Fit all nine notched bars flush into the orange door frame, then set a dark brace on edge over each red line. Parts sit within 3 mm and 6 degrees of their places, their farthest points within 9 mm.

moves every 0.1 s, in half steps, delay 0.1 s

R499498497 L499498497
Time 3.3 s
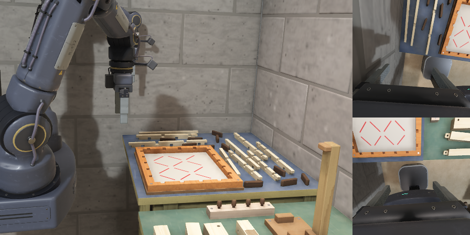C514 R463568520500600500526500403110e452480449 L454560642500600500526500404110e399483590

B500500498
B500502491
B499504482
B498506472
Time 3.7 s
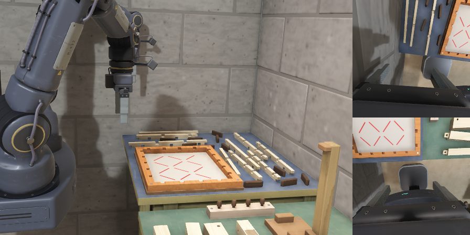C514 R463568520500600500525500403110e451480449 L457560641500600500525500403110e400483590

B498507464
B498509455
B498511447
B497512440
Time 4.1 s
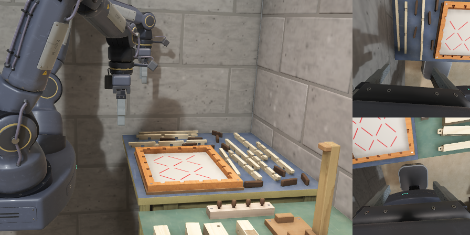C514 R463568514500600500514500401110e444480445 L471560636500600500514500401110e408483591

B497514432
B497515427
B497516422
B497516421
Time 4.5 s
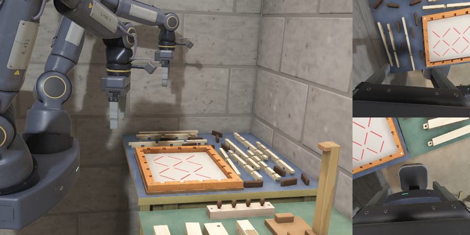C514 R463568505500600500494500400110e431480441 L494560623500600500494500400110e423483591

B497517416
B497517417
B496517415
B496517414
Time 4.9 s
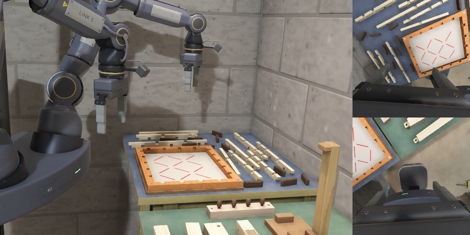C514 R459568492500600500467500406110e409480439 L521560597500600500467500406110e446483585

B497517416
B497517419
B497516422
B497515428
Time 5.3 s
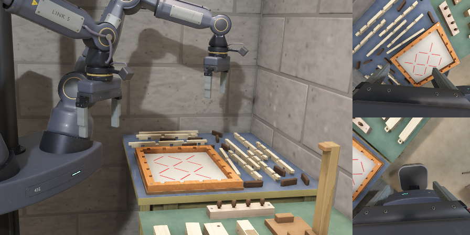C514 R454568483500600500448500415110e396480441 L537560573499600500448500414110e459483578

B497514432
B497512438
B498511445
B498509455
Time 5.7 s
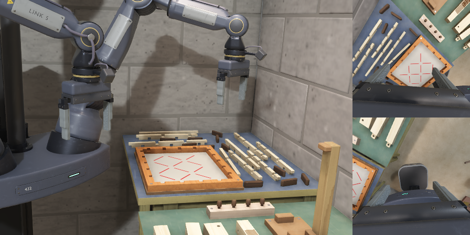C514 R447568476500600500431500427110e380480448 L546560547499600500432500427110e473483566

B498508462
B498506471
B499504480
B500502490
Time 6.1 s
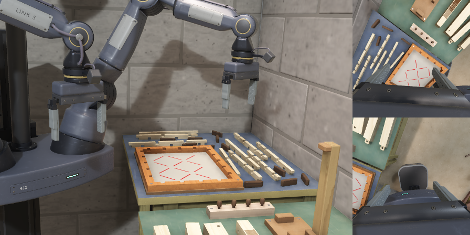C514 R443568473500600500425500434110e374480451 L549560535499600500425500434110e477483561

hold
hold
hold
L499504504500492500460
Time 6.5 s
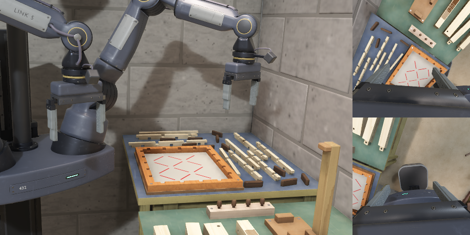C514 R443568473500600500425500434110e374480451 L549560534500600500425500434110e478483560

L504512508500484500460
L509524516500468500460
L515534522500454500500
L521542531500440500460
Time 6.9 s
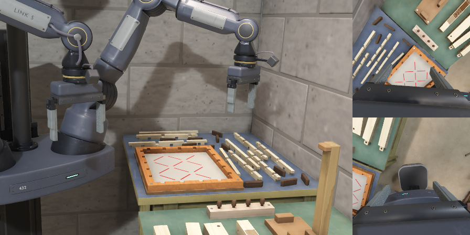C514 R443568473500600500425500434110e374480451 L551565537499600500441499419083e480484559

L525544536501432498460
L529544540501428498460
L529544540501428498460
L529544540500428500470
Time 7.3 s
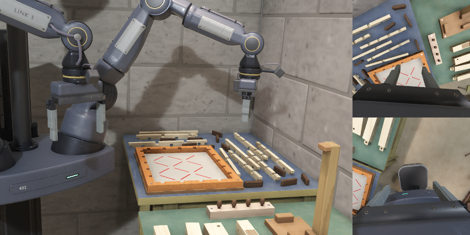C514 R443568473500600500425500434110e374480451 L558574545500600500488500401040e486487557

L529544540500428500500
L528544542501426498500
L529544540501426498500
L527542539501428498500
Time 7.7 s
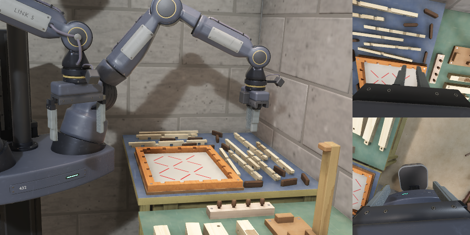C514 R443568473500600500425500434110e374480451 L563583552500600500533500406024e491491556

L529544540500428500500
L529544540500428500500
L529544540501428498500
L527544539501428498500
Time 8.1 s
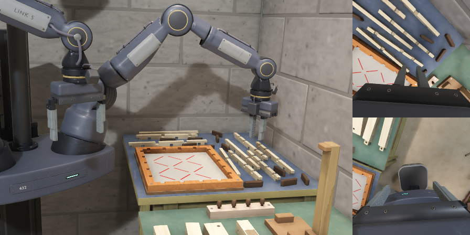C514 R443568473500600500425500434110e374480451 L571594561499600500580501440024e501501554

L527542539499428497500
L529544540501426498500
L527544537501428498500
L523542531500436500500
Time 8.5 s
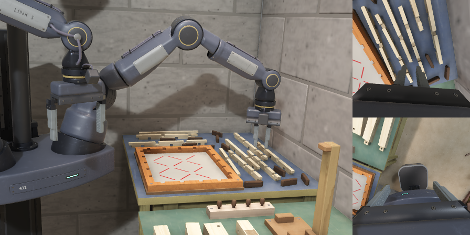C514 R443568473500600500425500434110e374480451 L576602568500600500598501483024e507508553

L518538527500446500500
L512528519501462498500
L507516511501476498500
L502504505501488498500
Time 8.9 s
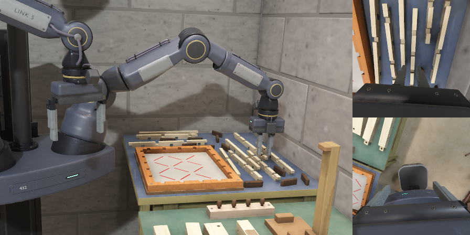C514 R443568473500600500425500434110e374480451 L580610573500600500598500518024e512517553

hold
hold
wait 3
L496496501
hold
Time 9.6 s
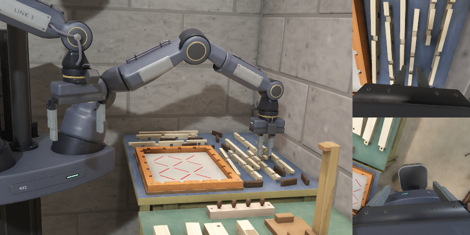C514 R443568473500600500425500434110e374480451 L581610574500600500598500521024e513518553

hold
hold
L498506499
L500516500
L500528500
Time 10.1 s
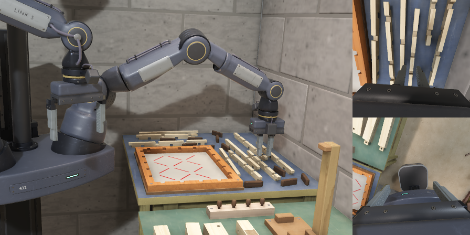C514 R443568473500600500425500434110e374480451 L580611574500600500598500521024e513518553

L498534499498500499500
L496536501
L496534501
L498524499
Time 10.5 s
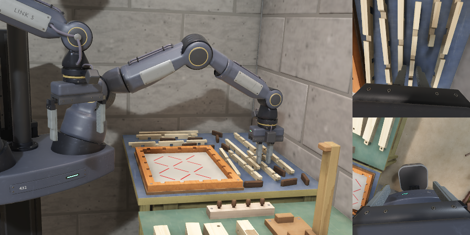C514 R443568473500600500425500434110e374480451 L581619574500600500598500521024e515521554

L498514499500500500475
hold
L497500501
hold
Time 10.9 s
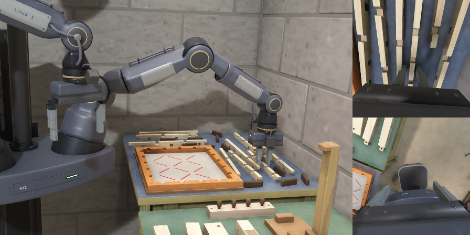C514 R443568473500600500425500434110e374480451 L581622574500600500598500521019e516524554

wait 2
L498496499
L498486499
L496472499
L485454499500508500500
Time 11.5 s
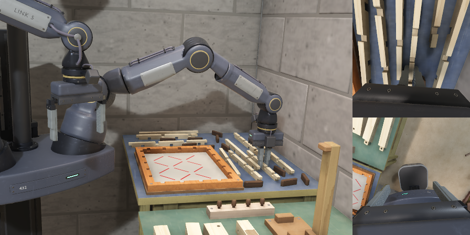C514 R443568473500600500425500434110e374480451 L581621574500600500598500521011e515524554

L472442496500516500500
L451448496500530500500
L429466490500544500500
L408484489500556500500
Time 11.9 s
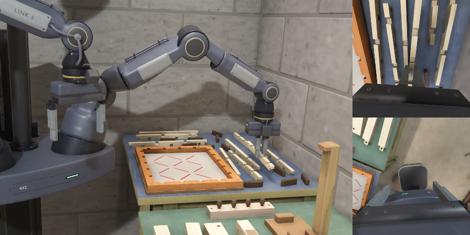C514 R443568473500600500425500434110e374480451 L575611573500600500600500509011e510513554

L395492487500562500500
L384496485499568502500
L383498484501568503500
L382498486501566503500
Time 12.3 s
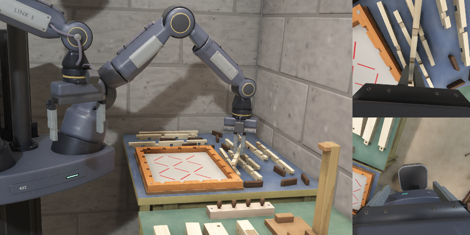C514 R443568473500600500425500434110e374480451 L555609570500600500594499466011e498498557

L380498486499568502500
L382498486499568502500
L383498484500568500500
L391498485500564500500
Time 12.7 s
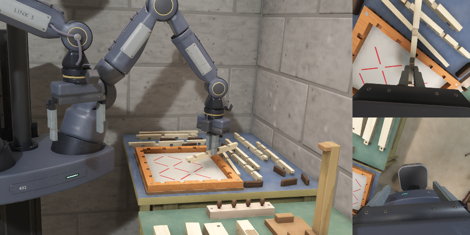C514 R443568473500600500425500434110e374480451 L531609567500600500567500425011e485487561

L400500488499560502500
L422506492499548502500
L443512493500536500500
L468514495500520500500
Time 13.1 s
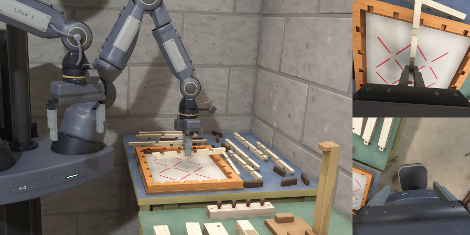C514 R443568473500600500425500434110e374480451 L511610565500600500530500405011e475482565

L485512499
hold
L497500501500500500500
hold
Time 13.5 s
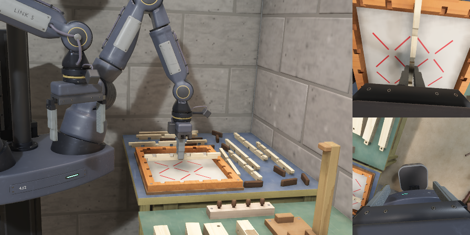C514 R443568473500600500425500434110e374480451 L507613564500600500521500402011e476482565

hold
L497502501
L497506501
L497508501
L497510501
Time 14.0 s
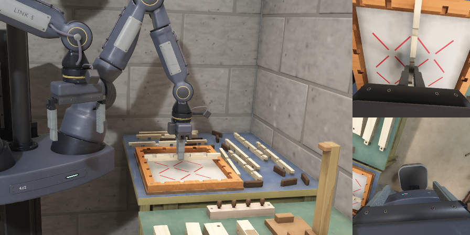C514 R443568473500600500425500434110e374480451 L507614564500600500521500402011e477483565

L497510501
L497510501
L498508499
L498508499
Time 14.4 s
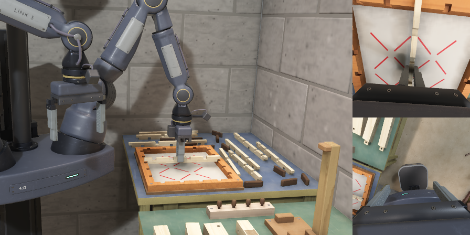C514 R443568473500600500425500434110e374480451 L507616564499600500521500402011e480484565

L500504500
L501502503
L499500502
L494498500
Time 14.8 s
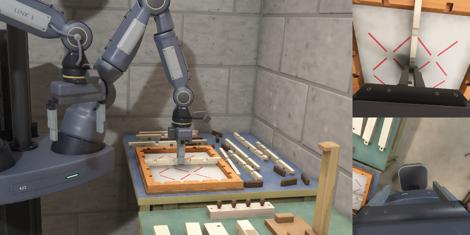C514 R443568473500600500425500434110e374480451 L507617564500600500521500402011e481485564

L491498501
L494498504
L495500507
L497500501
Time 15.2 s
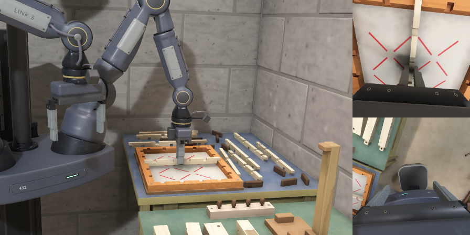C514 R443568473500600500425500434110e374480451 L507617565500600500521500402011e480485565

L498500495
L500500489
L498502495
L497504501
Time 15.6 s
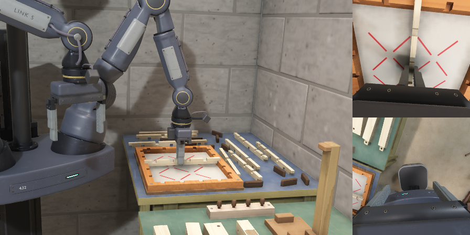C514 R443568473500600500425500434110e374480451 L507617564500600500521500402011e481485564

L497508503
L497510503
L497508501
L498504499
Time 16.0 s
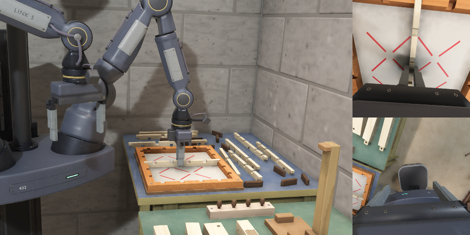C514 R443568473500600500425500434110e374480451 L507619564500600500521500402011e483486564

L498502499
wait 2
L497500501
L497498501500500500510
L497498501500500500507
hold
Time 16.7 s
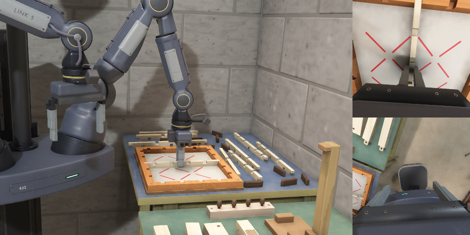C514 R443568473500600500425500434110e374480451 L507620564500600500521500402011e483486564

hold
L498496499
L498486499
L499472502500502500513
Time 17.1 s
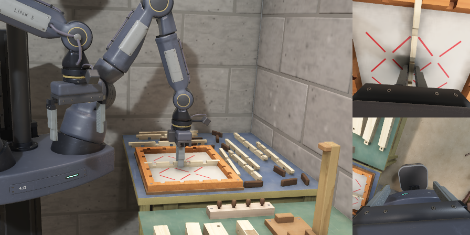C514 R443568473500600500425500434110e374480451 L507620564499600500521500402018e483486564

L511458512500510500500
L526454524500518500500
L548466538500532500500
L567484551500544500500
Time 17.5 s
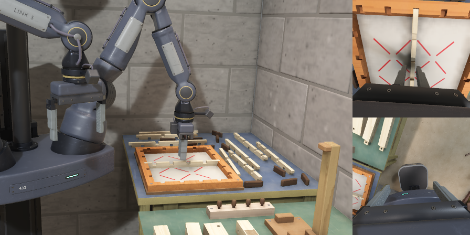C514 R443568473500600500425500434110e374480451 L510612567499600500514500401031e476483566

L585496566500554500500
L594498575500558500500
L596500578501558498500
L596498576501558498500
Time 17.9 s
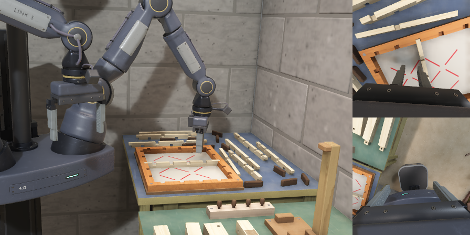C514 R443568473500600500425500434110e374480451 L527610579499600500479500402031e483488569

L596498576501560498500
L600498577501562498500
L598498577501560498500
L598498577501558498500
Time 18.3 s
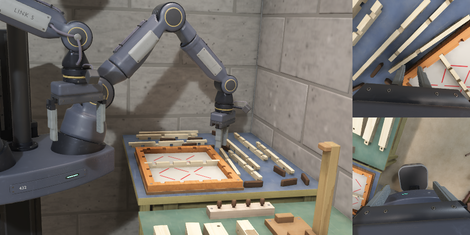C514 R443568473500600500425500434110e374480451 L548611596499600500440500420031e494499576

L599498579501560498500
L594498575501558498500
L585496566501554498500
L572496555501546498500
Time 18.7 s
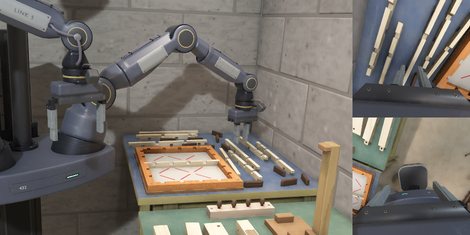C514 R443568473500600500425500434110e374480451 L570611613499600500410499456031e506522586

L552496539501534498500
L531496526501522498500
L513496511
hold
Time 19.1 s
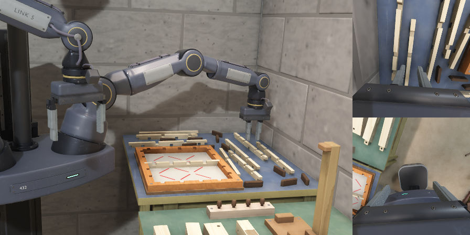C514 R444568473500600500425500434110e374480451 L580611620499600499403499476031e510535589

hold
L501506498501500498500
L503516499
L501528498
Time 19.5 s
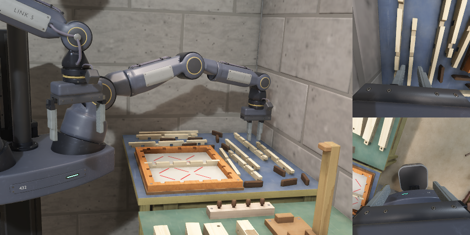C514 R443568473500600500425500434110e374480451 L580612620500600500403500477031e510536589

L498534499
L496536499
L498532499
L497520501
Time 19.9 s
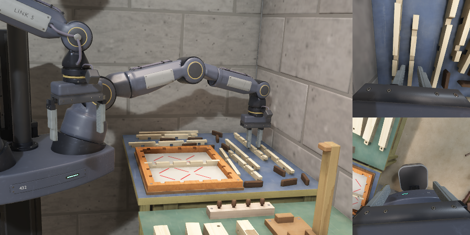C514 R443568473500600500425500434110e374480451 L581620620500600500403500477031e512542589

L497512501500500500469
L496506499
hold
hold
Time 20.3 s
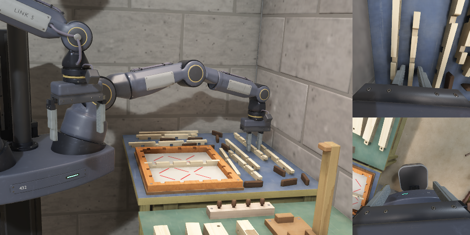C514 R443568473500600500425500434110e374480451 L581622620500600500403500477031e512543589

L497496501
hold
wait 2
L498494499
L498484499
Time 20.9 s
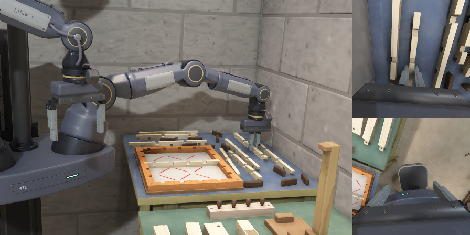C514 R443568473500600500425500434110e374480451 L581622620500600500403500477011e512543589

L496470499501498498500
L487450495501490498500
L479438488500480500500
L467450480500464500500
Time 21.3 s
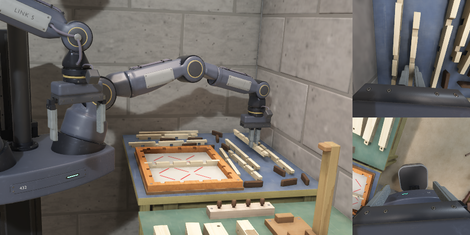C514 R443568473500600500425500434110e374480451 L580615620501600500404501473011e510533588

L452470473500448500500
L440486466500436500500
L431494461500428500500
L428498458499426502500
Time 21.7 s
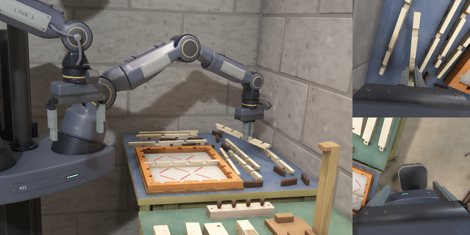C514 R443568473500600500425500434110e374480451 L572610615501600501418501443011e505519586

L426498457499426502500
L428498458499426502500
L426498457500426500500
L428498458500426500500
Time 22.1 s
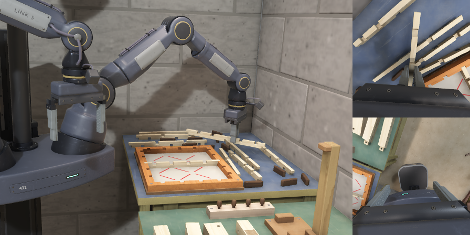C514 R443568473500600500425500434110e374480451 L557610606500600501458501409011e499505579

L426496457500426500500
L428498458499426502500
L428498458499424502500e467464480
L428498458500424500500
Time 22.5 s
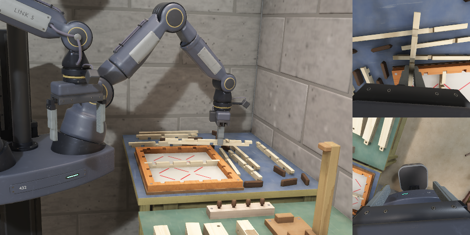C514 R443568473500600500425500434110e374480451 L542610597500600501510501401011e492496573

L428496458500426500500
L429498456498426499500
L430498457498426499500
L430498459499428502500
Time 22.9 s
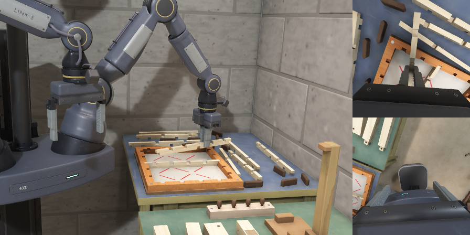C514 R443568473500600500425500434110e374480451 L528610588500600500561501420011e484489569

L428498458499428502500
L428498458500426500500
L429498460500426500500
L433498462498428499500
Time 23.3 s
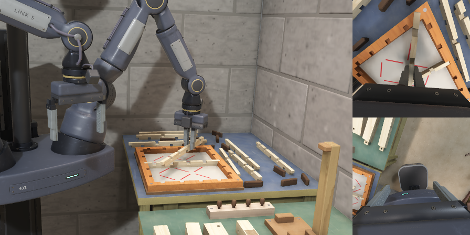C514 R443568473500600500425500434110e374480451 L512610578499600500595501468011e475482565

L437498463498430499500
L449504470500442500500
L463512479499458502500
L479514488499476502500
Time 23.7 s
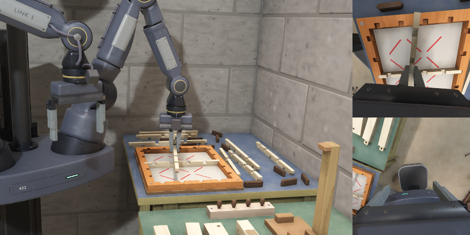C514 R443568473500600500425500434110e374480451 L500610571500600499599500513011e471480564

L487512495500488500500
L494506498
hold
hold
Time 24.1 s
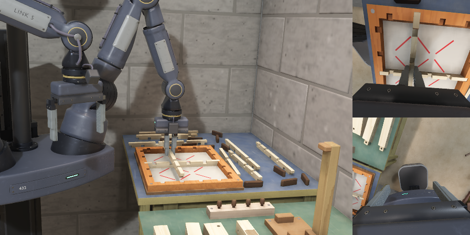C514 R443568473500600500425500434110e374480451 L498613570499600499598501521011e472481564

hold
L497502501
L497506503
L497510503500498500500
L497510501
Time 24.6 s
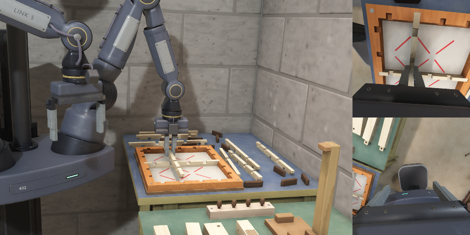C514 R443568473500600500425500434110e374480451 L498614570499600499598501521011e474481563

L497510501
L497510501
L497510501
L498508499
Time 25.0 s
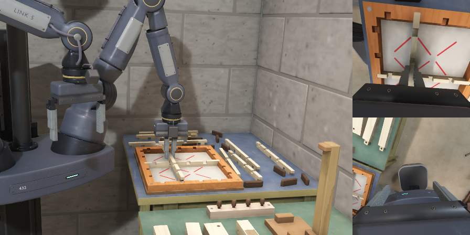C514 R443568473500600500425500434110e374480451 L498616570499600499598501521011e477483563

L499508497
L499506496
L499504497
L497502503
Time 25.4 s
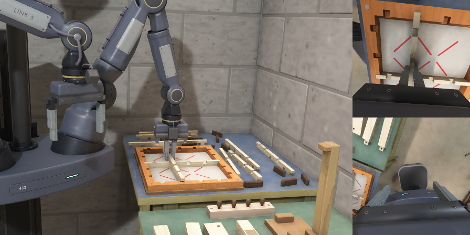C514 R443568473500600500425500434110e374480451 L498617570499600499598501521011e478483563

L497502508
L500502506
L504502501
L500502500
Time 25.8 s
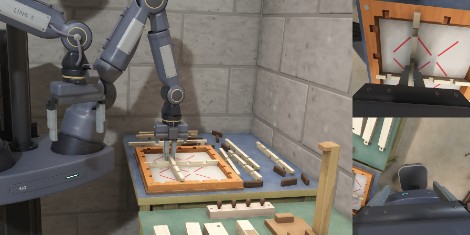C514 R443568473500600500425500434110e374480451 L498617570499600499598501521011e478484563

L494502500
L490502499
L490504499
L496508501
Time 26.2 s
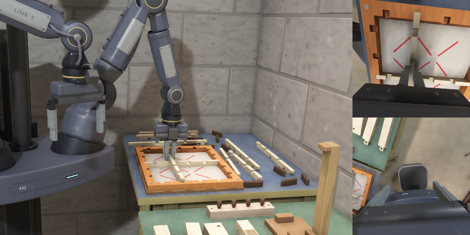C514 R443568473500600500425500434110e374480451 L498617570500600499598501521011e478483563

L497512501
L498514499
L498516499
L498518499
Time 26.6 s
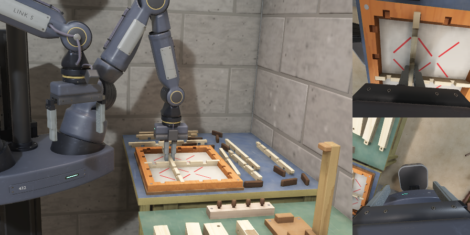C514 R443568472500600500425500434110e374480451 L498618570499600501598501521011e480484562

L498522499
L499500502500500500500
L500500500
L500500500500500500500
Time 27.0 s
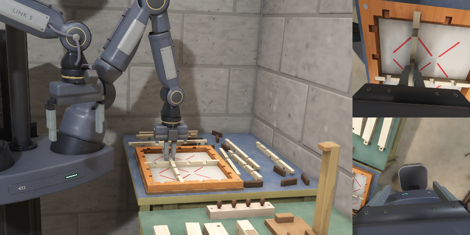C514 R443569473500600500425500434110e374480451 L498618570499600500598501521011e480484563

hold
hold
hold
hold
L496500499498500499500
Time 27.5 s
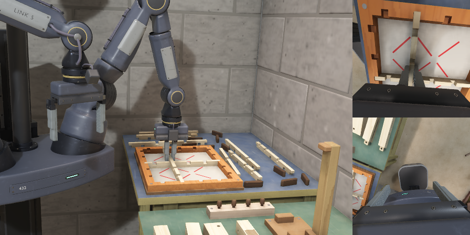C514 R443568473500600500425500434110e374480451 L498619570499600500598501521011e480484563

hold
L494500498500500500500
L494500500
L492502499
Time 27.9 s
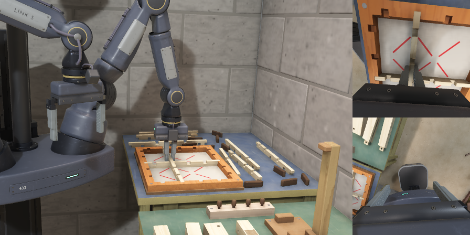C514 R443568473500600500425500434110e374480451 L498619570500600499598501521011e480484563

hold
L496502501
L502502501
L504502501
L506502502
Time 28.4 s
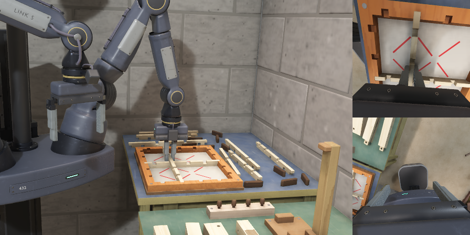C514 R443568473500600500425500434110e374480451 L498619570499600499598501521011e480485563

L502502501
L501502498
L498504495
hold
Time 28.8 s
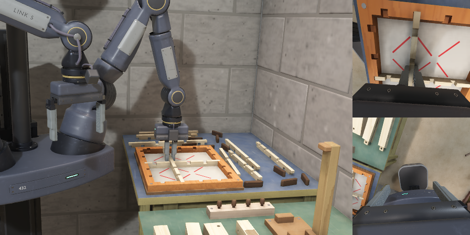C514 R443568473500600500425500434110e374480451 L498619570499600499598501521011e480485563

L497504497
L497504501
L496504505
hold
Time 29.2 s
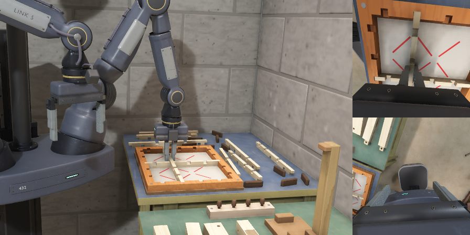C514 R443568473500600500425500434110e374480451 L498619570500600499598501521011e480485564

hold
L497504501
L498504499
L498506499
L498510499
L498512499
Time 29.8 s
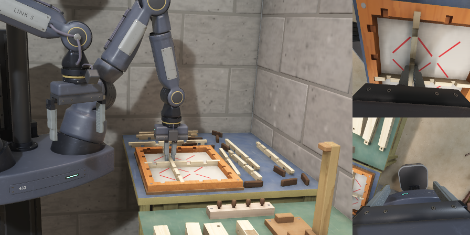C514 R443568473500600500425500434110e374480451 L498619570500600499598501521011e480485563

L497512501
L497512501
L497514501
hold
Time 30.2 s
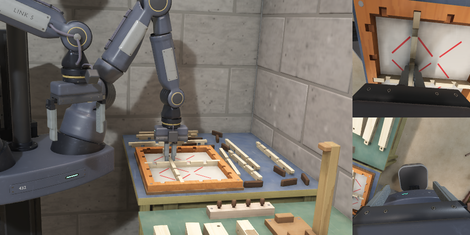C514 R443568473500600500425500434110e374480451 L498620570500600498598500521011e481485564

hold
hold
L497508501
L497502501502500501510
L497502501502500501507
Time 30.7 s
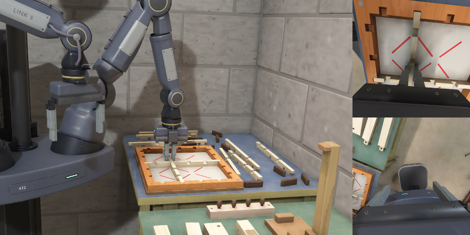C514 R443568473500600500425500434110e374480451 L498620570500600498598500521011e481485564

hold
hold
L498498499
L498486499
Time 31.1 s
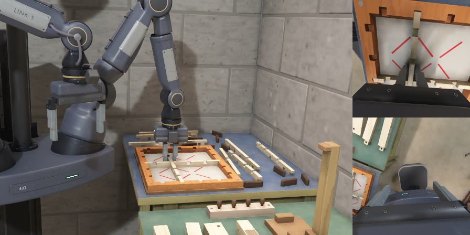C514 R443568473500600500425500434110e374480451 L498620570500600499598501521018e482486564

L498474499500502500513
L504460501500508500500
L510452501500518500500
L520462503500534500500
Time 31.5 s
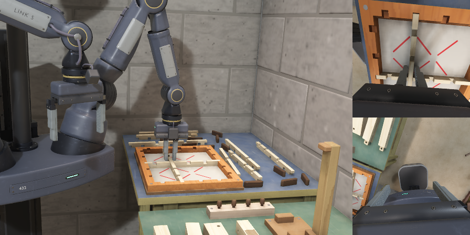C514 R443568473500600500425500434110e374480451 L499614570500600499599501517018e473481563

L530482506502548501500
L540494506502560501500
L547498506500568500500
L549498506500570500500
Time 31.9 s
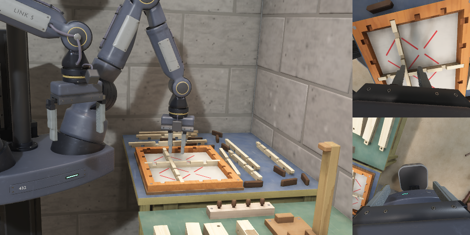C514 R443568473500600500425500434110e374480451 L505611571499600500599501487031e473481564

L551498507500572500500
L551500505500572500500
L551500505500570500500
L551498505501570498500
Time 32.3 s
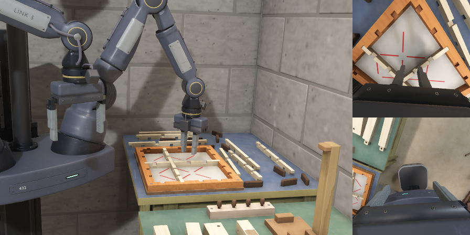C514 R443568473500600500425500434110e374480451 L517611572498600500576501435031e480485564

L551498507499572497500
L549498506498570499500
L549498506500570500500
L549498504500570500500
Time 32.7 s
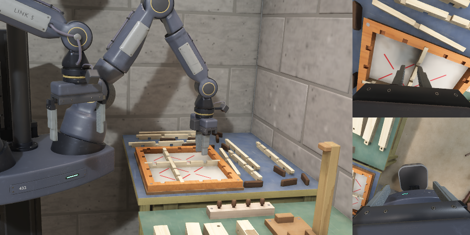C514 R443568473500600500425500434110e374480451 L527611573499600500540500408031e484487565

L549498504500570500500
L551498507501570498500
L549498506501572498500
L549498506500572500500
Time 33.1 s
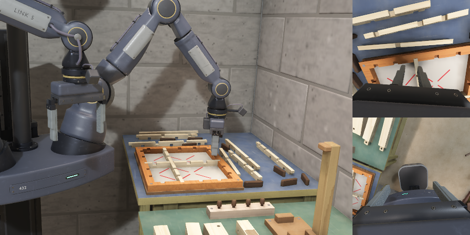C514 R443568473500600500425500434110e374480451 L538611574499600501490500401031e489492567

L551498505500570500500
L551500505500570500500
L549498506501570498500
L549498506499570497500
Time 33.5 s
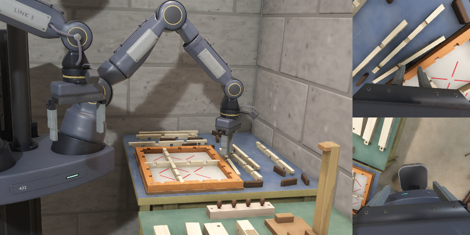C514 R443568473500600500425500434110e374480451 L550611576499600501437500422031e495498571

L549498506498570499500
L543498504500564500500
L533498503501554498500
L520498503501538498500
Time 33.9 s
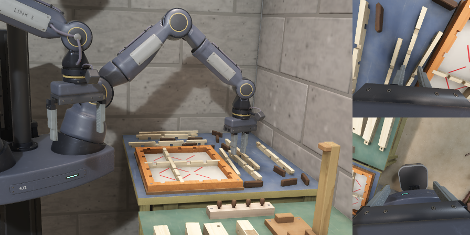C514 R443568473500600500425500434110e374480451 L560611577500600500408500460031e499504574

L512498502500522500500
L504498499500510500500
hold
hold
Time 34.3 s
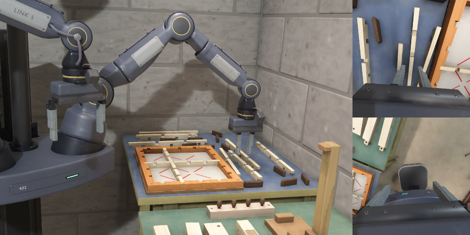C514 R443568473500600500425500434110e374480451 L563611577500600500403500474031e500505574

L497498501
hold
hold
hold
L497498501
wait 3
L498506499
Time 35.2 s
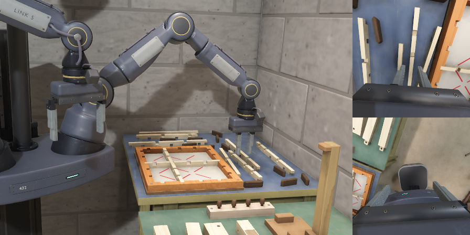C514 R443568473500600500425500434110e374480451 L563611577500600500403500474031e500505574

L498516499
L498528499500502500500
L497534501
L497536501
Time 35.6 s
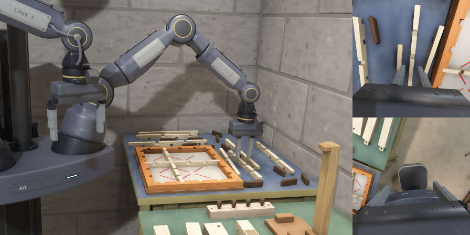C514 R443568473500600500425500434110e374480451 L563616577500600500403500475031e502507574

L497530501
L496522499
L496514499500500500469
hold
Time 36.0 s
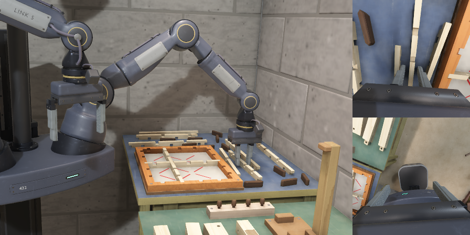C514 R443568473500600500425500434110e374480451 L563622577500600500403500475031e504511575

hold
hold
hold
hold
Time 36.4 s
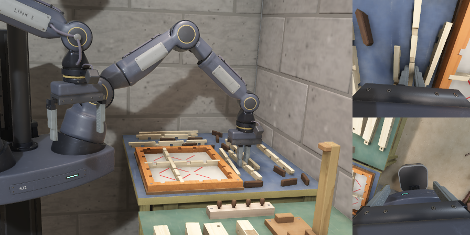C514 R443568473500600500425500434110e374480451 L563622577500600500403500475011e505511575

hold
L497486501
L496470499500498500500
L488450492500490500500
L475440481500478500500
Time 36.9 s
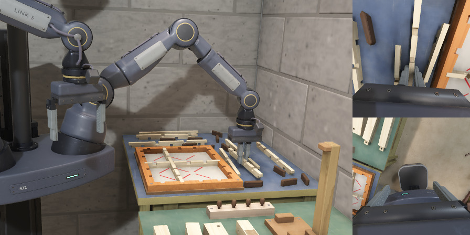C514 R443568473500600500425500434110e374480451 L562617576500600500404500472011e502508574

L457450466501462498500
L441470452500448500500
L426488440500436500500
L416494431500428500500
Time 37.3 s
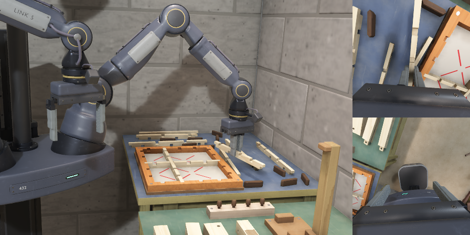C514 R443568473500600500425500434110e374480451 L553610569500600501416501446011e497499570

L409498426500426500500
L407498425499424502500
L409498428499426502500
L409498426500424500500
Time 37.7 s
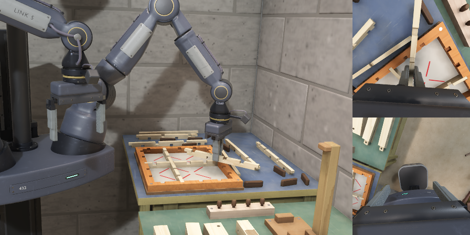C514 R443568473500600500425500434110e374480451 L535610554500600501455501411011e489490563

L412498429500426500500
L421498436497432501500e475480481
L436504448497442501500e487488483
L454510463500458500500e496496480
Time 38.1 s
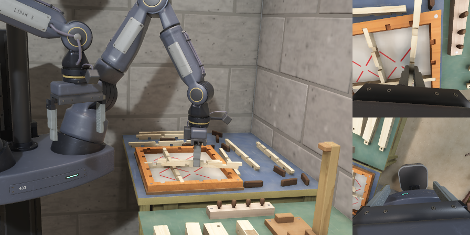C514 R443568473500600500425500434110e374479451 L517611539499600500509500400011e482484556

L474514478500474500500
L486512491
L494508498500496500500
hold
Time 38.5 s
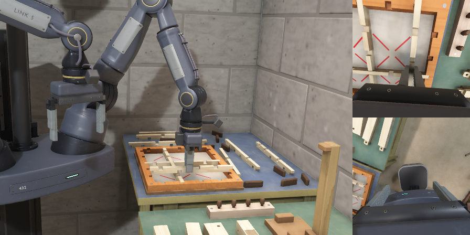C514 R443568473500600500425500434110e374480451 L513613536499600500520500402011e482485553

hold
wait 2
L497502501
L497506501
L497510501
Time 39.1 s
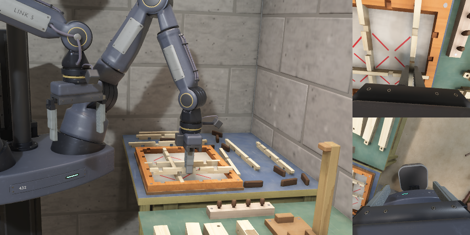C514 R443568473500600500425500434110e374480451 L513614536499600500521501402011e483485552

L497510501
L497510501
L497510501
L497510501
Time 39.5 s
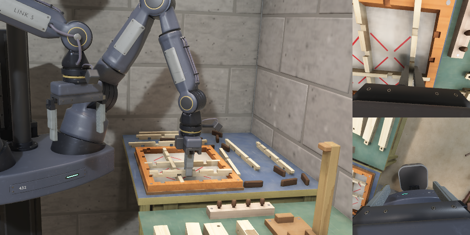C514 R443568473500600500425500434110e374480451 L513616536499600500521501402011e485486551

L500508500501500498500
L502506501
L500504500
L496502501499500497500
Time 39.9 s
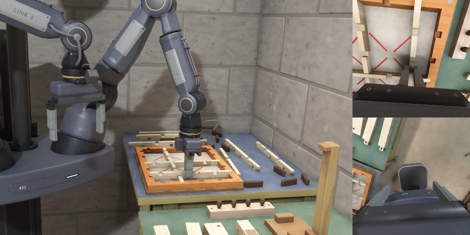C514 R443568473500600500425500434110e374480451 L513617536499600501521501402011e486487551

L494502500
L494504504
L497504508
L499504502
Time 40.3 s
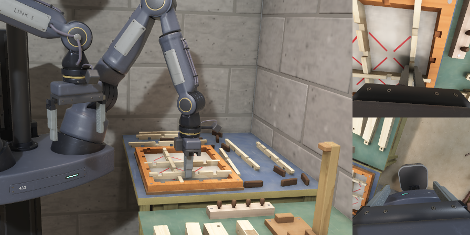C514 R443568473500600500425500434110e374480451 L513617536500600500521500402011e486487551

L499502496
L501502492
L499504496
L500506500
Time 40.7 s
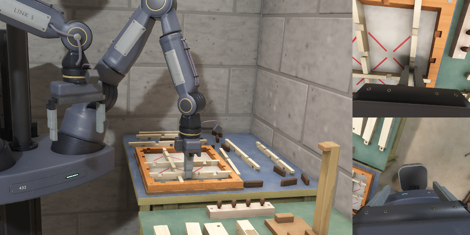C514 R443568473500600500425500434110e374480451 L513618535499600501521501402011e486487550

L499510504
L499514504
L499514502
L497514501
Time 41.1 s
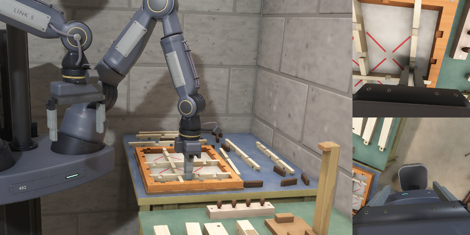C514 R443568473500600500425500434110e374480451 L513619536500600500521500402011e487488550

L497516501
L497518501
hold
hold
L497510501
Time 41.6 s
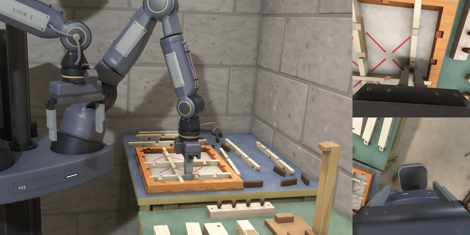C514 R443568473500600500425500434110e374480451 L513620536501600500521500402011e488488549

L497502501499500502510
L497500501499500502507
hold
hold
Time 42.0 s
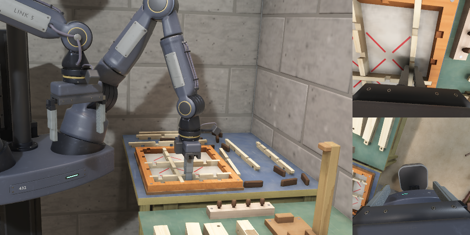C514 R443568473500600500425500434110e374480451 L513620536501600500521500402021e488488549

L497498501
L497486501
L499474502500498500513
L510460508500492500500
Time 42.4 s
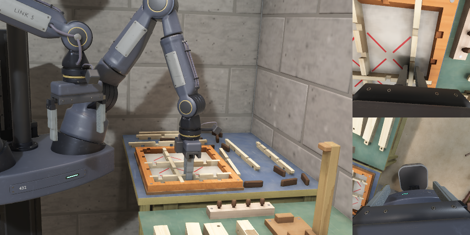C514 R443568473500600500425500434110e374480451 L513618536500600500521500402018e487488550

L525454519500484500500
L545466535498474499500
L564484548498462499500
L583494559498454499500
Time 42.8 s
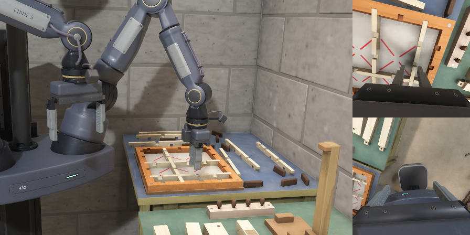C514 R443568473500600500425500434110e374480451 L522611542500600499538499408031e483485555

L595498569496450499500
L596498572497450497500
L598498572497448497500
L598498570499448496500
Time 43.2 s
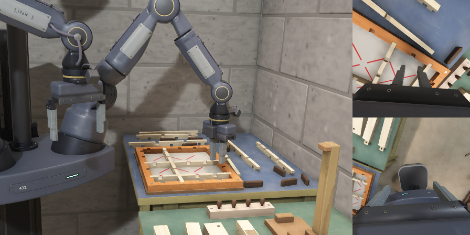C514 R443568473500600500425500434110e374480451 L540611555501600498566497425031e489490557

L598500570499448496500
L596498570498448495500
L598498572498448495500
L598498572499450496500
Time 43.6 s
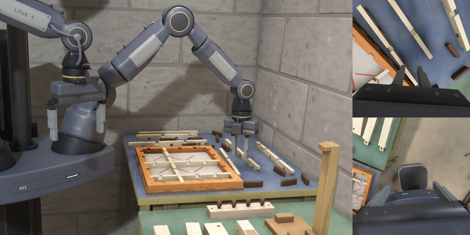C514 R443568473500600500425500434110e374480451 L564611572505600497591494459031e502502558

L598498570499450496500
L598498570500448494500
L598498570500448494500
L585496561499454496500
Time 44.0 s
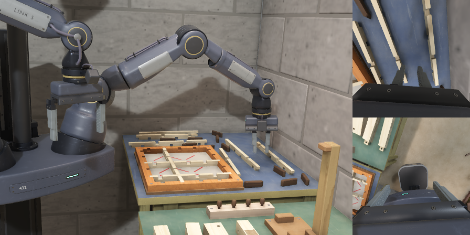C514 R443568473500600500425500434110e374480451 L585611586508600499600492496031e513520562

L567496551501462496500
L549496536501472496500
L529496521501482496500
L512496508
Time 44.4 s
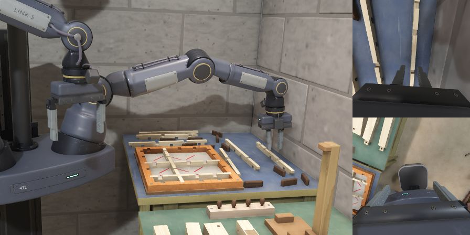C514 R443568473500600500425500434110e374480451 L596611594509600501598491517031e518536567

hold
hold
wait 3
L498496499
hold
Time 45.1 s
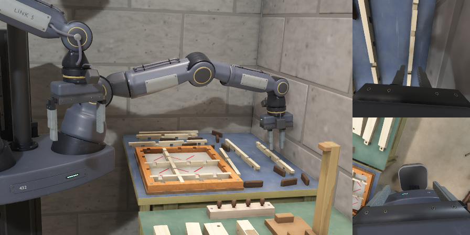C514 R443568473500600500425500434110e374480451 L596611595510600502598490518031e518537567

hold
hold
L497506501
L498516499
L498528499
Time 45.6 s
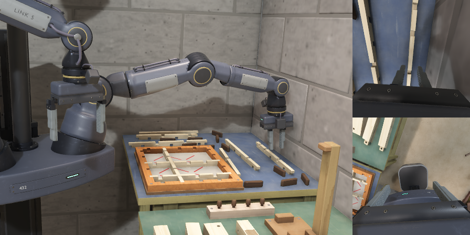C514 R443568473500600500425500434110e374480451 L597611595510599502598490518031e518537567

L498534499
L496536501
L496530501
L496522501
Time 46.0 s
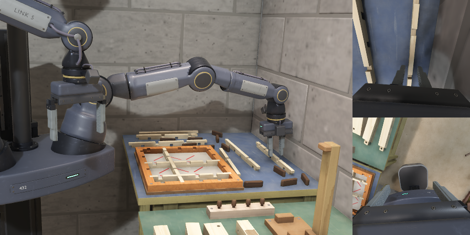C514 R443568473500600500425500434110e374480451 L597618594510600502598490518031e519541568

L497514501500498500469
L497504501
hold
hold
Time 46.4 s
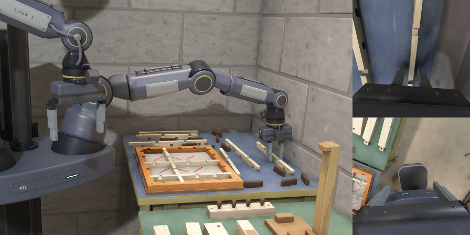C514 R443568473500600500425500434110e374480451 L596622595510600502598490519020e519543568

hold
hold
L498496499
L498484499
L494468498
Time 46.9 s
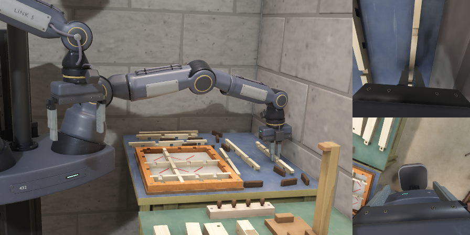C514 R443568473500600500425500434110e374480451 L597622594510600502598490519011e519543568

L481448493
L465438486
L440448471499500502500
L418472461498500506500
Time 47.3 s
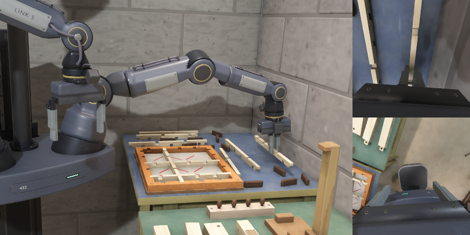C514 R443568473500600500425500434110e374480451 L593613593510599502598490519011e517532565

L400488452
L386496445500498506500
L381498441500498506500
L379500441499498508500
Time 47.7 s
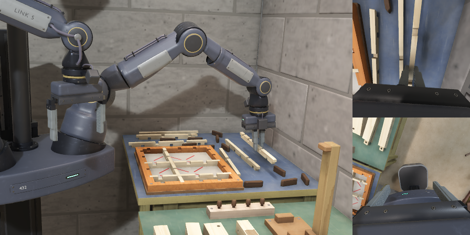C514 R443568473500600500425500434110e374480451 L575610584507600501598492519011e508510558

L378498443497498508500
L378500443497500508500
L385498447498500506500
L393500450500498506500
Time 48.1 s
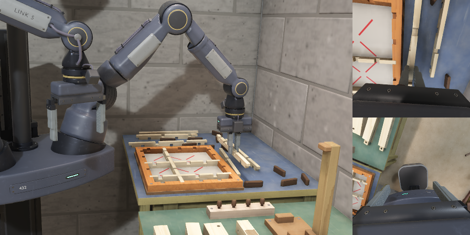C514 R443568473500600500425500434110e374480451 L550610572503600500598497520011e496495554

L415504460500498506500
L437512469
L462514482
L481512493499500502500
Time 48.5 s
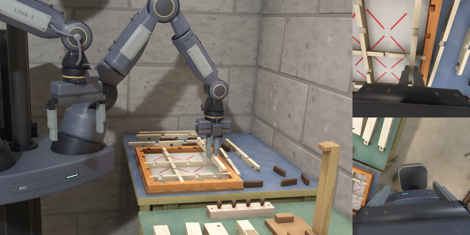C514 R443568473500600500425500434110e374480451 L531611562500600500598500521011e488488552

L492506497
hold
hold
hold
L498504499
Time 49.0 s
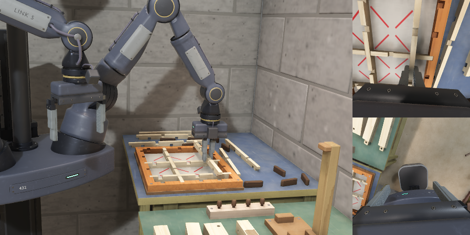C514 R443568473500600500425500434110e374480451 L530613562499600500598501521011e488489552

L498508499
L500510500
L499510502
L497510501
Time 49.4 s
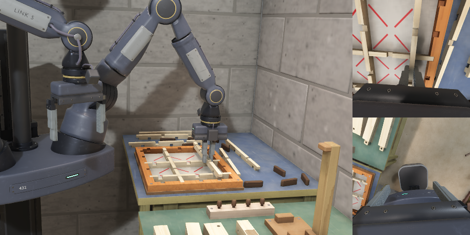C514 R443568473500600500425500434110e374480451 L530615561499600500598501521011e490490551

L496510501
L496508499
L496508499
L497506497
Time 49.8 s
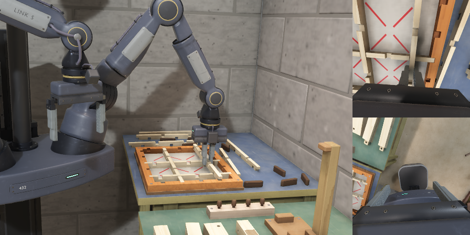C514 R443568473500600500425500434110e374480451 L530617562500600500598500521011e491491551

L498504495
L498502499e502502507
L496502505
L499502504
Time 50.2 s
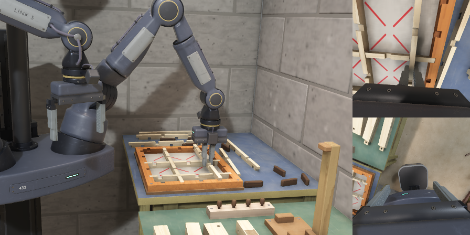C514 R443568473500600500425500434110e374480451 L530617562499600500598501521011e492492552

L504500501
L503500499
L497500497
L492500497
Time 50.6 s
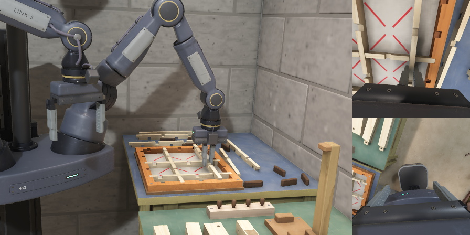C514 R443568473500600500425500434110e374480451 L530618562499600500598501521011e492492552

L491500497
L494504500
L498506499
L498510499
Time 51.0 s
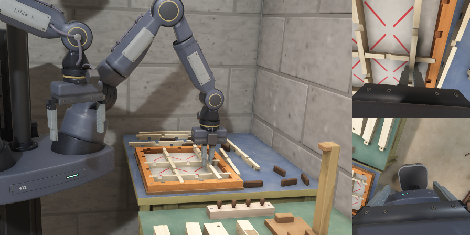C514 R443568473500600500425500434110e374480451 L530618562499600500598501521011e492492552

L498514499
L498516499
L497514501
L498514499
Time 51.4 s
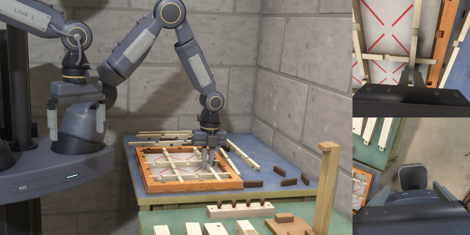C514 R443568473500600500425500434110e374480451 L530620562499600500598501521011e493493552

L498516499
hold
hold
L498508499
L498502499500500500510
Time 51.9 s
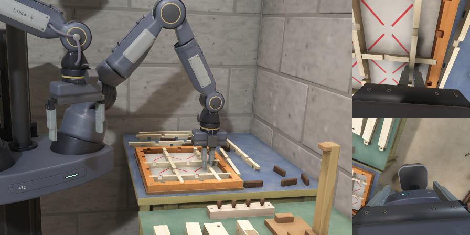C514 R443568473500600500425500434110e374480451 L530620562499600500598501521011e494493552

L498500499500500500507
hold
hold
L497496501
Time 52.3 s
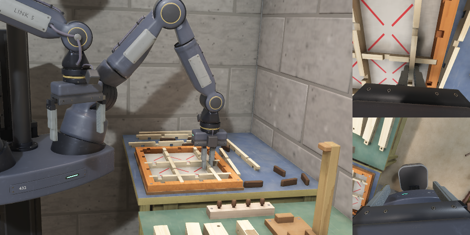C514 R443568473500600500425500434110e374480451 L530620561499600500598501521019e494493552

L497486501
L497474503500498500513
L492460512500494500500
L487452525500486500500
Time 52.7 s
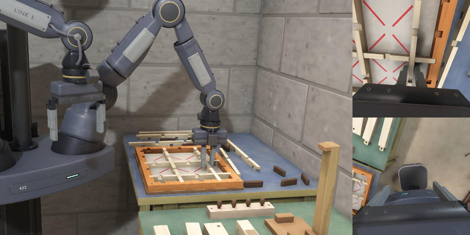C514 R443568473500600500425500434110e374480451 L530618562499600500598501521018e492492552

L479462548500474500500
L471480570500462500500
L464494591500454500500
L459498604501450498500
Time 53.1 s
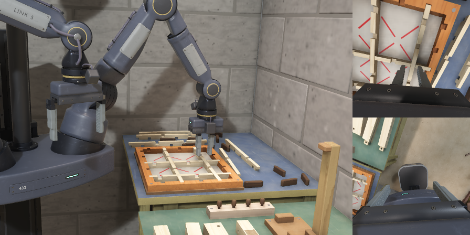C514 R443568473500600500425500434110e374480451 L526611573499600500591501542031e485487558

L455498609501448498500
L455498609500446500500
L457498612500446500500
L457500612500448500500
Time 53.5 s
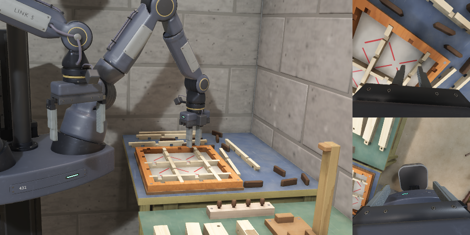C514 R443568473500600500425500434110e374480451 L517610596500600499568501573031e486489565

L455498611500448500500
L455498611502446501500
L456498608502446501500
L455498609503446499500
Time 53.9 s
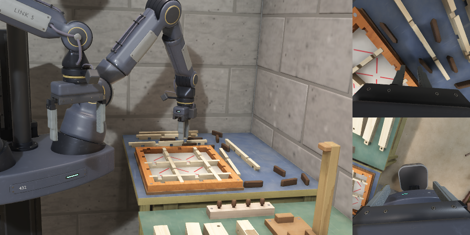C514 R443568473500600500425500434110e374480451 L510610617500600499540501591031e489492570

L455500609501448498500
L457500606500448500500
L464498591500454500500
L469498576502460501500
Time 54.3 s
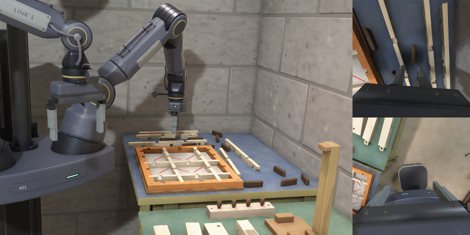C514 R443568473500600500425500434110e374480451 L501611639500600499503501600031e494501581

L478498552503472499500
L487498531503482499500
L493498514500492500500
hold
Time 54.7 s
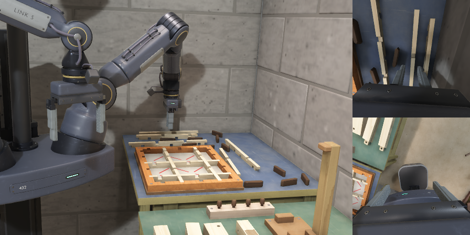C514 R443568473500600500425500434110e374480451 L496610651500600500481500598031e496507587

hold
hold
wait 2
L501500498
hold
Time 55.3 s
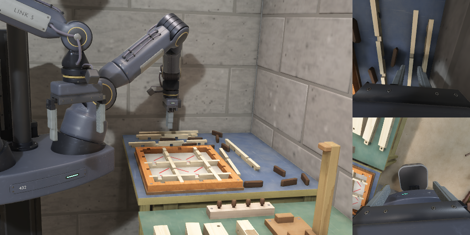C514 R443568473500600500425500434110e374480451 L496611652500600500479500598031e496508588

hold
hold
L500508500
L502518501
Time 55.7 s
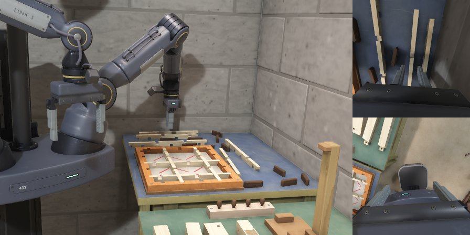C514 R443568473500600500425500434110e374480451 L496611652500600500479500598031e496508588

L502528501
L500534500
L498536499
L498532499
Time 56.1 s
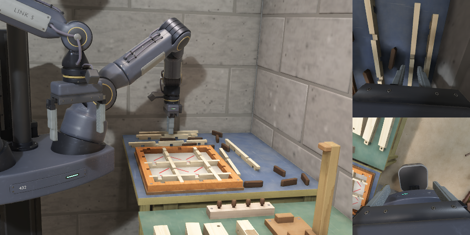C514 R443568473500600500425500434110e374480451 L497617652500600499480500598031e497511589

L497524501
L498514499501500498469
L498506499
hold
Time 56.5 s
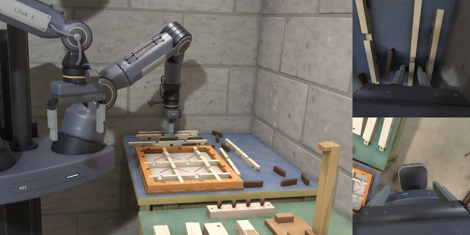C514 R443568473500600500425500434110e374480451 L497622652500600500479500598031e499514591

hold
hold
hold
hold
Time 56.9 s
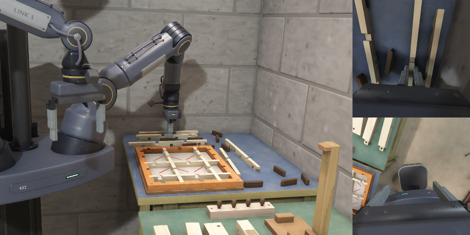C514 R443568473500600500425500434110e374480451 L497622652500600500479500598011e499514591

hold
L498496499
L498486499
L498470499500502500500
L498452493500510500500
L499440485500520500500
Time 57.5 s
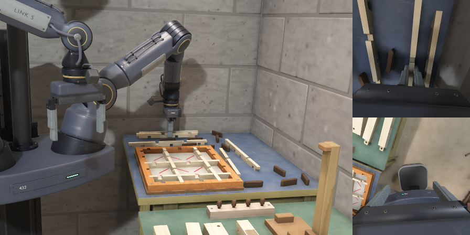C514 R443568473500600500425500434110e374480451 L497620652500600500480500598011e498513590

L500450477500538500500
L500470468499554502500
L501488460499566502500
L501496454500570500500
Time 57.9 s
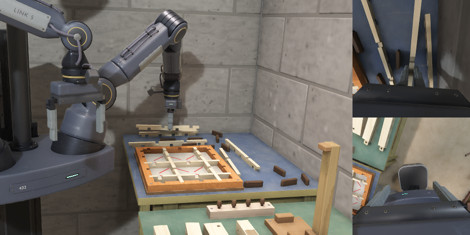C514 R443568473500600500425500434110e374480451 L497610647500600500505500600011e494504585

L501498449500572500500
L501498449500574500500
L503498450498574499500
L502498452498574499500
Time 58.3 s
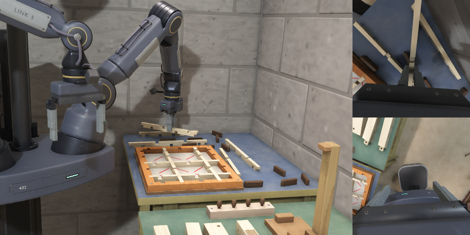C514 R443568473500600500425500434110e374480451 L498610637500600500554500584011e489497581

L501498449500576500500
L501498449500574500500
L503498450500574500500
L502500452500572500500
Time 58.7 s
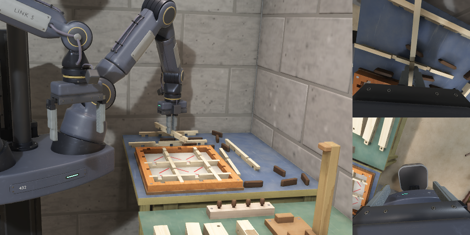C514 R443568473500600500425500434110e374480451 L499610626500600500593500538011e483490578

L503500450500574500500
L501498449497574501500
L500498451497574501500
L500498451500574500500
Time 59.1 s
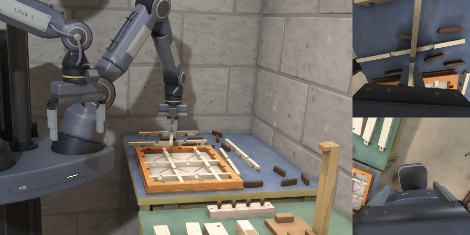C514 R443568473500600500425500434110e374480451 L499610617500600500600500492011e479488576

L502498452500574500500
L503498450500574500500
L502498452500572500500
L500498451500572500500
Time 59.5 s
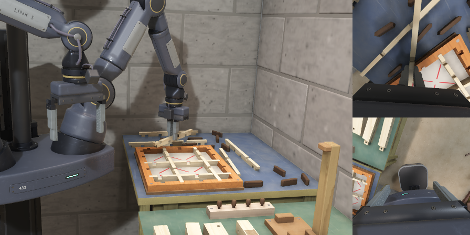C514 R443568473500600500425500434110e374480451 L500610606499600500581500441011e475485574

L500498451498572499500
L501500456498568499500
L499504466500556500500
L500510477500540500500
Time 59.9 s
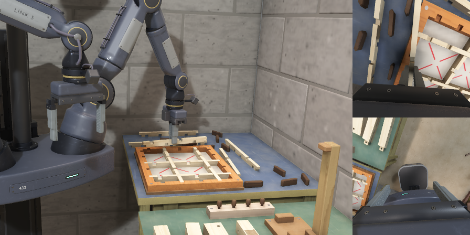C514 R443568473500600500425500434110e374480451 L501610597500600499541500409011e472483573

L499514485500524500500
L498514493500512500500
hold
hold
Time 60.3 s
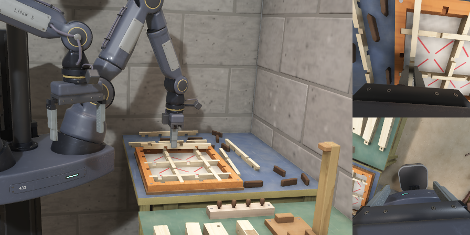C514 R443568473500600500425500434110e374480451 L501613593499600500521500402011e474484573

hold
hold
hold
L497498501
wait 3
L498500499501500498500
L497504501
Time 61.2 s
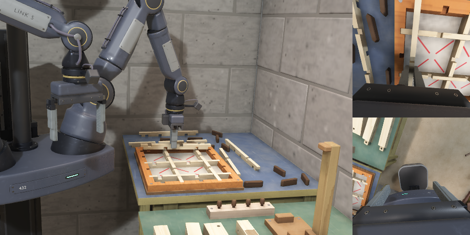C514 R443568473500600500425500434110e374480451 L501613593499600500521500402011e474484573

L497508501501500498500
L498510499
L496512499
L496512499
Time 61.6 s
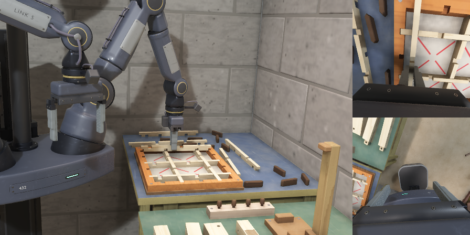C514 R443568473500600500425500434110e374480451 L501615593501600501521500402011e475485574

L496510501
L497508501
L499506502
hold
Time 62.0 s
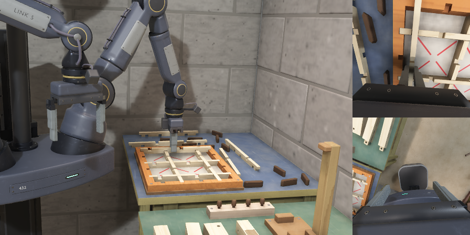C514 R443568473500600500425500434110e374480451 L501617593501600500521500402011e477486575

L496504501
L490502499
L491502501
L495502507
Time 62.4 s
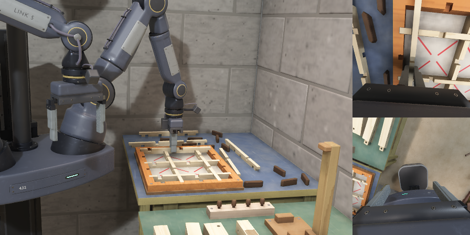C514 R443568473500600500425500434110e374480451 L501617593501600500521500402011e477486575

L497502503
L498502499500500500500
L499502496
L500504494
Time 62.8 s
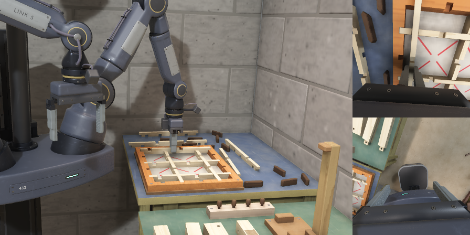C514 R443568473500600500425500434110e374480451 L501617593501600500521500402011e477486575

L499506497
L497508501
L497510501
L497512501
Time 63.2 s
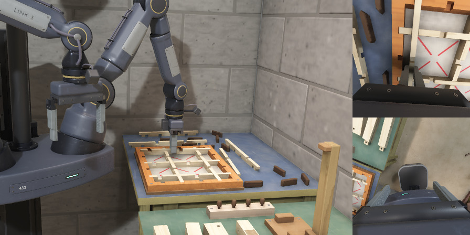C514 R443568473500600500425500434110e374480451 L501618593501600500521500402011e478487575

L496514501
L497514501
L497516501
L497518501
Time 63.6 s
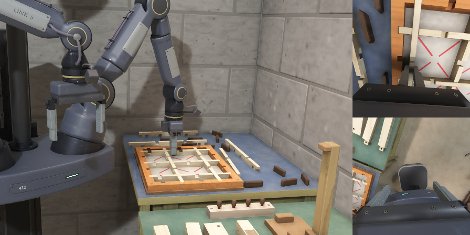C514 R443568473500600500425500434110e374480451 L501619593501600500521500402011e479487576

hold
hold
L497510501
L497502501500500500510
L496500501500500500507
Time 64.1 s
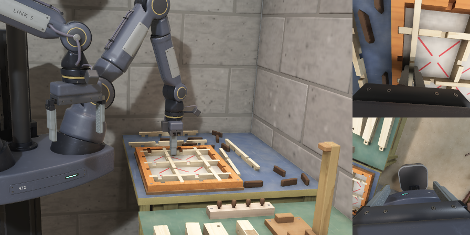C514 R443569473500600500425500434110e374480451 L501619593501600500521500402011e479487576

hold
L498500499
L498496499
L498486499
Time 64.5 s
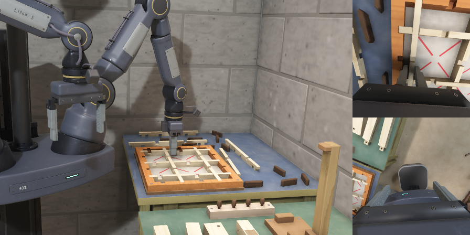C514 R443568473500600500425500434110e374480451 L501619593501600500521500402018e479487576

L497476503500500500513
L495464515
L489456530500498500500
L482466551
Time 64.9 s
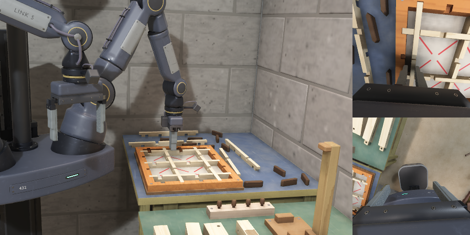C514 R443568473500600500425500434110e374480451 L500614595501600500521500402018e476485574

L477482572500498500500
L470494591499496502500
L470498600
L471498596502496501500
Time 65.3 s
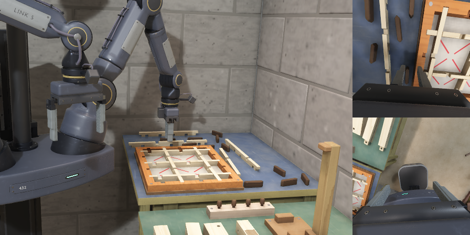C514 R443568473500600500425500434110e374480451 L496610611500600500523499403031e473484576

L476500576
L482500551500498500500
L487498531500498500500
L493498514
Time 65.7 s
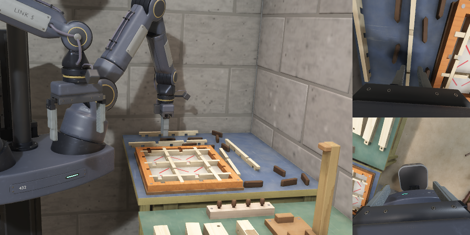C514 R443568473500600500425500434110e374480451 L491611625500600499525499403031e476488582

hold
hold
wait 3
L499500497
hold
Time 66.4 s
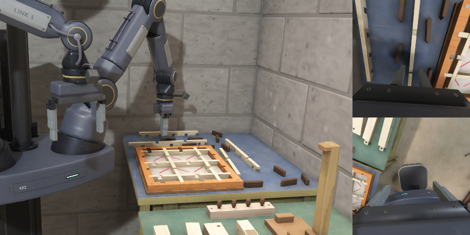C514 R443568473500600500425500434110e374480451 L491611626500600500525500403031e476489583

hold
hold
L502508501
L502518501
L502528501e510516520
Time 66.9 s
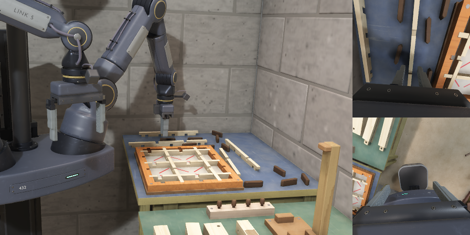C514 R443568473500600500425500434110e374480451 L492613626500600500525500403031e477490584

L497534501
L497534501
L498532499
L498524499
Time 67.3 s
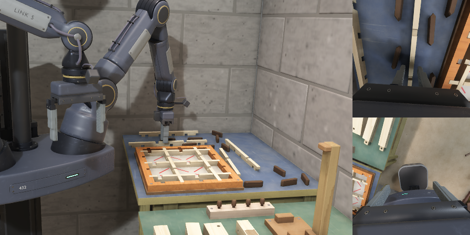C514 R443568473500600500425500434110e374480451 L492620626500600500525500403031e480494589

L498516499500500500469
hold
L498500499
hold
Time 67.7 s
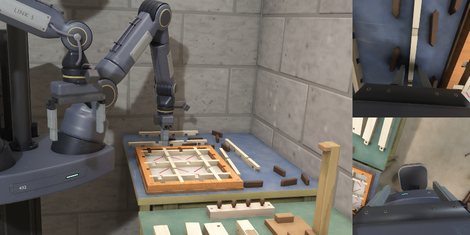C514 R443568473500600500425500434110e374480451 L492622626500600500525500403031e481495590

hold
hold
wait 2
L498496499
L498488499
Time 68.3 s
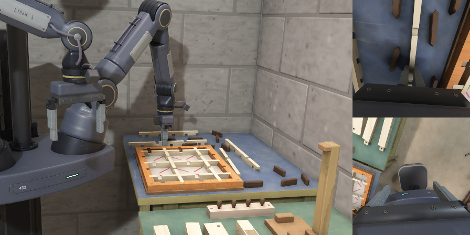C514 R443568473500600500425500434110e374480451 L492622626500600500525500403011e480495590

L497474497500498500500
L498456489500492500500
L496444475500484500500
L496450452500470500500
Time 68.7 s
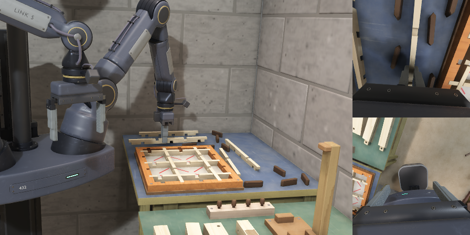C514 R443568473500600500425500434110e374480451 L492617625500600500527500404011e479492587

L492468432500458500500
L493484411500446500500
L491494397500440500500
L491498387500436500500
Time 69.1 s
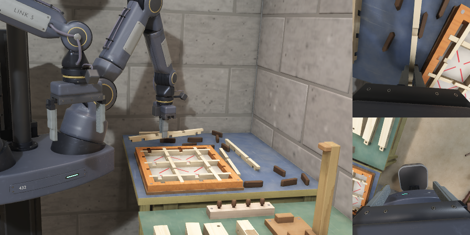C514 R443568473500600500425500434110e374480451 L491610610500600500558500418011e471483575

L491498387500436500500
L492498396498438499500
L493498400498440499500
L492498402498444499500
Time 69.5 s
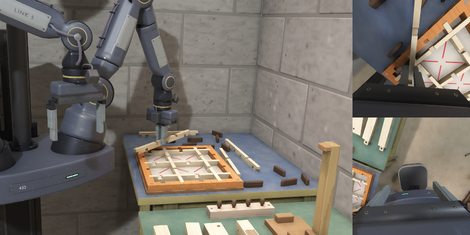C514 R443568473500600500425500434110e374480451 L489610590499600501584501446011e466479570

L492498408500448500500
L493498411500448500500
L494498413498446499500
L492500414498446499500
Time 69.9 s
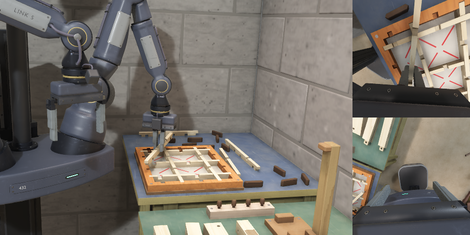C514 R443568473500600500425500434110e374480451 L488610570499600501598501482011e462478569

L492504427498452499500
L493510440500460500500
L496514463500474500500
L498514482498488499500e526506479
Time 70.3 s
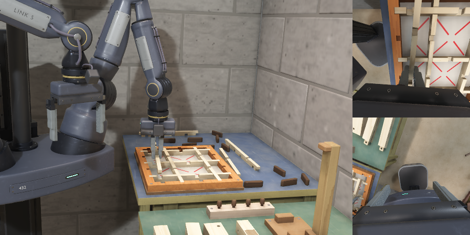C514 R443568473500600500425500434110e374480451 L487611554499600500598501517011e467479567

L498508495
L498502499500498500500
hold
L497498501
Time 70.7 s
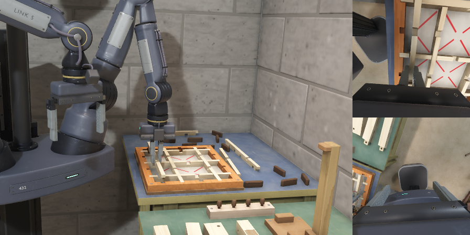C514 R443568473500600500425500434110e374480451 L487613552499600499598501521011e469479565

hold
L497500503
L497502503
L497506503
L497508501
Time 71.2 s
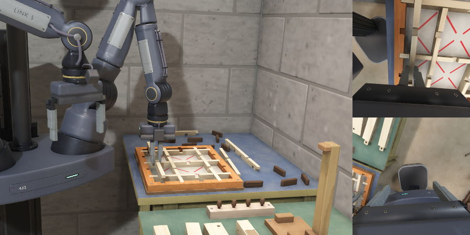C514 R443568473500600500425500434110e374480451 L487614553499600500598501521011e470480564

L497510501
L497510501
L497510501
L497510501
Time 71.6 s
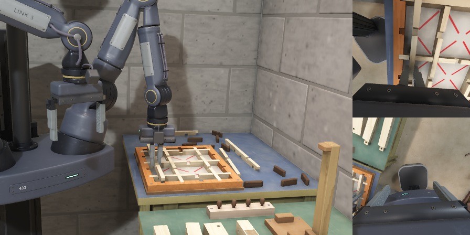C514 R443568473500600500425500434110e374480451 L487616553499600500598501521011e473481563

L497508501
L498506499
L499504497
hold
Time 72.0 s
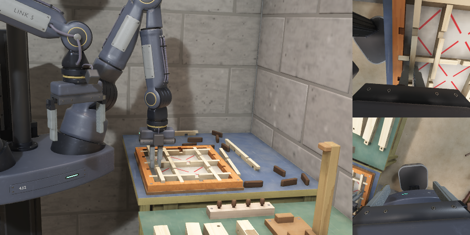C514 R443568473500600500425500434110e374480451 L487618553499600500598501521011e476482561

L497500501
L498500506
L501500504
L504500501
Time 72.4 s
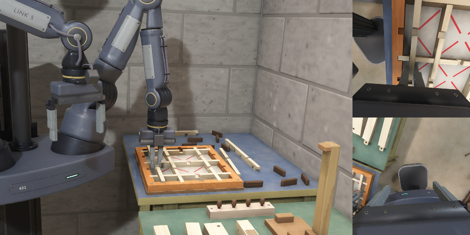C514 R443568473500600500425500434110e374480451 L487618553499600500598501521011e476482560

L500502500
L496502499
L491502497
hold
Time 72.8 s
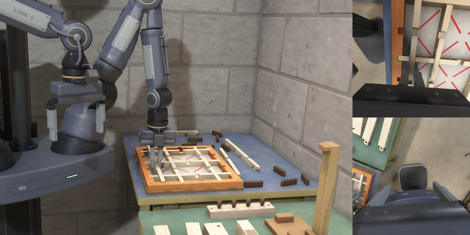C514 R443568473500600500425500434110e374480451 L487618553499600501598501521011e477482560

L496504499
L498508499
L498512499
L498514499
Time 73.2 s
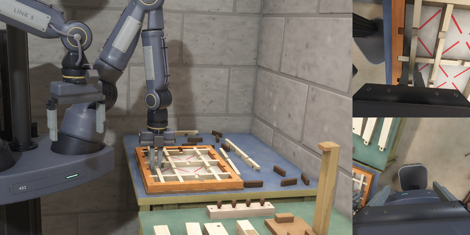C514 R443568473500600500425500434110e374480451 L487619553499600501598501521011e478483559

L497514501
L497514501
L497516501
L497518501
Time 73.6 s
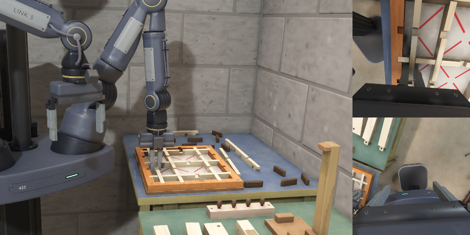C514 R443568473500600500425500434110e374480451 L487620553500600499598500521011e480484558

hold
L500500500500500500500
hold
L497500501
L497500501
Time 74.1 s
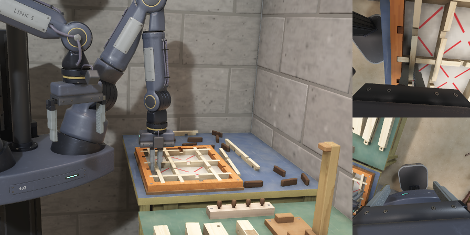C514 R443568473500600500425500434110e374480451 L487620553500600499598500521011e479484559

hold
hold
L497498501
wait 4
L498498499500500500510
L498500499500500500507
hold
hold
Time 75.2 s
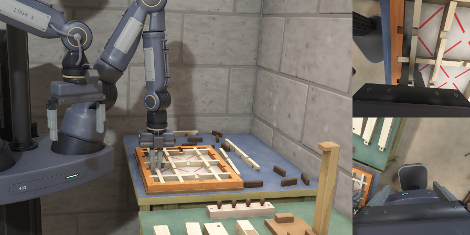C514 R443568473500600500425500434110e374480451 L487620553500600499598500521011e479483559

hold
hold
L497492501
L497482501502500501500
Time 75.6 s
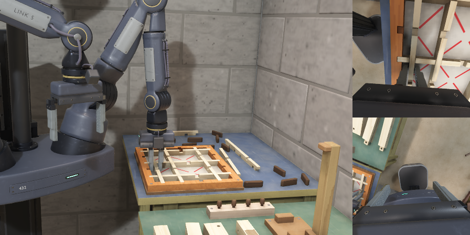C514 R443568473500600500425500434110e374480451 L487620553500600499598500521018e479483559

L503470503
L514458507
L533458516500502500503
L553472523
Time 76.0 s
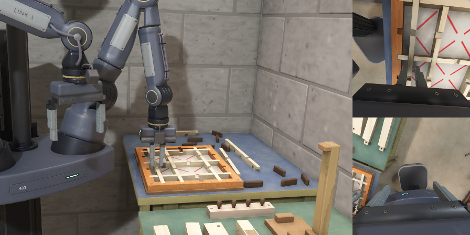C514 R443568473500600500425500434110e374480451 L489613554500600500598500521018e469479565

L572488529500502500500
L591496536500504500500
L603498540500504500500
L606500541500504500500
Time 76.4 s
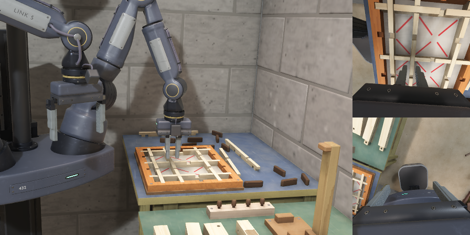C514 R443568473500600500425500434110e374480451 L503611559500600500598501519021e472481566

L606500541501504498500
L606498541501504498500
L606498541501504498500
L603498540501504498500
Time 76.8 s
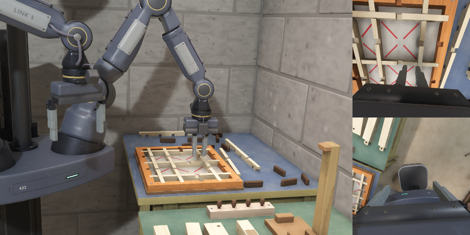C514 R443568473500600500425500434110e374480451 L526611567499600500599501516021e483487565

L595498537501504498500
L580498532501504498500e540538512
L559498525
L536498517501502498500
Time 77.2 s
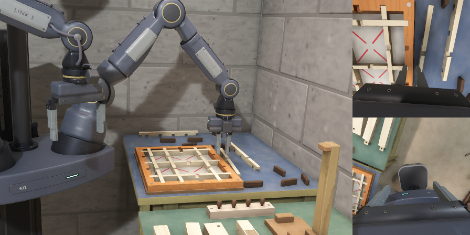C514 R443568473500600500425500434110e374480451 L548611576500600500599500513021e495496567

L519498507
L506498502
hold
hold
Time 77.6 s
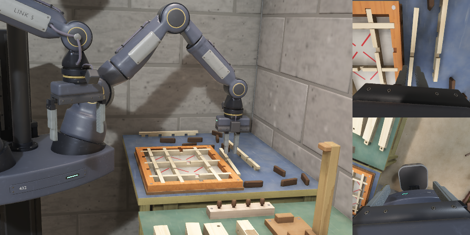C514 R443568473500600500425500434110e374480451 L551611577500600500599500512021e496498567

L497498501
hold
L497498501
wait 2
L497506501
L497516501
L498528499
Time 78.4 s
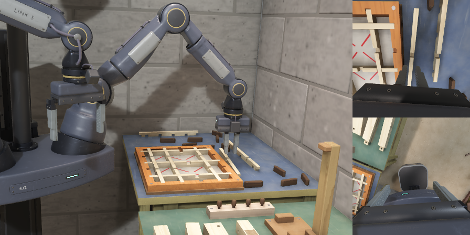C514 R443568473500600500425500434110e374480451 L551612577500600500599500512021e497499567

L496534499
L496536499
L498530499
L498522499
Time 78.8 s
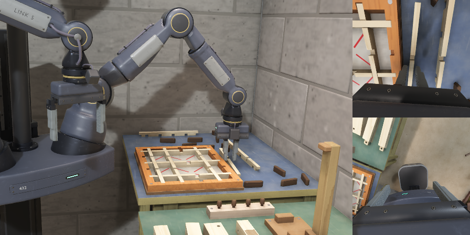C514 R443568473500600500425500434110e374480451 L551619577500600500599500512021e500502567

L497514501500500500479
hold
hold
hold
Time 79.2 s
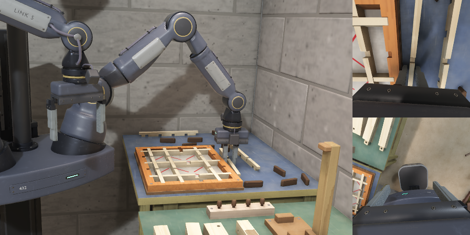C514 R443568473500600500425500434110e374480451 L551622577500600500599500512021e501504567

hold
hold
L498496499
L498486499
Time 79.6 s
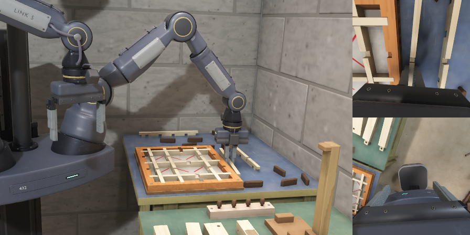C514 R443568473500600500425500434110e374480451 L551622577500600500599500512011e501504567

L498470499
L491450497500506500500
L484440492500514500500
L471452481500530500500
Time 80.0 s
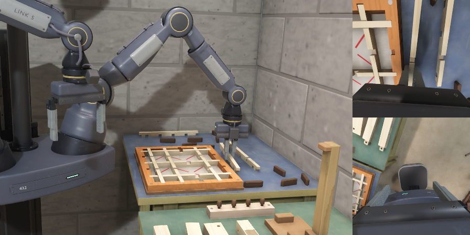C514 R443568473500600500425500434110e374480451 L551615577500600500600500509011e499500567

L455472472500546500500
L441488462500562500500
L430494457500570500500
L424498450499574502500
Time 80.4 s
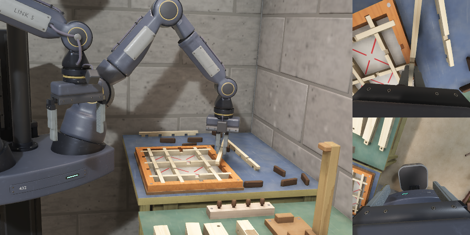C514 R443568473500600500425500434110e374480451 L539610569500600500594500467011e488491567

L420498449499576502500
L420498449500574500500
L422498451500572500500
L425498453500572500500
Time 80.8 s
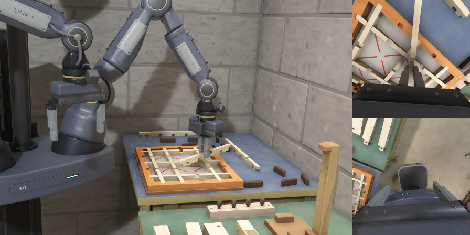C514 R443568473500600500425500434110e374480451 L525610560500600500568500427011e482487567

L432500457500568500500
L445504464499558502500
L456510474499544502500
L476514485500524500500
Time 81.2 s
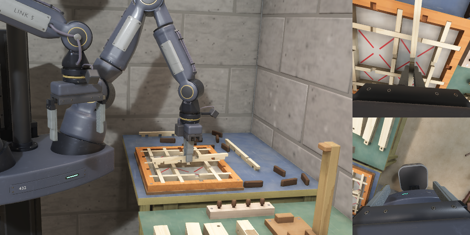C514 R443568473500600500425500434110e374480451 L512611551500600500529500404011e477484567

L487514493500512500500
L494508498
hold
hold
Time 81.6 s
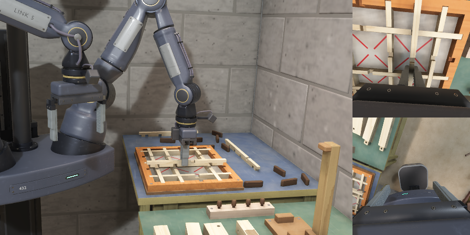C514 R443568473500600500425500434110e374480451 L510613550499600500520500402011e479485566

hold
L499500502
L499504502
L499508502e511508506
L498510499
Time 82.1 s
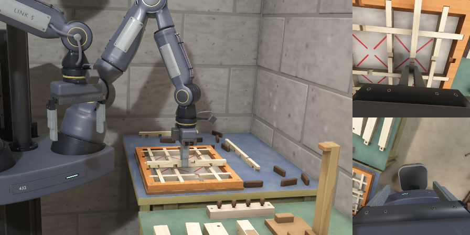C514 R443568473500600500425500434110e374480451 L510614550499600500521500402011e480485566

L498512499
L496512499
L497508501
L497508501
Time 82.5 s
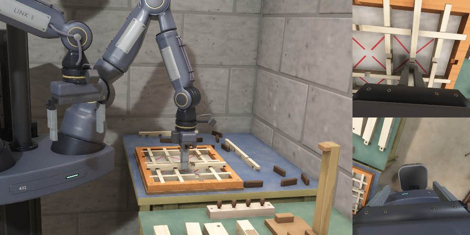C514 R443568473500600500425500434110e374480451 L510617550499600500521500402011e482487566

L499506502
L501504503
L499502502
L494502500
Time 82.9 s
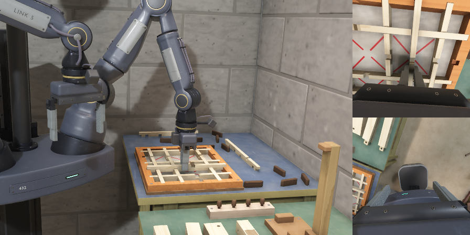C514 R443568473500600500425500434110e374480451 L510617550499600499521500402011e483487566

L493502502
L494502506
L497500508
L499500502
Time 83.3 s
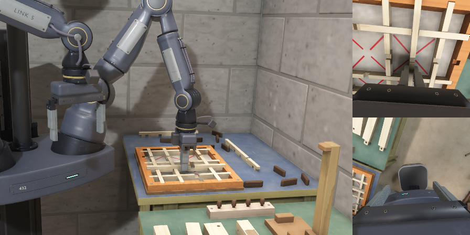C514 R443568473500600500425500434110e374480451 L510618550499600499521500402011e483487566

L501500498
L500502494
L499504496
R498500499 L500506500
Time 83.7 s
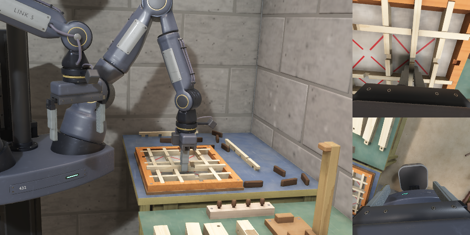C514 R443568473500600500425500434110e374480451 L510618550498600500521501402011e484487566

L499510502
L499512502
L497514501
L497514501
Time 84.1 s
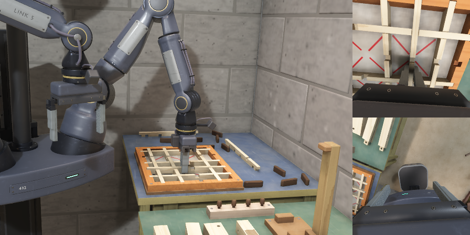C514 R443568473500600500425500434110e374480451 L510619550501600500521500402011e485488566

L496516501
L497516501
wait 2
L497508501
L497502501499500502510
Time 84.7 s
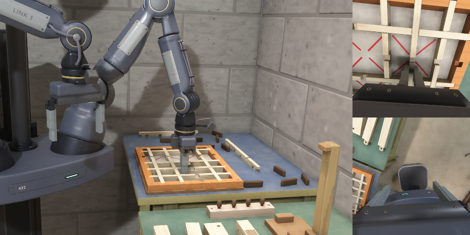C514 R443569473500600500425500434110e374480451 L510620550501600500521500402011e486488565

L497500501499500502507
hold
hold
L496496499
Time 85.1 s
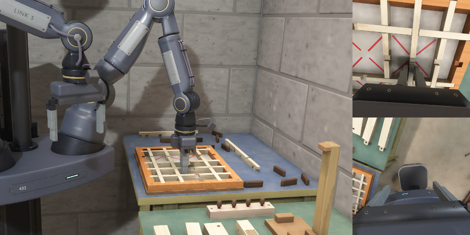C514 R443568473500600500425500434110e374480451 L510620550500600500521500402018e485488565

L496486499
L499474502500502500513
L509460510500508500500
L521452518500518500500
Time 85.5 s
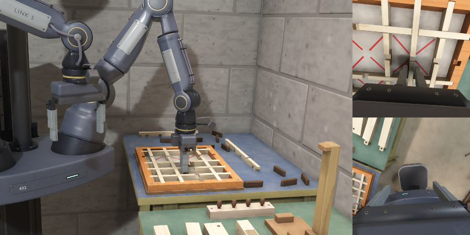C514 R443568473500600500425500434110e374480451 L510618550500600500520500402018e483487566

L539466533500534500500
L558482548500550500500
L576494561500562500500
L588498571500568500500
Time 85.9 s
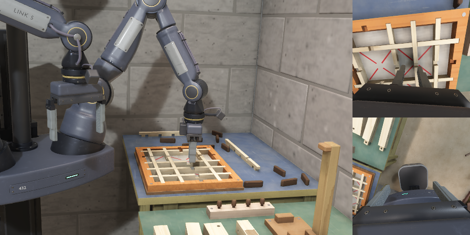C514 R443568473500600500425500434110e374480451 L518611556500600500498500400031e479486570

L591500574500570500500
L591498574501570498500
L593498575501572498500e538548543
L593498575501572498500
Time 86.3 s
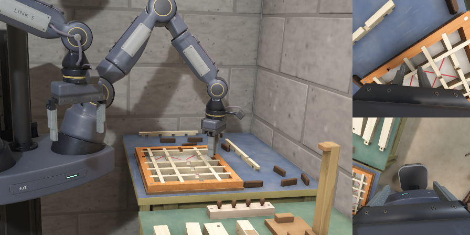C514 R444568473500600500425500434110e374480451 L540610573500600500445500416031e489495578

L591498574501570498500
L588498571501570498500
L579498564501564498500
L563498551501554498500
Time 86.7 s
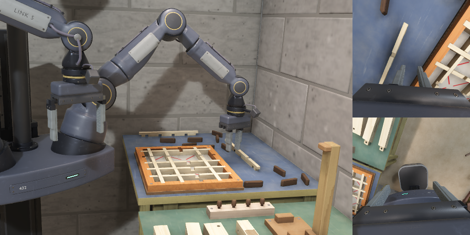C514 R443568473500600500425500434110e374480451 L559611588500600500412499453031e496508587

L543498536501538498500
L524498521501524498500
L511498510
hold
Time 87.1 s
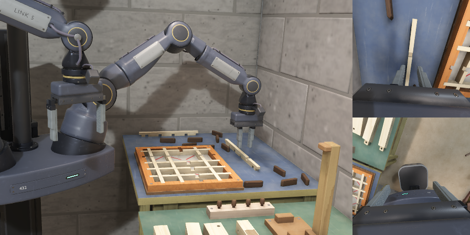C514 R443568473500600500425500434110e374480451 L568611595500600500403500477031e500514589

L498498499500500500500
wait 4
L498496499
hold
hold
hold
L498506499
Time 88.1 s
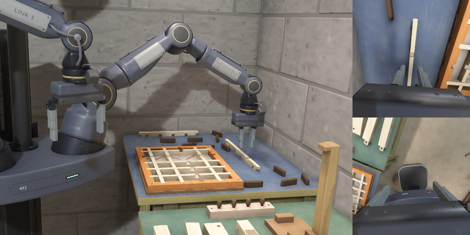C514 R443568473500600500425500434110e374480451 L568611595500600500403500477031e500514589

L498516499
L498528499
L498536499
L498536499
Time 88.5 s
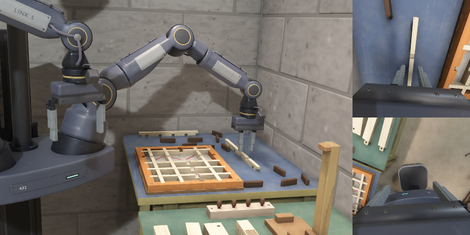C514 R443568473500600500425500434110e374480451 L568615595500600499403500477031e501516589

L497530501
L497522501
L497514501503500499469
hold
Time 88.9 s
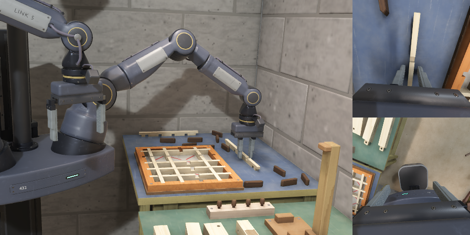C514 R443568473500600500425500434110e374480451 L568622595500600500403500477031e503520589

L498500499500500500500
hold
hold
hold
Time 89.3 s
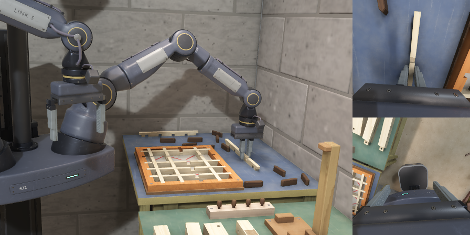C514 R443568473500600500425500434110e374480451 L568622595500600500403500477011e503520589

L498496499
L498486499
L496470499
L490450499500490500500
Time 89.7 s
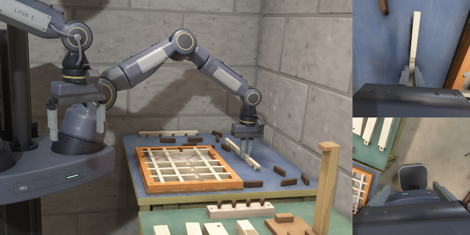C514 R444568473500600500425500434110e374480451 L568619595500600500403500477011e502518589

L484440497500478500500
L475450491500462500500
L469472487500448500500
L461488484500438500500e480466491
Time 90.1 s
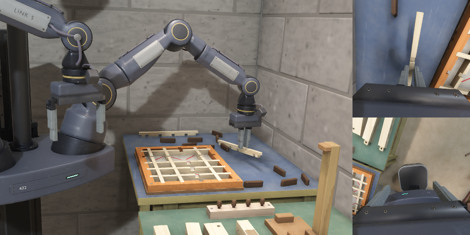C514 R443568473500600500425500434110e374480451 L564610593500600500412500453011e498510586

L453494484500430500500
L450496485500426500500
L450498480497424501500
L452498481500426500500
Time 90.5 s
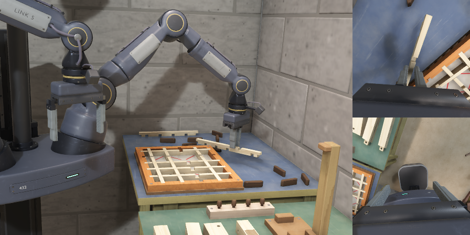C514 R443568473500600500425500434110e374480451 L556610590500600501441500419018e495504584

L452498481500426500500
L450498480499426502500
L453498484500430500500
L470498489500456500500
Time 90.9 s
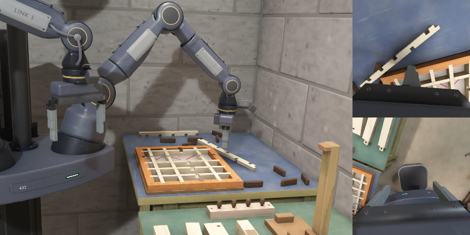C514 R443568473500600500425500434110e374480451 L545610586499600501496500400000e490496578

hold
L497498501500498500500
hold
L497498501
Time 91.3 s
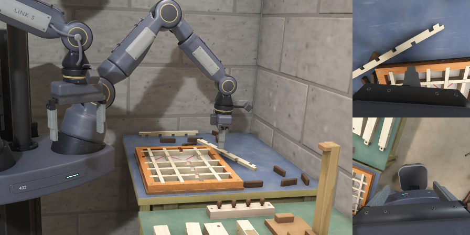C514 R444568473500600500425500434110e374480451 L544610585500600501504501400000e489495578

L497498501500502500532
L499498504500508500500
L500498511502520501500
L502498518504534501500
L506500525506548500500
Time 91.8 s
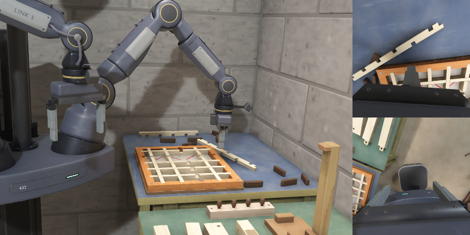C514 R443568473500600500425500434110e374480451 L544610586499600501497501400000e489496578

L508500532508560501500
L510498539511566500500
L510498539510570497500
L510500537510568497500
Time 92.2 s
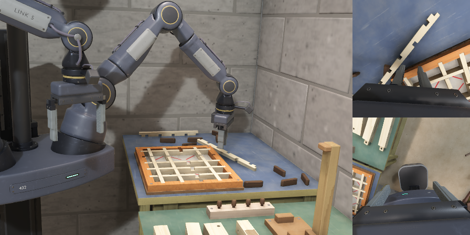C514 R443568473500600500425500434110e374480451 L547610594501600508452507412032e489497581

L508500530507560498500
L507498523505548498500
L502498518503532497500
L500498511503518499500
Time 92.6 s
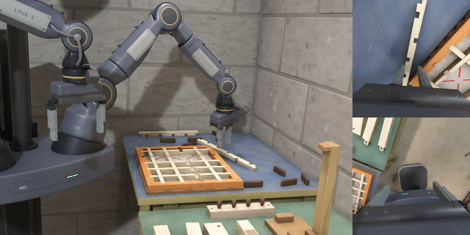C514 R443568473500600500425500434110e374480451 L548610599506599510424511436032e489498584

L499498504503508499500
L500498500
hold
hold
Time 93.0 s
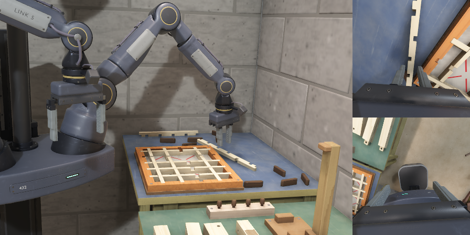C514 R443568473500600500425500434110e374480451 L549610601508599511419513443032e488498584

hold
hold
L496498501
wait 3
L497500501501500498500
L497502501504502495500
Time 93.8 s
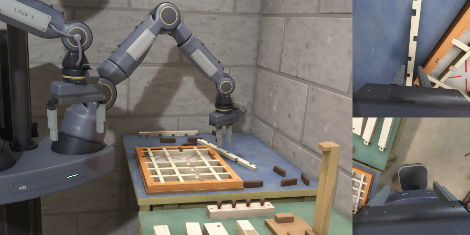C514 R443568473500600500425500434110e374480451 L549610601508599511419513443032e488498584

L498504499505502491500
L498506499
L497508501
L499510502
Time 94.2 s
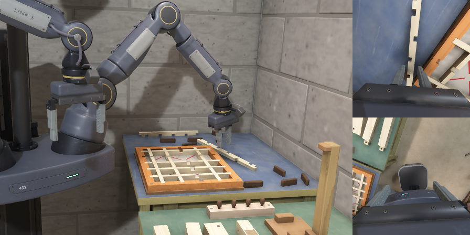C514 R443568473500600500425500434110e374480451 L549612601512598514419518444032e489498584

L499510502
L499510502
L499508502
L499508502
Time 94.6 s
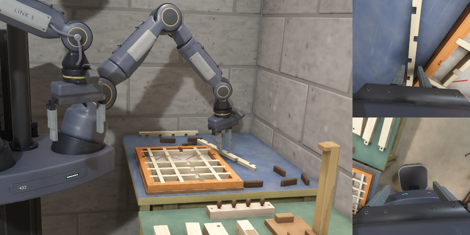C514 R443568473500600500425500434110e374480451 L549614601512598514419517444032e490499584

L499510502
L497510501
L497510501
L497510501
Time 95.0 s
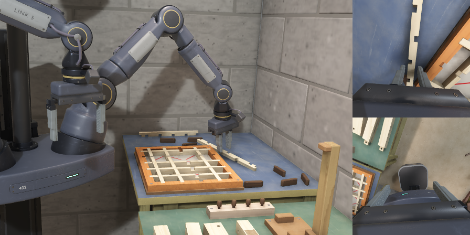C514 R443568473500600500425500434110e374480451 L549616601512598514419518444032e491500584

L499510502
L499510502
L499510502
L499508502
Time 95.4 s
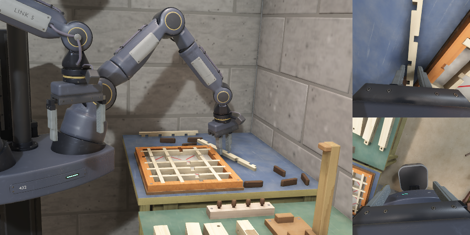C514 R443568473500600500425500434110e374480451 L550619602512598514419517444032e493502585

hold
hold
L497498501500500500468
hold
hold
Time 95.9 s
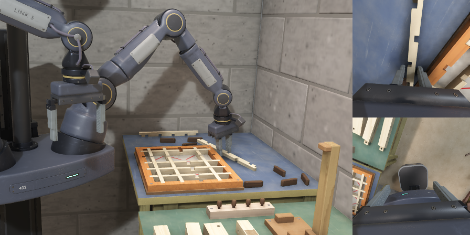C514 R443568473500600500425500434110e374480451 L550620602512598514419517444032e493503585

hold
hold
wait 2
L498492499
L498484499
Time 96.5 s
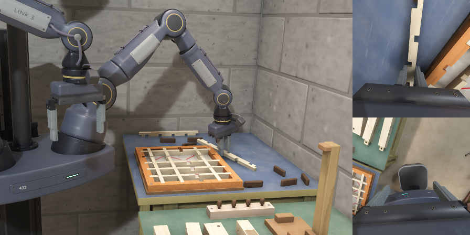C514 R443568473500600500425500434110e374480451 L550620602511598514419517444019e493503585

L498466499
L497450501
L497440501
L497436501
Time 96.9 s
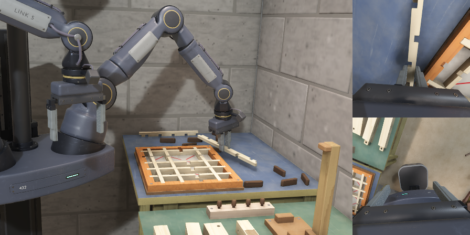C514 R443568473500600500425500434110e374480451 L550613602512598514419517444019e489498584

L498446499
L498462499
L497480501
hold
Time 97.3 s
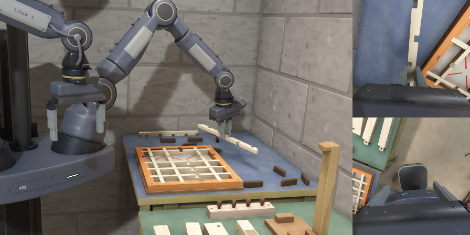C514 R443568473500600500425500434110e374480451 L550604602512598514419517444019e485494583

hold
R498500499501500498460 L496496499
R499502497504500495460 L496486499
R501504496510500489460 L497470497
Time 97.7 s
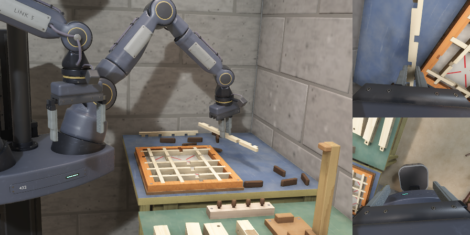C514 R444569473501600501425502434110e374480451 L550602602511598514419517444019e484493582

R505510491521500478500 L493444489500504500500
R510516489530500468460 L486422478500510500500
R514518484535500459460 L475412455499518502500
R517518483539500454464 L465416435497526501500
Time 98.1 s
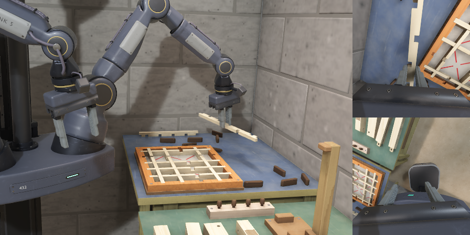C514 R446571471518597517427524436063e367480449 L548590599512598513417517448019e479489580

R517518481542500451500 L455436410497534503500
R516516478542500453500 L447462397496538505500
R516514478540500452500e457574398 L443482389496540505500
R516512478540500452500 L441494388496540505500
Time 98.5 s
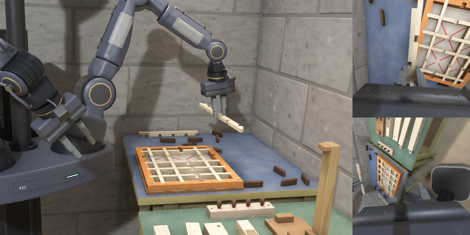C514 R450575467547577543442564450034e358485439 L539579580512599508406514470019e467480573

R513510475542500451500 L442498387496540505500
R511510474542500451500 L442498387498540506500
R512508472541502451500 L441498388498540506500
R511508474540502452500 L441500390498540506500
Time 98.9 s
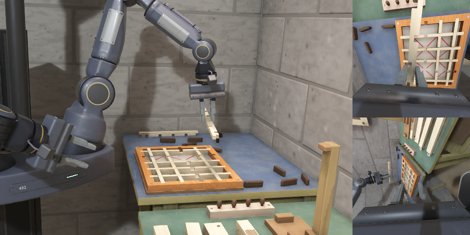C514 R453578461570536562473593477034e343524408 L526579553510599503401510501019e457476569

R509508475539500456500 L441500388498540506500
R507508481532500463500 L443498391498540506500
R505506487524500473500 L443500391498540506500
R503502492515500482500 L444500394498540506500
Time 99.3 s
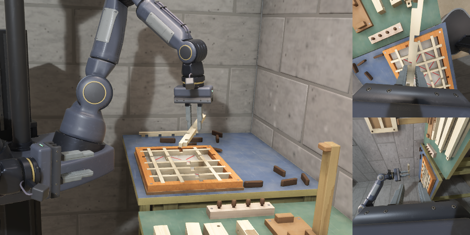C514 R455579456575500566500600500034e337560404 L513579530507600500405506531019e458477569

R501500498507500492500 L445500392498540506500
L443500391501540504500e570524499
L441498390501540504500
R499500502 L445498396500538506500
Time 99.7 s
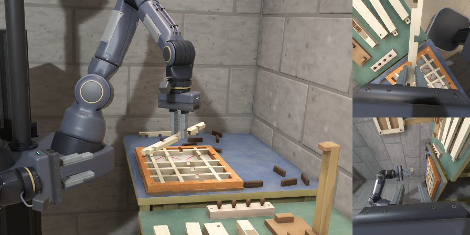C514 R455580455575495566504600503034e336564404 L502579507503600500418503557019e471481569

L450498406501536504500
L457500422501530504500
L470500447499522502500
L481500468499514502500
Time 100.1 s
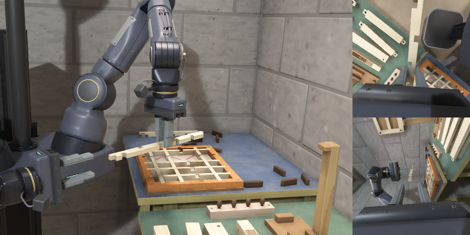C514 R455580455575495566503600503034e336564404 L494579491500600500431500572019e483486563

L491498488
L497498497
hold
hold
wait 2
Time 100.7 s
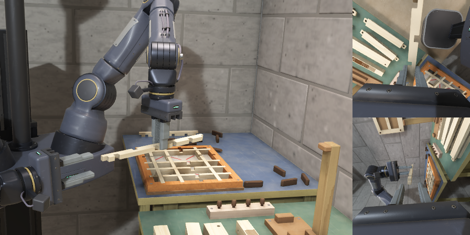C514 R455580456575495566503600503034e336564404 L492579488500600500434500575019e487488560

R499498504 L501500503
hold
L501500504
hold
L499498502
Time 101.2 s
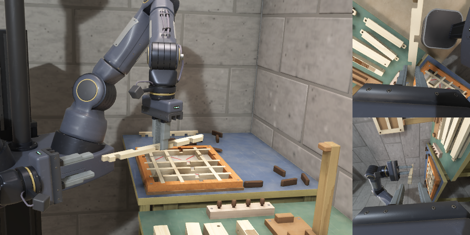C514 R455579456575495566503600503034e336564404 L492579488500600500434500575019e487488560

R499498502
R502498505
R507498509
R514496515
R522496522497500501500
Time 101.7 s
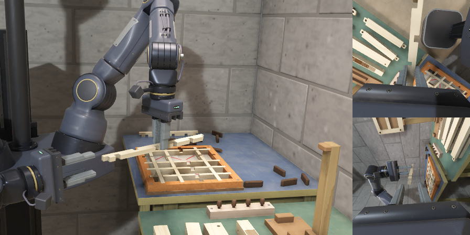C514 R457579457575495566503600503034e338564403 L492579488500600500434500575019e487488560

R528494529
R532494530497500501500
R531494528499500502500
R527496524499500502500
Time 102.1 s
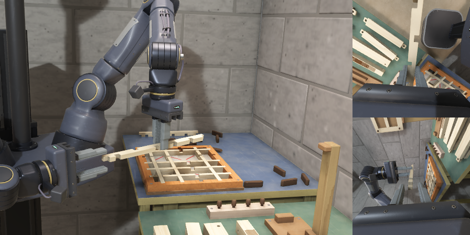C514 R463578463575497566502600502034e346565402 L493579488500600500434500575019e487488560

R517498519499500502500
R509498512
R504498506
R501498503
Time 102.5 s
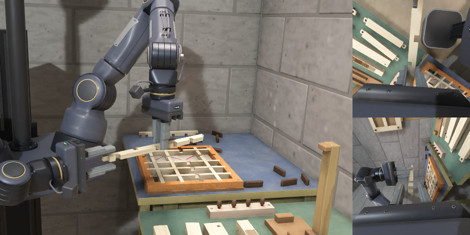C514 R466578465575498566501600502034e349565401 L492579488500600500434500575019e487488560

hold
R497498501498500499466
hold
hold
hold
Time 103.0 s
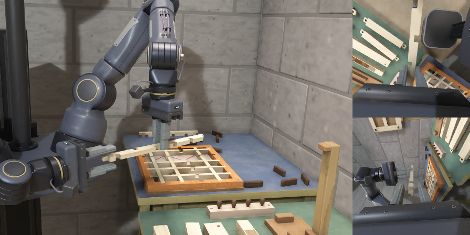C514 R466578465575498566502600501034e350565401 L492579488500600500434500575019e487488560

hold
hold
hold
hold
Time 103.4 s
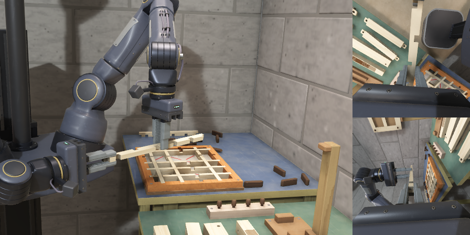C514 R466578465575499566501600501012e350565401 L493579488500600499434501575018e486488560

L499500502502500501515
hold
hold
L499500504500500500500
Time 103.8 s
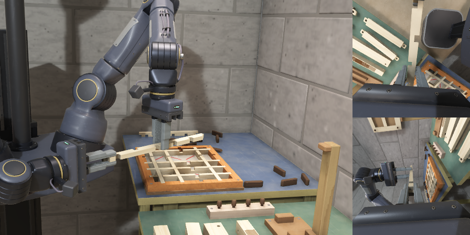C514 R466578465575499566501600501011e350565401 L493579488500600500434500575029e487488560

hold
L497498501
R499500502506500502500
R499504502513500505500
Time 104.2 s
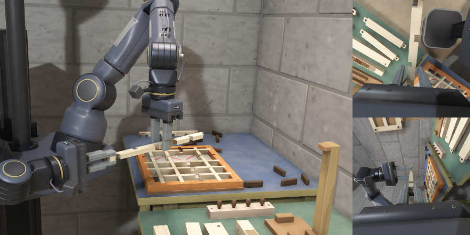C514 R466578465575498566501600502011e350565401 L492579488500600500434500575033e487488560

R497504501524500515500
R496500501538500530500
R494496498548498544500
R494496498556498551500
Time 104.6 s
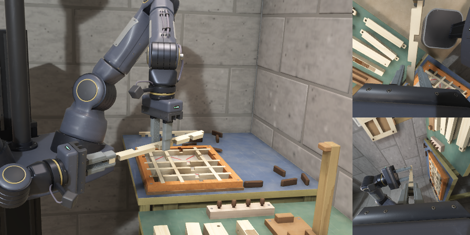C514 R466578465575496566486596522011e350566401 L492579488500600500434500575033e487488560

R494498498562498558500
R492498497564498558500
R492496497562498558500
R492496497564498558500
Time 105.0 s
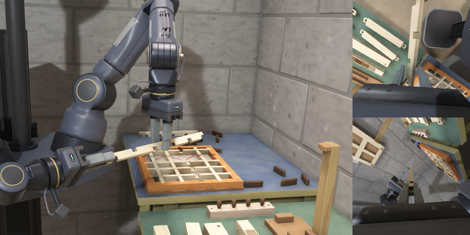C514 R465578464576498565448558562011e351552400 L492579488500600500434500575033e487488560

R494496498561498555500
R494498498553498548500
R494498498541500540500
R496498501529500527500
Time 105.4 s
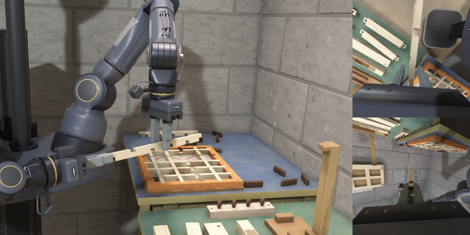C514 R464578463575500566435509575011e354542401 L492579488500600500434500575033e487488560

R497498501514500513500 L499498502500500500466
R499498502507500505500
hold
hold
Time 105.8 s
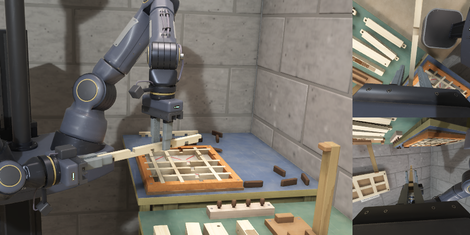C514 R464578463575500566434500575011e355540401 L493579488500600500434500575033e487488560

hold
hold
hold
hold
hold
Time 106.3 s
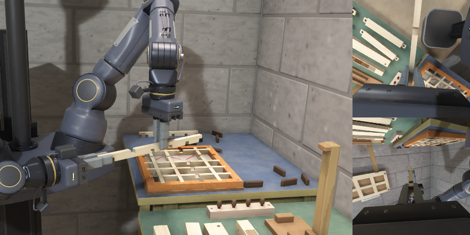C514 R464578463576500565435500576011e355541401 L493579488500600500434500575011e487488560

hold
R497498501500498500523
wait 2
R497500503 L499500502
hold
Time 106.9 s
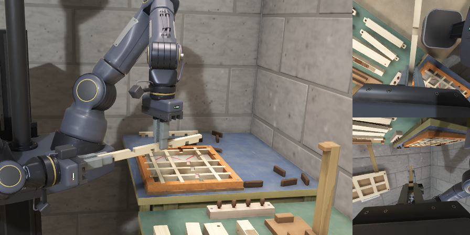C514 R464578463576500566434500576012e355540401 L492579488500600500434500575011e487488560

hold
hold
hold
R496498499
R491498495
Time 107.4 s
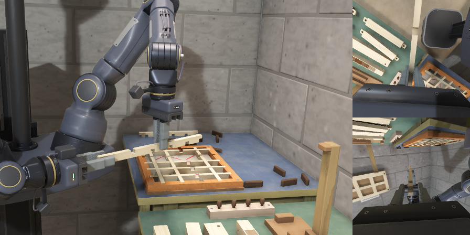C514 R463578463575500566434500575034e355540401 L493579488500600500434500575011e487488560

R480498485
R468498476e470486507
R462500470e465482509
R457500466e462478512
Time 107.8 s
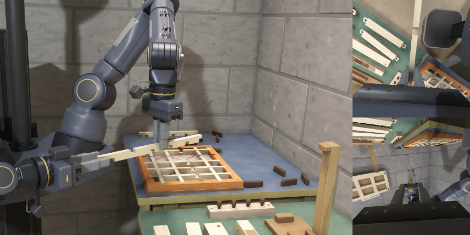C514 R459578459575500566434500575034e349537403 L493579488500600500434500575011e487488560

R464500470e469480510
R475498481
R486498491
hold
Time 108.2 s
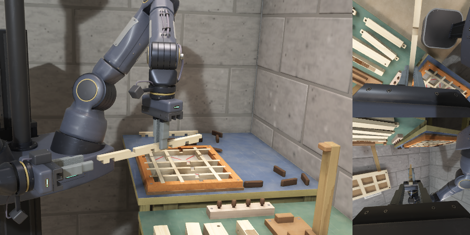C514 R453578454575500566434500575034e345534404 L492579488500600500434500575011e487488560

hold
hold
R499498504494496500500 L500500506500492500500
R497496509485492501500 L502504511500482500500
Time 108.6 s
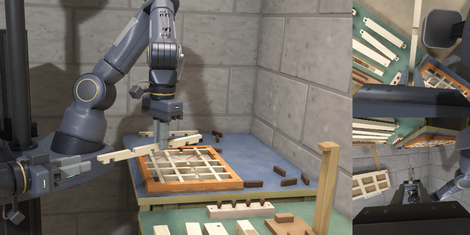C514 R452578454575500566434500575034e344534405 L493579488500600500434500575011e487488560

R494494517474482502500 L505510521500466500500
R491494525465474503500 L507514528500452500500
R490494528456468504500 L511514536498438499500
R489492530450464504500 L513516543498430499500
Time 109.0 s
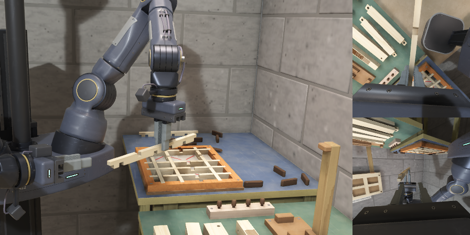C514 R451577456567512573426511566034e349524407 L494581492500600500419500559011e484487561

R488492530448464503500 L513516547500426500500
R489492526448464503500 L514516545500426500500
R487492525448462503500 L514516545500424500500
R488492523450464504500 L514516545500426500500
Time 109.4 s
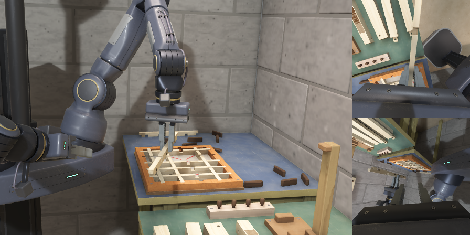C514 R449576462546542578412528537034e357506416 L497585501500600500400500510011e478483564

R488490523450464504500 L514516545500426500500
R488490521448464503500 L514516545498426499500
R487490519448464503500 L514516545498426499500
R488490517450464504500 L512516544500428500500
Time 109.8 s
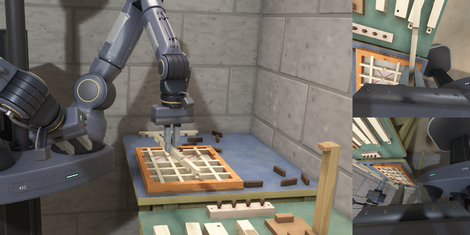C514 R447574467525570566406533501034e364493428 L500589510501600499410500456011e474481566

R488490515450464504500 L512516544500428500500
R490488516450464504500 L514516545501426498500
R490486516448464503500 L514516545501426498500
R491486514450464504500 L512516544500428500500
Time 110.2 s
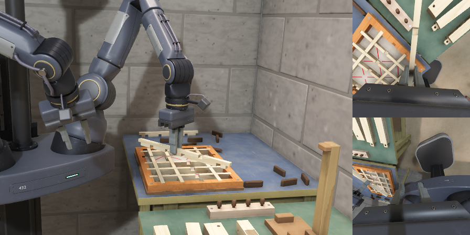C514 R444571470507593537411522461034e370484441 L503593520501600500451501413011e470480567

R492486512453466502500e522486533 L512516544500426500500
R494486511459470503500 L512516544500426500500
R495488509470478502500 L512516544501426498500
R496492505480486502500 L512516544501426498500
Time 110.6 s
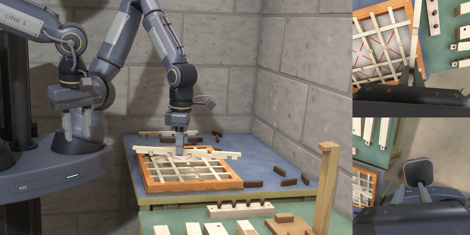C514 R443569473500600506422504437034e374481447 L506597530501600501503501400011e470480568

L513516543501426498500e506504508
L513516543500426500500
L512516544500426500500
L512516544501426498500
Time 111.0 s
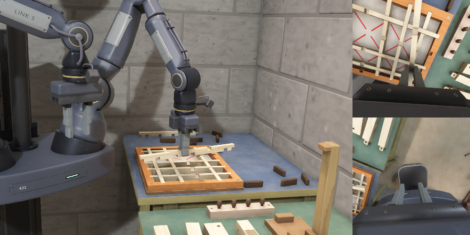C514 R443568473499600500425500434034e375481448 L509600537501600501548501412011e471481569

L512516544501426498500
L512516544500426500500
L511516546500426500500
L511516546503426499500
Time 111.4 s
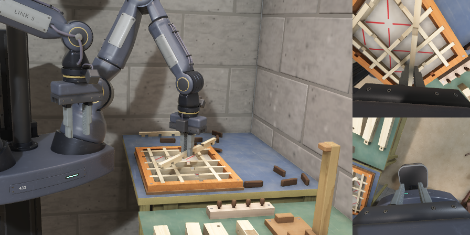C514 R443568473499600500425500434034e375481448 L513604548500600502589501455011e473482569

L510516544503426499500
L510516537500432500500
L508520532500444500500
L505524523500456500500
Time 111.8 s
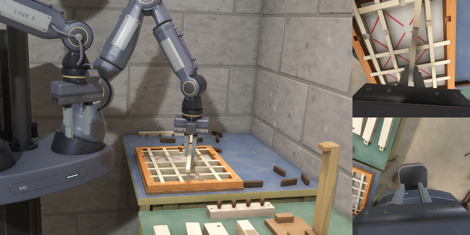C514 R443568473499600500425500434034e375481448 L515608555499600503600501499011e476483569

L502522513501476498500
L500516506501490498500
L497508501500496500500
hold
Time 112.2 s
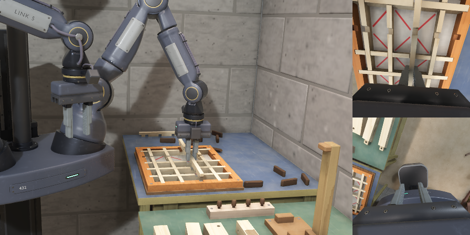C514 R443568473499600500425500434034e375481448 L516613559499600502598501521011e480486569

hold
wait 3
R494500500 L496496499
hold
hold
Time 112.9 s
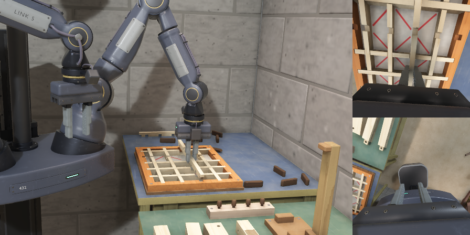C514 R443568473499600500425500434034e375481448 L516613559498600502598501522011e480486569

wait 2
L497504501
L497508501
L497510501
L498508499
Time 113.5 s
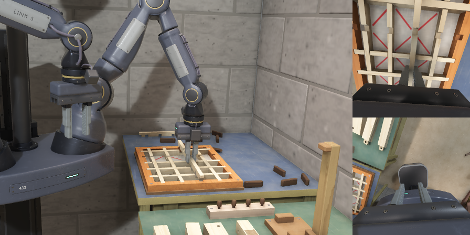C514 R443568473499600500425500434034e375481448 L516614559498600502598501522011e482487569

L496510499e509506505
L496510501
L497510501
L498508499
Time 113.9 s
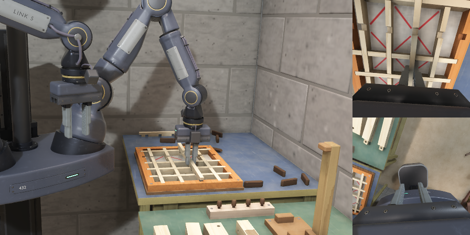C514 R443568473500600500425500434034e375481448 L516616558499600501598501521011e483487570

L499506497
L498504499
L496502505
L497502508
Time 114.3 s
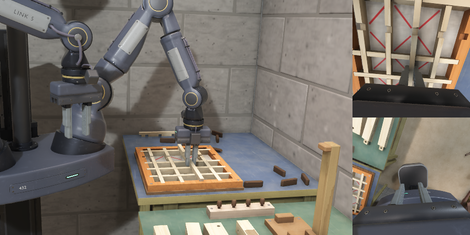C514 R443568473499600500425500434034e375481448 L516617558499600502598501521011e484488570

L502502505
L504502501
L500502500
L494502500503500499500
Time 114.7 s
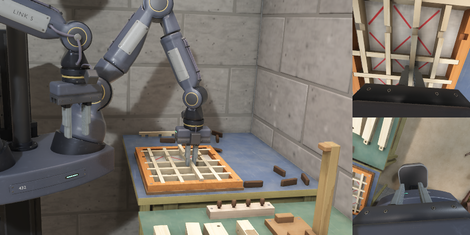C514 R443568473500600500425500434034e375481448 L516617559498600501598502521011e484488570

L490502499
L492504499
L497506501
L497508501
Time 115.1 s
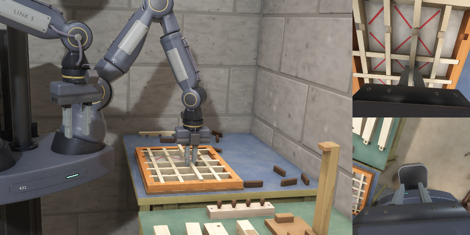C514 R443568473499600500425500434034e375481448 L516617558499600502598501521011e484488569

L497512501
L498514499
L498514499
L497518501
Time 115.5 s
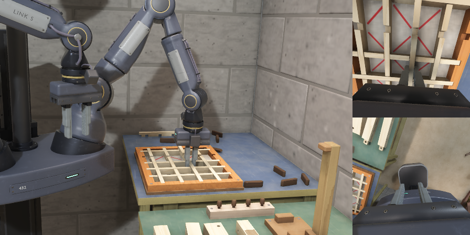C514 R443568473500600500425500434034e375481448 L516618559499600503598501521011e485489569

L497522501
L497524501
hold
L500500500500500500500
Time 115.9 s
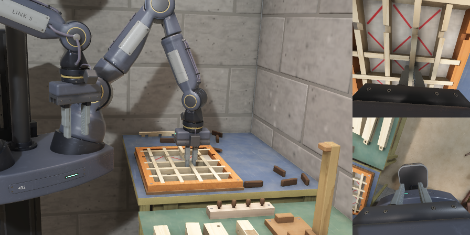C514 R442568473500600500425500434034e375481448 L516618559499600503598500521011e486489569

hold
hold
L497500501
hold
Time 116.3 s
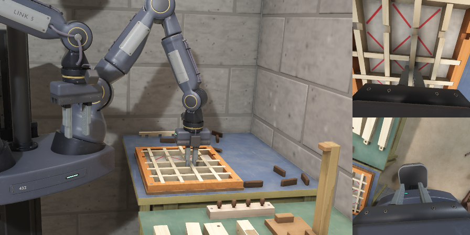C514 R443568473500600500425500434034e374481448 L516619558499600503598501521011e485489569

hold
L497500501500500500510
L496500501500500500507
hold
L497498501
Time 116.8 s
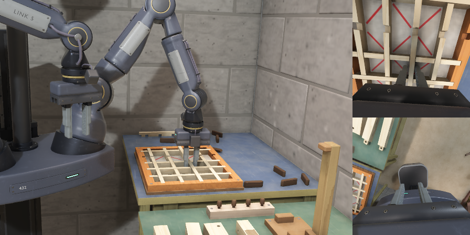C514 R443568473499600500425500434034e375481448 L516619558499600502598501521021e485489569

L497496501
L497488501
L497478501
L495466507
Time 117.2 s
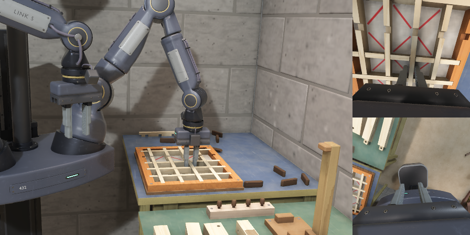C514 R443568473499600500425500434034e375481448 L516617559499600503598501521018e485489569

L493456519500500500482
L488464540
L485480561498500499500
L480492582
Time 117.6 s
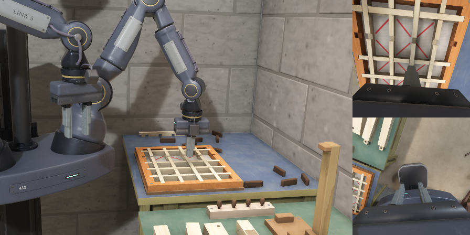C514 R443568473499600500425500434034e375481448 L514610566499600502598501521000e476484571

L476496598498500499500
L476498600
L478500594498500499500
L481506580
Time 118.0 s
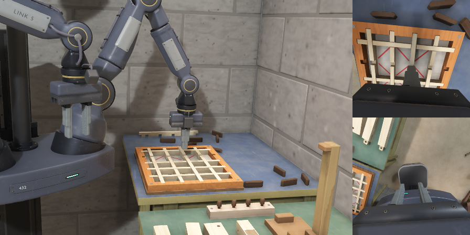C514 R443568473499600500425500434034e375481448 L510610584499600501598501521000e473483574

L486512559
L493514533
L494512517501500498500
L496508505
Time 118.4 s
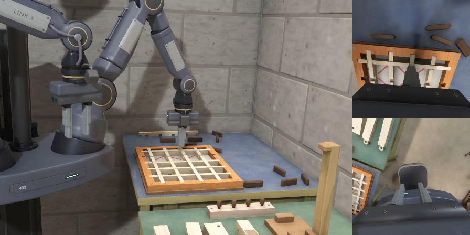C514 R443568473499600500425500434034e375481448 L508612594499600500598501521000e474485577

hold
hold
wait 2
L498504499
L498508499
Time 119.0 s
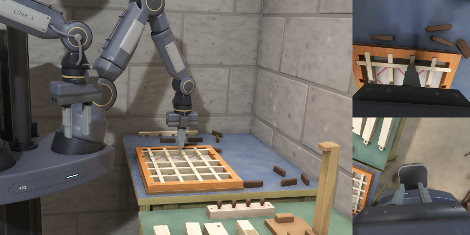C514 R443568473499600500425500434034e375481448 L508613595500600500598500521000e475486578

L497512501
L497510501
L496510499
L498510499
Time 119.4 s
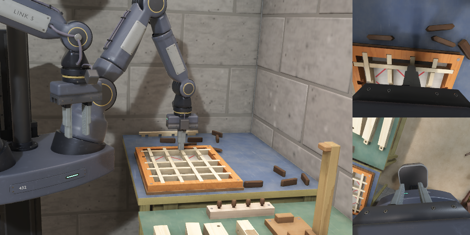C514 R443568473499600500425500434034e375481448 L508616595500600500598500521000e477487579

L496512499
L496516499
L496522499
L496526499
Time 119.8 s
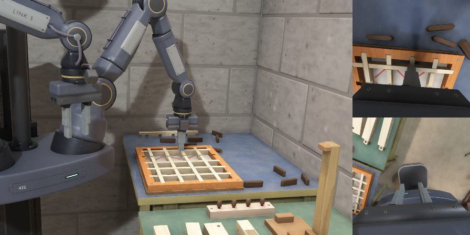C514 R443568473500600500425500434034e375481448 L508616595501600500598499521000e477487579

hold
hold
L496510499
L496494501499502502531
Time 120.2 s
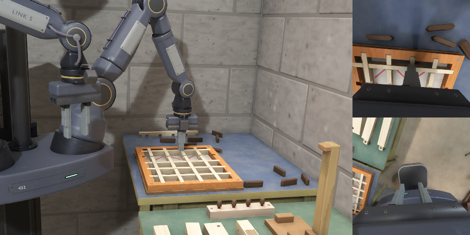C514 R442569473500600500425500434034e375481448 L508616595501600500598499521000e477487579

L495484507499508502500
L492474518499516502500
L487470538500530506500
L482472557501544509500
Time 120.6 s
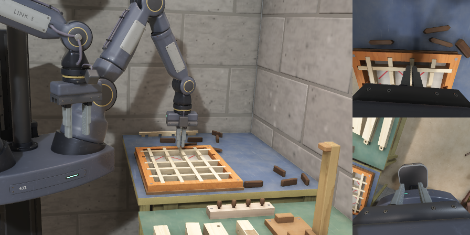C514 R443568473499600500425500434034e374481448 L507612599498600500600502509019e474486579

L477482577500558511500e494506523
L475492591502568513500e501514534
L471498600505572517500
L473498601505572515500
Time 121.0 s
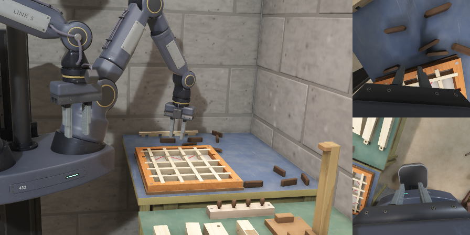C514 R443568473500600500425500434034e375481448 L503610614490599503595510470031e473487583

L473498601508570513500
L473498601511570512500
L475498601511572510500
L476498600512572508500
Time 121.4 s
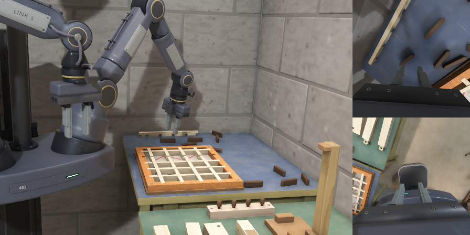C514 R443568473499600500425500434034e375481448 L498610635485598515567521429031e475491589

L482498589513566507500
L486498569511554504500
L489498549508540503500
L491498531506524502500
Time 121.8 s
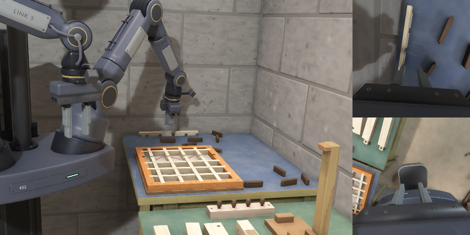C514 R443568473500600500425500434034e374481448 L494610652491596528530529409031e473493594

L497498514
hold
R498500499 L498498499500500500500
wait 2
L497502508501500498500
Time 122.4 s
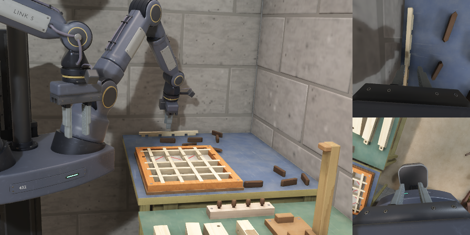C514 R443568473500600500425500434034e375481448 L494609655492595530523531408031e472493595

L496506518
L494514530
L491522537
L494528530
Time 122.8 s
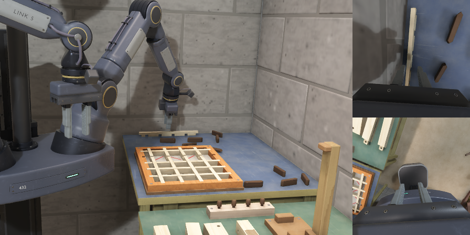C514 R443568473500600500425500434034e375481448 L494611659493595530523531408031e472495598

L497532514500502500500
L497530503
L498528499e503518516
L498518499
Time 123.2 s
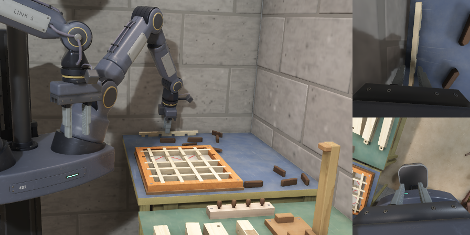C514 R443568473500600500425500434034e375481448 L493618663493595530522531408031e474500603

L498514499500500500469
hold
hold
hold
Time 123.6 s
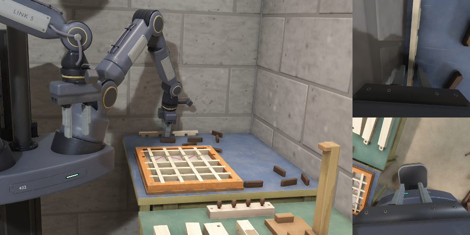C514 R443568473500600500425500434034e374481448 L493621663493595530522531407031e474502604

hold
hold
L498498499
L498488499
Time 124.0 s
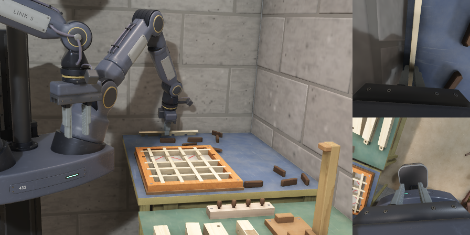C514 R443568473500600500425500434034e374481448 L493621663493595530522531408011e474502604

L499472497
L500452483498500499500
L501442466496500499500
L506452441494500498500
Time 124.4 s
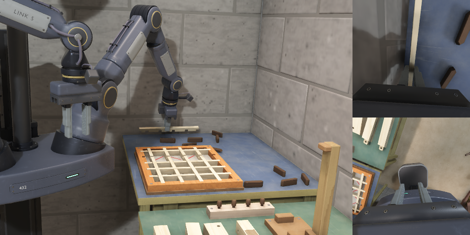C514 R443568473499600500425500434034e374481448 L493614660493595529522530407011e472499602

L509474419491500497500
L514488393488500498500
L514496380486500497500
L514500374486502497500
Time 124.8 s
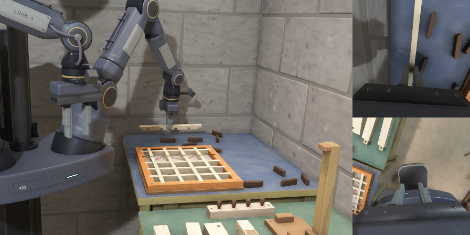C514 R443568473499600500425500434034e375481448 L496609639495597522523523405011e470489590

L514500376486502497500
L516500376486502497500
L516500374486502497500
L514500374486500497500
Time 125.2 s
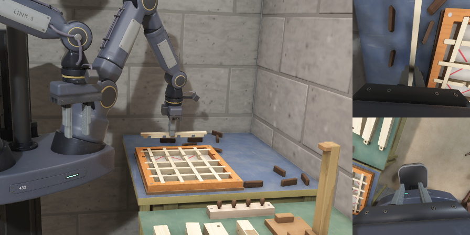C514 R443568473499600500425500434034e375481448 L500609613497599513521513403011e468484581

L514498376486500497500
L514498382486502497500
L514500388486502497500
L509504412489500496500
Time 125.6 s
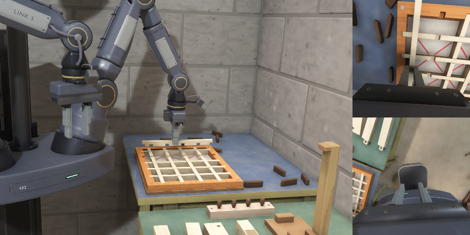C514 R443568473499600500425500434034e375481448 L503609588499600504521504402011e467482576

L505510436492500497500
L502512463e511508512
L501512484
L499506496498500499500
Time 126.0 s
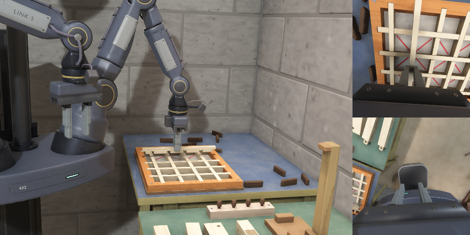C514 R443568473500600500425500434034e375481448 L504612579500600501521501402011e469483578

hold
L497498501
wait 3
L497500501
L497506501
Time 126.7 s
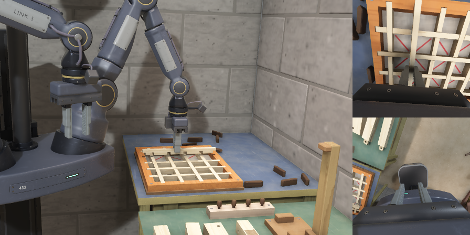C514 R443568473499600500425500434034e375481448 L504612579500600500521500402011e469483578

L497510501
L498510499
L498510499
L498510499
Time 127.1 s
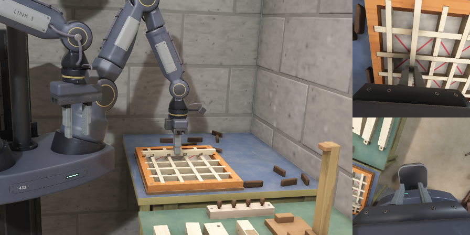C514 R443568473499600500425500434034e375481448 L504614579500600500521500402011e471484579

L497510501
L497508501
L499506502
L502504501
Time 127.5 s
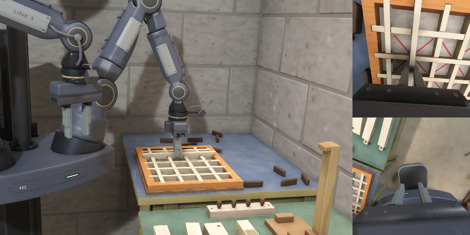C514 R443568473500600500425500434034e375481448 L504616579500600500521500402011e473485580

hold
L496502501
L492500499
L494500504
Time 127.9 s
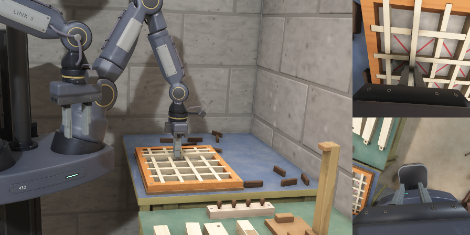C514 R443568473499600500425500434034e375481448 L504617579500600500521500402011e473486580

L497500508
L499500504
L499500497
L501500492
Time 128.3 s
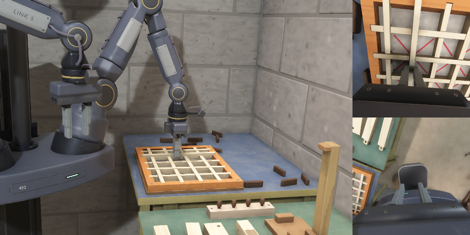C514 R443568473499600500425500434034e375481448 L504617579500600500521500402011e473486581

L500502494
L498504499
L497508501
L497512501
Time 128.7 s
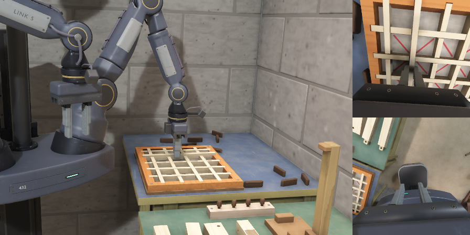C514 R443568473500600500425500434034e375481448 L504617579501600500521500402011e474486581

L497514501
L498514499
L498514499
L498518499
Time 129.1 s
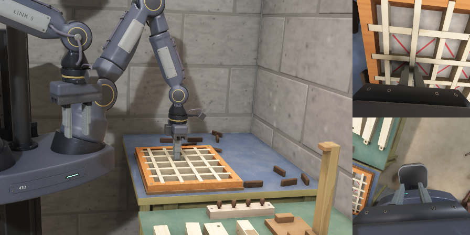C514 R443568473500600500425500434034e375481448 L504619579499600500521500402011e476487581

hold
hold
L498510499
L498502499500500500510
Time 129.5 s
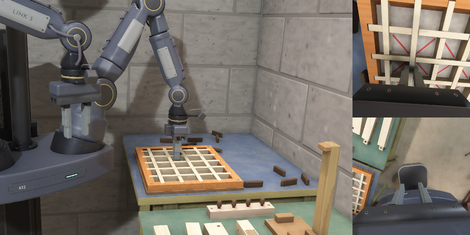C514 R443569473500600500425500434034e375481448 L504619579500600500521500402011e476487581

L498500499500500500507
hold
hold
hold
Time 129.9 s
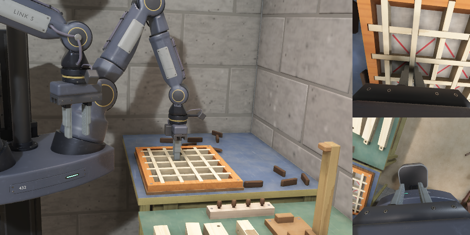C514 R443568473499600500425500434034e375481448 L504619579500600500521500402018e475487581

hold
L497496501
L497488501
L496476505500500500505
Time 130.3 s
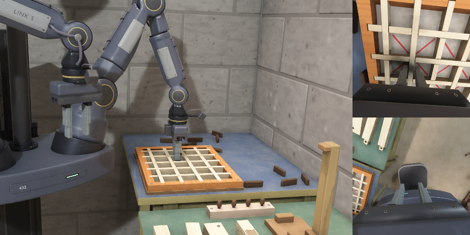C514 R443568473499600500425500434034e375481448 L504618579499600500521500402018e475487581

L488460515
L477452528501498498500
L465462547
L452478564500498500500
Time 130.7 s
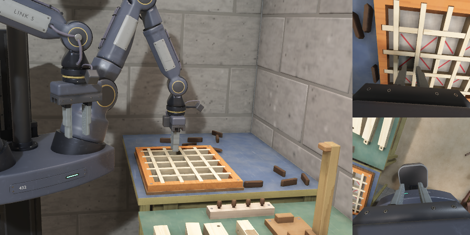C514 R443568473499600500425500434034e375481448 L501611583500600500522500402023e468482578

L443492580500496500500
L439498585500496500500
L443498580500496500500
L452498566
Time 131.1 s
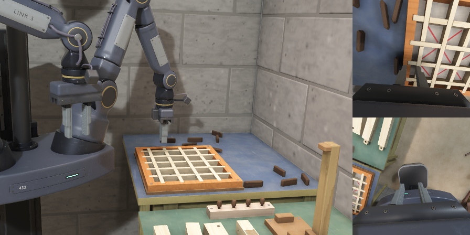C514 R443568473499600500425500434034e375481448 L490609599500600500524500403023e464480576

L468500544
L477500528
L489498513
L494498504
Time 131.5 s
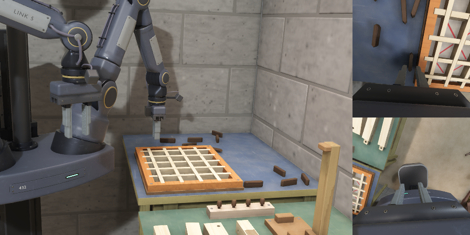C514 R443568473499600500425500434034e375481448 L484609608500600500525500403023e463481578

hold
L498500499500498500500
hold
L498498499
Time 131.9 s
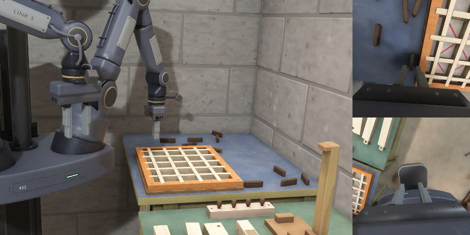C514 R443568473499600500425500434034e375481448 L484609608500600500526500403023e463481579

L498500499
L501508498
L501516498
L500528500e521516520
L498536499e524520528
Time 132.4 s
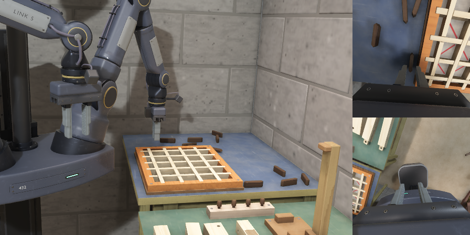C514 R443568473500600500425500434034e375481448 L484611608500600500526500403023e465483581

L500536500
L497530501
L498522499
L498514499500500500477
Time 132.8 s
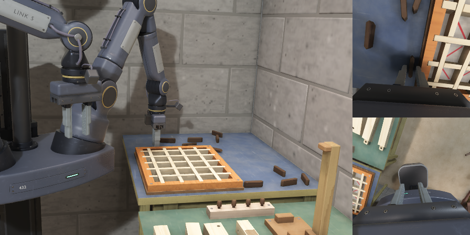C514 R443568473500600500425500434034e375481448 L484619608500600500526500403023e469487587

L498506499
hold
hold
hold
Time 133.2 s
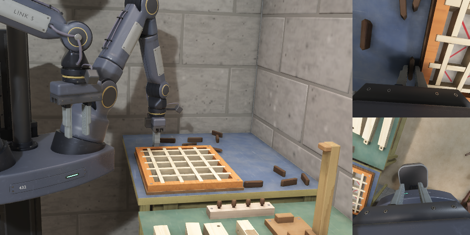C514 R443568473499600500425500434034e375481448 L484620608500600500526500403011e470488588

hold
hold
L498488499
L498476499
L498456495500496500500
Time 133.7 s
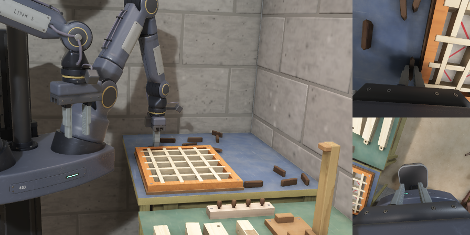C514 R443568473499600500425500434034e375481448 L484619608500600500526500403010e469487587

L498444489500492500500
L500450475500480500500
L503464461500466500500
L507482443500452500500
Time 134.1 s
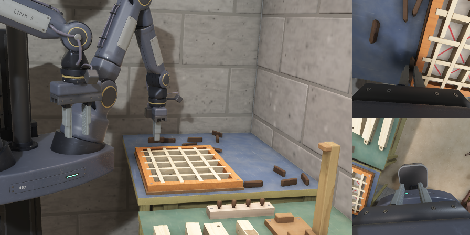C514 R443568473499600500425500434034e375481448 L485609604500600500536500407010e464481578

L509494431500442500500
L511500426500438500500
L509502431500442500500
L506506445498452499500
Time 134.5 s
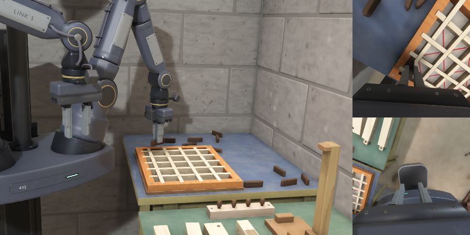C514 R443568473499600500425500434034e375481448 L487608588499600501573501432010e461478571

L505512461499464497500
L502514477498480499500
L500512489500492500500
hold
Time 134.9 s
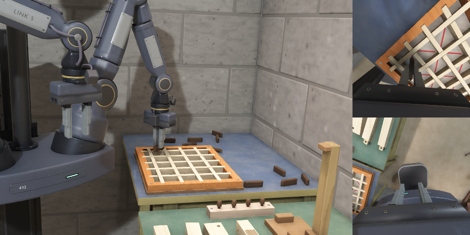C514 R443568473500600500425500434034e375481448 L488611583500600500583500445010e462478572

L498502499
hold
hold
L497504501
L497510501
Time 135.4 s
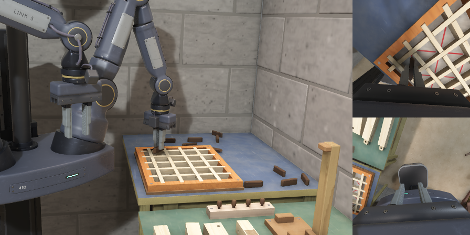C514 R443568473500600500425500434034e375481448 L488612583500600500584500445010e464479573

L499514502
L500516500
L498518499
L498520499
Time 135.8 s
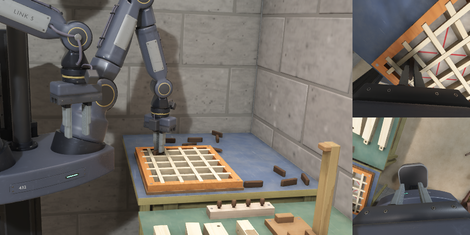C514 R443568473500600500425500434034e375481448 L488615583500600500584500445010e468481576

L498518499
L497514501500500500510
L497506501500500500508
hold
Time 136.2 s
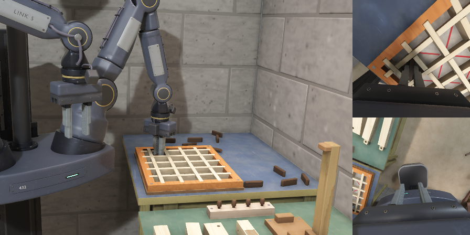C514 R443568473500600500425500434034e375481448 L488618583499600500584501445010e471483578

hold
hold
L498498499
L498496499
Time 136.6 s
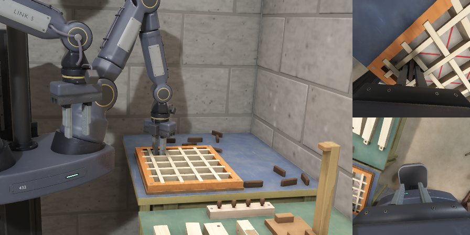C514 R443568473499600500425500434034e375481448 L488618583499600500584501445018e471484578

L497488501
L501476504500502500500
L511466512500510500500
L523462525501522498503
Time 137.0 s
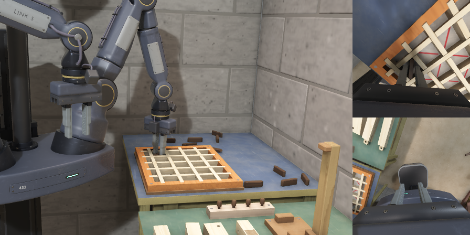C514 R443568473499600500425500434034e375481448 L488615583499600500583501444018e469482577

L542470542500538500500
L556486558500550500500e508512526
L570496571500560500500
L574500579500564500500
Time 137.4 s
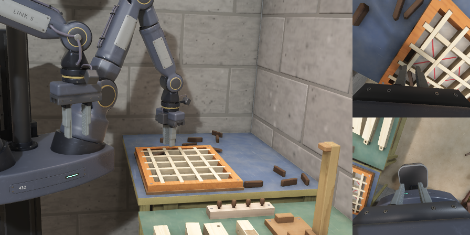C514 R443568473500600500425500434034e375481448 L498611593500600500563500423021e466481577

L580498581500568500500
L578498580500566500500
L567498570501558498500
L554500557501550498500
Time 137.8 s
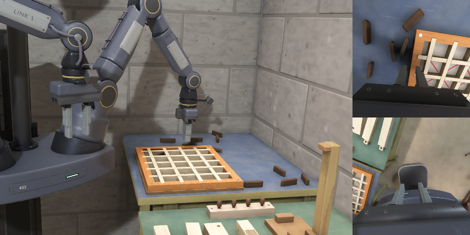C514 R443568473500600500425500434034e375481448 L515610610499600500521500402021e472489588

L536498538501534498500
L519498524501522498500
L507498509
L501498503
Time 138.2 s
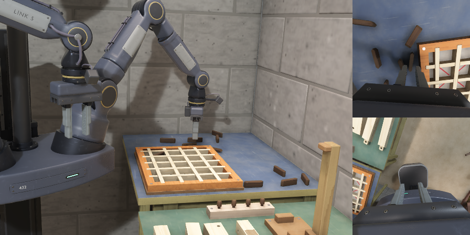C514 R443568473500600500425500434034e374481448 L522611617500600500498500400021e475494594

L500498500500500500500
hold
hold
L499508497
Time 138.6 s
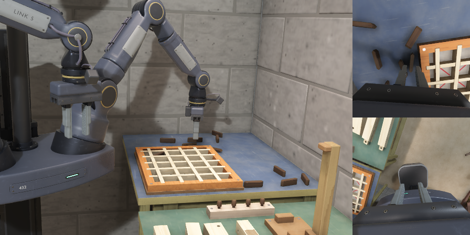C514 R443568473499600500425500434034e375481448 L523611617500600500498500400021e475494594

L501518498
L501528498
L500534500
L498536499
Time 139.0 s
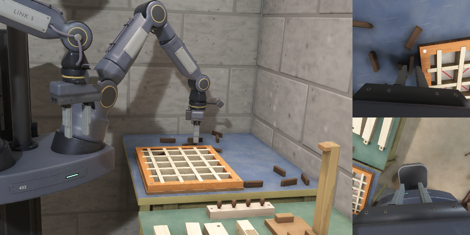C514 R443568473499600500425500434034e375481448 L523615617500600500498500400021e477496595

L497532501
L498522499
L498514499500500500478
L496506499
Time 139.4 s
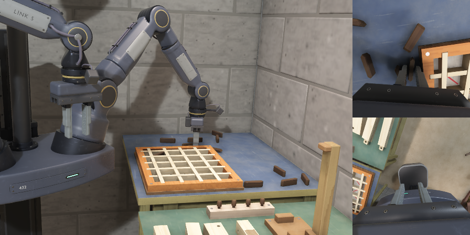C514 R443568473500600500425500434034e375481448 L523621617500600500498500400021e479500598

hold
hold
hold
hold
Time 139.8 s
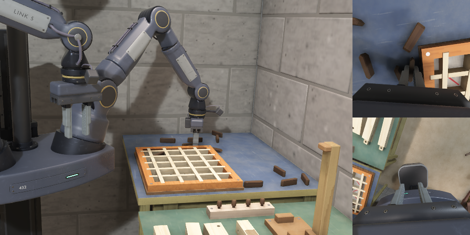C514 R443568473499600500425500434034e375481448 L523622617500600500498500400010e480501598

L500496500
L500486500e491494501
L498472499
L491454495500504500500
L488442485500508500500
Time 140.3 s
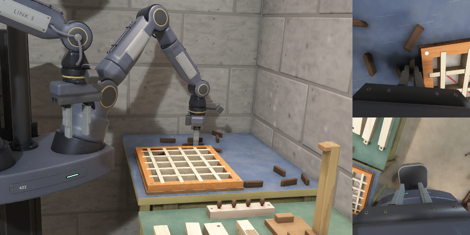C514 R443568473499600500425500434034e375481448 L523617617500600500497500400010e477498597

L477448469500516500500
L465470450500526500500
L451486428500536500500
L441494414500542500500
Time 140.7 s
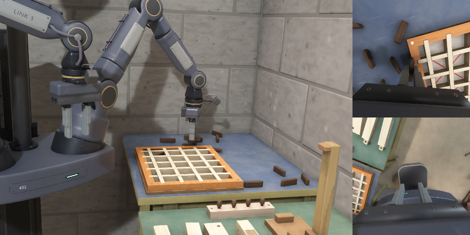C514 R443568473499600500425500434034e375481448 L516610607500600500479500402010e471489589

L438498411500544500500
L442500416498542499500
L454506433497534501500
L467512450499526502500
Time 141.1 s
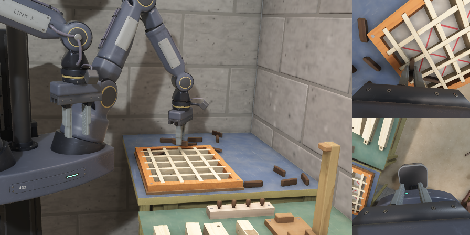C514 R443568473499600500425500434034e375481448 L506610591501600500454500411010e468484582

L480514472500516500500
L488512485
L495506496
hold
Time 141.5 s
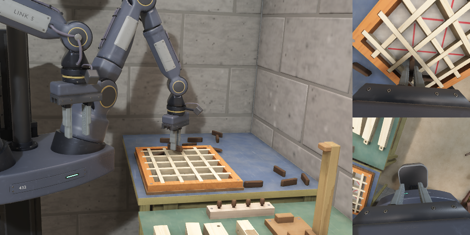C514 R443568473499600500425500434034e375481448 L502613586500600500446500416010e468484581

hold
L497504501
L497510501
L498514499
L498518499
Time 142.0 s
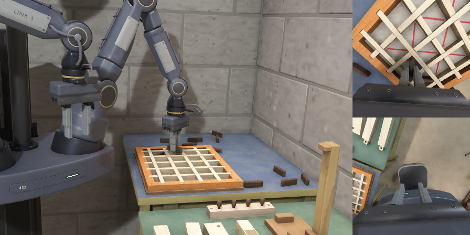C514 R443568473499600500425500434034e375481448 L502614586500600500446500416010e469484582

L498520499
L498520499e512516519
L498516499
L497512501500500500510
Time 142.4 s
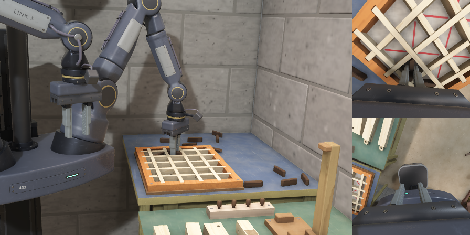C514 R443568473499600500425500434034e375481448 L502619586500600500446500416010e472488586

L497506501500500500508
hold
hold
L498496499
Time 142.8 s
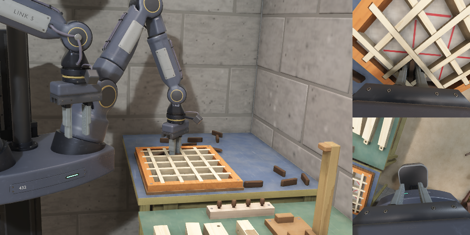C514 R443568473499600500425500434034e375481448 L502620586500600500446500416020e473489587

L498488499
L497476501500500500512
L500462511500492500500
L505454523500484500500
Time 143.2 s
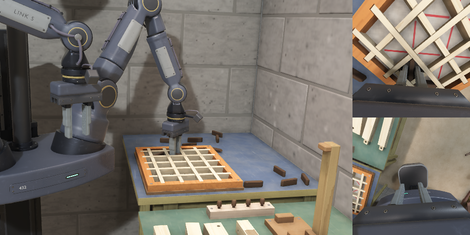C514 R443568473499600500425500434034e375481448 L502617586500600500446500416018e470486584

L514464539501470498500
L520478558501458498500
L528492578500444500500
L532498590500436500500
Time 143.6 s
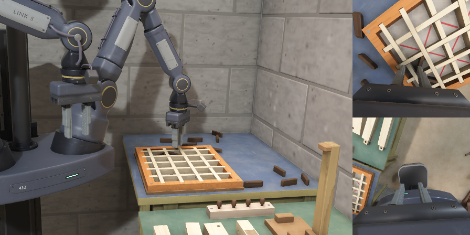C514 R443568473499600500425500434034e375481448 L505611594500600500464500407030e467484583

L533500594500434500500
L533498594500434500500
L527498581500442500500
L523498567500452500500
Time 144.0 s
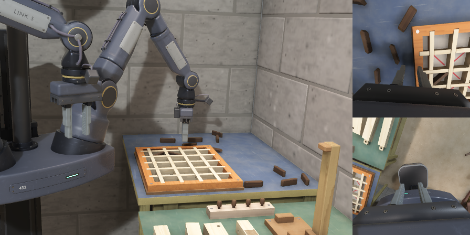C514 R443568473500600500425500434034e375481448 L513611613500600500510500400030e471490590

L515498543501468498500e507516522
L510498527503478499500e504510514
L502498513
hold
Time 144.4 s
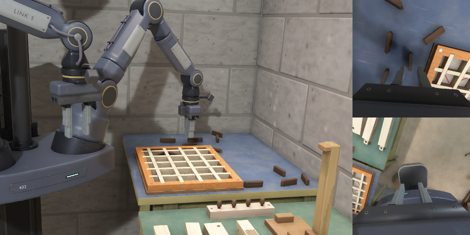C514 R443568473500600500425500434034e375481448 L517611624500600500537500407030e473493594

L497498501500500500500
L498498499
L498500499
L499508497
L501516498
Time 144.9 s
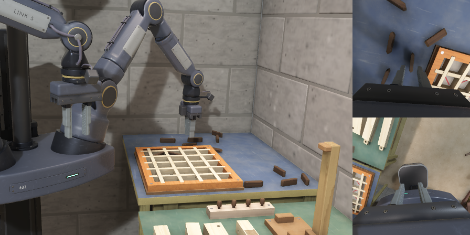C514 R443568473499600500425500434034e375481448 L517611624500600500537500407030e473494595

L501528498
L500534500
L498536499
L498530499
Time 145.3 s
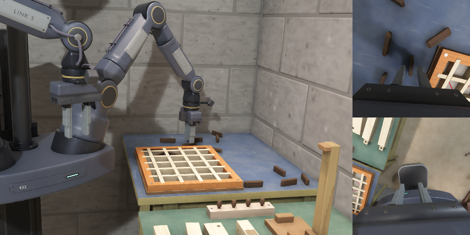C514 R443568473499600500425500434034e375481448 L517618624500600500537500407030e476498598

L498522499
L498514499500500500469
L498506499
hold
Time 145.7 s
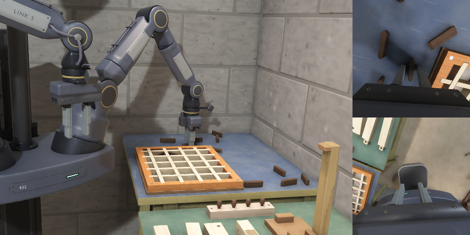C514 R443568473500600500425500434034e375481448 L517622623500600500537500407030e478500599

hold
hold
hold
hold
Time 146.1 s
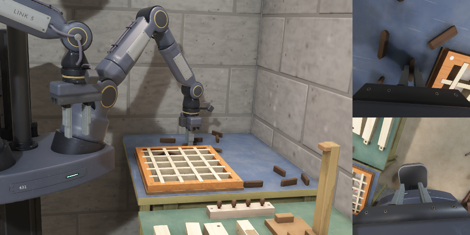C514 R443568473500600500425500434034e375481448 L517622623500600500537500407011e478500599

hold
L497496501
L497488501
L498474499
L498456493500496500500
L499442485500492500500
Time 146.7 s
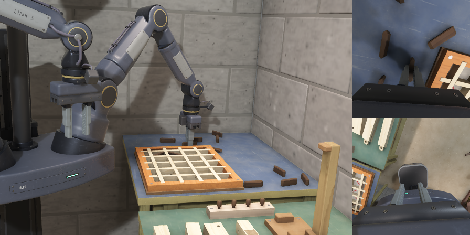C514 R443568473499600500425500434034e375481448 L517620624500600500537500407010e477499598

L497450465500482500500
L498468444500472500500
L498484421500460500500
L498494404500454500500
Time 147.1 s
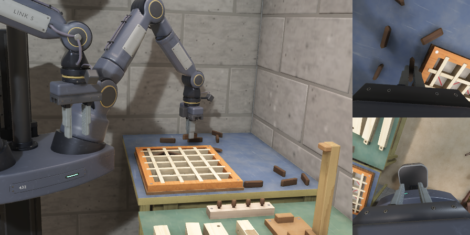C514 R443568473499600500425500434034e375481448 L517610617500600501549501413010e474491590

L495498399500450500500
L496500403498452499500
L497506423498460499500
L498512444498470499500
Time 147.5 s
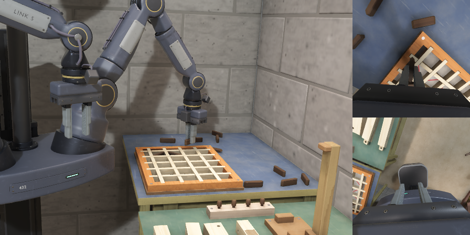C514 R443568473499600500425500434034e375481448 L517610597500600500575501434010e475487582

L498514470500482500500
L496512486500492500500
hold
hold
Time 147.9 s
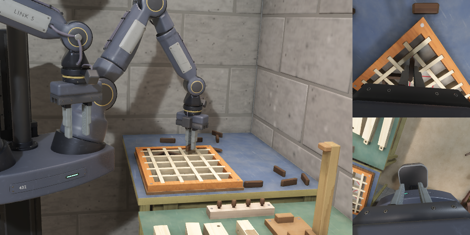C514 R443568473499600500425500434034e375481448 L517613589499600500584501446010e477487580

hold
L500502500e499504508
L500508500
L498514499
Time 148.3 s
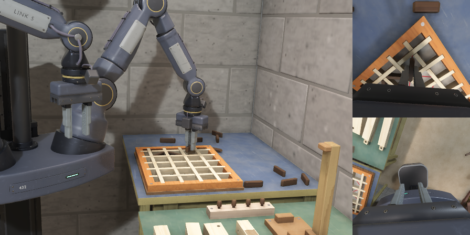C514 R443568473499600500425500434034e375481448 L517613589500600500584500446010e477488581

L498516499
L496520499
L496520499
L498516499
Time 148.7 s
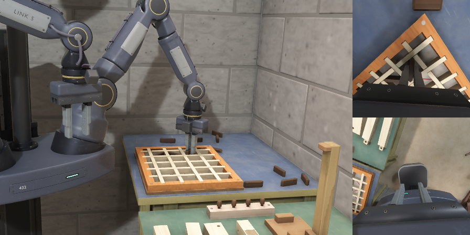C514 R443568473499600500425500434034e375481448 L517618589499600500584500446010e480491583

L497512501500500500510
L497506501500500500508
hold
hold
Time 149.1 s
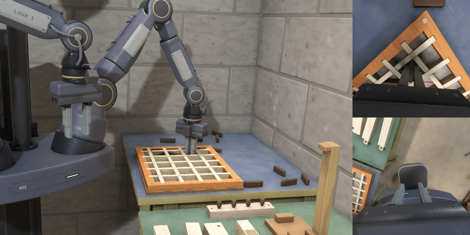C514 R443568473500600500425500434034e375481448 L517620589499600500584501445010e481492583

hold
L498498499
L498496499
L498486499
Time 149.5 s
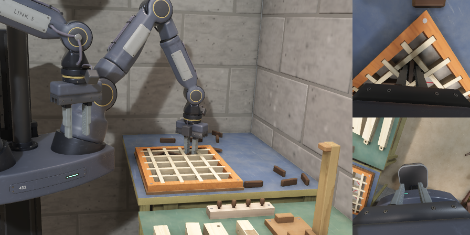C514 R443568473499600500425500434034e375481448 L517620589499600500584501445018e481492583

L499472502501502498513
L502458505501510498500
L509452512500522500500
L522464522500538500500
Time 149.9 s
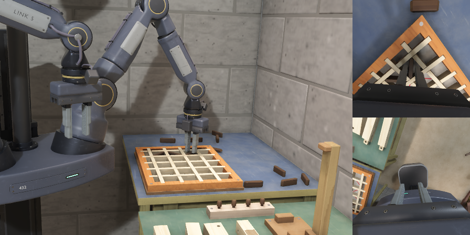C514 R443568473499600500425500434034e375481448 L518614590500600500581500441018e478489582

L529484531500552500500
L539496541500564500500
L544498545500570500500
L546498546500574500500e514530539
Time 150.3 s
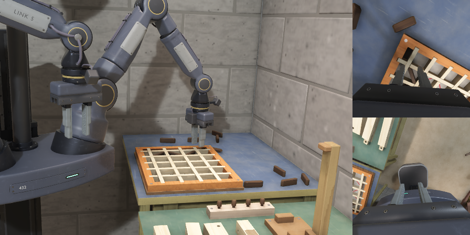C514 R443568473499600500425500434034e375481448 L526611598500600500547500412031e478491586

L546498546500574500500e511532542
L547498548501574498500
L547498548501574498500
L544498545500570500500
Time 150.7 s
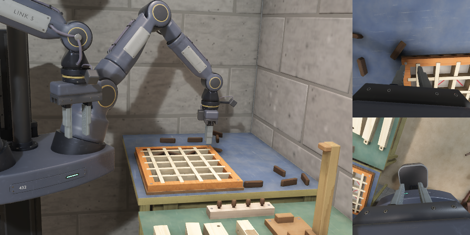C514 R443568473500600500425500434034e375481448 L536611607500600500495500400031e481498594

L539500541500568500500
L531502532500556500500
L524506523501542498500
L512508513501524498500
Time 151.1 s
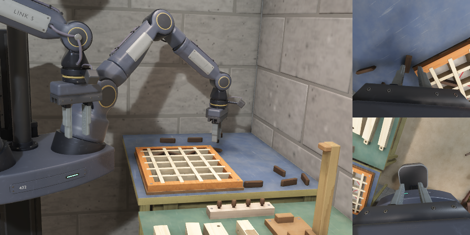C514 R443568473500600500425500434034e374481448 L544611615500600500456500410031e483505599

L502506505
L499502502500504500500
hold
hold
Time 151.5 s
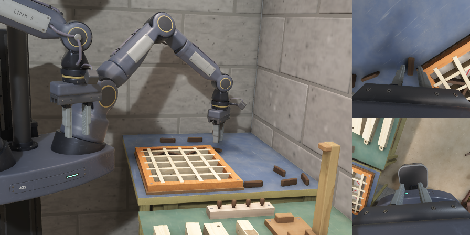C514 R443568473499600500425500434034e374481448 L544613615500600500451500413031e484506600

hold
L501506498501498498500
L503514497501496498500
L501526496
L501530498
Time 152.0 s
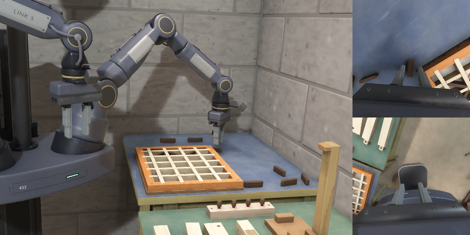C514 R443568473499600500425500434034e374481448 L545615615500600500452500412031e485507600

L498530499
L497526501
L497518501
L498512499
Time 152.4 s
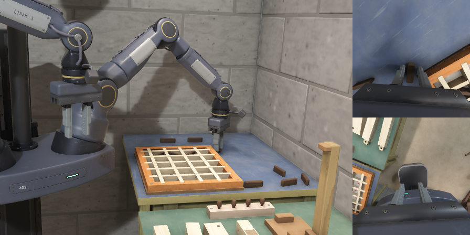C514 R443568473499600500425500434034e374481448 L545622615500600500453500412031e487511602

hold
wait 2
L497498501500500500468
hold
hold
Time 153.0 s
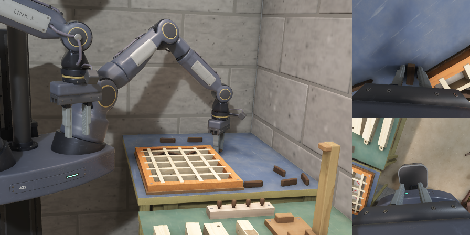C514 R443568473499600500425500434034e374481448 L545622615500600500453500412031e488512602

hold
hold
hold
L498494499
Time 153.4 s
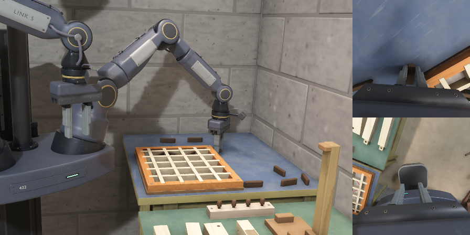C514 R443568473499600500425500434034e374481448 L545622615500600500453500412018e488512602

L498488499
L496476499
L496464501
L497454501e484480497
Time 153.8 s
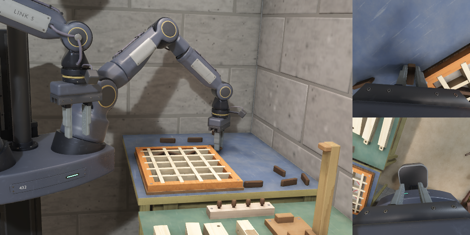C514 R443568473499600500425500434034e374481448 L545619615500600500453500412018e487510601

L498452499e484480497
L498458499
L498470499
L497484501
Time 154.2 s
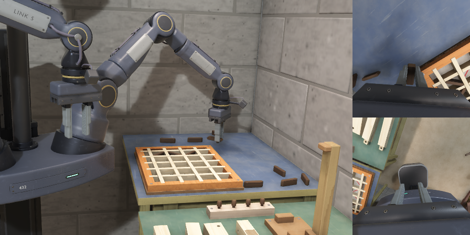C514 R443568473499600500425500434034e375481448 L545611615500600500453500412018e484506600

L497492501
hold
hold
L498498499
R500500500503500497500 L498492499
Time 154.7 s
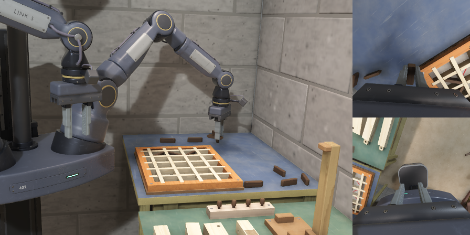C514 R443568473499600500425500434034e375481448 L545609615500600500453500412018e483505600

R504502499507500492500 L498480499
R513506500514500484500 L496458494500498500500
R523512502522500474500 L490434486500496500500
R533514503530500464500 L484414467500490500500
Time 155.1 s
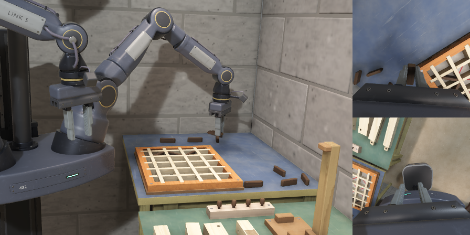C514 R445570473508599508425511434034e372481447 L545604614500600500453500412018e482503598

R539516503536500457500 L475406445500484500500
R541516504541500455500 L466408420500478500500
R542514502541500455500 L458418403500472500500
R542512502539500454500 L453440392499470502500
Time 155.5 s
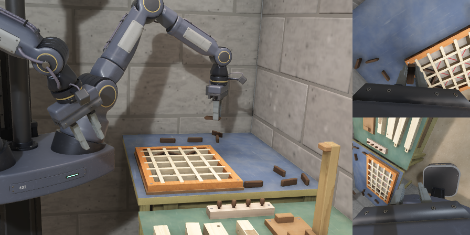C514 R454573474536588533434548442034e366484440 L540585601501600501465501406018e474489587

R542510502540500452500e486594389 L452464388497470501500
R540508501539500454500e485630374 L452486390497470501500
R540508499542500453500e483666371 L450496387498468499500
R539506499539500454500e484694388 L452498388500470500500
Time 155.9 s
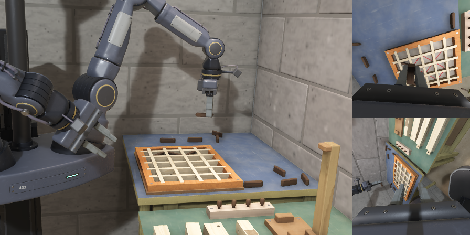C514 R463575474560559554456581461034e363502419 L530579578500600500487500401018e464480574

R535504497539502456500e483712414 L453498392500472500500
R532504499537502456500e486720444 L453498392498472499500
R530504500535502459500e490716475 L452498390497470501500e483494488
R523504500528500468500e494682500 L452500390497470501500e487496493
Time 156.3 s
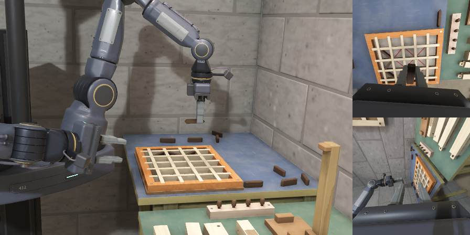C514 R471577473573521564484598486034e360545400 L520579555501600501508501400018e457476568

R517502500521500478500e496634511 L451500385498468499500e498500499
R508502501511500487500 L450498387500468500500e512504508
L454498389497470501500
L453500386497468501500
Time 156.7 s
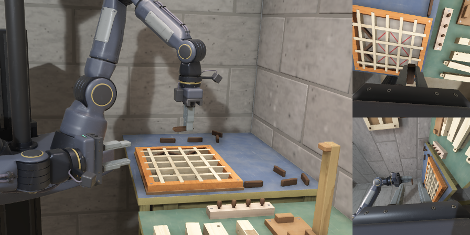C514 R474577473575502566499600499034e359574402 L509579528500600501532501405018e458476569

L452500388497468501500
L450498387500468500500
L452498388500468500500
L456500396498470499500
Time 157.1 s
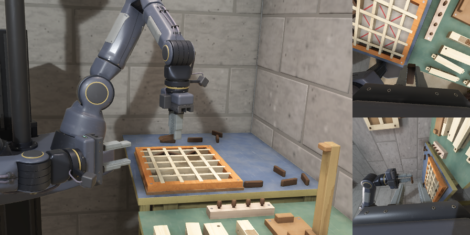C514 R474577473575502566498600499034e359574401 L500579508500600501550501413018e473483573

L461500412498474499500
R497498501 L467498431498478499500
L477498456499484502500
L487498476e521514482
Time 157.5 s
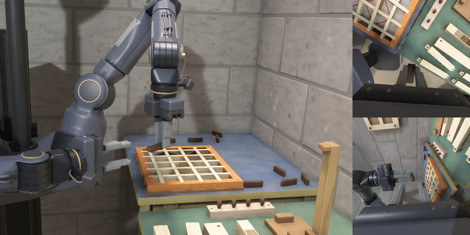C514 R474577473575502566498600499034e359574401 L493579489500600501565501424018e489490562

L495498490498496499500e513510494
Le505504498
L499500502500500500500
hold
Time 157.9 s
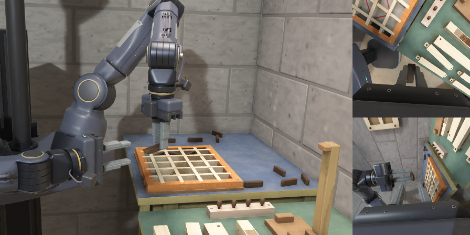C514 R474577473575502566498600499034e359574401 L492579488500600500566500425018e491491561

hold
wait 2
R499498502 L499498504
hold
hold
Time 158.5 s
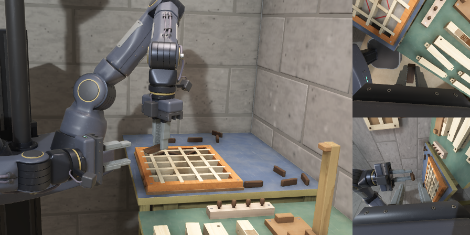C514 R474577473575502566498600499034e359574401 L492579488500600500566500425018e491491561

hold
R502500505501500498500
R507500509
R516502516503500497500
R522502522506500496500
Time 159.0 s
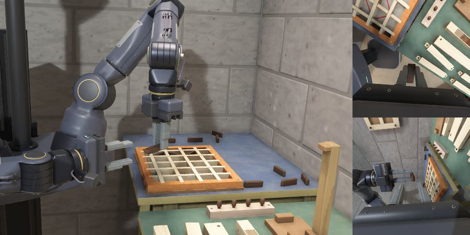C514 R476578474575500566500600500034e361576402 L492579488500600500566500425018e491491561

R528504529506500494500
R533504533507500492500
R530504530507500492500
R527502526505500493500
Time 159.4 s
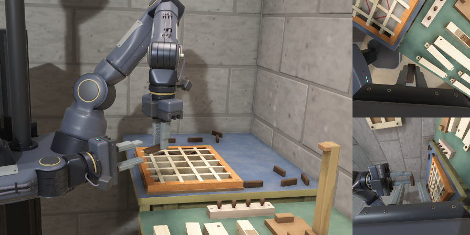C514 R483579480575493566505600505034e369586405 L493579488500600500566500425018e491491561

R519502519503500497500
R511500512
R502500505501500498500
hold
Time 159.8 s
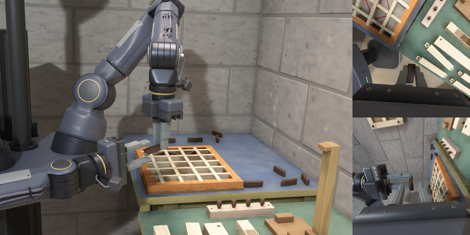C514 R486579483575491566506600507034e373589407 L493579488500600500566500425018e491491561

hold
R497498501500500500466
hold
hold
hold
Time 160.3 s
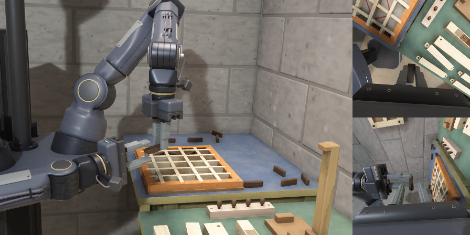C514 R486579483575490566507600507028e373590407 L492579488500600500566500425018e491491561

hold
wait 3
L499498502500500500515
hold
hold
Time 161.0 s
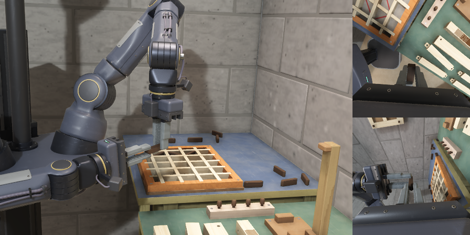C514 R486579483575490566507600507011e373589407 L493579488500600500566501425018e491491561

hold
L497500501
hold
R500496500499500508500
R499490502497500522500
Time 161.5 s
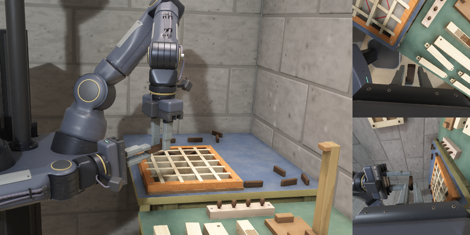C514 R485579483575490566507600507011e373590407 L493579488500600500566501425033e491491561

R499490502507498534500
R501492503527498539500
R502498505546500544500
R504498506559502550500
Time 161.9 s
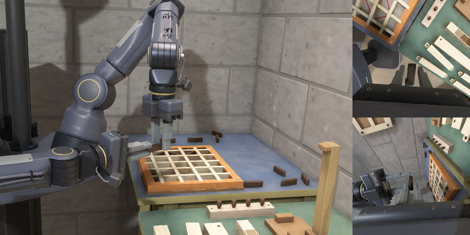C514 R486578483575501567482597518011e376573403 L493579489500600500566501425033e491491561

R504498506566502555500
R504498508565500557500
R504500508565500557500
R504498506564500554500
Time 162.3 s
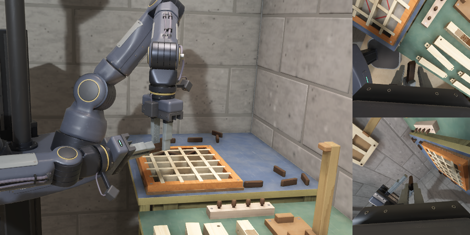C514 R487578484575501566449565557011e379571403 L493579488500600500566501425033e491491561

R504498506562502553500
R502498505554502546500
R501500504543500536500
R501500503529500525500
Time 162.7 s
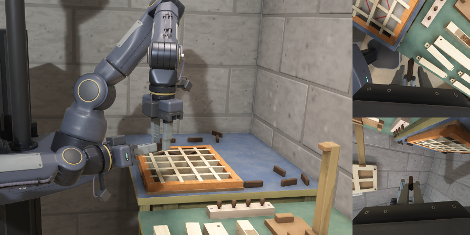C514 R488578485575500566435514575011e380570403 L493579489500600500566501425033e491491561

R499498502516500514500 L497498501500500500466
R499498502
hold
hold
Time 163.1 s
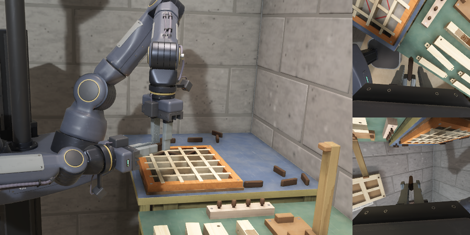C514 R489578486575500566434500575011e381569403 L492579489499600500566501425033e491491561

hold
hold
hold
hold
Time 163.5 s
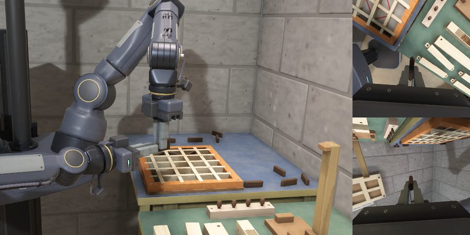C514 R489578485576500566434500576011e381570403 L492579489499600501566501425010e491491561

hold
hold
R497498503500500500523
hold
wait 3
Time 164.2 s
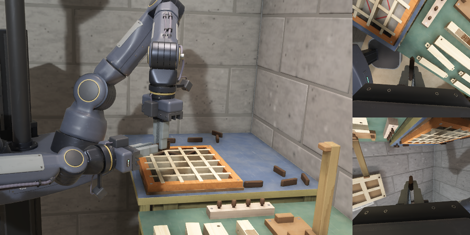C514 R489578485576500565435500576014e381570403 L492579489499600501566501425010e491491561

hold
hold
hold
R494500498
R489500494
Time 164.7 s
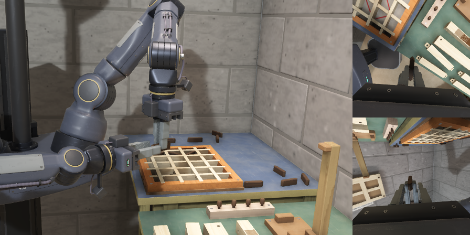C514 R489578486575500566434500575034e381570403 L492579489500600500566501425010e491491561

R480498485
R467498474
R458498468
R457498466
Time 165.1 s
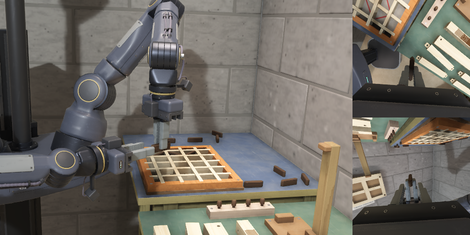C514 R483578481576500565435500576034e373567401 L492579488499600500566501425010e491491561

R464498470
R475500481
R486500491
hold
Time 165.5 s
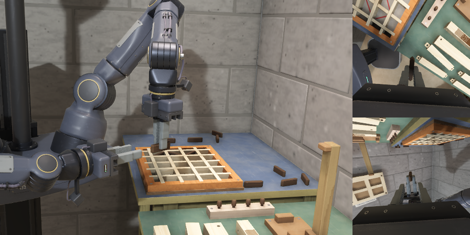C514 R477578476576500565435500576034e366563400 L492579488500600500566501425010e491491561

R497498501
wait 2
R495496502494496500500 L499504508500506500500
R490496503487490500500 L500512519500514500500
R481494506474482502500 L501526539499528497500
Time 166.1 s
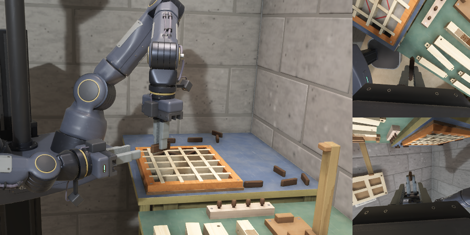C514 R477577476574502567433502574034e367558400 L493580489499600501564501423010e490491562

R472494507465474503500 L504536554499540497500
R466492507454468503500e521350526 L507544577500554500500
R464494506450464504500e523352542 L507546589500564500500
R462492506448462503500 L506548597501568498500
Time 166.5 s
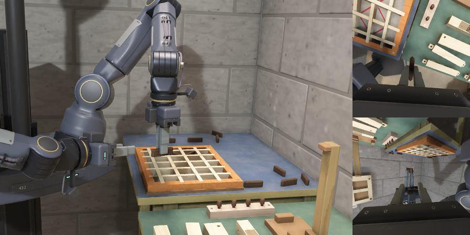C514 R472577477563518576422516561034e369537402 L494586499500600500542500409010e487490568

R461492503450464504500 L508548598501568498500e465494547
R461492501450464504500 L508546598501568498500e468498544
R462492499448464503500 L508548598501568498500
R462492499448464503500 L506546591501564498500
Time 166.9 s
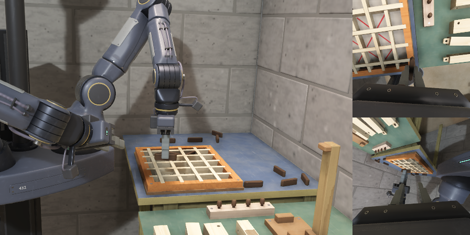C514 R463575477538552576408532525034e374505418 L496598522501600500488500401010e478488580

R461492497448464503500 L505548582501560498500
R461492495448462503500 L504546563501548498500
R461490495447464505500 L501544545502534501500e522532533
R462488493447464505500 L502532526502520501500e523530525
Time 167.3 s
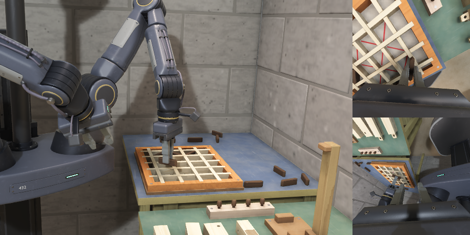C514 R456574477521576562406533492034e375495428 L497607536502600499454500411010e477490585

R462488493450464504500 L500520513e518520515
R465488492450464504500 L497506503501502498500
R465488490450464504500
R467486491453466502500
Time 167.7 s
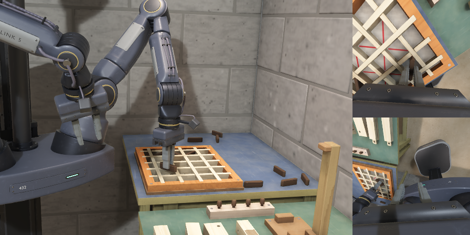C514 R449571475506594533412520458034e375486439 L497612540501600499446500416010e481495589

R469486491459470503500
R479488495470478502500
R487494495480486502500
R492496497491494501500
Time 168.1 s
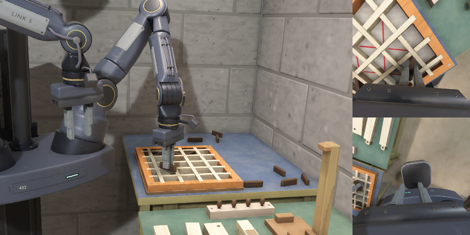C514 R444569473500600503424502435034e375481447 L497612540502600500446500416010e481495589

hold
hold
hold
L497504501
L497510501
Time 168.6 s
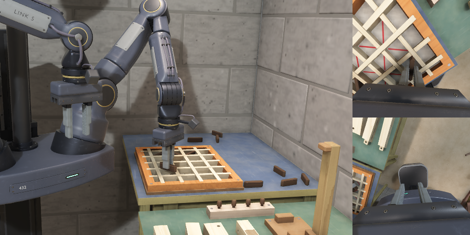C514 R443568473500600500425500434034e375481448 L497612540501600500446500416010e481495589

L497514501
L498516499
L497518501
L498520499
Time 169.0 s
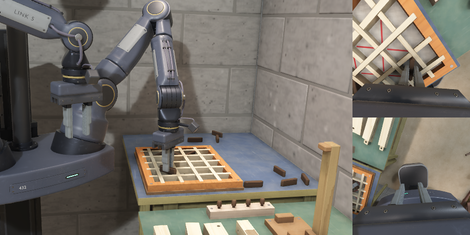C514 R443568473500600501425500434034e375481447 L497615540501600500446500416010e484497590

L498516499
L497512501500500500510
L497506501500500500508
hold
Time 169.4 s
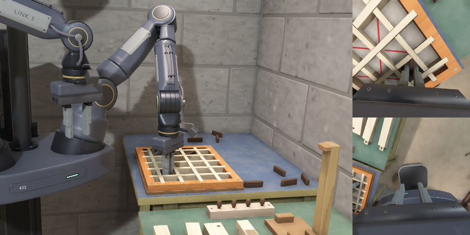C514 R443568473500600501425500434034e375481447 L497619540501600500446500416010e487501590

hold
hold
hold
L498496499
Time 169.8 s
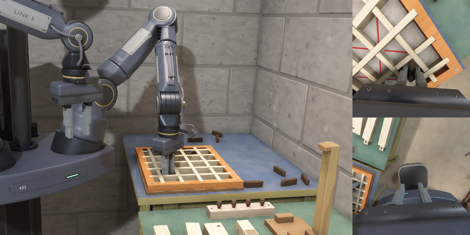C514 R443568473500600501425500434034e375481447 L497619540501600500446500416018e488501590

L498484499
L503472499500498500512
L517460500500494500500
L539458497500486500500e473478499
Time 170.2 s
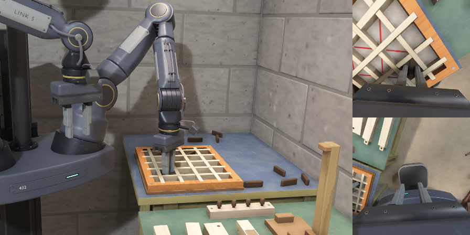C514 R443568473500600501425500434034e375481447 L498616540501600500446500416018e485499589

L568470494500476500500e500504506
L590486491500468500500e531530509
L611496490500464500500
L618500488500462500500
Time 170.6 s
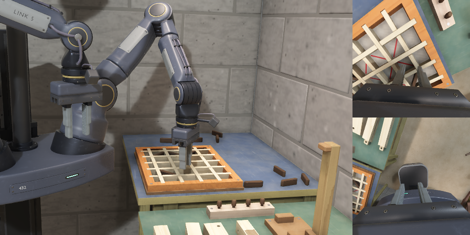C514 R443568473500600501425500434034e375481447 L517611538501600500466500406030e488501590

L623500488500460500500
L625498487500460500500e558556486
L623498488500460500500e557558482
L620498489501460498500e556556473
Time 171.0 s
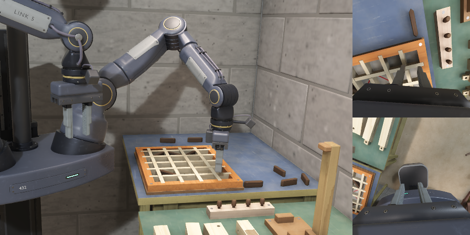C514 R443568473500600501425500434034e375481448 L543611535499600500495500400030e500513587

L605498490501464498500
L590498491501468498500
L561498496501478498500
L537496496501486498500
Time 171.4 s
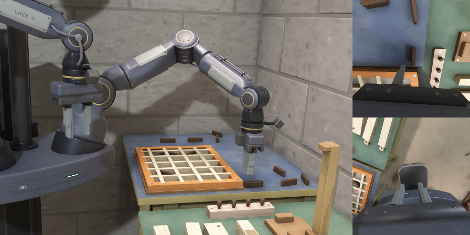C514 R443568473500600501425500434034e375481447 L562611533499600500517500401030e508521581

L517498500
hold
hold
hold
hold
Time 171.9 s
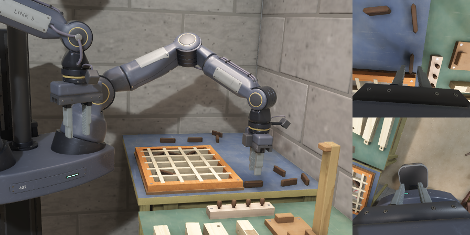C514 R443568473500600501425500434034e375481448 L565611533500600500520500402030e509522580

hold
L496496499
hold
hold
L498498499
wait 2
L498506499
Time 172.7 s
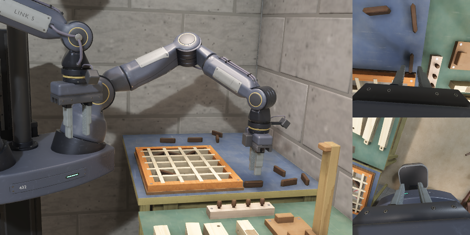C514 R443568473500600501425500434034e375481447 L565611533500600500520500402030e509522580

L496516499
L496528501
L496534501
L497536501e509528503
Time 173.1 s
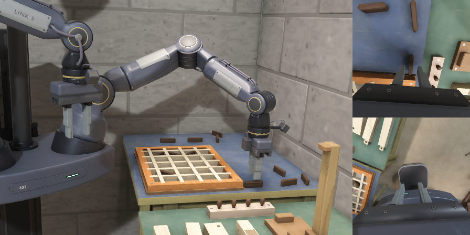C514 R443568473500600501425500434034e375481447 L564615533500600500520500402030e510524579

L498530499
L497522501
L497514501500500500469
hold
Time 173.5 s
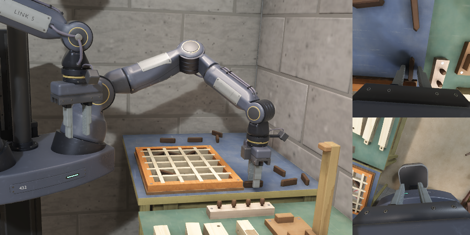C514 R443568473500600501425500434034e375481448 L565621533500600500520500402030e512528580

L498500499
hold
hold
hold
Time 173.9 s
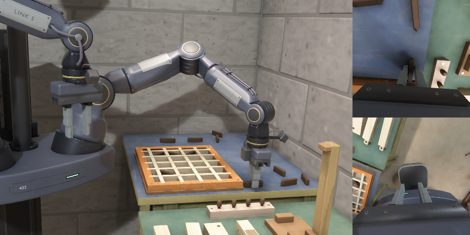C514 R443568473500600501425500434034e375481448 L565622533500600500520500402011e512529580

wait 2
L497496501
L497484501
L497470501
L490450503500506500500
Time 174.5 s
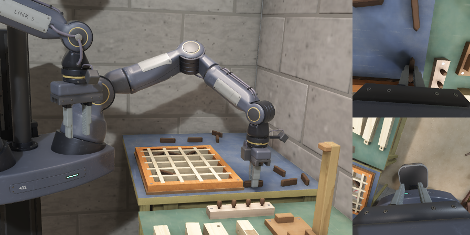C514 R443568473500600501425500434034e375481448 L565621533500600500520500402010e512528580

L479440505500512500500
L457448513500524500500
L433470521500538500500e462460537
L409488530500550500500e451458549
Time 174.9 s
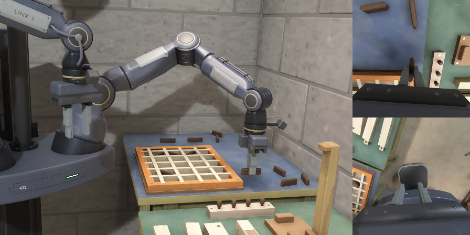C514 R443568473500600501425500434034e375481448 L561611534500600500511500401010e507520582

L392494536500558500500e442454550
L390496536500560500500e439454542
L395500533499558502500e441458535
L415506525499548502500e455472525
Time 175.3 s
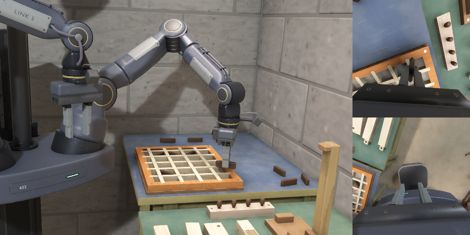C514 R443568473499600501425500434034e375481447 L538609542501600500466500406010e493508593

L436510520499536502500e470484519
L464514513500520500500
L483512507500510500500
L491508501
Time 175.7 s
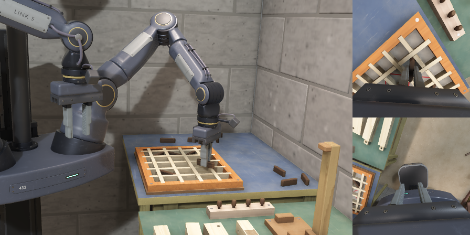C514 R443568473500600501425500434034e375481447 L527612546500600500447500415010e489506596

hold
L498498499
hold
hold
L497502501
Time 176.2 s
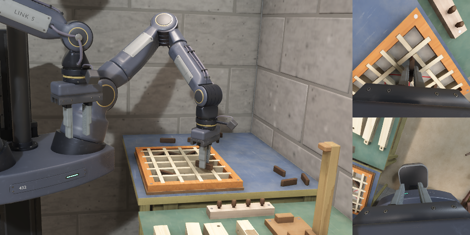C514 R443568473500600501425500434034e375481447 L526613546500600500445500416010e489507596

L497508501
L498514499
L498516499
L497518501
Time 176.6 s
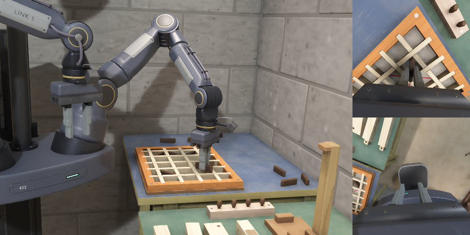C514 R443568473500600501425500434034e375481447 L526615546500600500445500416010e490508596

L496520501
L496516499
L498512499500500500510
L497504501500500500508
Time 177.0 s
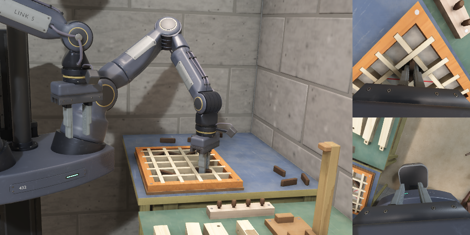C514 R443568473500600501425500434034e375481447 L526619546500600500445500416010e492511596

L497502501
hold
hold
hold
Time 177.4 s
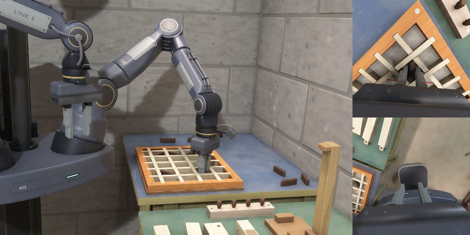C514 R443568473500600501425500434034e375481447 L526620546500600500445500416018e493511596

hold
L498486499
L500476500501500498512
L509460503501502498500e483484505
L523454508500506500500
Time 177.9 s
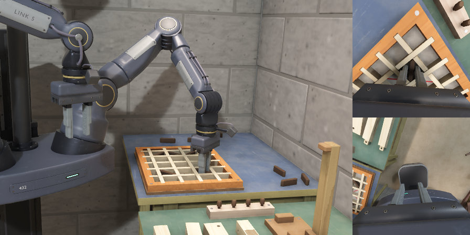C514 R443568473500600501425500434034e375481447 L526618546500600500445500416018e492509596

L544462513500514500500
L564480516500520500500
L586492521500524500500
L601498527500526500500e538556507
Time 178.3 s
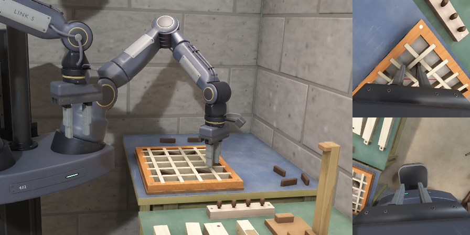C514 R443568473500600501425500434034e375481447 L535611548500600500438500422030e491510597

L608498531500528500500e542564502
L610498530501528498500e545564492
L606498529501528498500e547560480
L608498529501528498500e548562472
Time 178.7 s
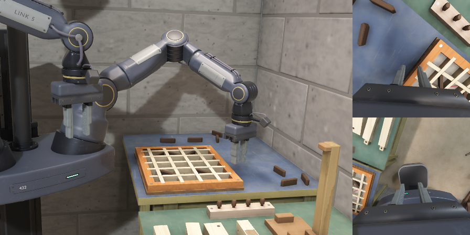C514 R443568473500600501425500434034e375481448 L560610555500600500422499437030e502525596

L610498530501528498500e552566461
L606498529501528498500e552564448
L589498523501524498500e548556442
L572498519501520496500e538548446
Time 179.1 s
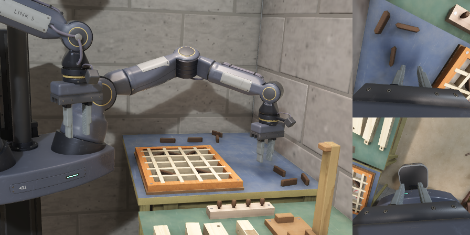C514 R443568473500600501425500434034e375481448 L581611560499600499412499452030e510536589

L550496515503514497500
L529498508503508499500
L512496502501504498500
L504498501
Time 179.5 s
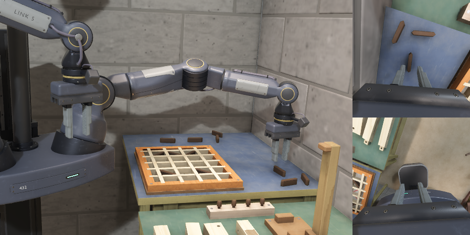C514 R443568473500600501425500434034e375481448 L592611563499600500408499462030e516544579

hold
hold
L496506499500502500500
L496516499
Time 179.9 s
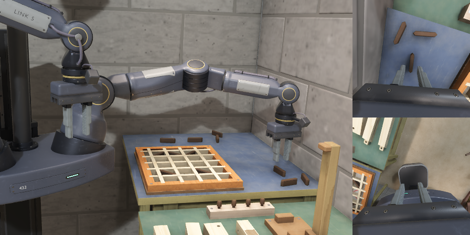C514 R443568473500600501425500434034e375481448 L593611563500600500407500462030e516544579

L498528499500502500500
L498532499
L496534499
L497530501
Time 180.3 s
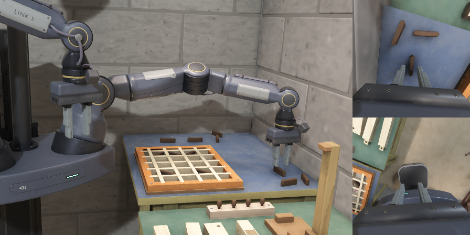C514 R443568473500600501425500434034e375481448 L593616563500600500407500463030e517547579

L497522501
L498514499
hold
hold
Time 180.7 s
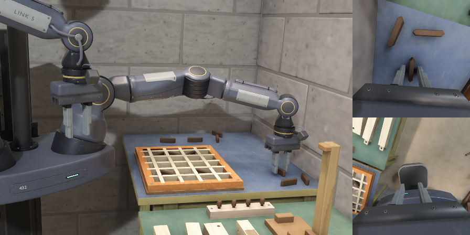C514 R443568473500600501425500434034e375481448 L593622563500600500407500463030e517550578

hold
L496496501501500498469
hold
L497498501500500500500
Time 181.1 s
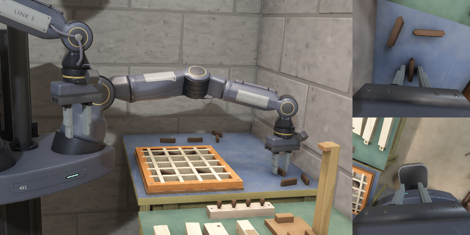C514 R443568473500600501425500434034e375481448 L593622563500600500407500463030e517549579

L498498499
hold
hold
L497490501
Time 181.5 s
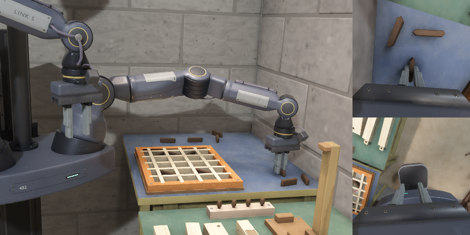C514 R443568473500600501425500434034e375481448 L593622563500600500407500463010e517549579

L497480501
L491464501500498500500
L480448502500496500500
L464442506500492500500e475454542
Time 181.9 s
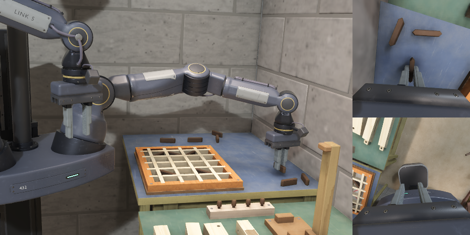C514 R443568473500600501425500434034e375481448 L591616563500600500407500462010e516544581

L442454509500486500500
L419474514500480500500
L401488516500476500500
L388496516497474501500
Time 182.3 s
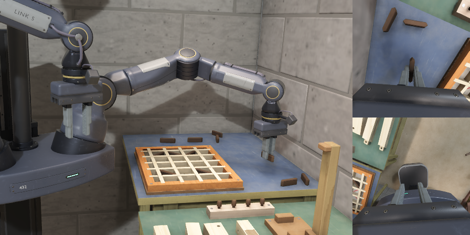C514 R443568473499600501425500434034e375481447 L577609566501600501413501451010e506532594

L382498516497472501500e429438558
L382498516499472502500e429440545
L381498518499472502500e427436534
L383498519499474502500e426434523
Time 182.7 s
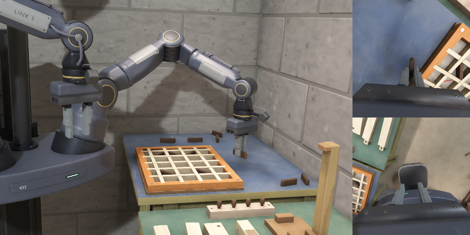C514 R443568473499600501425500434034e375481447 L555609569500600501423501436010e494521603

L385498519500474500500e427436515
L390498517500474500500
L397498517497474501500
L415502513497478501500
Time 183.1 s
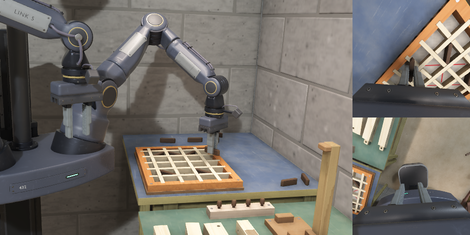C514 R443568473499600501425500434034e375481447 L530609573500600500439500421010e476504605

L435510509499484502500
L458514506500490500500
L478512503
L489508500500498500500
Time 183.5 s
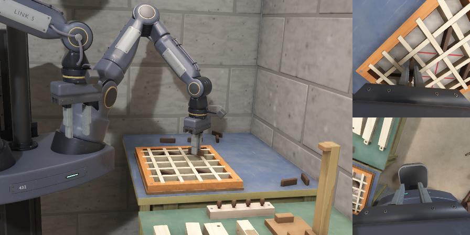C514 R443568473500600501425500434034e375481447 L520612574500600500445500416010e471500604

hold
hold
hold
L500504500
L500510500
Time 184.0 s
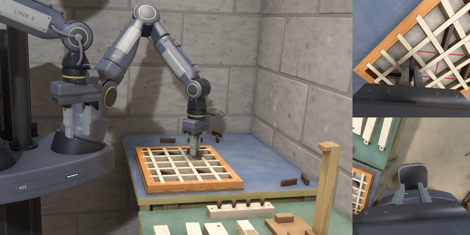C514 R443568473500600501425500434034e375481447 L520613574500600500446500416010e471500604

L500514500
L497516501e507516511
L498518499
L496520499
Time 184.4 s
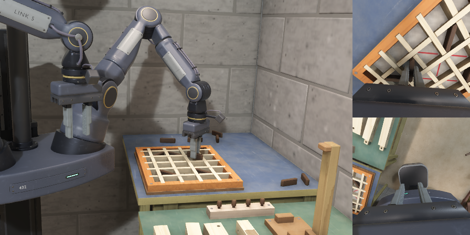C514 R443568473500600501425500434034e375481447 L520616575500600500446500416010e473503605

L498516499
L497512501500500500510
L498506499500500500508
hold
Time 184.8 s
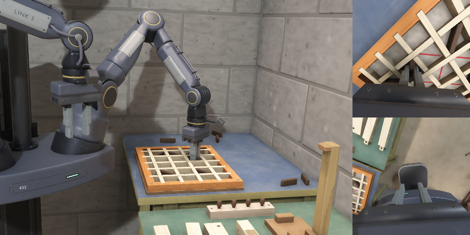C514 R443568473500600501425500434034e375481447 L520620575500600500446500416010e475506607

hold
L497498501
hold
hold
hold
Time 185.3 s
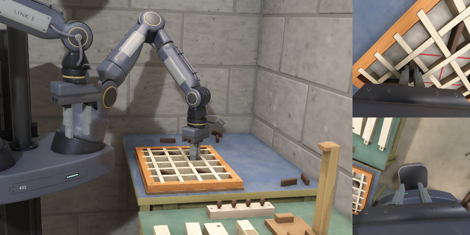C514 R443568473500600501425500434034e375481447 L520620575500600500446500416011e475506607

L498496499
L498488499
L497476501500500500512
L492462510500498500500
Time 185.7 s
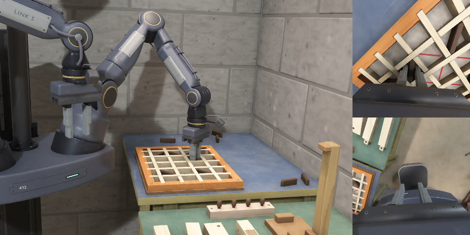C514 R443568473500600501425500434034e375481447 L520619574500600500446500416018e475505606

L488454523500494500500
L480464544500486500500e461450472
L473478565500480500500e464450462
L465490583501476498500e470456464
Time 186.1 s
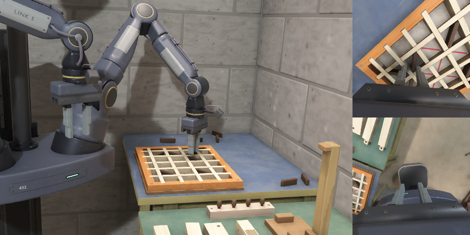C514 R443568473500600501425500434034e375481447 L517611581499600500452500412030e467495600

L459496598501474498500e474466470
L455498605500472500500e481476476
L454498609500472500500e486486485
L454498607500472500500e493492491
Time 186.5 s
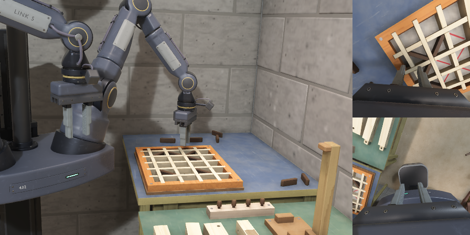C514 R443568473499600501425500434034e375481447 L509611601500600500469500405030e462489595

L454498607502472501500e499498497
L455500605502472501500e502504507
L456498601500472500500e504508512
L463498589500476500500e506512513
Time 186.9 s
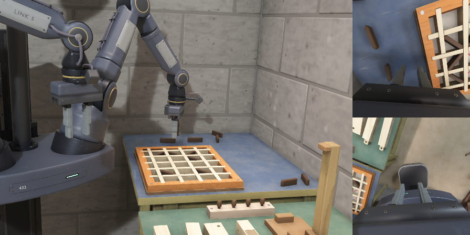C514 R443568473500600501425500434034e375481447 L501610621500600500487500401030e462489596

L469498570500480500500e509512510
L477500547502486501500e508508507
L486498529502492501500e507504505
L492498512500496500500
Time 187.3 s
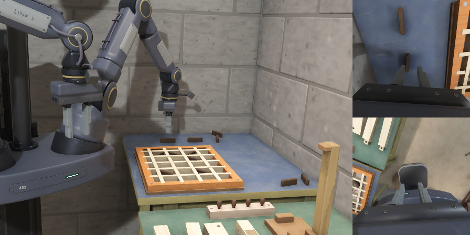C514 R443568473500600501425500434034e375481447 L495611637500600500502500400030e463492598

hold
hold
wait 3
L501500498
hold
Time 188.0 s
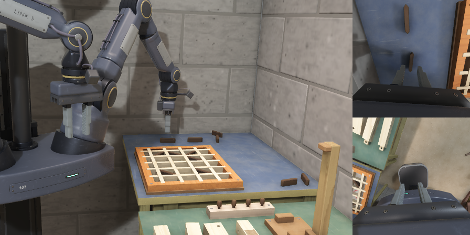C514 R443568473500600501425500434034e375481447 L494610638500600500503500400030e463492598

hold
hold
L500506500
L502518501
L500530500500502500500e518516510
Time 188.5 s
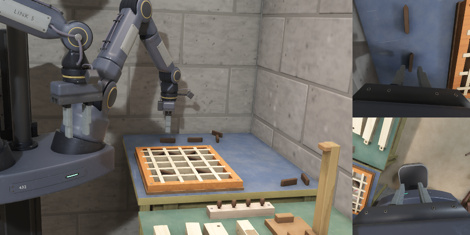C514 R443568473500600501425500434034e375481447 L495611638500600500503500400030e464492599

L497534501e525518509
L498534499e527520507
L498530499e523518508
L498524499e518514504
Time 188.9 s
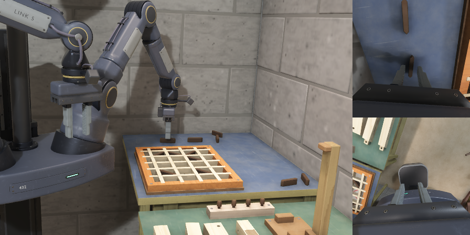C514 R443568473500600501425500434034e375481447 L495618638500600500502500400030e468496601

L498516499502500501469e512510502
Le506504500
L498500499
hold
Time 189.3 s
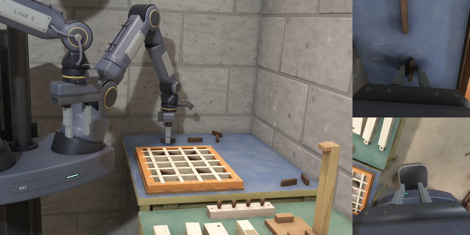C514 R443568473500600501425500434034e375481447 L495622638499600500503500400027e471498602

hold
hold
L498496499
L498486499e503492491
L497472497e503484478
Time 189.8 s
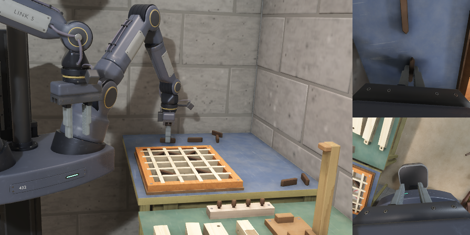C514 R443568473500600501425500434034e375481447 L495622638499600500503500400010e471498601

L497452484501504498500e496468463
L496440469500508500500
L496450444500514500500
L494470420498520499500
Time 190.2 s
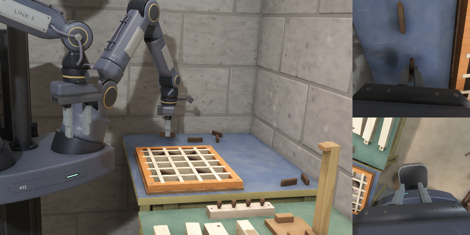C514 R443568473500600501425500434034e375481447 L495613635500600501500501400010e470492595

L492488396498526499500
L492496383500530500500
L492498377500530500500
L491498374498530499500
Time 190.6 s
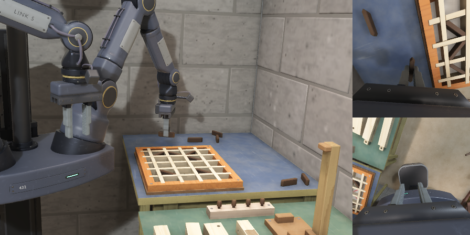C514 R443568473500600501425500434034e375481447 L494610615500600501483501402010e467484584

L490498376498530499500
L490498376500530500500
L492498383499528502500
L493500394497526501500
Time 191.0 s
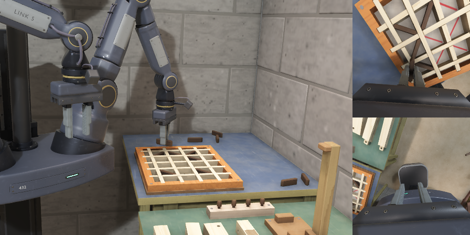C514 R443568473500600501425500434034e375481447 L492609589500600501462501408010e464479574

L494506415498522499500
L493512434498516499500
L495516460498510499500
L498514482
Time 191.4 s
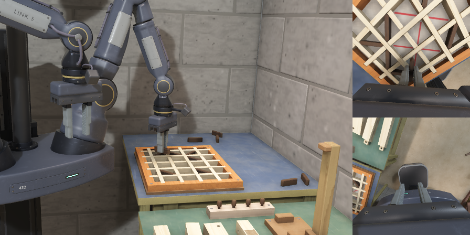C514 R443568473500600501425500434034e375481447 L491611569500600500447500415010e465479573

L499508496
L498502499500500500500
hold
hold
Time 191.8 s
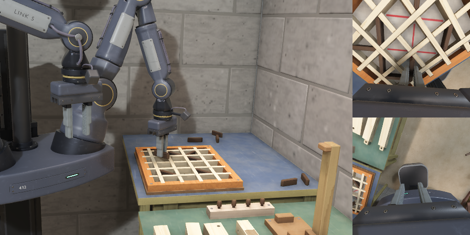C514 R443568473500600501425500434034e375481447 L491613568500600500446500416010e466480574

hold
hold
L499498504
hold
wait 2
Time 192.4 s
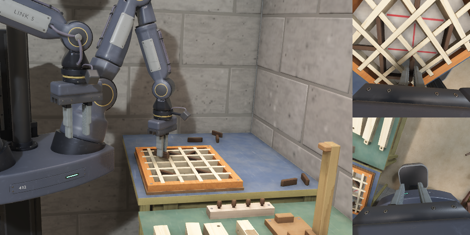C514 R443568473500600501425500434034e375481447 L491613569500600500446500416010e466480574

L497504501
L498510499
L498516499
L498518499
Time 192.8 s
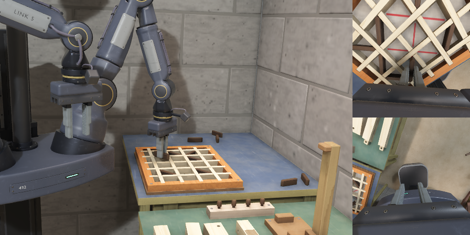C514 R443568473500600501425500434034e375481447 L491615568500600500446500416010e468482575

L497520501
L497520501e524516515
L497516501e521514512
L498512499500500500510e515510505
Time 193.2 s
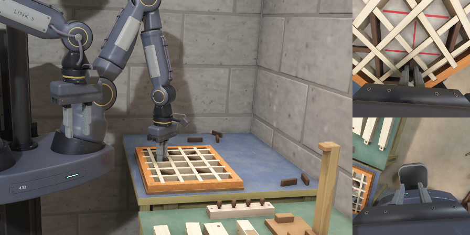C514 R443568473500600501425500434034e375481447 L491619569500600500446500416010e473485578

L498506499500500500508e510506501
Le502502501
hold
hold
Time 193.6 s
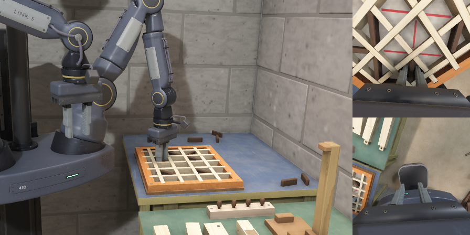C514 R443568473500600501425500434034e375481447 L491620569500600500446500416018e475485578

L497488501
L499474502500500500512
L502460511500496500500
L508454526501492498500
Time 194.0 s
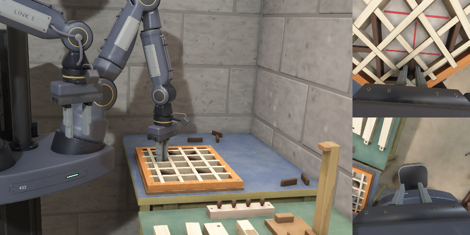C514 R443568473500600501425500434034e375481447 L491616569500600500446499416024e469482577

L517464548501486498500
L532476579503480499500
L536492591502476501500
L541496601502472501500
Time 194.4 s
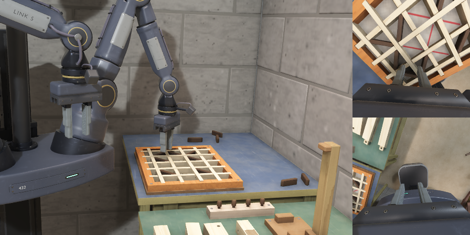C514 R443568473500600501425500434034e375481447 L497611583500600500458500409030e465481576

L542500606501472498500
L543498608501470498500
L543498608500470500500
L543498606502472501500e519534549
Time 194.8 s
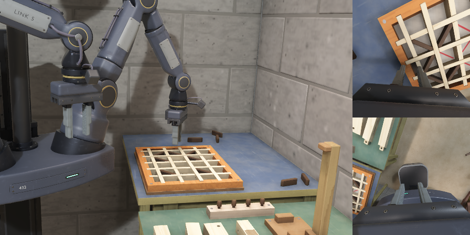C514 R443568473500600501425500434034e375481447 L505611602500600500475500403030e469484582

L543500608502472501500
L542500606501472498500
L542498604501472498500
L541498601503472499500
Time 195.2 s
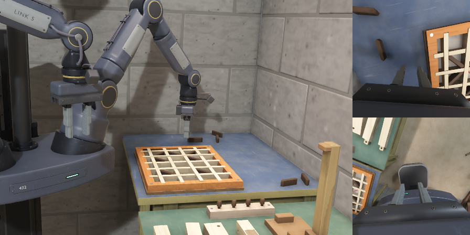C514 R443568473500600501425500434034e375481447 L516611627500600500498500400030e474494595

L537498589503474499500
L528498571500478500500
L519498549500484500500
L511498529
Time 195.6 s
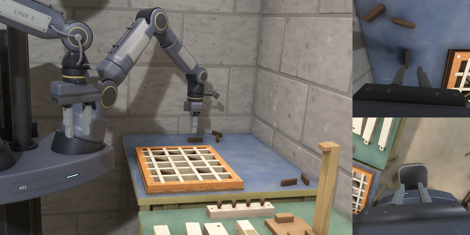C514 R443568473500600501425500434034e375481447 L522611642500600500513500401030e477501600

L504498514503496499500
L501498504
hold
hold
hold
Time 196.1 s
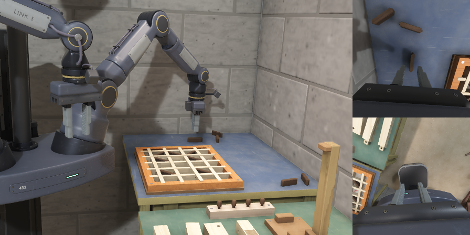C514 R443568473500600501425500434034e375481447 L523611644500600501516501401030e479503602

hold
hold
L499498497
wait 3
L498506499
L501518498
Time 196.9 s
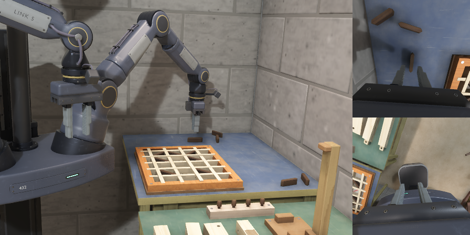C514 R443568473500600501425500434034e375481447 L523611644500600501516501401030e479503602

L501530498
L500534500
L498534499
L498532499
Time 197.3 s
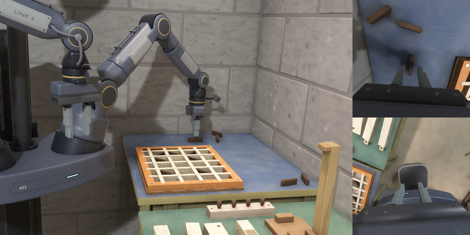C514 R443568473500600501425500434034e375481447 L524616644500600501516501401030e480506603

L498522499
L497514501
hold
hold
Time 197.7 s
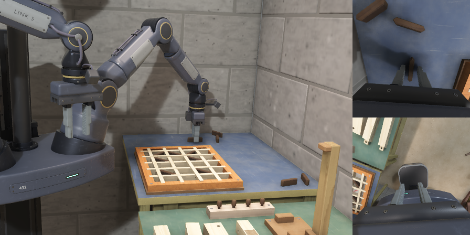C514 R443568473500600501425500434034e375481447 L524622644500600501516501401030e482510605

L498498499500500500469
hold
hold
hold
hold
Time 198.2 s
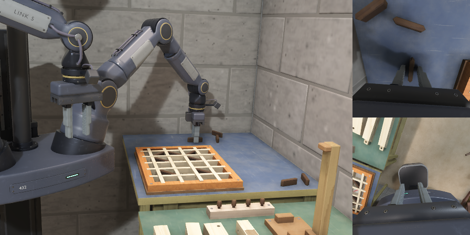C514 R443568473500600501425500434034e375481447 L524622644500600501516501401025e482510605

hold
L498496499
L498488499
L497474497
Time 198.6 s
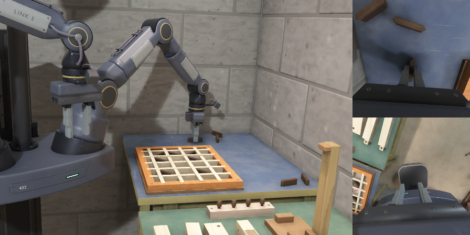C514 R443568473500600501425500434034e375481447 L524622644500600501516501401010e482509605

L495454490498496499500
L491442476498492499500
L487448453500484500500
L481466432500476500500e483450458
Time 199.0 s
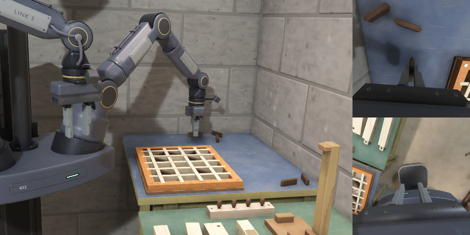C514 R443568473500600501425500434034e375481447 L523613641500600500520500402010e479501599

L476484411500470500500e485454457
L472494397500468500500
L471498390500466500500
L469498388498464499500
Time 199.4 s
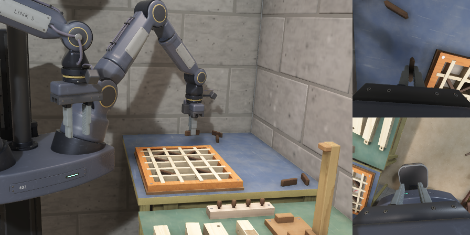C514 R443568473500600501425500434034e375481447 L518610622500600501541501409010e476491589

L469498388498464499500
L471498388499464502500
L471498388499464502500
L471498390500464500500
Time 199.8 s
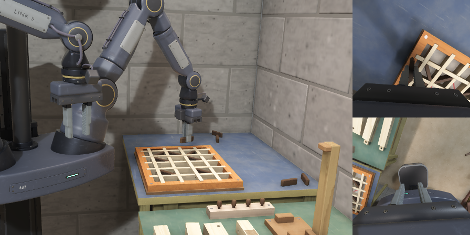C514 R443568473500600501425500434034e375481447 L512610598499600501563501422010e473485579

L470498392498464499500
L472500403498466499500
L478506424498472499500
L486512449500480500500
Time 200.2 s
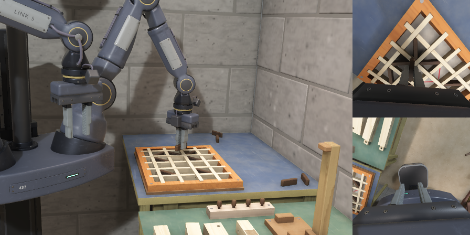C514 R443568473500600501425500434034e375481447 L507610577500600500580501440010e471482573

L492514470
L496512488500496500500
L495506496
hold
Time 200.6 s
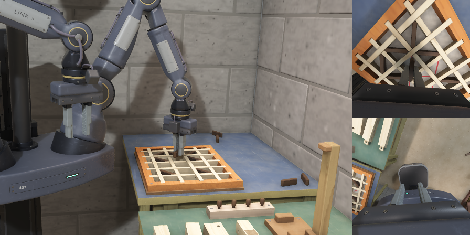C514 R443568473500600501425500434034e375481447 L506613572499600500584501445010e473483573

hold
hold
hold
L499504502
L499510502
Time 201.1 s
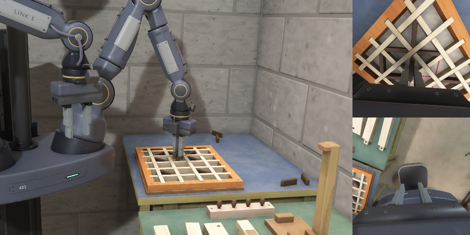C514 R443568473500600501425500434034e375481447 L505613571499600500584501445010e473483573

L497514501
L498516499
L496518499
L498520499e518514510
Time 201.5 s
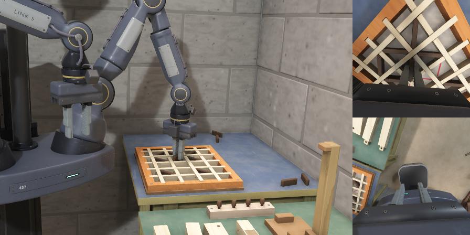C514 R443568473500600501425500434034e375481447 L505616571499600500584501445010e476485574

L496518501
L497512501500500500510
L498504499500500500507
hold
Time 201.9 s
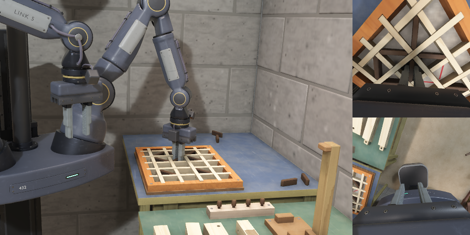C514 R443568473500600501425500434034e375481447 L505620571499600500584501445010e480487575

hold
L497500501
hold
L497496501
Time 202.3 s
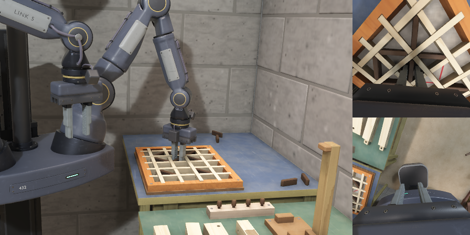C514 R443568473500600501425500434034e375481447 L505620572499600500584501445017e480488575

L498486499
L501476498500500500513
L510462495498502499500
L522454491498506499500
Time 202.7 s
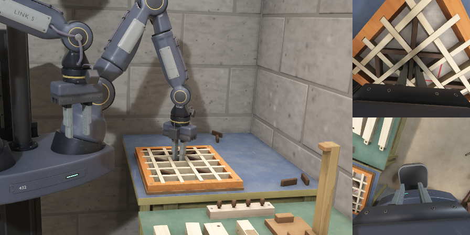C514 R443568473500600501425500434034e375481447 L507616571499600500584501445017e476485575

L543464485500510500500
L565480476500514500500
L587492469500518500500
L600498463501520498500
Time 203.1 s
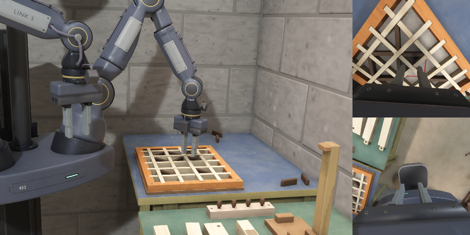C514 R443568473500600501425500434034e375481447 L517611567499600500579501439030e476485574

L604498462501520498500
L607498461500520500500
L609498460500520500500
L609498460501520498500e563552495
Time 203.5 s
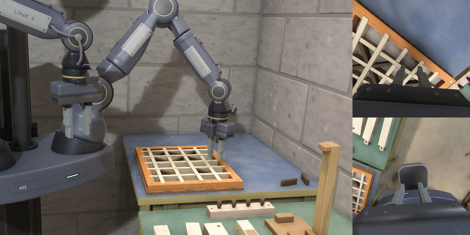C514 R443568473500600501425500434034e375481448 L542611558499600500568501427030e491495572

L609498462499520497500
L608498464499520497500
L607498461501520498500
L609498460501522498500
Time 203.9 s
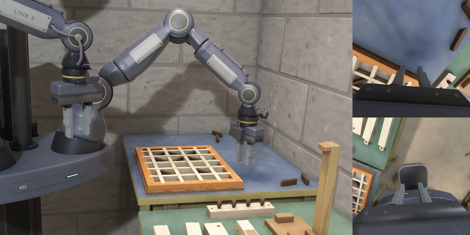C514 R443568473500600501425500434034e375481447 L562611551499600500558500419030e501504571

L609498462501522498500
L606498463501520498500
L590496468499516497500
L572496474499514497500
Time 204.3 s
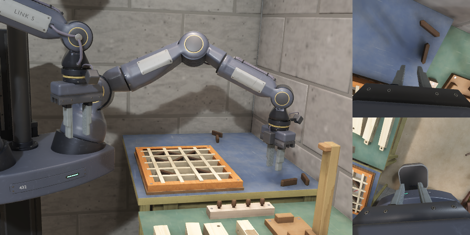C514 R443568473500600501425500434034e375481448 L585611543499600500545501411030e513520563

L548496485501510498500
L529496489501506498500
L514496496
L503498499501502498500
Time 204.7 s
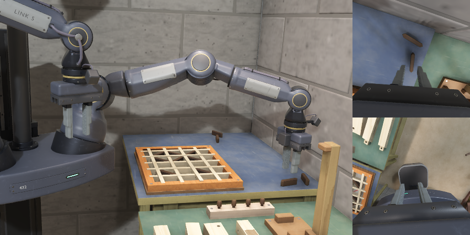C514 R443568473500600501425500434034e375481448 L594611540499600500539500408030e519534555

L497498501
hold
hold
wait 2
L495496502
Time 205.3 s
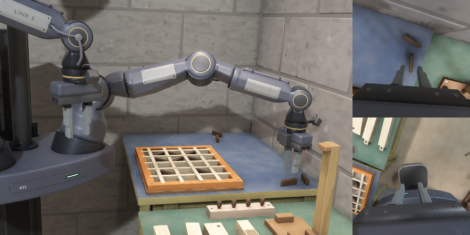C514 R443568473500600501425500434034e375481448 L594611540500600500539500408030e519535555

hold
L497496501
hold
hold
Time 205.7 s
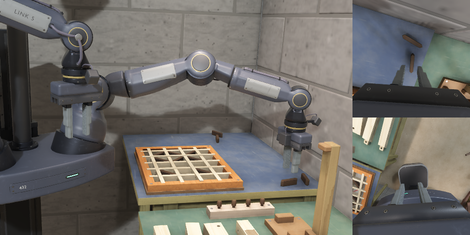C514 R443568473500600501425500434034e375481448 L594611540500600500539500408030e519534555

L496506499
L497516497500498500500
L498528499
L498534499
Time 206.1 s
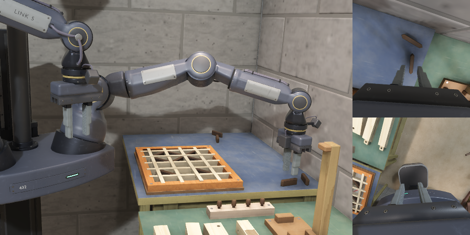C514 R443568473500600501425500434034e375481448 L594613540500600500539501408030e520535555

L497536501
L496532499
L498522499
L498512499
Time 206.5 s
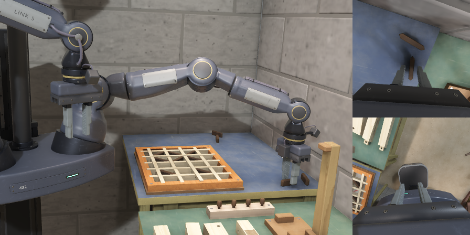C514 R443568473500600501425500434034e375481448 L594621540500600500540501408030e521540554

hold
L496500501
L497498501500500500469
hold
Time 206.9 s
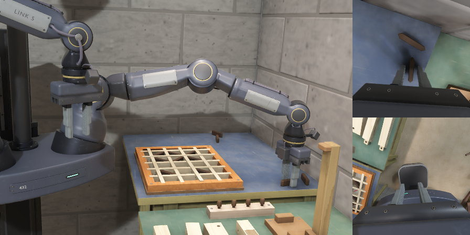C514 R443568473500600501425500434034e375481448 L594622540500600500540501408030e521541554

hold
L496496499
hold
hold
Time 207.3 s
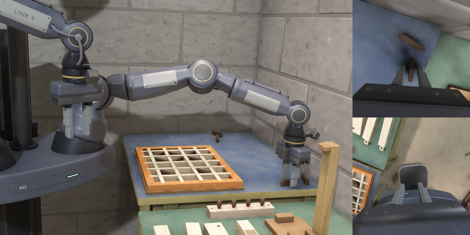C514 R443568473500600501425500434034e375481448 L594622540499600500540501408030e521541554

hold
hold
hold
hold
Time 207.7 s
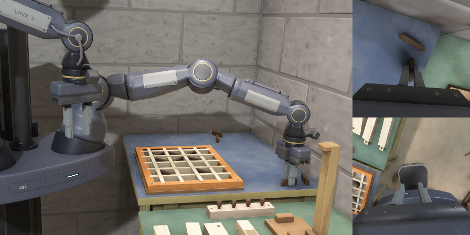C514 R443568473500600501425500434034e375481448 L594622540499600500540501408010e521541554

L497496501
L497486501
L496474501
L487454502498498499500
L474440508498494499500e483440526
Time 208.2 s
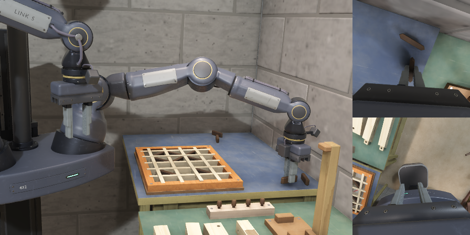C514 R443568473500600501425500434034e375481448 L594619540499600500540501408010e520539554

L452446515500488500500e472422539
L432464519500484500500
L409482525500478500500
L395492529500476500500
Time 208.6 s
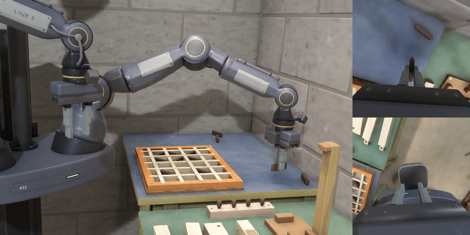C514 R443568473499600501425500434034e375481448 L584610543500600500548500412010e515523561

L385498532499474502500
L385498532499476502500
L384498534499476502500
L383498533501474503500
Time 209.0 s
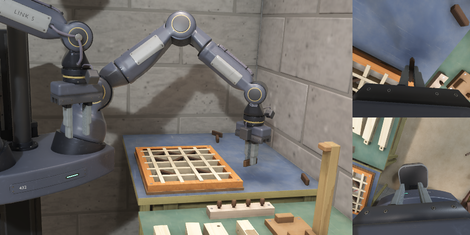C514 R443568473499600501425500434034e375481447 L558609550501600500565500424010e499502569

L385500532501474503500
L385500532500474500500
L393498528500476500500
L404500526499478502500
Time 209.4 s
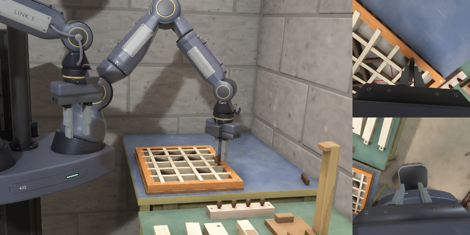C514 R443568473499600501425500434034e375481447 L535610557501600500578500437010e487491571

L425506520499482502500e467480510
L446512515499488502500
L467512510500494500500
L483512505500496500500
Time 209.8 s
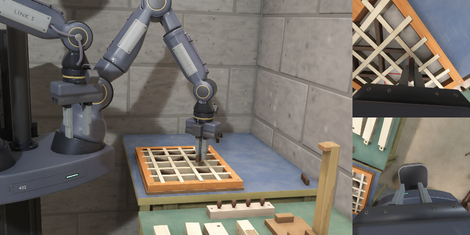C514 R443568473500600501425500434034e375481447 L524611560500600500583500445010e482488572

hold
hold
hold
hold
L497504501
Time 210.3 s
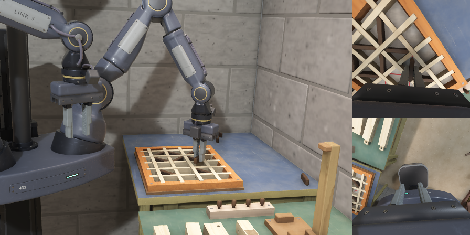C514 R443568473500600501425500434034e375481447 L523613560500600500584500446010e483488572

L497510501
L497514501
L498514499
L498518499
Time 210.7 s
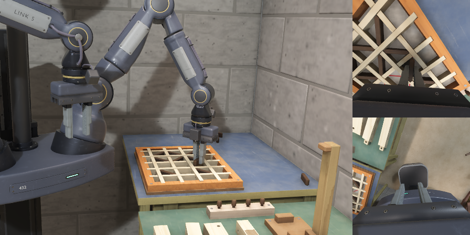C514 R443568473500600501425500434034e375481447 L523615560499600500584500446010e484489572

L497520501
L497516501
L498512499500500500510
L498506499500500500508
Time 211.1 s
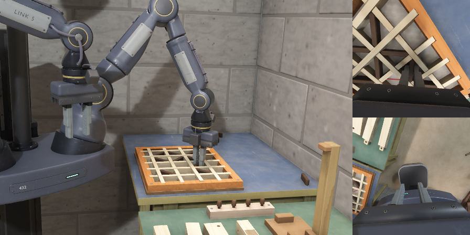C514 R443568473500600501425500434034e375481447 L523619560499600500584500446010e487492572

hold
hold
hold
hold
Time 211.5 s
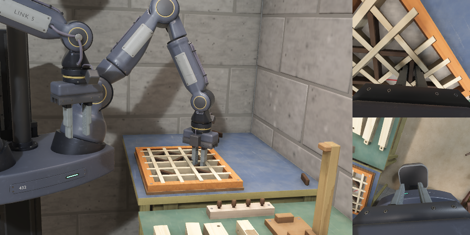C514 R443568473500600501425500434034e375481447 L523620560499600500584501446018e488492572

L496496501
L496486501
L497474501500500500512
L502460511501498498500
L505454527501496498500
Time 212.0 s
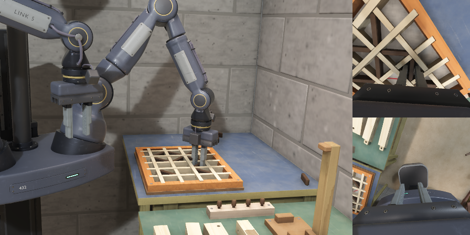C514 R443568473500600501425500434034e375481447 L523618560499600500584501446018e486491572

L511464548500492500500
L516480569500488500500
L522492588500484500500
L525496604500482500500
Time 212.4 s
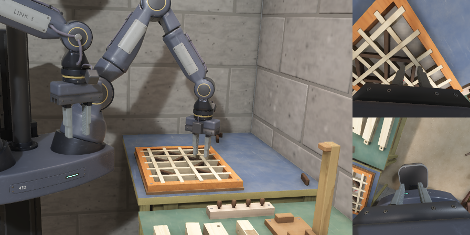C514 R443568473500600501425500434034e375481447 L525611570500600500587500450030e481488574

L527500611500482500500
L527500616500482500500e512526538
L528498614502480501500e513528541
L526498613502480501500
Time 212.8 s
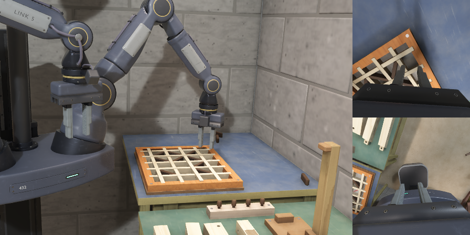C514 R443568473500600501425500434034e375481447 L532611595499600500593500464030e484493583

L527498611501482498500
L527498611501482498500
L528498614501482498500
L527498611500482500500
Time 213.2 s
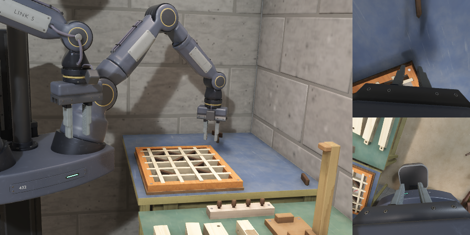C514 R443568473500600501425500434034e375481447 L539610619500600500597500477030e488502591

L527498611500480500500
L527498605503482499500
L524498595503484499500
L519498574501486498500
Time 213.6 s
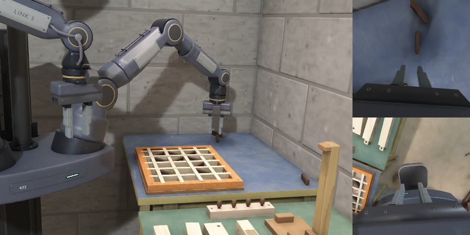C514 R443568473500600501425500434034e375481447 L544610639499600500599501489030e491511598

L512498551501490498500
L506498532501494498500
L504498514
hold
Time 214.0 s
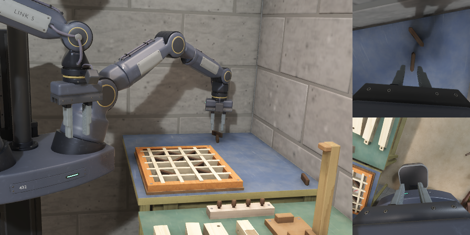C514 R443568473500600501425500434034e375481447 L547610651500600500600500496030e494520603

hold
hold
hold
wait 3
L501506498
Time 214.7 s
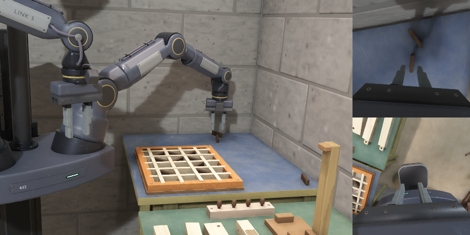C514 R443568473500600501425500434034e375481447 L548611651500600500600500497030e494521603

L503516497500498500500
L501530498
L498536499
L498536499
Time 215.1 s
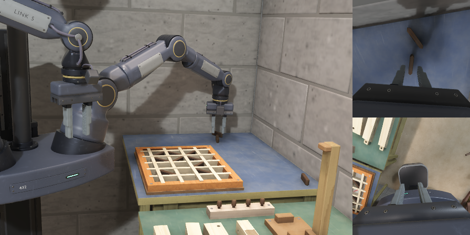C514 R443568473500600501425500434034e375481447 L548615651500600500600500497030e495523603

L498530499
L498522499
L497514501
L498506499
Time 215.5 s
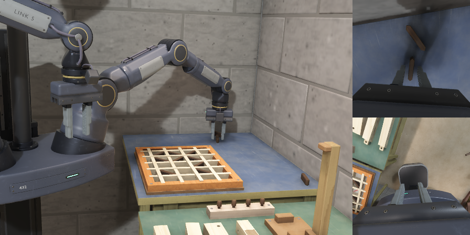C514 R443568473500600501425500434034e375481447 L548622651500600500600500497030e496527604

hold
L496498499
L496498501500500500469
hold
hold
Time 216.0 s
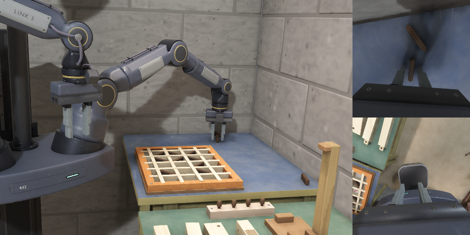C514 R443568473500600501425500434034e375481447 L548622651500600500600500497030e496527604

L498498499
hold
hold
L498496499
L498486499
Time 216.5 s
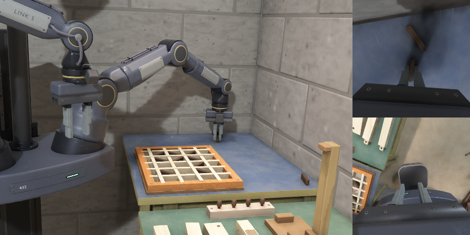C514 R443568473500600501425500434034e375481447 L548622651500600500600500498010e496527604

L497472497e491486501
L493454489500496500500
L487442476500492500500
L480448455500484500500
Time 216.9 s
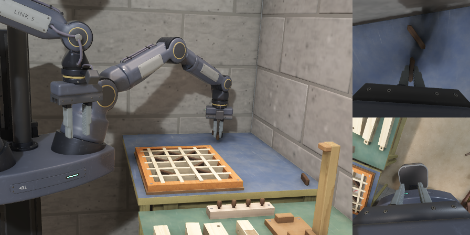C514 R443568473499600501425500434034e375481447 L548617650500600500600500499010e494524604

L470466434500478500500
L463484413500472500500
L456494400500470500500
L453498392499468502500
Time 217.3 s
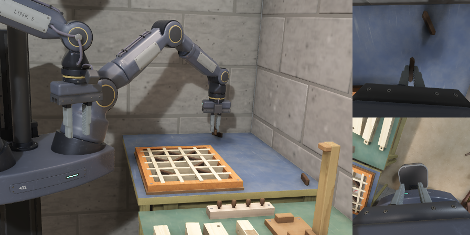C514 R443568473500600501425500434034e375481447 L542610637500600500599500514010e491509596

L450498389499466502500
L452498390500466500500
L451498392500468500500
L453498392497468501500e473460463
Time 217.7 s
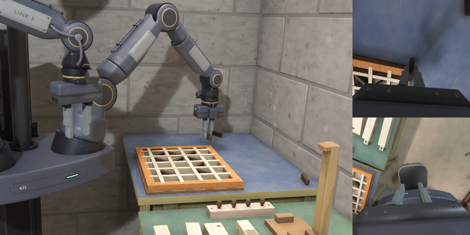C514 R443568473499600501425500434034e375481447 L532610612500600501592500539010e485493581

L450498387497466501500
L453498392500466500500
L452498390500466500500
L451498392500468500500
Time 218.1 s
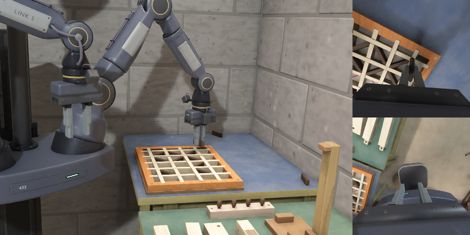C514 R443568473499600501425500434034e375481447 L522609589500600501580500560010e479486573

L451498392497466501500
L455498398497466501500
L460500408500470500500
L467506425500476500500
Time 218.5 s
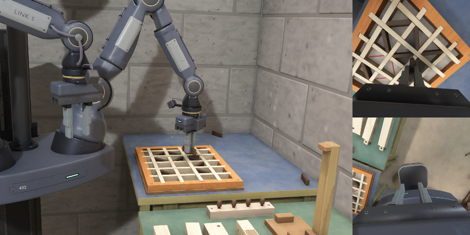C514 R443568473499600501425500434034e375481447 L514609569499600500566501575010e475483569

L476512447498482499500
L485514471498488499500
L491512488500494500500
L497506497
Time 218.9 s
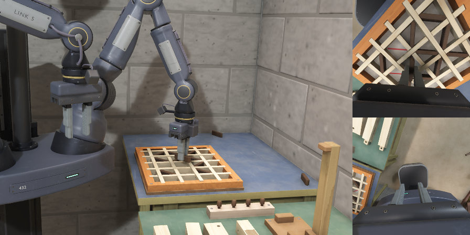C514 R443568473500600501425500434034e375481447 L509612557499600500555501583010e476483566

hold
hold
hold
hold
L497504501
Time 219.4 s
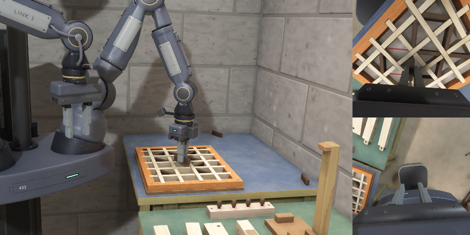C514 R443568473500600501425500434034e375481447 L509613557499600500554501584010e477483565

L497510501
L497514501
L498516499
L497518501
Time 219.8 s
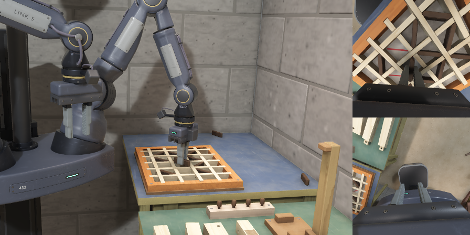C514 R443568473500600501425500434034e375481447 L509616557499600500554501584010e480485565

L497520501
L497518501
L498512499500500500510
L498506499500500500508
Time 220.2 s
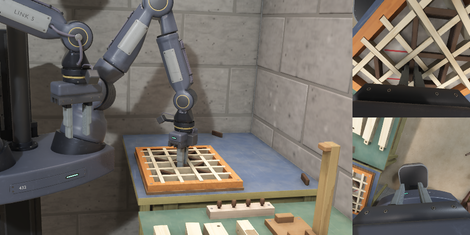C514 R443568473500600501425500434034e375481447 L509619557499600500554501584010e484487564

hold
hold
L497496501
L497486501
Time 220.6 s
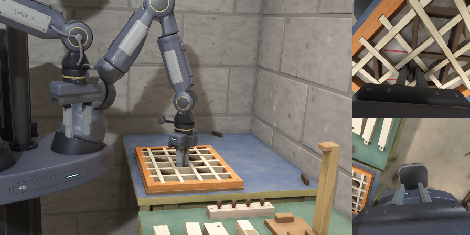C514 R443568473500600501425500434034e375481447 L509620557499600500554501584018e485487564

L500472500500502500512
L511458498501506498500
L529452497501510498500
L561460496503518497500
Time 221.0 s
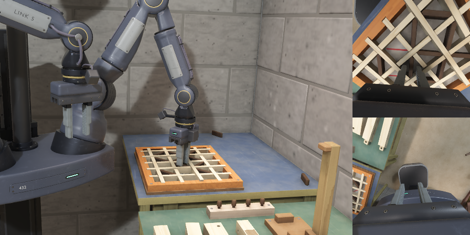C514 R443568473500600501425500434034e375481447 L509614557498600500557501582029e480485565

L597474494503526491500
L604494492504530495500
L613498491506532494500
L618498490506534494500
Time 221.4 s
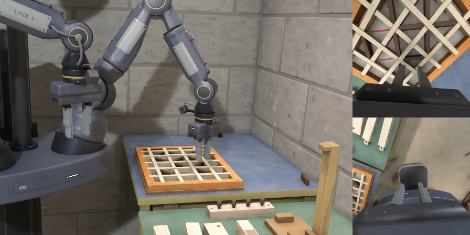C514 R443568473500600501425500434034e375481447 L529610555501600502570497571030e483486564

L620498489505536493500
L620498491503536492500
L620498489503534491500
L621498487503534491500
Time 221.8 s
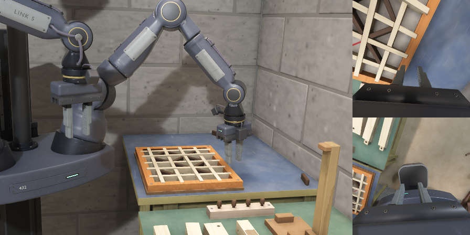C514 R443568473500600501425500434034e375481448 L558610553508600505587491548030e497497560

L618498488503534492500
L621498487503534492500
L620496489503534491500
L620496489501534490500
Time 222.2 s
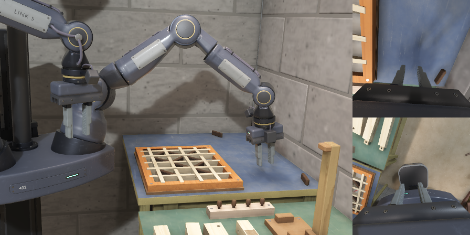C514 R443568473500600501425500434034e375481448 L583610550514599504596486525030e509511558

L617496488501534492500
L603498489501532492500
L584496489501526492500
L560496493500518494500
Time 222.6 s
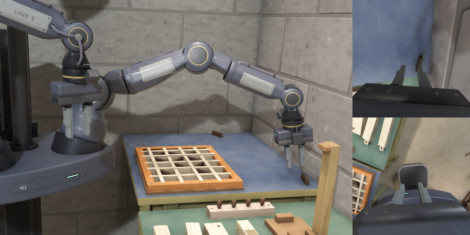C514 R443568473500600501425500434034e375481448 L605610548519598501598481502030e518531555

L535496497499510496500
L515496499
L503496499501502498500
L498496499
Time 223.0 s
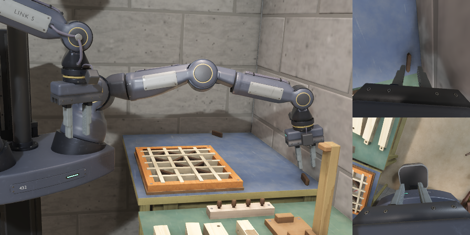C514 R443568473500600501425500434034e375481448 L610610547520598500598480498030e521540553

hold
hold
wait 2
L496496501
hold
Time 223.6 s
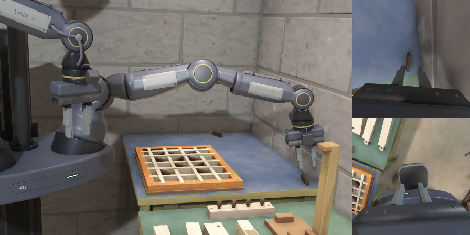C514 R443568473500600501425500434034e375481448 L610610547520598500598480497030e521540553

L495496502
hold
hold
hold
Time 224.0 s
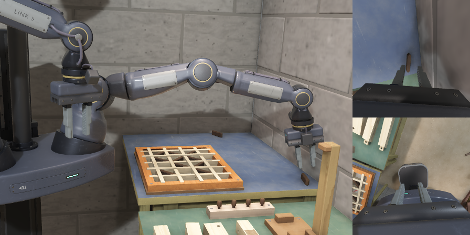C514 R443568473500600501425500434034e375481448 L610610547520598500598480497030e520539553

L496506499
L497516497
L496528499
L498534499
L497536501
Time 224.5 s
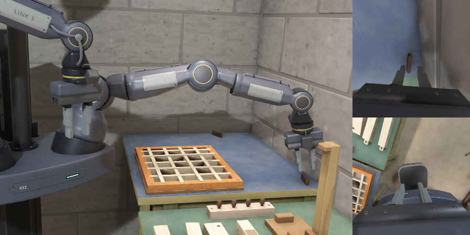C514 R443568473500600501425500434034e375481448 L610613547520598500598480497030e521541553

L497532501
L497522501
L496514499500500500469
hold
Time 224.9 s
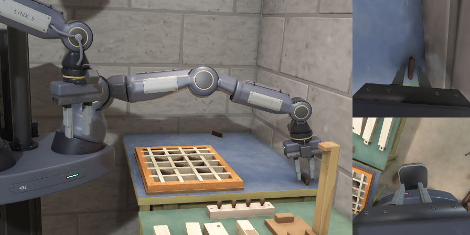C514 R443568473500600501425500434034e375481448 L610621547520598500598480497030e522545553

hold
hold
hold
hold
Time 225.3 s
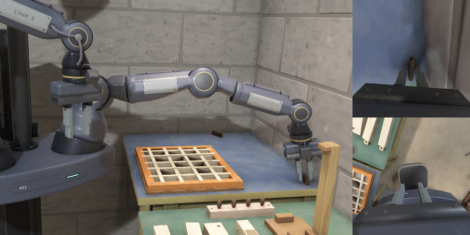C514 R443568473500600501425500434034e375481448 L610621547520598500598480497014e522546553

hold
L497486501
L494470500
L481448500500502500500
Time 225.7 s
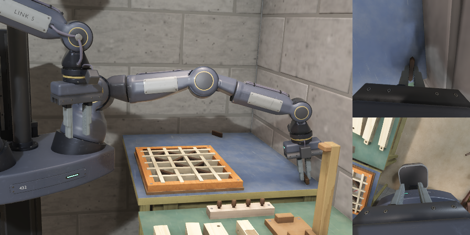C514 R443568473500600501425500434034e375481448 L610619547520598500598480497010e521544553

L465438498499506502500
L439448498499510504500e470402532
L415470496500514506500
L391486496502518507500
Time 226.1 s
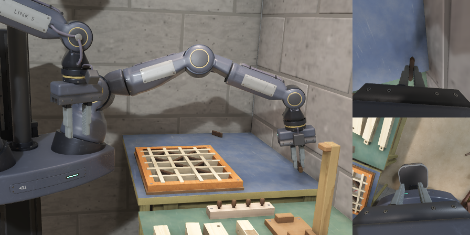C514 R443568473499600501425500434034e375481448 L601610547519598499598481493010e518529557

L375496493501520509500
L369500494501520509500
L367500494501520509500
L369500494501520509500
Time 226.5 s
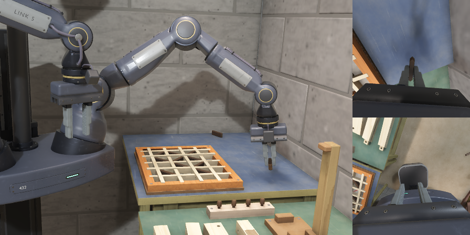C514 R443568473499600501425500434034e375481448 L573609545513599497596486477010e504505563

L367500492501520509500
L369500494503520510500e448450516
L370498495503520510500
L369498494503520510500
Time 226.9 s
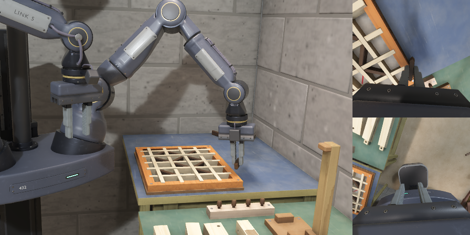C514 R443568473499600501425500434034e375481447 L547609544507600498593492463010e492493566

L369498494503520510500
L377500495504520508500
L387502497504518508500
L408506496502514507500
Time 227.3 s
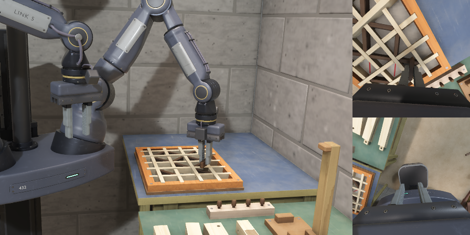C514 R443568473499600501425500434034e375481447 L524609543503600499587497452010e484487566

L434510496502510505500
L462512499501506503500
L481512500
hold
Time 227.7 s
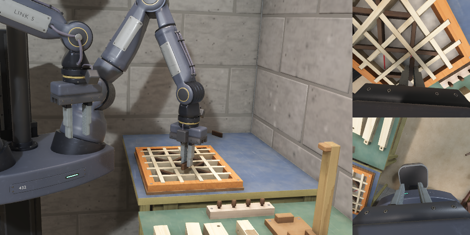C514 R443568473500600501425500434034e375481447 L512612543500600500584500446010e480485566

hold
L498498499500502500500
hold
L498500499500500500500
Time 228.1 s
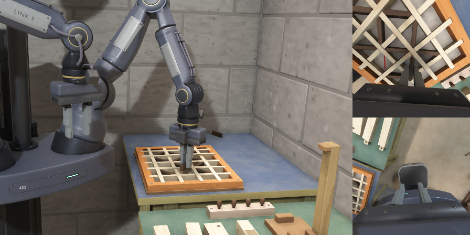C514 R443568473500600501425500434034e375481447 L511612543500600500584500445010e481485566

hold
L497498501
L497498501
L497502501
L497510501
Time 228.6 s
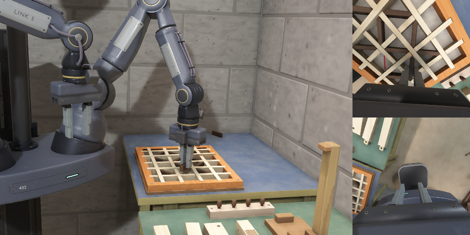C514 R443568473500600501425500434034e375481447 L511612543500600500584500446010e481485566

L497514501
L496516501
L496518501
L497520501
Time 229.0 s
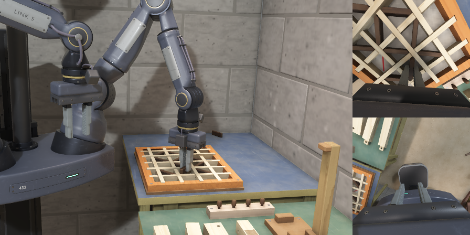C514 R443568473500600501425500434034e375481447 L511615543500600500584500446010e483487565

L498518499
L498512499500500500510
L498506499500500500507
L497500501
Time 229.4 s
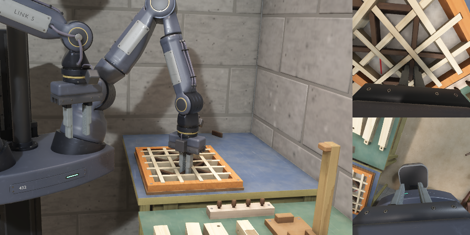C514 R443568473500600501425500434034e375481447 L511619543499600500584501446010e487489564

hold
L497496501
L497486501
L499474504500498500513
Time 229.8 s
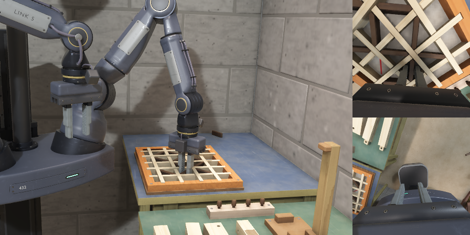C514 R443568473500600501425500434034e375481448 L511619543499600500584501445017e487489564

L504460518501494498500
L510454537503488497500
L518468564503480497500
L525484587503472497500
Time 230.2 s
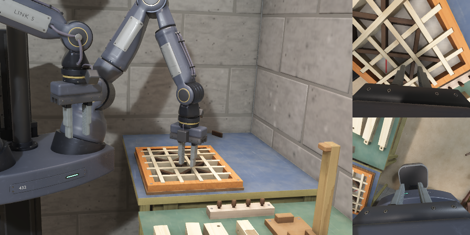C514 R443568473500600501425500434034e375481447 L513611548501600501587500451030e480485566

L531496606506468496500
L535498618508466496500e502508524
L536498623508464496500
L534498622508464496500
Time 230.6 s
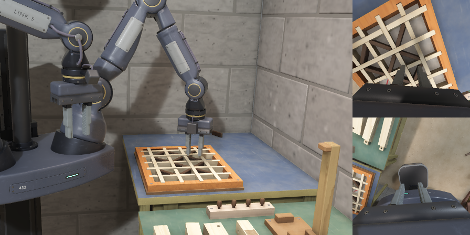C514 R443568473500600501425500434034e375481447 L520610570502600505596499472030e478485571

L535498624508464496500
L535498624510464497500
L534498622510464497500
L533498624509464499500
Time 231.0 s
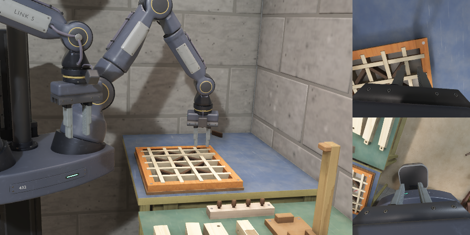C514 R443568473500600501425500434034e375481447 L528610596502599511600498498030e481488575

L533498624509464499500
L534498622509466499500e532542536
L532498621509466499500
L530498621509466499500
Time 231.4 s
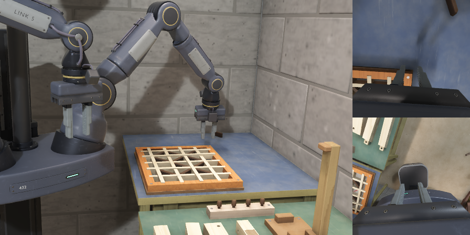C514 R443568473500600501425500434034e375481447 L536610625498598518596497526030e490498583

L532498619508464501500
L534496622508464501500
L534496622508464501500
L532496615508466501500
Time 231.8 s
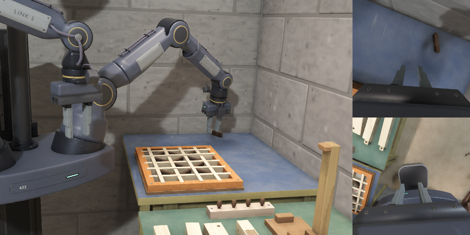C514 R443568473500600501425500434034e375481447 L543610650491597521586497550030e498514592

L526498600508470501500
L522498584508474501500
L516496563506480500500
L510496537503488499500
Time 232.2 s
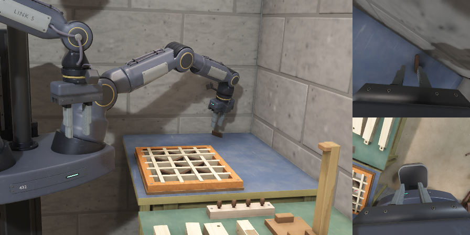C514 R443568473500600501425500434034e375481447 L548610668485596523575496566030e502535601

L504494518
hold
L498498499502500501500
hold
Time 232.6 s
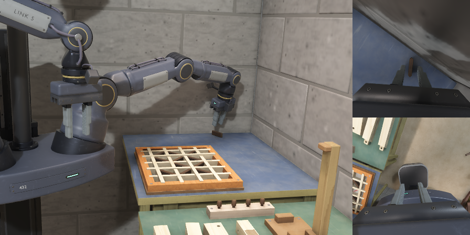C514 R443568473500600501425500434034e375481447 L549610670485596523573495568030e502540603

L498498499
hold
L498498499
L498506499500502500500
L500516500500504500500
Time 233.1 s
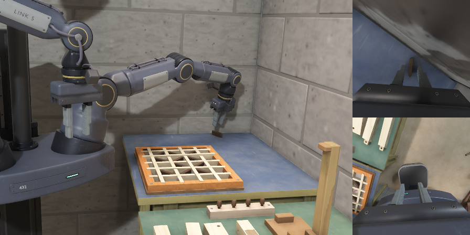C514 R443568473500600501425500434034e375481447 L549611670485596524573495568030e502540603

L500526500
L499532502
L497536501
L496532499
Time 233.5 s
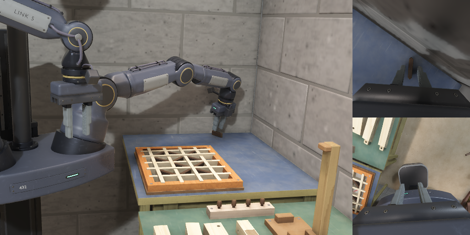C514 R443568473500600501425500434034e375481447 L549616670485596524574495567030e503544603

L496522499
L498514499501500498469
L498506499
hold
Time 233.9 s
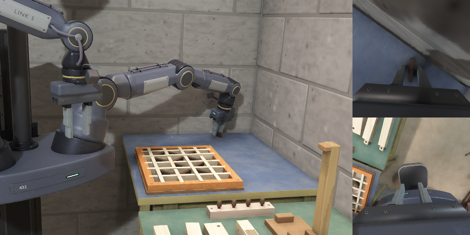C514 R443568473500600501425500434034e375481447 L549621670485596524574495567030e503547603

hold
hold
hold
hold
L496488499
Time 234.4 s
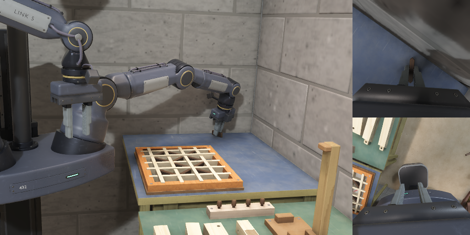C514 R443568473500600501425500434034e375481447 L549621670485596524574495567010e503546603

L496474499
L493454489500504500500
L485442476499508502500
L477446456500516500500
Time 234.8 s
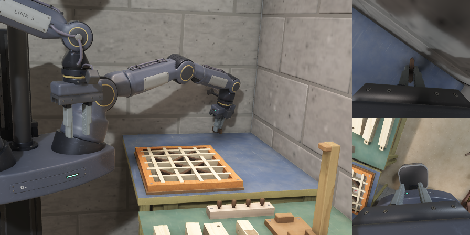C514 R443568473500600501425500434034e375481447 L549615669486596525575495565010e503541602

L469466438497522501500
L458484420497528501500e473392457
L451494404499530502500e466396452
L446498392499532502500
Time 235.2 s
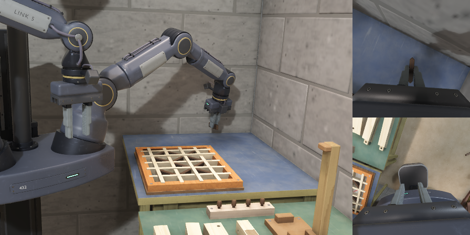C514 R443568473499600501425500434034e375481447 L541609652491596527587495549010e497512591

L445500390497534503500
L443500391497534503500
L445500392499534504500
L446500394499532502500
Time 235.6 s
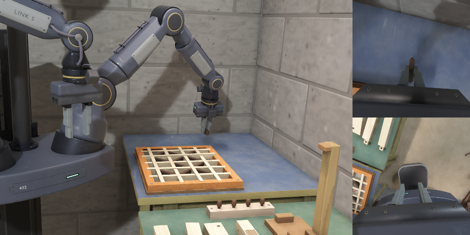C514 R443568473499600501425500434034e375481447 L530609630496596528596496526010e489496580

L445500390497534501500
L444498394497532503500
L443500389499534504500
L446500392499534502500
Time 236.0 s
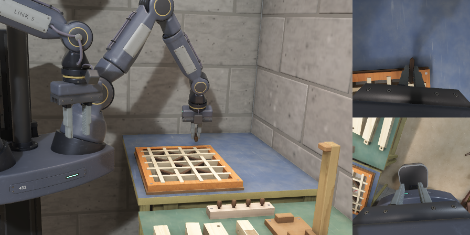C514 R443568473499600501425500434034e375481447 L521609610501596528600498505010e482489574

L447500390499534502500
L446498392499532502500e462476487
L446498392499532502500
L445498392499534502500
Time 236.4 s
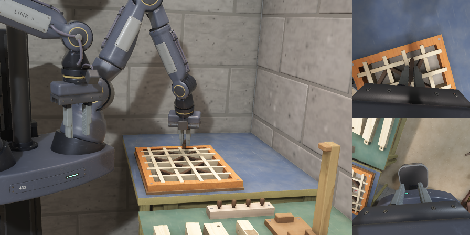C514 R443568473499600501425500434034e375481447 L510609587507596527598499480010e474482569

L445500392499534502500
L448500395501534503500
L455500406499532502500
L461506423499526502500
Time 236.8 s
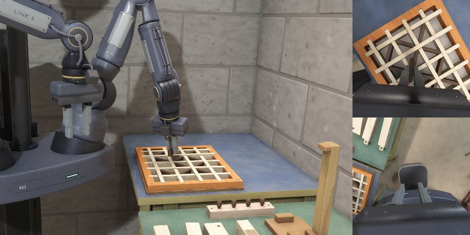C514 R443568473499600501425500434034e375481447 L499609563513596525589500454010e470479566

L469512443500520500500
L480514466500512500500
L491514484
L496510494
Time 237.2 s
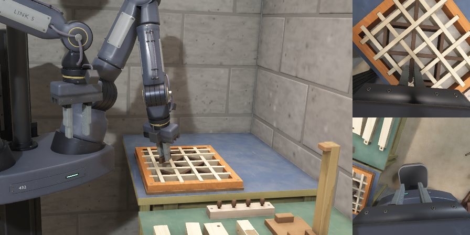C514 R443568473500600501425500434034e375481447 L494611555515596524584500446010e473481563

L498502499500502500500
hold
hold
hold
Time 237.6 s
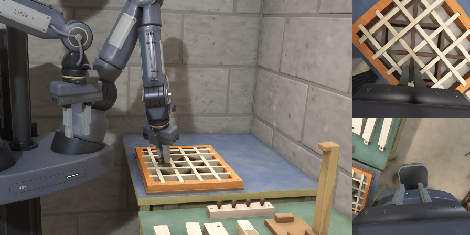C514 R443568473500600501425500434034e375481447 L494612554515596524584501445010e475481562

hold
L500500500
hold
L499500502
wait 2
L497504501
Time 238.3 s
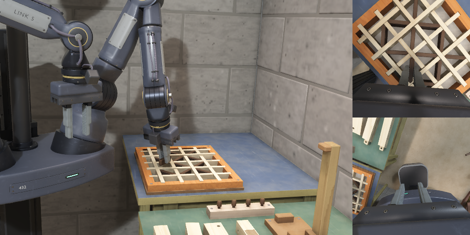C514 R443568473500600501425500434034e375481447 L495612554515596524584501445010e476481562

L497510503
L497514503
L497516501
L497518501
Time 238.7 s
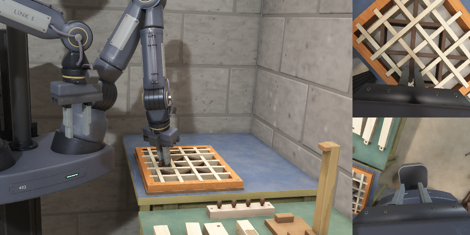C514 R443568473500600501425500434034e375481447 L494615555515596524584501445010e480483560

L497520501
L497518501
L498512499500500500510
L498506499500500500508
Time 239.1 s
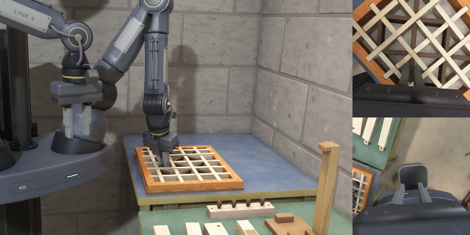C514 R443568473500600501425500434034e375481447 L494619555515596524584501445010e485486557

hold
L497500501498500499500
hold
L497498501
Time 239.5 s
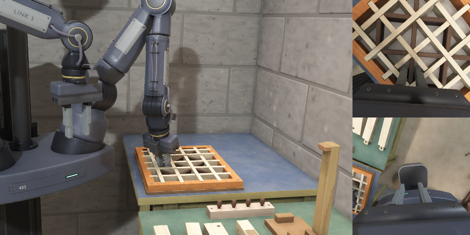C514 R443568473500600501425500434034e375481447 L494620555515596523584500445018e485487557

hold
L500488500
L502474501500500500540
L510454501497500501540
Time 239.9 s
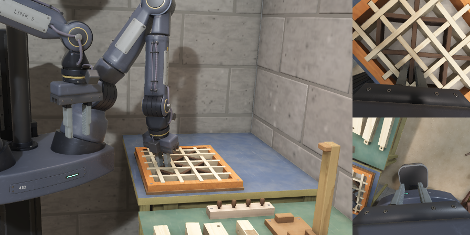C514 R443568473500600501425500434034e375481447 L495618555515596523584500445018e482485559

L523436502494500504540
L539428503489500507540
L552426501486500510540
L565424502483500511540
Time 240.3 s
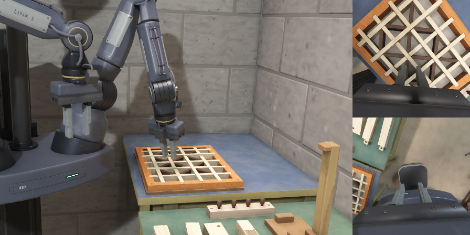C514 R443568473500600501425500434034e375481447 L500607555512597519584500446031e468479566

L576418501478500514540
L574418500478502514540
L563420501482502510540
L540436499489502507540
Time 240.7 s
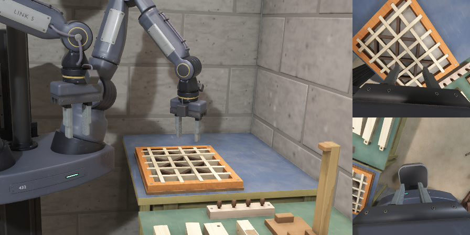C514 R443568473500600501425500434034e375481447 L516589555502600504584500446061e460477569

L521456501494500504540
L506476500497500501527
hold
hold
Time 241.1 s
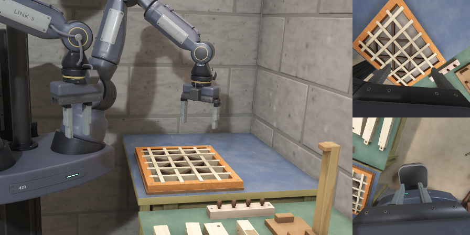C514 R443568473500600501425500434034e375481447 L521581555500600500584500445109e458477570

hold
hold
L495508507500506500460
L492520516500514500460
L485538531500528500460
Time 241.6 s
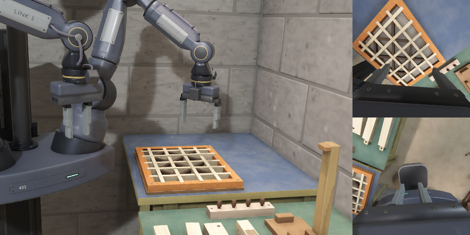C514 R443568473500600501425500434034e375481447 L521581556500600500583500444109e459477570

L480554544500540500500
L474564561500552500460
L469572572500562500460
L468574574501564498460
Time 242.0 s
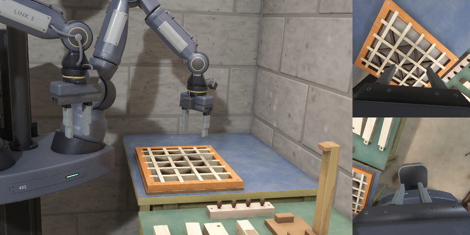C514 R443568473500600501425500434034e375481447 L518592564500600500565500424072e463478569

L473570565501558498460
L478564550500546500460
L484558535502534501460
L491540520502520501464
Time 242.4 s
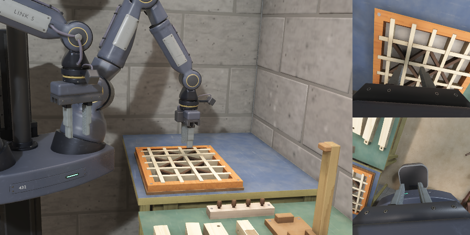C514 R443568473500600501425500434034e375481447 L512607578500600499530499405035e473481569

L495520507500510500500
L497506501
hold
hold
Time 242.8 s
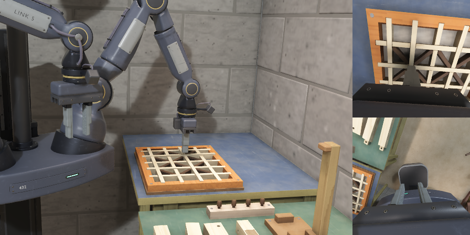C514 R443568473500600501425500434034e375481447 L511613580500600500520500402000e478484570

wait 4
L496498501
hold
hold
L498498499
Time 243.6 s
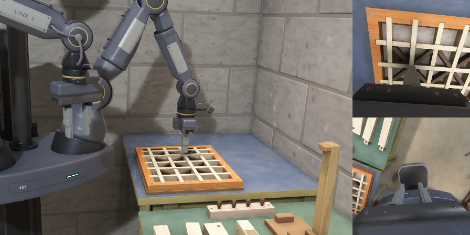C514 R443568473500600501425500434034e375481447 L511613580500600500521500402000e478484570

hold
L498502499
L497508501
L497510501
L498510499
L498510499
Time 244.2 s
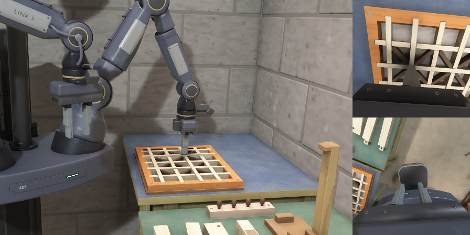C514 R443568473500600501425500434034e375481447 L511615580499600500521500402000e479485570

L498510499
L497512501
L497516501
L496520501
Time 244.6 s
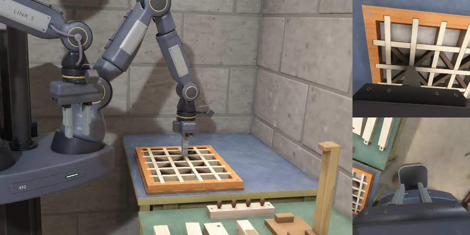C514 R443568473500600501425500434034e375481447 L511616580500600500521500402000e481486570

L496524501
L496524501500500500500
hold
hold
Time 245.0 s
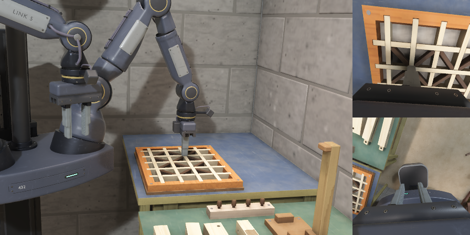C514 R443568473500600501425500434034e375481447 L511616580500600500521500402000e481486570

L497508501
L496492499
L494484498
L492476493
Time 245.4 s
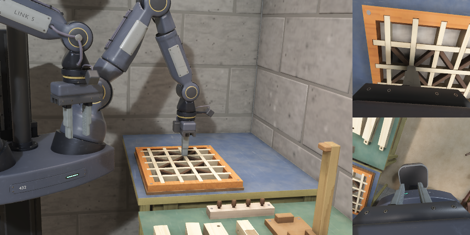C514 R443568473499600501425500434034e375481447 L511615580500600500521500402000e480486570

L484472480
L475474464
L462482444
L452492430
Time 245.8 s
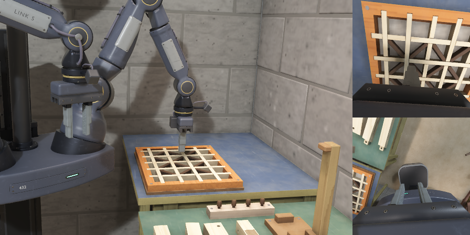C514 R443568473500600501425500434034e375481447 L507610575500600500521500402000e474482569

L442496416
L439498409
L443500414
L448502425
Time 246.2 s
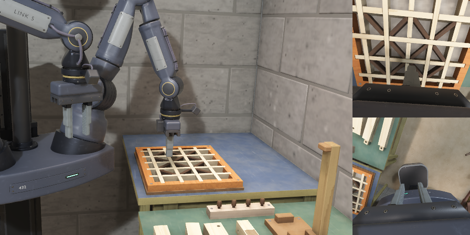C514 R443568473500600501425500434034e375481447 L496610557500600500520500402000e468479567

L460506439
L471512456
L481516474
L491512490
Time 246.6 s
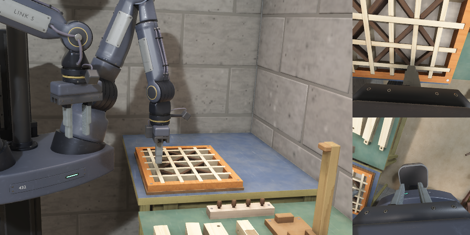C514 R443568473500600501425500434034e375481447 L489612545500600500521500402000e471479563

L496506499
hold
hold
hold
hold
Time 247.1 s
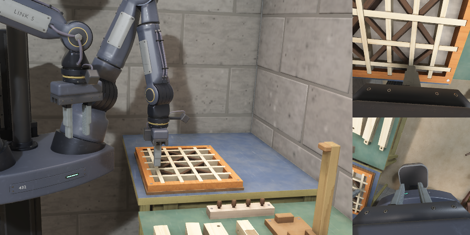C514 R443568473500600501425500434034e375481447 L488613545500600500521500402000e472480562

hold
Le502502507
L499500502
L499500502
hold
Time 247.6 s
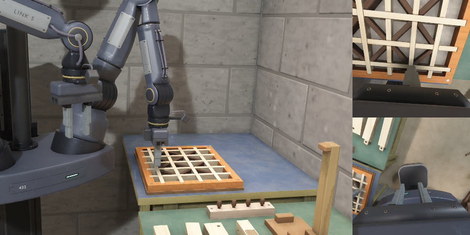C514 R443568473500600501425500434034e375481447 L488613545500600500521500402000e472480563

hold
L497502501
L497506501
L498510499
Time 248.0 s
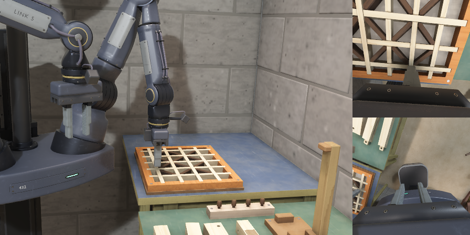C514 R443568473500600501425500434034e375481447 L488614545500600500521500402000e473480562

L498510499
L497510501
L497510501
L497510501
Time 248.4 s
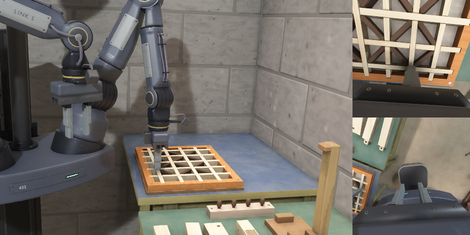C514 R443568473500600501425500434034e375481447 L488616545500600500521500402000e476481560

L497514501
L497516501
hold
hold
L497504501
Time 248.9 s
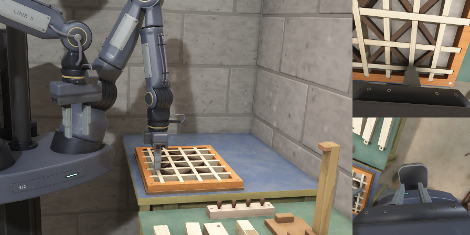C514 R443568473500600501425500434034e375481447 L488616545500600500521500402000e477482560

L499492502500500500540
L508480503500500500540
L518464504500500500540
L535444508500500500540
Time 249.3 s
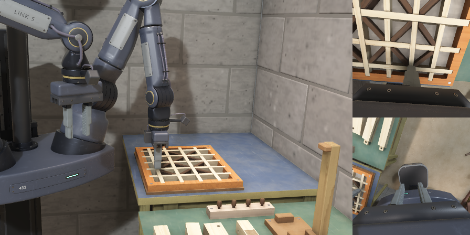C514 R443568473500600501425500434034e375481447 L490614545500600500521500402000e472480563

L547424510500500500540
L546410508500500500540
L534408506500500500540
L518408504500500500540
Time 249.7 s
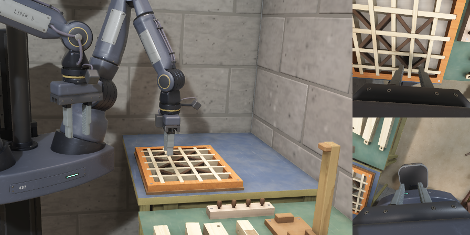C514 R443568473500600501425500434034e375481447 L499598547500600500521500402052e456476571

L506414502500500500540
L499436502500500500536
L497458501
L498480499
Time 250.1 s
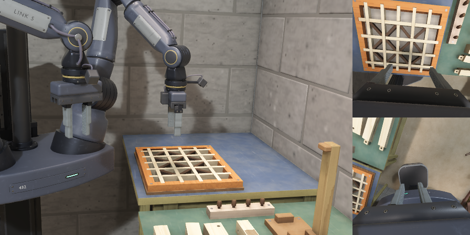C514 R443568473500600501425500434034e375481447 L501582547500600500521500402109e445476576

L498492499
hold
hold
hold
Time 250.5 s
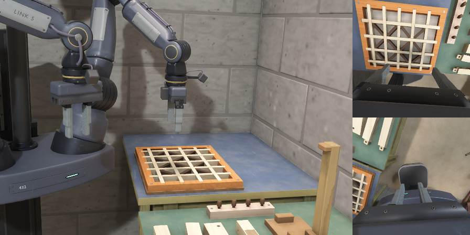C514 R443568473500600501425500434034e375481447 L501581547500600500521500402109e444476576

hold
hold
hold
hold
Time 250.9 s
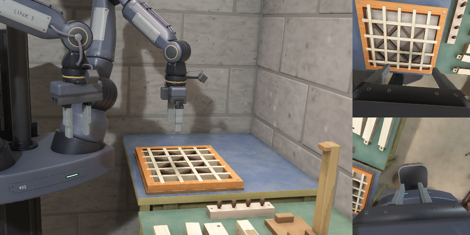C514 R443568473500600501425500434034e375481447 L501581547500600500521500402109e444476576

hold
hold
hold
hold
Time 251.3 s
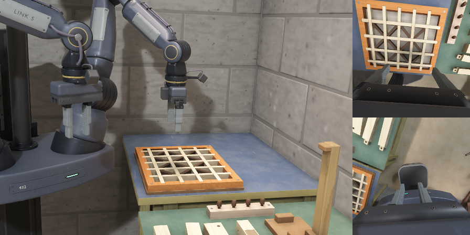C514 R443568473500600501425500434034e375481447 L501581547500600500521500402109e444476576

done
